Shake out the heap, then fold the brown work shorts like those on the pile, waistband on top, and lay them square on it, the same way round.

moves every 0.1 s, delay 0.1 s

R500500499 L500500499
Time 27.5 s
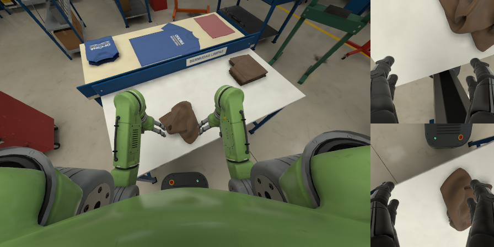C563 R538644315500600500400500494126t518426647i518574647m482574647r482426647e551609245 L456644311500600500600500506126t518574647i518426647m482426647r482574647e452609239 E497563

B501497502
B505489509
L501499500 B511479518
B517468527
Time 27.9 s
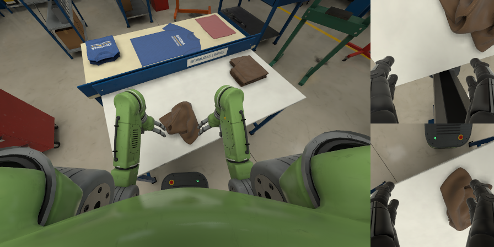C563 R539643316501600500400501494126t518426647i518574647m482574647r482426647e553609246 L457644311501600500600499506126t518574647i518426647m482426647r482574647e454609240 E497563

B522459535
B526451542
B529446547
B531443550
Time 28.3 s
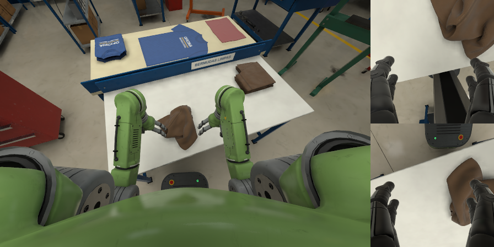C563 R539644316500600500400500495126t518426647i518574647m482574647r482426647e549609243 L457644311500600500600500506126t518574647i518426647m482426647r482574647e449609239 E497563

B532442551
B531442550
B530444548
B528449544
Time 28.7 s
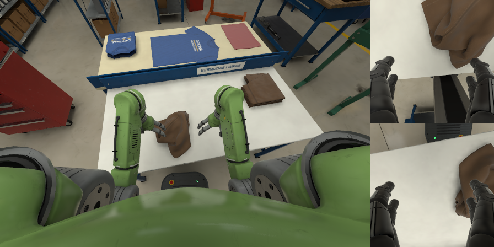C563 R538644315500600500400500494126t518426647i518574647m482574647r482426647e550609245 L456644311500600500600500506126t518574647i518426647m482426647r482574647e451609239 E497563

B524455539
B519463533
B514472525
B509482515
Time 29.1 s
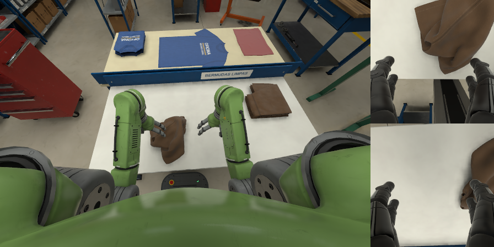C563 R537644315500600500400500494126t518426647i518574647m482574647r482426647e548609243 L455644310500600500600500506126t518574647i518426647m482426647r482574647e449609238 E497563

hold
hold
hold
R499499499
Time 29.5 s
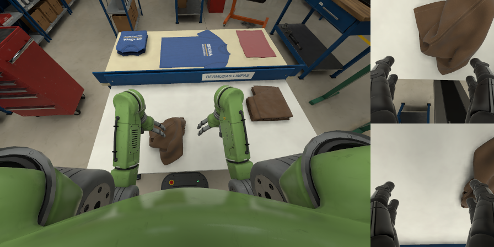C563 R538644315500600500400500494126t518426647i518574647m482574647r482426647e551609245 L456644311500600500600500506126t518574647i518426647m482426647r482574647e452609239 E497563

hold
hold
hold
hold
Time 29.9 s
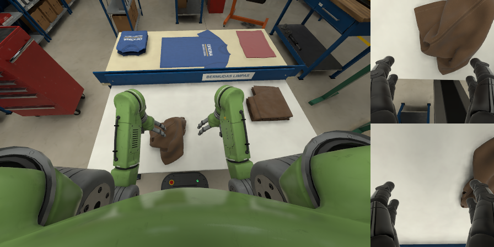C563 R538644315500600500400500495126t518426647i518574647m482574647r482426647e551609245 L456644311500600500600500506126t518574647i518426647m482426647r482574647e451609239 E497563

hold
R498499501 L499500501
R495501516 L498499516
R491503532 L498499532
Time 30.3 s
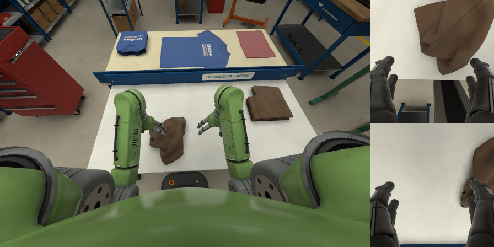C563 R538644318500600500400500495126t518426647i518574647m482574647r482426647e551609248 L456644314500600500600500506126t518574647i518426647m482426647r482574647e452609242 E497563

R489505541 L498499541
R489505543 L498500543
R488504542 L498499542
R488503540 L497499539
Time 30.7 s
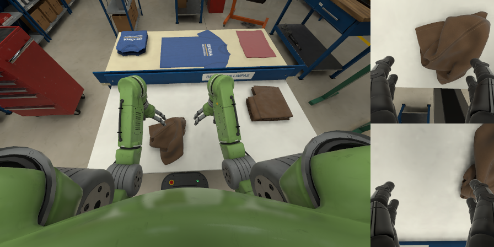C563 R533646335500600499400500495126t518426647i518574647m482574647r482426647e547610264 L455644330500600499600500506126t518574647i518426647m482426647r482574647e452607258 E497563

R488502539502499500500e492497537 L497498539502499500500
R489502539e492493536 L498498539e500496537
R489503540e492491535 L498498540e500491536
R489503538e492493534 L498499537e500489533
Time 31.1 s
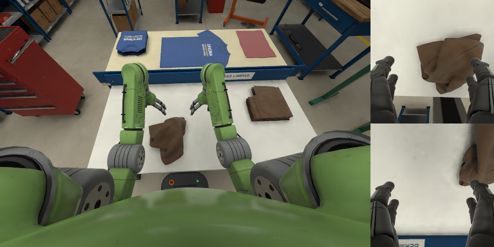C563 R528648352501600499400501494126t518426647i518574647m482574647r482426647e543608280 L454644347500600499600500506126t518574647i518426647m482426647r482574647e453605274 E497563

R493502524e495496522 L499499524e499493521
L499499508
hold
hold
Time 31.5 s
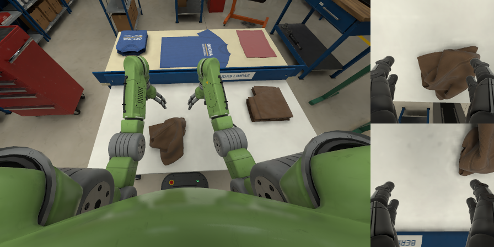C563 R526649357500600500400500494126t518426647i518574647m482574647r482426647e542606284 L454644353500600500600500506126t518574647i518426647m482426647r482574647e453603278 E497563

hold
hold
R508499499500493501500 L504500500500493500500t500494500i500506500m500506500r500494500
R517498497501486502500e504500498 L508501499500486501500t500489500i500511500m500511500r500489500e504498499
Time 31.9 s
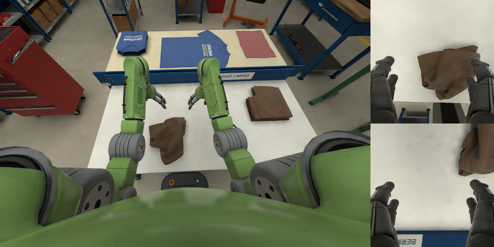C563 R527649358500600500400500490126t518426647i518574647m482574647r482426647e543607285 L454644353500600500599500510126t518573647i518427647m482427647r482573647e453603279 E497563

R521497494501484503500 L511501497501484502500t500488500i500512500m500512500r500488500
R521497493501484503500 L513500496501484502500t500491500i500511500m500511500r500489500
R521497494502484503500 L513501496501483502500t500493500i500511500m500511500r500489500
R520497495502483503500 L512503498501483502500t500495500i500511500m500511500r500489500
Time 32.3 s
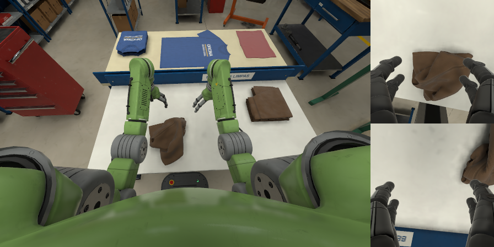C563 R534648356496600501405496469126t518426647i518574647m482574647r482426647e546607282 L458645353497600501595502531104t518560647i518440647m482440647r482560647e454604278 E497563

R519498496501483503500 L513504498501484501500t500495500i500511500m500511500r500489500
R518498496501484502500 L514504498501484501500t500494500i500511500m500511500r500489500
R518498496501484502500 L514504498501484502500t500493500i500511500m500511500r500489500
R519498495501484502500 L514505497501484502500t500492500i500511500m500511500r500489500
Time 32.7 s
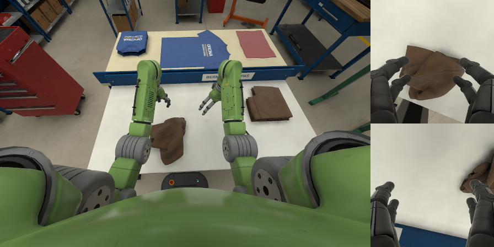C563 R544648355491600502417493445126t518426647i518574647m482574647r482426647e550606279 L464647352494600501583504555081t518552647i518455647m482455647r482545647e457607278 E497563

R518498495501483503500 L515505497501483501500t500491500i500505500m500505500r500495500
R517498496501483503500 L515505497500483501500t500491500i500505500m500505500r500495500
R517498497501484503500 L515505498500484502500t500491500i500504500m500504500r500496500
R517499497501484502500e507500502 L516506498501484502500t500496500e507501503
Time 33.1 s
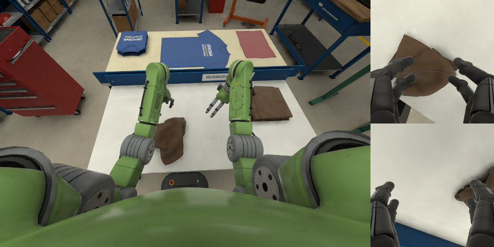C563 R551647353486599500433491426126t518426647i518574647m482574647r482426647e553604278 L471650352491600500567506574063t518541647i518462647m482462647r482538647e460609279 E497563

R516499497502484502500e507502502 L516507498501484501500t500493499i500513498m500513498r500487498e507502502
R515499496502484503500e503502501 L516507497501484501500t500498500i500501500m500501500r500499500e507501501
R516499496502484504500e507497501 L517507497502484502500t500493499i500508499m500508499r500492499e508502501
R516499497503484504500e508497501 L518509497503484503500t500499500i500495500m500495500r500505500e509504501
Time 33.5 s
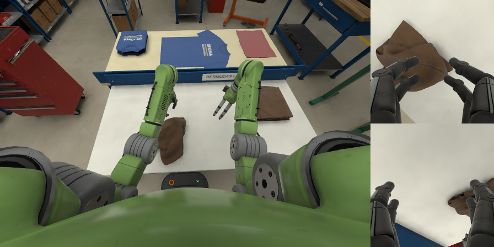C563 R557647352482598499451490414126t518426647i518574647m482574647r482426647e555604278 L477652351489599499550506586052t518537647i518469646m482469646r482531646e462609279 E497563

R515499497504485504500e508499501 L519511498503484503500i500496500m500496500r500504500
R514499497504485504500e508500502 L520513497502484502500e506505503
R514499498504484505500 L520513498503484502500
R514499498504484505500 L521515498503484502500
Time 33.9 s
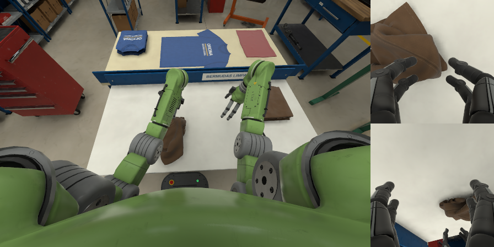C563 R563646352476597500472493404126t518426647i518574647m482574647r482426647e558602279 L485656350485599500528505596054t518535646i518465646m482465646r482535646e466610280 E497563

R514500497504485504500 L522517497503484503500
R513499497504485504500 L522517497502484503500
R512499498504485504500 L522518498502484502500
R511499499504486504500e509498507 L522517498503486502500e507504505
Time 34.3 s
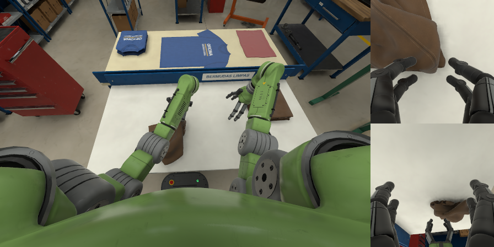C563 R569646351468595499498498400126t518426647i518574647m482574647r482426647e562599280 L495665350480598499502502600055t518535646i518465646m482465646r482535646e473614283 E497563

R507499498503491503500e506501505 L514511498502491501500
Re503501503 Le503507502
R498499498500499500500
hold
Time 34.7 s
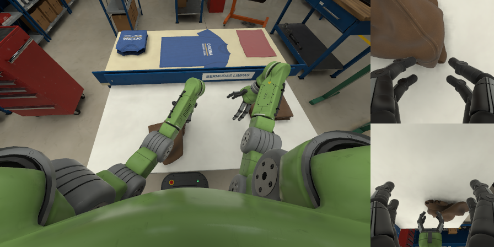C563 R571645351466594498507500400126t518426647i518574647m482574647r482426647e564599281 L499667350479598499493500600055t518535646i518465646m482465646r482535646e474616283 E497563

hold
hold
hold
hold
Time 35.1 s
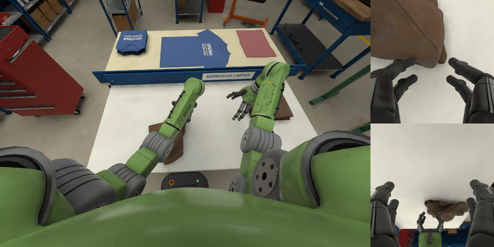C563 R571645351466594498507500400126t518426647i518574647m482574647r482426647e564599281 L499667350479598499494500600055t518535646i518465646m482465646r482535646e475616283 E497563

R499498498 L499499498
hold
hold
hold
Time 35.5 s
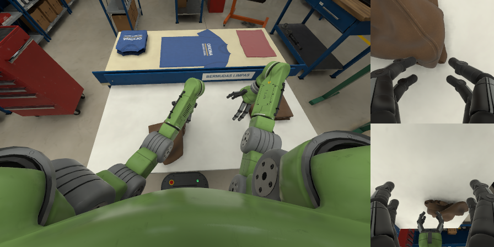C563 R571645351466594498507500400126t518426647i518574647m482574647r482426647e564599281 L499667349479598499494500600055t518535646i518465646m482465646r482535646e474616283 E497563

L496508498
L494518498
L493523497
L493521497
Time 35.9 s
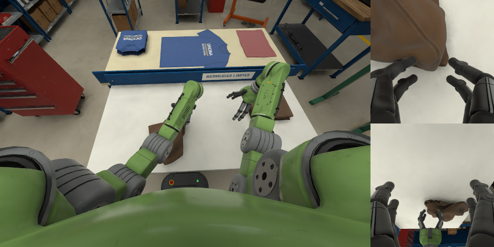C563 R571645351466594498507500400126t518426647i518574647m482574647r482426647e564599281 L498672349479598498494500600055t518535646i518465646m482465646r482535646e474618283 E497563

R499499499 L492522496
L493520497
L495513498
hold
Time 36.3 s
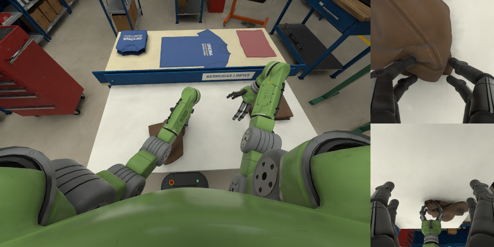C563 R571645351466594498507500400126t518426647i518574647m482574647r482426647e564599281 L495681348479598498494500600055t518535646i518465646m482465646r482535646e472622281 E497563

L499500499
Lt500497500i500502500m500502500r500498500
Lt500495500i500505500m500505500r500495500
hold
Lt500495500i500505500m500505500r500495500
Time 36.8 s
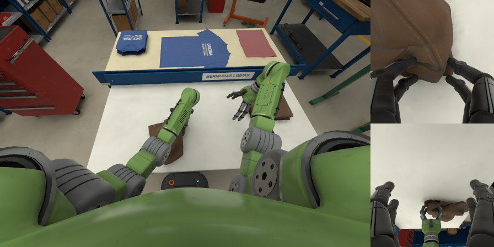C563 R571645351466594498507500400126t518426647i518574647m482574647r482426647e564599281 L495681348479598498494500600048t518531646i518468646m482468646r482532646e472622281 E497563

Lt500495500i500505500m500505500r500495500
Lt500495500m500505500r500495500
Lt500495500i500505500m500505500r500495500
Lt500495500i500505500m500505500r500495500
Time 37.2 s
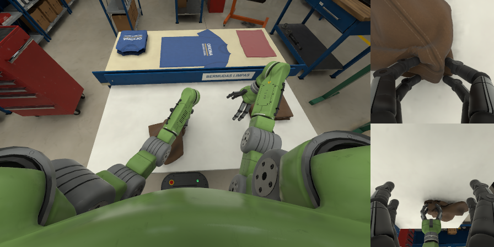C563 R571645351466594498507500400126t518426647i518574647m482574647r482426647e564599281 L495681348479598499494500600040t518527647i518471646m482472646r482527646e472622281 E497563

Lt500495500m500505500r500496500
Lt500495500i500505500m500505500r500496500
Lt500495500i500505500m500505500r500496500
Lt500495500i500505500m500505500r500496500
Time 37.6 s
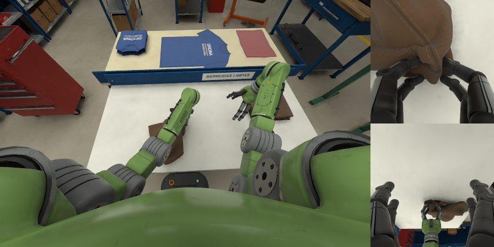C563 R571645351466594498507500400126t518426647i518574647m482574647r482426647e564599281 L495681348479598499494500600030t518521647i518475647m482478646r482523646e472622281 E497563

Lt500495500i500505500m500505500r500496500
Lt500495500i500505500m500505500r500496500
Lt500495500i500505500m500505500r500496500
Lt500494500i500506500m500505500r500496500
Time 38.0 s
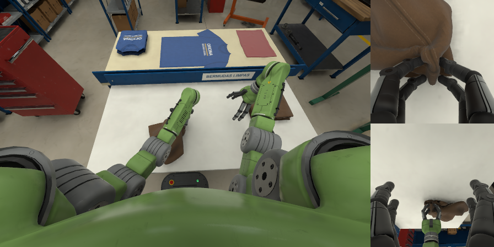C563 R571645351466594498507500400126t518426647i518574647m482574647r482426647e564599281 L495681348479598499494500600019t518515647i518480647m482483647r482518646e472622281 E497563

Lt500494500i500506500m500505500r500495500
Lt500494500i500506500m500505500
Lt500494499i500507499m500505500r500495500
Lt500494499i500507499m500505500r500495500
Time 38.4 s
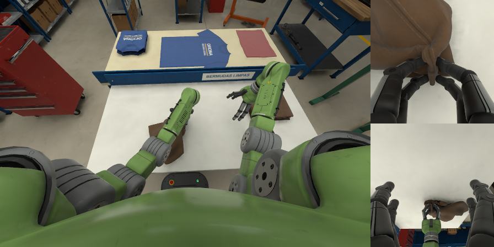C563 R571645351466594498507500400126t518426647i518574647m482574647r482426647e564599281 L495681348479598499494500600009t518509647i518484648m482488647r482513646e472622281 E497563

Lt500494499i500507499m500506500r500495500
Lt500494500i500507499m500506500r500495500
Lt500493499i500503499m500507499r500494500
Lt500498499m500508499r500493500
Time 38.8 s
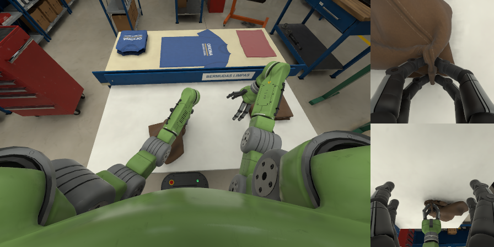C563 R571645351466594498507500400126t518426647i518574647m482574647r482426647e564599281 L495681348479598499494500600006t518507648i518485648m482490648r482511648e472622281 E497563

Lm500504498r500492498
Lt500490495i500515494m500514493r500486493
Lt500477488i500531484m500531482r500470482
Lt500468479i500544471m500544468r500458469
Lt500467477i500547467m500546464r500456465
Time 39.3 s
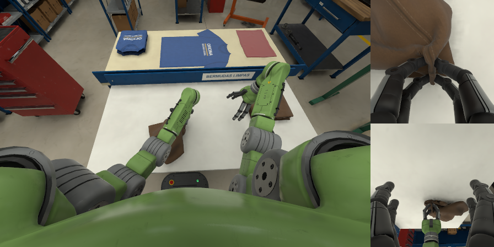C563 R571645351466594498507500400126t518426647i518574647m482574647r482426647e564599281 L495681348479598499494500600002t519504647i518486647m482492647r482509647e472622281 E497563

Lm500545465r500456466
Li500546468
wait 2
L498483499502499495500
L496467499503499491500
L494460498504498489500
L494460498504498488500
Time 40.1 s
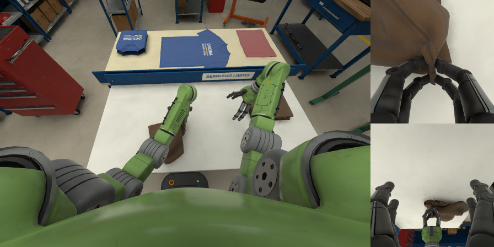C563 R571645351466594498507500400126t518426647i518574647m482574647r482426647e564599281 L494671348490599502492497600002t519504647i518486647m482493647r482509647e468622277 E497563

L494459498505498489500
L494459498507498491500
L494460498509497492500
L494461499511495493500
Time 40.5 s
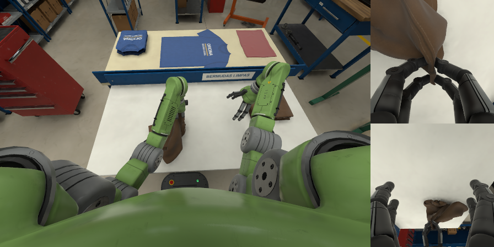C563 R571645351466594498507500400126t518426647i518574647m482574647r482426647e564599281 L492654348504599513488488598001t519504647i518487647m482493647r482509647e464621273 E497563

L494460499513495494500
L493461499513495494500
L492461500513496494500
L491461501513496494500
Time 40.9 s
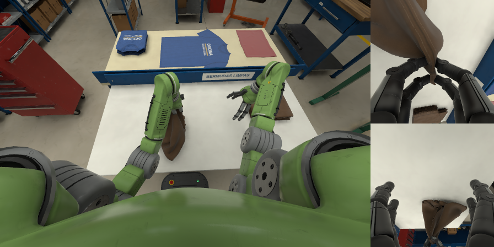C563 R571645351466594498507500400126t518426647i518574647m482574647r482426647e564599281 L490638349511594532479471593001t519504647i518487647m482493647r482509647e461622268 E497563

L491461502513495494500m500544466
L491462502513495495500
L491462503513496495500
L491462502513496494500
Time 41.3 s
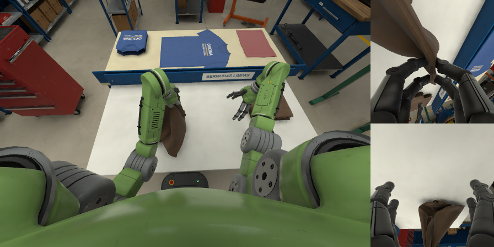C563 R571645351466594498507500400126t518426647i518574647m482574647r482426647e564599281 L487621351516585550471456585001t519504647i518487647m482493647r482509647e460622266 E497563

L490462503513495494500
L490465503512495494500
L493477502508497496500
hold
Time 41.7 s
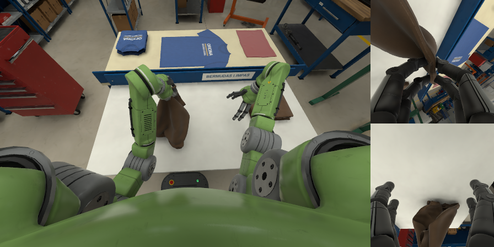C563 R571645351466594498507500400126t518426647i518574647m482574647r482426647e564599282 L483608353519575564462446575001t519504647i518487646m482493646r482509647e459622267 E497563

L499498499
hold
hold
hold
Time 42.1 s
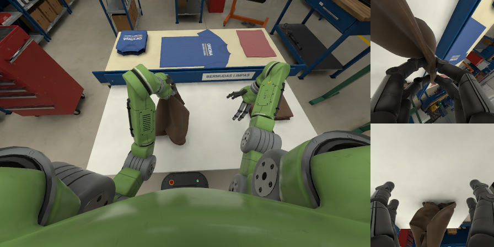C563 R571645351466594498507500400126t518426647i518574647m482574647r482426647e564599281 L483608353519574564462446575001t519504647i518487646m482493646r482509647e459622267 E497563

hold
hold
hold
hold
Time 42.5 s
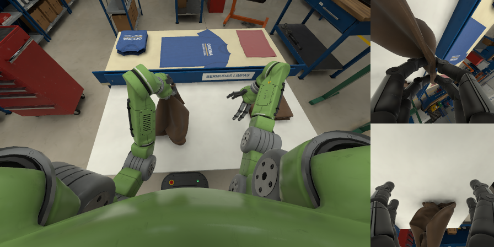C563 R571645351466594498507500400126t518426647i518574647m482574647r482426647e564599281 L483608353519574564462446575001t519504647i518487646m482493646r482509647e459622267 E497563

hold
hold
hold
hold
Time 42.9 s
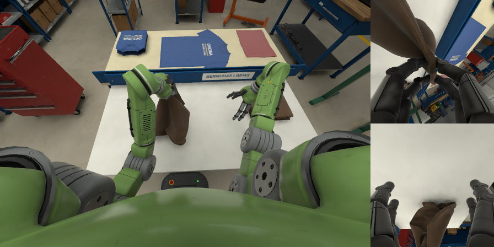C563 R571645351466594498507500400126t518426647i518574647m482574647r482426647e564599281 L483608353519574564462446575001t519504647i518487646m482493646r482509647e459622267 E497563

hold
hold
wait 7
L499484500503498497500
L498469502506496493500
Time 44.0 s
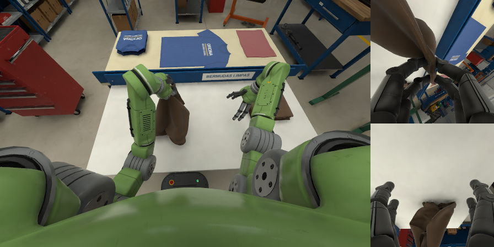C563 R571645351466594498507500400126t518426647i518574647m482574647r482426647e564599281 L483607353519574564461446574001t519504647i518487646m482493646r482509647e459622268 E497563

L497462502507495491500
L497463502507494491500
L497463502507494491500
L497463502507495491500m500543467
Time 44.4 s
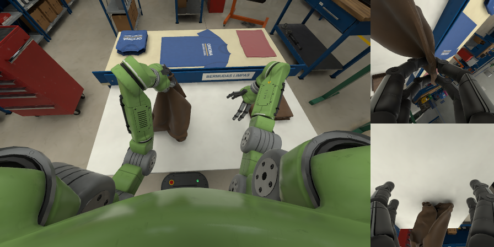C563 R571645351466594498507500400126t518426647i518574647m482574647r482426647e564599281 L483592354523565573449444566001t518504647i518487646m482493646r482510647e459618273 E497563

L497462502507495490500
L497462502507495490500
L497463502507495491500
L498463502507495491500
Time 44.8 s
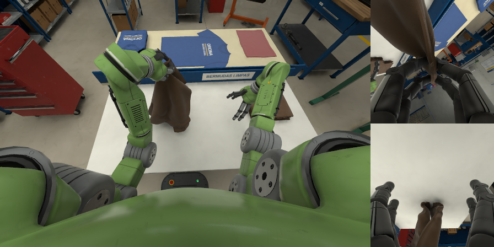C563 R571645351466594498507500400126t518426647i518574647m482574647r482426647e564599281 L482578356525555579438446557001t518505647i518487646m482493646r482510647e460615278 E497563

L498463502507495491500
L497462502507494491500i500544469
L497462502507494491500
L498463502507495491500
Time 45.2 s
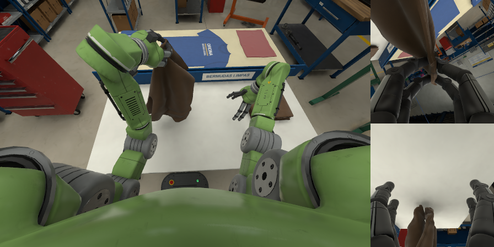C563 R571645351466594498507500400126t518426647i518574647m482574647r482426647e564599281 L481561358525543587426450546001t518505647i518488646m482494646r482510647e462607286 E497563

L498463502507495490500
L498465502507495491500
L498478500505497494500
L498491498
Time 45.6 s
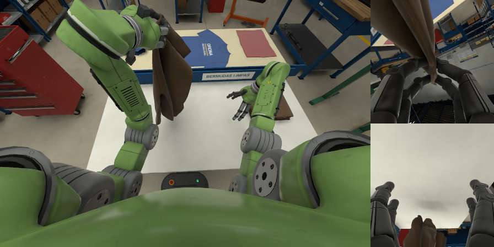C563 R571645351466594498507500400126t518426647i518574647m482574647r482426647e564599281 L481546360524532592418456536001t518505647i518488646m482494646r482510647e463602292 E497563

L498498498
hold
hold
hold
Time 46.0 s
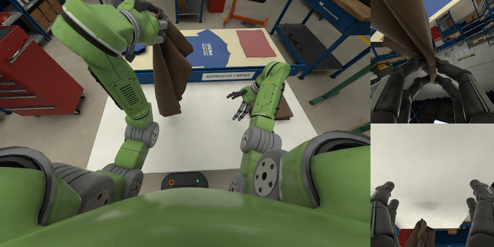C563 R571645351466594498507500400126t518426647i518574647m482574647r482426647e564599281 L480545360524530592417457536001t518505647i518488646m482494646r482510648e463602292 E497563

hold
L499499497
hold
hold
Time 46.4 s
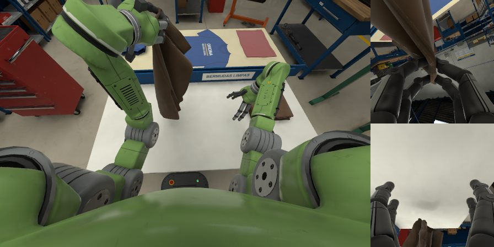C563 R571645351466594498507500400126t518426647i518574647m482574647r482426647e564599281 L480545359524530592417457536001t518505647i518488646m482494646r482510648e463602292 E497563

hold
hold
hold
hold
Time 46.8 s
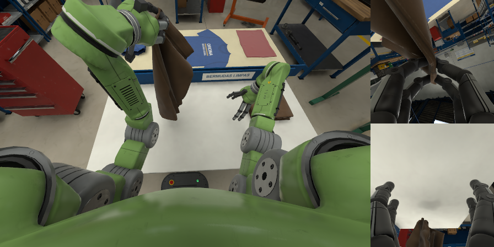C563 R571645351466594498507500400126t518426647i518574647m482574647r482426647e564599281 L480545359524530592417457536001t518505647i518488646m482494646r482510648e463602292 E497563

hold
hold
hold
hold
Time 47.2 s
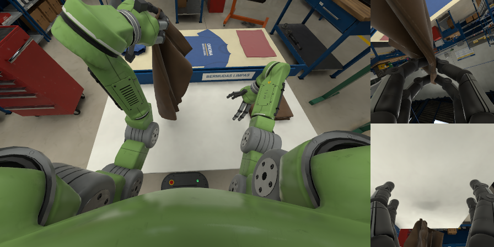C563 R571645351466594498507500400126t518426647i518574647m482574647r482426647e564599281 L480545359524530592417457536001t518505647i518488646m482494646r482510648e463602292 E497563

hold
hold
hold
hold
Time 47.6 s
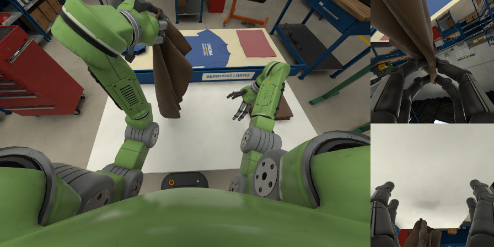C563 R571645351466594498507500400126t518426647i518574647m482574647r482426647e564599281 L480545359524530592417457536001t518505647i518488646m482494646r482510648e463602292 E497563

hold
hold
hold
hold
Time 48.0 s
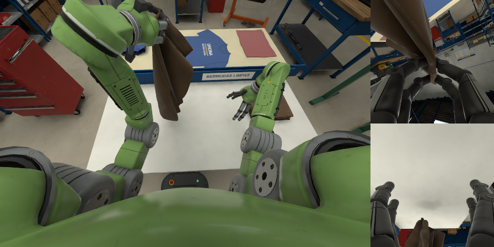C563 R571645351466594498507500400126t518426647i518574647m482574647r482426647e564599281 L480545359524530592417457536001t518505647i518488646m482494646r482510648e463602292 E497563

hold
hold
hold
hold
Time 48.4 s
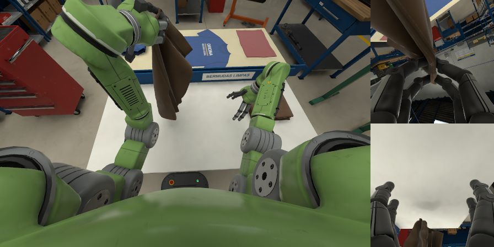C563 R571645351466594498507500400126t518426647i518574647m482574647r482426647e564599281 L480545359524530592417457536001t518505647i518488646m482494646r482510648e463602292 E497563

hold
hold
hold
hold
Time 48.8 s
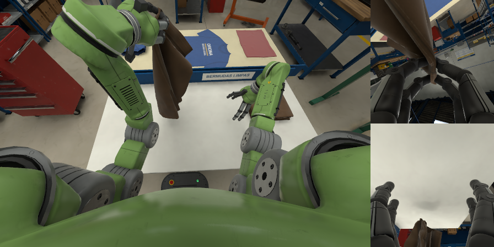C563 R571645351466594498507500400126t518426647i518574647m482574647r482426647e564599281 L480545359524530592417457536001t518505647i518488646m482494646r482510648e463602292 E497563

hold
hold
hold
hold
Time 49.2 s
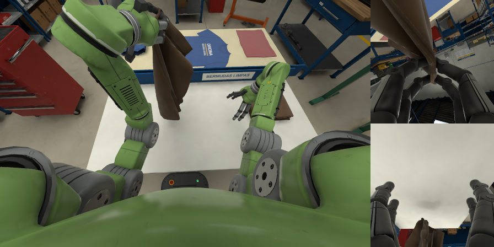C563 R571645351466594498507500400126t518426647i518574647m482574647r482426647e564599281 L480545359524530592417457536001t518505647i518488646m482494646r482510648e463602292 E497563

hold
hold
hold
hold
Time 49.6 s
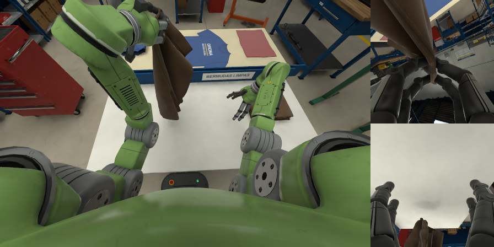C563 R571645351466594498507500400126t518426647i518574647m482574647r482426647e564599281 L480545359524530592417457536001t518505647i518488646m482494646r482510648e463602292 E497563

hold
hold
hold
hold
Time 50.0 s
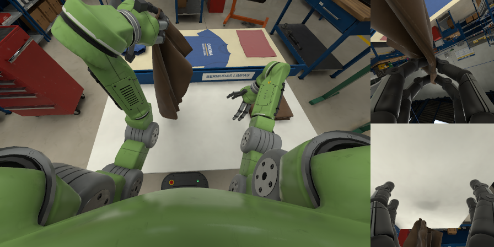C563 R571645351466594498507500400126t518426647i518574647m482574647r482426647e564599281 L480545359524530592417457536001t518505647i518488646m482494646r482510648e463602292 E497563

hold
hold
hold
hold
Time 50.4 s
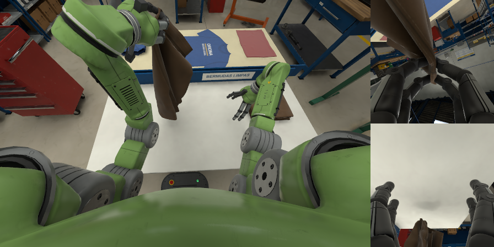C563 R571645351466594498507500400126t518426647i518574647m482574647r482426647e564599281 L480545359524530592417457536001t518505647i518488646m482494646r482510648e463602292 E497563

hold
hold
hold
hold
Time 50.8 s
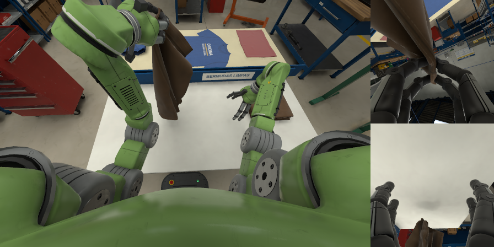C563 R571645351466594498507500400126t518426647i518574647m482574647r482426647e564599281 L480545359524530592417457536001t518505647i518488646m482494646r482510648e463602292 E497563

hold
hold
hold
hold
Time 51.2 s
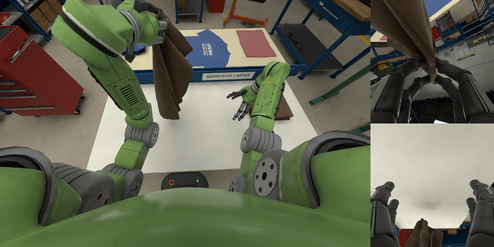C563 R571645351466594498507500400126t518426647i518574647m482574647r482426647e564599281 L480545359524530592417457536001t518505647i518488646m482494646r482510648e463602292 E497563

hold
hold
hold
hold
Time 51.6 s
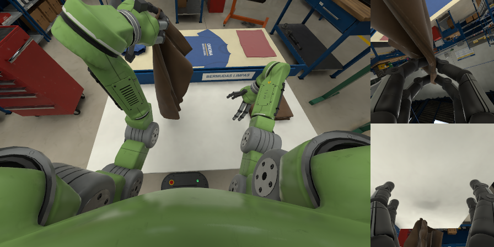C563 R571645351466594498507500400126t518426647i518574647m482574647r482426647e564599281 L480545359524530592417457536001t518505647i518488646m482494646r482510648e463602292 E497563

hold
hold
hold
hold
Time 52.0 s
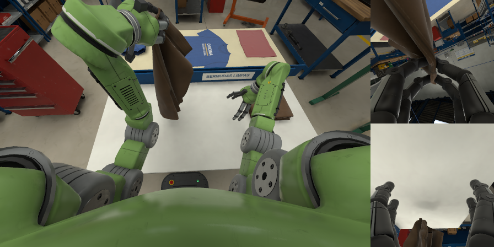C563 R571645351466594498507500400126t518426647i518574647m482574647r482426647e564599281 L480545359524530592417457536001t518505647i518488646m482494646r482510648e463602292 E497563

hold
hold
hold
hold
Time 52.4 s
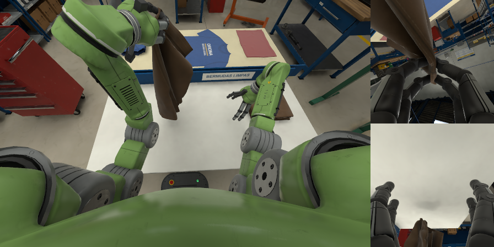C563 R571645351466594498507500400126t518426647i518574647m482574647r482426647e564599281 L480545359524530592417457536001t518505647i518488646m482494646r482510648e463602292 E497563

hold
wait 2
R498496499501501500500
R493482501505503502500t500506500i500494500m500494500r500506500
R486465502509504504500t500512500i500489500m500489500r500511500
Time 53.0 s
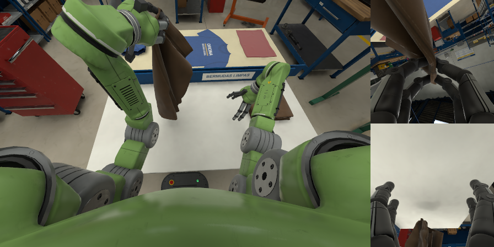C563 R571645351466594498506501400126t518426647i518574647m482574647r482426647e564599281 L480545359524530592417457536001t518505647i518488646m482494646r482510648e463602292 E497563

R483457503511505505500t500511500i500489500m500489500r500511500
R481456503512506506500t500509499i500489499m500489499r500511499
R481457503512506506500t500506500i500489500m500489500r500511500
R481457502512505506500t500505500i500489500m500489500r500511500
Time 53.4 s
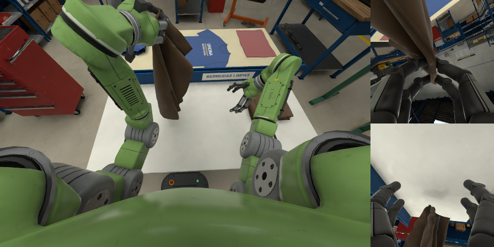C563 R564627353460590518497518402104t518440647i518559647m482559647r482441647e562599275 L480545359524530592417457536001t518505647i518488646m482494646r482510648e463602292 E497563

R480458502512505506500t500506500i500495500m500495500r500505500
R480459501511505506500t500507500i500496500m500496500r500504500
R479459501511505506500t500508500i500496500m500496500r500504500
R479459501511505506500t500500501i500493500m500493500r500507500
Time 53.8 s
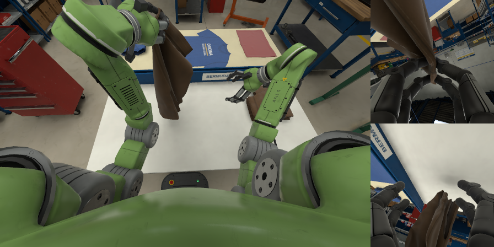C563 R555609355455582536487534407088t518447647i518552647m482552647r482448647e560602273 L480545360524531592417457536001t518505647i518488646m482494646r482510648e463602292 E497563

R478460500508504507500t500511500i500476498m500476498r500524498
R478459500505503508500t500501500i500499500m500499500r500501500
R477460500503502509500t500504499i500497500m500497500r500503500
R477460500503502509500t500497499i500511500m500511500r500489500
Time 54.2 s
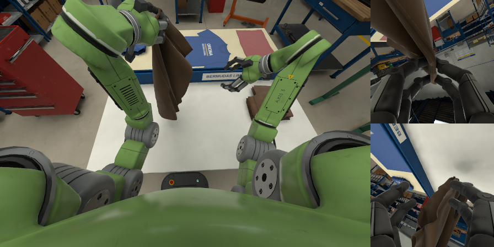C563 R546591356450573547478541412069t518454647i518539647m482539647r482461647e560601277 L480545360524530592417457536001t518505647i518488646m482494646r482510648e463602292 E497563

R475460500503502508500
R475461499503502508500t500499500
R474461498503502508500i500503500m500503500r500497500
R474461498503502509500
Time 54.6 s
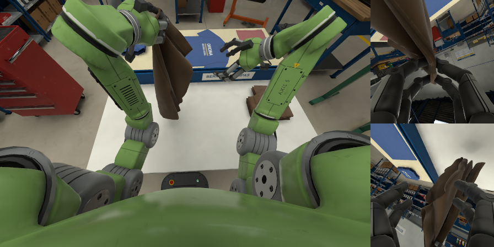C563 R537577357444566550471542414079t518452646i518547646m482547646r482453646e560598281 L480545359524530592417457536001t518505647i518488646m482494646r482510648e463602292 E497563

R473461498503502509500
R475464498502502508500
R484477498
R493491498501500502500
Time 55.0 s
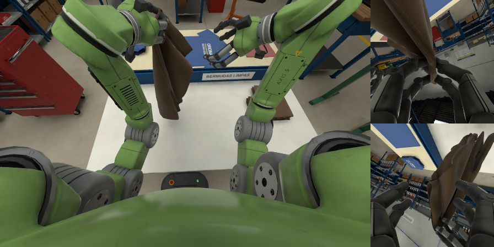C563 R526561356439557554463541416080t518452647i518548646m482548646r482452646e559596293 L480545359524531592417457536001t518505647i518488646m482494646r482510648e463602292 E497563

R499498497
hold
hold
hold
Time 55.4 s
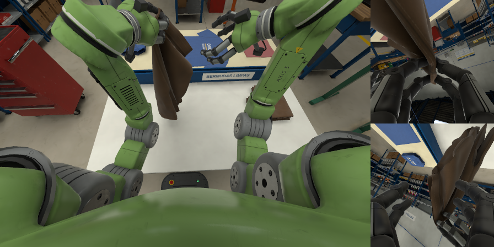C563 R525559356438556555463541417080t518452647i518548646m482548646r482452646e559596295 L480545359524530592417457536001t518505647i518488646m482494646r482510648e463602292 E497563

hold
hold
hold
hold
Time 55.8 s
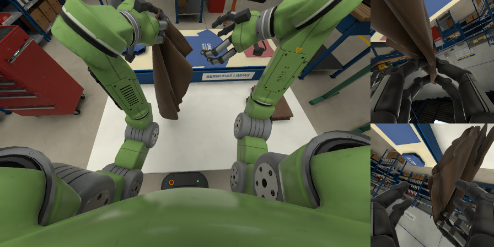C563 R525559356438556555463541417080t518452647i518548646m482548646r482452646e559596294 L480545359524531592417457536001t518505647i518488646m482494646r482510648e463602292 E497563

L500499498
hold
hold
hold
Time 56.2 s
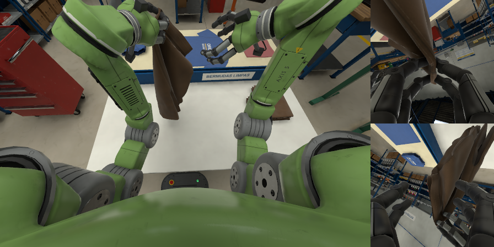C563 R525559356438556555463541417080t518452647i518548646m482548646r482452646e559596295 L480545359524530592417457536001t518505647i518488646m482494646r482510648e463602292 E497563

hold
hold
hold
hold
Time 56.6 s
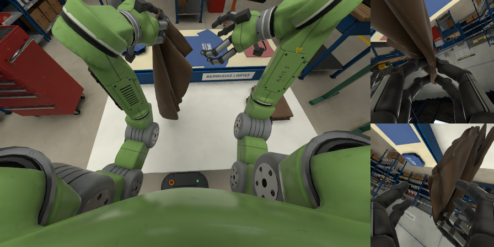C563 R525559356438556555463541417080t518452647i518548646m482548646r482452646e559596295 L480545359524530592417457536001t518505647i518488646m482494646r482510648e463602292 E497563

hold
hold
hold
hold
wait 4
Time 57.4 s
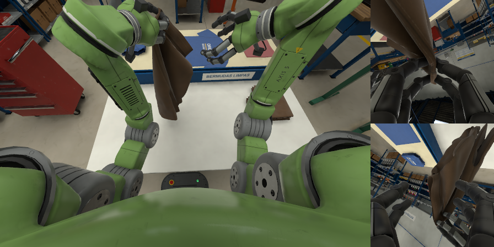C563 R525559356438556555463541417080t518452647i518548646m482548646r482452646e559596295 L480545359524530592417457536001t518505647i518488646m482494646r482510648e463602292 E497563

hold
hold
hold
hold
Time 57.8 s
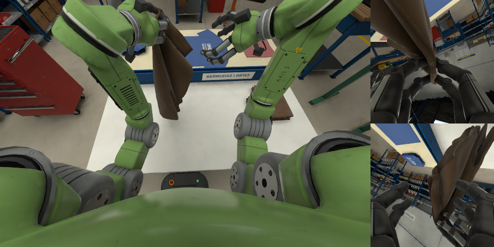C563 R525559356438556555463541417080t518452647i518548646m482548646r482452646e559596295 L480545359524530592417457536001t518505647i518488646m482494646r482510648e463602292 E497563

hold
hold
R490501514498499500500t500505500i500495500m500495500r500505500
R481503528497497500500t500511500i500490500m500490500r500510500
R476505533496496499500t500504500i500495500m500495500r500505500
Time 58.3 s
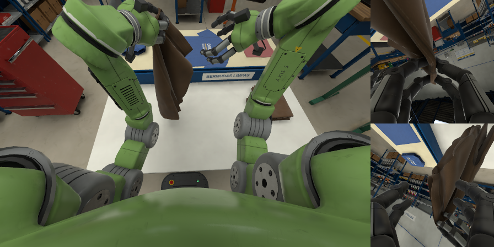C563 R522559361437557553464539415076t518454647i518546646m482546646r482454646e557594299 L480545360524530592417457536001t518505647i518488646m482494646r482510648e463602292 E497563

R477507530496497499500t500514498i500479497m500479497r500521497
R478507522497497500500t500502500i500497500m500497500r500503500
R480507514497497500500t500504500i500497500m500497500r500503500 L500498497500500500500
R481507506498498500500
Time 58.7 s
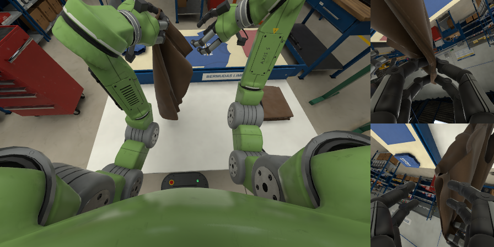C563 R514562371435560547468534412050t518465646i518532645m482532645r482468645e553592305 L480546359524531592417457536001t518505647i518488646m482494646r482510648e463602291 E497563

R482509500
R482510497500500500500
R482513497 L499499498
R483514497
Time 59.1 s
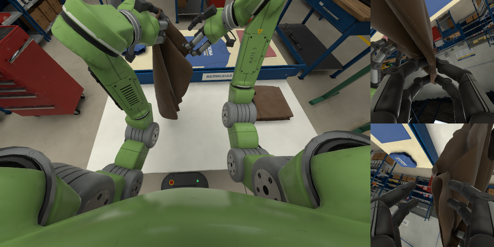C563 R506566373434561544470532410055t518464646i518535646m482535646r482464646e548594306 L480545359524531592417457536001t518505647i518488646m482494646r482510648e463602292 E497563

R485513496
R490509496
hold
hold
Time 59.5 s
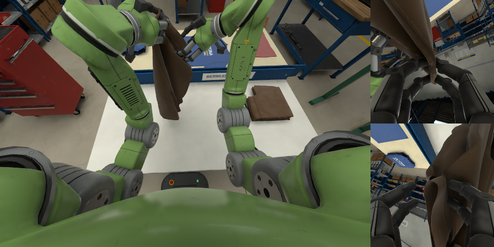C563 R500572372434561544470532410055t518464646i518535646m482535646r482464646e545599304 L480545359524531592417457536001t518505647i518488646m482494646r482510648e464602292 E497563

hold
hold
hold
hold
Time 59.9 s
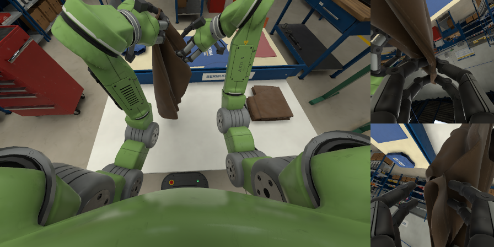C563 R500572372434561544470532410055t518464646i518535646m482535646r482464646e545599304 L480545359524531592417457536001t518505647i518488646m482494646r482510648e463602292 E497563

hold
hold
hold
hold
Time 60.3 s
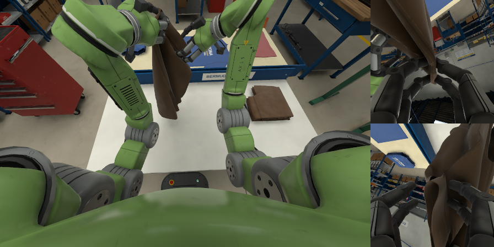C563 R500572372434561544470532410055t518464646i518535646m482535646r482464646e545599304 L480545359524531592417457536001t518505647i518488646m482494646r482510648e463602292 E497563

hold
hold
hold
hold
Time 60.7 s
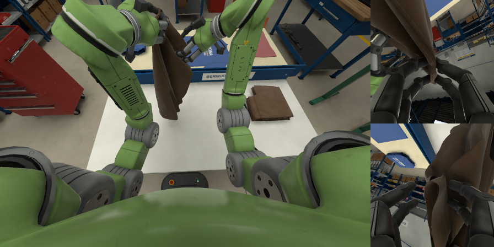C563 R500572372434561544470532410055t518464646i518535646m482535646r482464646e545599304 L480545359524531592417457536001t518505647i518488646m482494646r482510648e463602292 E497563

hold
hold
hold
hold
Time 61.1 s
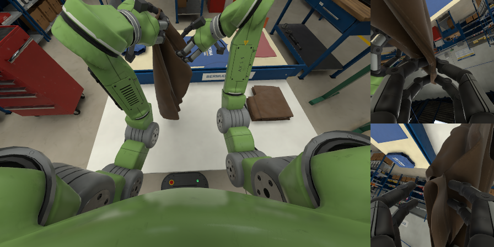C563 R500572372434561544470532410055t518464646i518535646m482535646r482464646e545599304 L480545359524531592417457536001t518505647i518488646m482494646r482510648e463602292 E497563

hold
hold
hold
hold
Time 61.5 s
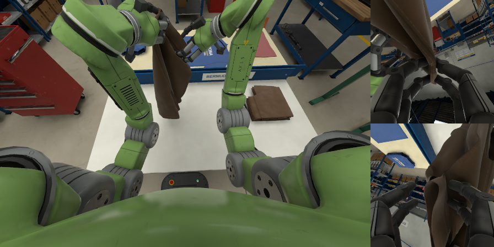C563 R500572372434561544470532410055t518464646i518535646m482535646r482464646e545599304 L480545359524531592417457536001t518505647i518488646m482494646r482510648e463602292 E497563

hold
hold
hold
hold
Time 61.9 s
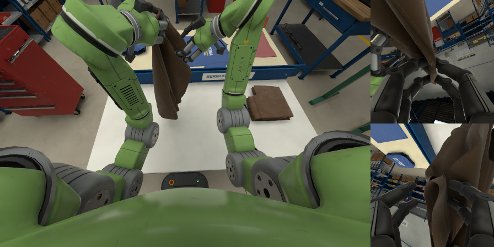C563 R500572372434561544470532410055t518464646i518535646m482535646r482464646e545599304 L480545359524531592417457536001t518505647i518488646m482494646r482510648e463602292 E497563

hold
hold
hold
hold
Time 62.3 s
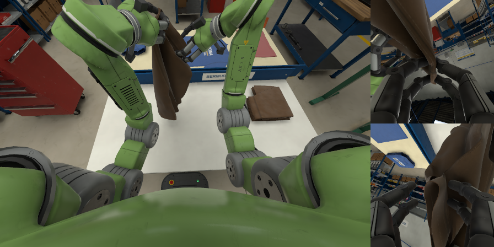C563 R500572372434561544470532410055t518464646i518535646m482535646r482464646e545599304 L480545359524531592417457536001t518505647i518488646m482494646r482510648e463602292 E497563

hold
Rt500505500i500495500m500495500r500505500
hold
hold
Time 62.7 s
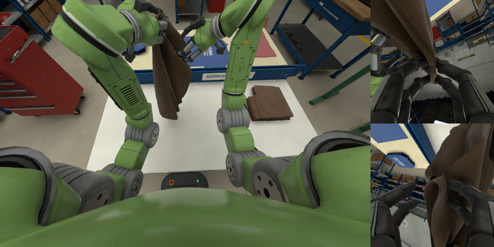C563 R500572372434561544470532410051t518467646i518534646m482534646r482466646e545599304 L480545359524531592417457536001t518505647i518488646m482494646r482510648e463602292 E497563

Rt500505500i500496500m500496500r500504500
Ri500496500m500496500r500504500
Rt500505500i500496500m500496500r500504500
Rt500504500i500496500m500496500r500504500
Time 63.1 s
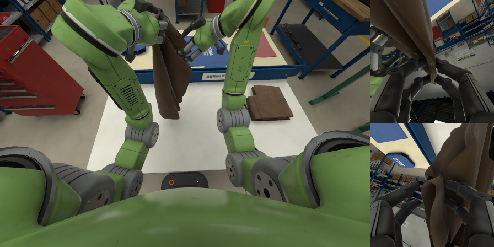C563 R500572372434561544470532410041t518472646i518529646m482529646r482471646e545599304 L480545359524531592417457536001t518505647i518488646m482494646r482510648e463602292 E497563

Rt500504500i500496500m500496500r500504500
Rt500504500i500496500m500496500r500504500
Rt500504500i500496500m500496500r500504500
Rt500504500i500496500m500496500r500504500
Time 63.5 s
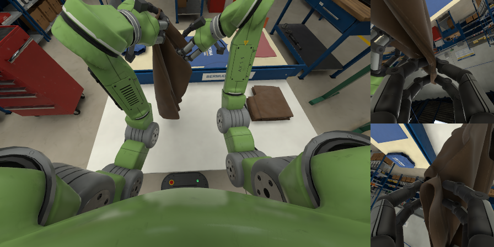C563 R500572372434561544470532410031t518477646i518524646m482524646r482476646e545599304 L480545359524531592417457536001t518505647i518488646m482494646r482510648e463602292 E497563

Rt500504500i500496500m500496500r500504500
Rt500504500i500496500m500496500r500504500
Rt500504500i500496500m500496500r500504500
Rt500504500i500496500m500496500r500504500
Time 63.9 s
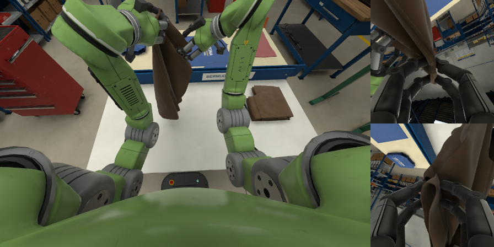C563 R500572372434561544470532410022t518482646i518520646m482520646r482480646e545599304 L480545359524531592417457536001t518505647i518488646m482494646r482510648e463602292 E497563

Rt500504500i500496500m500496500r500504500
Rt500504500i500496500m500496500r500504500
Rt500504500i500496500m500496500r500504500
Rt500504500i500496500m500496500r500504500
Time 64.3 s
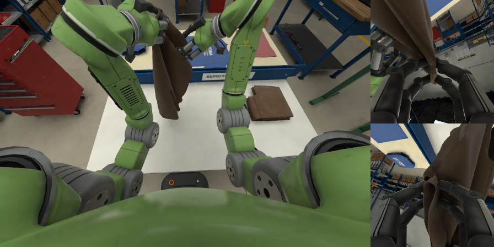C563 R500572372434561544470532410013t518487646i518516646m482516646r482484646e545599304 L480545359524531592417457536001t518505647i518488646m482494646r482510648e463602292 E497563

Rt500504500i500496500m500496500r500504500
Rt500504500i500496500m500496500r500504500
Rt500504500i500496500m500496500r500504500
Rt500504500i500495500m500495500r500504500
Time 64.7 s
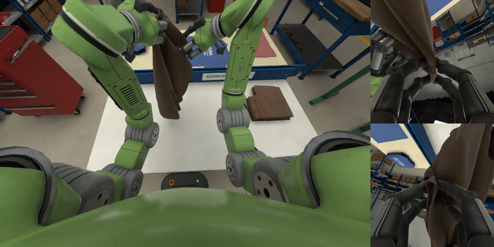C563 R500572372434561544470532410004t518492646i518512646m482512646r482489646e545599304 L480545359524531592417457536001t518505647i518488646m482494646r482510648e463602292 E497563

Rt500505500i500495500m500495500r500504500
Rt500505500i500494500m500495500r500505500
Rt500506499i500493499m500494499r500506500
Rt500502499i500496499m500493499
Rm500492499r500508499
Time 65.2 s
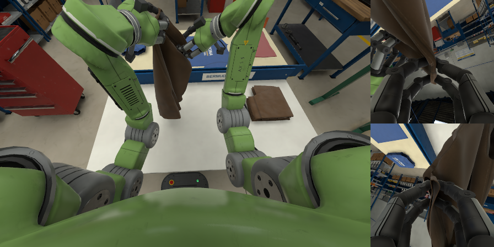C563 R500572372434561544470532410001t518493648i518511649m482510648r482491648e545599304 L480545359524531592417457536001t518505647i518488646m482494646r482510648e463602292 E497563

Rt500504498i500495498m500495498r500504498
Rt500516492i500478489m500479489r500521489
Rt500527484i500463476m500464475r500536475
Rt500534477i500454465m500454464r500545464
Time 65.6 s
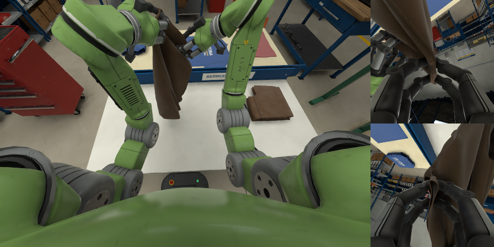C563 R500572372434561544470532410000t518494648i518510648m482509648r482492648e545599304 L480545359524531592417457536001t518505647i518488646m482494646r482510648e463602292 E497563

Rt500534477i500454465
Rm500455465
hold
hold
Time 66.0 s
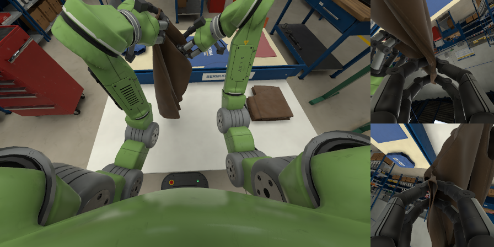C563 R500572372434561544470532410000t518494647i518510647m482508648r482492647e545599304 L480545359524531592417457536001t518505647i518488646m482494646r482510648e463602292 E497563

hold
hold
hold
hold
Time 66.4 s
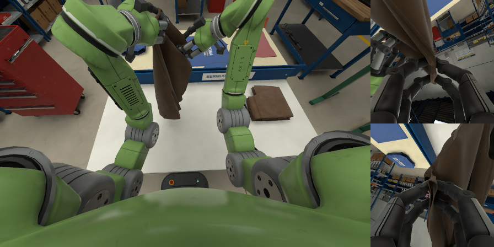C563 R500572372434561544470532410000t518494647i518510647m482508648r482492647e545599304 L480545359524531592417457536001t518505647i518488646m482494646r482510648e463602292 E497563

hold
hold
hold
hold
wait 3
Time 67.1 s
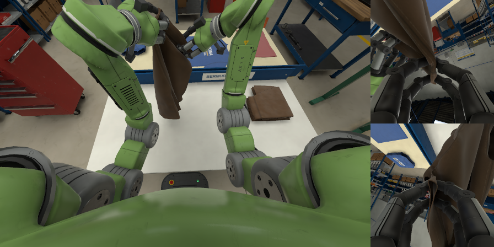C563 R500572372434561544470532410000t518494647i518510647m482508648r482492647e545599304 L480545359524531592417457536001t518505647i518488646m482494646r482510648e463602292 E497563

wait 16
Lt500471480i500540474m500539472r500459470
Lt500493493i500518490m500515490r500483488
Lt500524500i500485501m500479501r500517499
Lt500535500i500469501m500463501r500532499
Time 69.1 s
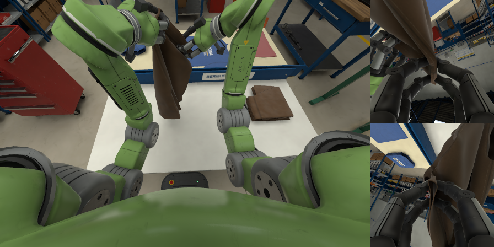C563 R500572372434561544470532410000t518494647i518510647m482508648r482492647e545599304 L480545359524531592417457536003t518507647i518489645m482494645r482511647e463602292 E497563

Lt500538499i500463501m500459501r500536500
Lt500522499i500475500m500474500r500525500
L500500499t500507499i500491499m500491499r500509499
Lt500499500r500501500
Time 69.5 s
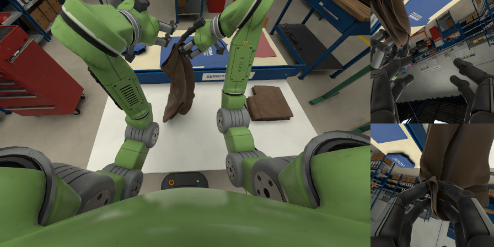C563 R500572372434561544470532410000t518494647i518510647m482508648r482492647e545599304 L480545359524531592417457536074t518545646i518455646m482456647r482544646e463602292 E497563

Li500502500
hold
hold
hold
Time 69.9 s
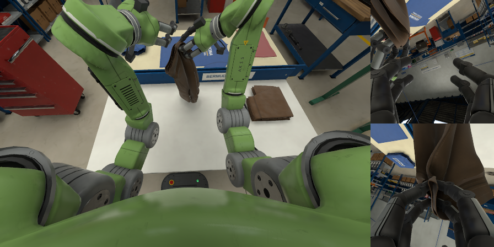C563 R500572372434561544470532410000t518494647i518510647m482508648r482492647e545599304 L480545359524531592417457536071t518543646i518457646m482456646r482543647e463602292 E497563

R503498499 L489493484
R506497499 L479488471
R507495498 L474489468
R507494497501500499500 L474494472499500501500
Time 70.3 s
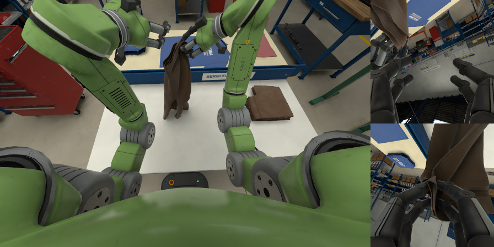C563 R502571372434561544470532410000t518494647i518510647m482508648r482492647e546598304 L473542351524530592417457535071t518543646i518457647m482456646r482543647e458600289 E497563

R509492497504501496500e501497505 L474502478497502505500e476496481
R510489496507503492500e498496503 L474511483496503508500
R511485494509504490500 L473520486495503510500
R512483492508503489500 L473527487495503510500
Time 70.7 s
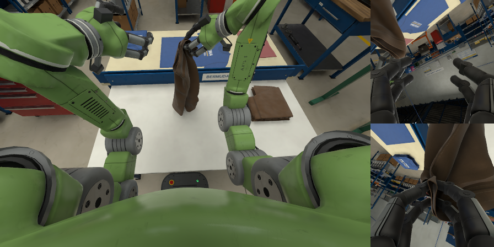C563 R506569371440563550471541414000t518494647i518510647m482508648r482492647e546598305 L464546344523536590422452539071t518543646i518457647m482456646r482543647e450600283 E497563

R513481490508503489500 L474533488494503510500
R513480489509503490500 L475537489494504510500
R512481490509503490500 L479537490495504511500
R511484491508503489500e495487483 L483536490495504511500e498511488
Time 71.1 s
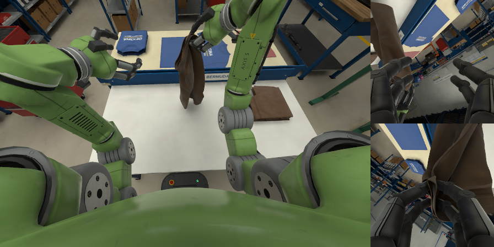C563 R512562368453564560474556421000t519494647i518509647m482508648r482492647e545593301 L453561340522546586432444547071t518543646i518457647m482456646r482543647e443606275 E497563

R509487492507503489500e495488483 L487533490496505512500
R508489493506502490500e496494492 L488531489497508512500e503515472
R507489493506501490500e495493492 L489531489498510513500e504505478
R507489493506500489500e497494495 L491530489498510514500e506512474
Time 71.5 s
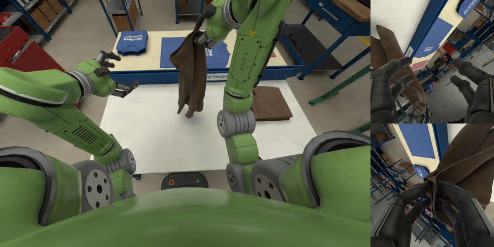C563 R516557366466564569483568428000t519494647i518509647m482508647r482492647e542588295 L447577335522555581450435557071t518543646i518457647m482456646r482543647e442617263 E497563

R507491493505500489500e496497500 L492531489499510514500e508513474
R507491494505501489500e495494490 L493530489498510513500e506506485
R506491494506501489500e495495488 L494530490498510514500e509511479
R505492494506500489500e494498492 L495530490499510514500e512511478
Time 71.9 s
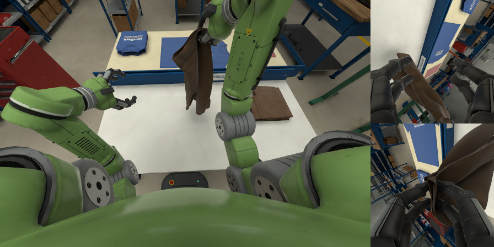C563 R519554364477563574494575434000t519494647i518509647m482508647r482492647e540586291 L443590331522561576473428564071t518543646i518457647m482456646r482543647e445622254 E497563

R504493494506500490500e492501496 L498532489499510513500
R503495494505501490500e492503498 L499529490498509513500
R502496496 L500518493498506508500
R501498498501500498500
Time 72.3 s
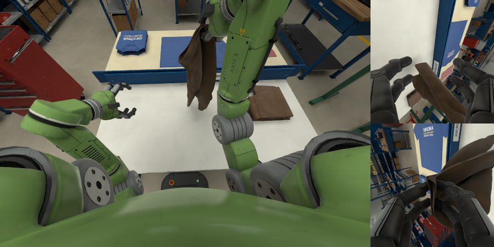C563 R520550363485561578503579439000t519494647i518509647m482508647r482492648e537585290 L443600328521565573493427568071t518543646i518457647m482456646r482543647e449624248 E497563

L500500499
hold
hold
hold
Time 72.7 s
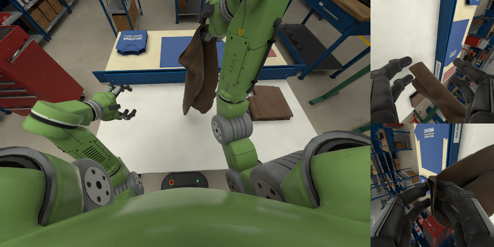C563 R520550363485561578504579439000t519494647i518509647m482508647r482492648e537585290 L442600327521566572494427568071t518543646i518457647m482456646r482543647e449624246 E497563

R501498497501500500500
L501499499
hold
L501499499
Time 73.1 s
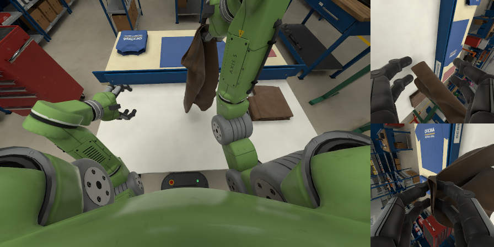C563 R520550362485561578504579439000t519494647i518509647m482508647r482492648e537585290 L443600327521566572494427568071t518543646i518457647m482456646r482543647e449624247 E497563

hold
hold
hold
hold
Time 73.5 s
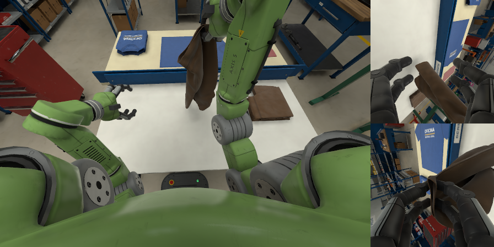C563 R520550362485561578504579439000t519494647i518509647m482508647r482492648e537585290 L443600327521566572494427568071t518543646i518457647m482456646r482543647e449624246 E497563

hold
hold
hold
hold
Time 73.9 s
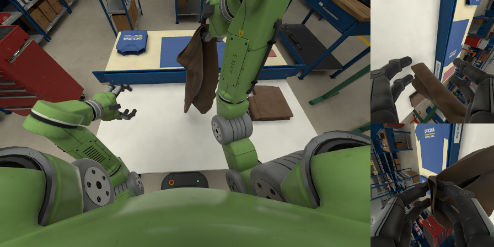C563 R520550362485561578504579439000t519494647i518509647m482508647r482492648e537585290 L443600327521566572494427568071t518543646i518457647m482456646r482543647e449624246 E497563

hold
hold
hold
hold
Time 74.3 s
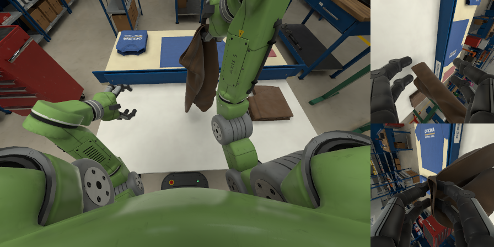C563 R520550362485561578504579439000t519494647i518509647m482508647r482492648e537585290 L443600327521566572494427568071t518543646i518457647m482456646r482543647e449624246 E497563

hold
hold
hold
hold
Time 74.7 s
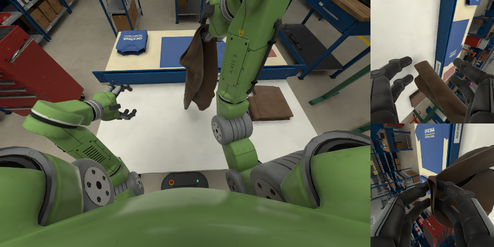C563 R520550362485561578504579439000t519494647i518509647m482508647r482492648e537585290 L443600327521566572494427568071t518543646i518457647m482456646r482543647e449624246 E497563

hold
hold
hold
hold
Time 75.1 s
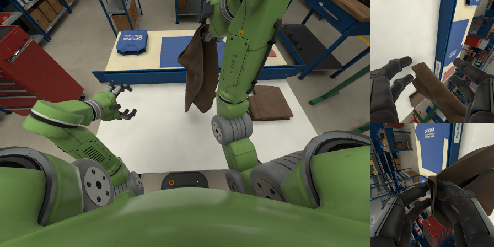C563 R520550362485561578504579439000t519494647i518509647m482508647r482492648e537585290 L443600327521566572494427568071t518543646i518457647m482456646r482543647e449624246 E497563

hold
hold
hold
hold
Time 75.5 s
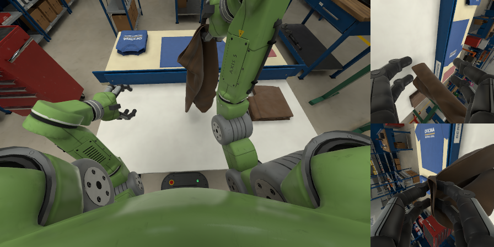C563 R520550362485561578504579439000t519494647i518509647m482508647r482492648e537585290 L443600327521566572494427568071t518543646i518457647m482456646r482543647e449624246 E497563

hold
hold
hold
hold
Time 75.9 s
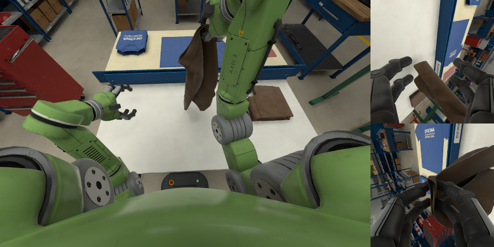C563 R520550362485561578504579439000t519494647i518509647m482508647r482492648e537585290 L443600327521566572494427568071t518543646i518457647m482456646r482543647e449624246 E497563

hold
hold
hold
hold
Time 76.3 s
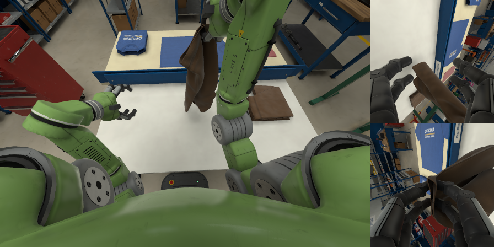C563 R520550362485561578504579439000t519494647i518509647m482508647r482492648e537585290 L443600327521566572494427568071t518543646i518457647m482456646r482543647e449624246 E497563

hold
hold
hold
hold
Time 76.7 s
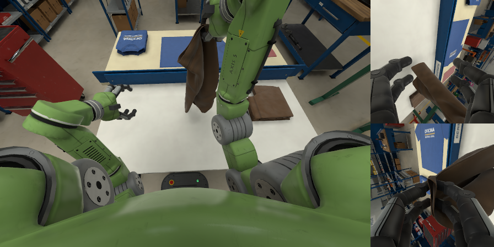C563 R520550362485561578504579439000t519494647i518509647m482508647r482492648e537585290 L443600327521566572494427568071t518543646i518457647m482456646r482543647e449624246 E497563

hold
hold
hold
hold
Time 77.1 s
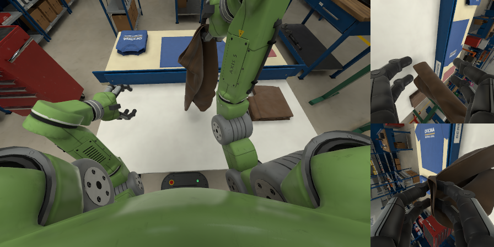C563 R520550362485561578504579439000t519494647i518509647m482508647r482492648e537585290 L443600327521566572494427568071t518543646i518457647m482456646r482543647e449624246 E497563

hold
hold
hold
hold
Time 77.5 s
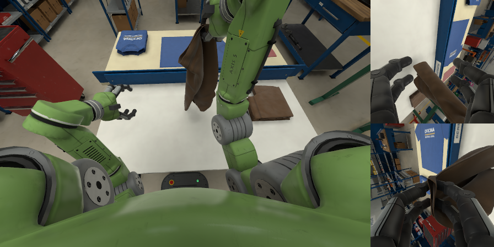C563 R520550362485561578504579439000t519494647i518509647m482508647r482492648e537585290 L443600327521566572494427568071t518543646i518457647m482456646r482543647e449624246 E497563

hold
hold
hold
hold
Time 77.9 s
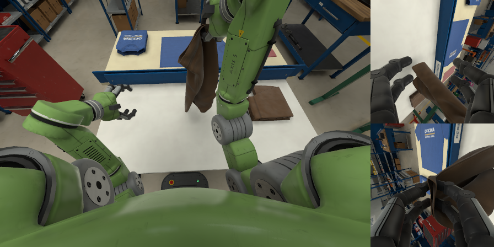C563 R520550362485561578504579439000t519494647i518509647m482508647r482492648e537585290 L443600327521566572494427568071t518543646i518457647m482456646r482543647e449624246 E497563

hold
hold
hold
hold
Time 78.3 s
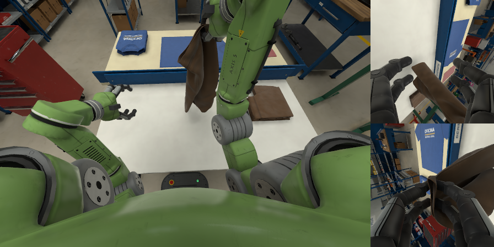C563 R520550362485561578504579439000t519494647i518509647m482508647r482492648e537585290 L443600327521566572494427568071t518543646i518457647m482456646r482543647e449624246 E497563

hold
hold
hold
hold
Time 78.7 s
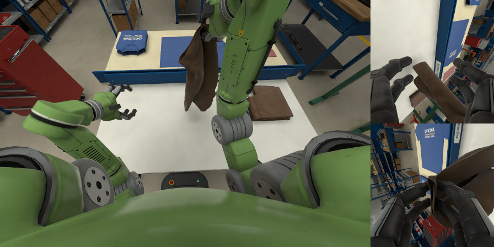C563 R520550362485561578504579439000t519494647i518509647m482508647r482492648e537585290 L443600327521566572494427568071t518543646i518457647m482456646r482543647e449624246 E497563

hold
hold
hold
hold
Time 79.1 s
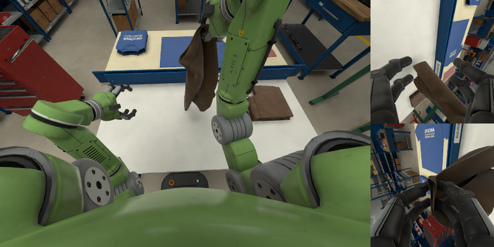C563 R520550362485561578504579439000t519494647i518509647m482508647r482492648e537585290 L443600327521566572494427568071t518543646i518457647m482456646r482543647e449624246 E497563

hold
hold
hold
hold
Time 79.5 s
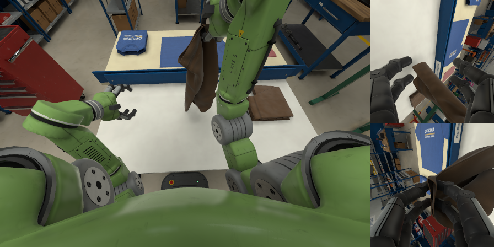C563 R520550362485561578504579439000t519494647i518509647m482508647r482492648e537585290 L443600327521566572494427568071t518543646i518457647m482456646r482543647e449624246 E497563

hold
hold
hold
hold
hold
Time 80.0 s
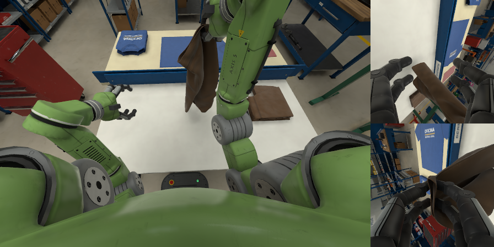C563 R520550362485561578504579439000t519494647i518509647m482508647r482492648e537585290 L443600327521566572494427568071t518543646i518457647m482456646r482543647e449624246 E497563

hold
hold
hold
hold
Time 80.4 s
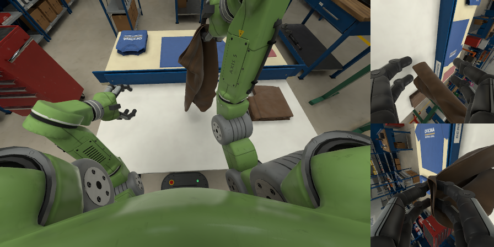C563 R520550362485561578504579439000t519494647i518509647m482508647r482492648e537585290 L443600327521566572494427568071t518543646i518457647m482456646r482543647e449624246 E497563

hold
hold
hold
L509488503499499495500
L518476507498499489500
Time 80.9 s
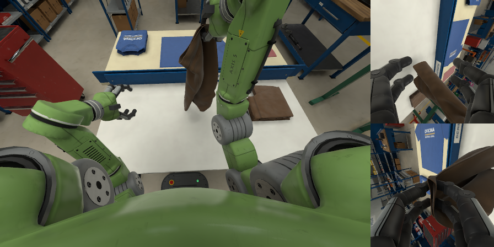C563 R520550362485561578504579439000t519494647i518509647m482508647r482492648e537585290 L443600328521566572493427568070t518543646i518457647m482456646r482543647e449623248 E497563

L522470509497499487500
L522471509497499486500
L522470509497498486500
L521470508497498486500
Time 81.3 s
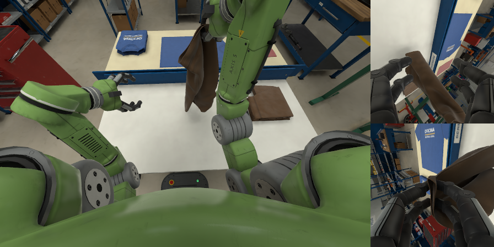C563 R520550362485561578504579439000t519494647i518509647m482508647r482492648e537585290 L452588332532564570478433571070t518543646i518457647m482456646r482543647e445616258 E497563

L521471508497499486500
L521471508497499487500
L521471509497499487500
L522471509497499486500
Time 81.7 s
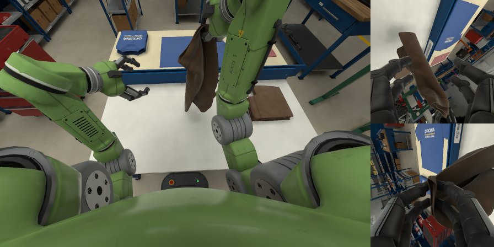C563 R520550362485560578504579439000t519494647i518509647m482508647r482492648e537585290 L460577336542561567466442574070t518543646i518457647m482456646r482543647e443610267 E497563

L522471509497498486500
L520473508498498487500
L513482503499499492500
hold
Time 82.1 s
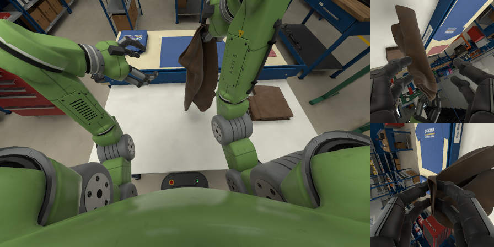C563 R521550362485561578504579439000t519494647i518509647m482508647r482492648e537585290 L470565340552555566453454575070t518543646i518457647m482456646r482543647e442604280 E497563

hold
L500499498
hold
hold
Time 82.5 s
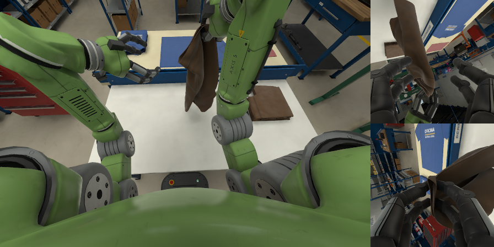C563 R520550362485560578504579439000t519494647i518509647m482508647r482492648e537585290 L471564340552554566452455575070t518543646i518457647m482456646r482543647e442604281 E497563

hold
hold
hold
hold
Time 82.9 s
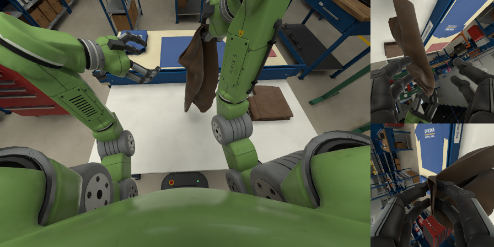C563 R521550362485561578504579439000t519494647i518509647m482508647r482492648e537585290 L471564340552554566452455575070t518543646i518457647m482456646r482543647e442604281 E497563

hold
hold
hold
hold
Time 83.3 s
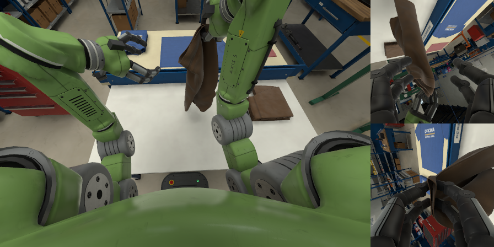C563 R521550362485561578504579439000t519494647i518509647m482508647r482492648e537585290 L471564340552554566452455575070t518543646i518457647m482456646r482543647e442604281 E497563

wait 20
L502499498500500499500t500499500m500501500
L512495498497497494500t500495500i500505500m500505500r500495500
L522492499494494490500
L527491499492492488500t500495500i500505500m500505500r500495500
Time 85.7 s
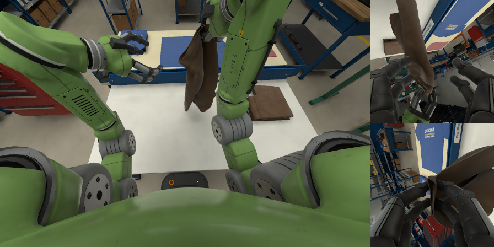C563 R521550362485561578504579439000t519494647i518509647m482508647r482492648e537585290 L475562340554553566446462575064t518540646i518460647m482460646r482540647e445604283 E497563

L527492498492492488500t500496500i500505500m500505500r500495500
L526494498492492487500t500492500i500512499m500512499r500488499e516499503
Re500500500 L524496499492492487500t500498500i500502500m500502500r500498500e515502502
L523498499492492487500t500493499i500509499m500509499r500491499
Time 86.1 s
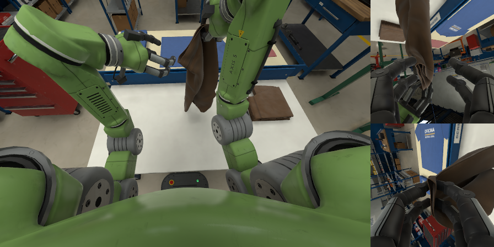C563 R520550362485560578504579439000t519494647i518509647m482508647r482492648e537585290 L486560341555551566432482571049t518533646i518468646m482468646r482532646e451603284 E497563

L522498499493493488500t500502500i500496500m500496500r500504500
L520499500494494490500r500503500
L519501501495495492500m500495501
L519504503497497495500
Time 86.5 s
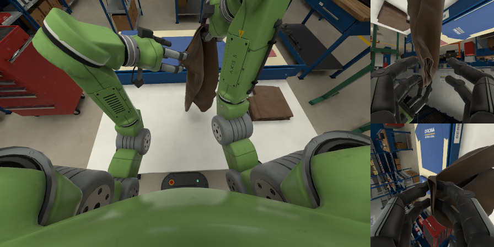C563 R520550362485561578504579439000t519494647i518509647m482508647r482492648e537585290 L495560341556549566424500565053t518535646i518465646m482465646r482535646e458605286 E497563

L518508505
L516513507
L514515508
L508509505
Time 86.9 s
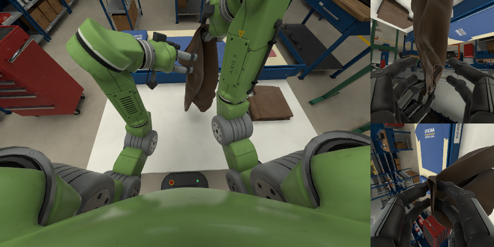C563 R520550362485561578504579439000t519494647i518509647m482508647r482492648e537585290 L502565345557549566423502564054t518535646i518465646m482464647r482535646e462609286 E497563

hold
hold
hold
hold
L500500499
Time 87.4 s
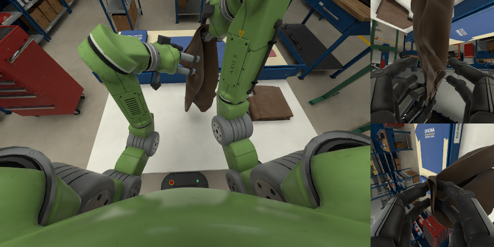C563 R520550362485561578504579439000t519494647i518509647m482508647r482492648e537585290 L502566345557549567423502564054t518535646i518465646m482464647r482535646e463610286 E497563

hold
L499500499
hold
hold
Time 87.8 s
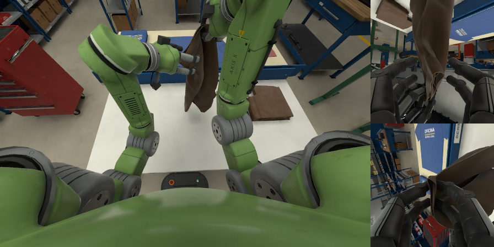C563 R520550362485561578504579439000t519494647i518509647m482508647r482492648e537585290 L502566345557549567423502564054t518535646i518465646m482464647r482535646e462610286 E497563

hold
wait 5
Lt500495501i500504501m500505500r500495501
hold
Lt500495500i500505500m500505500r500495500
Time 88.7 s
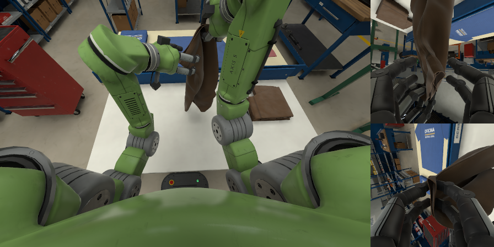C563 R520550362485561578504579439000t519494647i518509647m482508647r482492648e537585290 L502566345557549567423502564049t518532647i518467647m482467647r482532647e462610286 E497563

Lt500494500i500505500m500505500r500494500
Lt500494500i500505500m500505500r500494500
Lt500494500i500505500m500505500
Lt500494500i500505500m500505500r500494500
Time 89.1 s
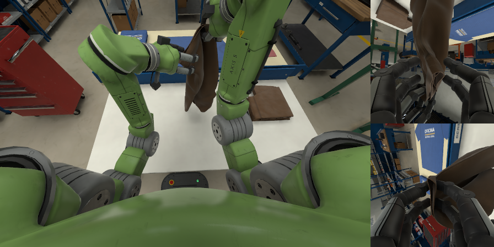C563 R520550362485561578504579439000t519494647i518509647m482508647r482492648e537585290 L502566345557549567423502564037t518525647i518472647m482472647r482526647e462610286 E497563

Lt500494500i500505500m500505500r500494500
Lt500494500i500505500m500505500r500494500
Lt500494500i500505500m500505500r500494500
Lt500494500i500505500m500505500r500494500
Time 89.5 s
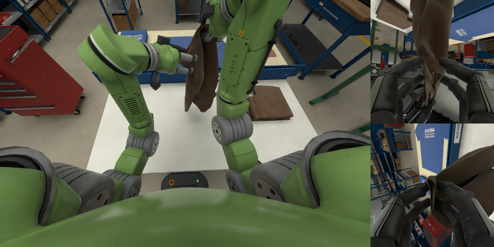C563 R520550362485561578504579439000t519494647i518509647m482508647r482492648e537585290 L502566345557549567423502564025t518518647i518477647m482477647r482521647e462610286 E497563

Lt500494500i500505500m500505500r500494500
Lt500494500i500505500m500505500r500494500
Lt500494500i500505500m500505500r500494500
Lt500494500i500505500m500506500r500494500
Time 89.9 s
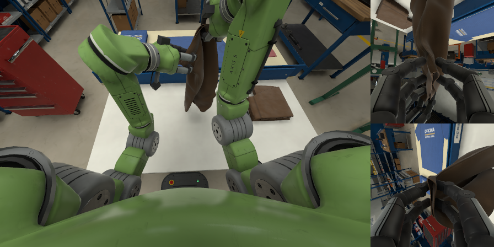C563 R520550362485561578504579439000t519494647i518509647m482508647r482492648e537585290 L502566345557549567423502564011t518510647i518483647m482484647r482513647e462610286 E497563

Lt500494500i500506500m500506500r500494500
Lt500494500i500506500m500506500r500494500
Lt500493499i500506499m500506499r500494499
Li500507499m500507499r500493499
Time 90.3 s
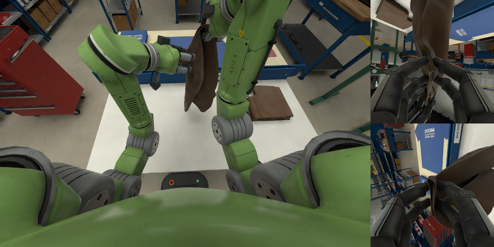C563 R520550362485561578504579439000t519494647i518509647m482508647r482492648e537585290 L502566345557549567423502564004t518505648i518486648m482488648r482508648e462610286 E497563

Lt500496499i500505499m500507499r500492499
Li500504499m500508499
Lt500486493i500519492m500518492r500482491
Lt500474485i500535480m500535479r500466478
Lt500465475i500547465m500547463r500455462
Li500547466m500546464
Lt501466476m500546465r500455463
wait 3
R500502500497500506500 L492493501504500503500
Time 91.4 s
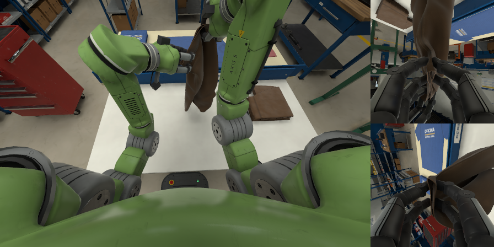C563 R520550362485561578504579439000t519494647i518509647m482508647r482492648e537585290 L502566345557549567423501564001t518504648i518487647m482489648r482506648e462610286 E497563

R499506502494500513500 L484488504507500506500
R497508504493500515500 L481486506508500507500
R495509504493500515500 L481486506509500507500
R494510503493499515500 L483486505509499507500
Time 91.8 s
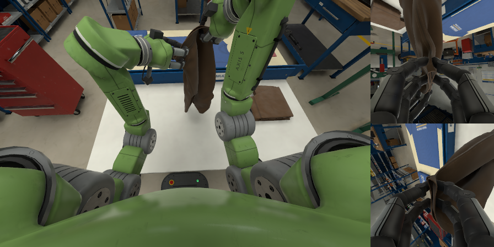C563 R519553364475563573491574433000t519494647i518509647m482508647r482492647e540586293 L496562348553547571424489564001t518504648i518487647m482490648r482506648e460608288 E497563

R493511502493499515500e510508508 L484486505509499507500
R492510502493500515500e509509507 L487485505509500507500e497497502
R491511502492499515500e508510508 L488485504509500508500
R489512502491497514500e507509509 L489486504508499508500
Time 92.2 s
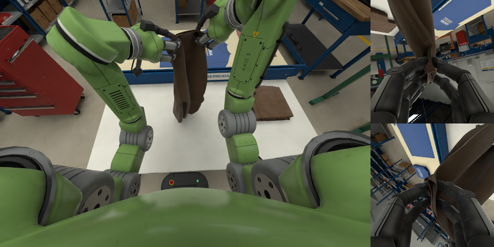C563 R515558365460564566477563426000t519494647i518509647m482508647r482492647e543589296 L489556351548543577426473562001t518504648i518487647m482490648r482506648e458605289 E497563

R487513502490496513500 L490486505509499509500i500546467
R484513502490496513500 L491486505509499509500
R481514502490495512500 L492485504509499509500
R479515501490495512500 L493485504509498509500
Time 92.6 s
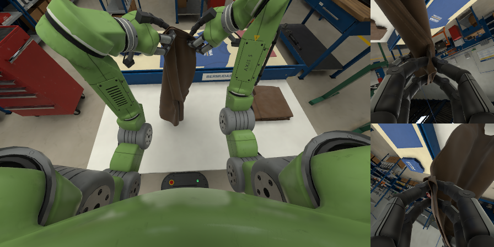C563 R508564366443563552471544415000t518494647i518509647m482508647r482492647e546595302 L485551354541539582431455556001t519504648i518487647m482489648r482506648e458601290 E497563

R479515500490495512500 L494485503508498509500
R487510500 L496489500506499505500
R496505500498499502500
R499504500499500500500
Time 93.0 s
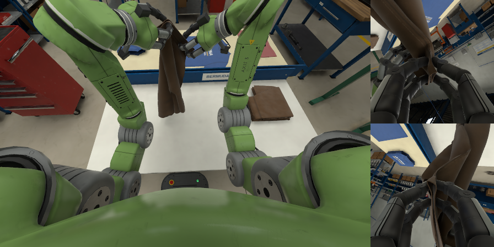C563 R501567366434561544471533410000t518494647i518509647m482508647r482492647e546598304 L483548356536537586434445552001t519504648i518487647m482489648r482506648e459600290 E497563

hold
hold
hold
hold
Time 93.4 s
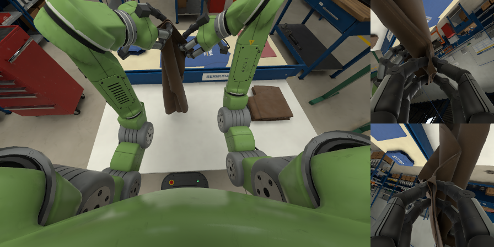C563 R501567366433560544470533410000t518494647i518509647m482508647r482492647e546599304 L483548356536537586434445551001t519504648i518487647m482489648r482506648e459600290 E497563

hold
R501503500
hold
hold
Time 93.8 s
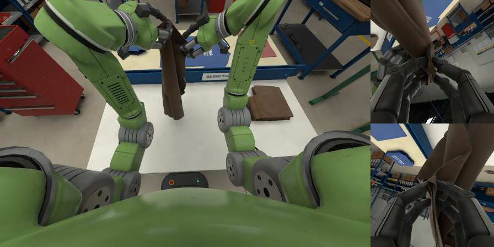C563 R501567366433560544470533410000t518494647i518509647m482508647r482492647e546598304 L483548356536537586434445551001t519504648i518487647m482489648r482506648e459600290 E497563

hold
hold
hold
hold
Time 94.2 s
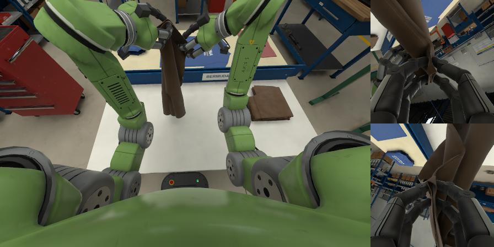C563 R501567366433560544470533410000t518494647i518509647m482508647r482492647e546598304 L483548356536537586434445551001t519504648i518487647m482489648r482506648e459600290 E497563

hold
hold
hold
hold
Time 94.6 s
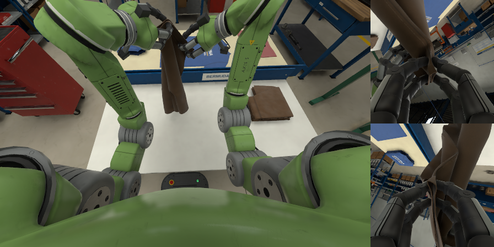C563 R501567366433560544470533410000t518494647i518509647m482508647r482492647e546598304 L483548356536537586434445551001t519504648i518487647m482489648r482506648e459600290 E497563

hold
hold
hold
hold
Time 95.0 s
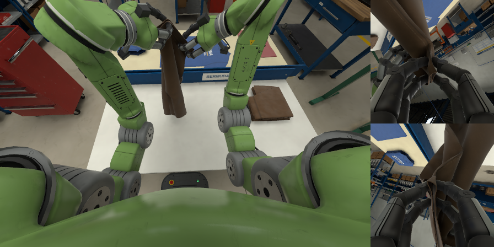C563 R501567366433560544470533410000t518494647i518509647m482508647r482492647e546598304 L483548356536537586434445551001t519504648i518487647m482489648r482506648e459600290 E497563

hold
hold
hold
hold
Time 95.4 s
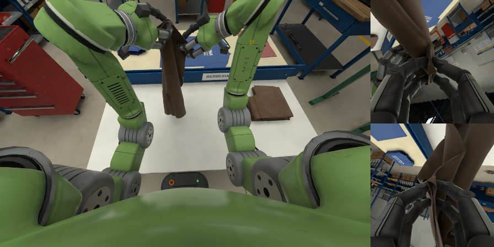C563 R501567366433560544470533410000t518494647i518509647m482508647r482492647e546598304 L483548356536537586434445551001t519504648i518487647m482489648r482506648e459600290 E497563

hold
hold
hold
hold
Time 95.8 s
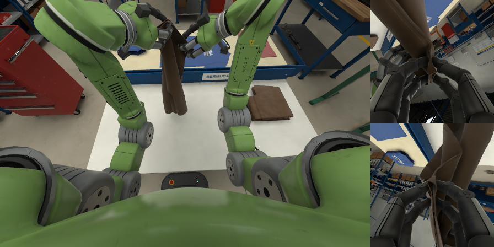C563 R501567366433560544470533410000t518494647i518509647m482508647r482492647e546598304 L483548356536537586434445551001t519504648i518487647m482489648r482506648e459600290 E497563

hold
hold
R501501495500506499500
R502498490500512500500
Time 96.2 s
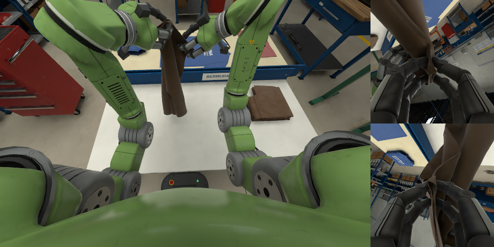C563 R502567366434560544470533410000t518494647i518509647m482508647r482492647e546598304 L483548356536537586434445551001t519504648i518487647m482489648r482506648e459600290 E497563

R502497487499515500500
R502496487499515499500
R502495487500515499500
R502495487500514499500
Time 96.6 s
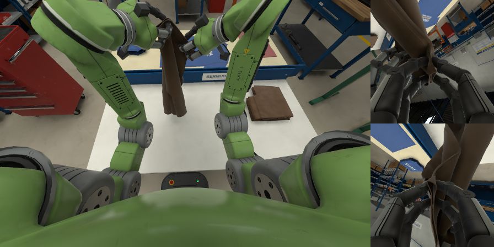C563 R503565361446560558450532420000t518494647i518509647m482508647r482492647e542600298 L483547356536536586434445551001t519504648i518487647m482489648r482506648e459600291 E497563

R501497491
R501499497500503499500
hold
hold
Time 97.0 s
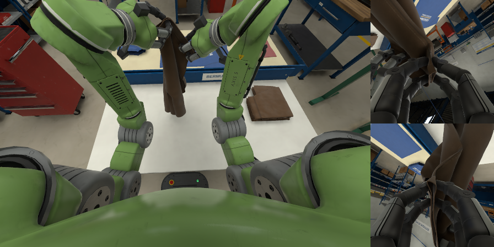C563 R504565359451561562444533424000t518494647i518509647m482508647r482492647e540599295 L483547356536536586434445551001t519504648i518487647m482490648r482506648e459600291 E497563

R500499498
hold
hold
hold
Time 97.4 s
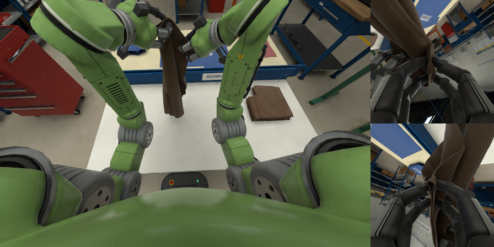C563 R503565359451561562444533424000t518494647i518509647m482508647r482492647e540599295 L483547356536536586434445551001t519504648i518487647m482490648r482506648e459600291 E497563

hold
hold
Rt500531479i500457469m500458468r500542468
Rt500515489i500475484m500476484r500525484
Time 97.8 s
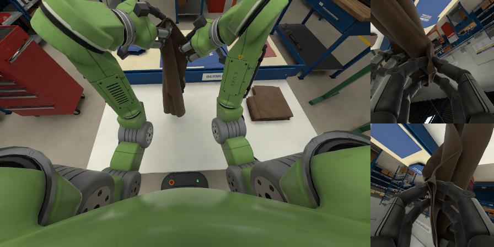C563 R503565359451561562444533424000t518494647i518509647m482508647r482492647e540599295 L483547356536536586434445551001t519504648i518487647m482490648r482506648e459600291 E497563

Rt500491498i500503497m500504497r500496497 L500498498
Rt500479499i500518499m500519499r500480499
Rt500477500i500522500m500522500r500477500
Rr500480501
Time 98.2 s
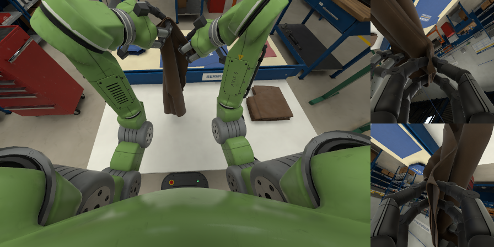C563 R503565359451561562444533424028t518477646i518521646m482521646r482479646e540599295 L483547356536536586434445551001t519504648i518487647m482490648r482506648e459600291 E497563

Rt500494500i500508500m500508500r500492500
Rt500500501i500501500m500501500r500499500
Rt500503500i500495499m500494499r500506499
Rt500510497i500484496m500483496r500517496
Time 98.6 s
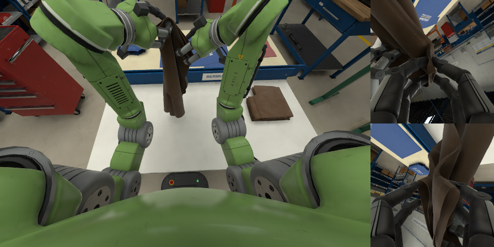C563 R503565359451561562444533424042t518471647i518529646m482529646r482471646e540599295 L483547356536536586434445551001t519504648i518487647m482490648r482506648e459600291 E497563

Rt500518494i500474491m500474491r500526491
Rt500513497i500481495m500481495r500518495
Rt500505500i500493500m500494500r500506500
Ri500503504m500501503r500499503
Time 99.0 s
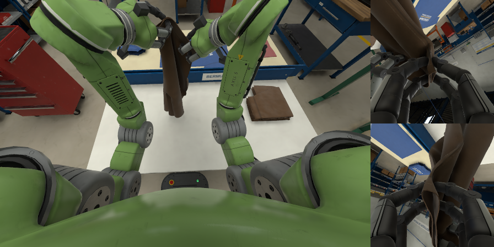C563 R503565359451561562444533424004t518486642i518507640m482510642r482490641e540599295 L483547356536536586434445551001t519504648i518487647m482490648r482506648e459600291 E497563

Rt500498502i500505504m500502502r500498502
Rt500498502i500505503m500502502r500498502
Rm500502502r500498502
Ri500503501m500502501r500498501
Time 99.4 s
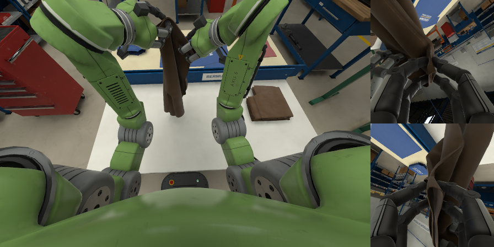C563 R503565359451561562444533424012t518484645i518512645m482512645r482488644e540599295 L483547356536536586434445551001t519504648i518487647m482490648r482506648e459600291 E497563

Ri500502501r500498501
Rt500500501
Ri500501501m500501501
Rt500499501
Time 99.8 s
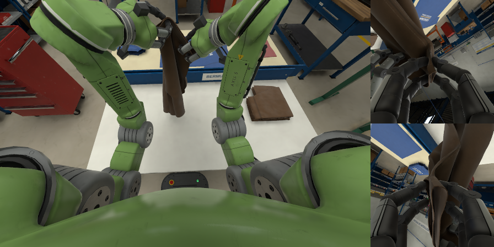C563 R503565359451561562444533424016t518483646i518515646m482514645r482485646e540599295 L483547356536536586434445551001t519504648i518487647m482490648r482506648e459600291 E497563

Rt501500500
hold
hold
hold
hold
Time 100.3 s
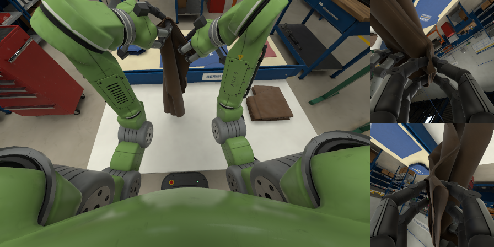C563 R503565359451561562444533424016t519483646i518515646m482515646r482485646e540599295 L483547356536536586434445551001t519504648i518487647m482490648r482506648e459600291 E497563

Rt499500500
hold
hold
hold
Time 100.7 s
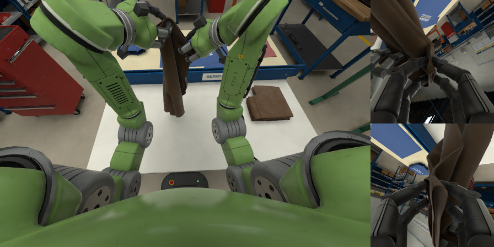C563 R503565359451561562444533424016t518483646i518515646m482515646r482485646e540599295 L483547356536536586434445551001t519504648i518487647m482490648r482506648e459600291 E497563

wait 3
R502498494
R505496489e504497492
R506494487e505495489 Le500500500
R505494487
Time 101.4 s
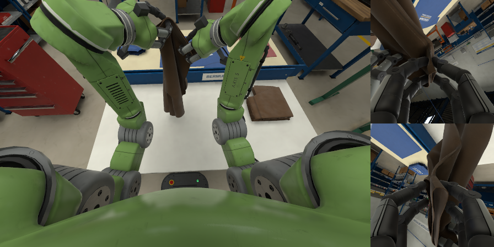C563 R505565356451561562444533424016t518483646i518515646m482515646r482485646e541599292 L483548356537536586434445551001t519504648i518487647m482490648r482506648e459601290 E497563

R503497491
hold
hold
hold
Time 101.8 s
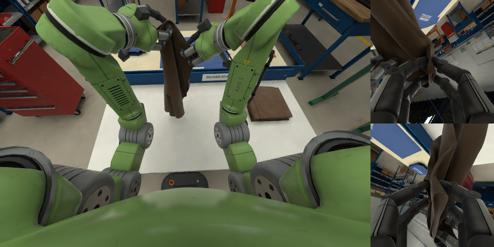C563 R506564354451561562444533424016t518483646i518515646m482515646r482485646e541599291 L483548356536536586434445551001t519504648i518487647m482490648r482506648e459602291 E497563

hold
R500499498
hold
hold
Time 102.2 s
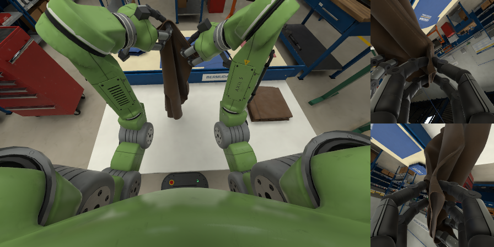C563 R506564354451561562444533424016t518483646i518515646m482515646r482485646e542599290 L483548356536536586434445551001t519504648i518487647m482490648r482506648e459602290 E497563

hold
hold
hold
hold
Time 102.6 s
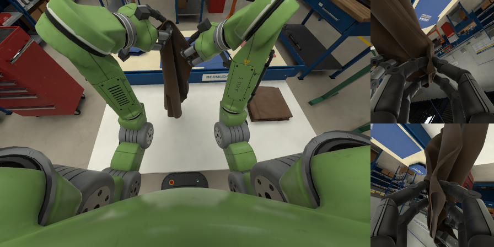C563 R506564354451561562444533424016t518483646i518515646m482515646r482485646e542599291 L483548356536536586434445551001t519504648i518487647m482490648r482506648e459602291 E497563

hold
hold
hold
hold
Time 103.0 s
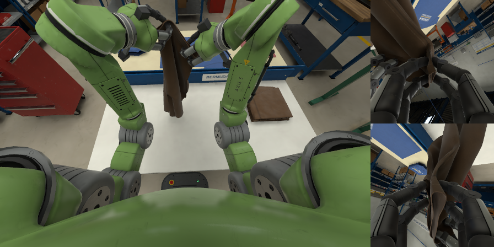C563 R506564354451561562444533424016t518483646i518515646m482515646r482485646e542599291 L483548356536536586434445551001t519504648i518487647m482490648r482506648e459602291 E497563

hold
hold
hold
hold
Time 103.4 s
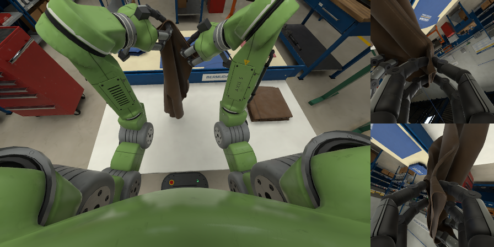C563 R506564354451561562444533424016t518483646i518515646m482515646r482485646e542599291 L483548356536536586434445551001t519504648i518487647m482490648r482506648e459602291 E497563

hold
hold
hold
hold
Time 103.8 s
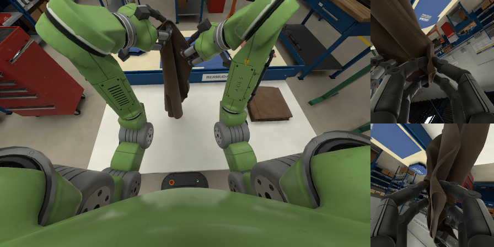C563 R506564354451561562444533424016t518483646i518515646m482515646r482485646e542599291 L483548356536536586434445551001t519504648i518487647m482490648r482506648e459602291 E497563

hold
hold
hold
hold
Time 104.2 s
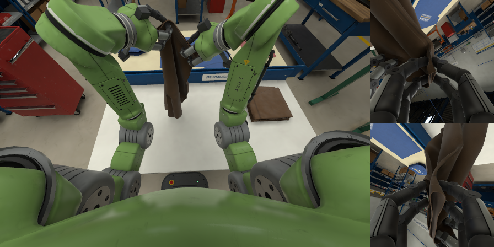C563 R506564354451561562444533424016t518483646i518515646m482515646r482485646e542599291 L483548356536536586434445551001t519504648i518487647m482490648r482506648e459602291 E497563

hold
hold
hold
hold
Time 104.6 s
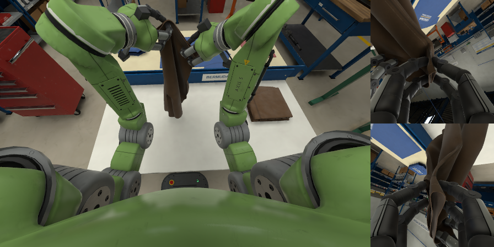C563 R506564354451561562444533424016t518483646i518515646m482515646r482485646e542599291 L483548356536536586434445551001t519504648i518487647m482490648r482506648e459602291 E497563

hold
hold
hold
hold
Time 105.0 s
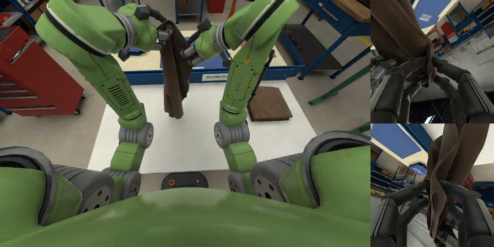C563 R506564354451561562444533424016t518483646i518515646m482515646r482485646e542599291 L483548356536536586434445551001t519504648i518487647m482490648r482506648e459602291 E497563

hold
hold
hold
hold
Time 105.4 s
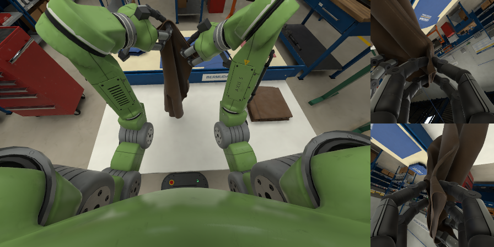C563 R506564354451561562444533424016t518483646i518515646m482515646r482485646e542599291 L483548356536536586434445551001t519504648i518487647m482490648r482506648e459602291 E497563

hold
hold
hold
hold
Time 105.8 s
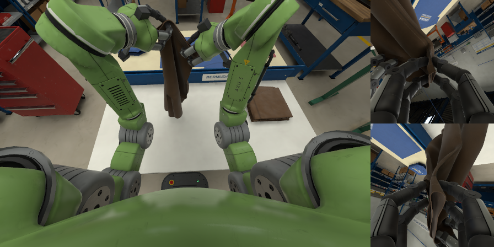C563 R506564354451561562444533424016t518483646i518515646m482515646r482485646e542599291 L483548356536536586434445551001t519504648i518487647m482490648r482506648e459602291 E497563

hold
hold
hold
hold
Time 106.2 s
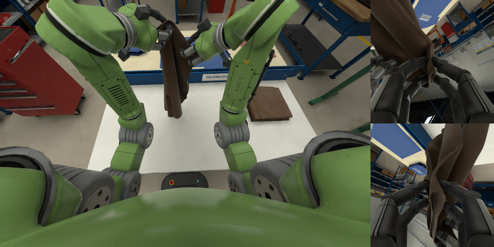C563 R506564354451561562444533424016t518483646i518515646m482515646r482485646e542599291 L483548356536536586434445551001t519504648i518487647m482490648r482506648e459602291 E497563

hold
hold
hold
hold
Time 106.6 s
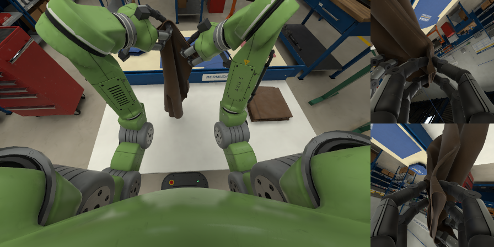C563 R506564354451561562444533424016t518483646i518515646m482515646r482485646e542599291 L483548356536536586434445551001t519504648i518487647m482490648r482506648e459602291 E497563

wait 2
Rt500498500i500502500m500502500r500497501
Rt500490501i500510501m500511501r500489502
Rt500482501i500519501m500520501r500480501
Rt500482500i500521500m500521500r500480500
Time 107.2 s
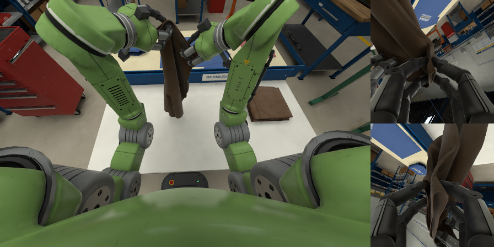C563 R506564354451561562444533424033t518474647i518523647m482523647r482477647e542599291 L483548356536536586434445551001t519504648i518487647m482490648r482506648e459602291 E497563

hold
hold
Rr500497500
hold
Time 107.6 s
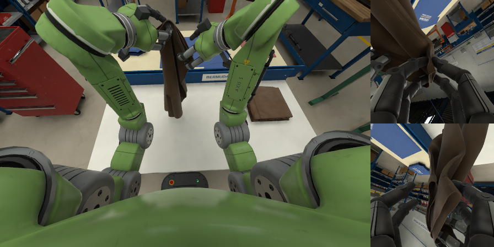C563 R506564354451561562444533424059t518463646i518538647m482538647r482463647e542599291 L483548356536536586434445551001t519504648i518487647m482490648r482506648e459602291 E497563

hold
hold
hold
hold
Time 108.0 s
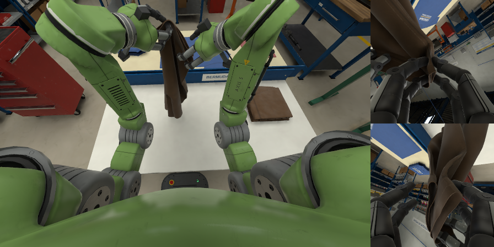C563 R506564354451561562444533424060t518462646i518538647m482538647r482462647e542599291 L483548356536536586434445551001t519504648i518487647m482490648r482506648e459602291 E497563

hold
hold
hold
hold
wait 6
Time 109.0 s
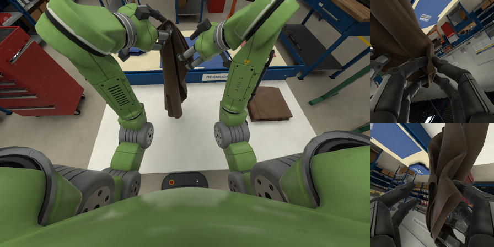C563 R506564354451561562444533424060t518462646i518538647m482538647r482462647e542599291 L483548356536536586434445551001t519504648i518487647m482490648r482506648e459602291 E497563

hold
hold
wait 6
R501498496
R502496493t500502500i500497500m500498500r500502500
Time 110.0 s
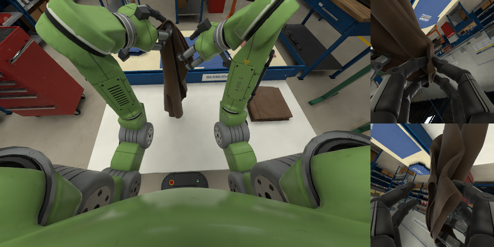C563 R506564354451561562444533424060t518462646i518538647m482538647r482462647e542599290 L483548356536536586434445551001t519504648i518487647m482490648r482506648e459602290 E497563

R503495491t500504499i500493499m500493499r500507499
R502495492t500502500i500498500m500498500r500502500
R501498494t500502500i500497500m500497500r500503500
R499500495t500510499i500486498m500487498r500514498
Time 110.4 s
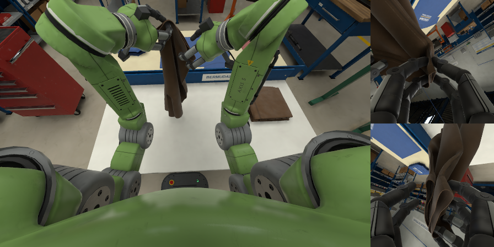C563 R507563352451561562444533424053t518465646i518534646m482534646r482466646e542598289 L483548356536536586434445551001t519504648i518487647m482490648r482506648e459602291 E497563

R498500496t500501500i500498500m500498500r500502500
R498500496t500504500i500496500m500496500r500504500
R498501496t500503500i500496500m500496500r500504500
R498501496t500512498i500484496m500484496r500516496
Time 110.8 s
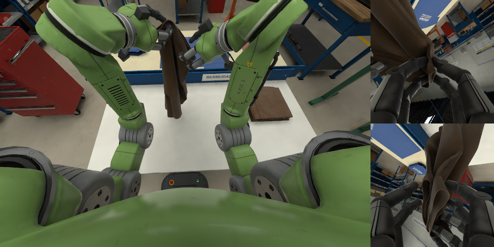C563 R506563350451561562444533424041t518471646i518528646m482528646r482472646e542598288 L483548356536536586434445551001t519504648i518487647m482490648r482506648e459602291 E497563

R498500496t500502501i500497501m500497501r500503501
R498500496t500503501i500498501m500498501r500501501
R498500496t500499501i500501502m500502502r500499502
R499500496t500509497i500488496m500488496r500512496
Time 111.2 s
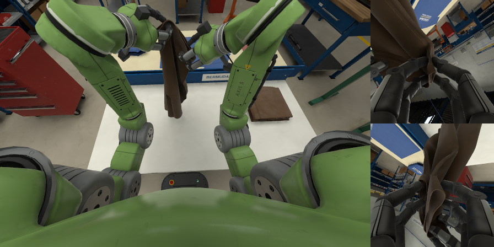C563 R505564349451561562444533424030t518476646i518522646m482522646r482478646e541599287 L483548356536536586434445551001t519504648i518487647m482490648r482506648e459602291 E497563

R499500495t500504500i500497500m500497500r500503500
R498500495t500503501i500497501m500497501r500503501
R498501496t500501501m500501502
R498501496t500503501i500498501m500498501r500503501
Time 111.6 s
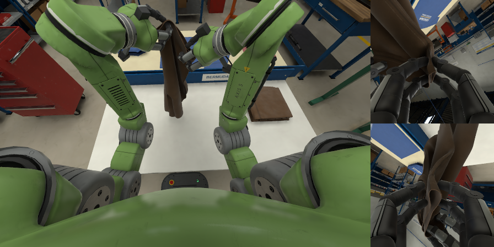C563 R504564348451561562444533424020t518481646i518517646m482517646r482483647e541599286 L483548356536536586434445551001t519504648i518487647m482490648r482506648e459602291 E497563

R498501496t500505500i500496500m500496500
R498500496i500495500m500496500r500505500
R498500496t500505500i500495500m500496500r500504500
R498500496t500505500i500495500m500496500r500505500
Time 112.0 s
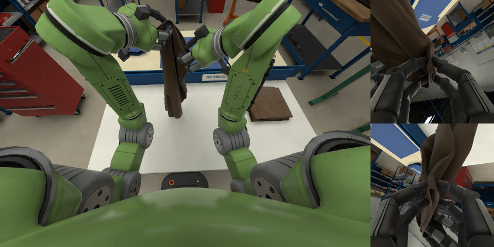C563 R503565347451561562444533424011t518486646i518513647m482513646r482488647e540600285 L483548356536536586434445551001t519504648i518487647m482490648r482506648e459602291 E497563

R499500496t500505500i500495500m500496500r500506500
R499500496t500505500i500495500m500496500r500506500
R499500497t500505500i500495500m500496500r500506500
Rt500506499i500494499m500495500r500506499
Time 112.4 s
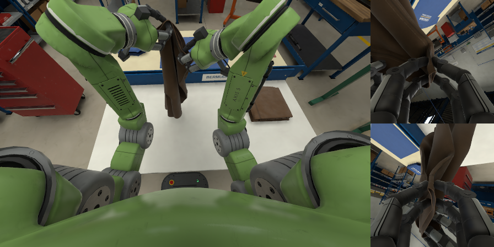C563 R503565346451561562444533424004t518490647i518510648m482510647r482492648e540600284 L483548356536536586434445551001t519504648i518487647m482490648r482506648e459602291 E497563

Rt500507499i500493499m500494500r500507499
Rt500503499i500496498m500493499r500508498
Ri500496498m500492499r500504498
Rt500511495i500482492m500485493r500517492
Rt500523488i500466481m500469481r500533480
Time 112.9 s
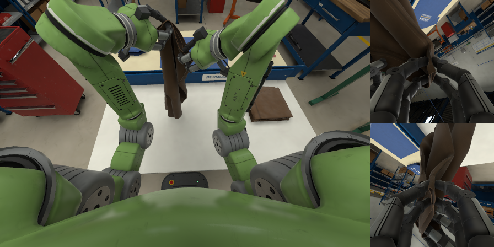C563 R503565346451561562444533424003t518492648i518511648m482509649r482491649e540600284 L483548356536536586434445551001t519504648i518487647m482490648r482506648e459602291 E497563

Rt501532479i500454466m500457466r500546464
Rt501532478i500453464m500456464r500547462
Ri500454464
Rm500456465
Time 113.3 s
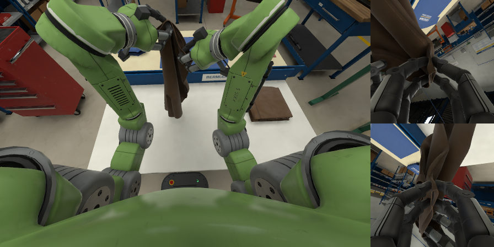C563 R503565346451561562444533424000t518495646i518509648m482508647r482492648e540600284 L483548356536536586434445551001t519504648i518487647m482490648r482506648e459602291 E497563

hold
hold
hold
Rt500530479
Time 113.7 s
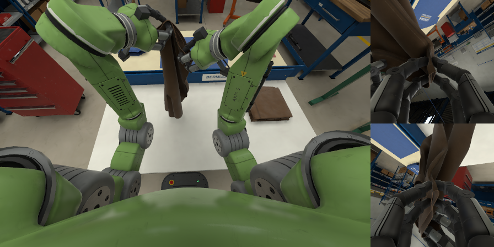C563 R503565346451561562444533424000t518495646i518509648m482508648r482492648e540600284 L483548356536536586434445551001t519504648i518487647m482490648r482506648e459602291 E497563

hold
hold
hold
hold
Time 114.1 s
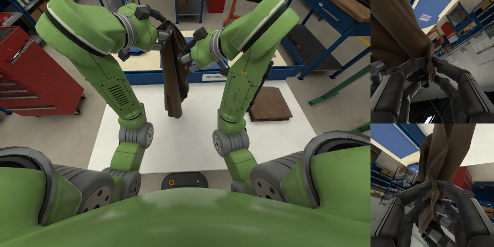C563 R503565346451561562444533424000t518495646i518509648m482508648r482493648e540600284 L483548356536536586434445551001t519504648i518487647m482490648r482506648e459602291 E497563

Rr500546463
hold
hold
hold
hold
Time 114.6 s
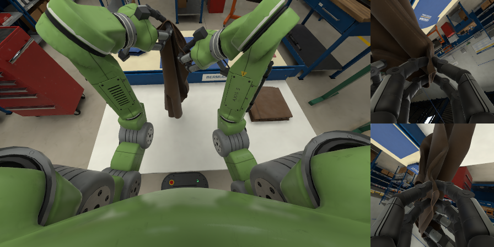C563 R503565346451561562444533424000t518495646i518509648m482508648r482493648e540600284 L483548356536536586434445551001t519504648i518487647m482490648r482506648e459602291 E497563

hold
hold
hold
hold
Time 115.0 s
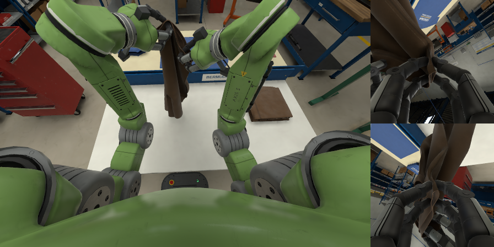C563 R503565346451561562444533424000t518495646i518509648m482508648r482493648e540600284 L483548356536536586434445551001t519504648i518487647m482490648r482506648e459602291 E497563

hold
Lt499468478i500544470m500543468r500457466
Lt499488491i500525486m500524485r500477484
Lt500521499i500490499m500488498r500515498
Lt500538499i500468500m500467499r500538499
Lt500539499i500462500m500462499r500543499
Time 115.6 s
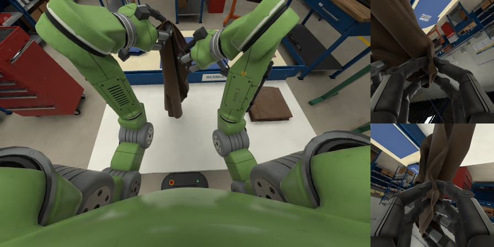C563 R503565346451561562444533424000t518495646i518509648m482508648r482493648e540600284 L483548356536536586434445551003t519508647i518489646m482489646r482507647e459602291 E497563

Lt500527499i500469500m500469500r500533499
Lt500510499i500488499m500487499r500513499
Lt500502500i500498500m500498500r500502500
hold
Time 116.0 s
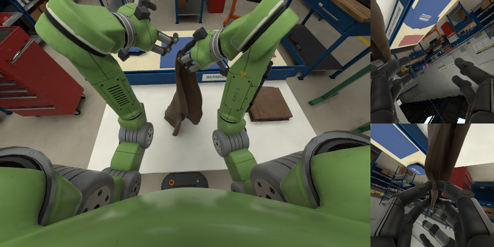C563 R503565346451561562444533424000t518495646i518509648m482508648r482493648e540600284 L483548356537536586434445551078t519546646i518453646m482453646r482547646e459602291 E497563

hold
Lr500499500
L497498496
R503499499 L487493487
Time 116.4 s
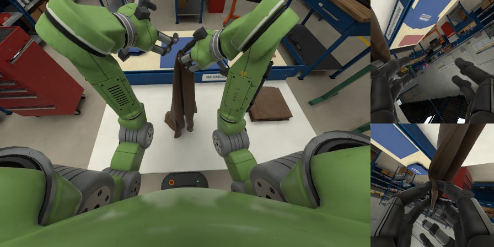C563 R503565346451561562444533424000t518495646i518509648m482508648r482493648e540600284 L483548356537536586434445551076t519546646i518454647m482454646r482546647e458601291 E497563

R507498500 L476489477
R508497501 L471490475
R508496502500500499500 L472494477500501501500
R508495503503498495500 L472500483498501503500
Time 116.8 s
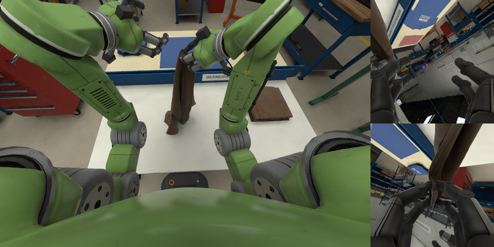C563 R506565347451561562444533424000t518495646i518509648m482508648r482493648e542599285 L473545348537535586434445551076t519546646i518454647m482454646r482546647e449599288 E497563

R509495504506497490500 L473507488497500505500
R509494505507496488500 L473516490497500506500
R509492506508496487500 L473524491497500506500
R510491507508496486500e498492503 L474531492497500506500
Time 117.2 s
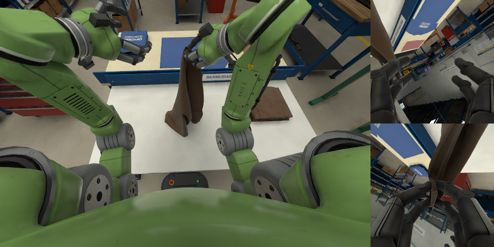C563 R509563350457563564453546424000t518495646i518509648m482508648r482493648e542595284 L462549343535541585438442553076t519546646i518454647m482454646r482546647e440601283 E497563

R509492507508495486500 L476535493497500507500
R508491508508495487500 L479537493496500507500
R509491508508496487500 L483537493496500507500
R509491506508497488500e496495505 L489536493497501506500
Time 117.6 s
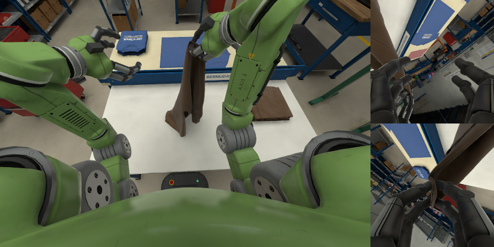C563 R513559354464564569470562427000t518495646i518509648m482508648r482493648e542591285 L452564340531547583444439556076t519546646i518454647m482454646r482546647e438611274 E497563

R508492505507497489500 L493534492497502506500
R507492505506498489500 L495533493496504507500
R506491505505498490500 L496533493495505507500
R506492505504499490500 L497535493496505506500
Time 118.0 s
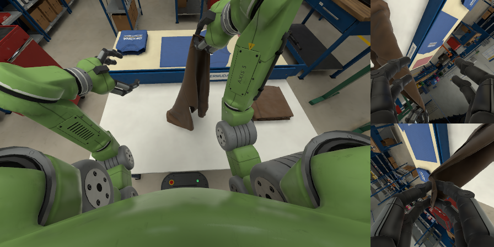C563 R516555357472563573484572432000t518495646i518509648m482508648r482493648e540587286 L448577337529554579452437561076t519546646i518454647m482454646r482546647e440617266 E497563

R507492505504499490500 L498536492496505506500
R506493505504499490500 L498537492496505507500
R506493505504499491500 L499537492496505507500
R506492505504499491500 L500538493496505506500
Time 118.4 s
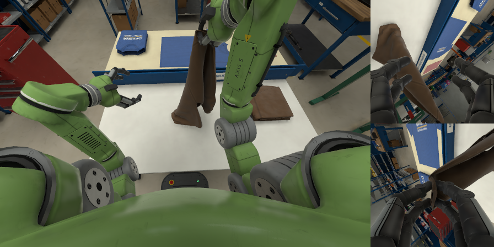C563 R519552360480562576496577436000t518495646i518509648m482508648r482493648e539585288 L447593335529561574463436568076t519546646i518454647m482454646r482546647e445624256 E497563

R505492504504499491500 L501535493496505506500e512509477
R503495502 L501521495
hold
R501499498501500500500 L500500499
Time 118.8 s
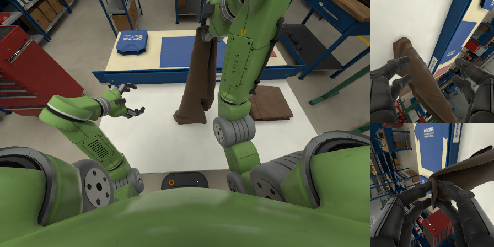C563 R521550362485561578504579439000t518495646i518509648m482508648r482493648e538584288 L447605333529566570471437572076t519546646i518454647m482454646r482546647e448628250 E497563

hold
R500499498
hold
hold
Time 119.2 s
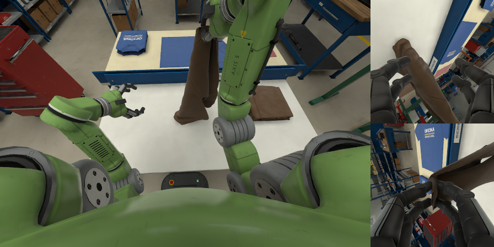C563 R521550362485561578504579439000t518495646i518509648m482508648r482493648e538584288 L447606333529566569470437572076t519546646i518454647m482454646r482546647e448628250 E497563

hold
L501499498
hold
L501499499
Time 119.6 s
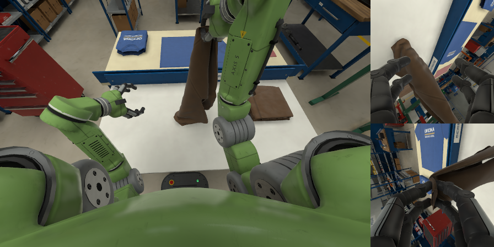C563 R521550362485561578504579439000t518495646i518509648m482508648r482493648e538584288 L447605333529566569470437572076t519546646i518454647m482454646r482546647e448628250 E497563

hold
hold
hold
hold
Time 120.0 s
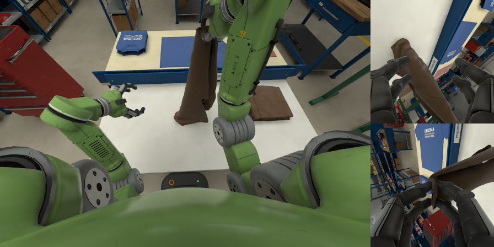C563 R521550362485561578504579439000t518495646i518509648m482508648r482493648e538584288 L447605333529566569470437572076t519546646i518454647m482454646r482546647e448628250 E497563

hold
hold
hold
hold
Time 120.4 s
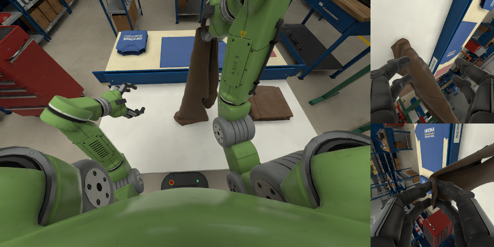C563 R521550362485561578504579439000t518495646i518509648m482508648r482493648e538584288 L447605333529566569470437572076t519546646i518454647m482454646r482546647e448628250 E497563

hold
hold
hold
hold
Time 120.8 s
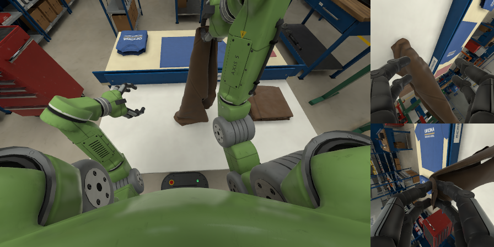C563 R521550362485561578504579439000t518495646i518509648m482508648r482493648e538584288 L447605333529566569470437572076t519546646i518454647m482454646r482546647e448628250 E497563

hold
hold
hold
hold
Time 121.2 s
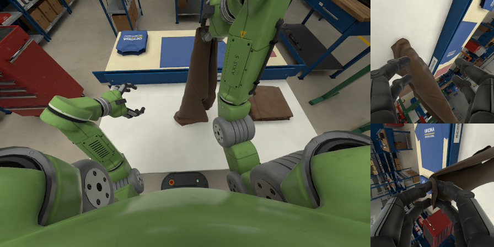C563 R521550362485561578504579439000t518495646i518509648m482508648r482493648e538584288 L447605333529566569470437572076t519546646i518454647m482454646r482546647e448628250 E497563

hold
hold
hold
hold
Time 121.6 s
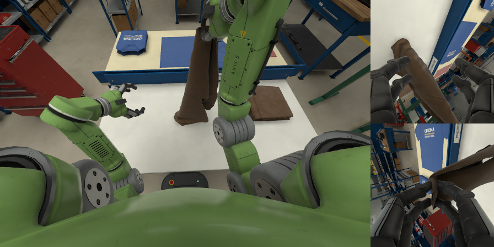C563 R521550362485561578504579439000t518495646i518509648m482508648r482493648e538584288 L447605333529566569470437572076t519546646i518454647m482454646r482546647e448628250 E497563

hold
hold
hold
hold
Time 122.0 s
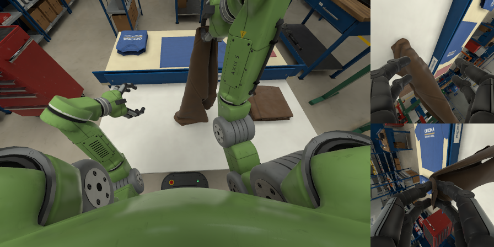C563 R521550362485561578504579439000t518495646i518509648m482508648r482493648e538584288 L447605333529566569470437572076t519546646i518454647m482454646r482546647e448628250 E497563

hold
hold
hold
hold
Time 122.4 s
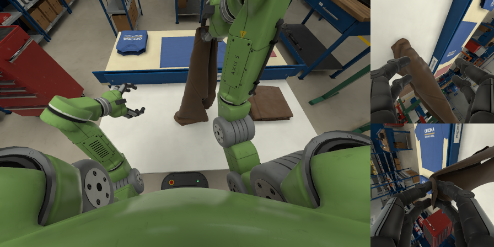C563 R521550362485561578504579439000t518495646i518509648m482508648r482493648e538584288 L447605333529566569470437572076t519546646i518454647m482454646r482546647e448628250 E497563

hold
hold
hold
hold
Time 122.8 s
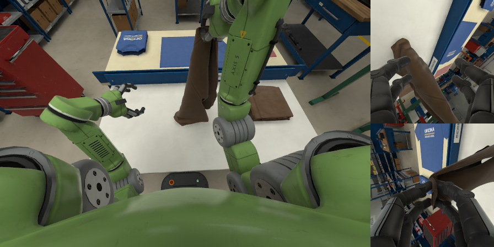C563 R521550362485561578504579439000t518495646i518509648m482508648r482493648e538584288 L447605333529566569470437572076t519546646i518454647m482454646r482546647e448628250 E497563

hold
hold
hold
hold
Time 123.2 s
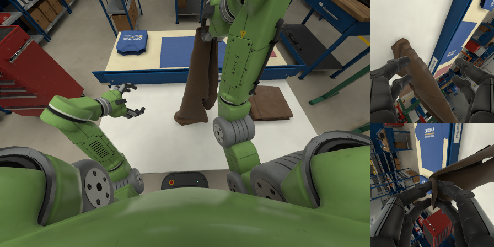C563 R521550362485561578504579439000t518495646i518509648m482508648r482493648e538584288 L447605333529566569470437572076t519546646i518454647m482454646r482546647e448628250 E497563

hold
hold
hold
hold
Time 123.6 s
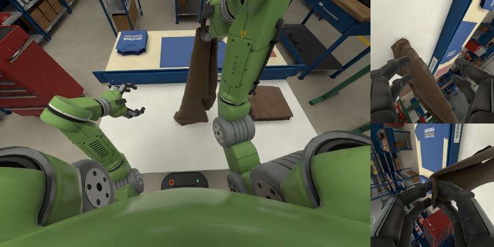C563 R521550362485561578504579439000t518495646i518509648m482508648r482493648e538584288 L447605333529566569470437572076t519546646i518454647m482454646r482546647e448628250 E497563

hold
hold
hold
hold
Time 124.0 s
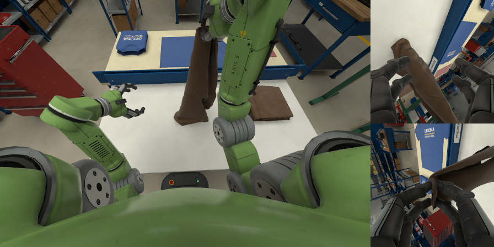C563 R521550362485561578504579439000t518495646i518509648m482508648r482493648e538584288 L447605333529566569470437572076t519546646i518454647m482454646r482546647e448628250 E497563

hold
hold
hold
hold
hold
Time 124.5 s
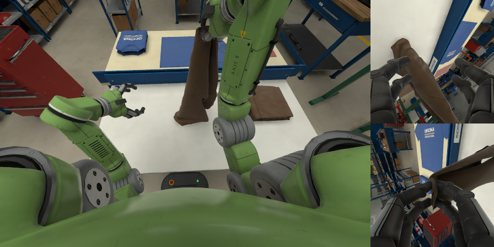C563 R521550362485561578504579439000t518495646i518509648m482508648r482493648e538584288 L447605333529566569470437572076t519546646i518454647m482454646r482546647e448628250 E497563

hold
hold
hold
hold
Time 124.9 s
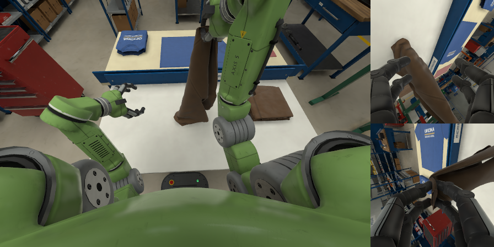C563 R521550362485561578504579439000t518495646i518509648m482508648r482493648e538584288 L447605333529566569470437572076t519546646i518454647m482454646r482546647e448628250 E497563

hold
hold
hold
hold
hold
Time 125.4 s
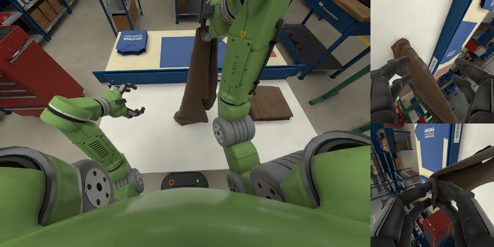C563 R521550362485561578504579439000t518495646i518509648m482508648r482493648e538584288 L447605333529566569470437572076t519546646i518454647m482454646r482546647e448628250 E497563

hold
hold
hold
hold
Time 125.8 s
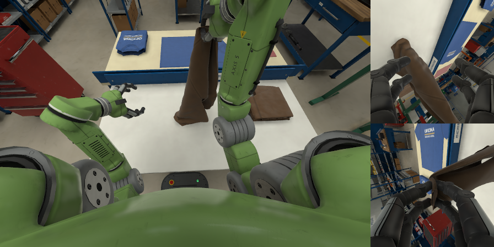C563 R521550362485561578504579439000t518495646i518509648m482508648r482493648e538584288 L447605333529566569470437572076t519546646i518454647m482454646r482546647e448628250 E497563

hold
hold
hold
R500496499502496494500
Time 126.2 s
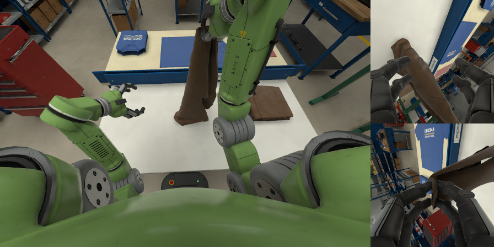C563 R521550362485561578504579439000t518495646i518509648m482508648r482493648e538584288 L447605333529566569470437572076t519546646i518454647m482454646r482546647e448628250 E497563

R500493500504493489500
R499491500504491487500
R499491500504491487500
R499492500504491486500
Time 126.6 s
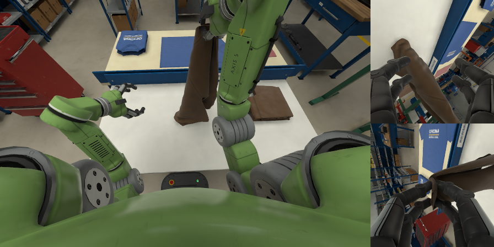C563 R520548363486560579522580444000t518495646i518509648m482508648r482493648e537583289 L447605333529566569470437572076t519546646i518454647m482454646r482546647e448628250 E497563

R500492500505491486500
R500491499505491487500
R499491499504490487500
R499492500504490487500
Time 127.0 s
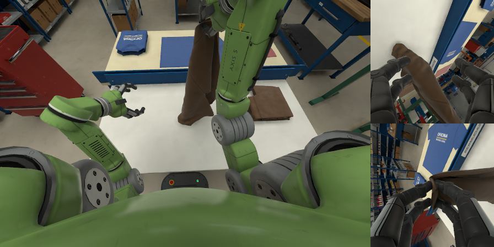C563 R520545363487557581544576453000t518496646i518509648m482508648r482493648e536581289 L447605333529566569470437572076t519546646i518454647m482454646r482546647e448628250 E497563

R499493500504491487500t500529480
R500492500505491486500
R500491500505491486500
R500491500504491487500
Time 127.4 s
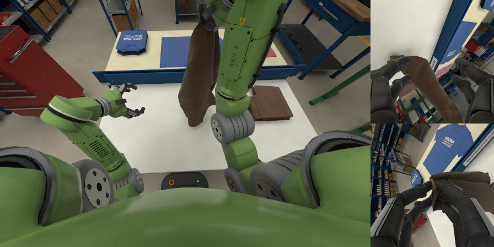C563 R519542364487555582565568465000t518496645i518509648m482508648r482493648e536580290 L447605333529566569470437572076t519546646i518454647m482454646r482546647e448628250 E497563

R500492500504491487500
R500492500505491487500
R499492500505491487500
R499492499504491487500
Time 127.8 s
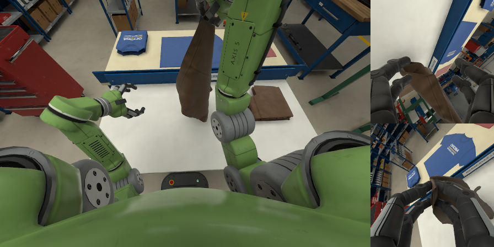C563 R519539365486553584580555478000t518496645i518509648m482508648r482493648e535578290 L447605333529566569470437572076t519546646i518454647m482454646r482546647e448628250 E497563

R500492500504491486500
R500491500504491486500
R500491500504491487500
R499492500505491487500
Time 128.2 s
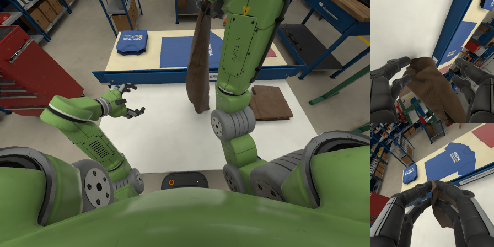C563 R518536366486551585592539492000t518496645i518509648m482508647r482493648e535576291 L447605333529566569470437572076t519546646i518454647m482454646r482546647e448628250 E497563

R500492500505491487500
R500491499504491487500
R500491499504491487500
R499492500504491487500
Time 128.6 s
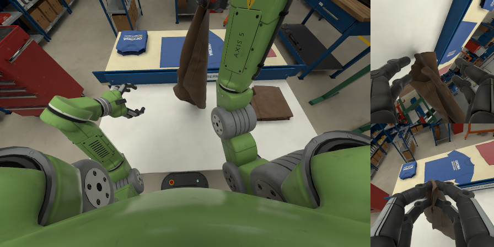C563 R518532366484549586598520506000t518496645i518509648m482508647r482493648e535575292 L447605333529566569470437572076t519546646i518454647m482454646r482546647e448628250 E497563

R499492500504491487500
R500495499503494492500
hold
Re494504516
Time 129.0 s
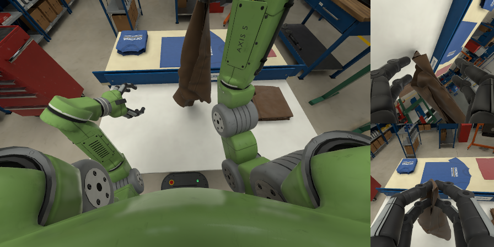C563 R518530367482548586598506517000t518496645i518509648m482508647r482493648e536574292 L447605333529566569470437572076t519546646i518454647m482454646r482546647e448628250 E497563

R501498498
hold
hold
hold
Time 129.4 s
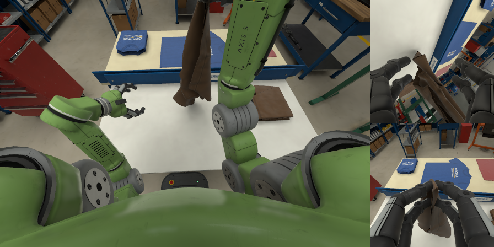C563 R518530367482548586598506517000t518496645i518509648m482508647r482493648e536574292 L447605333529566569470437572076t519546646i518454647m482454646r482546647e448628250 E497563

hold
hold
hold
hold
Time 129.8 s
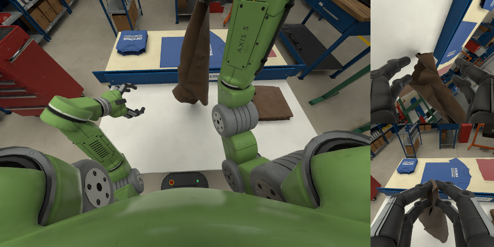C563 R518530367482548586598506517000t518496645i518509648m482508647r482493648e536574292 L447605333529566569470437572076t519546646i518454647m482454646r482546647e448628250 E497563

hold
hold
hold
hold
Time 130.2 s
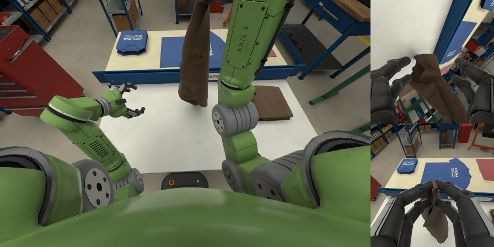C563 R518530367482548586598506517000t518496645i518509648m482508647r482493648e536574292 L447605333529566569470437572076t519546646i518454647m482454646r482546647e448628250 E497563

hold
hold
hold
hold
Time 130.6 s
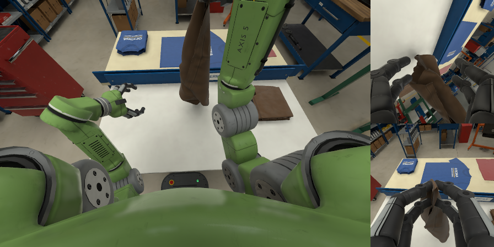C563 R518530367482548586598506517000t518496645i518509648m482508647r482493648e536574292 L447605333529566569470437572076t519546646i518454647m482454646r482546647e448628250 E497563

hold
hold
hold
hold
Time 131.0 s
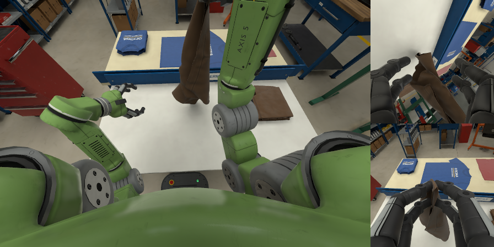C563 R518530367482548586598506517000t518496645i518509648m482508647r482493648e536574292 L447605333529566569470437572076t519546646i518454647m482454646r482546647e448628250 E497563

hold
hold
hold
hold
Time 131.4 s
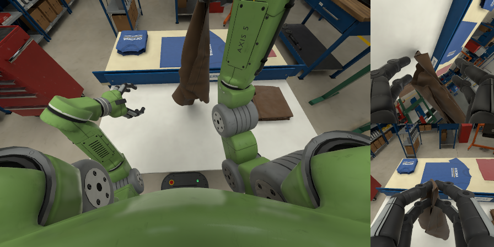C563 R518530367482548586598506517000t518496645i518509648m482508647r482493648e536574292 L447605333529566569470437572076t519546646i518454647m482454646r482546647e448628250 E497563

hold
hold
hold
hold
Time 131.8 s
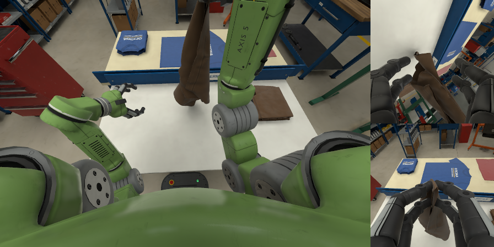C563 R518530367482548586598506517000t518496645i518509648m482508647r482493648e536574292 L447605333529566569470437572076t519546646i518454647m482454646r482546647e448628250 E497563

hold
hold
hold
hold
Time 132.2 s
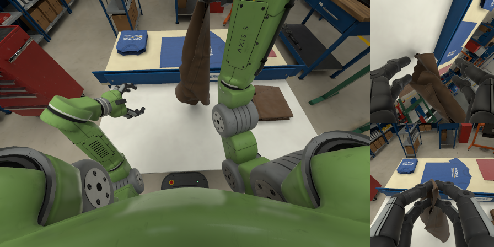C563 R518530367482548586598506517000t518496645i518509648m482508647r482493648e536574292 L447605333529566569470437572076t519546646i518454647m482454646r482546647e448628250 E497563

hold
hold
hold
hold
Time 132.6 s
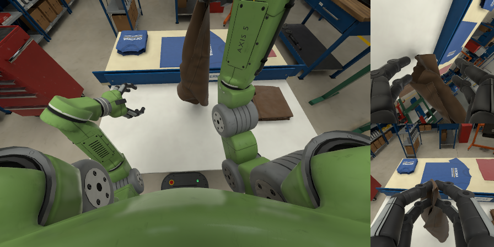C563 R518530367482548586598506517000t518496645i518509648m482508647r482493648e536574292 L447605333529566569470437572076t519546646i518454647m482454646r482546647e448628250 E497563

hold
hold
hold
hold
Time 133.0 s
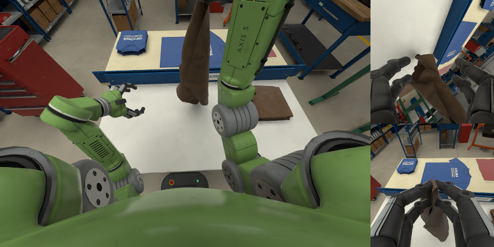C563 R518530367482548586598506517000t518496645i518509648m482508647r482493648e536574292 L447605333529566569470437572076t519546646i518454647m482454646r482546647e448628250 E497563

hold
hold
hold
hold
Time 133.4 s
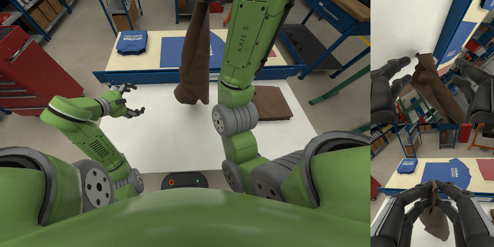C563 R518530367482548586598506517000t518496645i518509648m482508647r482493648e536574292 L447605333529566569470437572076t519546646i518454647m482454646r482546647e448628250 E497563

hold
hold
hold
hold
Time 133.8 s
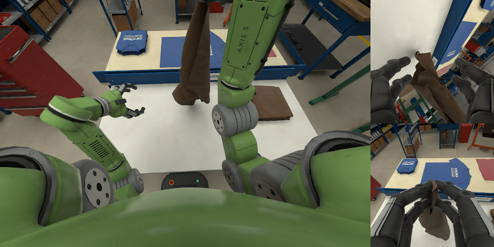C563 R518530367482548586598506517000t518496645i518509648m482508647r482493648e536574292 L447605333529566569470437572076t519546646i518454647m482454646r482546647e448628250 E497563

hold
hold
hold
hold
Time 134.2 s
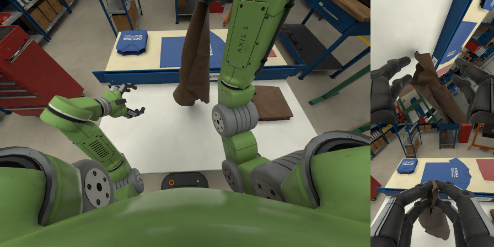C563 R518530367482548586598506517000t518496645i518509648m482508647r482493648e536574292 L447605333529566569470437572076t519546646i518454647m482454646r482546647e448628250 E497563

hold
hold
hold
hold
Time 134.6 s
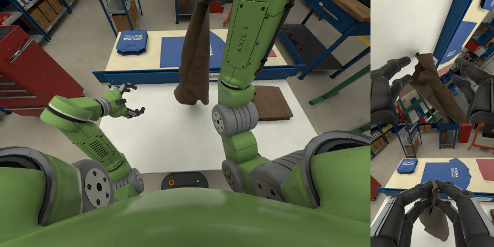C563 R518530367482548586598506517000t518496645i518509648m482508647r482493648e536574292 L447605333529566569470437572076t519546646i518454647m482454646r482546647e448628250 E497563

hold
hold
hold
hold
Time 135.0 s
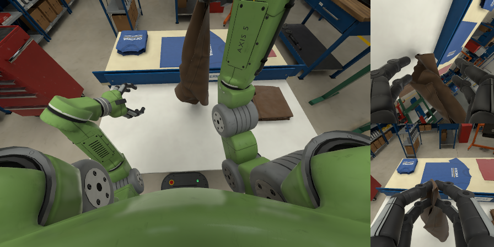C563 R518530367482548586598506517000t518496645i518509648m482508647r482493648e536574292 L447605333529566569470437572076t519546646i518454647m482454646r482546647e448628250 E497563

hold
hold
hold
hold
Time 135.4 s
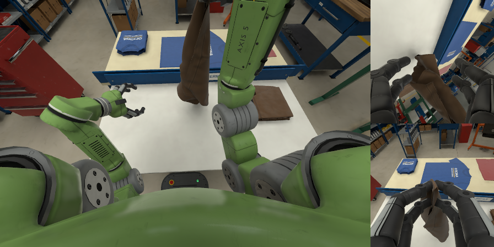C563 R518530367482548586598506517000t518496645i518509648m482508647r482493648e536574292 L447605333529566569470437572076t519546646i518454647m482454646r482546647e448628250 E497563

hold
hold
hold
hold
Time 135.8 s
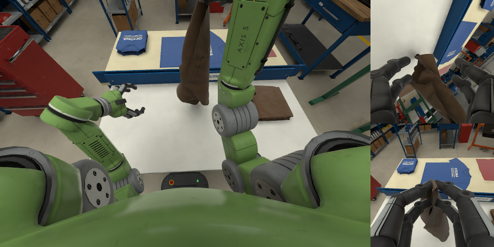C563 R518530367482548586598506517000t518496645i518509648m482508647r482493648e536574292 L447605333529566569470437572076t519546646i518454647m482454646r482546647e448628250 E497563

hold
hold
hold
hold
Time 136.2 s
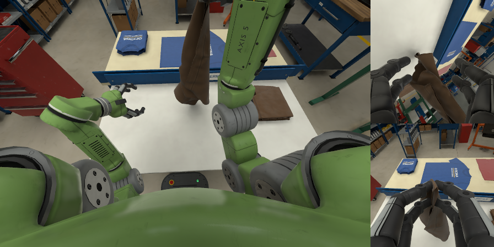C563 R518530367482548586598506517000t518496645i518509648m482508647r482493648e536574292 L447605333529566569470437572076t519546646i518454647m482454646r482546647e448628250 E497563

hold
hold
hold
hold
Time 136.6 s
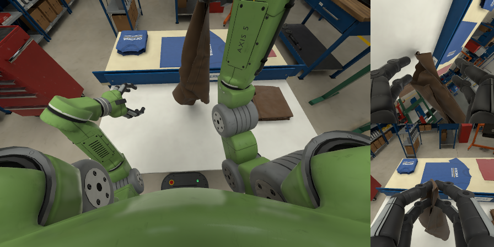C563 R518530367482548586598506517000t518496645i518509648m482508647r482493648e536574292 L447605333529566569470437572076t519546646i518454647m482454646r482546647e448628250 E497563

hold
hold
hold
hold
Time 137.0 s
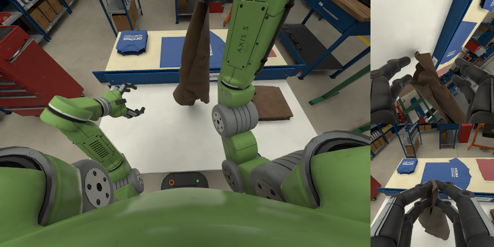C563 R518530367482548586598506517000t518496645i518509648m482508647r482493648e536574292 L447605333529566569470437572076t519546646i518454647m482454646r482546647e448628250 E497563

hold
hold
hold
hold
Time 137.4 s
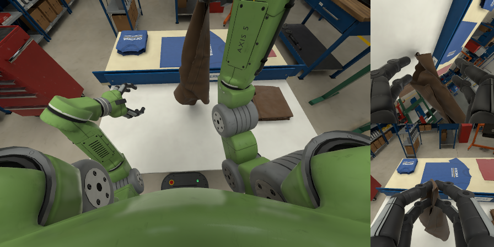C563 R518530367482548586598506517000t518496645i518509648m482508647r482493648e536574292 L447605333529566569470437572076t519546646i518454647m482454646r482546647e448628250 E497563

hold
hold
hold
hold
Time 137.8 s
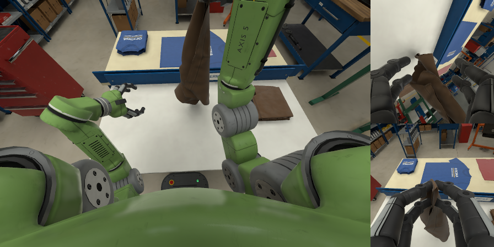C563 R518530367482548586598506517000t518496645i518509648m482508647r482493648e536574292 L447605333529566569470437572076t519546646i518454647m482454646r482546647e448628250 E497563

hold
hold
hold
hold
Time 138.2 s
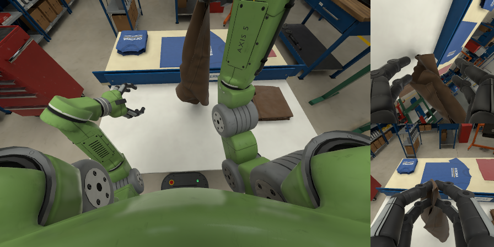C563 R518530367482548586598506517000t518496645i518509648m482508647r482493648e536574292 L447605333529566569470437572076t519546646i518454647m482454646r482546647e448628250 E497563

hold
hold
hold
hold
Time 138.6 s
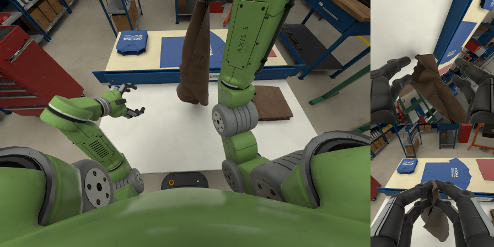C563 R518530367482548586598506517000t518496645i518509648m482508647r482493648e536574292 L447605333529566569470437572076t519546646i518454647m482454646r482546647e448628250 E497563

hold
hold
hold
hold
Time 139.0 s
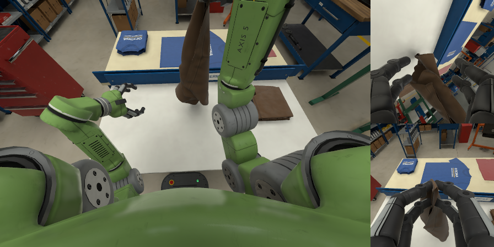C563 R518530367482548586598506517000t518496645i518509648m482508647r482493648e536574292 L447605333529566569470437572076t519546646i518454647m482454646r482546647e448628250 E497563

hold
hold
hold
hold
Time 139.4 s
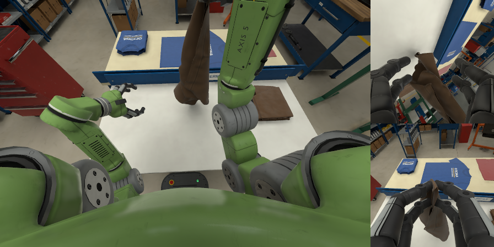C563 R518530367482548586598506517000t518496645i518509648m482508647r482493648e536574292 L447605333529566569470437572076t519546646i518454647m482454646r482546647e448628250 E497563

hold
hold
hold
hold
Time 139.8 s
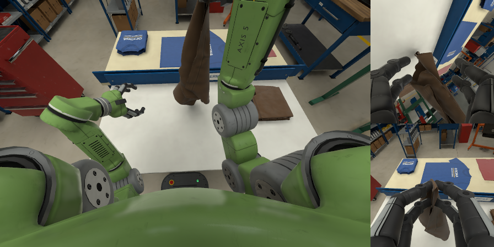C563 R518530367482548586598506517000t518496645i518509648m482508647r482493648e536574292 L447605333529566569470437572076t519546646i518454647m482454646r482546647e448628250 E497563

hold
hold
hold
hold
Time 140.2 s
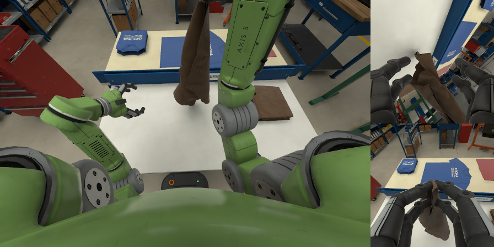C563 R518530367482548586598506517000t518496645i518509648m482508647r482493648e536574292 L447605333529566569470437572076t519546646i518454647m482454646r482546647e448628250 E497563

hold
hold
hold
hold
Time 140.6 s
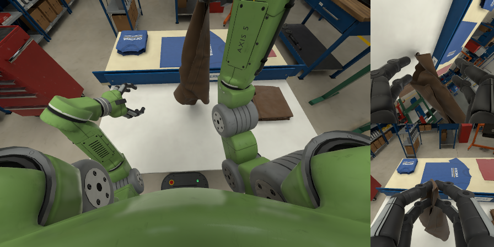C563 R518530367482548586598506517000t518496645i518509648m482508647r482493648e536574292 L447605333529566569470437572076t519546646i518454647m482454646r482546647e448628250 E497563

hold
hold
hold
hold
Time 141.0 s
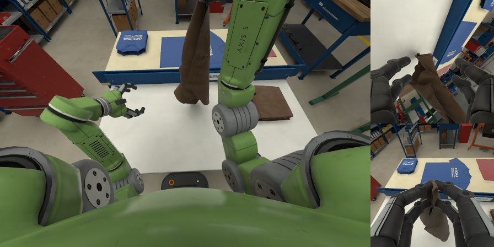C563 R518530367482548586598506517000t518496645i518509648m482508647r482493648e536574292 L447605333529566569470437572076t519546646i518454647m482454646r482546647e448628250 E497563

hold
hold
hold
hold
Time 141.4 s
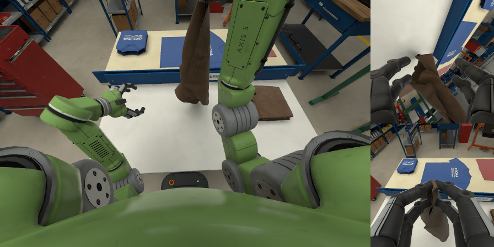C563 R518530367482548586598506517000t518496645i518509648m482508647r482493648e536574292 L447605333529566569470437572076t519546646i518454647m482454646r482546647e448628250 E497563

hold
hold
hold
hold
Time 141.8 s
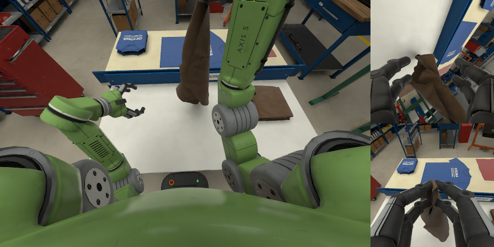C563 R518530367482548586598506517000t518496645i518509648m482508647r482493648e536574292 L447605333529566569470437572076t519546646i518454647m482454646r482546647e448628250 E497563

hold
hold
hold
hold
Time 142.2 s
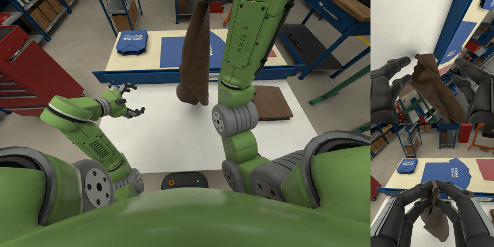C563 R518530367482548586598506517000t518496645i518509648m482508647r482493648e536574292 L447605333529566569470437572076t519546646i518454647m482454646r482546647e448628250 E497563

hold
hold
hold
hold
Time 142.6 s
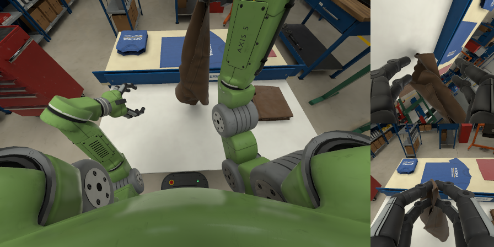C563 R518530367482548586598506517000t518496645i518509648m482508647r482493648e536574292 L447605333529566569470437572076t519546646i518454647m482454646r482546647e448628250 E497563

hold
hold
hold
hold
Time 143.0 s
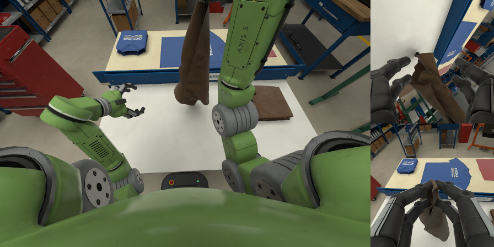C563 R518530367482548586598506517000t518496645i518509648m482508647r482493648e536574292 L447605333529566569470437572076t519546646i518454647m482454646r482546647e448628250 E497563

hold
hold
hold
hold
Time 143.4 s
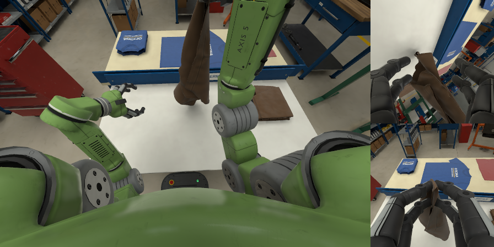C563 R518530367482548586598506517000t518496645i518509648m482508647r482493648e536574292 L447605333529566569470437572076t519546646i518454647m482454646r482546647e448628250 E497563

hold
hold
hold
hold
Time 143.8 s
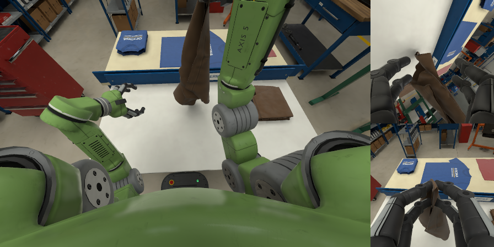C563 R518530367482548586598506517000t518496645i518509648m482508647r482493648e536574292 L447605333529566569470437572076t519546646i518454647m482454646r482546647e448628250 E497563

hold
hold
hold
hold
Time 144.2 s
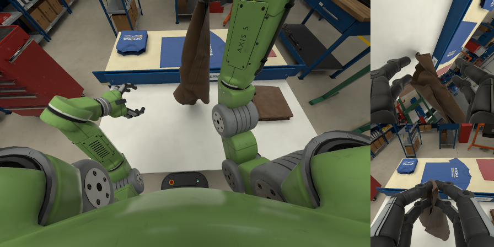C563 R518530367482548586598506517000t518496645i518509648m482508647r482493648e536574292 L447605333529566569470437572076t519546646i518454647m482454646r482546647e448628250 E497563

hold
hold
hold
hold
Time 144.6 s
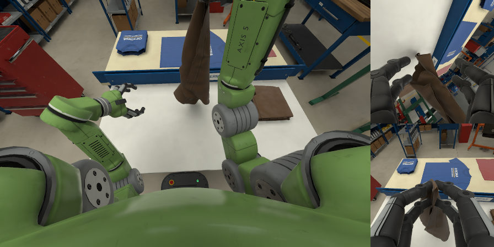C563 R518530367482548586598506517000t518496645i518509648m482508647r482493648e536574292 L447605333529566569470437572076t519546646i518454647m482454646r482546647e448628250 E497563

hold
hold
hold
hold
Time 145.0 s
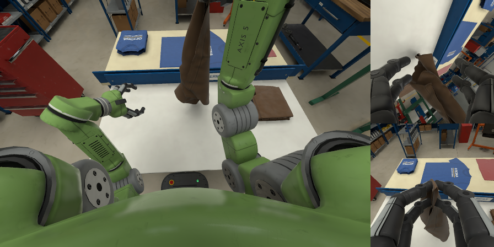C563 R518530367482548586598506517000t518496645i518509648m482508647r482493648e536574292 L447605333529566569470437572076t519546646i518454647m482454646r482546647e448628250 E497563

hold
hold
hold
hold
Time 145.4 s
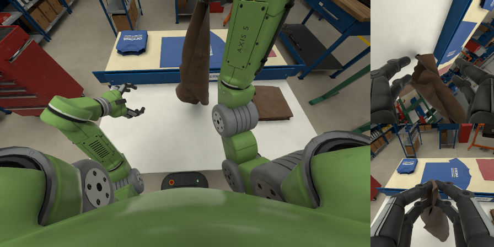C563 R518530367482548586598506517000t518496645i518509648m482508647r482493648e536574292 L447605333529566569470437572076t519546646i518454647m482454646r482546647e448628250 E497563

hold
hold
hold
hold
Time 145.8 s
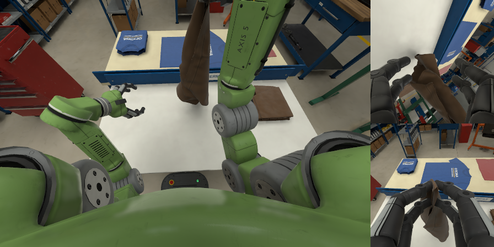C563 R518530367482548586598506517000t518496645i518509648m482508647r482493648e536574292 L447605333529566569470437572076t519546646i518454647m482454646r482546647e448628250 E497563

hold
hold
hold
hold
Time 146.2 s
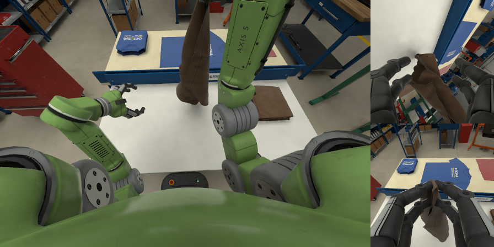C563 R518530367482548586598506517000t518496645i518509648m482508647r482493648e536574292 L447605333529566569470437572076t519546646i518454647m482454646r482546647e448628250 E497563

hold
hold
hold
hold
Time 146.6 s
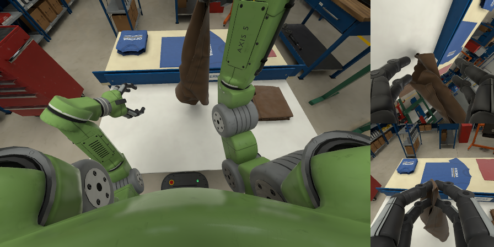C563 R518530367482548586598506517000t518496645i518509648m482508647r482493648e536574292 L447605333529566569470437572076t519546646i518454647m482454646r482546647e448628250 E497563

hold
hold
hold
hold
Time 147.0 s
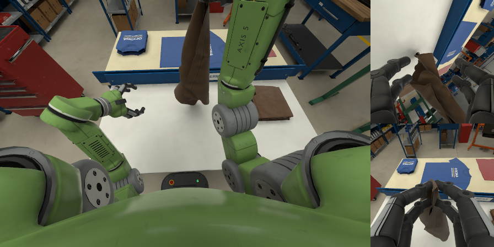C563 R518530367482548586598506517000t518496645i518509648m482508647r482493648e536574292 L447605333529566569470437572076t519546646i518454647m482454646r482546647e448628250 E497563

hold
hold
hold
hold
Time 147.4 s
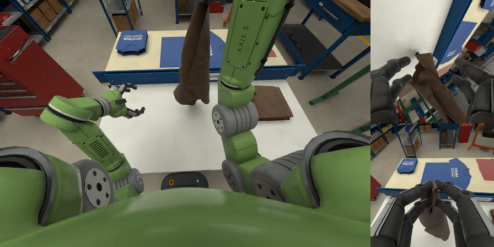C563 R518530367482548586598506517000t518496645i518509648m482508647r482493648e536574292 L447605333529566569470437572076t519546646i518454647m482454646r482546647e448628250 E497563

hold
hold
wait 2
Re499501503 L502499499t500499500i500501500m500501500r500499500
R501499498501499499500 L503499499499500499500t500493500i500507500m500507500r500493500
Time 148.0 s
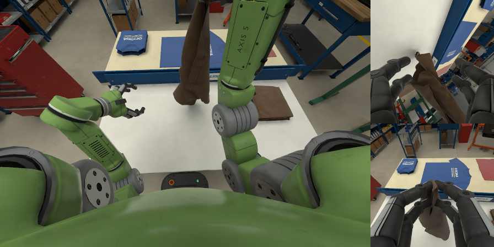C563 R518530367482548586598506517000t518496645i518509648m482508647r482493648e536574293 L447605333529566569470437572076t519546646i518454647m482454646r482546647e448628250 E497563

R500499497501497498500e500502505 L505499499498499498500t500488500i500512500m500512500r500488500
R500499497501496498500 L507499500497498497500t500488500i500512500m500512500r500488500
R500499497501495498500e502502506 L510498500496498496500t500499500i500502500m500502500r500498500
R499499496501494498500 L512498500495498496500t500491499i500514498m500514498r500486498
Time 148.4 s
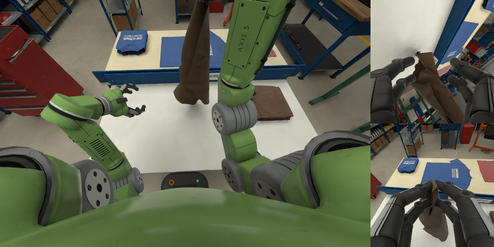C563 R517530367480547586598503521000t518496645i518509648m482508647r482493648e536574294 L450605333530567568467441574054t519534646i518465647m482465646r482535647e448626251 E497563

R499499496501493498500e504503506 L514498500495498495500t500498500i500502500m500502500r500498500
R499499496501492497500e505503508 L515498500494497494500t500496500i500504500m500504500r500496500
R499499496502491497500 L516498501494497494500t500491499i500512498m500512498r500488498
R498499495502491497500 L517497501494497494500t500499500i500500501m500500501r500500501
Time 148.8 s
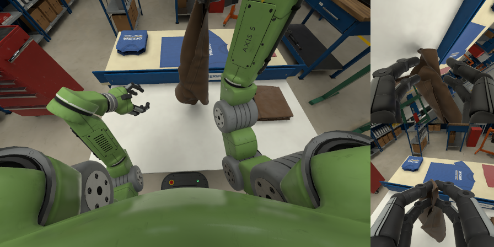C563 R516530366473547584595499531000t518496645i518509648m482508647r482493648e538576297 L456605333533570563460450577046t519531646i518470646m482469646r482530646e448624254 E497563

R499501495501491497500 L518498501493497493500
R499500495502490496500 L518497501493497493500t500504501i500494501m500494501r500506501
R499500496502490496500 L518497501493497493500
R498500496502490497500 L518497500493496493500
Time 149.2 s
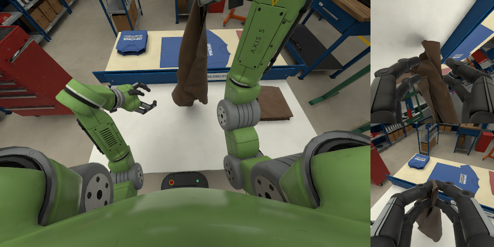C563 R515531364464547581590493544000t518496645i518509648m482508647r482493648e541577298 L463604334537573557452462579044t519530646i518471647m482470647r482529647e449622257 E497563

R498501496501491497500 L517498501493496492500i500499500r500501500
R498502495501491497500 L517498501493497493500
R498502495502491497500 L516498501493497493500e502493505
R499503496502492497500 L515498500494497494500
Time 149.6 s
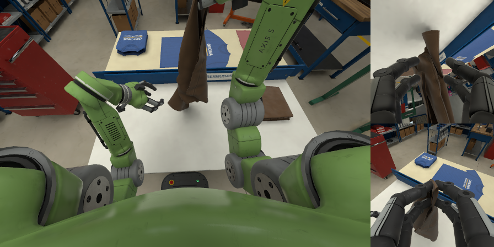C563 R514532363456547576583489555000t518496645i518509648m482508647r482493648e544578299 L471604335542575552444476580045t519530647i518470647m482470646r482530647e450620260 E497563

R499503496501493497500 L514498499495497494500
R499505496501493498500 L512498500495498495500
R499506497501494498500 L510498500496499496500
R499507498501495499500 L508498500497499497500
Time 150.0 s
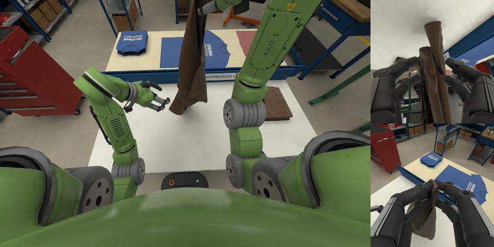C563 R514535362450548572576484563000t518496645i518509648m482508647r482493648e546580299 L476604336546575547440487579045t519530647i518470647m482470646r482530647e451619262 E497563

R499507497501497499500 L506499499498499497500
R500508497500498499500 L503499499499499498500
L501499499
R500501498
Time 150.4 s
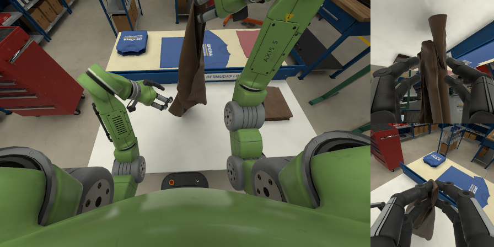C563 R513539361448548570573483566000t518496645i518509648m482508647r482493648e547583298 L478604336548575546438491578045t519530647i518470647m482470646r482530647e451620263 E497563

hold
hold
R500499499
hold
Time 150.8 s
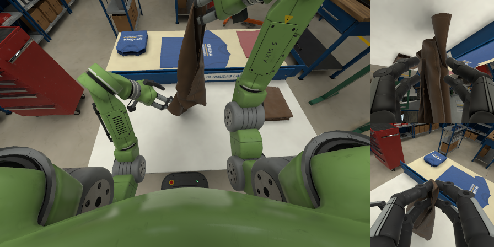C563 R513539362448548570573483566000t518496645i518509648m482508647r482493648e547583298 L478604336548575546438491578045t519530647i518470647m482470646r482530647e451620263 E497563

hold
hold
hold
hold
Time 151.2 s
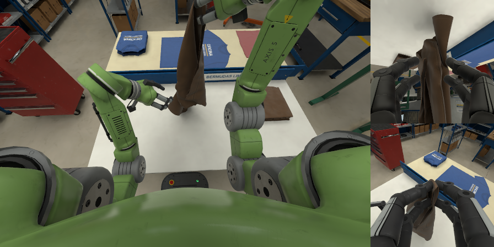C563 R513539362448548570573483566000t518496645i518509648m482508647r482493648e547583298 L478604336548575546438491578045t519530647i518470647m482470646r482530647e451620263 E497563

hold
hold
hold
hold
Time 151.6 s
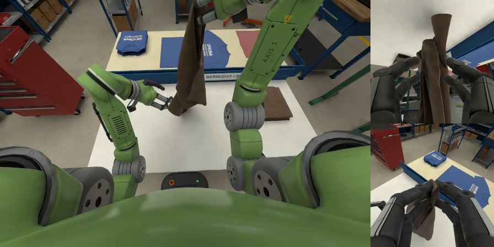C563 R513539362448548570573483566000t518496645i518509648m482508647r482493648e547583298 L478604336548575546438491578045t519530647i518470647m482470646r482530647e451620263 E497563

hold
hold
hold
hold
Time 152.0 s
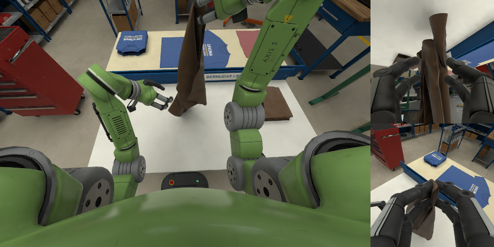C563 R513539362448548570573483566000t518496645i518509648m482508647r482493648e547583298 L478604336548575546438491578045t519530647i518470647m482470646r482530647e451620263 E497563

R500499498501500500500
hold
hold
hold
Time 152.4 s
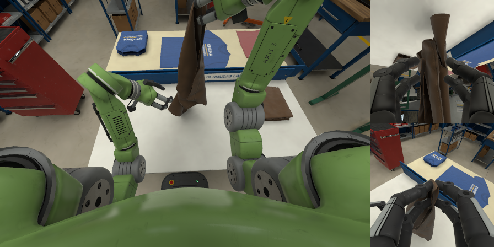C563 R513539362448548571573483566000t518496645i518509648m482508647r482493648e547583298 L478604336548575546438491578045t519530647i518470647m482470646r482530647e451620263 E497563

hold
hold
hold
hold
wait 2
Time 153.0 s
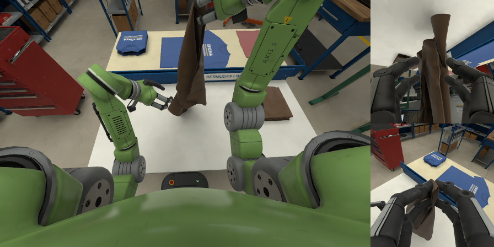C563 R513539362448548571573482566000t518496645i518509648m482508647r482493648e547583298 L478604336548575546438491578045t519530647i518470647m482470646r482530647e451620263 E497563

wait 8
Rm500456466
hold
hold
hold
hold
L502500499i500501500r500499500
L511505501501504501500t500495500i500505500m500505500r500495500
L519511504502508502500
L523513506503510503500t500495500i500505500r500495500
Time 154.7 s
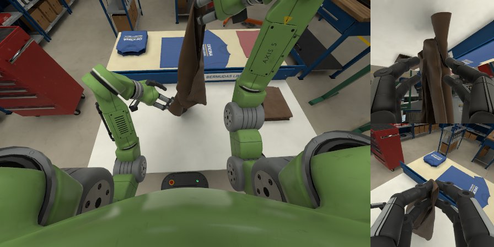C563 R513539362448548571573482566000t518496645i518509648m482508647r482493648e547583299 L483606337549575544443490581038t519527647i518473647m482473646r482527647e452621264 E497563

L522512507503511503500t500499500i500501500m500501500r500499500
L519510507503511503500t500493498i500510497m500510497r500490497
L517508507503510503500t500498500i500502500m500502500r500498500
L515506507503507502500t500495499i500507499m500506499r500493499
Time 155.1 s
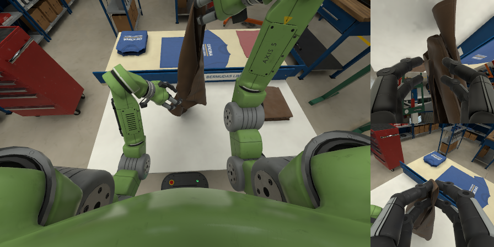C563 R513539362448548571573482566000t518496645i518509648m482508647r482493648e547583298 L491611340552576539457484589026t519521646i518480645m482479645r482520645e454623267 E497563

L513505506502504501500t500490497i500515496m500514496r500486496
L511504507t500501501i500498501m500498501r500502501
L510503507
L508502508
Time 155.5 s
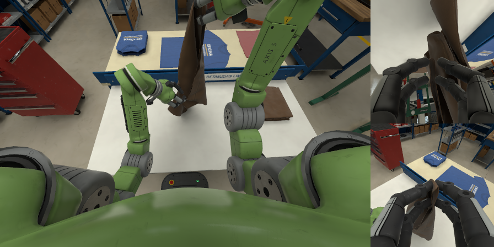C563 R513539362448548571573482566000t518496645i518509648m482508647r482493648e547583298 L496613344552576538460482590022t519520646i518482646m482481645r482518646e456624270 E497563

L506501508
L503500505
hold
hold
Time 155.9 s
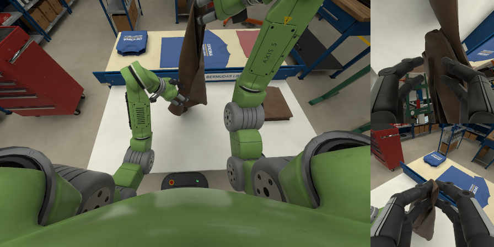C563 R513539361448548571573483566000t518496645i518509648m482508647r482493648e547583298 L498614347552576538460482590029t519522647i518477647m482477646r482523647e457623272 E497563

hold
hold
hold
hold
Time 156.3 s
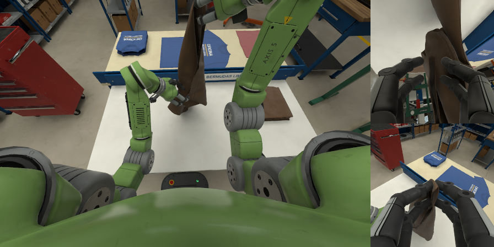C563 R513539362448548571573482566000t518496645i518509648m482508647r482493648e547583298 L498614347552576539460482590029t519522647i518477647m482477646r482523647e457624272 E497563

hold
hold
hold
hold
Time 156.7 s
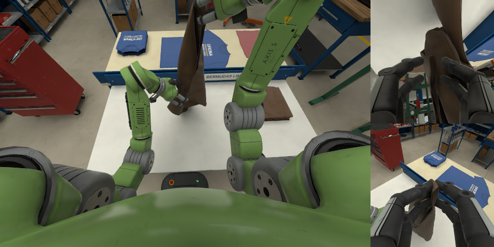C563 R513539362448548571573483566000t518496645i518509648m482508647r482493648e547583298 L498614347552576539460482590029t519522647i518477647m482477646r482523647e457624272 E497563

hold
hold
hold
hold
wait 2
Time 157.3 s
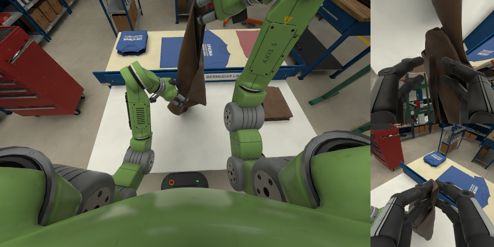C563 R513539362448548571573482566000t518496645i518509648m482508647r482493648e547583298 L498614347552576539460482590029t519522647i518477647m482477646r482523647e457624272 E497563

hold
hold
hold
hold
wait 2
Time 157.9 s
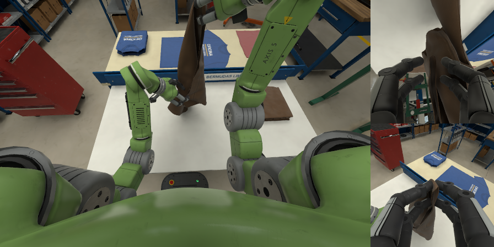C563 R513539362448548571573482566000t518496645i518509648m482508647r482493648e547583298 L498614347552576539460482590029t519522647i518477647m482477646r482523647e457624272 E497563

hold
hold
hold
hold
L505502499
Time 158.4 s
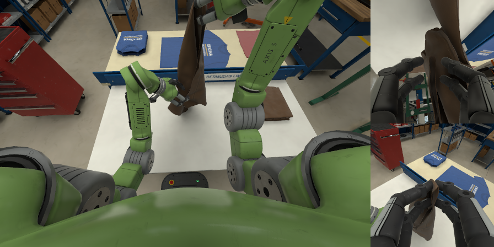C563 R513539362448548571573482566000t518496645i518509648m482508647r482493648e547583298 L498614347552576539460482590029t519522647i518477647m482477646r482523647e457624272 E497563

L509504500
L511505501
L511505502
L511505501
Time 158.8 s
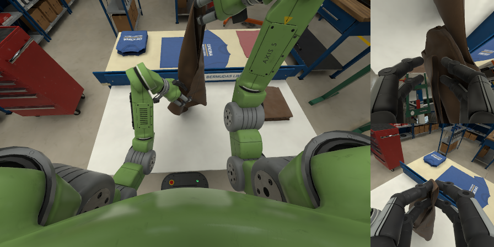C563 R513539362448548571573482566000t518496645i518509648m482508647r482493648e547583298 L502616347552576538460482590029t519522647i518477647m482477646r482523647e458625272 E497563

L511504501
L511505501
L510505501
hold
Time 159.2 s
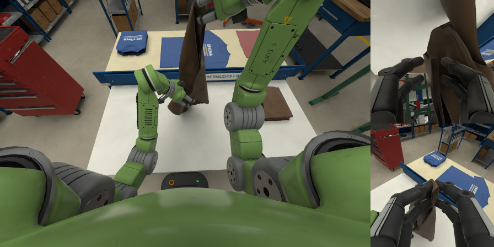C563 R513539361448548571573482566000t518496645i518509648m482508647r482493648e547583298 L507618349552576539460482590029t519522647i518477647m482477646r482523647e460625272 E497563

L502500499
hold
hold
hold
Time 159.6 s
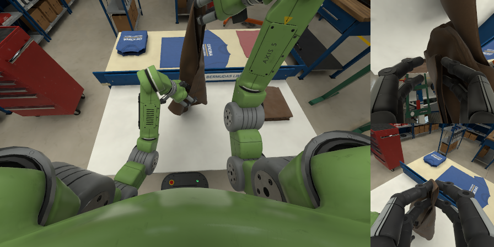C563 R513539361448548571573483566000t518496645i518509648m482508647r482493648e547583298 L507618349552576539460482590029t519522647i518477647m482477646r482523647e460626272 E497563

hold
L499499499
hold
L499500499
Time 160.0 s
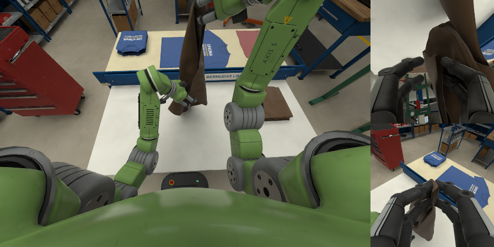C563 R513539361448548571573483566000t518496645i518509648m482508647r482493648e547583298 L507618349552576539460482590029t519522647i518477647m482477646r482523647e460626272 E497563

hold
hold
hold
hold
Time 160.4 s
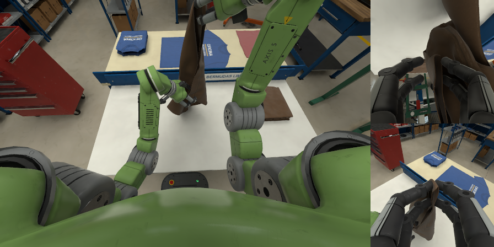C563 R513539361448548571573482566000t518496645i518509648m482508647r482493648e547583298 L507619349552576539460482590029t519522647i518477647m482477646r482523647e460626272 E497563

hold
hold
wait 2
L503500501
L507502503
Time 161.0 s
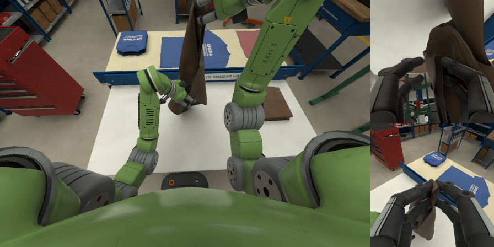C563 R513539361448548571573482566000t518496645i518509648m482508647r482493648e547583298 L507619349552576539460482590029t519522647i518477647m482477646r482523647e460626272 E497563

L508503504
L508503503
L505501501
hold
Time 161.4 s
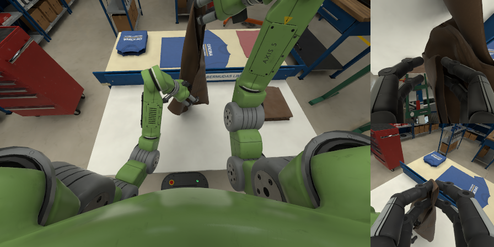C563 R513539362448548571573483566000t518496645i518509648m482508647r482493648e547583298 L510620351552576538460482590029t519522647i518477647m482477646r482523647e461626273 E497563

hold
hold
hold
hold
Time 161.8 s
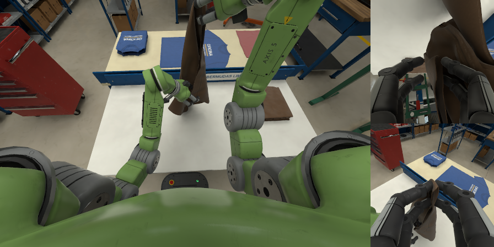C563 R513539361448548571573482566000t518496645i518509648m482508647r482493648e547583298 L511620351552576539460482590029t519522647i518477647m482477646r482523647e461626273 E497563

hold
hold
hold
hold
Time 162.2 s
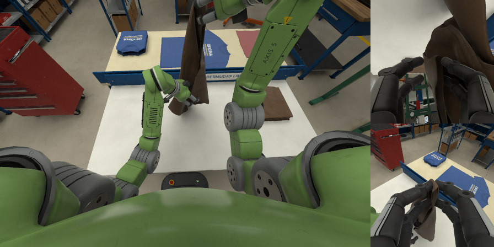C563 R513539361448548571573483566000t518496645i518509648m482508647r482493648e547583298 L511620351552576539460482590029t519522647i518477647m482477646r482523647e461626273 E497563

L500499496
L501499493
L502500491
L502500491
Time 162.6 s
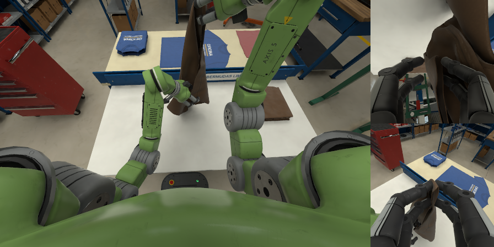C563 R513539361448548571573483566000t518496645i518509648m482508647r482493648e547583298 L511620349552576539460482590029t519522647i518477647m482477646r482523647e461626272 E497563

L501500491
L501499492
hold
L500500497
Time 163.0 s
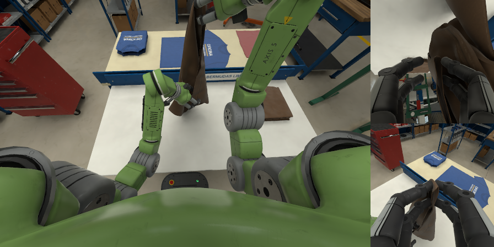C563 R513539362448548571573483566000t518496645i518509648m482508647r482493648e547583298 L512620346552576539460482590029t519522647i518477647m482477646r482523647e461627270 E497563

hold
hold
L500499499
hold
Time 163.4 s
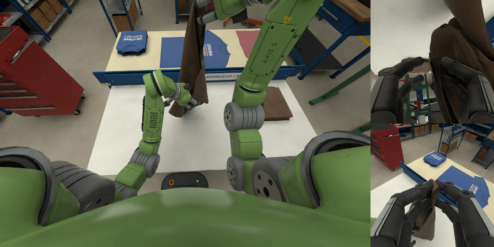C563 R513539362448548571573483566000t518496645i518509648m482508647r482493648e547583298 L512620346552576539460482590029t519522647i518477647m482477646r482523647e461627270 E497563

hold
hold
hold
hold
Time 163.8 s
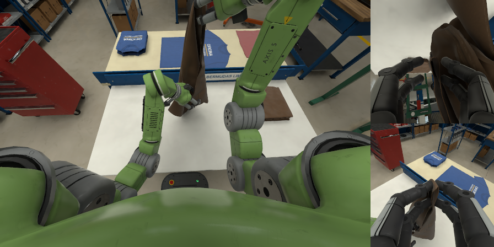C563 R513539362448548571573482566000t518496645i518509648m482508647r482493648e547583298 L512620346552576539460482590029t519522647i518477647m482477646r482523647e461627270 E497563

hold
hold
hold
hold
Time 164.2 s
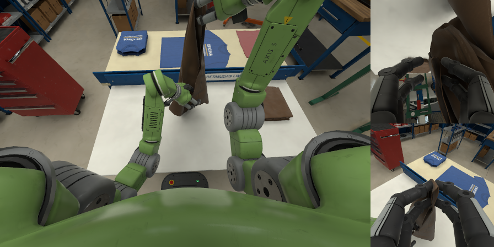C563 R513539362448548571573483566000t518496645i518509648m482508647r482493648e547583298 L512620346552576539460482590029t519522647i518477647m482477646r482523647e461627270 E497563

hold
hold
hold
hold
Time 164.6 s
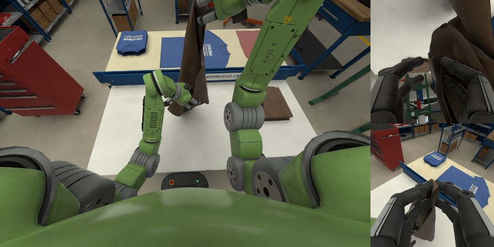C563 R513539362448548571573482566000t518496645i518509648m482508647r482493648e547583298 L512620346552576539460482590029t519522647i518477647m482477646r482523647e461627270 E497563

hold
hold
hold
hold
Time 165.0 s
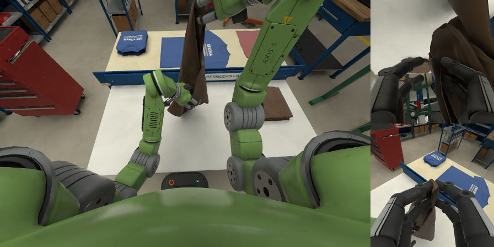C563 R513539362448548571573483566000t518496645i518509648m482508647r482493648e547583298 L512620346552576539460482590029t519522647i518477647m482477646r482523647e461627270 E497563

hold
hold
hold
hold
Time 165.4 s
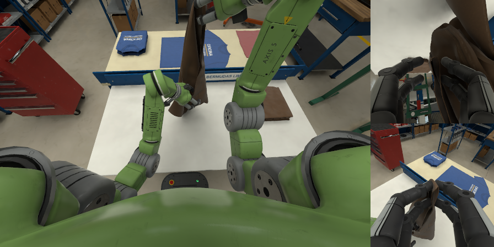C563 R513539362448548571573482566000t518496645i518509648m482508647r482493648e547583298 L512620346552576539460482590029t519522647i518477647m482477646r482523647e461627270 E497563

hold
hold
hold
hold
hold
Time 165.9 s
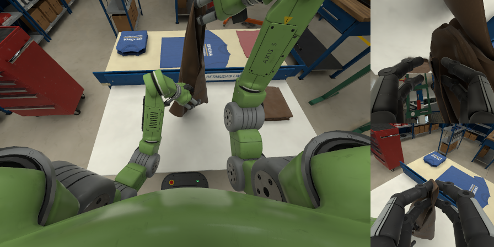C563 R513539362448548571573483566000t518496645i518509648m482508647r482493648e547583298 L512620346552576539460482590029t519522647i518477647m482477646r482523647e461627270 E497563

hold
hold
Lt500499500i500501500r500499500
L502501498t500494500i500505500m500505500r500495500
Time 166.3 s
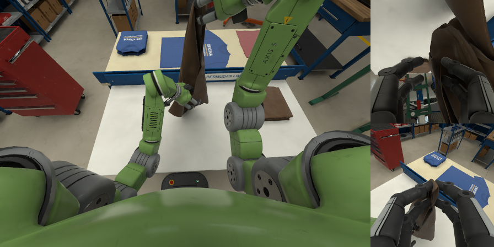C563 R513539362448548571573483566000t518496645i518509648m482508647r482493648e547583298 L512620346552576539460482590029t519522647i518477647m482477646r482523647e461627270 E497563

L503502497
Lt500494500i500505500r500495500
L501500498t500494500i500505500m500505500r500495500
Lt500494500i500505500m500505500r500495500
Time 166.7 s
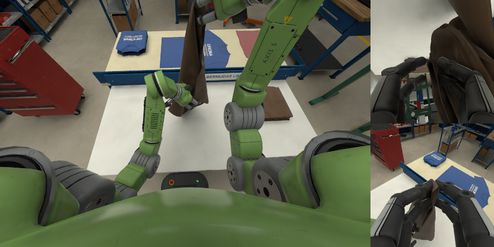C563 R513539362448548571573483566000t518496645i518509648m482508647r482493648e547583298 L512621346552576539460482590018t519516647i518482647m482482646r482518647e462627270 E497563

Lt500494500i500505500r500495500
Lt500494500i500506500m500505500r500495500
Lt500494500i500506500m500505500r500495500
Lt500494500i500506500m500505500r500495500
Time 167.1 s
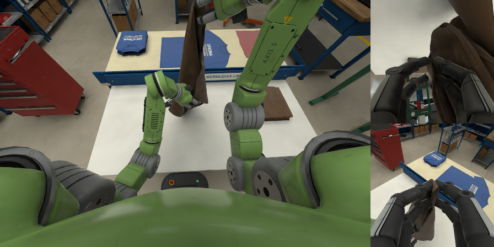C563 R513539362448548571573483566000t518496645i518509648m482508647r482493648e547583298 L513621346552576539460482590005t519509647i518488647m482487647r482512647e462627270 E497563

Lt500494500i500506500m500505500r500494500
Lt500493499i500507499m500505500r500494500
Li500509499m500505500r500494500
Lt500497498i500505498m500507499r500493499
Lm500508499r500492499
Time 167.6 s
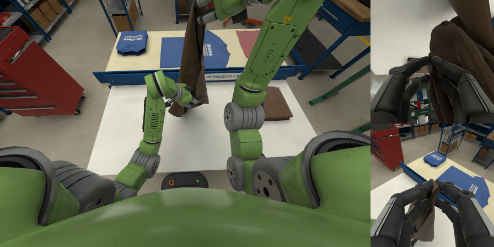C563 R513539362448548571573483566000t518496645i518509648m482508647r482493648e547583298 L513621346552576539460482590001t519506649i518489649m482490648r482508649e462627270 E497563

Lt500494498i500507497m500504498r500495498
Lt500482492i500524489m500521489r500478488
Lt500472484i500539476m500536476r500463475
Lt500465475i500549463m500546464r500454463
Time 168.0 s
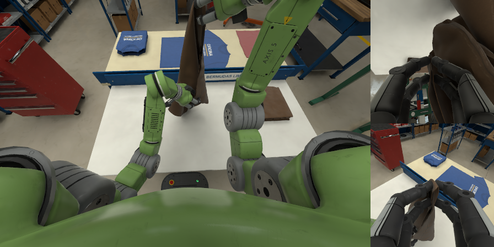C563 R513539362448548571573483566000t518496645i518509648m482508647r482493648e547583298 L513621346552576539460482590000t519505648i518489648m482491648r482507648e462627270 E497563

hold
Lm500545465
hold
hold
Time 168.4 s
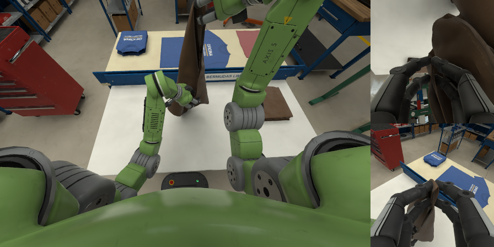C563 R513539362448548571573483566000t518496645i518509648m482508647r482493648e547583298 L513621346552576539460482590000t519505648i518490648m482491648r482507648e462627270 E497563

hold
hold
hold
hold
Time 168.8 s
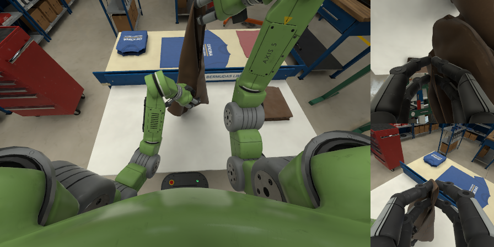C563 R513539362448548571573483566000t518496645i518509648m482508647r482493648e547583298 L513621346552576539460482590000t519505648i518490648m482491648r482507648e462627270 E497563

hold
hold
hold
hold
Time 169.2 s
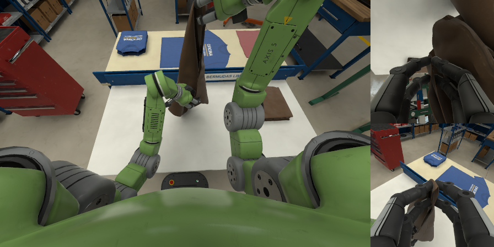C563 R513539362448548571573483566000t518496645i518509648m482508647r482493648e547583298 L513621346552576539460482590000t519505648i518490648m482491648r482507648e462627270 E497563

hold
hold
hold
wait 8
R501499499499502503500 L496498499501500502500
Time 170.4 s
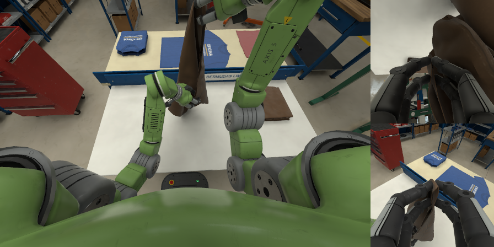C563 R513539362448548571573483566000t518496645i518509648m482508647r482493648e547583298 L513621346552576539460482590000t519505648i518490648m482491648r482507648e462627270 E497563

R502499501497504506500 L491497500502499504500
R503499502496506507500 L488496501503498505500
R503499501496506508500 L487495502503498505500
R503500501496507509500 L485495502503498506500
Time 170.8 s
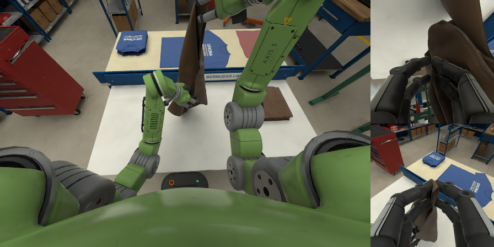C563 R514539363449547572578492562000t518496645i518509648m482508647r482493648e547584299 L509620347548577542460477589000t519505648i518490648m482491648r482507648e461626269 E497563

R504499502495508510500 L483494502503498507500
R504500503495508510500 L481493501503498507500
R504500502495508511500 L479491502504498508500
R504500502494509511500 L477490503504498508500
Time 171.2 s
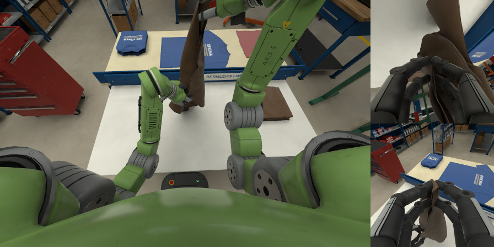C563 R516539365450545574585510551000t518496645i518509648m482508647r482493648e548586300 L500617348537580547460468586000t519505648i518490648m482491648r482507648e461624269 E497563

R505500503494510512500 L476489503504497508500
R505500503494510512500 L474487504504497509500
R506500503494510513500 L472485504504497510500
R506500503493511513500 L470482504505497510500
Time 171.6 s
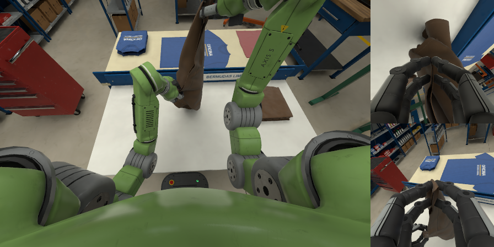C563 R519540367453543577588530537000t518496645i518509648m482508647r482493648e548587302 L489612350525581553462458582000t519505648i518490648m482491647r482507648e460620269 E497563

R506501503493511513500 L470481505505497509500
R506501503493511513500 L469478505505497509500
R506501503493511514500 L469475506505497510500
R506501503493511514500 L469472506505497510500
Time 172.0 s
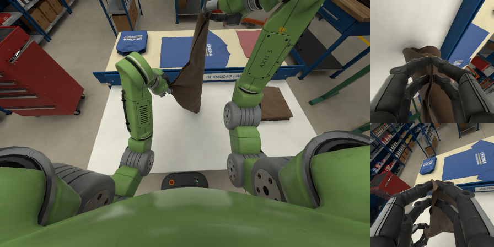C563 R521540368457543579586548521000t518496645i518509648m482508647r482493648e549588302 L477604353514580559465449578000t519505648i518490648m482491647r482507648e458616270 E497563

R506501502493511514500 L470470507505496510500
R506502502493511514500 L471468508505496511500
R506502502493512514500 L474466508505497511500i500547464
R506502503493512514500 L476464507505497510500
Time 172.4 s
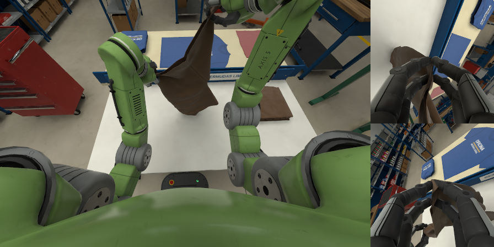C563 R524542370462543582574568499000t518496645i518509648m482508647r482493648e549590303 L463590357498576565471438573000t519505648i518490648m482491647r482507648e457606274 E497563

R505502503493511514500 L478464507505497510500
R505502502493510513500 L481465508505497510500
R505501501493511513500 L484465508506497510500e504484516
R505502501493511513500r500546464 L488466507506497509500e505487517
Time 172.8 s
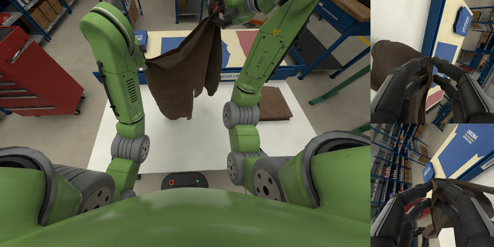C563 R526543372466545583557580480000t518496645i518509648m482508647r482493648e548590304 L454575361485571569477429567000t519505648i518490648m482491647r482507648e458597279 E497563

R505502502493510513500 L490468507505497509500
R505501502493510512500 L492470507505497509500
R504501501494510512500 L493471506505497509500e508488515
R504501500494509511500 L495473505505497508500e508491515
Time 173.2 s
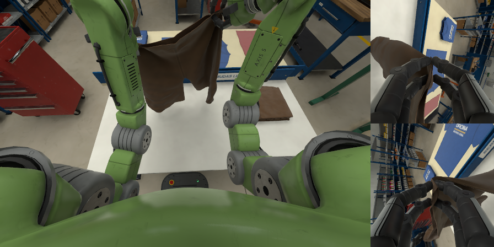C563 R529544373470547583538586465000t518496645i518509648m482508647r482493648e548589304 L450562365473563573484423561000t519505648i518491648m482491647r482507648e460591285 E497563

R504502501494509511500 L496476505504498508500
R503501501495509510500 L497478505504498507500
R503501500495508510500 L498480505504498507500
R502500499495507509500 L499482504504498507500
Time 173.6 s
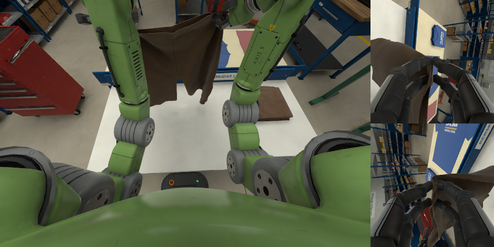C563 R530545374472550582519587454000t518496645i518509648m482508647r482493648e548589305 L449553368464556574491419557000t519505648i518491648m482491647r482507648e463587289 E497563

R503501500496507508500 L499484503504498506500
R502501500497506507500 L500486502504498505500m500544466
R502500499497505507500 L500488502503499505500
R501499499498503504500 L499492500
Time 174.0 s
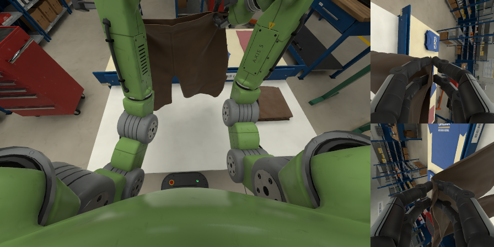C563 R531546375474551582505585448000t518496645i518509648m482508647r482493648e548588305 L448547370458550576496416554000t519505648i518491648m482491647r482507648e466585291 E497563

L499496499502500501500
hold
hold
L500500498500500500500
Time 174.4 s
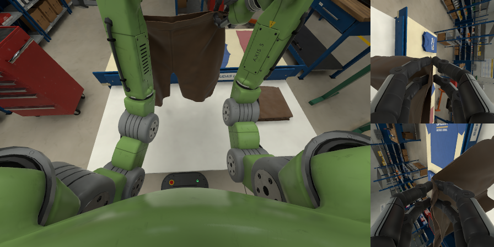C563 R531546375474552582504585447000t518496645i518509648m482508647r482493648e548588306 L448546370458549576497415552000t519505648i518491648m482492647r482507648e466586291 E497563

hold
L500499498
hold
hold
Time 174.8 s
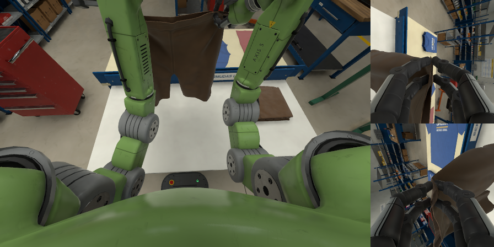C563 R531546375474552582504585447000t518496645i518509648m482508647r482493648e548588306 L448546370458549576497415553000t519505648i518491648m482491647r482507648e466586291 E497563

hold
hold
hold
hold
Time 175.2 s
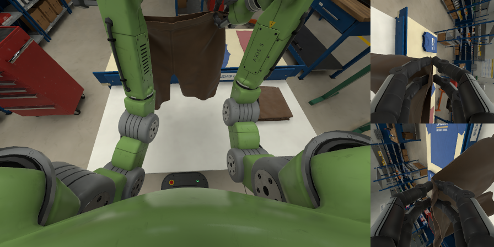C563 R531546375474552582504585447000t518496645i518509648m482508647r482493648e548588306 L448546370458549576497415553000t519505648i518491648m482492647r482507648e466586291 E497563

hold
hold
hold
hold
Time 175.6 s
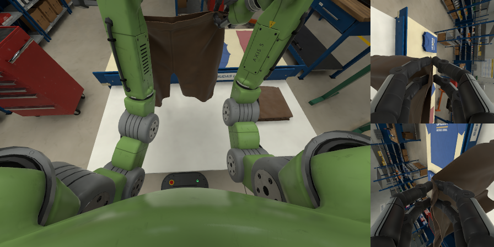C563 R531546375474552582504585447000t518496645i518509648m482508647r482493648e548588306 L448546370458549576497415553000t519505648i518491648m482492647r482507648e466586291 E497563

hold
hold
hold
hold
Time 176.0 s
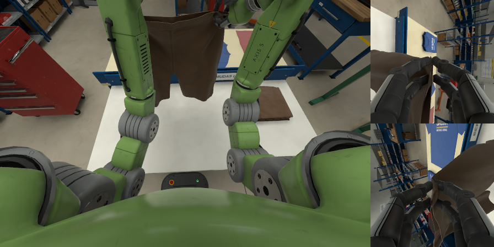C563 R531546375474552582504585447000t518496645i518509648m482508647r482493648e548588306 L448546370458549576497415553000t519505648i518491648m482492647r482507648e466586291 E497563

hold
hold
hold
hold
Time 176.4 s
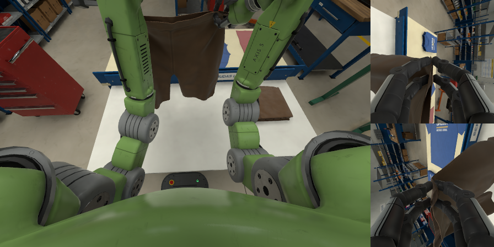C563 R531546375474552582504585447000t518496645i518509648m482508647r482493648e548588306 L448546370458549576497415553000t519505648i518491648m482492647r482507648e466586291 E497563

hold
hold
hold
hold
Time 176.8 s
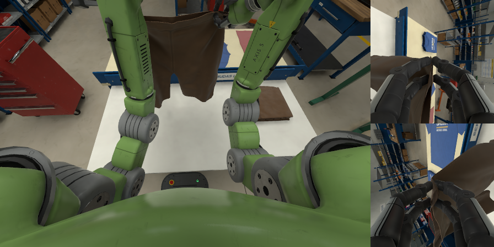C563 R531546375474552582504585447000t518496645i518509648m482508647r482493648e548588306 L448546370458549576497415553000t519505648i518491648m482492647r482507648e466586291 E497563

hold
hold
hold
hold
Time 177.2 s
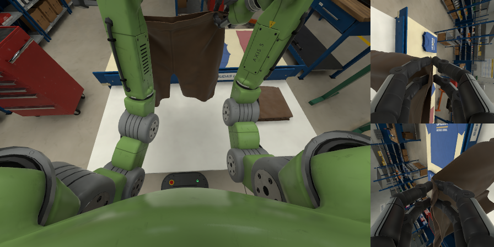C563 R531546375474552582504585447000t518496645i518509648m482508647r482493648e548588306 L448546370458549576497415553000t519505648i518491648m482491647r482507648e466586291 E497563

hold
hold
hold
hold
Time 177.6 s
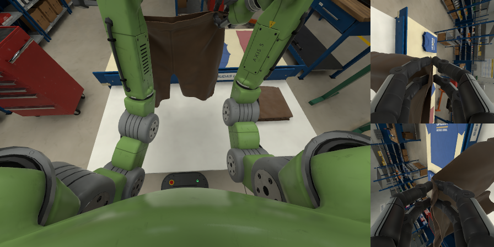C563 R531546375474552582504585447000t518496645i518509648m482508647r482493648e548588306 L448546370458549576497415553000t519505648i518491648m482492647r482507648e466586291 E497563

hold
hold
hold
hold
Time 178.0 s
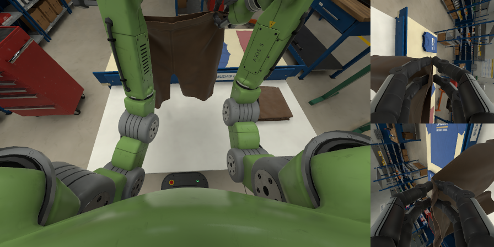C563 R531546375474552582504585447000t518496645i518509648m482508647r482493648e548588306 L448546370458549576497415553000t519505648i518491648m482492647r482507648e466586291 E497563

hold
hold
hold
hold
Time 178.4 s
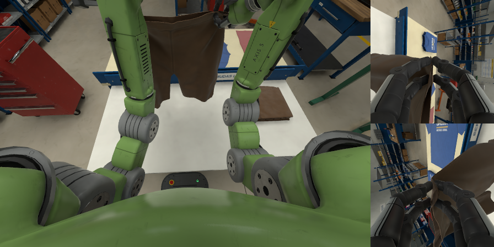C563 R531546375474552582504585447000t518496645i518509648m482508647r482493648e548588306 L448546370458549576497415553000t519505648i518491648m482492647r482507648e466586291 E497563

hold
hold
hold
hold
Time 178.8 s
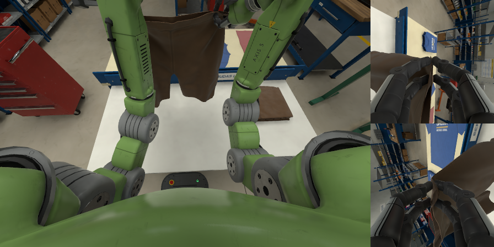C563 R531546375474552582504585447000t518496645i518509648m482508647r482493648e548588306 L448546370458549576497415553000t519505648i518491648m482492647r482507648e466586291 E497563

hold
hold
hold
hold
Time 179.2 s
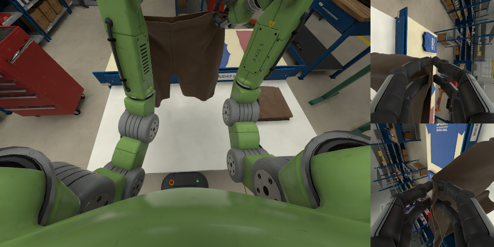C563 R531546375474552582504585447000t518496645i518509648m482508647r482493648e548588306 L448546370458549576497415553000t519505648i518491648m482492647r482507648e466586291 E497563

hold
hold
hold
hold
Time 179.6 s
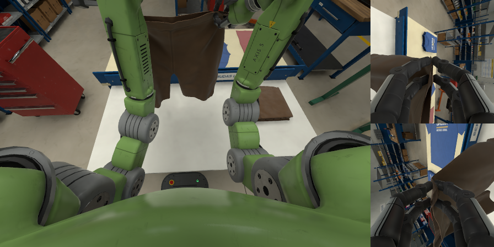C563 R531546375474552582504585447000t518496645i518509648m482508647r482493648e548588306 L448546370458549576497415553000t519505648i518491648m482492647r482507648e466586291 E497563

hold
hold
hold
hold
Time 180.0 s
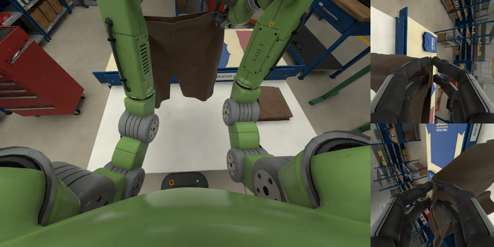C563 R531546375474552582504585447000t518496645i518509648m482508647r482493648e548588306 L448546370458549576497415553000t519505648i518491648m482492647r482507648e466586291 E497563

hold
hold
hold
hold
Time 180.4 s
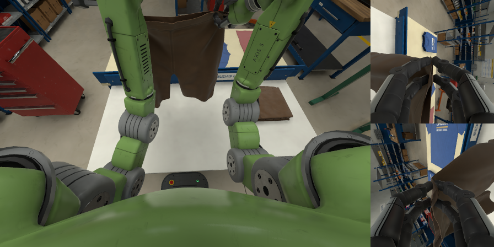C563 R531546375474552582504585447000t518496645i518509648m482508647r482493648e548588306 L448546370458549576497415553000t519505648i518491648m482492647r482507648e466586291 E497563

R500470513 L497470513
R500451522 L496451522
R501485505 L497485505
R502539480 L500540480
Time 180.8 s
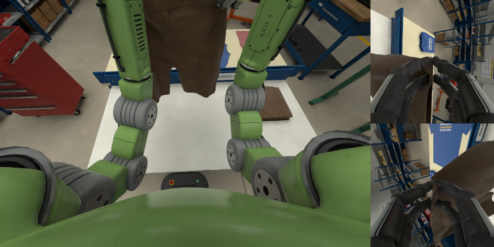C563 R531537380474552581504585447000t518496645i518509648m482508647r482493648e548578310 L447537375457549576496415553000t519505648i518491648m482492647r482507648e466576296 E497563

R502556467 L501556468
R501509485 L500509486
R499459514 L498458514
R498441530 L497441530
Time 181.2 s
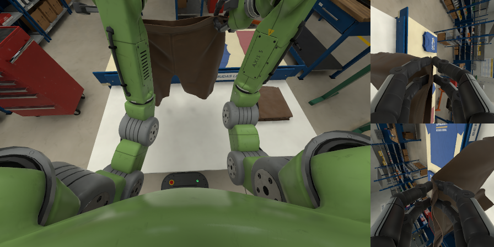C563 R531541377474551582504585448000t518496645i518509648m482508647r482493648e548584310 L448542372458548577497415552000t519505648i518491648m482491647r482507648e466582295 E497563

R500486514 L498485514
R501534486 L500534486
R502556466 L502557466
R501523475 L500524475
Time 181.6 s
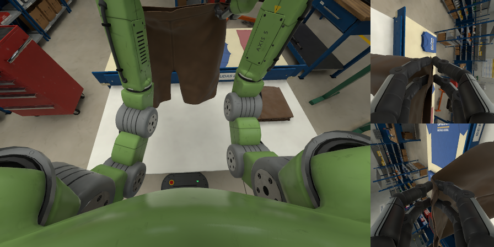C564 R531545376474552581504585447000t518496645i518509648m482508647r482493648e548583305 L448546370458549576497415553000t519505648i518491648m482491647r482507648e466581291 E497563

R500473503 L498473503
R498440529 L497439529
R499469524e499463511 L498468525
R501523499 L500523500
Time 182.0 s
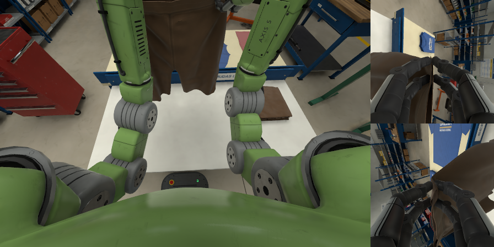C563 R531535381474552581504585447000t518496645i518509648m482508647r482493648e548577310 L447536376457549576496415553000t519505648i518491648m482491647r482507648e466574297 E497563

R501541481 L501541481
R500519479 L500519479
R500501487
hold
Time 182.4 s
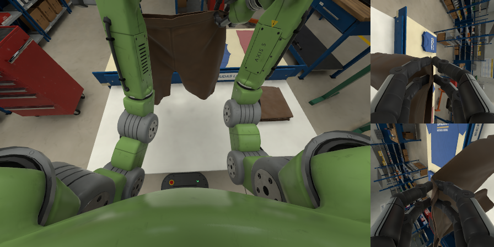C563 R531546376474551582504585448000t518496645i518509648m482508647r482493648e548588304 L448546370458548577497415552000t519505648i518491648m482491647r482507648e466585291 E497563

hold
hold
L499500501
hold
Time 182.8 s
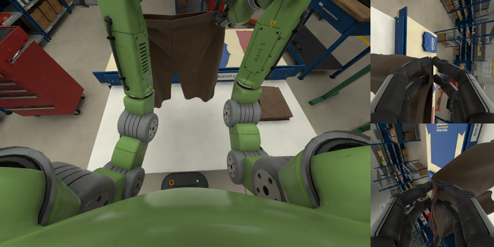C563 R531547376474552581504585447000t518496645i518509648m482508647r482493648e548588303 L448547371458549576497415553000t519505648i518491648m482491647r482507648e466585291 E497563

hold
hold
hold
hold
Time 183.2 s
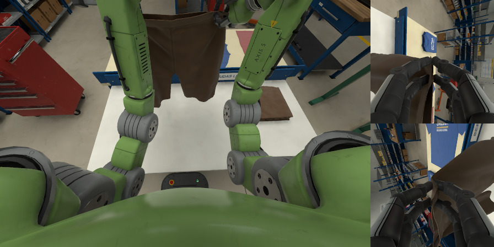C563 R532546376474552582504585448000t518496645i518509648m482508647r482493648e548588304 L448546371458549576497415552000t519505648i518491648m482491647r482507648e466585292 E497563

hold
hold
hold
hold
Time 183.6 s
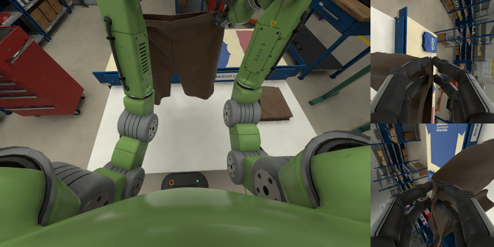C563 R532546376474552582504585447000t518496645i518509648m482508647r482493648e548588304 L448546371458549576497415553000t519505648i518491648m482491647r482507648e466585291 E497563

hold
hold
hold
hold
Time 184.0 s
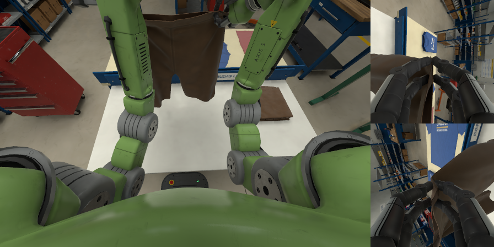C563 R532546376474552582504585447000t518496645i518509648m482508647r482493648e548588304 L448546371458549576497415553000t519505648i518491648m482491647r482507648e466585291 E497563

hold
hold
hold
hold
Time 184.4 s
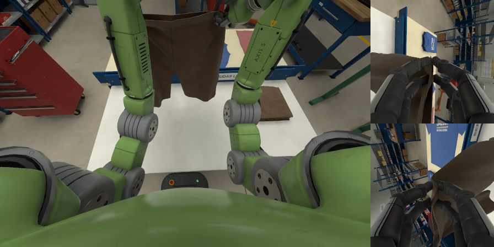C563 R532546376474552582504585447000t518496645i518509648m482508647r482493648e548588304 L448546371458549576497415553000t519505648i518491648m482491647r482507648e466585291 E497563

hold
hold
hold
hold
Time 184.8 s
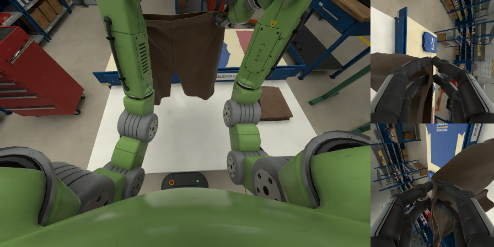C563 R532546376474552582504585447000t518496645i518509648m482508647r482493648e548588304 L448546371458549576497415553000t519505648i518491648m482491647r482507648e466585291 E497563

hold
hold
hold
hold
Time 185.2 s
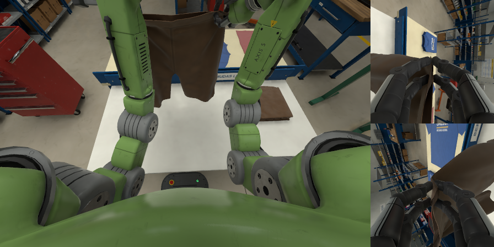C563 R532546376474552582504585447000t518496645i518509648m482508647r482493648e548588304 L448546371458549576497415553000t519505648i518491648m482491647r482507648e466585291 E497563

hold
hold
hold
hold
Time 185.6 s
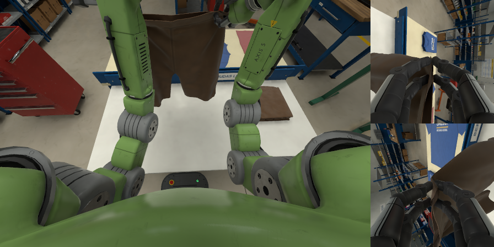C563 R532546376474552582504585447000t518496645i518509648m482508647r482493648e548588304 L448546371458549576497415553000t519505648i518491648m482491647r482507648e466585291 E497563

hold
hold
hold
hold
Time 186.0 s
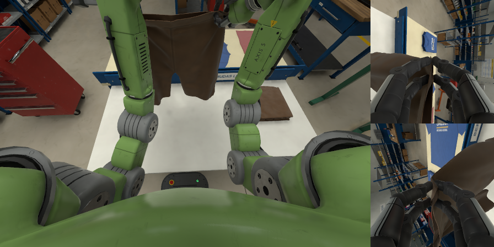C563 R532546376474552582504585447000t518496645i518509648m482508647r482493648e548588304 L448546371458549576497415553000t519505648i518491648m482491647r482507648e466585291 E497563

hold
hold
hold
hold
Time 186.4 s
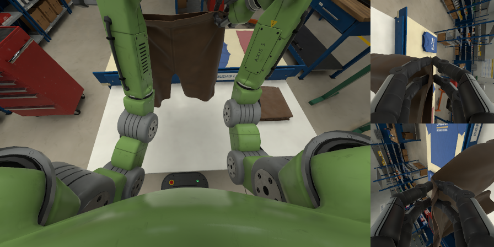C563 R532546376474552582504585447000t518496645i518509648m482508647r482493648e548588304 L448546371458549576497415553000t519505648i518491648m482491647r482507648e466585291 E497563

hold
R499500520 L498500519501500500500
R498501540502501501500 L497501540502500500500
R498502549 L496502549502500500500
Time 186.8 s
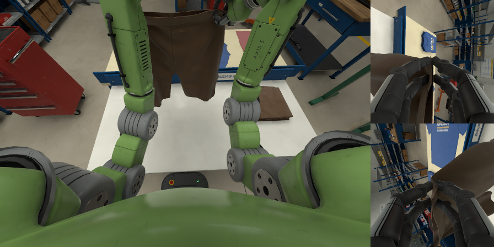C563 R531546385474551582503585448000t518496645i518509648m482508647r482493648e548587310 L447546380457548577497415552000t519505648i518491648m482491647r482507648e465584297 E497563

R498504546503500500500 L497504546503500500500
R499504538503500500500 L497504538
R499504531504500501500 L498504531503500500500
R499504524 L498504524504500500500
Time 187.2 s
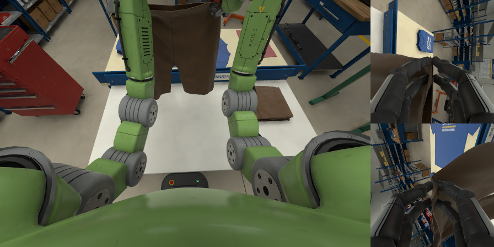C563 R530549402474549583503586450000t518496645i518509648m482508647r482493648e548586314 L446549396457547577496414550000t519505648i518491648m482491647r482507648e465582303 E497563

R499507521503500500500 L498507521
R499515518 L498515518
R499524516500501500500 L498524516500501500500
R499531510498501500500 L499532510499501500500
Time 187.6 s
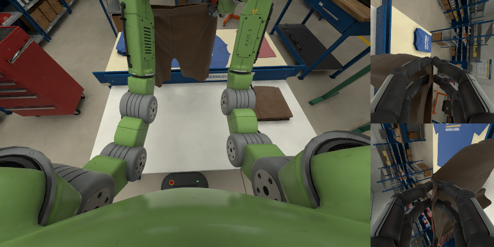C563 R530555411474548584503587451000t518496645i518509648m482508647r482493648e548590316 L446555405457545578497413549000t519505648i518491648m482491647r482507648e464585306 E497563

R499535503498501500500 L499535503498500500500
R500535492 L499536492498500500500
R501532483499501499500 L500533483
R501530476498502499500 L501531477499500499500
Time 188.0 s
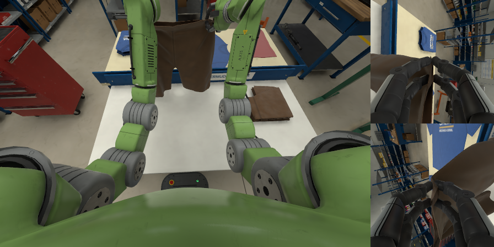C563 R530569410475550583503586449000t518496645i518509648m482508647r482493648e548597312 L446568404457547577497414551000t519505648i518491648m482491647r482507648e463592303 E497563

R501530473498502499500 L501530474498500499500
R501531474498502499500 L501531475
R501530477498501498500 L501530477498500500500
R501530477498501498500 L501531477498500500500
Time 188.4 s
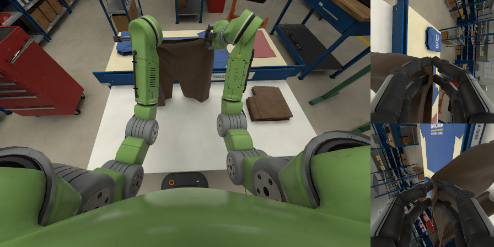C563 R530583400478553582503584446000t518496645i518509648m482508647r482493648e547611301 L447583394458549576496415553000t519505648i518491648m482491647r482507648e462606292 E497563

R501530477498502499500 L501530476498501499500
R501530476498502499500 L501530475498501499500
R501529475498502498500 L501529475
R501528474 L501529475498500499500
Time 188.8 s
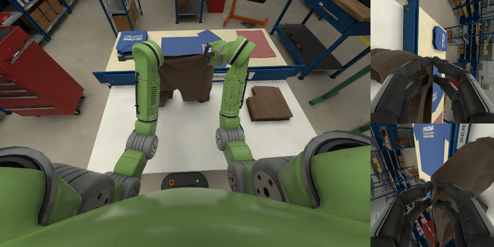C563 R531596390481555581503583444000t518496645i518509648m482508647r482493648e547621290 L447596384459551576496416555000t519505648i518491648m482491647r482507648e461616281 E497563

R501528474498502499500 L501529475498501499500e495515473
R501529475498502499500 L501528475498501499500e495513471
R501529475498502498500 L501528475498501499500
R501528475498501498500 L501529474497500500500
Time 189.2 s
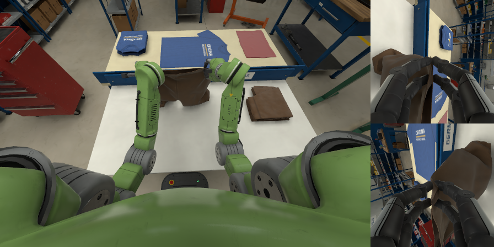C563 R532608380484557580503582443000t518496645i518509648m482508647r482493648e547629277 L448608374461554575496418557000t519505648i518490648m482491647r482507648e458622269 E497563

R501527475497501499500 L501528474497500500500
R502528474497501499500 L502529474497501499500
R502528474497501499500 L502528475497501499500
R501527474497501500500 L501528474497500499500
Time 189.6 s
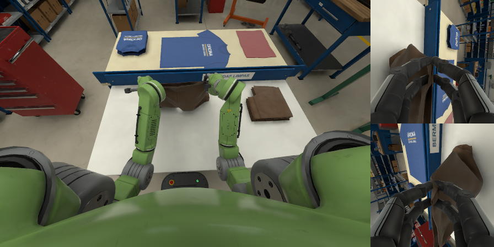C563 R532619371486560579504580440000t518496645i518509648m482508647r482493648e548633267 L449619365462557573496420560000t519505648i518490648m482491647r482507648e456626260 E497563

R501527474497501500500 L501528473497500499500
R501527474497501499500 L502528473496501499500
R502526473497500499500 L502527473496501499500
R502526473496500499500 L501526473497501499500
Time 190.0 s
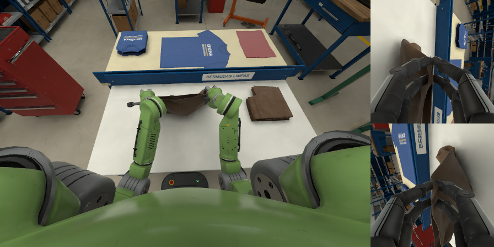C563 R533632359487564576504577436000t518496645i518509648m482508647r482493648e550637249 L450632353463561570496423564000t519505648i518490648m482491647r482507648e452631244 E497563

R502526473496501499500 L501527473497500499500
R501526473497501499500 L502526473496500499500
R501526472496501499500 L502526473496501499500
R501525472496501499500 L501525472496501499500
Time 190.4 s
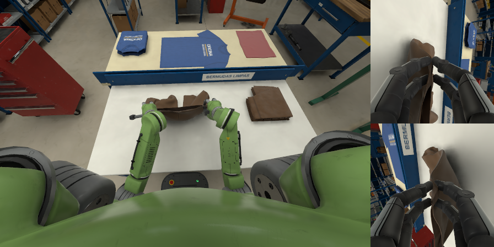C563 R534643348489568572504573432000t518496645i518509648m482508647r482493648e553637235 L450643342465565568495426568000t519505648i518490648m482491647r482507648e448632233 E497563

R502525472496501499500 L501525472495501499500
R502525472495501499500 L501525472495501499500
R502525472495500499500 L502525472495501499500
R501524472495500499500 L502524472495501498500
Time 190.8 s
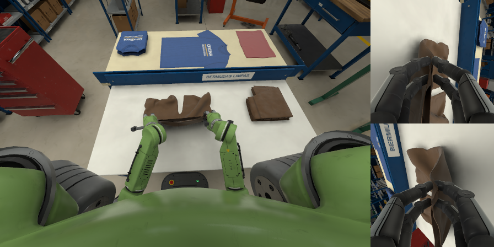C563 R534654336490573568504569427000t518496645i518509648m482508647r482493648e556635223 L451654331467569564495431572000t519505648i518490648m482491647r482507648e443631222 E497563

R502524471495501499500 L501524472495501498500
R502523471495501499500 L502523471495501498500
R502523471495501499500 L502523470495501499500
R502523471494501499500 L502523470495501499500
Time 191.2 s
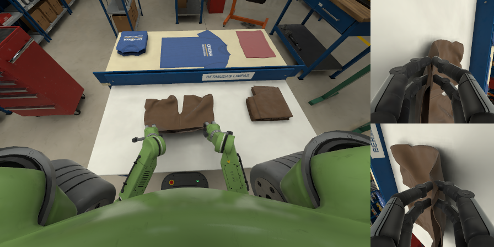C563 R535663325492577563504564423000t518496645i518509648m482508647r482493648e559632214 L452663320469574560494436576000t519505648i518490648m482491647r482507648e439629215 E497563

R502522470494501498500 L501522471494501498500
R502522470493501498500 L501522471493502497500
R501522470492501498500e509494493 L502522470492502497500e487497486
R502521470492501498500e517490490 L502521469491501497500e486499489
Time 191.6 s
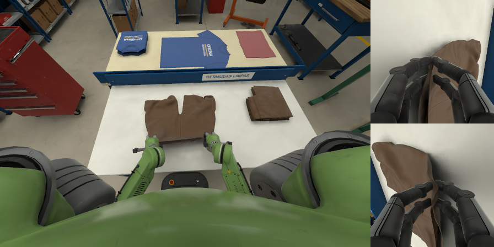C563 R536673313494583556505556418000t518496645i518509648m482508647r482493648e566628207 L453673307472580554494443582000t519505648i518490648m482491647r482507648e432626208 E497563

R502519469492501498500m500456465e520488491 L502519469491501497500e485497490
R502518468492500499500 L502517468491502497500
R502517467491500499500 L502517467491502497500
R502514466491500499500 L502515466491501497500
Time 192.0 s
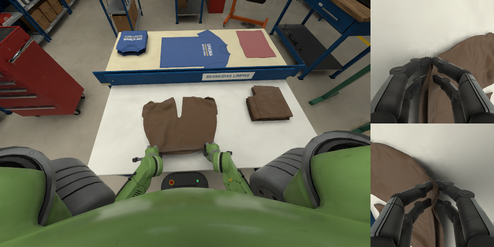C563 R537681297497589545506545411000t518496645i518509648m482508648r482493647e576621202 L454681292477587543494455589000t519505648i518490648m482491647r482507648e423622203 E497563

R502512468491501499500 L502512468491501497500r500455464
R501507480 L501507479494501498500
R500502493497500500500 Le498506496
Le504508496
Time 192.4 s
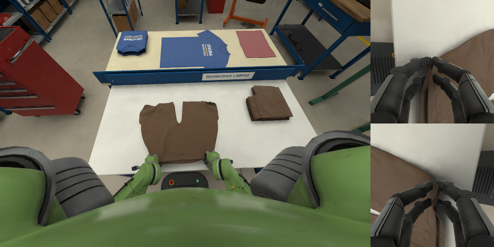C563 R537684288497593538505538408000t518496645i518509648m482508648r482493647e583619203 L454684283480591536494462592000t519505648i518490648m482491647r482507648e417619203 E497563

Le504507497
L500500500
hold
hold
R500486513504500500500 L500486513503500501500e509506499
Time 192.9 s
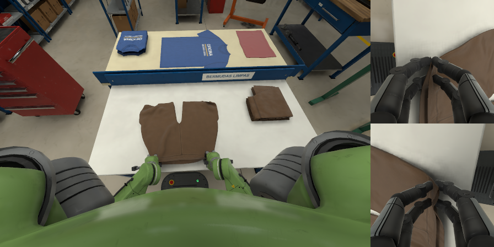C563 R537684288497593537505537407000t518496645i518509648m482508648r482493647e583619202 L454684283480591536494462592000t519505648i518490648m482491647r482507648e417620203 E497563

R499472525508499501500e492503499 L499472525508499502500e514512501
R499466531510499502500e478505495 L498465531510498503500
R499466532510499502500e475506497 L498465531510498504500
R499466532510500502500e478507501 L498465531510499504500
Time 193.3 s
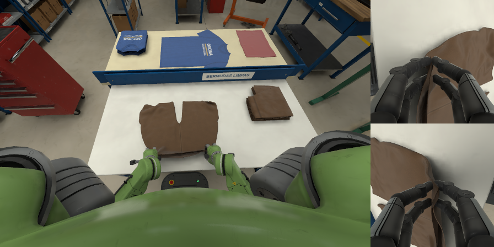C563 R536671300495587549506549413000t518496645i518509648m482508648r482493647e574620201 L453671295476585547493451587000t519505648i518490648m482491647r482507648e423623204 E497563

R498465531510500502500e481509506 L498466532510499503500
R499465532510499502500 L498466532509499503500
R499466531508499501500 L498466531508498503500
R499465532507499501500 L498465531507498503500
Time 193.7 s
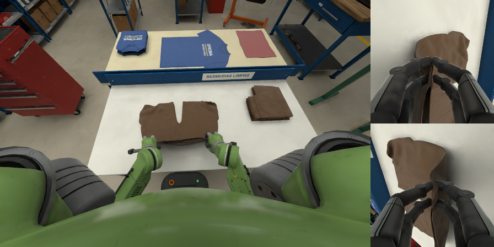C563 R536656313492580560505560420000t518496645i518509648m482508647r482493647e566625206 L453656308472577557494440580000t519505648i518491648m482491647r482507648e431628210 E497563

R499465532506499501500 L498465531506498502500
R499465532505500501500 L498464532506498502500
R499465531505500501500 L498464532506499502500
R498464531506499502500 L498464531506499502500
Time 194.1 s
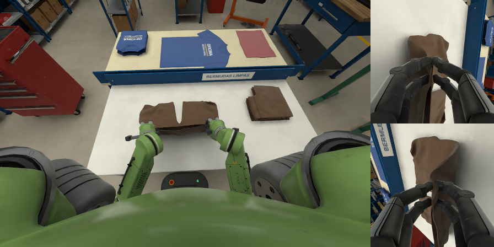C563 R535641327490575566505566425000t518496645i518509648m482508647r482493648e558631220 L452641321468572562494433574000t519505648i518491648m482491647r482507648e441631221 E497563

R499464531506499502500 L498464530506499502500
R499464531506499501500e488507544 L498464530506498502500
R498465530506499501500 L498465531506498502500
R499466530506499501500 L498466531506499502500
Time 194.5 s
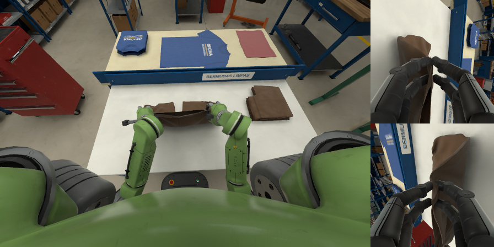C563 R534628338488569571504572430000t518496645i518509648m482508647r482493648e553633233 L451628333465566566494428569000t519505648i518491648m482491647r482507648e447632232 E497563

R499466531506499501500 L498466530506499502500
R499467530506499502500 L498466530506498502500
R498468529506499502500 L499467529506499502500
R498468529505499501500 L498468529505499502500
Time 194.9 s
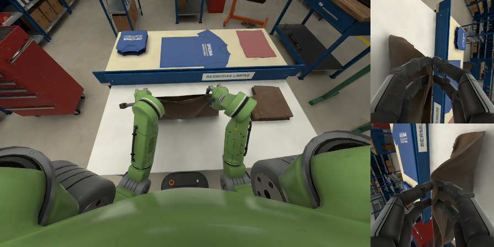C563 R533613353484563576504578437000t518496645i518509648m482508647r482493648e550631255 L450612348461559571495422563000t519505648i518491648m482491647r482507648e455629251 E497563

R499467530504499501500 L498468529504499501500
R499467530503499501500 L498467530504500501500
R499467530503499501500 L498467530504500501500
R498467530503499501500 L498467530504500500500
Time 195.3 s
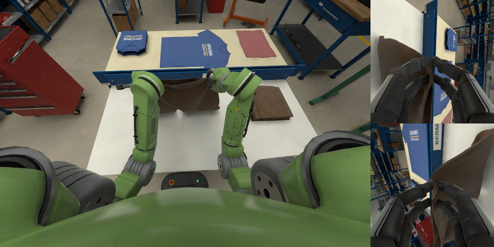C563 R532599366483559579504580440000t518496645i518509648m482508647r482493648e548625272 L449599361459555573496419559000t519505648i518491648m482491647r482507648e459622267 E497563

R498466530504499501500 L498467530503500500500
R499467530504499501500 L498467530503500500500
R499468530504499501500 L498468530504500501500
R499471529 L497470529504500501500
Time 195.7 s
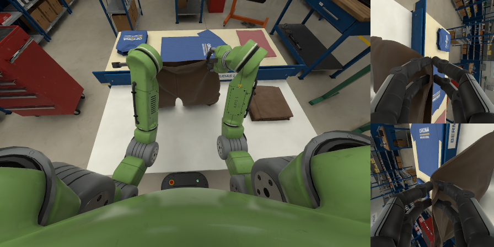C563 R532586380480556581504583444000t518496645i518509648m482508647r482493648e547616288 L448586374459553574496417556000t519505648i518491648m482491647r482507648e462613281 E497563

R498472528503499501500 L498472528504500500500
R498475527504499501500 L498475528504499500500
R499477527504499501500 L498478527504499501500
R499481526504500501500 L498481526504500501500
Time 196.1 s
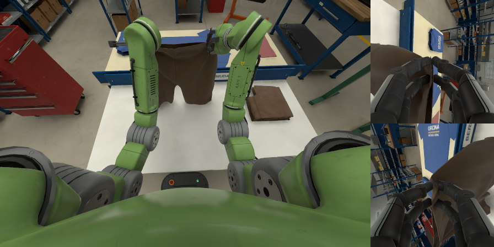C563 R531575392478553582503584447000t518496645i518509648m482508647r482493648e547607299 L447575387457549576496415553000t519505648i518491648m482491647r482507648e463605292 E497563

R499484525504500501500 L498484525
R499487524 L498486524503500500500
R499488523503500500500 L498488523503500500500
R499489522503500500500 L498490522503500500500
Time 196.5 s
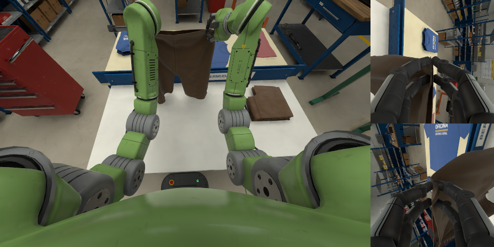C563 R530569403478550584503586450000t518496645i518509648m482508647r482493648e547601306 L446569398457547577496414550000t519505648i518491648m482491647r482507648e464599300 E497563

R498490522 L498490522
R499491521502500500500 L498491521503501500500
R499492521503500500500 L498492520
R499493520 L498493520
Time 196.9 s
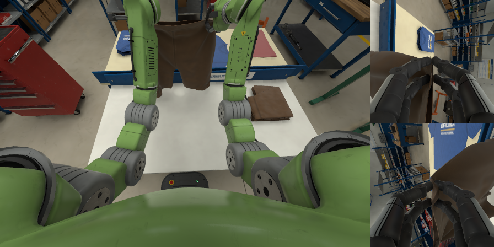C563 R530566413477548585503587451000t518496645i518509648m482508647r482493648e547596311 L445566407457545578497412548000t519505648i518491648m482491647r482507648e463593305 E497563

R499494519 L498494519502500500500
R499497518502500500500 L499496518503500500500
R499498516503500500500 L499498517
R500499509 L499499510
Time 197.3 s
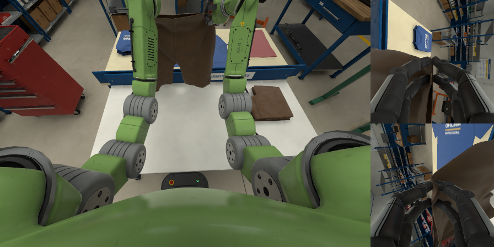C563 R529564420477547585503588453000t518496645i518509648m482508647r482493648e547592314 L445564415457543579497411546000t519505648i518491648m482491647r482507648e463590309 E497563

hold
R500499498
hold
hold
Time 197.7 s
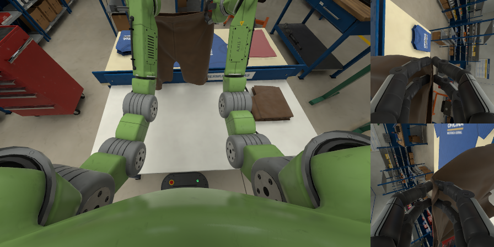C563 R529564422477545586503589454000t518496645i518509648m482508647r482493648e546592315 L445564417457543579497411546000t519505648i518491648m482491647r482507648e463589310 E497563

hold
R500500499
hold
hold
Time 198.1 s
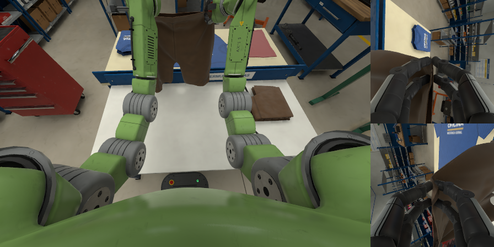C563 R529564422477545586503589454000t518496645i518509648m482508647r482493648e546592315 L445564417457543580497411546000t519505648i518491648m482491647r482507648e463589310 E497563

hold
hold
hold
hold
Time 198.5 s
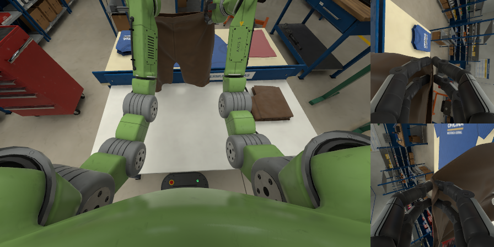C563 R529564422477545586503589454000t518496645i518509648m482508647r482493648e546592315 L445564417457543580497411546000t519505648i518491648m482491647r482507648e463589310 E497563

hold
hold
hold
hold
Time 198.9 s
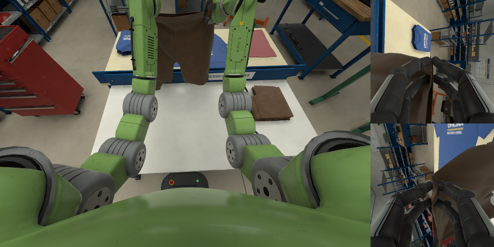C563 R529564422477545586503589454000t518496645i518509648m482508647r482493648e546592315 L445564417457543580497411546000t519505648i518491648m482491647r482507648e463589310 E497563

hold
hold
hold
hold
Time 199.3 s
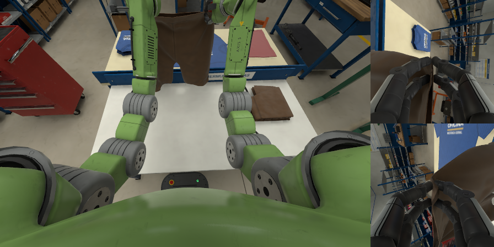C563 R529564422477545586503589454000t518496645i518509648m482508647r482493648e546592315 L445564417457543580497411546000t519505648i518491648m482491647r482507648e463589310 E497563

hold
hold
hold
hold
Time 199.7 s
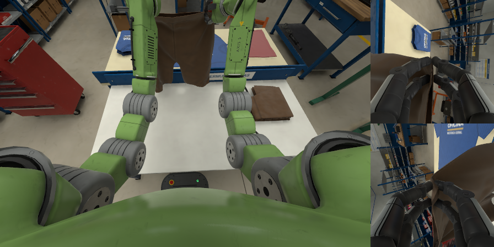C563 R529564422477545586503589454000t518496645i518509648m482508647r482493648e546592315 L445564417457543580497411546000t519505648i518491648m482491647r482507648e463589310 E497563

hold
hold
hold
hold
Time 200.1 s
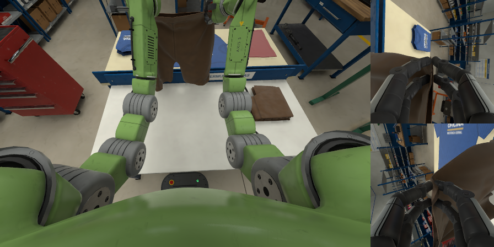C563 R529564422477545586503589454000t518496645i518509648m482508647r482493648e546592315 L445564417457543580497411546000t519505648i518491648m482491647r482507648e463589310 E497563

hold
hold
hold
hold
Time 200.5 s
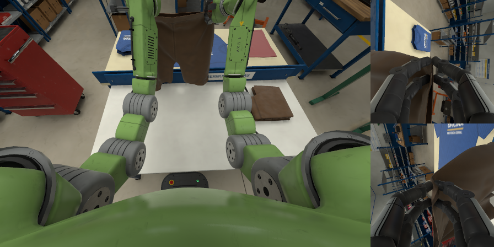C563 R529564422477545586503589454000t518496645i518509648m482508647r482493648e546592315 L445564417457543580497411546000t519505648i518491648m482491647r482507648e463589310 E497563

R500512493499500500500 L499512493
R501525487 L500525488499500500500
R501528480498500500500 L501528480498500500500
R502523472498501500500 L501523472498500500500
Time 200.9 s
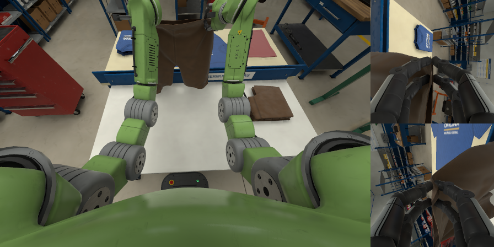C563 R529572418477547585503588452000t518496645i518509648m482508647r482493648e547599311 L445572413457544579497412547000t519505648i518491648m482491647r482507648e463596306 E497563

R502520462498500500500 L502521462498500499500
R502518455498500500500 L502519456497500499500
R502517454497501499500 L502517454497499500500
R502518456496502499500 L502518456496499500500
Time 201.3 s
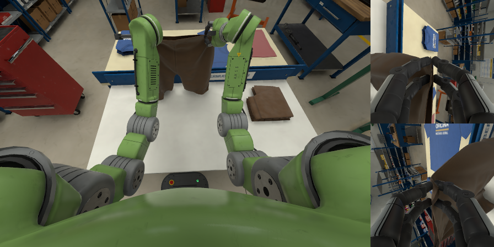C563 R530581402478549584503586450000t518496645i518509648m482508647r482493648e547610300 L446581396457546578497413550000t519505648i518491648m482491647r482507648e463607295 E497563

R502519458496502498500 L502520458496499500500
R502520459496502498500 L502521459496500499500
R502521460496501498500 L502521460496500499500
R502522460496501499500 L502522460496500499500
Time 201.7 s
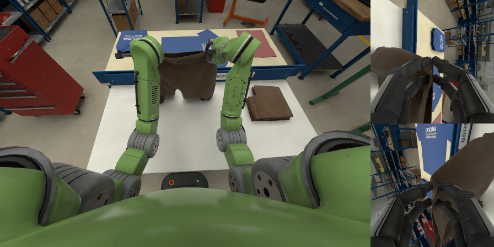C563 R531590385481554582503584446000t518496645i518509648m482508647r482493648e547618287 L447590379458551575496416554000t519505648i518491648m482491647r482507648e462615282 E497563

R502524460496502499500 L502524460497501499500
R502525461496502498500 L502525461497501498500
R501527462496501498500 L502527462496501498500
R501528464497501499500 L502528464496501499500
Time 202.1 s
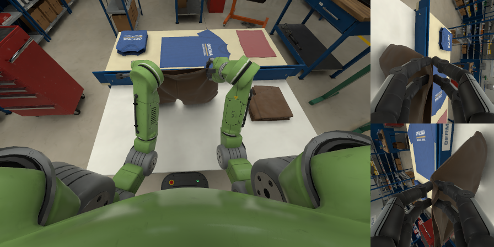C563 R532600369484558580503581442000t518496645i518509648m482508647r482493648e548625273 L449600363460554574496418558000t519505648i518491648m482491647r482507648e459623267 E497563

R502530466496502499500 L502530466496501499500
R502531467496502499500 L502532468496501499500
R501533468496501498500 L502533468496501499500
R501533468496501498500 L502534468496501498500
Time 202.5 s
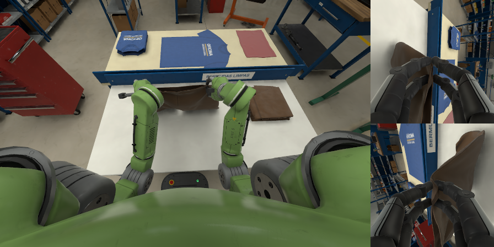C563 R533612357486561578503579438000t518496645i518509648m482508647r482493648e549630260 L449612352462558572496421561000t519505648i518491648m482491647r482507648e456628255 E497563

R501533468496501499500 L501534468495501498500
R502533468495501499500 L501534469495501499500
R502533469495501499500 L502534469495501499500
R502534469495501498500 L502534469495501498500
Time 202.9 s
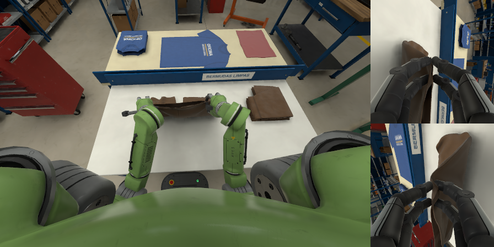C563 R534628343489567573504574433000t517496645i518509648m482508647r482493648e552634237 L450628337465564569496426567000t519505648i518491648m482491647r482507648e449632236 E497563

R502534469494501498500 L502533468494501498500
R502534468494501499500 L502533468494501499500
R502533469494501499500 L502533469494501499500
R501532470494501499500 L502533470494501498500
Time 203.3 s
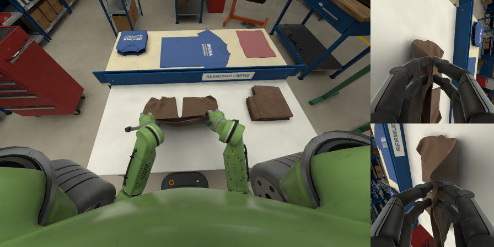C563 R535643329491573568504568427000t517496645i518509648m482508648r482493648e558632221 L451642324467569564495431572000t519505648i518490648m482491647r482507648e441632222 E497563

R501532471494501498500 L501532471494501498500
R502532472494501498500 L502532472494501498500
R502531473494501498500 L502531473493501498500
R502531473493501499500 L502531473493501498500
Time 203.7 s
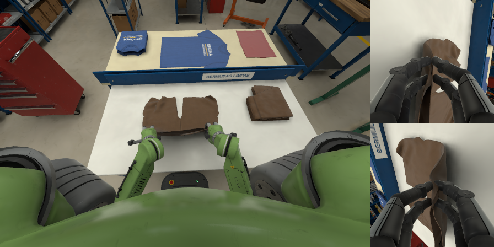C563 R535655319494578562505563422000t517496645i518509648m482508648r482493648e563629212 L452654314469575559495437577000t519505648i518490648m482491647r482507648e435630214 E497563

R501530473493501499500 L501530473493501498500
R501529474493500499500 L501529474493501498500
R501527475493500498500 L501527475493501497500
R502526476493501498500 L502526476493501497500
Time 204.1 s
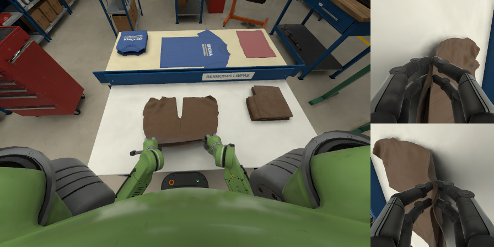C563 R536667308495584554505555416000t517496645i518509648m482508648r482493648e570625205 L453667302472581552494445583000t519505648i518490648m482491647r482507648e428626208 E497563

R502524477493501499500 L502524477493502497500
R501522479493500500500 L501522479493502497500
R501521479493500500500 L501520479493501497500
R501519480493500499500 L501519479493501498500
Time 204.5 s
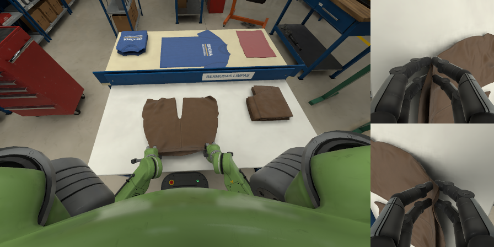C563 R536678297497589545505545411000t517496645i518509648m482508648r482493647e578621202 L454678291477587543494454589000t519505648i518490648m482491647r482507648e422623203 E497563

R502518481493500499500 L501518480492501498500
R501515483493500500500 L501515483493501497500
R501509489 L501509489
R500503496498500500500 L500503496498501499500
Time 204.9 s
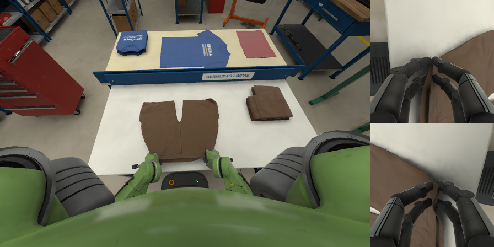C563 R537684290497593538505538408000t517496645i518509648m482508648r482493647e580620202 L454684285480591536493462592000t519505648i518490648m482491647r482507648e420622202 E497563

L500500500
hold
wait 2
L500500501
L501501501
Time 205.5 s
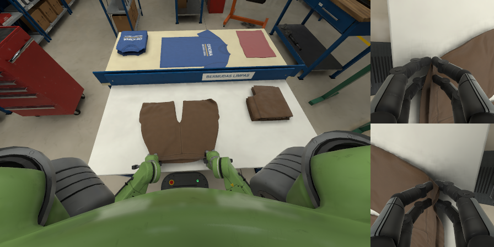C563 R537685289498593537506537407000t517496645i518509648m482508648r482493647e581620202 L454685284480591536494463593000t519505648i518490648m482491647r482507648e420621201 E497563

hold
hold
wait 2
R500501500t501524484i500459470m500460471r500540470
Rt501501496i500484489m500485489r500514489
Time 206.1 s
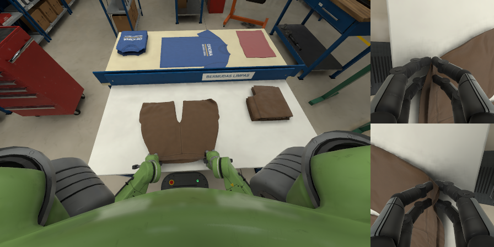C563 R537685290498593537506537407000t517496645i518509648m482509648r482493647e581620202 L454685284480591536494463593000t519505648i518490648m482491647r482507648e420622202 E497563

Rt501474502i500518499m500519499r500480499
Rt501467502i500531499m500531499r500466500
Rt501463501i500537499m500537500r500462500
Rt500481500i500524500m500523500r500476500
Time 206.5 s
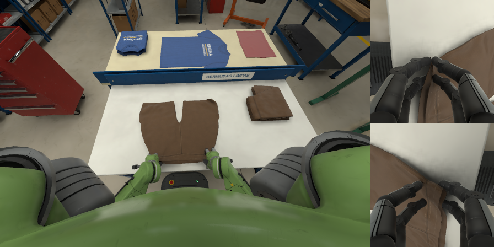C563 R537685289498593537505537407052t518465647i518532647m482533647r482467647e581620203 L454685284480591536494463593000t519505648i518490648m482491647r482507648e420622202 E497563

Rt500494500i500509500m500508500r500491500
Rt500502500i500500501r500500501
Ri500498500r500502500
hold
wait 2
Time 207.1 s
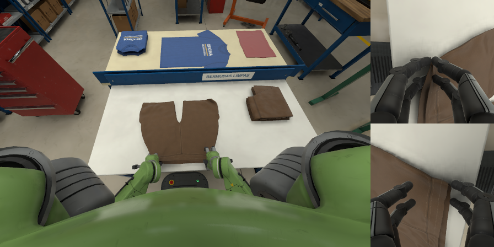C563 R537685289498593537505537407065t519459646i518540646m482541647r482460646e581620203 L454685284480591536494463593000t519505648i518490648m482491647r482507648e420622202 E497563

hold
hold
R500500502
R500501503
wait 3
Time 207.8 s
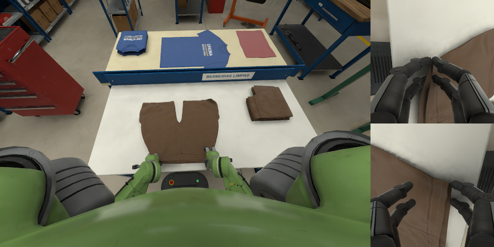C563 R537685290498593537506537407065t519459646i518540646m482541647r482460646e580621203 L454685284480591536494463593000t519505648i518490648m482491647r482507648e420622202 E497563

R500486501498502501500
R500474502496504501500t500503500i500497500m500497500r500503500
R500471504495505501500t500505500i500495500m500495500r500505500
R501476506495506501500
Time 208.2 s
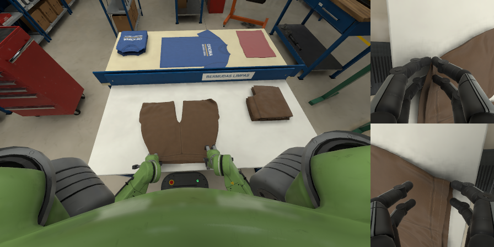C563 R537678291498594534502534406063t519461646i518539646m482540647r482461646e575622203 L454685284480591536494463593000t519505648i518490648m482491647r482507648e420622202 E497563

R503480513496509502500t500505500i500495500m500495500r500505500
R505483521496514503500i500495500m500495500r500505500
R508485531496516503500t500513497i500482496m500481496r500518496
R509486539496516503500t500503500i500496500m500496500r500504500 L500500501
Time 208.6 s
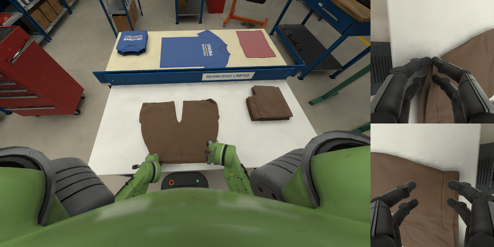C563 R539670297499596528485528405051t519466646i518533646m482534647r482467646e563627211 L454685285480591536494462592000t519505648i518490648m482491647r482507648e420622202 E497563

R510487546497516503500t500499501i500502501m500502501r500497501
R511488550497517504500i500508502m500508502
R511491550497517504500
R511494548497516503500r500498500
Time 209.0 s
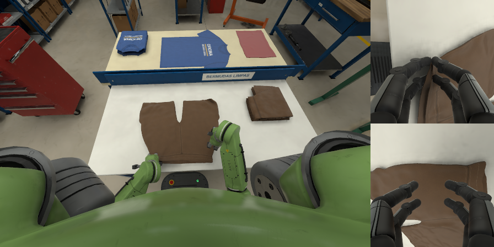C563 R542666313500597524465523409046t519468647i518531647m482531647r482469647e554632227 L454685285480591536494463593000t519505648i518490648m482491647r482507648e420622202 E497563

R510496544498516502500
R509498540499516503500
R508499538500517503500
R508499537501517503500
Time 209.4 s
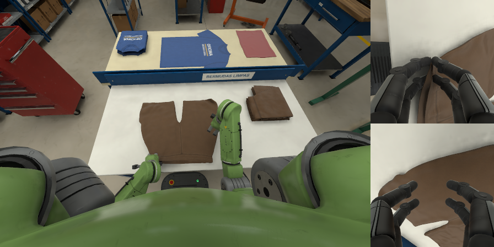C563 R547664334500598520441517421049t519468647i518533647m482533647r482467647e550634253 L454685284480591536494463593000t519505648i518490648m482491647r482507648e420622201 E497563

R508500536501517502500
R508500536501516502500
R508501536501516503500
R507501536501517503500
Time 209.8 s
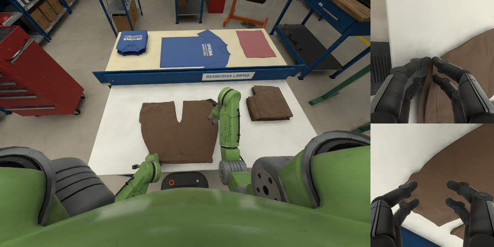C563 R550664348502598520425515436049t519468647i518533647m482533647r482467647e550633264 L454685284480591536494463593000t519505648i518490648m482491647r482507648e420622201 E497563

R507501535501517503500
R507501535502517502500
R507503534502516502500
R506504533501516503500
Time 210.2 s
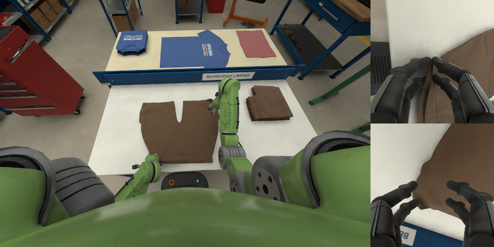C563 R553665365503598520409511459049t519468647i518533647m482533647r482467647e551630282 L454685284480591536494463593000t519505648i518490648m482491647r482507648e420622201 E497563

R506504533501517503500
R506505534502517503500
R506506533502516503500
R506506530501515503500
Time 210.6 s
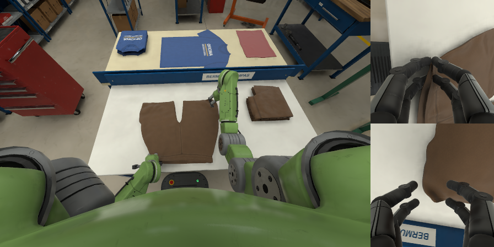C563 R556667380504598520402507482049t519468647i518533647m482533647r482467647e552625294 L454685284480591536494463593000t519505648i518490648m482491647r482507648e420622201 E497563

R503504518501510502500
R501501506
hold
hold
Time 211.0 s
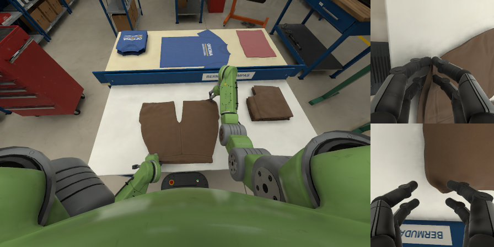C563 R557669386504598520400505494049t519468647i518533647m482533647r482467647e552623298 L454685284480591536494463593000t519505648i518490648m482491647r482507648e420621201 E497563

hold
R500500499
hold
R500500498
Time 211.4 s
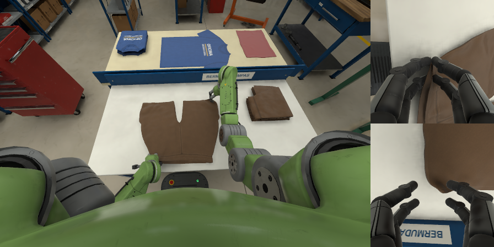C563 R557669386504598520400505494049t519468647i518533647m482533647r482467647e552623298 L454685284480591536494463593000t519505648i518490648m482491647r482507648e420622201 E497563

hold
hold
hold
hold
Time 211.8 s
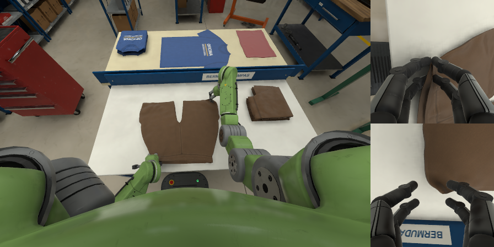C563 R557669386504598520400505494049t519468647i518533647m482533647r482467647e552623298 L454685284480591536494463593000t519505648i518490648m482491647r482507648e420622201 E497563

R482505504t500506500i500494500m500494500r500506500
R465510508500500499500t500512500i500489500m500488500r500511500
R460513508499500499500t500513500i500488500m500487500r500512500
R465514508t500512500i500488500m500487500r500512500
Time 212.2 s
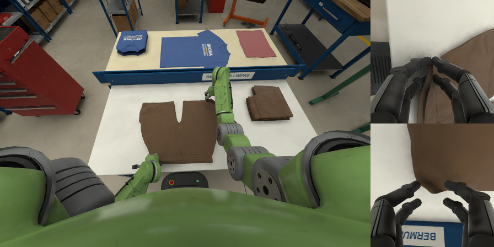C563 R546673389505598519400506494030t519478647i518524647m482524647r482475647e547622300 L454685284480591536494463593000t519505648i518490648m482491647r482507648e420622201 E497563

R474516506499500500500t500506500i500495500m500494500r500505500
R484517504t500504500i500495500m500495500r500505500
R493520502500500500500t500503499i500497499m500496499r500503499
R498523501t500508497i500489497m500489496r500510497
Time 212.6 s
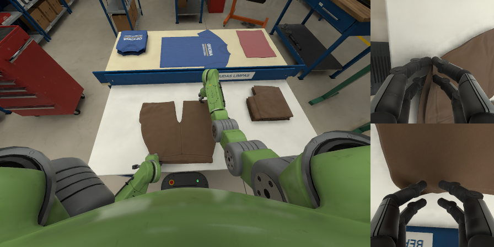C563 R538679391505598518400506494018t519484647i518518647m482517647r482482647e544620303 L455685284480591536494463593000t519505648i518490648m482491647r482507648e420622201 E497563

R500521501t500501500i500499500m500499500r500501500
R502515501t500498501i500500501r500501501
R507508501
R513503502
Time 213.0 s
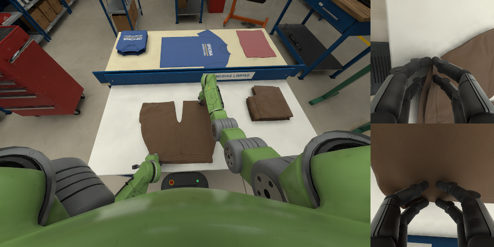C563 R539687392505598518400507494013t519486647i518515647m482514647r482485647e544620304 L454685284480591536494463593000t519505648i518490648m482491647r482507648e420621201 E497563

R519501502m500501500
R524500502
R526500502
R526500502
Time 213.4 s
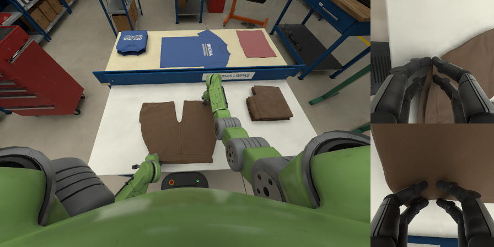C563 R548688393505598518400506494014t519485647i518516647m482515647r482485647e548620305 L454685284480591536494463593000t519505648i518490648m482491647r482507648e420621201 E497563

R525500502
R526500502
R526500501i500498499
R526501501
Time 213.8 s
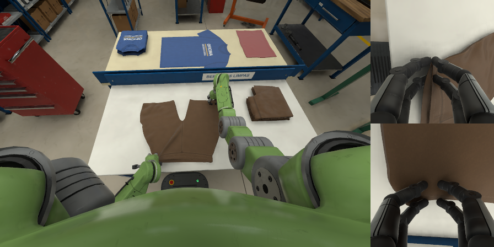C563 R557688394505598518400506494015t519486647i518517647m482515647r482485647e552619306 L455685284480591536494463593000t519505648i518490648m482491647r482507648e420622201 E497563

R524501502i500496499
R520500501t500496500i500498499m500503500r500497500
R513498500t500489500i500503499m500508500r500492500
R506494497t499482499i500509498m500513500r500486500
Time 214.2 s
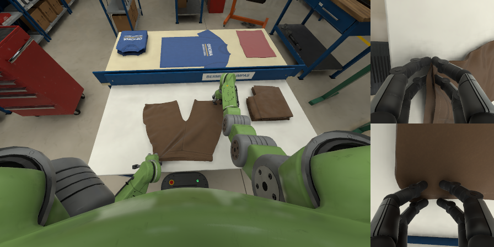C563 R566688395505598518400506494023t519482646i518521647m482517647r482483647e556617307 L455685285481591536494462592000t519505648i518490648m482491647r482507648e420622201 E497563

R502484492502500500500t499478499i500514498m500516500r500484500
R500473486t500482499i500514499
R498464481t500494501i500507501m500507500
R497461479501500501500t501503501
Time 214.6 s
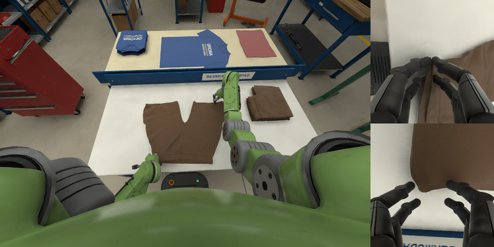C563 R566678390505598520400506494057t518461646i518534646m482532647r482468647e556622301 L454685284480591535494463593000t519505648i518490648m482491647r482507648e420621201 E497563

R497474486t500506501i500499501
R498490495
Rt500502500
hold
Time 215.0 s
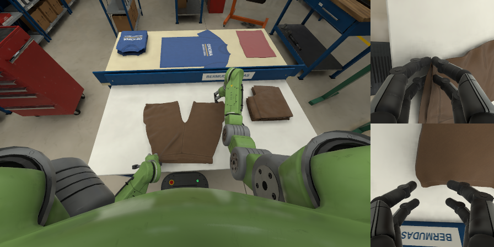C563 R566671387504598521400505494051t518466647i518533647m482533647r482467647e556623298 L454685284480591536494463593000t519505648i518490648m482491647r482507648e420622201 E497563

hold
R500499498
L501499499 B500500501
B500500502
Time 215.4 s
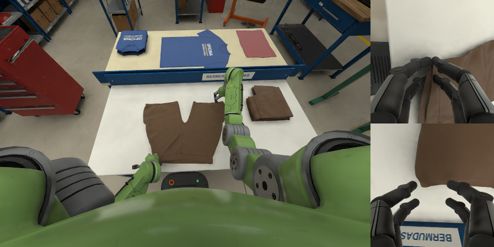C563 R566672387504598520400505494050t518467647i518533647m482533647r482467647e556623298 L454685284480591536494463593000t519505648i518490648m482491647r482507648e420622201 E497563

L503499501500501500500 B500501505
L504500502 B500501507
L505500502500502500500 B500502509
L506500503500502500500 B500502510
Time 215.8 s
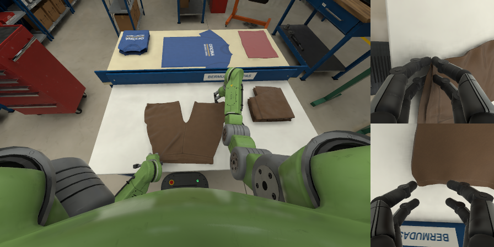C563 R566672387504598520400505494050t518467647i518533647m482533647r482467647e555623298 L456685285481591536495463593000t519505648i518490648m482491647r482507648e420623203 E497563

L507500503500503500500 B500502512
L508500503500503500500 B499502514
L509499504500503500500 B499503516
L510499505500503499500 B499503517
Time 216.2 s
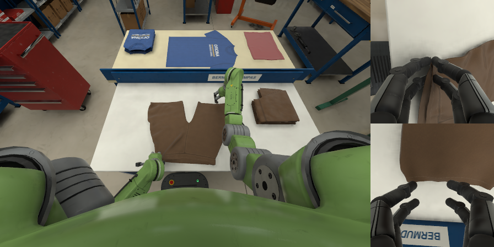C563 R566672387504598520400505494050t518467647i518533647m482533647r482467647e555623298 L459685287482591537499463593000t519505648i518490648m482491647r482507648e420624206 E497563

L511499505500504499500 B500503518
L512500505499504500500 B500503520
L513500505499504500500 B500504521
L514500506500505500500 B499504522
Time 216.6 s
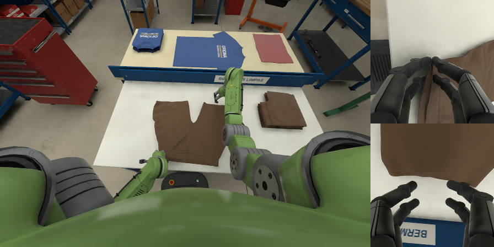C563 R566672387504598520400505494050t518467647i518533647m482533647r482467647e555623298 L465685290485592537504463593000t519505648i518490648m482491647r482507648e422627210 E497563

L514499505500505500500 B499504523
L514499505500505500500 B499504524
L515499505500505500500 B499504525
L516500505500505499500 B499504525
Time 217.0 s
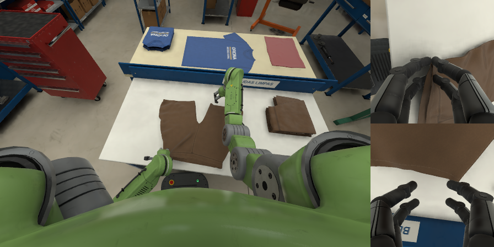C563 R566671387504598520400505494050t518467647i518533647m482533647r482467647e556623298 L471685293487592538511463592000t519505648i518490648m482491647r482507648e424629215 E497563

L516500504500505499500 B500504525
L516499504500505500500 B500504525
L515499505500505500500 B499504525
L515500504500505500500 B499504524
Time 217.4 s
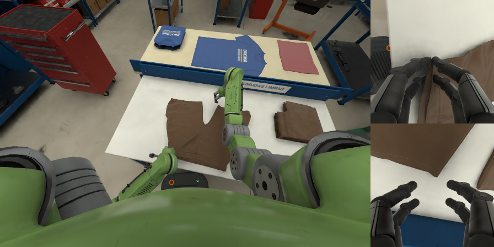C563 R566672386504598520400505494050t518467647i518533647m482533647r482467647e556623298 L478685295490592539518463591000t519505648i518490648m482491647r482507648e426631219 E497563

L516500503500505500500 B500504524
L515499502500505500500 B500504524
L515499503500504499500 B499504523
L514500503500504499500 B499504522
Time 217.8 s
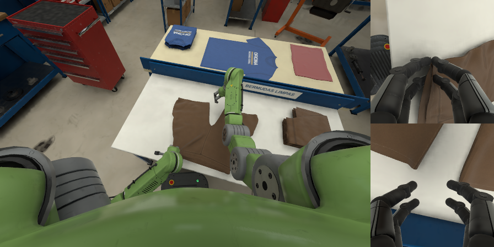C563 R566672386504598520400505494050t518467647i518533647m482533647r482467647e555623298 L484685296493592540524463590000t519505648i518490648m482491647r482507648e429633224 E497563

L513500502500504500500 B499504521
L513499501500504500500 B500503519
L512499501500504500500 B500503518
L511499501500504500500 B500503517
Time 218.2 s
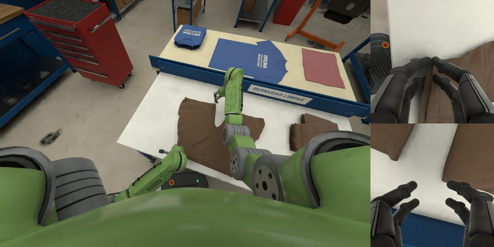C563 R566671387504598520400505494050t518467647i518533647m482533647r482467647e556623298 L490685298495591540529463588000t519505648i518490648m482491647r482507648e431635227 E497563

L510500501500503500500 B499503515
L508500500500503499500 B499502514
L507499500 B500502512
L506499500500502500500 B500502510
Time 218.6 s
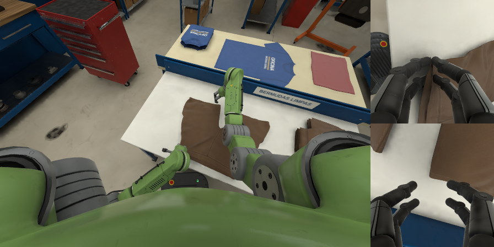C563 R566672386504598520400505494050t518467647i518533647m482533647r482467647e556623298 L493685298497592540532463587000t519505648i518490648m482491647r482507648e433635229 E497563

L506499500500502500500 B500502508
L504500500 B500501506
L502500499 B500500504
hold
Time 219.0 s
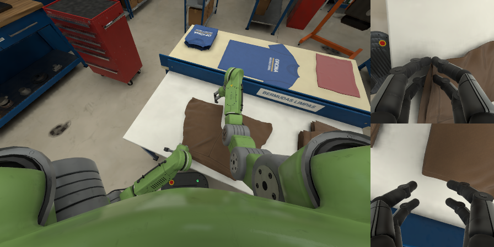C563 R566672386504598520400505494050t518467647i518533647m482533647r482467647e556623298 L496685298498591540534463586000t519505648i518490648m482491647r482507648e434636230 E497563

hold
hold
hold
hold
R484499501500505501500t500498500i500502500m500503500r500498500
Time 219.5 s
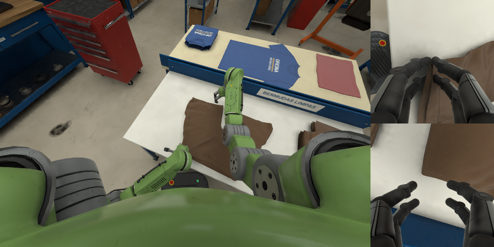C563 R566672386504598520400505494050t518467647i518533647m482533647r482467647e555623298 L495685298498591540534463586000t519505648i518490648m482491647r482507648e434636230 E497563

R470499503500509502500
R463499503499511502500r500498500
R463499503499511502500m500501500
R463499503499512502500i500501500
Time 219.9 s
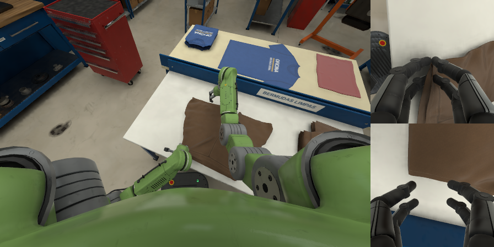C563 R556672388504598519400503505053t518465647i518535647m482535647r482465647e551622299 L495685298497591540534463586000t519505648i518490648m482491647r482507648e434636230 E497563

R463500503500512502500
R464500503500511503500
R464501502499511503500
R464501502499510502500
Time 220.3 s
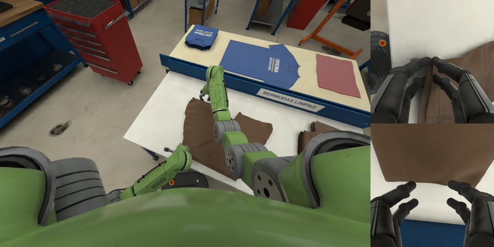C563 R538672389504598517403500524054t518465647i518535647m482535647r482465647e544620303 L496685298498591540534463586000t519505648i518490648m482491647r482507648e434636230 E497563

R464503502499509502500
R465506502499509502500
R465507502500509502500
R465509501500509502500
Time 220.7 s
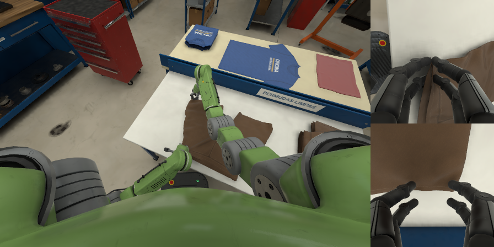C563 R523674391504599515407498537054t518465647i518535647m482535647r482465647e537616306 L496685298498591540534463586000t519505648i518490648m482491647r482507648e434636230 E497563

R467509501499508502500
R480505500500505502500
R493501499
hold
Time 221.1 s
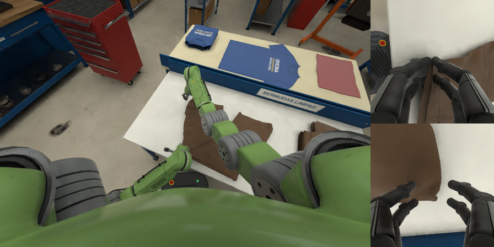C563 R513677391503599513411497546054t518465647i518535647m482535647r482465647e533613308 L496685298498591540534463586000t519505648i518490648m482491647r482507648e434636230 E497563

hold
hold
hold
R500499500
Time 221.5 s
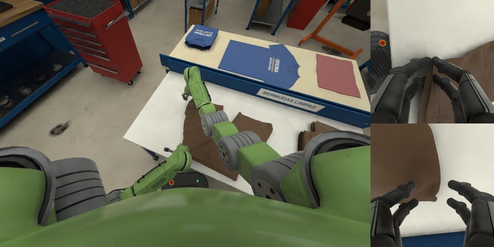C563 R512677391503599514411496546054t518465647i518535647m482535647r482465647e533614308 L496685298498591540534463586000t519505648i518490648m482491647r482507648e434636230 E497563

hold
hold
hold
R501506500
R502514502
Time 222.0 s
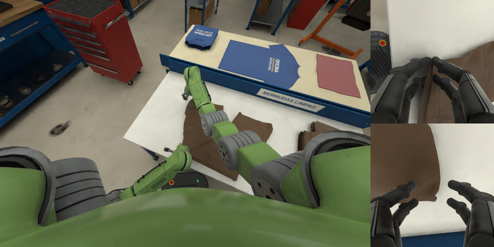C563 R512677391503599514411496546054t518465647i518535647m482535647r482465647e533614308 L496685298498591540534463586000t519505648i518490648m482491647r482507648e434636230 E497563

R503519503
R503519503
R502518503
R501517502
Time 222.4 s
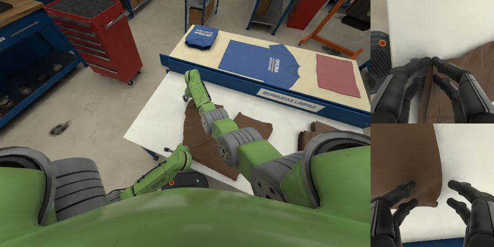C563 R513685393503599514411496546054t518465647i518535647m482535647r482465647e533612310 L496685298498591540534463586000t519505648i518490648m482491647r482507648e434636230 E497563

R501510500500500500500
R501503499
hold
hold
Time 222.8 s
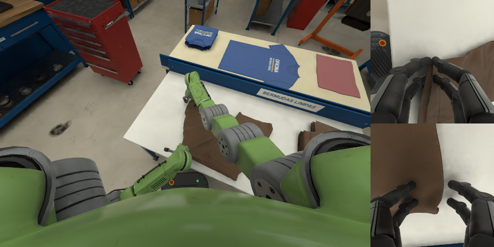C563 R514689394503599513411497546054t518465646i518535647m482535647r482465647e532609314 L496685299498591540534463586000t519505648i518490648m482491647r482507648e434636230 E497563

Rt500502500i500498500m500498500r500502500
Rt500507499i500490498m500490498r500510498
Rt500514497i500480495m500480495r500520495
Rt500519496i500474493m500474493r500526493
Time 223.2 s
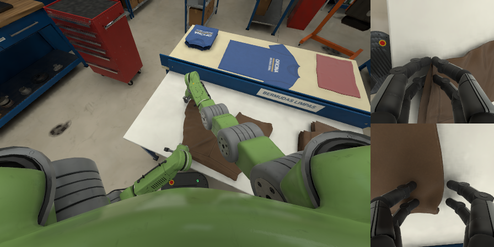C563 R514689394503599513411497546040t518471645i518527645m482527645r482473645e532609314 L496685299498591540534463586000t519505648i518490648m482491647r482507648e434636230 E497563

Rt500512498i500484496m500484496r500516496
Rt500506500i500495500m500494500r500505500
Rt500502502i500502503m500502503r500498503
Rt500500502i500504503m500504503r500496503
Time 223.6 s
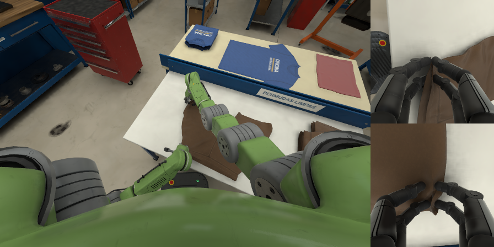C563 R514689394503599513411497546015t518482644i518513643m482513643r482487643e532609313 L496685298498591540534463586000t519505648i518490648m482491647r482507648e434636230 E497563

R500501498i500503502m500504502r500496502
Rt500496501i500505502m500506502r500494502
Rt500491501i500511502m500511502r500489502
Rt500488502i500514502m500514502r500486502
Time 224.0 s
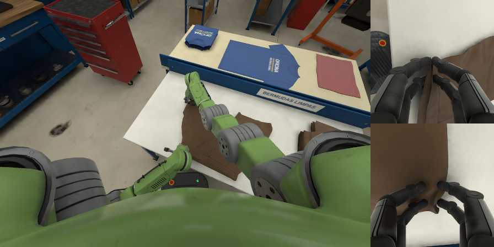C563 R514689394503599513411496546022t518481645i518519645m482519645r482481645e532609313 L496685299498591540534463586000t519505648i518490648m482491647r482507648e434636230 E497563

Rt500488502i500512501r500488501
Rt500489502
Rt500490502
Rt500491502
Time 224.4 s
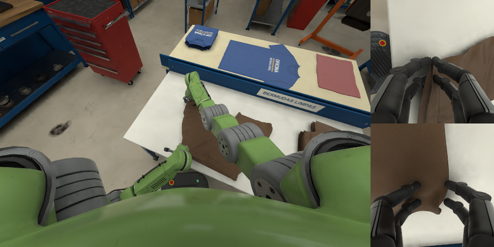C563 R514689394503599513411496546041t518473645i518530646m482529646r482470646e532609313 L496685299498591540534463586000t519505648i518490648m482491647r482507648e434636230 E497563

Rt500497501i500498500m500498500r500502500
Rt500505499i500490498m500490498r500510498
Rt500515497i500478494m500478494r500522494
Rt500523493i500468488m500468488r500532488
Rt500520494
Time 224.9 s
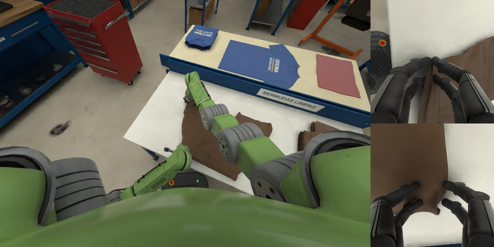C563 R514689394503599513411497546022t518479644i518517643m482516643r482483643e532609313 L496685299498591540534463586000t519505648i518490648m482491647r482507648e434636230 E497563

Rt500511497i500488496m500488496r500512496
Rt500504501i500500503m500495500r500504501
Rt500501502i500504504m500499502r500500502
Rt500500502i500505504m500501502r500498502
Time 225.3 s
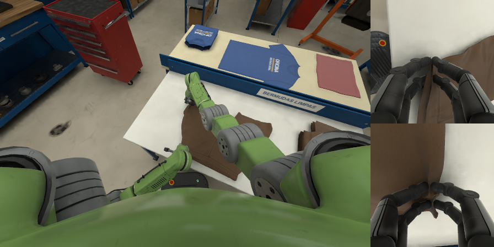C563 R514689394503599513411496546001t518488643i518505640m482508642r482491642e532609313 L496685298498591540534463586000t519505648i518490648m482491647r482507648e434636230 E497563

Rt500499501i500505503m500502502r500498502
Rt500498501i500504503m500503502r500497502
Rt500495502i500507503m500507502r500494503
Rt500491503i500511503m500511503r500490503
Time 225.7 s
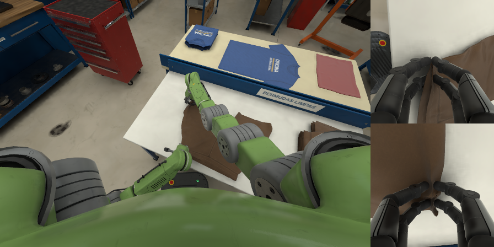C563 R514689394503599513411496546006t518488644i518510644m482510644r482489644e532609313 L496685299498591540534463586000t519505648i518490648m482491647r482507648e434636230 E497563

Rt500490502i500512502m500511502r500489502
Rt500489502m500508501
Rt500490502
Rt500491502
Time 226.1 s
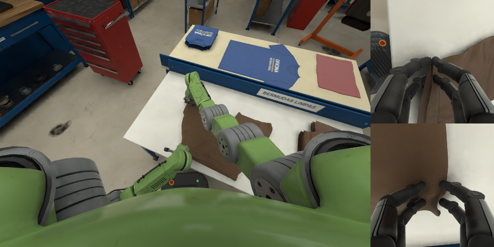C563 R514689394503599514411496546024t518481645i518521646m482521647r482479646e532609313 L496685299498591540534463586000t519505648i518490648m482491647r482507648e434636230 E497563

Rt500492502
Rt500497502i500499500m500499500r500501500
Rt500508499i500486496m500486496r500514496
Rt500518494i500472489m500473489r500527489
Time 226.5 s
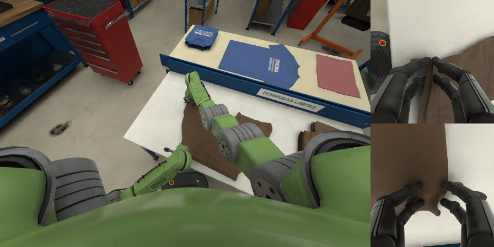C563 R514689394503599513411496546026t518479646i518521646m482520646r482480646e532609313 L496685299498591540534463586000t519505648i518490648m482491647r482507648e434636230 E497563

Rt500525489i500464482m500465482r500535482
Rt500522490i500471484m500472484r500529484
Rt500513495i500484492m500481491r500519491
Rt500508498i500491497m500488496r500512496
Rt500504499i500495499m500492498r500507498
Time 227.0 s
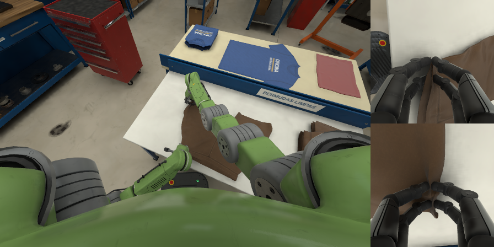C563 R514689394503599513411496546000t518490643i518506641m482508642r482492642e532609313 L496685298498591540534463586000t519505648i518490648m482491647r482507648e434636230 E497563

Rt500506498i500492497m500489496r500510496
Ri500493498m500490497r500510497
Rt500513495i500484492m500481491r500519491
Rt500518492i500477488m500475486r500525486
Rt500524487i500470480m500467478r500533478
Rt500525485i500468478m500465476r500535476
Ri500467477m500464475r500535475
Rt500526484
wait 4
R503488497501500499500 L501494499500507501500
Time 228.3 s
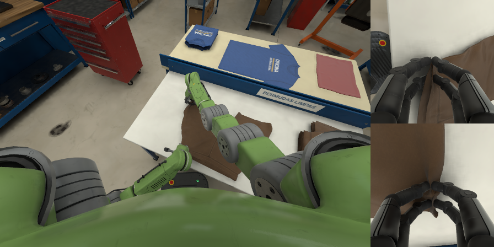C563 R514689394503599513411496546000t518490644i518505642m482508643r482493643e532609313 L496685299498591540534463586000t519505648i518490648m482491647r482507648e434636230 E497563

R506474495502500499500 L502488498499514502500
R508466494503499499500 L503486498499517502500
R510466493503499499500 L504486497499517502500
R511468493503500498500 L504487497499516502500
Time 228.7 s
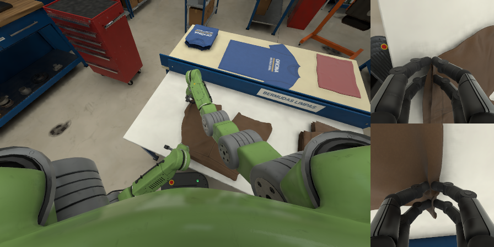C563 R516679392504599517411496545000t518490644i518505642m482508643r482493643e535616306 L497681298503592539550465579000t519505648i518490648m482491647r482507648e433634228 E497563

R512470494503500498500 L504488497499517502500
R513472494502499498500 L504489498499517503500
R514473494502499498500 L504489498500516504500
R515473494502499498500 L505489497501516505500
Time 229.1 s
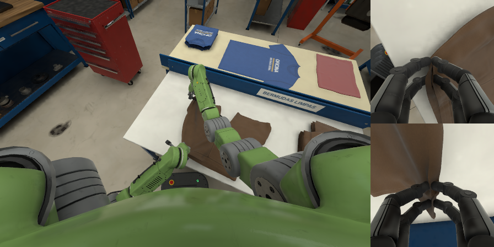C563 R520669390505598520410496544000t518490644i518505642m482508643r482493643e536618303 L498676297508593537567468567000t519505648i518490648m482491647r482507648e434634228 E497563

R516474493502498498500 L506490496501516505500
R517475493502498498500 L507490496501516505500
R519475492502499499500 L507490496501516505500
R520476492503499499500 L507491496501517505500
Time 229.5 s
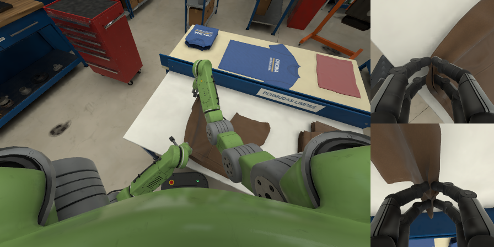C563 R528657387507597524409496542000t518490644i518505642m482508643r482493643e540620300 L501672296510593536585473546000t519505648i518490648m482491647r482507648e435633230 E497563

R521477491503498498500 L507491495500517505500
R522478491502498498500 L508491495500516505500
R523479491502499498500 L508492495501516505500
R524480490502499498500 L508492495501516505500
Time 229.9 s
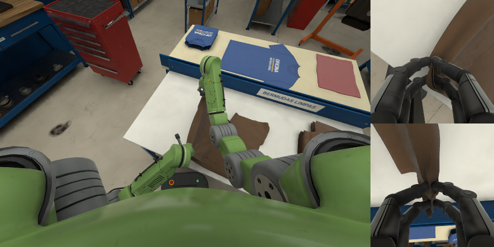C563 R535649384508596528408496539000t518490644i518505642m482508643r482493643e542621297 L504668295512593534594479527000t519505648i518490648m482491647r482507648e436632231 E497563

R525481489503498498500 L508492495501516505500
R526482489 L509493495501516505500
R525484490502499499500 L509494495501515505500
R516489494502499499500 L506496496500510503500
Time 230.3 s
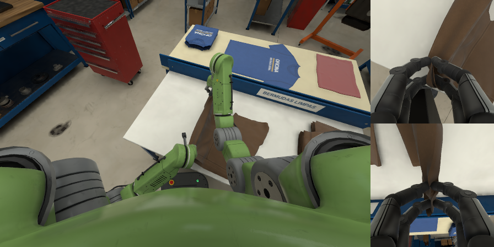C563 R547641379509594532407496537000t518490644i518505642m482508643r482493643e547621293 L508665293512594533599486501000t519505648i518491648m482492647r482507648e439631234 E497563

R506495497
hold
hold
hold
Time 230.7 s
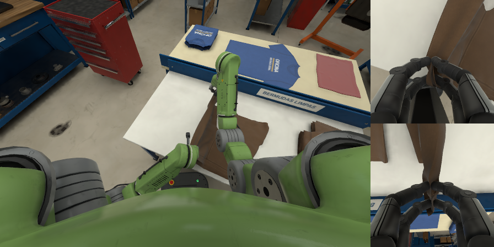C563 R549639378509594533407497536000t518490644i518505642m482508643r482493643e547621293 L509665293513594532599488495000t519505648i518491648m482492647r482507648e439631234 E497563

hold
hold
hold
hold
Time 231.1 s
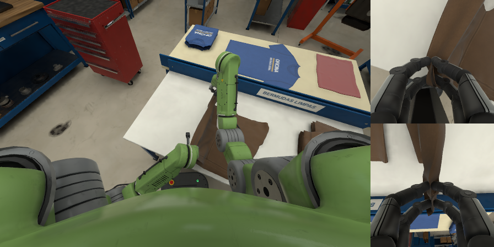C563 R549639378510594533407497536000t518490644i518505642m482508643r482493643e547621293 L509665293513594532599488496000t519505648i518491648m482492647r482507648e439631234 E497563

hold
hold
hold
hold
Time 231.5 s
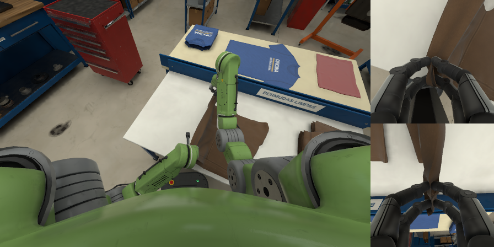C563 R549639378510594533407497536000t518490644i518505642m482508643r482493643e548621293 L509665293513594532599488496000t519505648i518491648m482492647r482507648e439631234 E497563

hold
hold
hold
R505492497 L501498497501505502500
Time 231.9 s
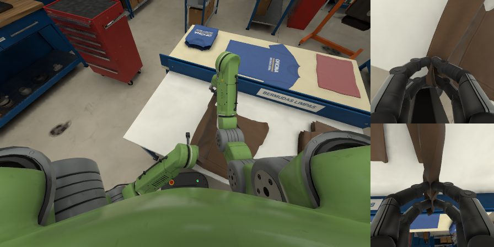C563 R549639379510594533407497536000t518490644i518505642m482508643r482493643e547621293 L509665293513594532599488496000t519505648i518491648m482492647r482507648e439631234 E497563

R509485494501500499500 L503496495501509503500
R510482493502500499500 L504495493501512504500
R510482492 L504496492501512504500
R511482493502500500500 L504496493502511504500
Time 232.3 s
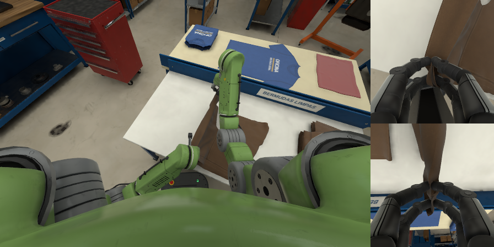C563 R553634377510593535407497536000t518490644i518505642m482508643r482493643e549620292 L510663291513594532598492483000t519505648i518491648m482492647r482507648e439630235 E497563

R510483494 L503497494501511504500
R506489496501500499500 L502498495
L500499497500503501500
hold
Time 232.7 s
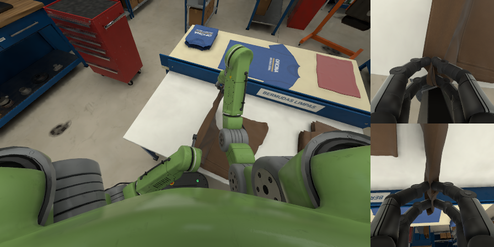C563 R556629375510593536407496536000t518490644i518505642m482508643r482493643e550618291 L512662290513594532596497471000t519505648i518491648m482492647r482507648e440629236 E497563

hold
hold
R501498499
B497494500
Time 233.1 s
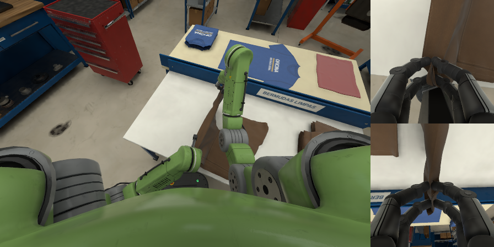C563 R556629375510593536407497536000t518490644i518505642m482508643r482493643e550618291 L512662290513594532596497471000t519505648i518491648m482492647r482507648e440629236 E497563

B492483500
B486469501
B481457501
B477449501
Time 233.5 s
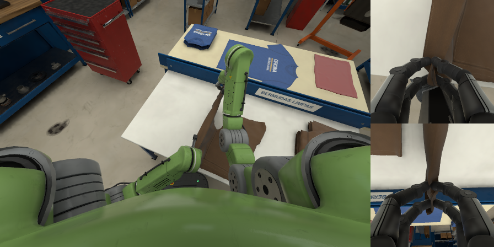C563 R558629374511593536407497536000t518490644i518505642m482508643r482493643e556618289 L513662289514594532596496471000t519505648i518491648m482492647r482507648e446629234 E497563

B475444500
B474443500
B476447501
B479454501
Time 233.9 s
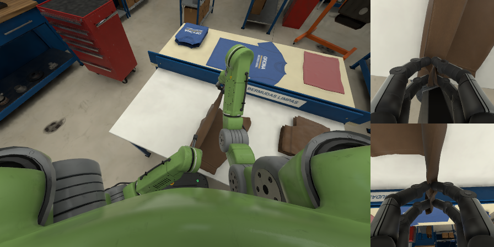C563 R556629375510593536407496536000t518490644i518505642m482508643r482493643e551618291 L511662290512594532596497471000t519505648i518491648m482492647r482507648e441629235 E497563

B483464501
L496501499 B489476500
B495489500
hold
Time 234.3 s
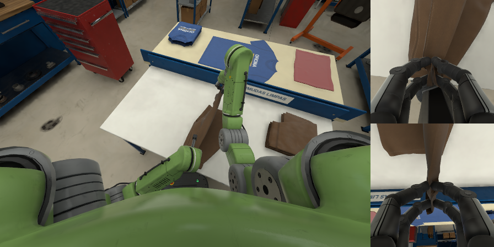C563 R555629375510593536407496536000t518490644i518505642m482508643r482493643e548618292 L511662290512594532596498471000t519505648i518491648m482492647r482507648e437629237 E497563

hold
hold
hold
hold
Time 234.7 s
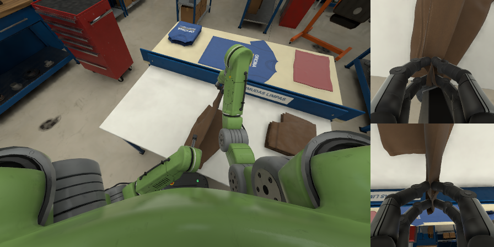C563 R556629375511593536407497536000t518490644i518505642m482508643r482493643e551618291 L512662290513594532596497471000t519505648i518491648m482492647r482507648e441629235 E497563

hold
hold
hold
hold
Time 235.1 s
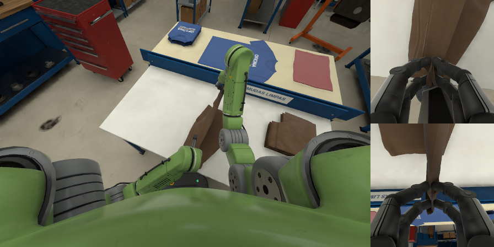C563 R556629375510593536407496536000t518490644i518505642m482508643r482493643e549618292 L512662290513594532596497471000t519505648i518491648m482492647r482507648e439629236 E497563

R499499499 L499500499
L500499499500500500500
hold
hold
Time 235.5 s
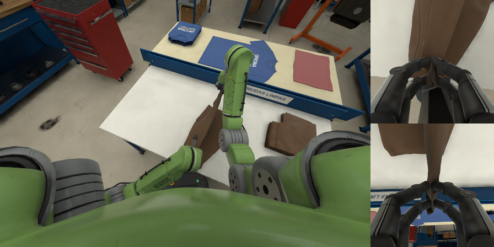C563 R556629374511593536407497536000t518490644i518505642m482508643r482493643e550618291 L512662290513594532596497471000t519505648i518491648m482492647r482507648e440629236 E497563

hold
L499501498
hold
hold
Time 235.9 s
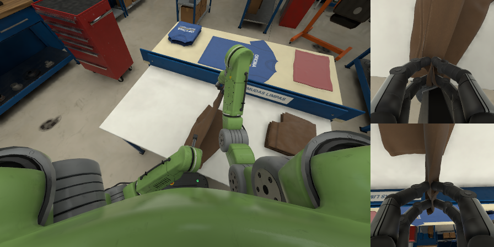C563 R556629374511593536407497536000t518490644i518505642m482508643r482493643e550618291 L512662290513594532596497471000t519505648i518491648m482492647r482507648e440629236 E497563

hold
hold
hold
hold
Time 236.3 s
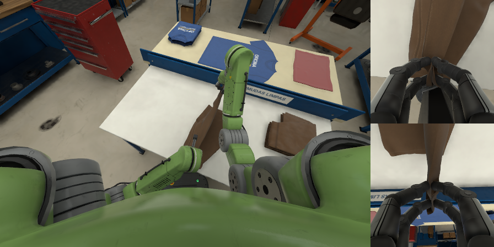C563 R556629374511593536407497536000t518490644i518505642m482508643r482493643e550618291 L512662290513594532596497471000t519505648i518491648m482492647r482507648e440629236 E497563

hold
hold
hold
hold
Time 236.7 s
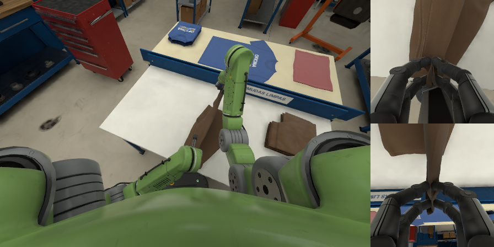C563 R556629374511593536407497536000t518490644i518505642m482508643r482493643e550618291 L512662290513594532596497471000t519505648i518491648m482492647r482507648e440629236 E497563

hold
hold
hold
hold
R495502501500500501500 L495502499500504501500
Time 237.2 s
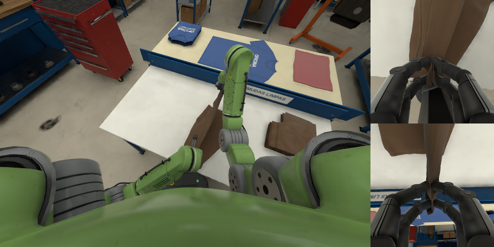C563 R556629374511593536407497536000t518490644i518505642m482508643r482493643e550618291 L512662290513594532596497471000t519505648i518491648m482492647r482507648e440629236 E497563

R490506502499500502500 L490505500500507503500
R487508503499500502500 L487507501499508503500
R487507504500499502500 L487507501499509503500
R488507504500499502500 L488506501500509503500
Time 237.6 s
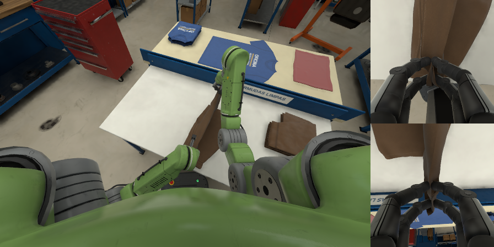C563 R551632376508593535407494536000t518490644i518505642m482508644r482493643e549619292 L508664291513594530592500460000t519505648i518491648m482492647r482507648e437629233 E497563

R488507503500500502500 L489506501500509503500
R488508503500500502500 L488507501500509504500
R488507503500500502500 L488506500500508504500
R493503502 L492504500500505502500
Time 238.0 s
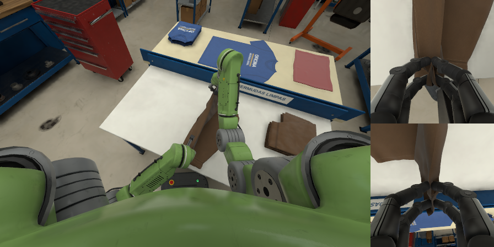C563 R546636377505594534407492536000t518490644i518505642m482508644r482493643e547621293 L503666292512595529586505449000t519505648i518491648m482491647r482507648e435628231 E497563

R498500500500500501500 L497502499
R500499499
hold
hold
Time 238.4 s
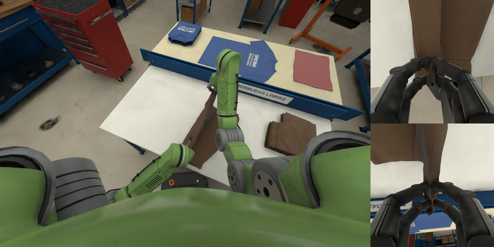C563 R546636377504594534407491536000t518490644i518505642m482508644r482493643e547621293 L503667292512595529585505448000t519505648i518491648m482492647r482507648e435628230 E497563

hold
L499500498
hold
hold
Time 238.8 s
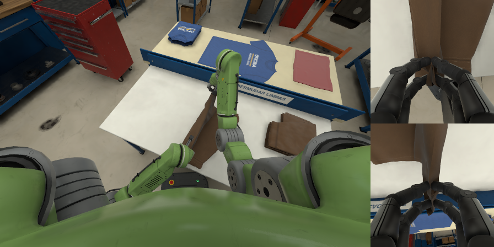C563 R546636377504594534407491536000t518490644i518505642m482508644r482493643e547621293 L503667292512595529585505448000t519505648i518491648m482492647r482507648e435628230 E497563

hold
hold
hold
hold
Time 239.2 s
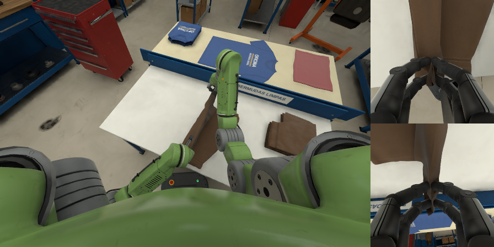C563 R546636377504594534407491536000t518490644i518505642m482508644r482493643e547621293 L503667292512595529585505448000t519505648i518491648m482492647r482507648e435628230 E497563

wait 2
R496494501501500500500 L499499499
R491489502502500499500 L498499500
R488486502503500499500 L497498500
R488486502503500500500 L497498499
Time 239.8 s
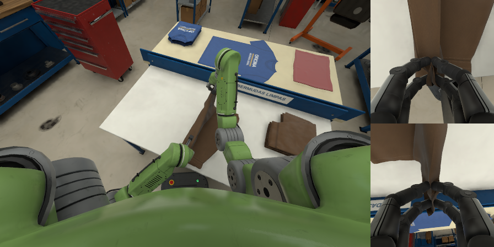C563 R544634378504594535407491536000t518490644i518505642m482508644r482493643e546620293 L502667292512595529585505448000t519505648i518491648m482491647r482507648e435628230 E497563

R488486502503500500500 L498498499
R488486502503500499500 L498498500
R488486502503500499500 L498498500
R490486502 L498498499
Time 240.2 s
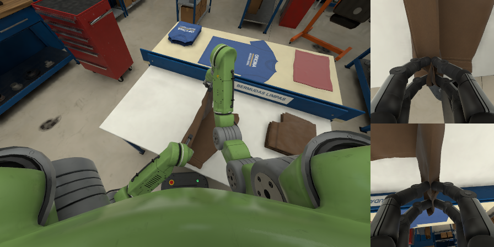C563 R538629379505592539407490535000t518490644i518505642m482508644r482493643e543618295 L501666293512595529585505448000t519505648i518491648m482491647r482507648e435627229 E497563

R493490501
R498495500501500500500
L499501498
hold
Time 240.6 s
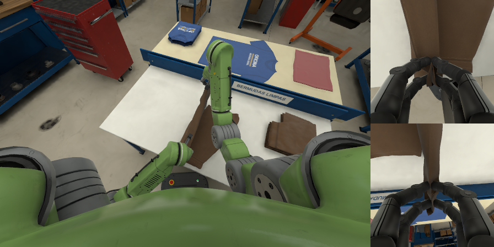C563 R536626380505592540407490535000t518490644i518505642m482508644r482493643e543617295 L501665293512595529585505448000t519505648i518491648m482491647r482507648e435627229 E497563

R501499500
hold
hold
hold
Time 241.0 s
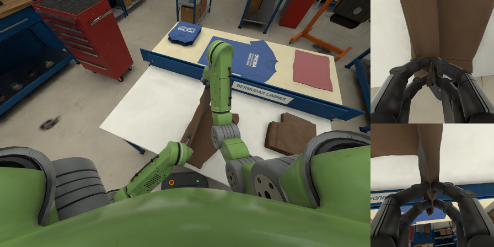C563 R536626380505592540407490535000t518490644i518505642m482508644r482493643e542617295 L501665293512595529585505448000t519505648i518491648m482491647r482507648e435627229 E497563

hold
hold
hold
hold
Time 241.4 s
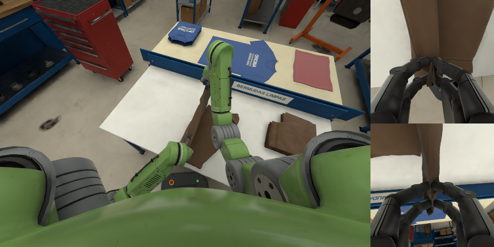C563 R536626380505592540407490535000t518490644i518505642m482508644r482493643e542617295 L501665293512595529585505448000t519505648i518491648m482491647r482507648e435627229 E497563

hold
hold
hold
hold
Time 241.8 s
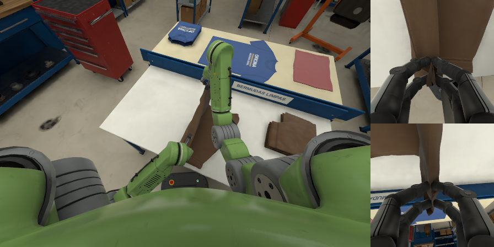C563 R536626380505592540407490535000t518490644i518505642m482508644r482493643e542617295 L501665293512595529585505448000t519505648i518491648m482492647r482507648e435627229 E497563

hold
hold
hold
hold
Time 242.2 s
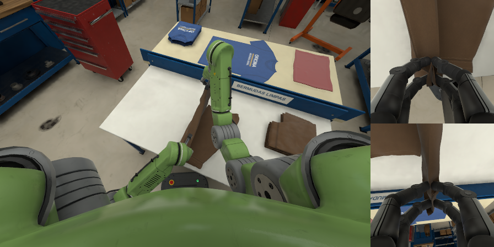C563 R536626380505592540407490535000t518490644i518505642m482508644r482493643e542617295 L501665293512595529585505448000t519505648i518491648m482492647r482507648e435627229 E497563

hold
hold
hold
hold
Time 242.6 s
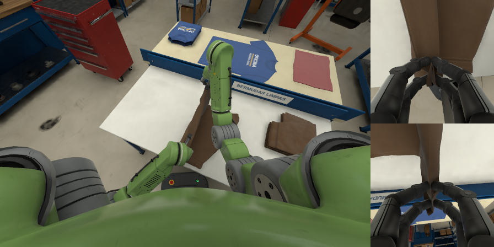C563 R536626380505592540407490535000t518490644i518505642m482508644r482493643e542617295 L501665293512595529585505448000t519505648i518491648m482491647r482507648e435627229 E497563

hold
hold
R509502497500500500500 L502502497500505502500
R517505494499500500500 L504503495500510503500
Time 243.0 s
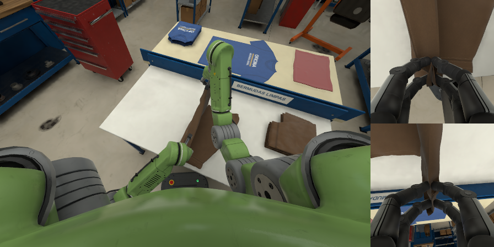C563 R536626380505592540407490535000t518490644i518505642m482508644r482493643e543617295 L501665293512595529585505447000t519505648i518491648m482491647r482507648e435627229 E497563

R521508492498500500500 L506504494501512504500
R520508492498500500500 L506504494501512504500
R520508492498500500500 L506505494501512504500
R520508493498500501500 L506505494501512504500
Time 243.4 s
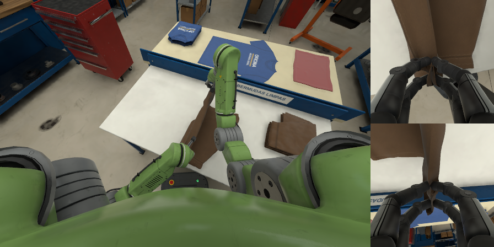C563 R543630377505593538407490535000t518490644i518505642m482508644r482493643e546619293 L503666292512595529576510436000t519505648i518491648m482492647r482507648e435627230 E497563

R520510493 L507506494501512504500
R520510493498500501500 L507506494500512504500
R519510493498500501500 L507506493500512504500
R519511493498499501500 L507506493500512504500
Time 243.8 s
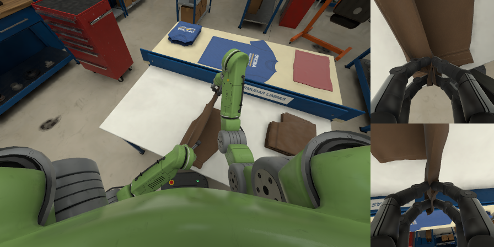C563 R552634374503594535407490536000t518490644i518505642m482508644r482493643e551621290 L507669290511595528561516423000t519505648i518491648m482492647r482507648e436627233 E497563

R518512493498499501500 L507507493500512503500
R518512493498500502500 L506507493500511503500
R517513493 L505507494500510503500
R517513493499500501500 L505506494500509503500
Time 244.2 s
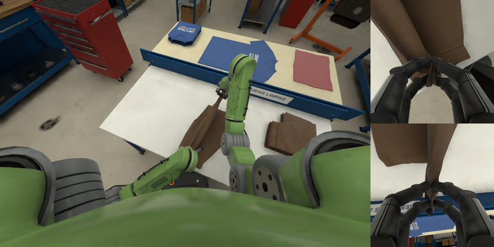C563 R558639372501595532407489535000t518490644i518505642m482508644r482493643e553623288 L509671288511596527549518415000t519505648i518490648m482491647r482507648e437628234 E497563

R516514493499500502500 L505506494500508502500
R516514494499500502500 L505506494500508502500
R516515493498499502500 L505507495500508502500
R515515493 L504506495500508502500
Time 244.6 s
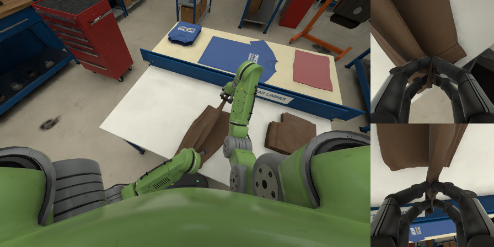C563 R565646369498595530407486535000t518490644i518505642m482508644r482493643e557626285 L512674286511596526536521409000t519505648i518491648m482491647r482507648e438628235 E497563

R515516493499500501500 L504506495501508502500
R515516494499500502500 L504506495501507503500
R514517494498500502500 L504506495500507503500
R512516494 L504505495500507502500
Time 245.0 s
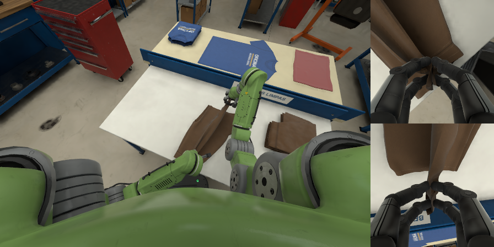C563 R571652366495596528408485535000t518490644i518505642m482508644r482493643e558628282 L514676285511596526526523406000t519505648i518491648m482492647r482507648e438628236 E497563

R507510496499500501500 L502504497500505501500
hold
R500499499
hold
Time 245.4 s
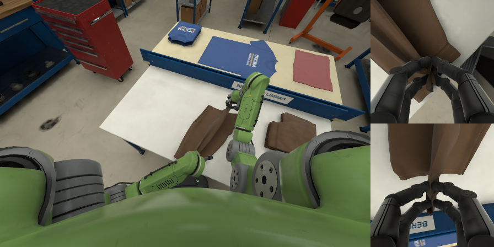C563 R574657365494596527408484535000t518490644i518505642m482508644r482493643e559630281 L515678284511596525519523405000t519505648i518491648m482492647r482507648e439629236 E497563

hold
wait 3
R505505497500499501500 L501501497500503501500
R510512495500499502500 L503503496500505502500
R513516494500499503500 L504504496500506502500
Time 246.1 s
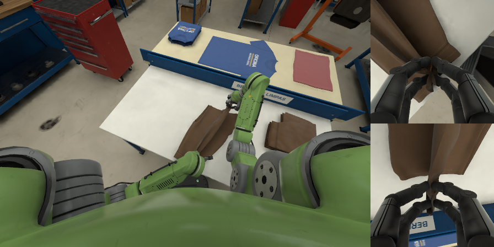C563 R575658365493596526408484535000t518490644i518505642m482508644r482493643e560630281 L515678284511596525517523404000t519505648i518491648m482492647r482507648e439629237 E497563

R513515495500500503500 L505505496500507502500
R512516495499500503500 L504505495500507502500
R512516494499500503500 L504504495500507502500
R511516494499499503500 L504504496500506502500
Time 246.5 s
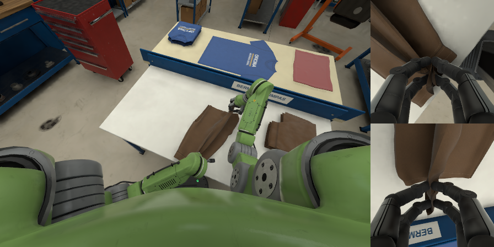C563 R581666362488596525409479535000t518490644i518505643m482508644r482493643e562632279 L517680282510596525506524403000t519505648i518491648m482492647r482507648e440629238 E497563

R511516494500499503500 L504504496500506502500
R511516494500499503500 L504504496500506501500
R512516495499500503500 L504504495500506501500
R511516495499500503500 L504505496500506501500
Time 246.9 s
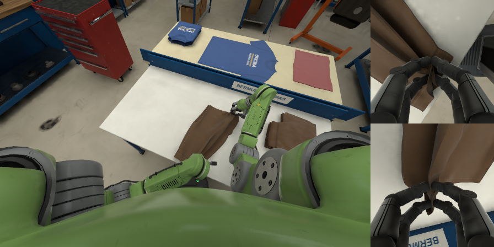C563 R586673360483596524409475534000t518490644i518506643m482508644r482493643e565633278 L520682281510597524497524403000t519505648i518491648m482492647r482507648e442629239 E497563

R510517495499499504500 L504505496500506502500
R510517495499499504500 L503504496501506502500
R510516495499500503500 L503503496501505501500
R506510496500500502500
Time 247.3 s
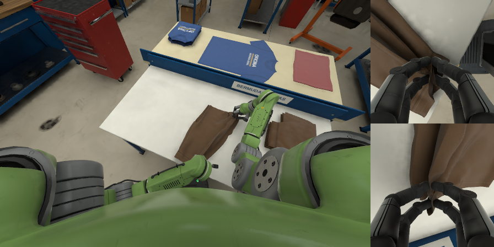C563 R590681358477595522411471534000t518490644i518506643m482508644r482493643e567633278 L521684280510597524488525404000t519505648i518491648m482492647r482507648e443630239 E497563

L500501498500501500500
hold
hold
hold
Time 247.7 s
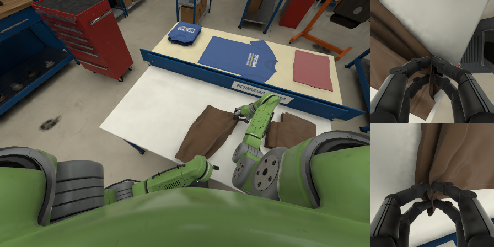C563 R591683358476594522411469534000t518490644i518506643m482508644r482493643e568633278 L522684280510597524486525404000t519505648i518491648m482492647r482507648e443630239 E497563

hold
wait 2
R503500498t500525485i500468478m500465476r500534476
R506500497t500513493i500481489m500479488r500521488
R507500497t500487501i500511502m500509501r500490501
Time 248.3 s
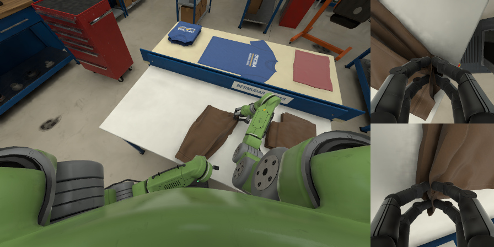C563 R592683357476594522411469534000t518490644i518506643m482508644r482493644e568633278 L522684280510597524486525404000t519505648i518491648m482492647r482507648e443630239 E497563

R507499497t500469503i500534504m500532503r500467503
R506498497t500465503i500540504m500538503r500462503
R504498497t500475501i500532502m500531502r500469502
R504497497t500492500i500514500m500514500r500487500
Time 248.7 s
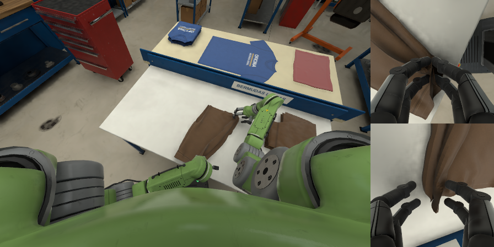C563 R595683357476594522411469534067t518457647i518540647m482540647r482460647e569632278 L522684279510597524486525404000t519505648i518491648m482492647r482507648e443630239 E497563

R504497496m500503500
R505497496t500501500
R504497497i500499500m500499500
R504497497
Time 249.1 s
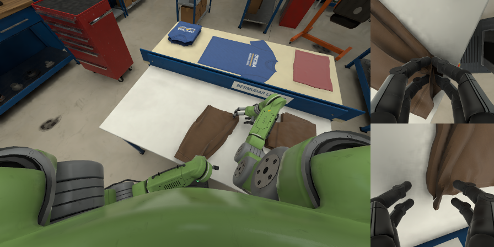C563 R597682356476594522411469534071t518457647i518544647m482543647r482456647e570632278 L522684279510597524486525404000t519505648i518491648m482492647r482507648e443630239 E497563

R504497497
R503496497
R503496498
R502497498
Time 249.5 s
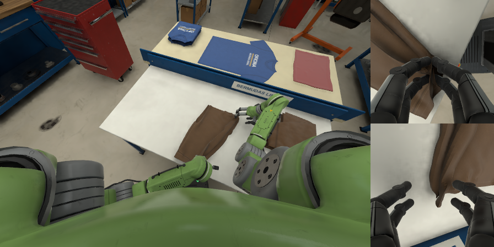C563 R599681355476595522411469534070t518457647i518543647m482543647r482456647e571632278 L522684279510597524486525404000t519505648i518491648m482492647r482507648e443630239 E497563

R501497498
R501496498
R502496499
R502497499
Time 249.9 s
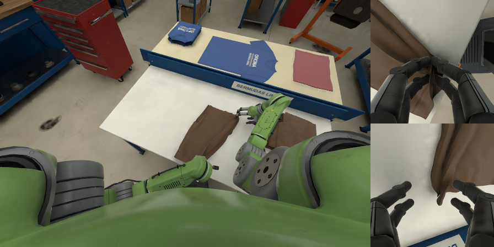C563 R600680354476594522411469534070t518457647i518543647m482543647r482456647e571631278 L522684279510597524486525404000t519505648i518491648m482492647r482507648e443630239 E497563

R501497498
R501496498
R501495498
R501495498
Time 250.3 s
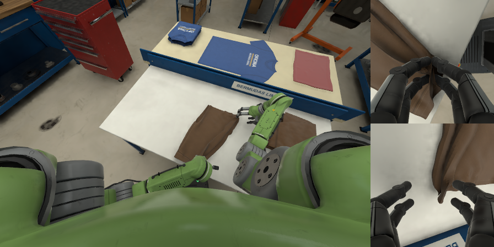C563 R601679354476594522411469534070t518457647i518543647m482543647r482456647e572631278 L522684279510597524486525404000t519505648i518491648m482492647r482507648e443630239 E497563

R501495498
hold
R500498499
hold
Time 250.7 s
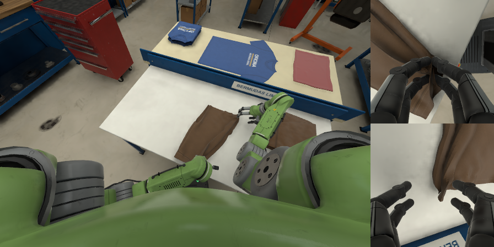C563 R601678354476595522411469534070t518457647i518543647m482543647r482456647e572631278 L522684279510597524486525404000t519505648i518491648m482492647r482507648e443630239 E497563

hold
hold
hold
R498498499
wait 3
L499499499t500471480i500542471m500539472r500460470
L498498498t500496494i500515490m500513491r500486490
L498498497t500524499i500480499m500479500r500522499
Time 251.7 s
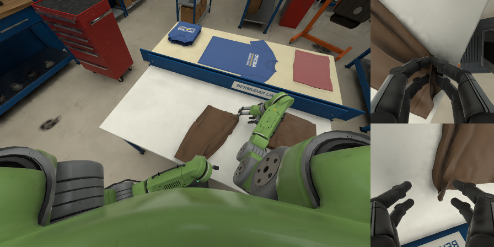C563 R601678354476595522411469534070t518457647i518543647m482543647r482456647e572631278 L522684279510597524486525404000t519505648i518491648m482492647r482507648e443630239 E497563

Lt500531500i500466499m500466500r500535499
L499498497t500537500i500460500m500461500r500540499
Lt500522499i500476500m500476500r500525499
L499498498t500509499i500492499m500491499r500509499
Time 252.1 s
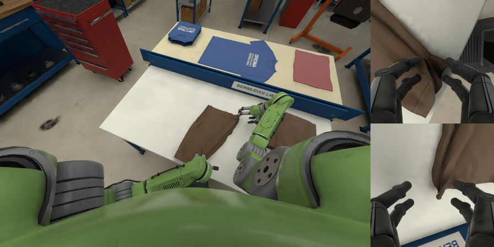C563 R601678354476595522411469534070t518457647i518543647m482543647r482456647e572631278 L522684279510597524486525404053t519534647i518465647m482465647r482535647e442630239 E497563

L498499498
L498498497i500501500m500501500r500498500
hold
L499498497
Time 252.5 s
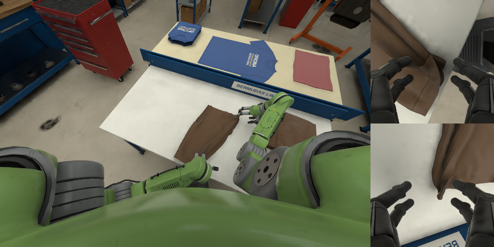C563 R601678354476595522411469534070t518457647i518543647m482543647r482456647e572631278 L521683278510597524486525404071t519543646i518457646m482456646r482544646e442629239 E497563

L499499497
L499499497
L498498498
L498498498
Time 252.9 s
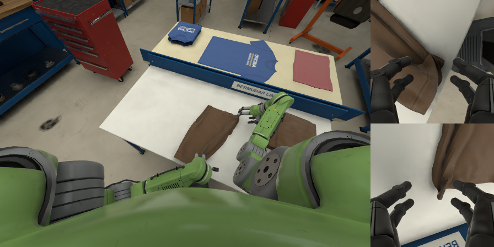C563 R601678354476595522411469534070t518457647i518543647m482543647r482456647e572631278 L521683277510597524486525404071t519543646i518457646m482457646r482543646e442629239 E497563

L498498497
hold
L499499498
L499499498
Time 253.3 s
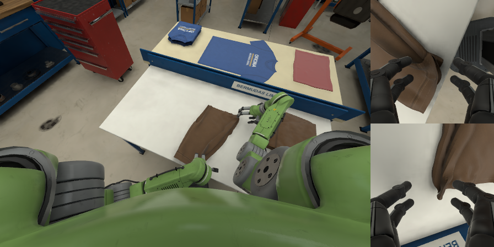C563 R601678354476595522411469534070t518457647i518543647m482543647r482456647e572631278 L521682277510597524486525404071t519543646i518457646m482457646r482543646e441629239 E497563

L498497497
L498489496500499500500
L497481496
L497478497500498500500
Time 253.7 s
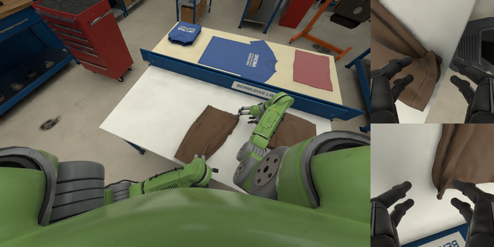C563 R601678354476595522411469534070t518457647i518543647m482543647r482456647e572631278 L520679276510597524487525404071t519543646i518457646m482457646r482543646e440628239 E497563

L497479498500497499500
L496480499499495499500
L493481502499492498500
L487482506499489498500
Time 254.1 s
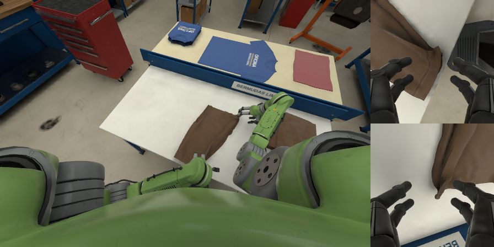C563 R601678354476595522411469534070t518457647i518543647m482543647r482456647e572631278 L519670276510597524493524403071t519543646i518457646m482457646r482543646e440626239 E497563

L480483511499487497500
L474483515499486497500
L468484519499486497500
L464485522499486497500
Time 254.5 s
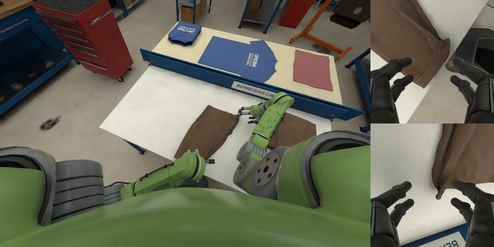C563 R601678354476594522411469534070t518457647i518543647m482543647r482456647e572631278 L510663281510597524512522403071t519543646i518457646m482457646r482543646e435623234 E497563

L463486523499486497500
L463487524499485497500
Re500499500 L463488524499485497500e507502483
L464490524500485497500e512504485
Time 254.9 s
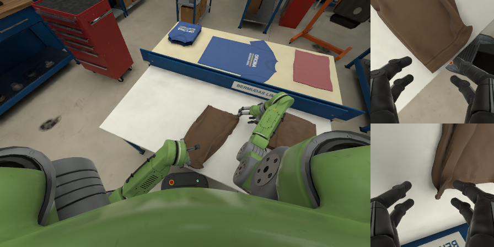C563 R601678354476594522411469534070t518457647i518543647m482543647r482456647e572631278 L495657291511597523533518407071t519543646i518457646m482457646r482543646e435622226 E497563

L466491524500485497500
L467492524500485497500
L467493525501485496500
L466494526501485496500
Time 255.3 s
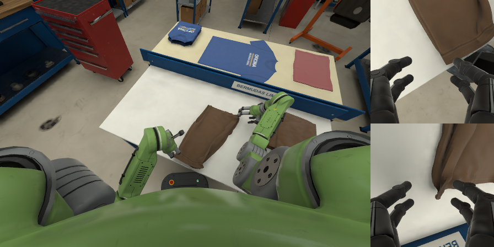C563 R601677354476595522411469534070t518457647i518543647m482543647r482456647e572631278 L481653301512596525553515417071t519543646i518457646m482457646r482543646e442622222 E497563

L465494526501484496500
L465494528500484496500
L467496527500486496500e514499518
L478498517501491498500e508498512
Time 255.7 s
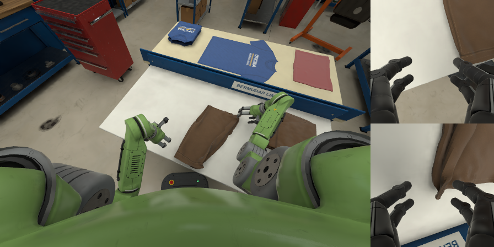C563 R601677354476595522411469534070t518457647i518543647m482543647r482456647e572630278 L466651313513595527571510431071t519543646i518457646m482457646r482543646e450622227 E497563

L491499506e502498504
Le499500500
hold
hold
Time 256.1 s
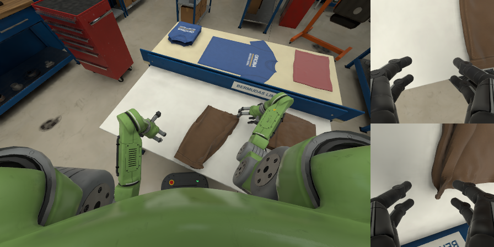C563 R601678354476595522411469534070t518457647i518543647m482543647r482456647e572631278 L463652316512595529575510435071t519543646i518457646m482457646r482543646e451623228 E497563

hold
hold
L499499498
hold
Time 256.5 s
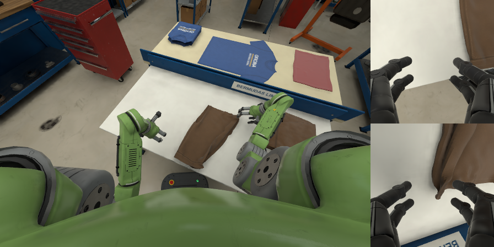C563 R601678354476595522411469534070t518457647i518543647m482543647r482456647e572631278 L463652316512595529575510435071t519543646i518457646m482457646r482543646e451623228 E497563

hold
hold
hold
R493493496500494497500t500494500i500506500m500506500r500495500
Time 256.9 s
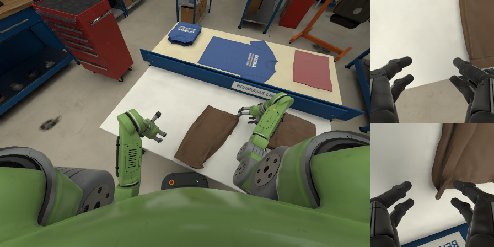C563 R601678354476595522411469534070t518457647i518543647m482543647r482456647e572631278 L463651316512595529575510435071t519543646i518457646m482457646r482543646e451623227 E497563

R487487493500488494500t500489500i500512500m500511500r500489500
R484485492500486493500t500484500i500517500m500516500r500484500 L499500499
R483487492499485494500t500482500i500518500m500518500r500482500
R482492491499485494500t500484500i500518500m500519500r500481500
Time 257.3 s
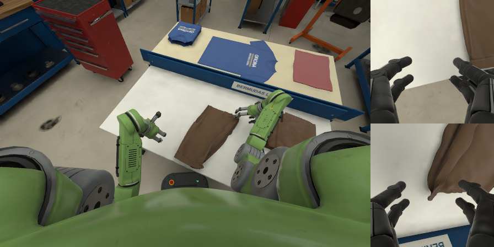C563 R596673351481596518404478516102t518441647i518559647m482558647r482442647e568631276 L463651316512595529575510435071t519543646i518457646m482457646r482543646e451623227 E497563

R481496492499485495500t500486500i500515499m500516499r500484499
R480499492499485496500
R480499492499485496500t500495500i500504500
R480499491499485496500m500501500r500499500
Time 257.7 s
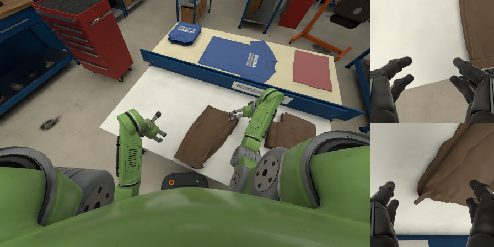C563 R588672347484598513401485495126t518427647i518574646m482574646r482426646e563631273 L463651316512595529575510435071t519543646i518457646m482457646r482543646e451623227 E497563

R479500491499485495500
R478500492499485495500
R478499492499485496500
R479499492499485496500
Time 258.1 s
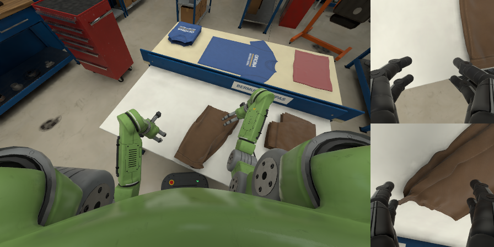C563 R579672344489599509404492473126t518426647i518574647m482574646r482426646e559632270 L463651316512595529575510435071t519543646i518457646m482457646r482543646e451623228 E497563

R480499493500485496500
R481500493499485496500
R482501492499484496500
R483502492499484497500
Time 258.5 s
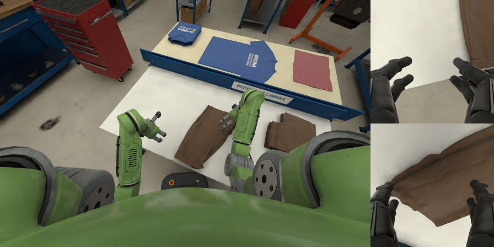C563 R571673341494600506412497452126t518426647i518574647m482574646r482426646e555632266 L463651316512595529575510435071t519543646i518457646m482457646r482543646e451623228 E497563

R484504493498485497500
R485508494498485497500
R486510494498485497500
R486512494498485497500
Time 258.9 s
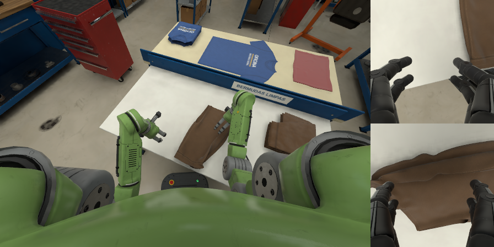C563 R565676339498600502425499434126t518426647i518574647m482574646r482426646e553632264 L463651316512595529575510435071t519543646i518457646m482457646r482543646e451623228 E497563

R488512494498486497500
R492508496499491498500
hold
hold
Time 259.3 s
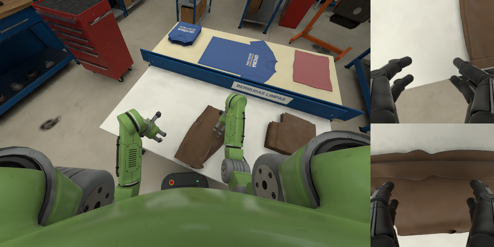C563 R562679337501600500435500424126t518426647i518574647m482574646r482426646e552633263 L463651316512595529575510435071t519543646i518457646m482457646r482543646e451623228 E497563

hold
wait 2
R501500499
hold
hold
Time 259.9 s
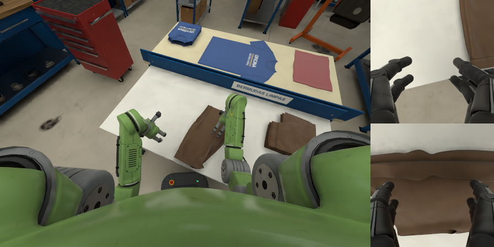C563 R562679337500600500434500424126t518426647i518574647m482574646r482426646e552633263 L463651316512595529575510435071t519543646i518457646m482457646r482543646e451623228 E497563

hold
R501506498
R502513497
R503515496
R503513496
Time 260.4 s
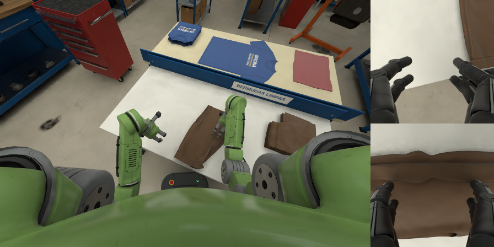C563 R562683337500600500434500424126t518426647i518574647m482574646r482426646e552634261 L463651316512595529575510435071t519543646i518457646m482457646r482543646e451623228 E497563

R502510497
R502507497
R502504497
R503503496
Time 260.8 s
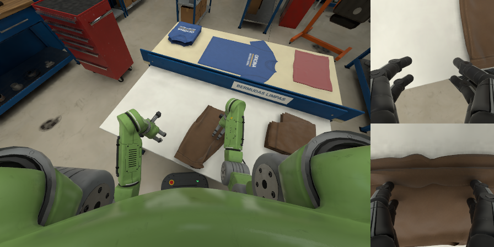C563 R564687336500600500434500424126t518426647i518574647m482574646r482426646e552635260 L463651316512595529575510435071t519543646i518457646m482457646r482543646e451623228 E497563

R504501495
R505500494
R506499494
R508499493
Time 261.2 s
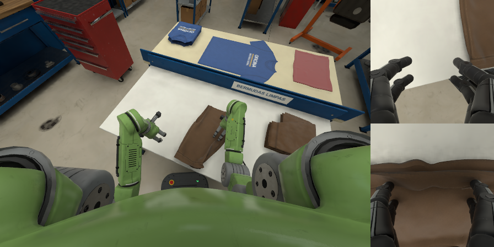C563 R565688334500600500434500425126t518426647i518574647m482574646r482426646e552635259 L463651316512595529575510435071t519543646i518457646m482457646r482543646e451623228 E497563

R509500491
R509500490
R506499494
R503499497
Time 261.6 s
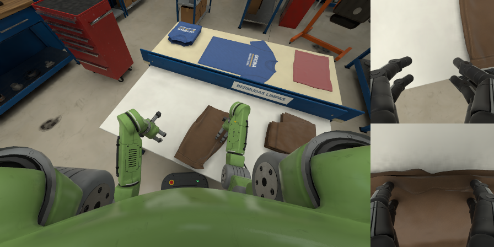C563 R569688331500600500435500424126t518426647i518574647m482574646r482426646e552635256 L463651316512595529575510435071t519543646i518457646m482457646r482543646e451623228 E497563

hold
hold
Rt500501499
hold
hold
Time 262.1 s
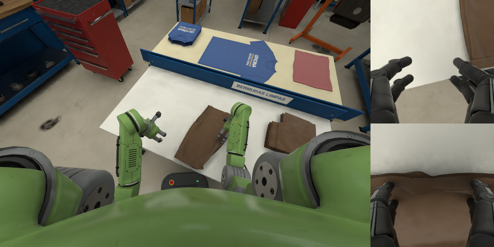C563 R569688331501600500435500424126t518426647i518574647m482574646r482426646e552635256 L463651316512595529575510435071t519543646i518457646m482457646r482543646e451623228 E497563

hold
hold
R504500496
R508500492t500500501
R510500490
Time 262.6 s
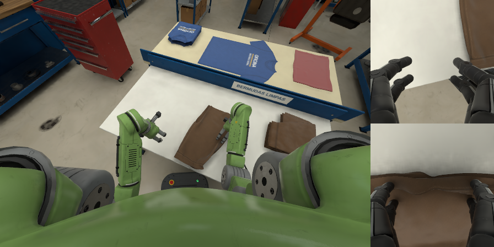C563 R570688330501600500434500424126t518426646i518574647m482574646r482426646e552635256 L463651316512595529575510435071t519543646i518457646m482457646r482543646e451623228 E497563

R510500490t501500501
R510500490
R510500491
R510499491
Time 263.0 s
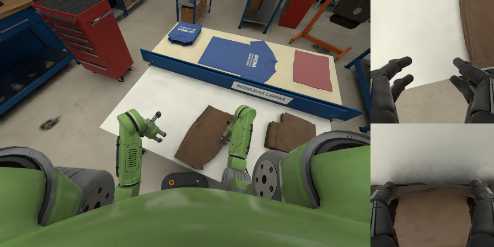C563 R575688326500600500434500425126t519426647i518574647m482574646r482426646e552636253 L463651316512595529575510435071t519543646i518457646m482457646r482543646e451623228 E497563

R510499490t499500500
R510500490
R511500490
R510500491
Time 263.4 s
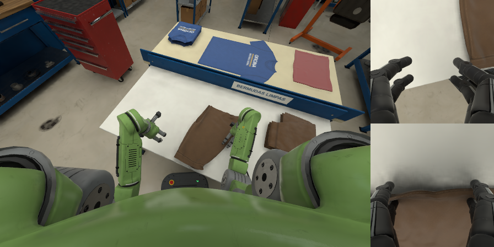C563 R579688322500600500434500424126t518426647i518574647m482574646r482426646e551635251 L463651316512595529575510435071t519543646i518457646m482457646r482543646e451623228 E497563

R510499491
R509496492
R508492492
R507488493
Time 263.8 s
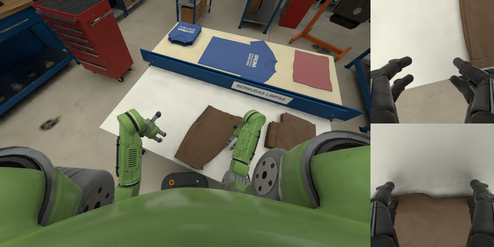C563 R583687319500600500434500424126t518426647i518574647m482574646r482426646e551635249 L463651316512595529575510435071t519543646i518457646m482457646r482543646e451623228 E497563

R506486494
R504490496
hold
hold
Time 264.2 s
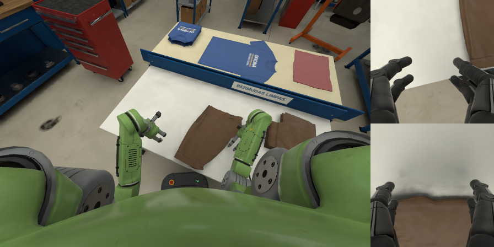C563 R585682317500600500434501424126t518426647i518574647m482574646r482426646e551634249 L463651316512595529575510435071t519543646i518457646m482457646r482543646e451623228 E497563

hold
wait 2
Re501504501
Le500499500
R499499499t500501500i500498500m500498500r500503500
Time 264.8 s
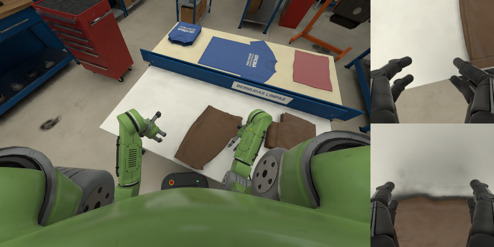C563 R585682317500600500434500424126t518426647i518574647m482574646r482426646e551634249 L463651316512595529575510435071t519543646i518457646m482457646r482543646e451622228 E497563

R491492496500499500500t500507500i500493500m500492500r500508500e498504495 Le500497499
R479486490501498500500t500512500i500488500m500488500r500513500e494502487
R472482488501497500500i500489500m500488500r500512500e492498481
R471482486501497500500t500508499i500490499m500489500r500512500
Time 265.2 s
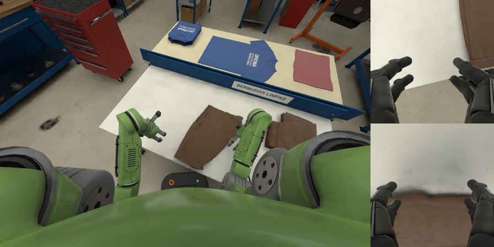C563 R581679315501600501435501424118t518433647i518567647m482567647r482434647e550634246 L463650316512595529575510435071t519543646i518457646m482457646r482543646e450621227 E497563

R471484487501497500500t500506500i500490500m500489500r500512500
R471485487t500505500i500489500m500489500r500512500
R471488487500498500500t500506500i500489500m500489500r500512500
R471491487500497500500t500507500i500489500m500488500r500512500
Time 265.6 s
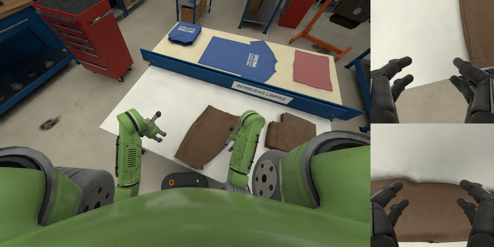C563 R568671309502600502439503421093t518443647i518552647m482551647r482450647e547632236 L463651316512595529575510435071t519543646i518457646m482457646r482543646e451621227 E497563

R500500500500500500500t500508500i500489500m500488500r500512500
Rt500509500i500489500m500488500r500512500
Rt500509500i500488500m500488500r500512500
Rt500509500i500488500m500489500r500510500
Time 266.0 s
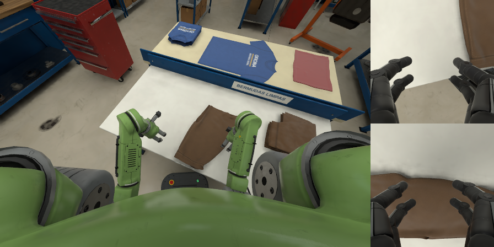C563 R566671309502600503439503421074t518451647i518541647m482539647r482462647e548632236 L463651316512595529575510435071t519543646i518457646m482457646r482543646e451621228 E497563

Rt500509500i500494500m500495500r500505500
Rt500511500i500494500m500495500r500504500
R500499499t500512500r500502500
Rt500504499i500491498m500491498r500508498
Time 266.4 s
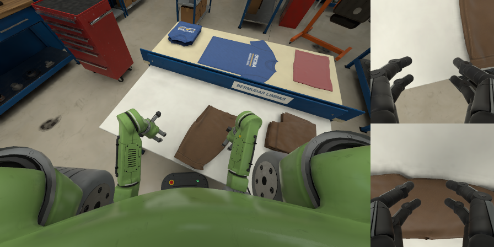C563 R566671309502600502439503421052t518463647i518531647m482531647r482471647e547632236 L463651316512595529575510435071t519543646i518457646m482457646r482543646e451621227 E497563

Rt500513496i500477493m500477493r500522493
R493500503t500503499i500497499m500497499r500502499
R482501507500499500500t500502501i500506502m500506502r500494502
R474501509500498500500r500487504
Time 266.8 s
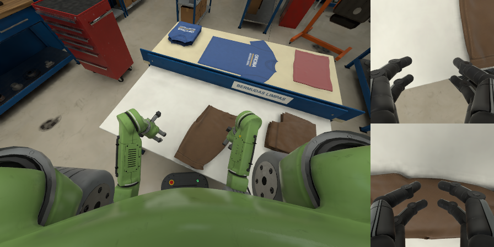C563 R564671310502600503439503421027t518475645i518518644m482517644r482483644e548632237 L463651316512595529575510435071t519543646i518457646m482457646r482543646e451621227 E497563

R473501510500498500500t500498501
R474501510501498501500m500503500
R475501510501498501500i500501500
R475501509501498501500
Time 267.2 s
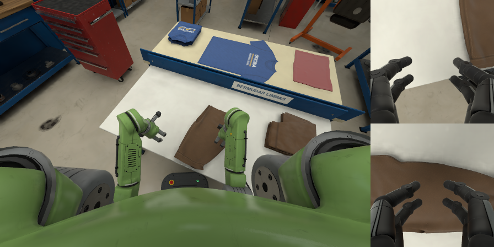C563 R553671314502600503441504419040t518472647i518528647m482527647r482472647e550633240 L463651316512595529575510435071t519543646i518457646m482457646r482543646e451621227 E497563

R476501507500498501500
R475501505501498500500
R473501501501498500500
R471500497501498500500
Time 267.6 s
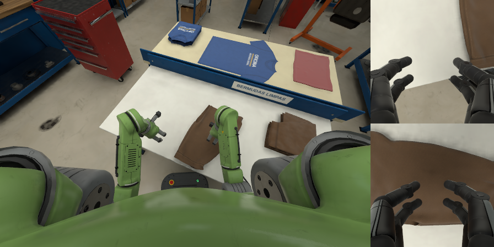C563 R542672317502600504444504417040t518472647i518528647m482528646r482472647e551635242 L463651316512595529575510435071t519543646i518457646m482457646r482543646e451621227 E497563

R470500493501498500500
R469501489501498500500
R470501486501498500500
R474501485501498500500
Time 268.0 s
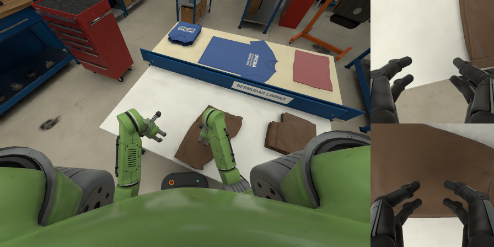C563 R531673314503600505446506416040t518472647i518528647m482528646r482472647e552635242 L463651316512595529575510435071t519543646i518457646m482457646r482543646e451621227 E497563

R477501483
R481501482500498501500
R486501482500498500500
R489502482500498500500
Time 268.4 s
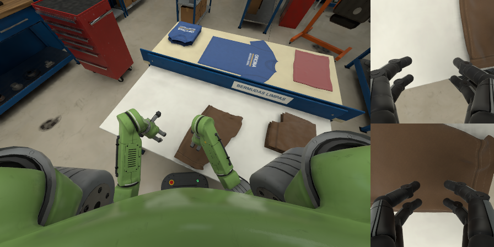C563 R520673307504600506449507414040t518472647i518528647m482528646r482472647e556636240 L463651316512595529575510435071t519543646i518457646m482457646r482543646e451621227 E497563

R489502482
R490502481501499500500
R490503480
R490503480500499500500
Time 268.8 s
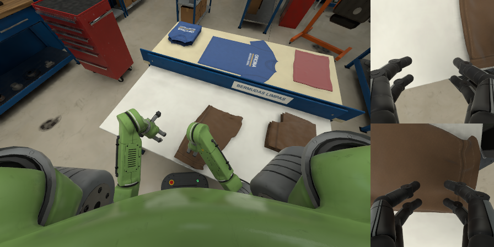C563 R516674299504600508450509414040t518472647i518528647m482528646r482472647e560636237 L463651316512595529575510435071t519543646i518457646m482457646r482543646e451621227 E497563

R490503480500499500500
R490503480500499500500
R491504479500499500500
R491504479500499500500
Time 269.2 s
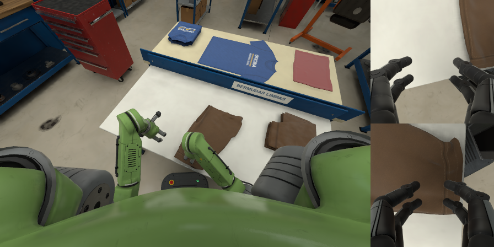C563 R512675291505600509451510413040t518472647i518528647m482528646r482472647e564636236 L463651316512595529575510435071t519543646i518457646m482457646r482543646e451621227 E497563

R491504478501499500500
R493502484
R497501492
hold
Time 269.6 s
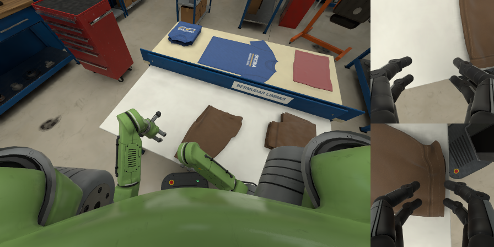C563 R509677283505599510452511413040t518472647i518528647m482528646r482472647e567636237 L463651316512595529575510435071t519543646i518457646m482457646r482543646e451621227 E497563

R500500500499499500500
hold
hold
hold
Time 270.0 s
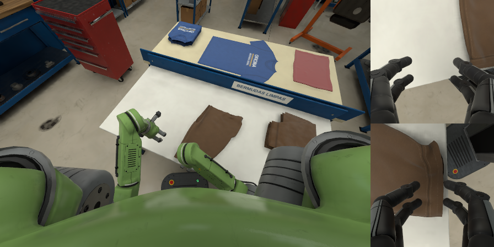C563 R509677283505599509453510412040t518472647i518528647m482528646r482472647e567636237 L463651316512595529575510435071t519543646i518457646m482457646r482543646e451621227 E497563

hold
hold
R500500500
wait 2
R497508500
R495517500
R495519500
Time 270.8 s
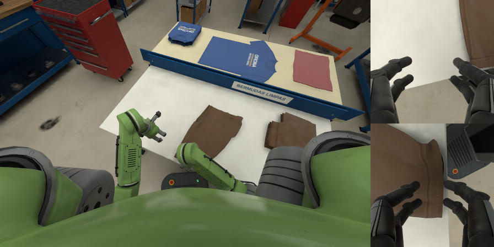C563 R507680283505599509453510412040t518472647i518528647m482528646r482472647e567637238 L463651316512595529575510435071t519543646i518457646m482457646r482543646e451621227 E497563

R497516500
R499513500
R500511500
R500509499
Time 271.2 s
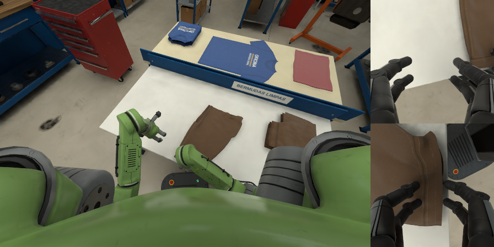C563 R506686283505599509453510412040t518472647i518528647m482528646r482472647e567638238 L463651316512595529575510435071t519543646i518457646m482457646r482543646e451621227 E497563

R500507499
R500505500
R501504500t500503500i500497500m500498500r500502500
R501503500t500507498i500489497m500490498r500511497
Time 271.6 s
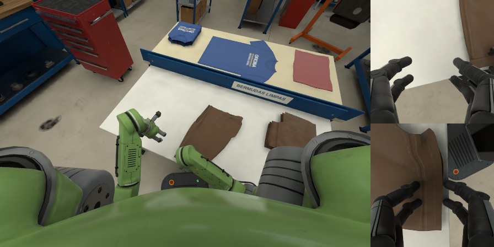C563 R506689283505599509453510412040t518472647i518528647m482528646r482472647e568638237 L463651316512595529575510435071t519543646i518457646m482457646r482543646e451621227 E497563

R501502501t500516495i500477492m500478493r500523492
R501502502t500525490i500464483m500465484r500537483
R501501502t500528487i500463479m500463479r500538479
R501500502t500519492i500475488m500474487r500526487
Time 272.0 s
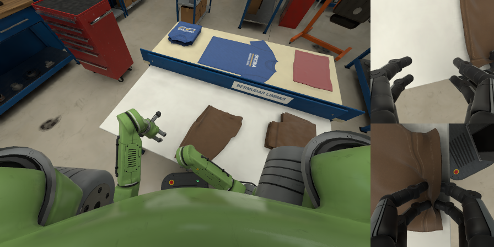C563 R507689284505599509453510412001t518489641i518505639m482509640r482492640e568638237 L463651316512595529575510435071t519543646i518457646m482457646r482543646e451621227 E497563

R501500501t500514495i500483493m500480491r500520491
R501501501t500513495i500484494m500481492r500519492
R501501502t500516493i500480490m500477488r500523488
R502501502r500523488
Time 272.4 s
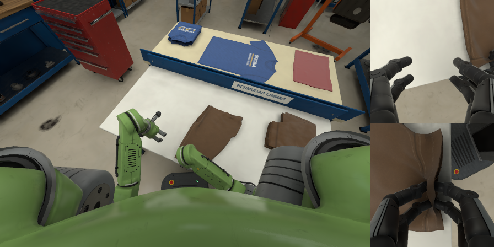C563 R507689285505599509453510412000t518489643i518505641m482509642r482492642e567638237 L463651316512595529575510435071t519543646i518457646m482457646r482543646e451621228 E497563

R502501502t500520490i500476486m500472484r500527484
R501501502t500523488i500471482m500468481r500531481
R501501502t500524487i500470481m500467480r500532480
R502501502m500466479r500533479
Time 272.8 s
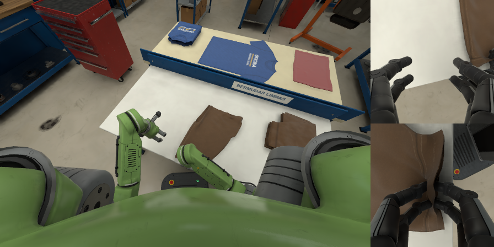C563 R507689285505599509453510412000t518490643i518506641m482509643r482493642e567638237 L463651316512595529575510435071t519543646i518457646m482457646r482543646e451621228 E497563

R502502502t500524486i500469480m500466478r500533478
R502502503t500525486
Rm500465477
Rr500534477
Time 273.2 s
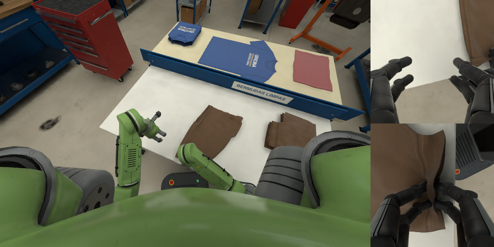C563 R508689286505599509453510412000t518490644i518506642m482509643r482493643e567638237 L463651316512595529575510435071t519543646i518457646m482457646r482543646e451621228 E497563

Rt500525485i500468479
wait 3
R501497502
R502493503
R502490503
R502488504
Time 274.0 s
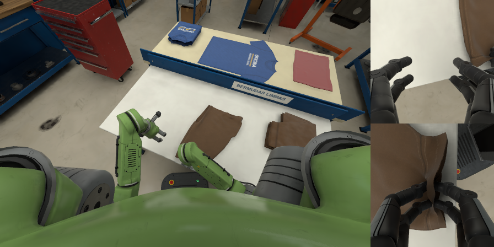C563 R509687287505599509453510412000t518490644i518506642m482509643r482493643e566638236 L463651316512595529575510435071t519543646i518457646m482457646r482543646e451621227 E497563

R502487504
R503486505
R503485506
R504485508
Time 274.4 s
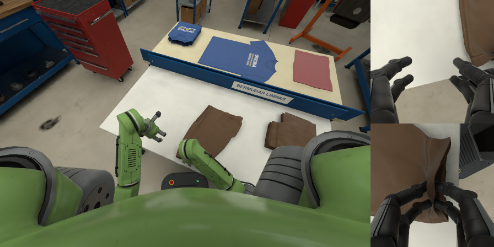C563 R510681289505599509453510412000t518490644i518506642m482509643r482493643e564638237 L463651316512595529575510435071t519543646i518457646m482457646r482543646e451621227 E497563

R505485509
R505485509
R503490506
hold
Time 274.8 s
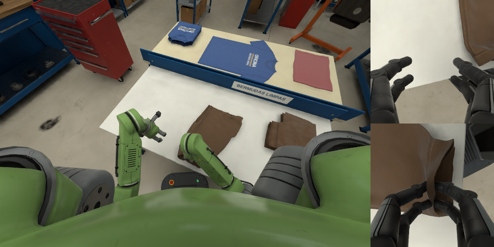C563 R511675293505599509453510412000t518490644i518506642m482509643r482493643e562637237 L463651316512595529575510435071t519543646i518457646m482457646r482543646e451621227 E497563

hold
hold
hold
R498507496
R496514491
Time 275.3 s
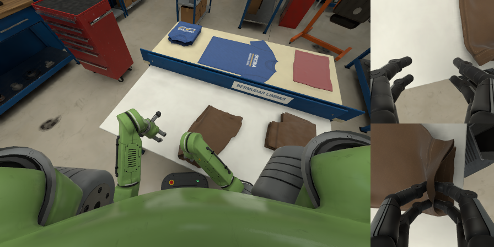C563 R511676292505599509453510412000t518490644i518506642m482509643r482493643e562637237 L463651316512595529575510435071t519543646i518457646m482457646r482543646e451621227 E497563

R495516490
R496514491
R497513493
R497512494
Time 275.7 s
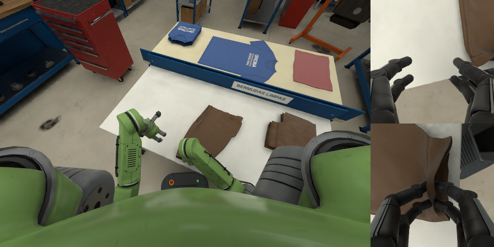C563 R509683289505599509453511412000t518490644i518506642m482509643r482493643e565638237 L463651316512595529575510435071t519543646i518457646m482457646r482543646e451621227 E497563

R498511495
R498510496
R499509497
R499508497
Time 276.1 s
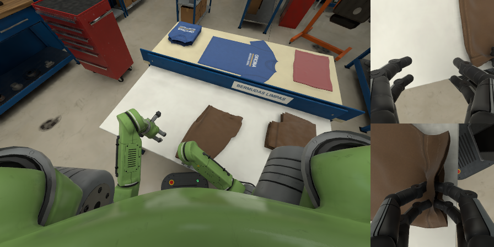C563 R508687287505599509453511412000t518490644i518506642m482509643r482493643e566638237 L463651316512595529575510435071t519543646i518457646m482457646r482543646e451621227 E497563

R499507498
R499506498
R498504496
R497502493
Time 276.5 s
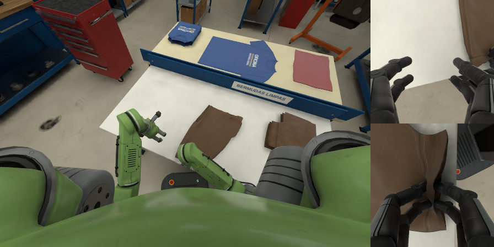C563 R508689286505599509453511412000t518490644i518506642m482509643r482492643e567639237 L463651316512595529575510435071t519543646i518457646m482457646r482543646e451621228 E497563

R497502491
R496502491
R496502491
R496502491
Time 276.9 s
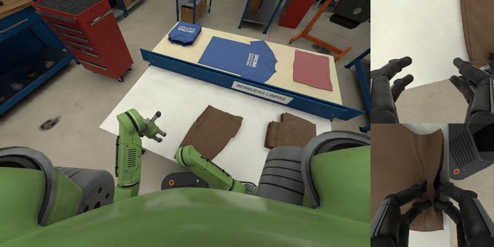C563 R506689283505599510453511412000t518490644i518506642m482509643r482492643e568639238 L463651316512595529575510435071t519543646i518457646m482457646r482543646e451621227 E497563

R496501490
R496501490
R496502490
R496502491
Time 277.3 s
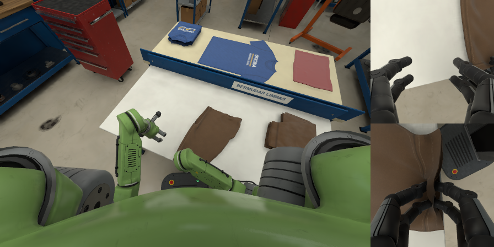C563 R504689279505599510453511412000t518490644i518506642m482509643r482492643e569639239 L463651316512595529575510435071t519543646i518457646m482457646r482543646e451621227 E497563

R496502491
R496502491
hold
R499502497
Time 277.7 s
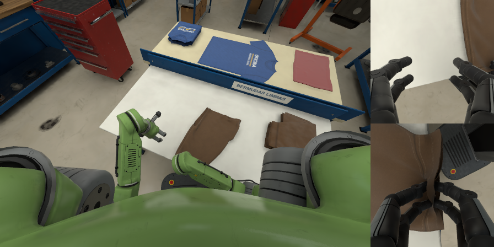C563 R503689277505599510453511412000t518490644i518506642m482509643r482492643e569639240 L463651316512595529575510435071t519543646i518457646m482457646r482543646e451621227 E497563

hold
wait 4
R500498498500500500500r500534477
R499495498t500513492i500482490m500478488r500521488
R499495498501500499500t500489501i500510503m500507501r500492501
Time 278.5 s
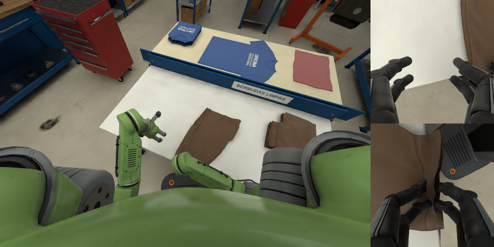C563 R503689276505599510453511412000t518490644i518506642m482509643r482492643e569639240 L463651316512595529575510435071t519543646i518457646m482457646r482543646e451621227 E497563

R499495499502500499500t500472503i500532505m500529504r500470504
R499496498503500498500t500469503i500538505m500534503r500465503
R499497498504500498500m500529502
R499497499504500498500t500492500i500513500m500513500r500487500
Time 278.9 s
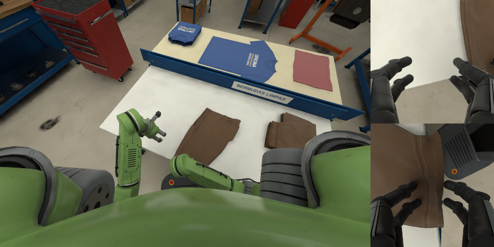C563 R502687276507599514453516413061t518460647i518538647m482538647r482462647e569638242 L463651316512595529575510435071t519543646i518457646m482457646r482543646e451621227 E497563

R499498499504500498500m500503500r500497500
R499498499505500497500
R500499498505500497500
R500499498505500497500
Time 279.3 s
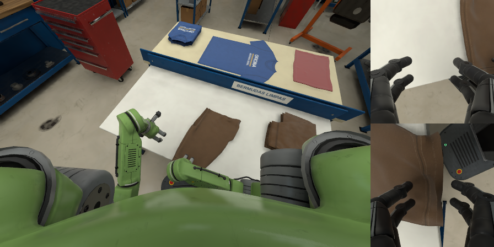C563 R502686275511597521454524414066t518459647i518541647m482541647r482459647e568638243 L463651316512595529575510435071t519543646i518457646m482457646r482543646e451621227 E497563

R500500499505500498500
R499500499505500498500
R500500499504500497500
R500500499504500497500
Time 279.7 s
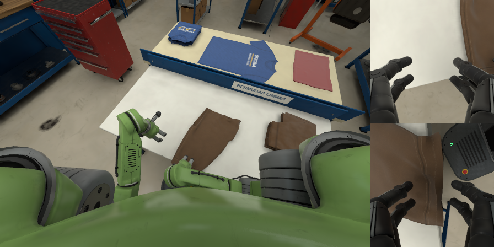C563 R502686275515595528455531416066t518459647i518541647m482541647r482459647e567639245 L463651316512595529575510435071t519543646i518457646m482457646r482543646e451621227 E497563

R499501499504500498500
R499502499503500499500
R500501499502500499500
R501501499502500499500
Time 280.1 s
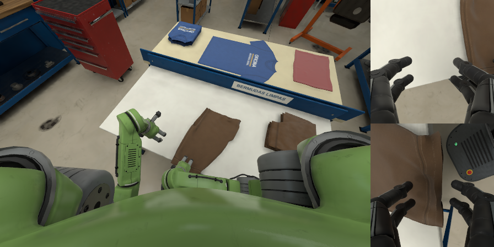C563 R502686275517593532456536418066t518459647i518541647m482541647r482459647e567639246 L463651316512595529575510435071t519543646i518457646m482457646r482543646e451621227 E497563

R500501499
R499501498
R499501498
R500501498
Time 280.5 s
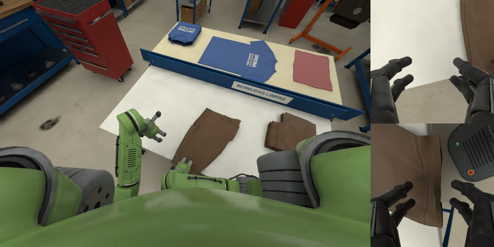C563 R501687275517593533456537418066t518459647i518541647m482541647r482459647e566639247 L463651316512595529575510435071t519543646i518457646m482457646r482543646e451621227 E497563

hold
hold
hold
R500504500501500499500
R500508500502500499500
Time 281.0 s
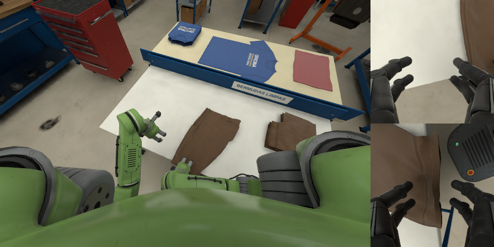C563 R502687274517593533456537418066t518459647i518541647m482541647r482459647e566639247 L463651316512595529575510435071t519543646i518457646m482457646r482543646e451621227 E497563

R500509501502500499500
R500509501502500499500
R501508500502500499500
R501506500
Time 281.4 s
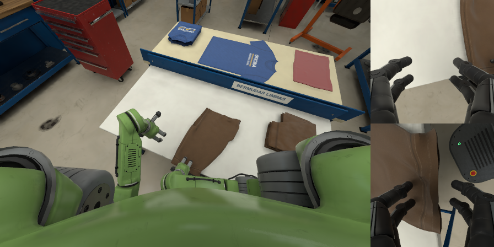C563 R501690275519592535457540419066t518459647i518541647m482541647r482459647e566639247 L463651316512595529575510435071t519543646i518457646m482457646r482543646e451621227 E497563

R500504500501500500500
R500503500t500503500i500497500m500497500r500503500
R501501500t500509499i500488499m500488499r500512499
R501499501t500519496i500473494m500473494r500527494
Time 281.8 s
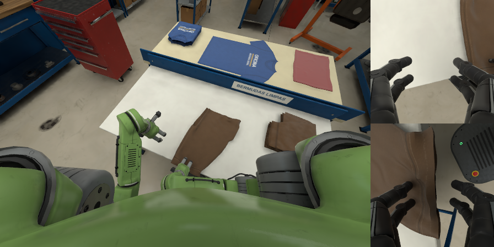C563 R502693275520591537457542420064t518460647i518540647m482540647r482460647e566640247 L463651316512595529575510435071t519543646i518457646m482457646r482543646e451621227 E497563

Rt500530491i500459486m500459486r500542486
R500499500t500528491i500464486m500464486r500538486
R501500499500500499500t500516496i500483495m500483495r500523493
R501501499t500506500i500498502m500497501r500510499
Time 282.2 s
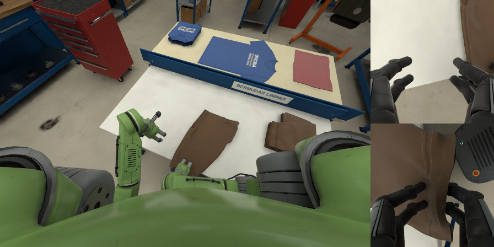C563 R502692275520591538457542420003t518485641i518504636m482507638r482488640e566640247 L463651316512595529575510435071t519543646i518457646m482457646r482543646e451621227 E497563

R501501500t500501502i500505505m500502503r500503501
R501501500t500495503i500513506m500510505r500495503
Rt500488504i500520507m500519506r500485505
R501501501t500491504i500515505m500514505r500488505
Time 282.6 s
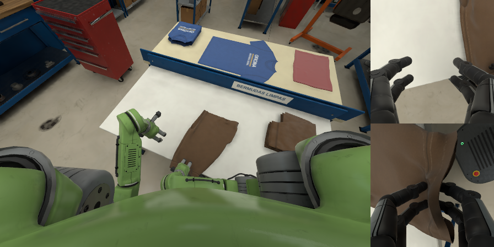C563 R502691275520590538457543420014t518483644i518513643m482513643r482486643e566640247 L463651316512595529575510435071t519543646i518457646m482457646r482543646e451621228 E497563

R501500501t501491503i500510503m500511503r500487504
R501499500t501498501i500501501m500501501r500496502
Rt500504499i500493499m500494499r500505499
R501499500t500511497i500485496m500485496r500516496
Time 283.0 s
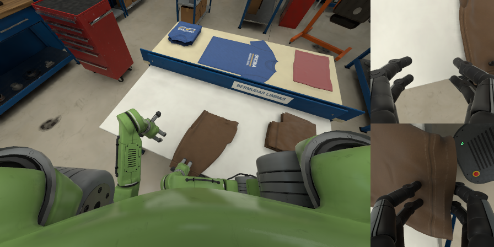C563 R502691275520590537457543420035t519474647i518525647m482525647r482474647e566639247 L463651316512595529575510435071t519543646i518457646m482457646r482543646e451621227 E497563

R500498500t500521492i500473489m500473489r500529488
R500498499t500528487i500463480m500463480r500538479
R500498499t500523489i500470483m500469483r500532482
R500498499t500518491i500478488m500475487r500528485
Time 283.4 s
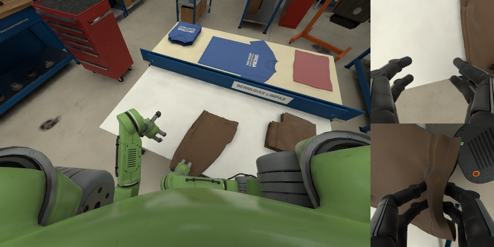C563 R502690276520590538457543420002t519488643i518506641m482508641r482489642e566639247 L463651316512595529575510435071t519543646i518457646m482457646r482543646e451621227 E497563

R500498499m500476488
R500498499t500521489i500475485m500473484r500532482
R500498499t500523488i500472483m500470481r500535479
R500498499t500524487i500471482m500469480r500536477
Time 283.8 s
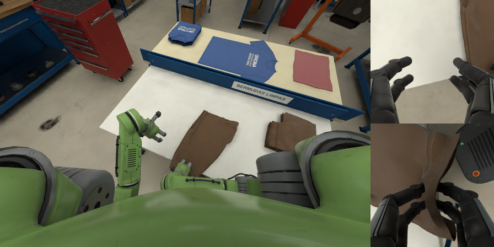C563 R502689275520590537457543420000t519489643i518505641m482507642r482489643e566639247 L463651316512595529575510435071t519543646i518457646m482457646r482543646e451621227 E497563

R500498499i500470481m500468480
Rt500524486m500468479r500536476
R499499499t500525486i500470480
Rm500468479
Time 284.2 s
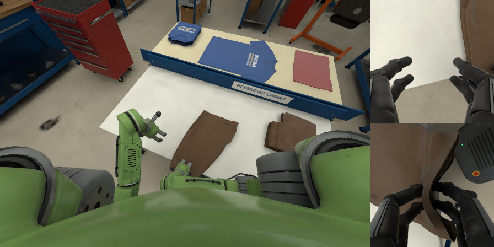C563 R502689275520590537457543420000t519489644i518505641m482507642r482490644e565639247 L463651316512595529575510435071t519543646i518457646m482457646r482543646e451621227 E497563

hold
Rr500537476
Ri500469480m500467479
hold
Rt500525485m500467478
Ri500469479r500537475
Rt500526485
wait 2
Rr500538475
R500500500m500467478 L500500500 B499500499
R500500502 L499500501500499500500 B498501497
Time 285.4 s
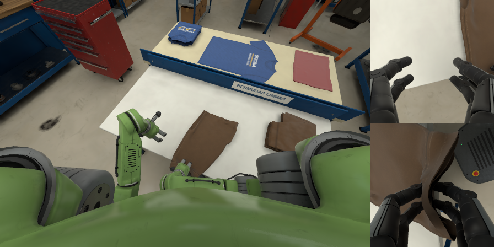C563 R502689275520590537457543420000t519490644i518505642m482507643r482490644e565639247 L463651316512595529575510435071t519543646i518457646m482457646r482543646e451621227 E497563

R500500503500499500500 L498500502 B497502495
R500500504500498500500 L498499502500499500500 B495503494
R500500505 L498499503500498500500 B494503492
R500500506500498500500 L497499503 B493503491
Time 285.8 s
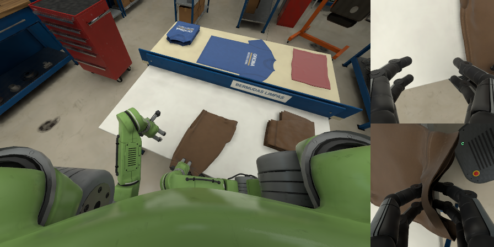C563 R502689277520591538459542419000t519490644i518505642m482507643r482490644e566639246 L462651317511595529576510436071t519543646i518457646m482457646r482543646e451621228 E497563

R500500506500498500500 L496499504500498500500 B493503489
R500500508500498500500 L496500505500498500500 B491504488
R499500509500497500500 L496500506500497500500 B490505487
R499500510500497500500 L496500505500497500500 B490506486
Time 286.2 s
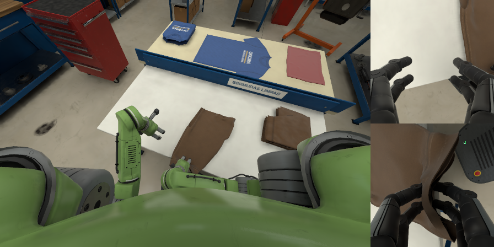C563 R501689281518591538461542418000t519490644i518505642m482507643r482490644e565639246 L460651319510595529578510439071t519543646i518457646m482457646r482543646e451622231 E497563

R499500510500497500500 L495499505501497500500 B489506484
R498500512500497501500 L494499507501497500500 B488506483
R498500512500496501500 L494500507500496500500 B487506483
R499499512501496500500 L494500507500496500500 B487507482
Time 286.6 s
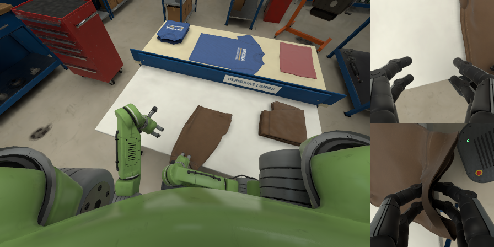C563 R501689285516591539464542416000t519490644i518505642m482507643r482490644e566639246 L458651322509595530581510442071t519543646i518457646m482457646r482543646e452622233 E497563

R498499513501496500500 L493499507500496500500 B486507481
R497500514500496500500 L492499507500496500500 B486507480
R497500514500496500500 L492500508500496500500 B485507479
R497500514500496500500 L492500508500496501500 B485508479
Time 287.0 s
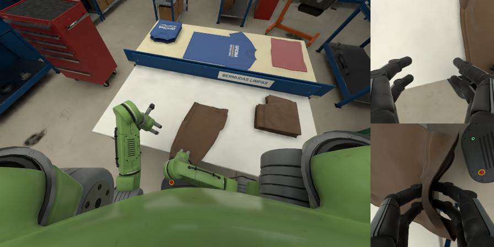C563 R500689292514591540470542414000t519490644i518505642m482507643r482490644e564640244 L455651326508595530585510448071t519543646i518457646m482457646r482543646e452622237 E497563

R497500514500495500500 L492499508500496501500 B484508478
R497500514501495500500 L492499507501495500500 B484508478
R497500514501496500500 L492499507501495500500 B484508478
R496499514500496500500 L492500507500496500500 B485508478
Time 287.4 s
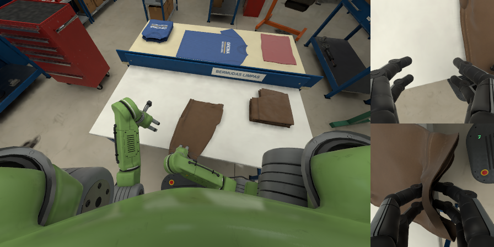C563 R498689298512591541476542413000t519490644i518505642m482507643r482490644e562640243 L451651329505595531588510453071t519543646i518457646m482457646r482543646e452623240 E497563

R496499514500496500500 L491500508500496500500 B485508479
R496500515500496500500 L491500508500496500500 B485508479
R496500514500495500500 L491499507500496500500 B485508479
R495500513500495500500 L492499506500496500500 B485507479
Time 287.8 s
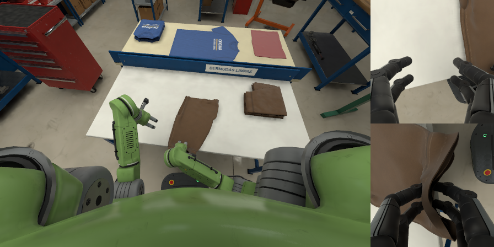C563 R496689304509591541482542411000t519490644i518505642m482507643r482490644e559641244 L447651333504595531590510458071t519543646i518457646m482457646r482543646e452623244 E497563

R496500513500496501500 L492499506500496500500 B485507480
R496499512501497501500 L492500505501496501500 B486507481
R496500511501497500500 L492499505501496501500 B487507482
R495500511500496500500 L493499505500496500500 B487507482
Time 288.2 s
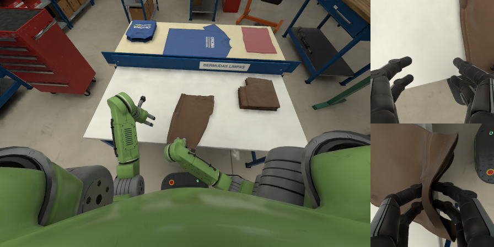C563 R494689310507590542486543411000t519490644i518505642m482507643r482490644e556641245 L444651336501595531593511464071t519543646i518457646m482457646r482543646e451623246 E497563

R496500511500496500500 L493499505500497500500 B488506483
R496499510500497500500 L493500504500497500500 B489506484
R496500508500497500500 L494500504500497500500 B490505486
R497500508 L495499504500497500500 B490505487
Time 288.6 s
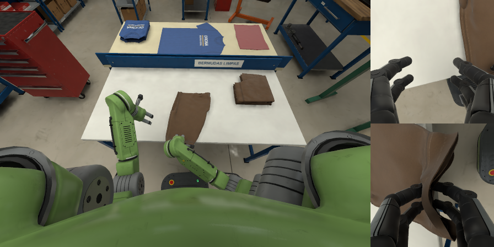C563 R493688314505591542490542410000t519490644i518505642m482507643r482490644e554641247 L441651338500595531594510468071t519543646i518457646m482457646r482543646e451623249 E497563

R497500507500498500500 L495499503 B491504488
R497499506500498500500 L496499502500498501500 B492504489
R498500504500498500500m500466477 L496499501500498501500 B494503491
R498500504500498500500 L497499501 B495503493
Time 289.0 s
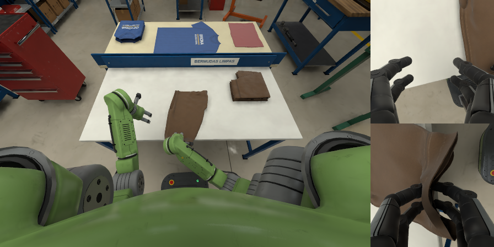C563 R491688317504591542493542410000t519490644i518505642m482507643r482490644e552641248 L439651339499595531595511471071t519543646i518457646m482457646r482543646e451622250 E497563

R499500503 L498500501501499500500 B496502494
R499500502 L499500501 B496501495
R500500501 L500499500500499500500 B498501497
hold
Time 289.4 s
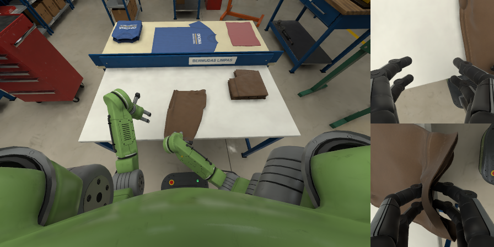C563 R490689319503591542494542410000t519490644i518505642m482507643r482490644e551641248 L438651340499595531595511472071t519543646i518457646m482457646r482543646e451623251 E497563

hold
R500500500 L500500500
hold
hold
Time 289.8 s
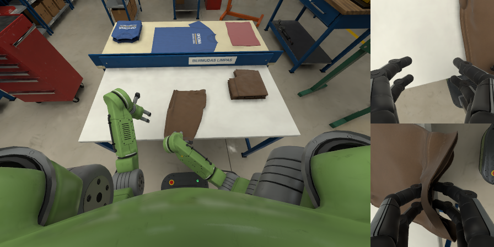C563 R490689319503591542494542410000t519490644i518505642m482507643r482490644e551641248 L438651339498595531596511472071t519543646i518457646m482457646r482543646e451623251 E497563

R501491499499500500500
R501483499498500501500
R500479499498499501500
R500479499498499500500
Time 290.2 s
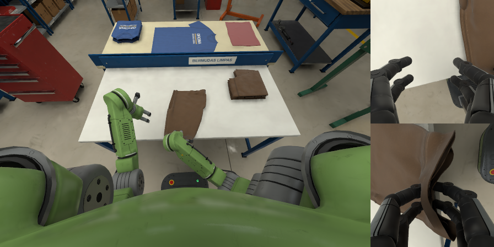C563 R491683318502592540494540409000t519490644i518505642m482507643r482490644e550641248 L438651340498595531596511472071t519543646i518457646m482457646r482543646e451623251 E497563

R500478498498500500500
R501477498497500501500
R501476497497499501500
R500474496497499500500
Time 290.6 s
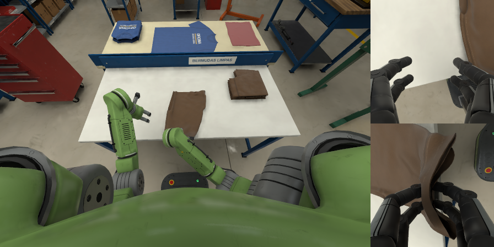C563 R491675318501593537495537407000t519490644i518505642m482507643r482490644e549640249 L438651339498595531596511472071t519543646i518457646m482457646r482543646e451623251 E497563

R500473494
R501473493498499500500
R502474491497499500500
R501474490497499500500
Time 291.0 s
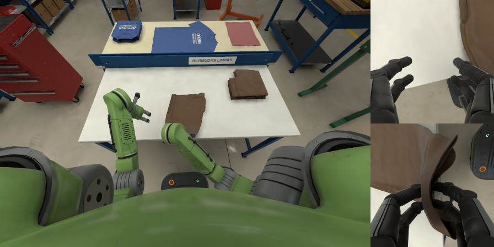C563 R491663315500594534496534406000t519490644i518505642m482507643r482490644e546637251 L438651339498595531596511472071t519543646i518457646m482457646r482543646e451623251 E497563

R501477490497499499500
R501480490498499499500
R501483489498499500500
R501484488499498500500
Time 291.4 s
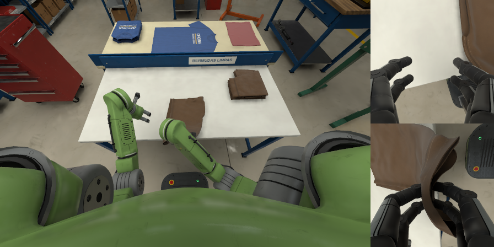C563 R491655312500595531498531405000t519490644i518505642m482507643r482490644e545634252 L438651339498595531596511472071t519543646i518457646m482457646r482543646e451623251 E497563

R501485487
R501486486499499500500
R501487485499499500500
R502488484
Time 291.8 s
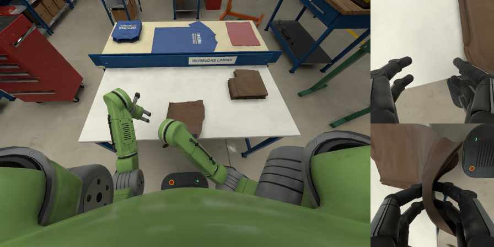C563 R491648305499595530500530405000t519490644i518505642m482507643r482490644e547629250 L438651340498595531596511472071t519543646i518457646m482457646r482543646e451623251 E497563

R502490483499499500500
R501492483499499500500
R500495489
Re509485495
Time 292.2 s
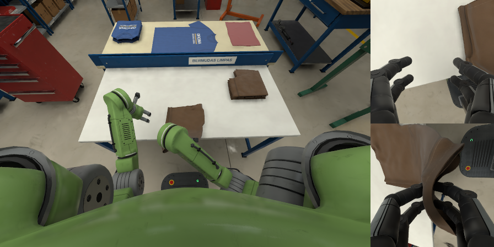C563 R492645300498596530501530404000t519490644i518505642m482507643r482490644e549626249 L438651340498595531596511472071t519543646i518457646m482457646r482543646e450623251 E497563

Re508486495
Re508487495
hold
hold
hold
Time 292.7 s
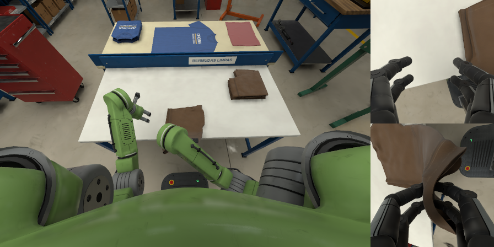C563 R492645300499596529501529404000t519490644i518505642m482507643r482490644e549626249 L438651340498595531596511472071t519543646i518457646m482457646r482543646e451623251 E497563

R500494508502499500500
R500489518504498501500e494498504
R499488524505498501500e493497505
R499489525505499501500e493497505
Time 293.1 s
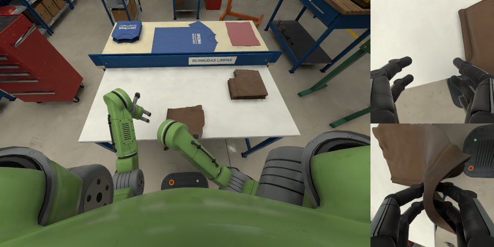C563 R491642306497594533503533406000t519490644i518505642m482507643r482490644e547625250 L438651340498595531596511472071t519543646i518457646m482457646r482543646e451623251 E497563

R499490526505499502500i500468479e493498506
R499492526505498502500e493499506
R498494526505498501500r500538474e491500508
R498496527e489501511
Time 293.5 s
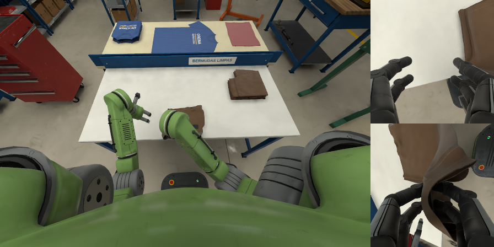C563 R490639318495592539504539408000t519489644i518505642m482507643r482490644e544624253 L438651340498595531596511472071t519543646i518457646m482457646r482543646e451623251 E497563

R498496529502498501500e488500514
R498496530501498501500e489498516
R498497530501498501500
R499498530
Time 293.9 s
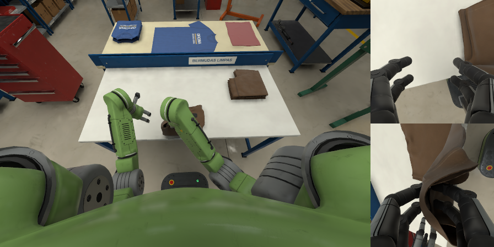C563 R489638331493592539506540408000t519489644i518505642m482507643r482490644e538623260 L438651339498595531596511472071t519543646i518457646m482457646r482543646e451623251 E497563

R499500529499499500500
R498503529497499500500
R498506529496499500500
R499511528496499500500
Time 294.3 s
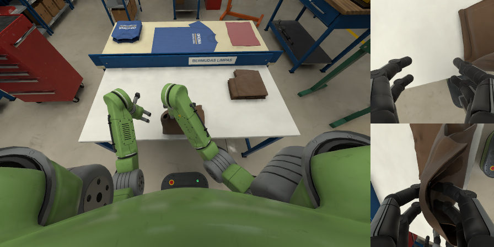C563 R488639342493593536507537407000t519489644i518505642m482507643r482490644e534622267 L438651339498595531596511472071t519543646i518457646m482457646r482543646e451623250 E497563

R499515527496500500500
R498517526496500501500
R498518525496500501500i500468478
R499518524496500500500
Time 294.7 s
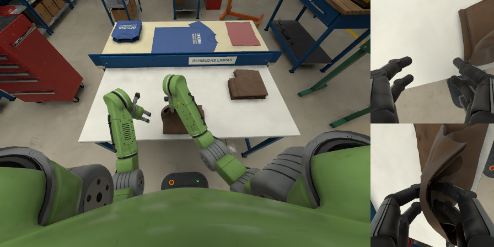C563 R487646354493595529507530405000t519489644i518505642m482507643r482490644e531621277 L438651339498595531596511472071t519543646i518457646m482457646r482543646e451623250 E497563

R499518522497500500500
R499517521498500500500
R499517520499500501500
R499518520499500501500
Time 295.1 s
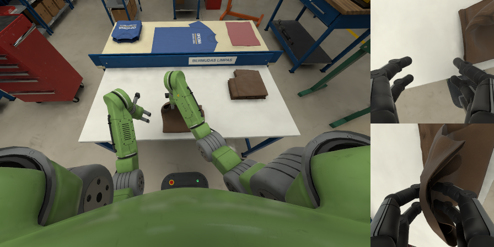C563 R487655365493597524507525403000t519490644i518505642m482507643r482490644e528619286 L438651339498595531596511472071t519543646i518457646m482457646r482543646e451623250 E497563

R500519519498500500500
R499518518498499500500
R499518517499500501500
R499518516499500501500
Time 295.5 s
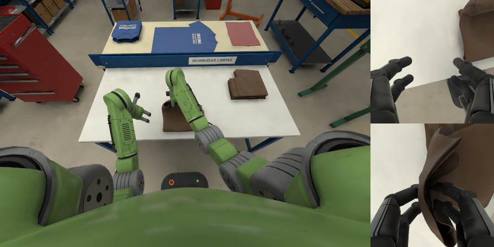C563 R486662372493598521508521403000t519490644i518505642m482507643r482490644e526618292 L438651339498595531596511472071t519543646i518457646m482457646r482543646e451623250 E497563

R500517514
R500515513499500500500
R500514512
R499513513500500501500
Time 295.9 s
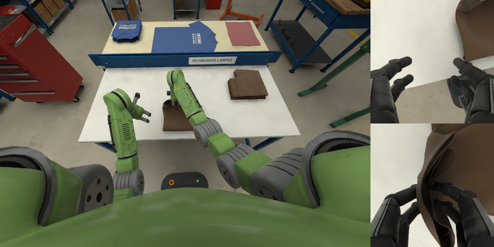C563 R485670379493598519508519402000t519490644i518505642m482507643r482490644e525615299 L438651339498595531596511472071t519543646i518457646m482457646r482543646e451623250 E497563

R499514512
R500513511
R500512510
R500511509501500501500
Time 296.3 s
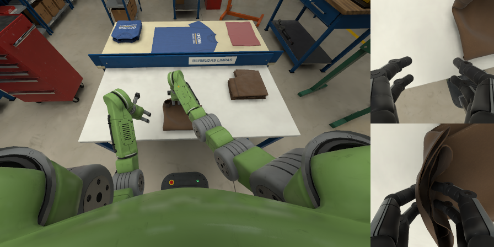C563 R485676385492598518507519402000t519490644i518505642m482507643r482490644e523612303 L438651339498595531596511472071t519543646i518457646m482457646r482543646e451623250 E497563

R500511509
R500510507
R500505504
hold
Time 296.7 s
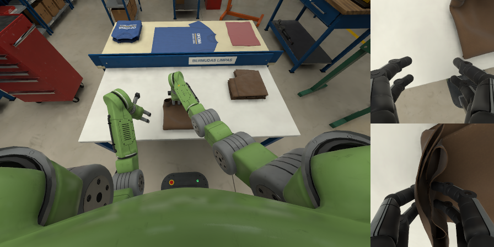C563 R485681388492598519507519402000t519490644i518505642m482507643r482490644e523609307 L438651339498595531596511472071t519543646i518457646m482457646r482543646e451623250 E497563

R501499500
hold
R501499499
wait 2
R501498499
R501498498
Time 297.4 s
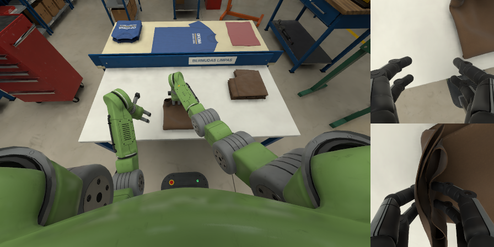C563 R485681388492598519507520402000t519490644i518505642m482507643r482490644e523609307 L438651339498595531596511472071t519543646i518457646m482457646r482543646e451623250 E497563

hold
hold
hold
R501499500t500522488i500473483m500471482r500532479
R501498501501500501500t500501498i500497498m500495497r500508495
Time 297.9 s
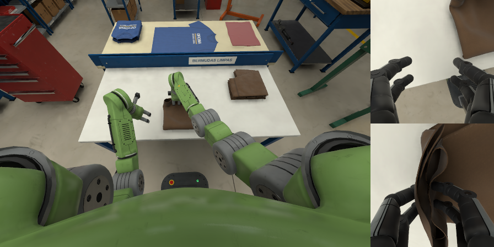C563 R485681388492598519507520402000t519489644i518505642m482508643r482490644e523610307 L438651339498595531596511472071t519543646i518457646m482457646r482543646e451623250 E497563

R501498502502500501500t500475503i500529505m500526504r500477503
R501498502t500466502i500540504m500538503r500465502
R501498502502500500500t500465501i500543503m500542502r500460501
R501498502502500500500t500483499i500523500m500523500r500477499
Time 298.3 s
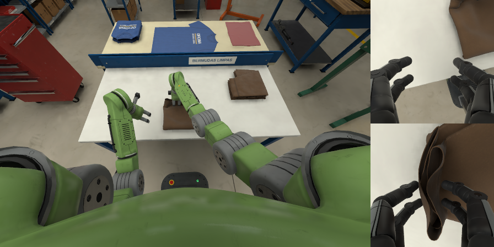C563 R485680389491597521507522403052t519464647i518532647m482532647r482468647e523610306 L438651339498595531596511472071t519543646i518457646m482457646r482543646e451623250 E497563

R500498501502500501500t500496500i500508500m500508500r500492500
R500498501502500501500m500499500
R501499501i500499500
R501498502502500500500r500501500
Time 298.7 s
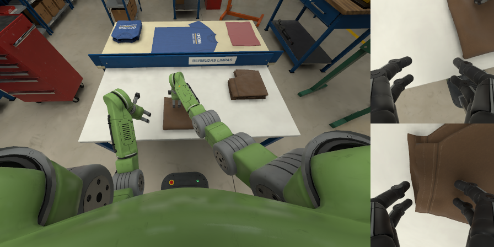C563 R485680390490597524507524403076t519454647i518546647m482546646r482453647e523611306 L438651339498595531596511472071t519543646i518457646m482457646r482543646e451623250 E497563

R501498502502500500500
R500498502502500500500
R500498502502500501500
R500498502
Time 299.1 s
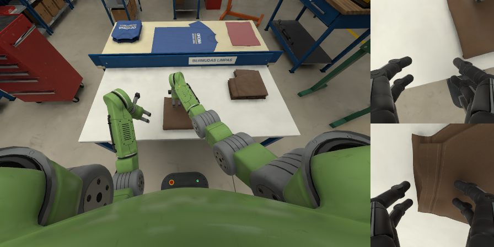C563 R484679392490596526507527404075t519455647i518545646m482546646r482454647e523611306 L438651339498595531596511472071t519543646i518457646m482457646r482543646e451623250 E497563

R501498502502500500500
R501497502502500500500
R500498501502500500500
R500498502502500500500
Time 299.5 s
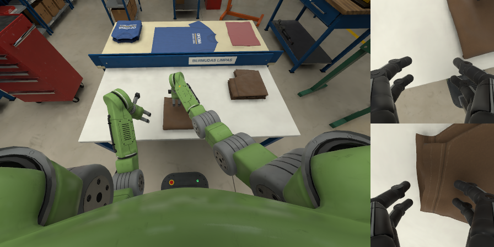C563 R484679393490595529507529405075t519455647i518545646m482546646r482454647e523611306 L438651339498595531596511472071t519543646i518457646m482457646r482543646e451623250 E497563

R501498502502500500500
R501498502
R501498501502500500500
R500498501
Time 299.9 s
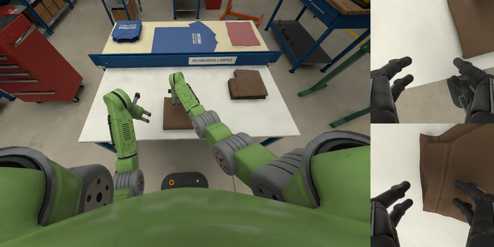C563 R484678395490595531507532405075t519455647i518545646m482546646r482454647e523611305 L438651339498595531596511472071t519543646i518457646m482457646r482543646e451623250 E497563

R500498502502500501500
R501498502502500501500
R501498502502500500500
R501498502502500500500
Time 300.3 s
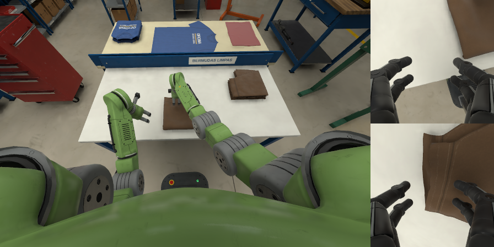C563 R484678396489594533507534406075t519455647i518545646m482546646r482454647e524612305 L438651339498595531596511472071t519543646i518457646m482457646r482543646e451623250 E497563

hold
R501499499
hold
hold
R503490496499500499500t500497500i500503500m500503500r500497500 L501499498500493498500t500503500i500497500m500497500r500503500
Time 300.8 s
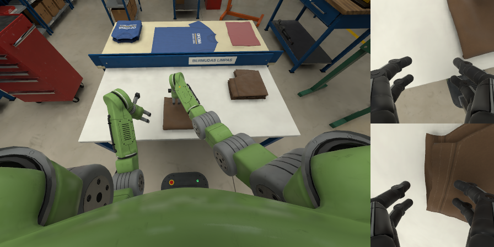C563 R484678396489593534507535407075t519455647i518545646m482546646r482454647e524612305 L438651339498595531596511472071t519543646i518457646m482457646r482543646e451623250 E497563

R505482493498500499500t500491500i500509500m500509500r500491500 L502499497500487496500t500508500i500492500m500492500r500508500
R507479491498501499500t500486500i500514500m500514500r500486500 L503500497500484495500t500513500i500486500m500487500r500514500
R508481490498501499500t500483500i500518500m500517500r500483500 L503500497501483494500t500517500i500483500m500483500r500517500
R509486489498500498500t500486500i500515500m500515500r500485500 L504500497501483494500t500517500i500482500m500482500r500518500
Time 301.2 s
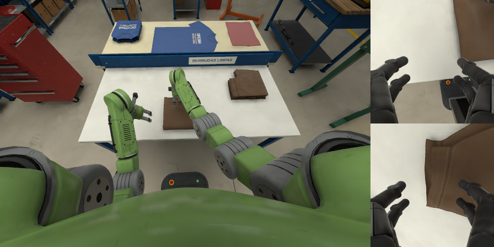C563 R486670393491594532506533406101t519441647i518558647m482558647r482442647e525613303 L439651338499595531600504494095t519556647i518445647m482445647r482555647e451624249 E497563

R510491489498500498500t500491500 L504500497500484495500t500511500
R512494487498500499500 L505501497500484495500t500506500
R514495486 L506501497500483495500
R516497484499501499500 L507502497500483495500r500501500
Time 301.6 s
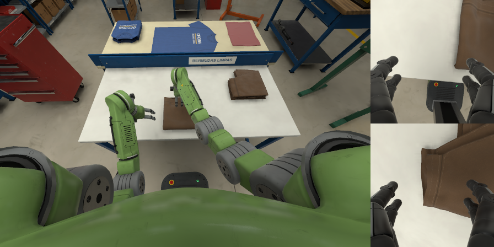C563 R491667388492595530507531405120t519432647i518568647m482568646r482432647e528616299 L440652337498595531598496518119t519568647i518432647m482432647r482567646e451625249 E497563

R518497483499501499500 L508502497500484495500
R519497481 L509503497500484495500
R521497480499500499500 L510504497500484495500
R521498480 L510504497500484495500
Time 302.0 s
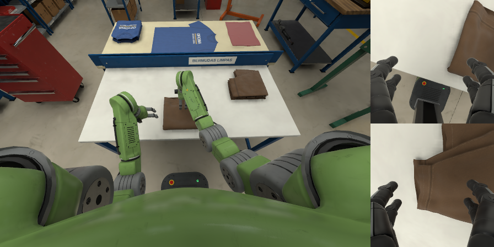C563 R498666382493595530507530405120t519432647i518568647m482568646r482432647e531620294 L443653337498595530592490539120t519568647i518432647m482432647r482568646e451626248 E497563

R521499479499501499500 L511505497500484495500
R520499478498501499500 L512505497500484494500
R520498478 L513506497500484494500
R518499478499500499500 L512506497500483495500
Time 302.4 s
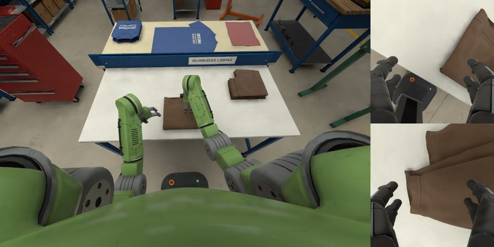C563 R507666372494596528506529404120t519432647i518568647m482568646r482432647e537625284 L448656336499595530577482561120t519568647i518432647m482432647r482568646e452628247 E497563

R517500477 L513506497500483495500
R515500477499501498500 L513506496500484495500
R512500476 L514507496500484495500
R510501476 L514507497500484495500
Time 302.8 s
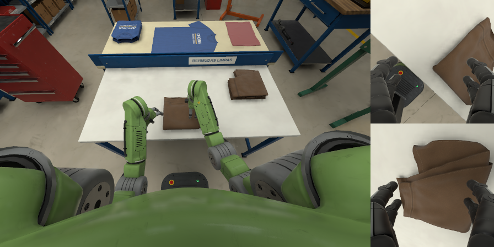C563 R514666363496596528506528404120t519432647i518568647m482568646r482432647e541628276 L454659335498596529558477578120t519568647i518432647m482432647r482568646e452630246 E497563

R510502476 L515508497500484495500
R510503474 L517509496500483495500
R510504474500501499500 L518511495500483494500
R509505473 L520511496500484494500
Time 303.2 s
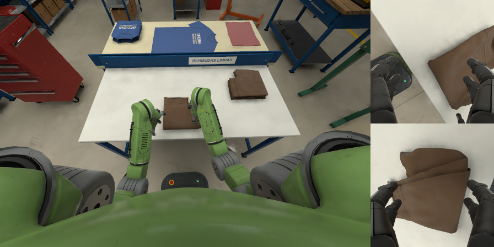C563 R518667352497596528506528404120t519432647i518568647m482568646r482432647e544631265 L461663334498596529535474590120t519568647i518432647m482432647r482568646e452632245 E497563

R508506473 L521512496500484495500
R508507472 L521512495500484495500
R507507471499501499500 L521513495500484495500
R506508470 L523513496500484495500
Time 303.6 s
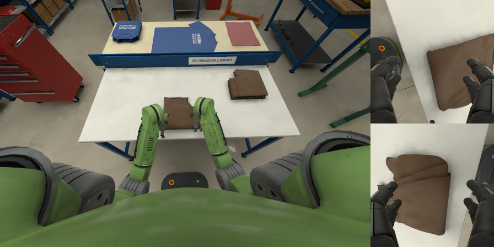C563 R521670341498596528505528404120t519432647i518568647m482568646r482432647e548633254 L469668332498596528511472595120t519568647i518432647m482432647r482568646e452635245 E497563

R505508472 L522513496500485495500
R503505482 L514508497500490496500
hold
hold
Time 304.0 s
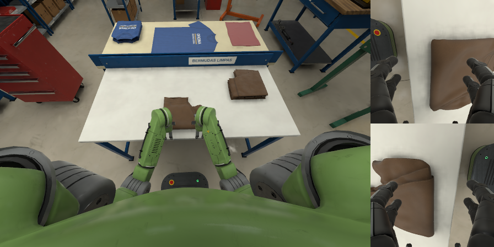C563 R522672333498596528505528404120t519432647i518568647m482568646r482432647e550634248 L475672332498596528495472596120t519568647i518432647m482432647r482568646e453636245 E497563

hold
hold
hold
R496510496t500505500i500495500m500495500r500504500 L498510496t500495500i500505500m500505500r500495500
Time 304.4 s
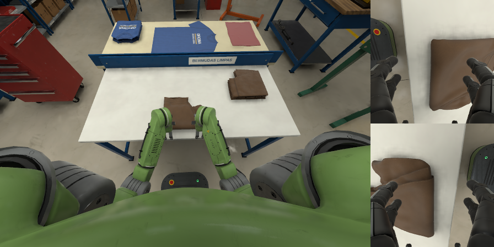C563 R523672333498596527505527404120t519432647i518568647m482568646r482432647e551634247 L475672331499596528496472596120t519568647i518432647m482432647r482568646e453636245 E497563

R492521493 L495521493t500490502i500514503m500513503r500486503
R492525492r500504500 L494525492t500498500i500502500m500502500r500498500
R492522493t500502500i500496501m500495501r500504501 L495522494t500496501i500508502m500508502r500492502
R495519495t500510502i500483503m500483503r500517503 L497519495t500486501i500523501m500524501r500476501
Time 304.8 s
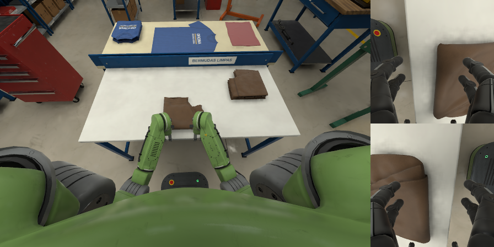C563 R520680331499596527505527404110t519437647i518563647m482563647r482436647e551635246 L474680329499596527496472596106t519562648i518440648m482439648r482561648e451637241 E497563

R497516497501500500500t500499500i500499500m500499500r500500499 L498516497t500501499i500498499m500498499r500502499
R499513498t500505501i500490501m500490501r500510501 L499513498i500492498
R499512499t500495498i500509498m500509498r500492498 L499511499
R500510499 L500511499
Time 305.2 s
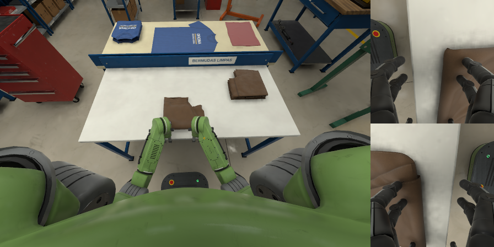C563 R518688331499596528505528404097t519441648i518554648m482554648r482444648e552637244 L473688329499596528496472596107t519562647i518440647m482440648r482560647e451638239 E497563

R500508499 L500509499
R500506500 L500506499
R500505499t500502500i500499499m500499499r500501499 L500504499t500497500i500502500m500502500r500498500
Rm500498500 L500503498501500500500t500495500i500501500m500501500r500499500
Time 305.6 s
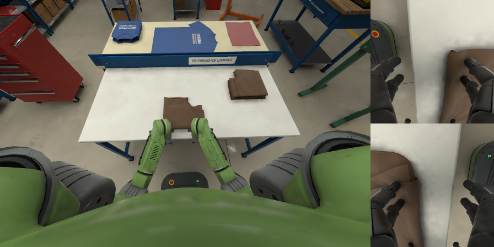C563 R518691331499596528505528404108t519438646i518562647m482562647r482438647e552637244 L473691329499596528496472596109t519563647i518438647m482438647r482563647e451639238 E497563

R500500497501500500500t500504500 L500501497502500500500t500489501i500510502m500510502r500489502
R500499496502500500500t500505501i500494501m500494501r500506501 L500500496t500479501i500527502m500527502r500473502
R500500496502500500500t500515501i500478502m500478501r500522502 L500500496501500500500t500468499i500545497m500545497r500455497
R500500496502500500500t500528500i500460499m500459498r500541499 L500500496502500500500t500465495i500549491m500549491r500450491
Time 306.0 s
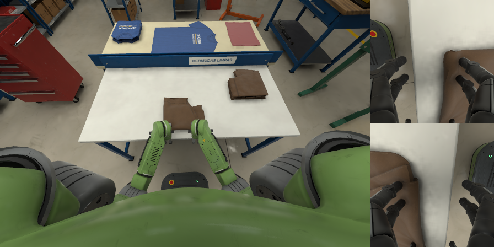C563 R518691330499595530505530405094t519444647i518555647m482554647r482445647e553637242 L473691328499595530496470595067t519543648i518460649m482460649r482543649e450639236 E497563

R500500496502500500500t500537495i500448490m500448490r500552490 L500500496t500472493i500537488m500538488r500460488
R501500496502500500500t500531494i500460488m500460488r500542488 L500500500502500501500t500484495i500528490m500528490r500475492
R501500501502500500500t500519494i500470489m500470489r500528490 L500501503502500501500t500496499i500518493m500519493r500490497
R500501506502500500500t500499500i500487495m500488495r500505498 L500501506502500501500t500509503i500505498m500505497r500507503
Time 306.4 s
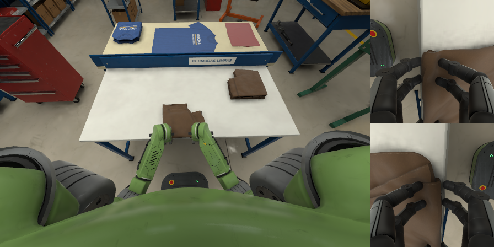C563 R519691328498595533504533406024t519483642i518523645m482522644r482487640e555637241 L473691327499594533495467594022t519516641i518478644m482477644r482513640e448639235 E497563

R500501507502500500500t500493503i500497499m500498500r500493504 L500501507502500500500t500509504i500499501m500500501r500510505
R500501506503500500500t500484505i500510502m500511503r500480506 L500501505503500500500t500516504i500488503m500489502r500520506
R500501505503500500500t500490504i500507502m500508503r500483506 L500502503503500501500t500508503i500493502m500494502r500516505
R500502502503499500500t500486502i500512502m500512502r500477504 L500503502503500501500t500511502i500488502m500489502r500520504
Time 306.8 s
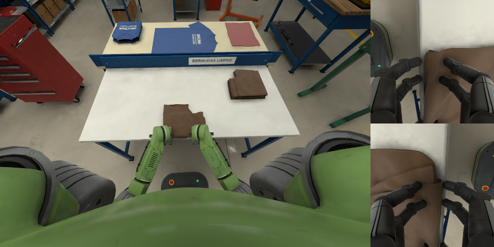C563 R519690328498593536504536407044t519470646i518530646m482530646r482474645e556637238 L473691326498593536496464593045t519531646i518470646m482470646r482527646e447638232 E497563

R500501500503500500500t500493501i500506501m500506501r500486502 L500501499503500500500t500503501i500495501m500496501r500513502
R500501498503500500500t500488500i500510500m500510500r500482501 L500500497503500500500t500507500i500493500m500492500r500516500
R500500497503500500500t500493500i500503500m500503500 L500500497503500500500t500502500i500498500m500498500r500510500
R500500496504500500500i500505500m500505500r500487500 L500500496503500500500t500506500i500494500m500494500r500512499
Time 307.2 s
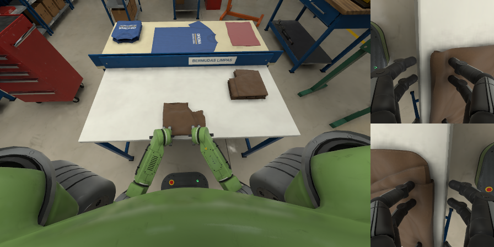C563 R519691327498592539504539408062t519460647i518538647m482538647r482458647e557637235 L473691325498592539496460592057t519536647i518464647m482464647r482541647e446638229 E497563

R500500497504500500500t500502500i500499500m500500499r500499500 L500500497504500500500t500502500i500498500m500499500r500500499
R500500497504500500500r500503500 L500500497504500500500t500501500r500495500
R501500497504500500500t500505500i500496500m500497500r500509500 L500500497504500500500t500497500i500503500m500503500r500498500
R501500496504500500500t500501500i500499500m500499501r500506500 L500500497504500500500r500495501
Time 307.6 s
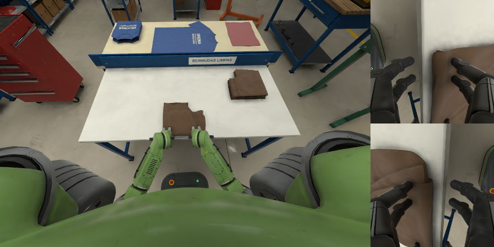C563 R519691325498589545504545411062t519460647i518538647m482539646r482455647e560636232 L473691324498589545496455589062t519539647i518461647m482462647r482543647e444637225 E497563

R500500497504500500500t500510499i500485498m500485499r500513499 L500500497504500501500r500495500
Rt500522495i500469492m500469492r500528494 Lr500495500
R500500499t500529492i500461486m500461486r500536489 L500500499501500500500r500495500
Rt500521495i500475492m500474492r500525493 Lt500489498i500515497m500515497r500487498
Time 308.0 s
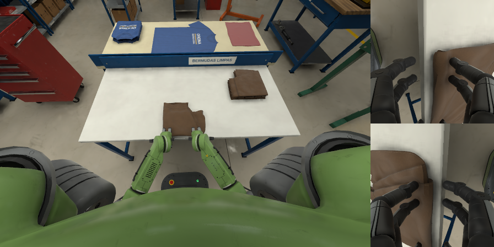C563 R519691324498588547504547412023t519479643i518518643m482518643r482478643e562636230 L473691323497588548496452588057t519537647i518463647m482464647r482539647e443637223 E497563

Rt500508499i500487497m500488498r500508499 Lt500481495i500527493m500527493r500475494
Rt500499503i500495501m500496501r500497503 Lt500483496i500524494m500524494r500479495
Rt500497503i500498502m500499502r500495503 Lt500489498i500512497m500513497r500488497
Rm500498501 L500501503t500498502i500500502m500501502r500500502
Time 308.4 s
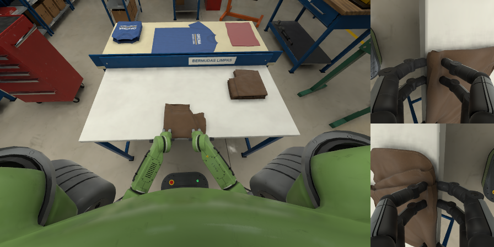C563 R519691325498588548504548412014t519485644i518515644m482515644r482482643e562636231 L473691323498588548496452588019t519520643i518484642m482484643r482519643e443637224 E497563

Rt500498502i500499501m500499501r500495502 L500501504r500502502
Ri500499501m500500501r500496502 L500502504i500498502m500499502r500503502
Rt500498501i500500501r500496501
Rm500500501r500497501 Li500499501r500502501
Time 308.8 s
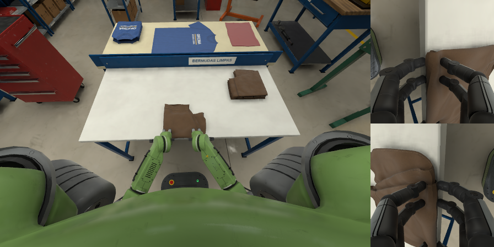C563 R519690325498588548504548412017t519483645i518516645m482515645r482477645e562636231 L473691324498588548496452588022t519520645i518482645m482481645r482522645e443637224 E497563

Ri500500501m500501501 Lt500500501i500499501m500500501r500502501
Rt500499501r500498501 Lt500501501m500499501r500502501
R500502503501500500500t500499501i500501501m500501501 L500502503501500500500i500499501r500502501
R500502501503500500500t500495501i500505501m500505502r500497501 L500502500503500500500t500504500i500496501m500496500r500504501
R500503498505500500500t500490501i500511502m500511502r500494501 L500502497504500500500t500508500i500491501m500492500r500507501
R500502498506500501500t500487501i500513501m500514501r500493501 L500502496505500501500t500510501i500489501m500490501r500508501
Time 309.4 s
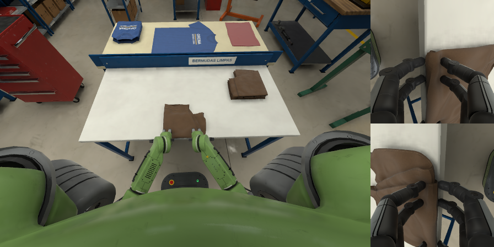C563 R519691324498587550504550413023t519480646i518519646m482519646r482475646e564635229 L473691323498586551496449586028t519522646i518479646m482478646r482524646e441637221 E497563

R500502497506500501500t500489500i500511500r500494500 L500502497506500501500t500509501r500507501
R500502497506500500500t500493500r500495500 L500502497506500500500t500505500i500495500r500506500
R500502497506500500500t500498500r500498500 L500502497506500500500m500498500
R500502497506499500500 L500502498506500500500
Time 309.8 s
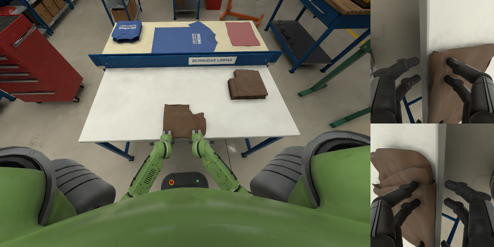C563 R519691323498582557504557418047t519468647i518531646m482531647r482468647e568635226 L473692321497582557496443582047t519532647i518469647m482470647r482532646e438636218 E497563

R500502498505499501500t500501500r500501500 L501502498505500500500t500499500r500500501
R500501498504500501500 L500502498504500500500r500499501
R500501497504500500500 L500501497504500500500r500498500
R500501495503500500500 L500501495
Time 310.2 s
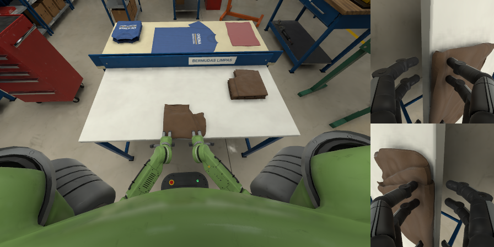C563 R519692322497578562504562422047t519468647i518532646m482531647r482468647e570634225 L473692321497578562496438578047t519532647i518469647m482469647r482534647e436635216 E497563

R500500494 L500501493501500500500
R501500492 L500500492r500498500
R501500492 L500500492
R501501493 L500500492
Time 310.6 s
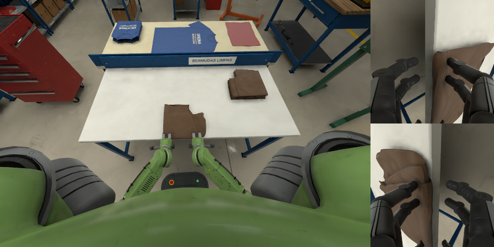C563 R519692319497577564504564423047t519468647i518532646m482531647r482468647e574633224 L473692318497577564496436577047t519532647i518469647m482469647r482532647e433634214 E497563

R500501494 L500500494
hold
L500501499
Lr500498500
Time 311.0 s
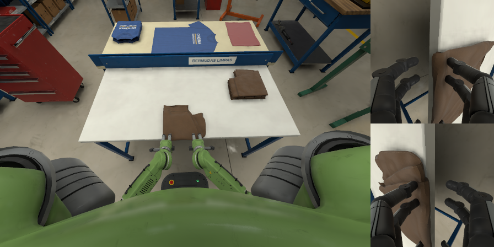C563 R519692318497577564504564423047t519468647i518532646m482531647r482468647e575633224 L473692316497577564496436577047t519532647i518469647m482469647r482532647e431633214 E497563

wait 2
Lr500498499
L500499499
R499500501 L500499498
L500499498t499499500
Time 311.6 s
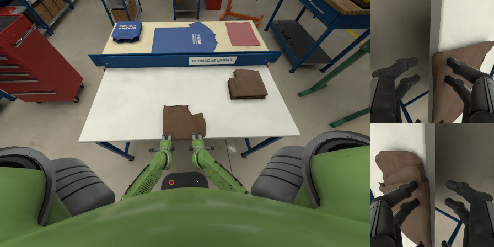C563 R519692318497577564504564423047t519468647i518532646m482531647r482468647e575633224 L473692316497577564496436577047t519532647i518469647m482469647r482531646e431633214 E497563

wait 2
Lr500499500
R500496500 L500496500
R500493501 L500493501t501499499
R500494505 L500494504
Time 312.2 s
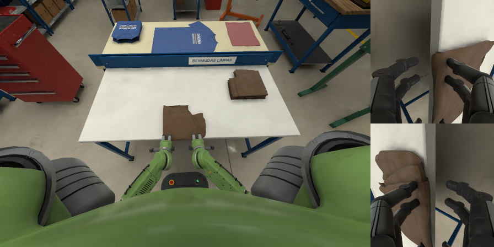C563 R519692318497577564504564423047t519468647i518532646m482531647r482468647e575633224 L473692316497577564496436577047t518531647i518469647m482469647r482531646e431633214 E497563

R500497509 L500498507t501500500r500500501
R499502510 L500502508
R499505508 L500504508r500501500
R500507504 L500506505
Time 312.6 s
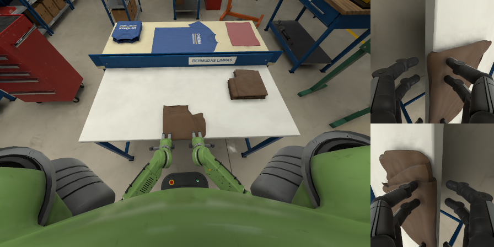C563 R519691321497577564504564423047t519468647i518532646m482531647r482468647e572634225 L473691318497577564496436577047t519531646i518469647m482469647r482531647e434634215 E497563

R500506501 L500506501
R500504498 L500504497
R500502495 L500502495
R501501493 L500501494
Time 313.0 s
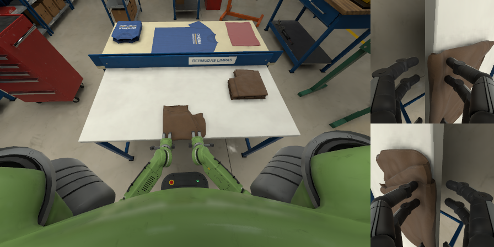C563 R519693322497577564504564423047t519468647i518532646m482531647r482468647e572634225 L473693319497577564496436577047t519531647i518469647m482469647r482532646e433634215 E497563

R501500492 L500500494
R501500491 L500500493
R501500491 L500500493
L500501495t499500500r500498500
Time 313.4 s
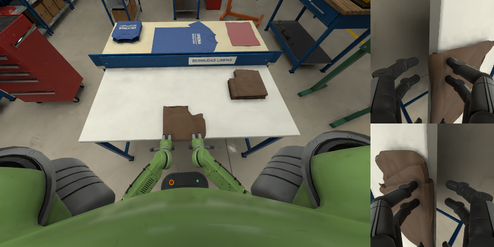C563 R519693318497577564504564423048t519468647i518532646m482531647r482468647e575633224 L473693316497577564496436577047t519531647i518469647m482469647r482533646e431633214 E497563

R500500498
Rt500501499
Rr500502499 L500500500r500497500
Rt500504500i500498500m500497500r500504500 Lt500497500i500503500m500502500r500496500
R500499501t500505499i500492499m500492498r500508498 L500498500t501495499i500506499m500507499r500493499
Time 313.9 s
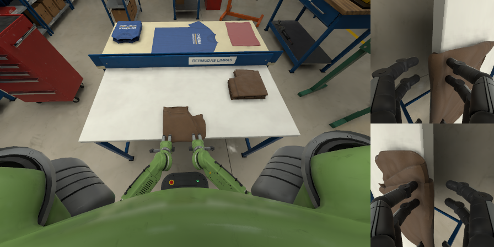C563 R519693317497577564504564423047t519468646i518532646m482531647r482468647e575633224 L473693315497577564496436577047t518532647i518469647m482469647r482533647e431633214 E497563

R500498502t500516496i500478494m500477493r500523494 L500497501t501486496i500520494m500521494r500480494
R500498502t500527490i500462484m500462484r500538484 L500497502t500475491i500535486m500536485r500464486
R500498502t500531487i500459479m500460479r500543478 L500497502t500469487i500542479m500542478r500457479
R500498501t500523491i500472486m500472486r500533483 L500498502t500477490i500530485m500529485r500467484
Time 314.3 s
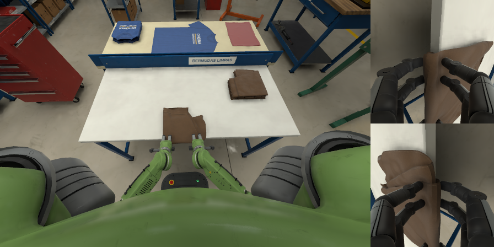C563 R519692318496576564503564424014t519482643i518513641m482512641r482483643e575633224 L473692316497577564496436576017t519518643i518486642m482487642r482518643e431633214 E497563

R501500500t500515495i500486495m500484494r500525490 L499499502t500485495i500516494m500517494r500475490
R501501501t500513496i500489497m500487496r500522492 L500499502t500488496i500512496m500513496r500479492
R500500502t500514495i500487495m500485494r500523490 L500498503t500486495i500515494m500516493r500477490
R500499503r500523490 L500498504m500517493r500477490
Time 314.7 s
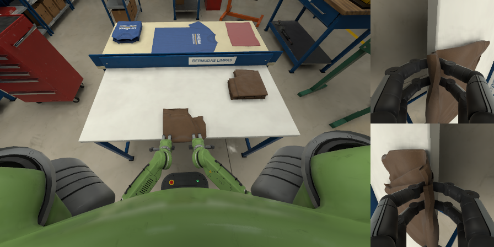C563 R519690319496576565504565424003t519486643i518506640m482507640r482487643e574633224 L473691317497577564496436576003t518512643i518493640m482493641r482513643e432633214 E497563

R500499504t500518492i500482491m500479490r500527486 L500497504t500483493i500520491m500521490r500474487
R500498504t500523489i500475486m500473485r500533481 L500497504t500478489i500527485m500528484r500467481
R500498503t500524487i500473484m500471483r500535478 L500497503t500476487i500529482m500530481r500465478
R500497503t500525486i500471482m500469481r500537476 L500496503t500475486i500530481m500531481r500463477
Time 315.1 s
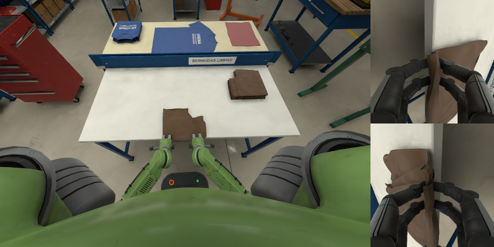C563 R519689320497577564504564423002t519488644i518506640m482507641r482488644e573633224 L473689318497577564496436577002t518512644i518494641m482493641r482513644e432633214 E497563

R500496503t500526486 L500496503t500474485i500530480m500531480r500463476
R500496503r500538476 L500496503
R500497502t500526485 L499497502
Ri500470481m500469480r500538475 Lr500463476
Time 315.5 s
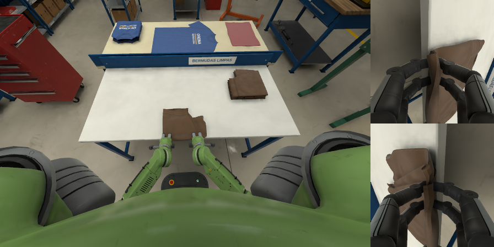C563 R519688321497577564504564423001t519488644i518506641m482506641r482488645e572633224 L473688319497577564496436577002t518511644i518494641m482494641r482513644e433634214 E497563

Rt500526484r500539474
Rm500468479
hold
hold
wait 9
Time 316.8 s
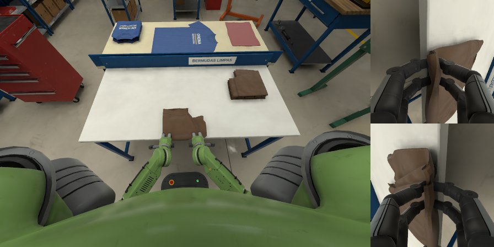C563 R519687321497577564504564423001t519488644i518506641m482507642r482488645e572633224 L473687319497577564496436577002t518511644i518494641m482494641r482513644e433634214 E497563

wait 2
E494498
E474492
E443483
E409473
E380464
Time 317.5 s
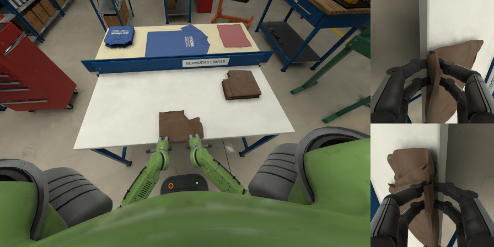C561 R511688322491577564510564424001t519488644i518506641m482507642r482488645e573633230 L466688315491577564490436576002t518511644i518494641m482494641r482513644e435634208 E492561

E362459
E358457
E368461
E391468
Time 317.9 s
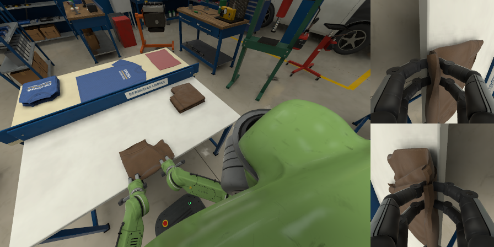C551 R458691308456577547552564444001t519488644i518506641m482507642r482488645e562637268 L425691277456577547448436556002t518511644i518494641m482494641r482513644e461638171 E457551

E425478
hold
hold
hold
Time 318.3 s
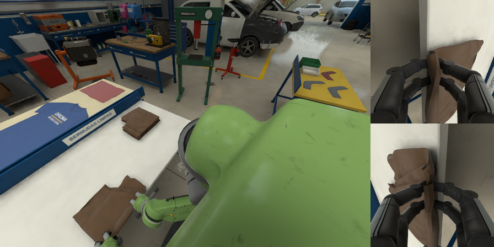C546 R436693289444577531567564462001t519488644i518506641m482507642r482488645e547639283 L414693250444577531433436538002t518511644i518494641m482494641r482513644e481639160 E439545

hold
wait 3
E508501
E529506
E561513
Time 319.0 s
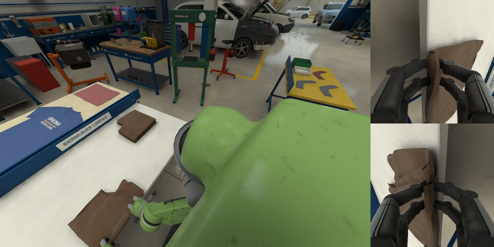C545 R436693288443577530567564463001t519488644i518506641m482507642r482488645e546639284 L414693248444577531433436537002t518511644i518494641m482494641r482513644e482640160 E438545

E595521
E622527
E639531
E641531
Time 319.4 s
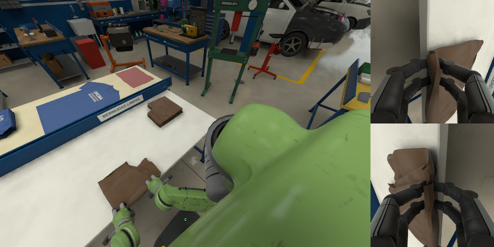C550 R464691311460577550548564440001t519488644i518506641m482507642r482488645e564637263 L429692282460577550452436560002t518511644i518494641m482494641r482513644e457638174 E461550

E630529
E606523
E571516
hold
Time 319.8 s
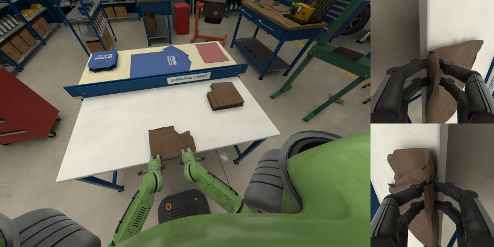C557 R511689320491577564510564424001t519488644i518506641m482507642r482488645e573635228 L466689314491577564490436576002t518511644i518494641m482494641r482513644e435635207 E492557

hold
hold
hold
hold
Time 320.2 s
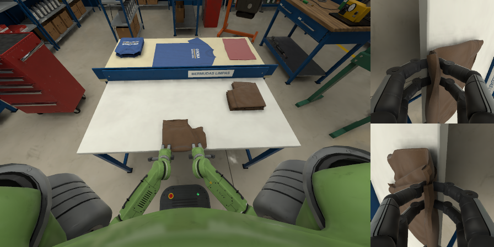C558 R519689319497577564504564423001t519488644i518506641m482507642r482488645e572634223 L473689317497577564496436577002t518511644i518494641m482494641r482513644e433635213 E497558

hold
R500499501 L500498501
R500492505 L500491505
R499483509 L500484509
R499479512 L500479512
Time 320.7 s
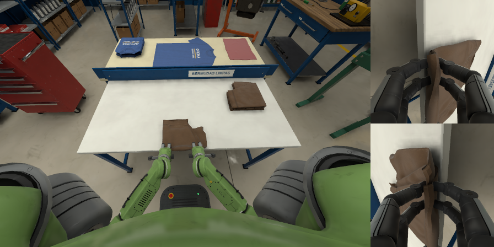C558 R519685321497577564504564423001t519488644i518506641m482507642r482488645e571635223 L473686319497577564496436577002t518511644i518494641m482494641r482513644e435635214 E497558

R499478513 L500478513
R500478513 L499478513
R500477512 L499477512
R499477512 L499476512
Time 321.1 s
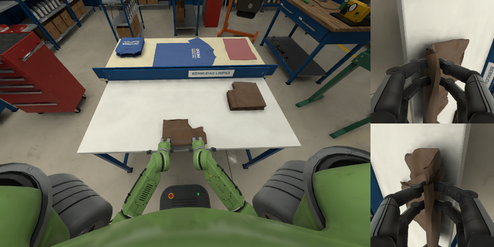C558 R518676326496577564504564423001t519488644i518506641m482507642r482488645e567635225 L473676324497577564496436577002t518511644i518494641m482494641r482513644e439636217 E497558

R499477512 L500476512
R500477513 L499477513
R500476513i500469480 L499476513501500500500
R499474514501500500500 L499475514
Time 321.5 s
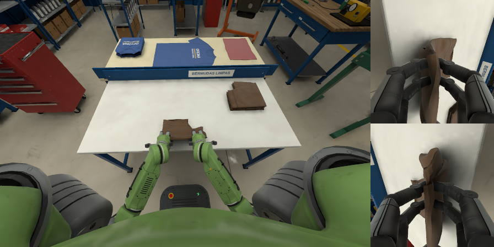C558 R518666332496577564504564423001t519488644i518506641m482507642r482488645e562636229 L473666330497577564496436576002t518511644i518494641m482494641r482513644e443637222 E497558

R499474514502500500500 L500474514501500501500
R499473515 L500472515502500501500
R500472516502501500500 L499472515
R499471515 L499472515502500500500
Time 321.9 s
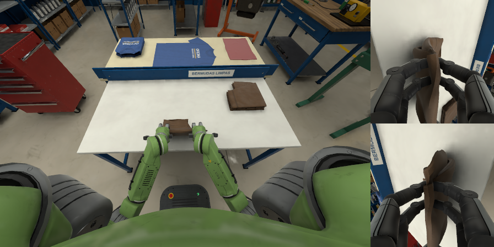C558 R518655338496575566503566425001t519488644i518506641m482507642r482488645e557636235 L472655336496575566497434575002t518511644i518494641m482494641r482513644e447637229 E497558

R499472515 L499472515
R500472514501500500500 L499471514502499500500
R500472512502500500500 L500472512
R500473510502500499500 L500473510502500500500
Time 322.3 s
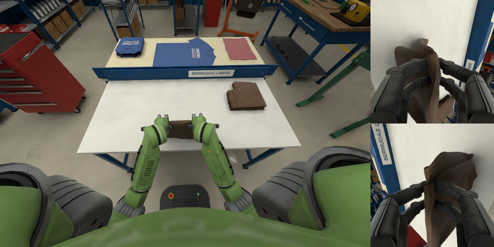C558 R518644344496574567503567426001t519488644i518506641m482507642r482488645e552634243 L472643342496574567496433574002t518511644i518494641m482494641r482513644e451636238 E497558

R499474508502500500500 L500474508
R500475506 L500475506
R500476505501500500500 L499476505501500500500
R500477505502500500500 L500477504502500500500
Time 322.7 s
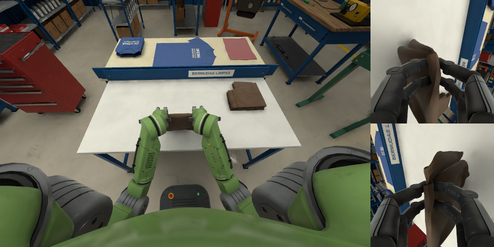C558 R517635348496573568503568427001t519488644i518506641m482507642r482488645e550633248 L472635345496573568497432573002t518511644i518494641m482494641r482513644e453635244 E497558

R500477504 L500477504
R500478503 L500477503502500500500
R500478504501500500500 L500477503
R500478503502500500500 L500478503
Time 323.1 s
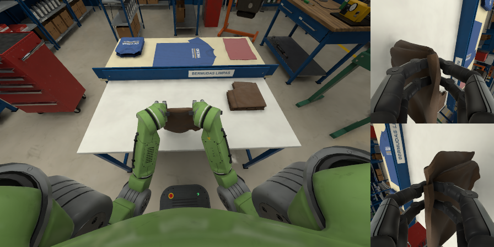C558 R517624350496572570503570428001t519488644i518506641m482507642r482488645e546629254 L472624348496571570497430571002t518511644i518494641m482494641r482513644e455631250 E497558

R500479502 L500479503501500500500
R500480502 L500480502502500500500
R500480502501500500500 L500480501
R500480500502500500500 L500480500502500500500
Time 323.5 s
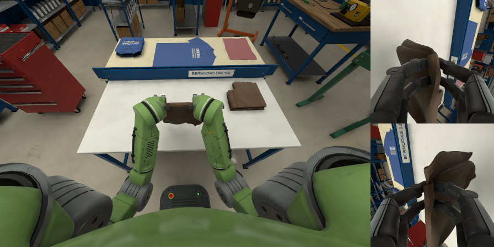C558 R517616352496571571503571430001t519488644i518506641m482507642r482488645e544626259 L472616349496570571497429570002t518511644i518494641m482494641r482513644e457628255 E497558

R500482499 L500482500
R500489499 L500489499
Lm500532480
hold
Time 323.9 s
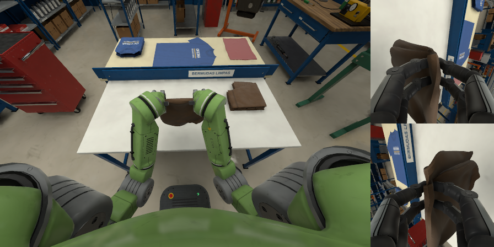C558 R517611352496570571503572430001t519488644i518506641m482507642r482488645e543624261 L472611350496569572497428569002t518511644i518494641m482494641r482513644e458626257 E497558

hold
Li500531480r500462475
hold
R500498497 L500498498
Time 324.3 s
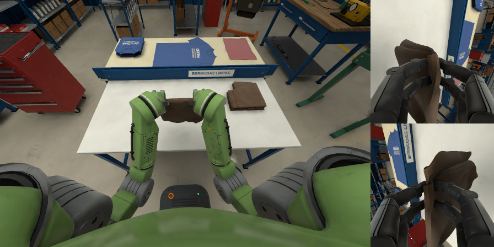C558 R517611352496570572503572430001t519488644i518506641m482507642r482488645e543624261 L472611350496569572497428569002t518512644i518494641m482494642r482513645e458626257 E497558

hold
Lt500474485
L500499498
hold
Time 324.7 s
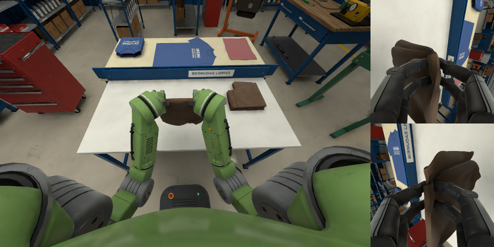C558 R517611351496570572503572430001t519488644i518506641m482507642r482488645e543624260 L472611349496569572497428569002t518512644i518494641m482494642r482513645e458626257 E497558

Lm500532479
hold
hold
hold
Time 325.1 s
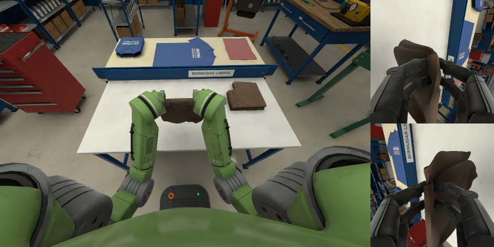C558 R517611351496570572503572430001t519488644i518506641m482507642r482488645e543624260 L472611349496569572497428569002t518512644i518494641m482494642r482513645e458626257 E497558

hold
hold
hold
hold
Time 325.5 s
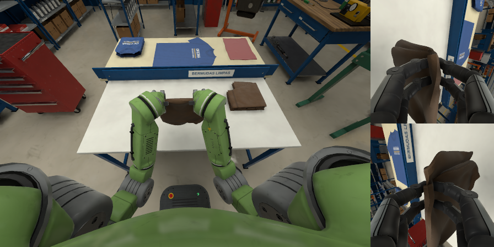C558 R517611351496570572503572430001t519488644i518506641m482507642r482488645e543624260 L472611349496569572497428569002t518512644i518494641m482494642r482513645e458626257 E497558

hold
hold
hold
hold
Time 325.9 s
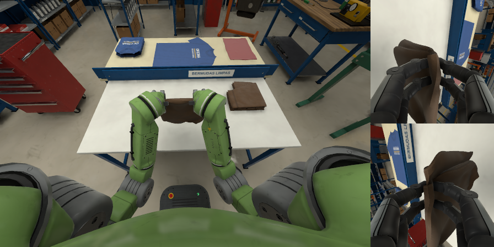C558 R517611351496570572503572430001t519488644i518506641m482507642r482488645e543624260 L472611349496569572497428569002t518512644i518494641m482494642r482513645e458626257 E497558

hold
hold
hold
hold
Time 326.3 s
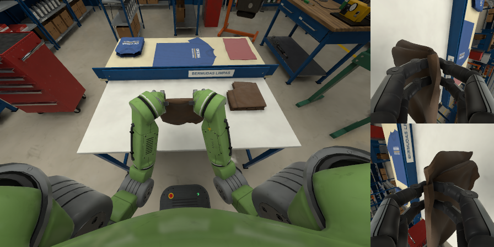C558 R517611351496570572503572430001t519488644i518506641m482507642r482488645e543624260 L472611349496569572497428569002t518512644i518494641m482494642r482513645e458626257 E497558

hold
hold
hold
hold
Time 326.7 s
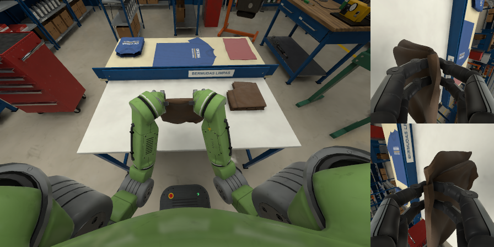C558 R517611351496570572503572430001t519488644i518506641m482507642r482488645e543624260 L472611349496569572497428569002t518512644i518494641m482494642r482513645e458626257 E497558

hold
hold
hold
hold
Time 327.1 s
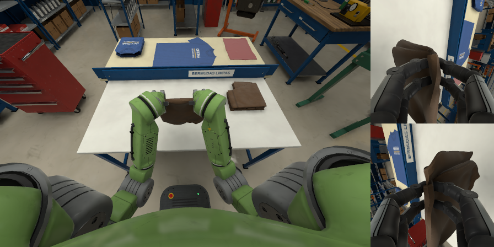C558 R517611351496570572503572430001t519488644i518506641m482507642r482488645e543624260 L472611349496569572497428569002t518512644i518494641m482494642r482513645e458626257 E497558

hold
hold
hold
hold
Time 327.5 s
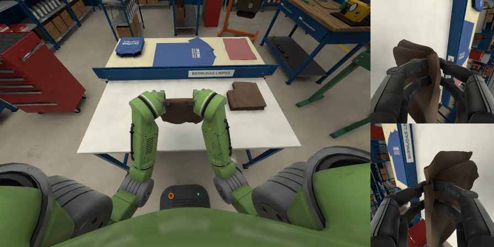C558 R517611351496570572503572430001t519488644i518506641m482507642r482488645e543624260 L472611349496569572497428569002t518512644i518494641m482494642r482513645e458626257 E497558

B500498500
B500493500
B500487500
B500482500
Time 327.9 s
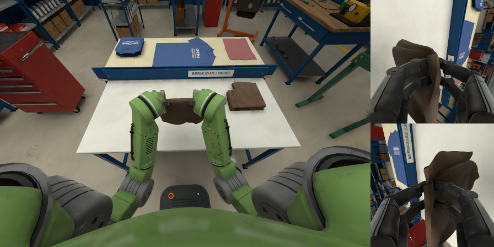C558 R518611351496570572504572430001t519488644i518506641m482507642r482488645e544624260 L472611349497569572496428569002t518512644i518494641m482494642r482513645e458626257 E497558

B500477500
B500472500
B500467500
B500463500
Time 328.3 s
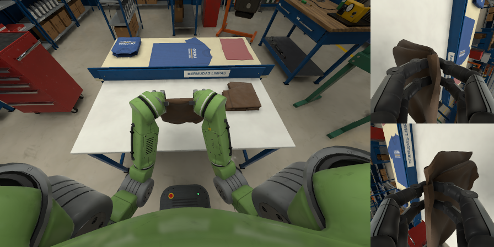C558 R517611351496570572504572430001t519488644i518506641m482507642r482488645e542624260 L472611349496569572497428569002t518512644i518494641m482494642r482513645e457626257 E497558

B500459500
B500455500
B500450500
B500446501
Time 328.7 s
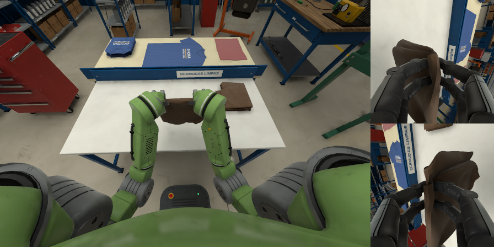C558 R517611351496570572504572430001t519488644i518506641m482507642r482488645e541624260 L472611349496569572496428569002t518512644i518494641m482494642r482513645e456626257 E497558

B500443501
B500441500
B500438500
B500435500
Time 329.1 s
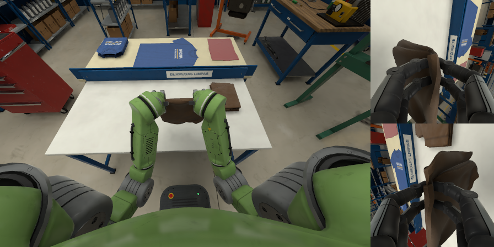C558 R517611351496570572503572430001t519488644i518506641m482507642r482488645e540624260 L472611349496569572497428569002t518512644i518494641m482494642r482513645e455626257 E497558

B500433500
B500432500
B500430500
B500429500
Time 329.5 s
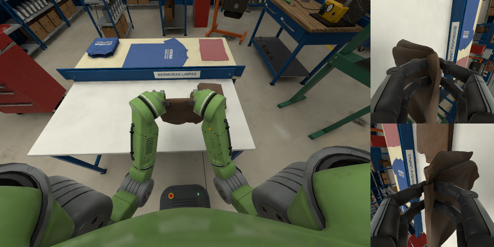C558 R517611351496570572503572430001t519488644i518506641m482507642r482488645e540624260 L472611349496569572497428569002t518512644i518494641m482494642r482513645e454626257 E497558

B500429500
B500430501
B500430501
B500430500
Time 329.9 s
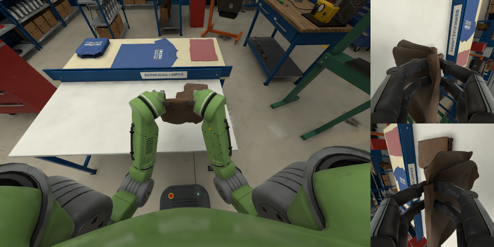C558 R517611351496570572503572430001t519488644i518506641m482507642r482488645e543624260 L472611349496569572497428569002t518512644i518494641m482494642r482513645e457626257 E497558

B500431500
B500433500
B500435500
B500437500
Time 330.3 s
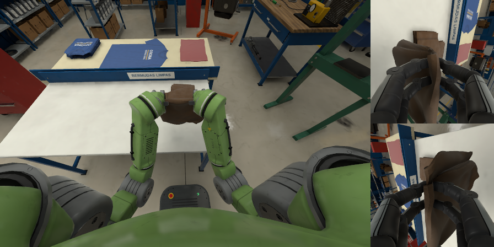C558 R517611351496570572503572430001t519488644i518506641m482507642r482488645e539624260 L472611349496569572497428569002t518512644i518494641m482494642r482513645e454626257 E497558

B500440500
B500442501
B500446501
B500450500
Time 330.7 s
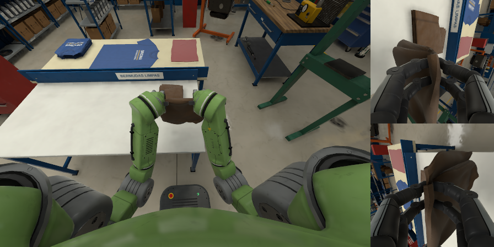C558 R517611351496570572503572430001t519488644i518506641m482507642r482488645e543624260 L472611349496569572497428569002t518512644i518494641m482494642r482513645e457626257 E497558

B500454500
B500458500
B500462500
B500466500
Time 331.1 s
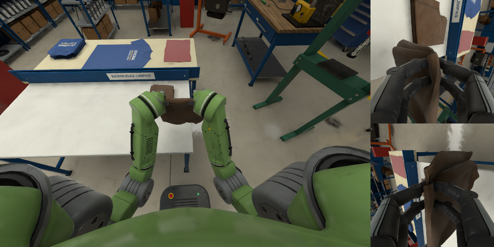C558 R517611351496570572503572430001t519488644i518506641m482507642r482488645e540624260 L472611349496569572497428569002t518512644i518494641m482494642r482513645e455626257 E497558

B500471500
B500477500
B500482500
B500486500
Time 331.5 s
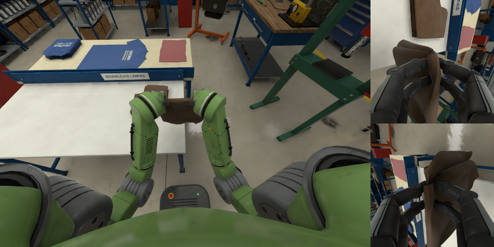C558 R517611351496570572503572430001t519488644i518506641m482507642r482488645e542624260 L471611349496569572497428569002t518512644i518494641m482494642r482513645e457626257 E497558

B500492500
R499499499 B500497501
B500497504
B500493510
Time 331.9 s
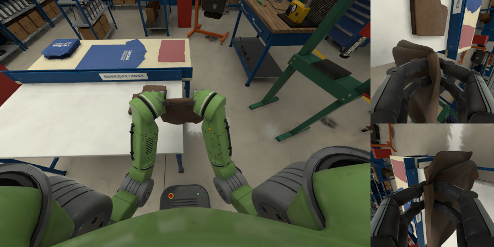C558 R517611351496570572503572430001t519488644i518506641m482507642r482488645e542624260 L471611349496569572497428569002t518512644i518494641m482494642r482513645e457626257 E497558

B500488518
B501482525
B501477532
B501473539
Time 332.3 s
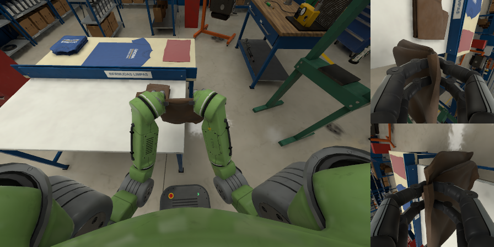C558 R518611352496570572504572430001t519488644i518506641m482507642r482488645e544624261 L472611349496569572497428569002t518512644i518494641m482494642r482513645e459626258 E497558

B501469545
B502465551
B502461557
B502457563
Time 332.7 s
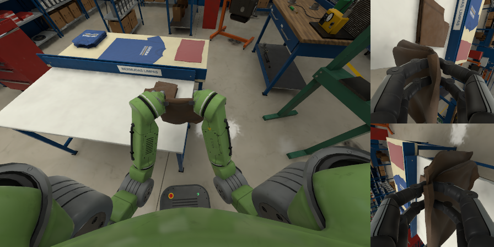C558 R517611352496570572503572430001t519488644i518506641m482507642r482488645e544624261 L472611349496569572497428569002t518512644i518494641m482494642r482513645e458626258 E497558

B503454568
B503451572
B503448575
B504446579
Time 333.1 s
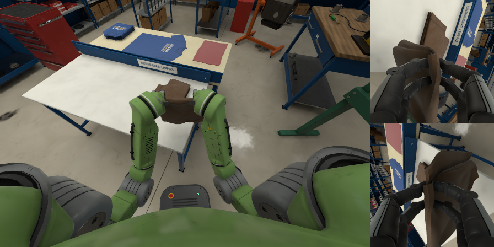C558 R517611352496570572503572430001t519488644i518506641m482507642r482488645e542624260 L472611350496569572497428569002t518512644i518494641m482494642r482513645e456626259 E497558

B505444582
B505443584
B504441585
B504441586
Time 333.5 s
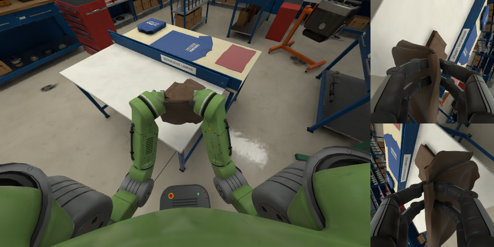C558 R517611352496570572503572430001t519488644i518506641m482507642r482488645e541624260 L472611350496569572497428569002t518512644i518494641m482494642r482513645e456626259 E497558

Rt499527484 B505440587
B505441587
B505441586
Rm500467479 B504442585
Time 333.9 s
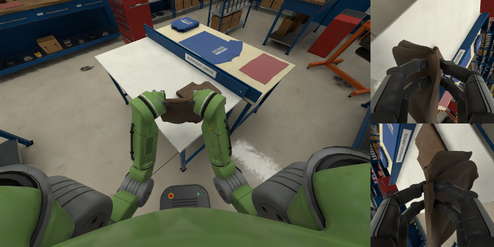C558 R517611352496570572503572430002t519488645i518506641m482507642r482488645e543624261 L472611350496569572497428569001t518512644i518494641m482494642r482513645e457626258 E497558

B504443583
B504446580
B504448576
B504450573
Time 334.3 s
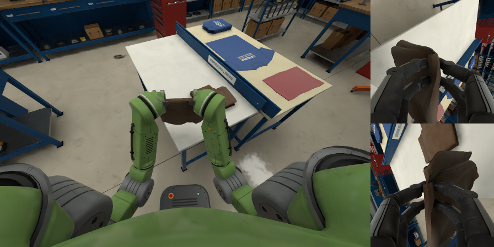C558 R517611352496570572503572430002t519488645i518506641m482506642r482488645e541624260 L472611350496569572497428569001t518512644i518494641m482494642r482513645e455626259 E497558

B503453568
B502457563
B502460558
B502464553
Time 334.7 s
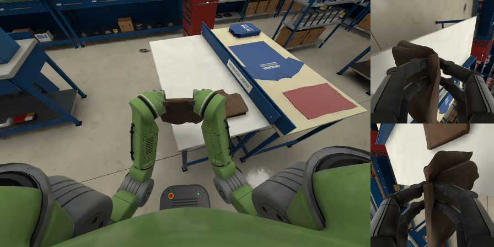C558 R517611352496570572503572430002t519488645i518506641m482506642r482488645e542624261 L472611349496569572497428569001t518512644i518494641m482494642r482512645e457626257 E497558

B502468547
B501472540
B501477533
B500482527
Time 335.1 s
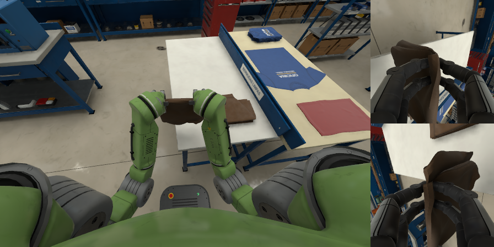C558 R517611352496570572503572430002t519488645i518506641m482506642r482488645e542624261 L472611349496569572497428569001t518512644i518494641m482494642r482512645e457626257 E497558

B500487520
B500492512
B500496505
B500495501
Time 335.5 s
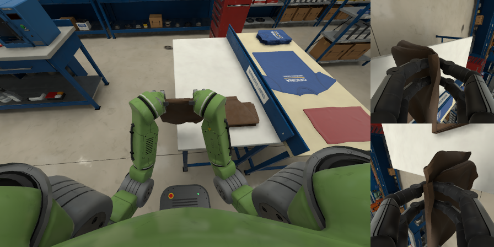C558 R517611351496570572503572430002t518488645i518506641m482506642r482488645e543624261 L472611349496569572497428569001t518512644i518494641m482494642r482512645e457626257 E497558

B501489500
B502481500
B503472500
B504465499
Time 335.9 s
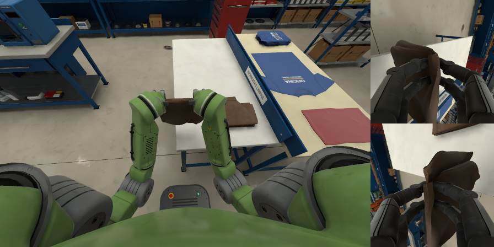C558 R518611352497570572504572430001t518488645i518506641m482506642r482488645e545624261 L473611349497569572496428569001t518512644i518494641m482494642r482512645e460626258 E497558

B504457500
B505451500
B506446500
B506442500
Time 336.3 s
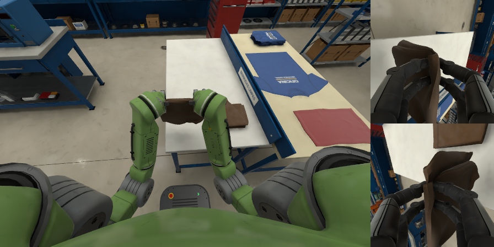C558 R517611352496570572503572430001t518488645i518506641m482506642r482488645e543624261 L472611349496569572497428569001t518512644i518494641m482494642r482512645e458626258 E497558

B506438500
B506435500
B507434500
B507434500
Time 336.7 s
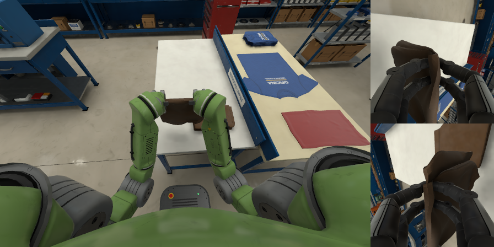C558 R517611352496570572503572430001t518488645i518506641m482506642r482488645e540624260 L472611349496569572497428569001t518512644i518494641m482493642r482512645e455626257 E497558

B507433500
B506435500
B506438500
B506443500
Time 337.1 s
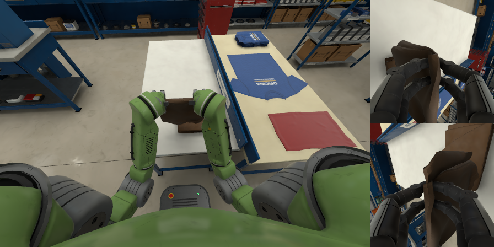C559 R517611351496570572503572430001t518488645i518506641m482506642r482488645e539624260 L472611349496569572497428569001t518512644i518494641m482493642r482512645e454626257 E497558

B506447500
B505452500
B504457500
B503465500
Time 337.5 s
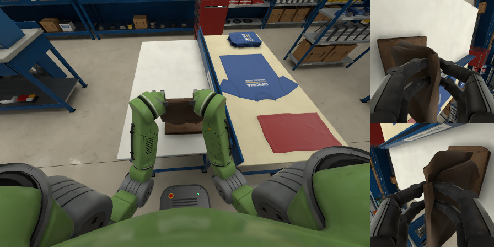C559 R517611351496570572503572430001t518488645i518506641m482506642r482488645e542624260 L471611349496569572497428569001t518512644i518494641m482493642r482512645e457626257 E497558

B503473500
B502480500
B501488500
hold
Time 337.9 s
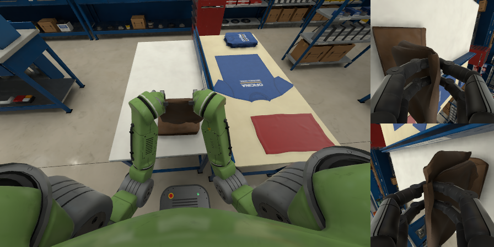C559 R517611351496570572503572430001t518488645i518506641m482506642r482488645e542624260 L471611349496569572497428569001t518512644i518494641m482493642r482512645e456626257 E497558

hold
hold
hold
hold
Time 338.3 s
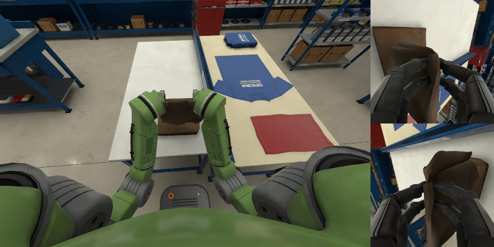C558 R517611352496570572503572430001t518488645i518506641m482506642r482488645e544624261 L472611349496569572497428569001t518512644i518494641m482493642r482512645e458626257 E497558

hold
hold
hold
hold
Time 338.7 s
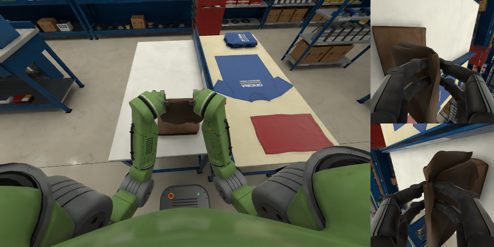C558 R517611352496570572503572430001t518488645i518506641m482506642r482488645e543624260 L472611349496569572497428569001t518512644i518494641m482493642r482512645e457626257 E497558

hold
hold
hold
hold
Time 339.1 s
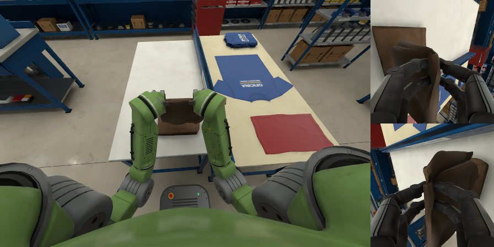C558 R517611352496570572503572430001t518488645i518506641m482506642r482488645e543624261 L472611349496569572497428569001t518512644i518494641m482493642r482512645e458626257 E497558

hold
hold
hold
hold
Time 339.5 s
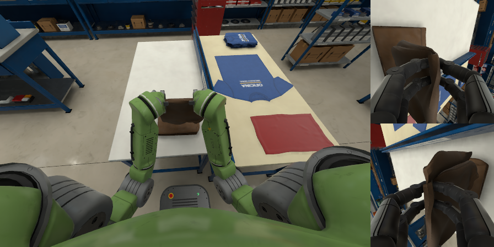C558 R517611352496570572503572430001t518488645i518506641m482506642r482488645e543624261 L472611349496569572497428569001t518512644i518494641m482493642r482512645e458626257 E497558

hold
R500499501 L500499501
R497499511 L497499510
R495499522 L494499521
R493499528 L493499527500499500500
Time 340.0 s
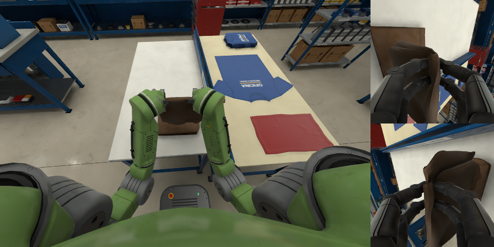C558 R516611355496570572503572430001t518488645i518506641m482506642r482488645e542624263 L471611353496569572497428569001t518511644i518494641m482493642r482512645e458626259 E497558

R493499529 L493499528
R494498527501499500500 L494498527
R494498525 L494498525
R494497525 L494498524
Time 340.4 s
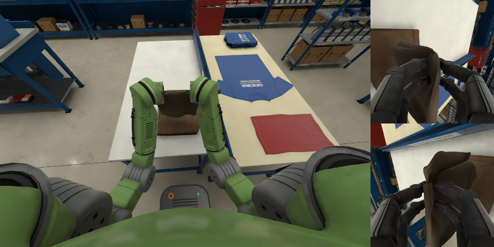C559 R514611367496570571504571430002t518488645i518506641m482506642r482488645e539622271 L468611364496570571496428570001t518511644i518494641m482493642r482512645e459624267 E497558

R494498525 L494498523
R494499525 L495498524501499500500
R495499525501499500500 L494498525
R495498525 L495499524
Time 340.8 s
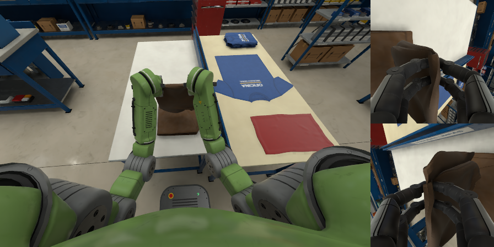C559 R511611380496570571504572430001t518488645i518506641m482506642r482488645e536618282 L465611377495570571496428570001t518511644i518494641m482493642r482512645e459621278 E497558

R495498524 L495498523
R495499524 L495498523
R495499524 L495499524
R495499524 L495499524
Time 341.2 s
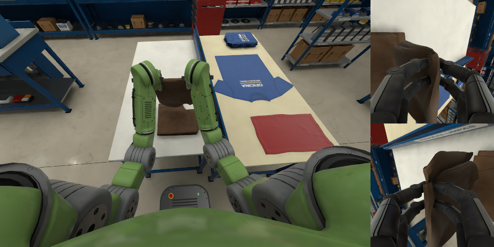C559 R509611391496570572504572430001t518488645i518506641m482506642r482488645e533615289 L463611387495570571496428570001t518511644i518494641m482493642r482512645e458618285 E497558

R495499524 L495499524
R495499523 L495499523
R496499522 L496500522
R496500521 L496500521
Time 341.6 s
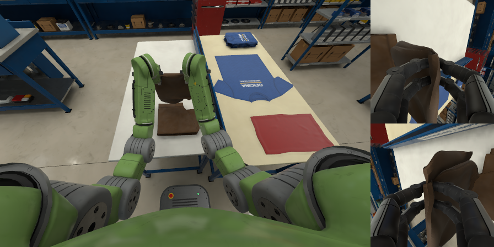C559 R507611401496570572504572430001t518488645i518506641m482506642r482488645e532611296 L461611398495570571496428570001t518511644i518494641m482493642r482512645e458614292 E497558

R496500520 L496499520
R497500518 L497499518
R498500516 L498500516
R498501514 L498501514
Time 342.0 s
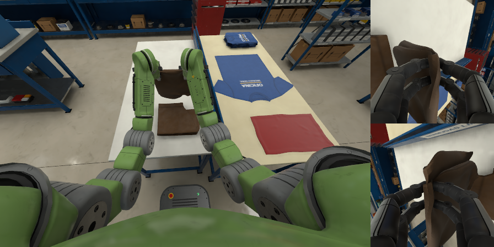C559 R505611409496570572504572430001t518488645i518506641m482506642r482488645e531608300 L460611405495570572496428570001t518511644i518494641m482493642r482512645e457611296 E497558

R499502512 L499502512
R499503511 L499503511
R500505510 L500504510
R500505509 L500505509
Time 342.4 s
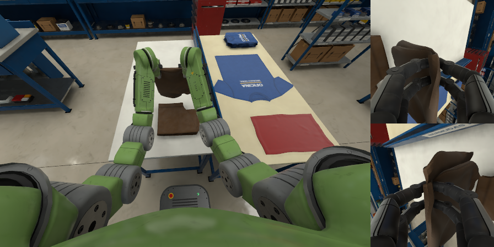C559 R504613414495570572504572431001t518488645i518506641m482506642r482488645e530605304 L459613411495570572496428569001t518512644i518494641m482493642r482512645e457609300 E497558

R500505507 L500506507
R500503503 L500503503
hold
hold
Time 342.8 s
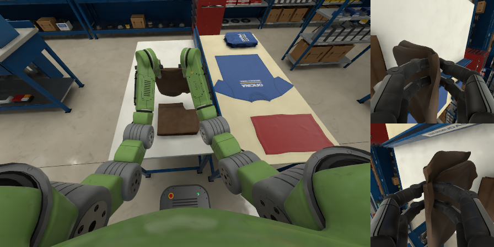C559 R504616417495570572504572431001t518488645i518506641m482506642r482488645e530605305 L459616414495570572496428569001t518511644i518494641m482493642r482512645e457608301 E497558

hold
hold
hold
hold
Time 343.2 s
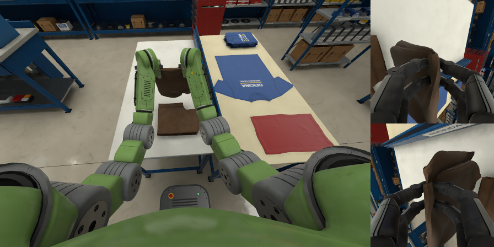C559 R504615417495569572504572431001t518488645i518506641m482506642r482488645e530605306 L459615414495569572496428569001t518512644i518494641m482493642r482512645e457609301 E497558

hold
hold
hold
hold
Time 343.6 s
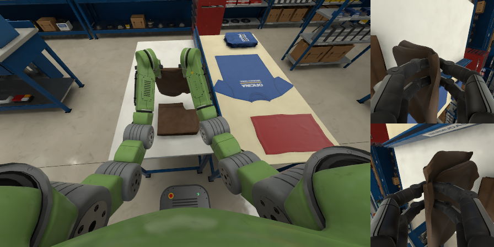C559 R504615417495569572504572431001t518488645i518506641m482506642r482488645e530605306 L459615414495569572496428569001t518512644i518494641m482493642r482512645e457608301 E497558

hold
hold
hold
hold
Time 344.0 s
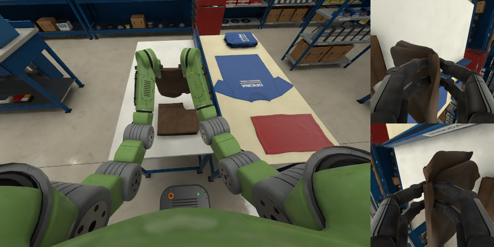C559 R504615417495569572504572431001t518488645i518506641m482506642r482488645e530605306 L459615414495569572496428569001t518512644i518494641m482493642r482512645e457608301 E497558

hold
hold
hold
hold
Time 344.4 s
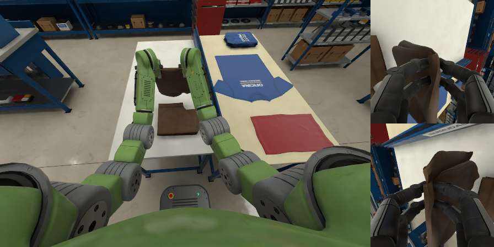C559 R504615417495569572504572431001t518488645i518506641m482506642r482488645e530605306 L459615414495569572496428569001t518512644i518494641m482493642r482512645e457608301 E497558

hold
hold
hold
hold
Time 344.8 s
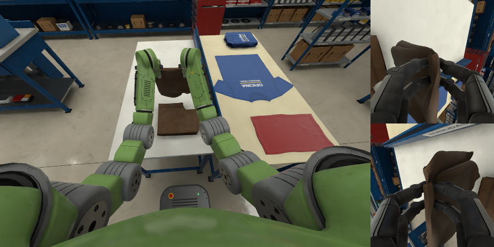C559 R504615417495569572504572431001t518488645i518506641m482506642r482488645e530605306 L459615414495569572496428569001t518512644i518494641m482493642r482512645e457608301 E497558

hold
hold
hold
hold
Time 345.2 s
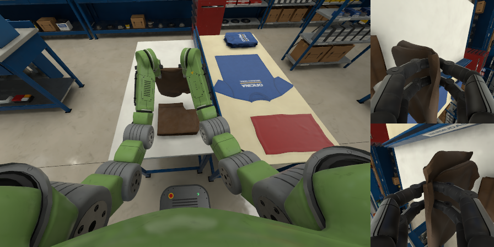C559 R504615417495569572504572431001t518488645i518506641m482506642r482488645e530605306 L459615414495569572496428569001t518512644i518494641m482493642r482512645e457608301 E497558

hold
hold
hold
hold
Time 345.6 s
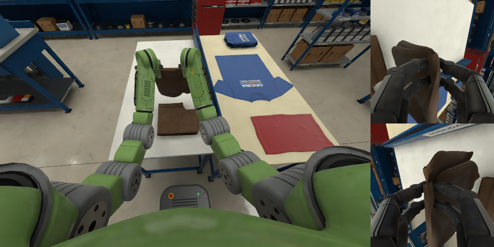C559 R504615417495569572504572431001t518488645i518506641m482506642r482488645e530605306 L459615414495569572496428569001t518512644i518494641m482493642r482512645e457608301 E497558

hold
hold
hold
hold
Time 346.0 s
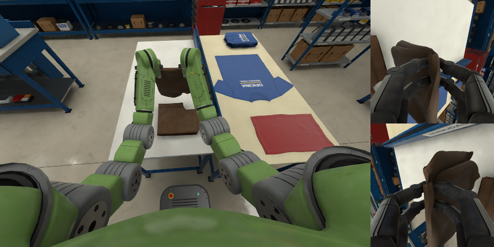C559 R504615417495569572504572431001t518488645i518506641m482506642r482488645e530605306 L459615414495569572496428569001t518512644i518494641m482493642r482512645e457608301 E497558

hold
hold
hold
hold
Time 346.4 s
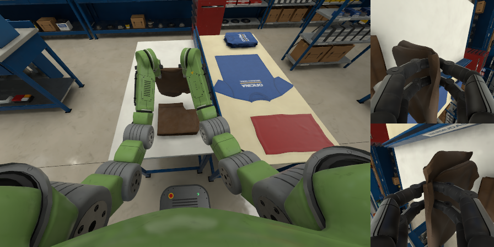C559 R504615417495569572504572431001t518488645i518506641m482506642r482488645e530605306 L459615414495569572496428569001t518512644i518494641m482493642r482512645e457608301 E497558

hold
hold
hold
hold
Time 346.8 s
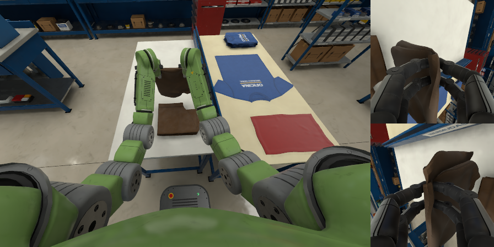C559 R504615417495569572504572431001t518488645i518506641m482506642r482488645e530605306 L459615414495569572496428569001t518512644i518494641m482493642r482512645e457608301 E497558

hold
hold
hold
hold
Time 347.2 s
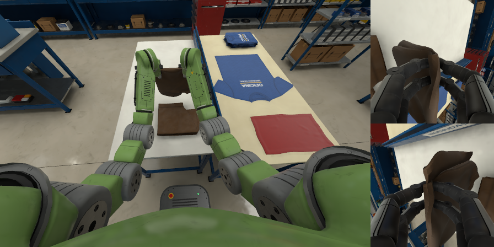C559 R504615417495569572504572431001t518488645i518506641m482506642r482488645e530605306 L459615414495569572496428569001t518512644i518494641m482493642r482512645e457608301 E497558

hold
hold
hold
R501503494 L500503494
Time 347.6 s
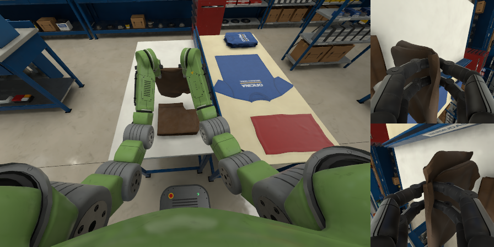C559 R504615417495569572504572431001t518488645i518506641m482506642r482488645e530605306 L459615414495569572496428569001t518512644i518494641m482493642r482512645e457608301 E497558

R501508490 L501508490
R501511488 L501511488
R501510488 L501510488
R501511488 L501511488
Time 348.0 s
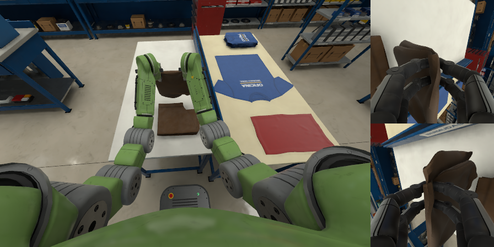C559 R505620413495569572504572431001t518488645i518506641m482506642r482488645e531609302 L459620410495569572496428569001t518511644i518494641m482493642r482512645e457613297 E497558

R501511489 L501511489
R501512490 L501512490
R501512490 L501512490
R501512490 L501512490
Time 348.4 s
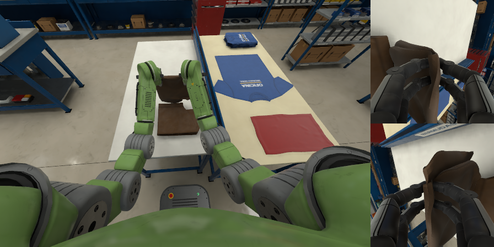C559 R505625410495569572504572431001t518488645i518506641m482506642r482488645e532614298 L460625406495569572496428569001t518512644i518494641m482493642r482512645e457617293 E497558

R501512490 L501512490
R501512490 L501511490
R501512490500499500500 L501511489
R501511489 L501511489
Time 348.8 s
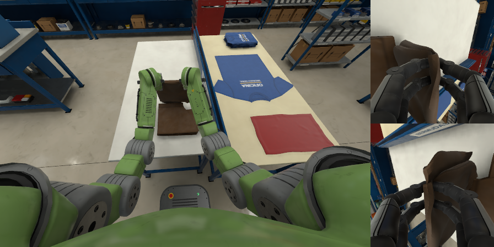C559 R505631406495569572504572431001t518488645i518506641m482506642r482488645e533618294 L460631403495569572496428569001t518512644i518494641m482493642r482512645e457621288 E497558

R502511489 L501511489
R501511488 L501511489
R501511488 L501511488
R501510488 L500510487
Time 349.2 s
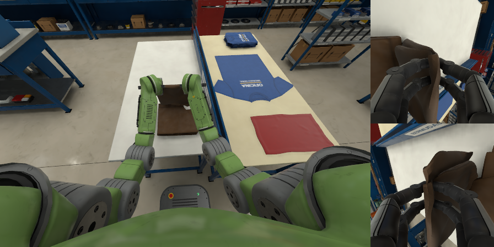C559 R505635402495569572505572431001t518488645i518506641m482506642r482488645e534621291 L460635399495569572496428569001t518512644i518494641m482493642r482512645e456624285 E497558

R501508488 L500509487
R501507486 L501507487
R501507485 L501507486
R501506485 L501506485
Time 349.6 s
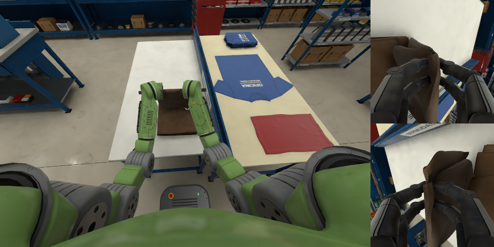C559 R506639396495569572505572431001t518488645i518506641m482506642r482488645e535625284 L460639393495569572496428569001t518512644i518494641m482493642r482512645e456628278 E497558

R501506485 L501505485
R502506484 L501506484
R502505484 L501505484
R501505485 L501505484
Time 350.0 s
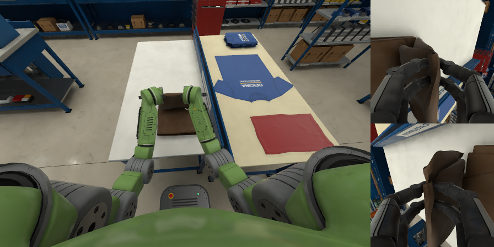C559 R506642390495569572505572431001t518488645i518506641m482506642r482488645e537628279 L461642387495569572496428569001t518512644i518494641m482493642r482512645e456631272 E497558

R501506485 L501505485
R501507485 L501507486
R501507486 L501507486499499499500
R501507487 L501508486
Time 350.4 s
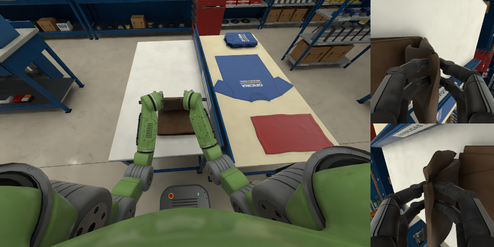C559 R506645385495569572505572431001t518488645i518506641m482506642r482488645e538630274 L461645382495570572495428569001t518512644i518494641m482493642r482512645e455633267 E497558

R501509487499500500500 L501509486499500500500
R501509487 L501509487
R501510487499500500500 L501509487
R501509487 L501510487
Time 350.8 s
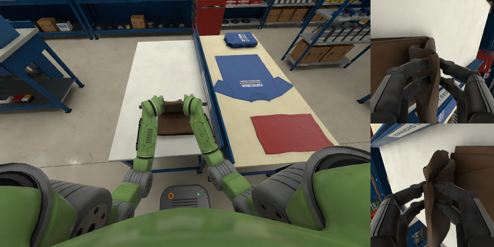C559 R507649380495570571504571430001t518488645i518506641m482506642r482488645e540632270 L461649377495570571496429570001t518511644i518494641m482493642r482512645e455634263 E497558

R501510488 L501509489499500500500
R501506492 L501506493
hold
hold
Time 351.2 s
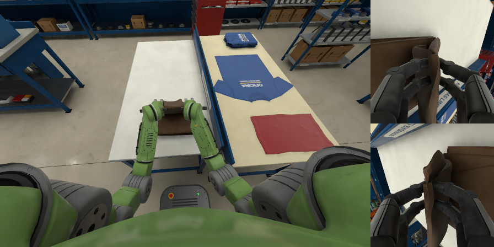C558 R507652377495570571504571430002t518488645i518506641m482506642r482488645e541634266 L462652374495571570496430571001t518511644i518494641m482493642r482512645e455636259 E497558

L500499499
hold
hold
hold
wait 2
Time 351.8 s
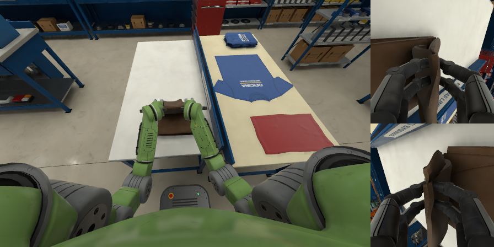C559 R507652377495570571504571430002t518488645i518506641m482506642r482488645e541634266 L462652374495571570496430571001t518511644i518494641m482493642r482512645e455636258 E497558

R500504495499500500500 L500504495
R500509490 L500509490
R501512488 L501511488
R501511488 L501511488
R501510489 L501511489
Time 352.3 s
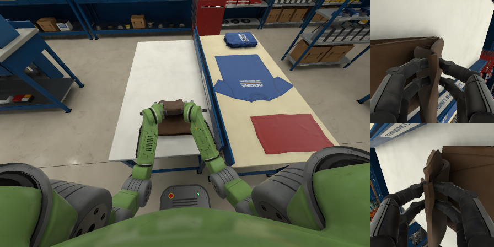C559 R507656373495571570504570429002t518488645i518506641m482506642r482488645e543635262 L462656370495571570496430571001t518511644i518494641m482493642r482512645e454637254 E497558

R501511490499500499500 L500511489499500499500
R500511490 L500511490
R500511490 L500511490
R501511489 L501510490
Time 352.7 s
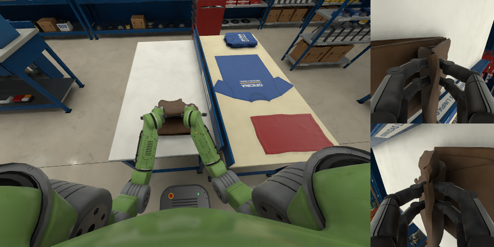C559 R507661370496572570505570429002t518488645i518506641m482506642r482488645e544636259 L462661366495572569495430572001t518511644i518494641m482493642r482512645e453638249 E497558

R501510489499499500500m500467478 L501509489499500500500
R501509490 L501510489
R501510491 L501510490
R501510491 L501510491
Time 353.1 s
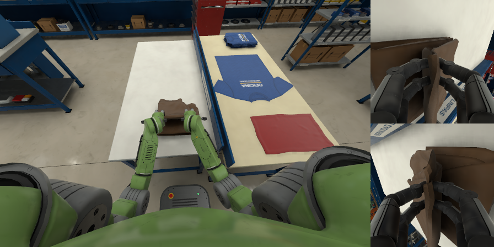C558 R508666366495572569505569428002t518488645i518506641m482506642r482488645e546637255 L462666363495572569496431572001t518511644i518494641m482493642r482512645e453639245 E497558

R501510491499500500500 L500510491
R501510491 L500509491
R500509491 L500508491499500500500
R500507491 L501507491
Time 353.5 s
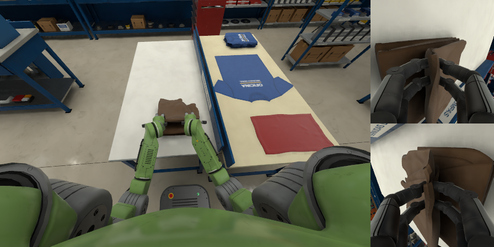C558 R508670363495573568505568427002t518488645i518506641m482506642r482488645e547638253 L462670360495573569495431572001t518511644i518494641m482493642r482512645e452639242 E497558

R501506492 L501507492
R501507492499500500500 L501507492
R501507493 L501506493499500500500
R501506493 L501505493
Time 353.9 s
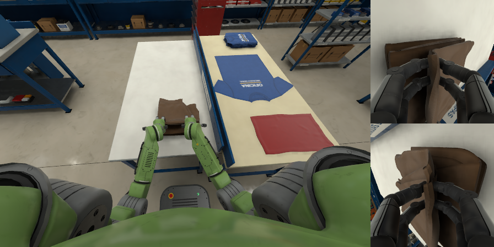C558 R508673360495573568505568427002t518488645i518506641m482507642r482488645e548639251 L463673357495573568496432573001t518511644i518494641m482493642r482512645e452640239 E497558

R500505493 L500505493
R500504493499500500500 L500505493
R501504494 L500505493499499499500
hold
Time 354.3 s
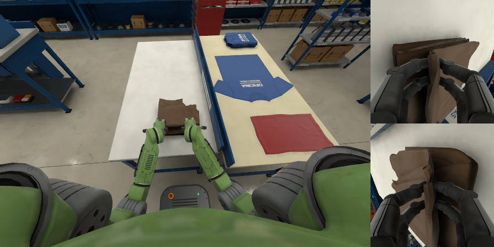C558 R508676357495574567505567426002t518488645i518506641m482507642r482488645e549639248 L463676354495574567495433574002t518511644i518494641m482493642r482512645e451640237 E497558

R500501498
hold
hold
R501500496 L501500496
R501500493 L501500494
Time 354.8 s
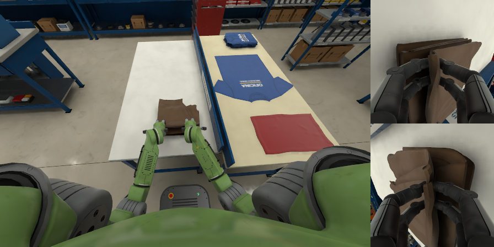C558 R508677357495574567505567426002t518488645i518506641m482507642r482488645e549639248 L463676353495574567495433574002t518511644i518494641m482493642r482512644e451640236 E497558

R501501492 L500501492
R500501493 L500501492
R500501493 L501501492
R501501493 L501500493
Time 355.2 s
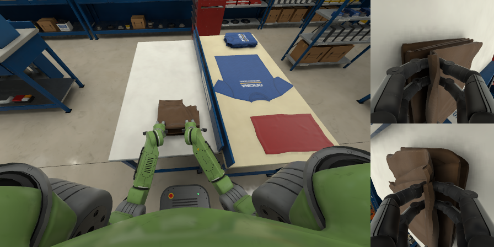C558 R508677354495574567505567426002t518488645i518506641m482507642r482488645e550639246 L463677351495574567495433574002t518512644i518494641m482493642r482512644e451640234 E497558

R501501492 L500501493
R501501493 L500501493
R500500495
R500500497
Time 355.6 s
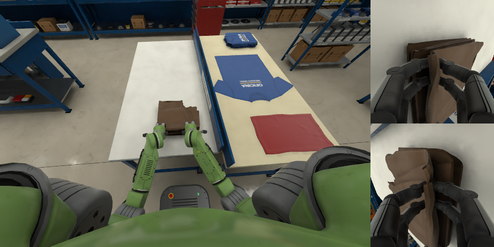C558 R509678352495574567505567426002t518488645i518506641m482507642r482488645e552639244 L463678348495574567495433574002t518512644i518494641m482493642r482512644e450640232 E497558

hold
hold
hold
Ri500470481m500468479 L500499498m500532479r500463476
R500499498t500515491i500483491m500480489r500526485 L500498497t500486492i500518490m500519489r500476486
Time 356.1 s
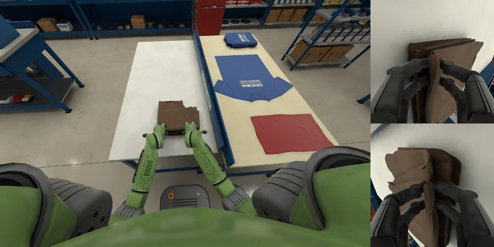C558 R508678352495574567505567426002t518488645i518506641m482507642r482488645e552639244 L463678348495574567495433574002t518512644i518494641m482493642r482512644e450640232 E497558

R500498497t500491500i500511503m500509502r500497499 Lt500509501i500489503m500491502r500504500
R501498497t500474502i500532506m500531505r500475502 L501498497t500527502i500468505m500469504r500525502
R501498497t500471502i500537505m500535504r500470502 Lt500530502i500463505m500465504r500530502
Ri500531502m500532501r500471501 L500498497t500524501i500469502m500468502r500528501
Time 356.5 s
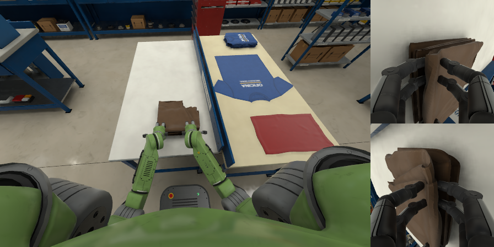C558 R509677351495574567505567426044t518467647i518527646m482526646r482471647e552639244 L463677348495574567495433574043t518533646i518474646m482474646r482529647e450639231 E497558

R500500497t500492500i500518500r500487500 Lt500508500i500478500m500478500r500513500
Ri500514500m500516500r500497500 L500500498i500492500m500491500r500503500
R500499499t500501500i500504500m500503500 Lt500498500i500501500m500501500
Ri500498500m500497501r500502500 L500498498m500505500r500498500
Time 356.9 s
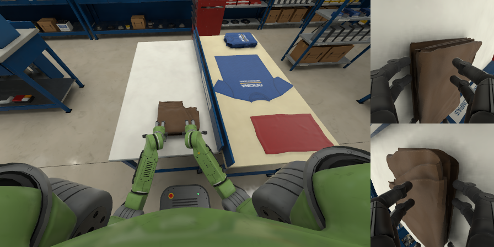C558 R509677350495574567505567426070t518459647i518545646m482547646r482458647e552639243 L463677347495574567495433574070t518541646i518456646m482455646r482542647e450639230 E497558

R500498498m500494501 Li500504500
R500498497i500496501 L501498497m500503500
R500498497i500498500 L501498497
R500498498m500499500
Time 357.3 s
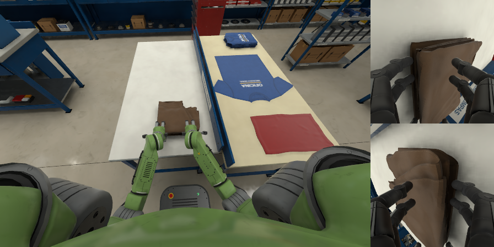C558 R509677350495574567505567426066t518459647i518541647m482541647r482459647e553639243 L463676346495574567495433574066t518541646i518459646m482459646r482541647e449639230 E497558

R501498498 L500499498
L500499498
R500499498 L500498498
R500498497 L500498497
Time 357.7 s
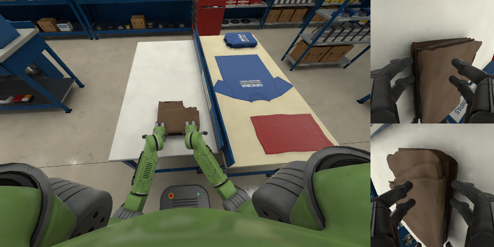C558 R509676349495574567505567426065t518459647i518541646m482541647r482459647e553639243 L463676346495574567495433574066t518541646i518459646m482459646r482541647e449639230 E497558

hold
R500498498 L501499497
R500499498
R500499497 L500498497
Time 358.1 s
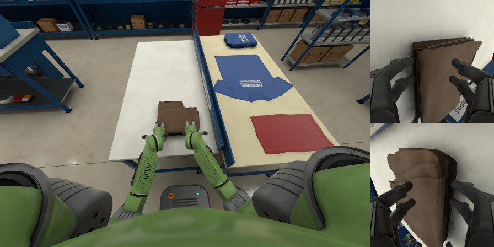C558 R509676349495574567505567426065t518459647i518541646m482541647r482459647e553639242 L463676345495574567495433574066t518541646i518459646m482459646r482541647e449639229 E497558

R500498494499500500500 L500498494499500500500
R500497490498500500500 L500497490
R501496488498500500500 L500496488498501500500
R501495486498500500500 L501495487497500500500
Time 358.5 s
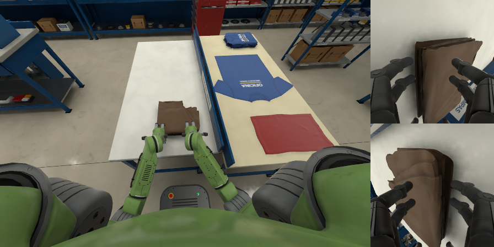C558 R509675345495576565505565424065t518459647i518541646m482541647r482459647e554638241 L463675342496576565495435576066t518541646i518459646m482459646r482541647e448638227 E497558

R501494486498500500500 L501494486
R502493485497500499500 L502493486498500500500
R503492484494500499500 L503492484494500500500
R502490483492500500500 L503489484492500500500
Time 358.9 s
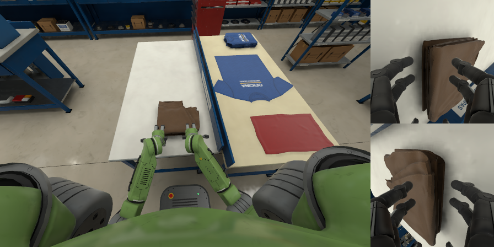C558 R510672339496579561505561421065t518459647i518541646m482541647r482459647e556637239 L464672336496579561495439579066t518541646i518459646m482459646r482541647e447637224 E497558

R503487483491500500500 L503487482491500499500
R503485482490500499500 L504485481490500499500
R504483480490500499500 L504483480490500499500
R504483480491500499500 L504482481490500500500
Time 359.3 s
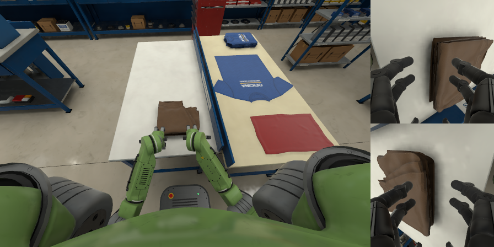C558 R511666331496586550506550414065t518459647i518541646m482541647r482459647e556635239 L466666327497586550494450586066t518541646i518459646m482459646r482541647e447635225 E497558

R503489487494500499500 L503488487
R501495495 L502496495497500500500
hold
hold
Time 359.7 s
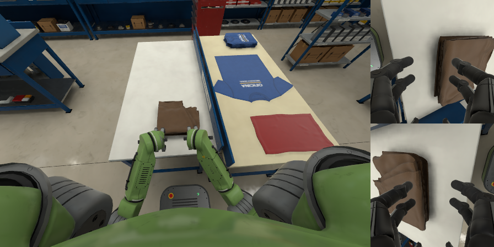C558 R512663327497589546506546411065t518459647i518541646m482541647r482459647e555634240 L467663324497589545494455589066t518541646i518459646m482459646r482541647e448634227 E497558

hold
hold
R500500500
L499500500
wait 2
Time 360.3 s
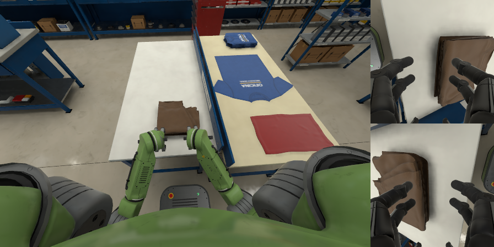C558 R512664328497589546506546411065t518459647i518541646m482541647r482459647e555634240 L466664325497589545494455589066t518541646i518459646m482459646r482541647e448634227 E497558

hold
B497500500
B487500500
B473500500
B460500500
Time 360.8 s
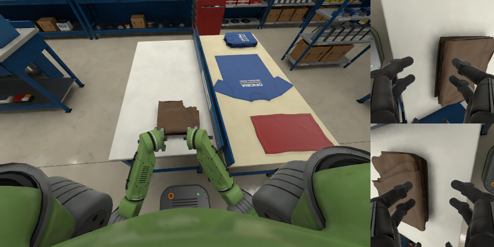C559 R512664326497589545506545411065t518459647i518541646m482541647r482459647e556633235 L466664323497590544494455589066t518541646i518459646m482459647r482541647e448634222 E497558

B450500500
B442500500
B439500500
B441500500
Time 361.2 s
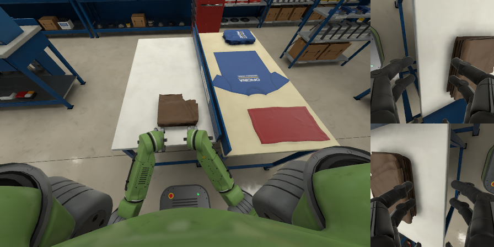C558 R512663327497589546506546411065t518459647i518541646m482541647r482459647e556634236 L466663324497589545494455589066t518541646i518459646m482459646r482541647e448634224 E497558

B446500500
B455500500
B467500500
B480500500
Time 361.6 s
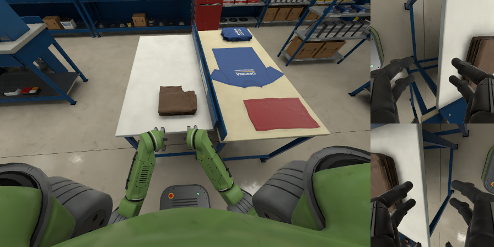C558 R512663328497589546506546412065t518459647i518541646m482541647r482459647e555634240 L466663325497589546494454589066t518541646i518459646m482459646r482541647e448634228 E497558

hold
hold
hold
hold
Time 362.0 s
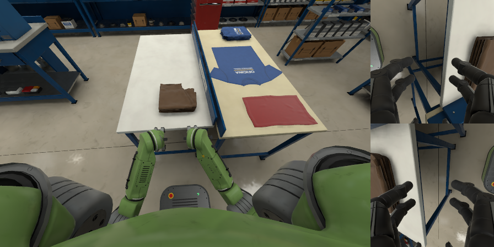C558 R512664328497589546506546411065t518459647i518541646m482541647r482459647e555634240 L466664325497589545494455589066t518541646i518459646m482459646r482541647e448634228 E497558

hold
hold
hold
hold
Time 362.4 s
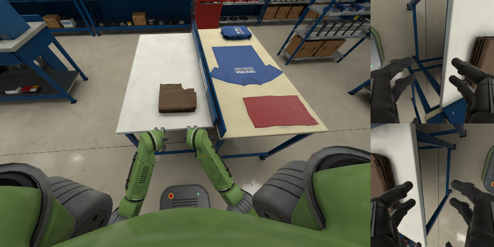C558 R512664328497589546506546411065t518459647i518541646m482541647r482459647e555634240 L466664324497589545494455589066t518541646i518459646m482459646r482541647e448634227 E497558

hold
hold
hold
hold
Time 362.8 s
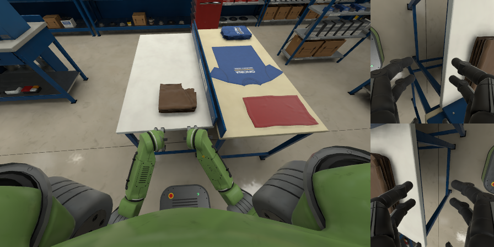C558 R512664328497589546506546411065t518459647i518541646m482541647r482459647e555634239 L466664324497589545494455589066t518541646i518459646m482459647r482541647e448634227 E497558

hold
hold
hold
hold
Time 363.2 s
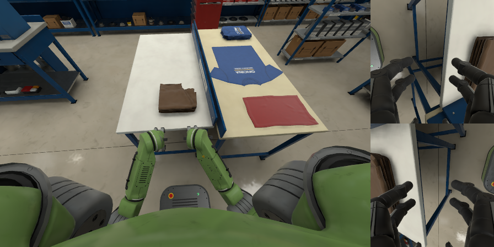C558 R512664328497589546506546411065t518459647i518541646m482541647r482459647e555634240 L466664325497589545494455589066t518541646i518459646m482459646r482541647e448634227 E497558

hold
hold
hold
hold
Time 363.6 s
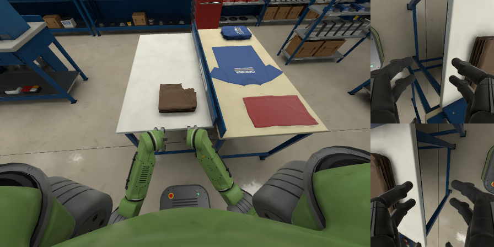C558 R512664328497589546506546411065t518459647i518541646m482541647r482459647e555634240 L466664325497589545494455589066t518541646i518459646m482459646r482541647e448634227 E497558

done
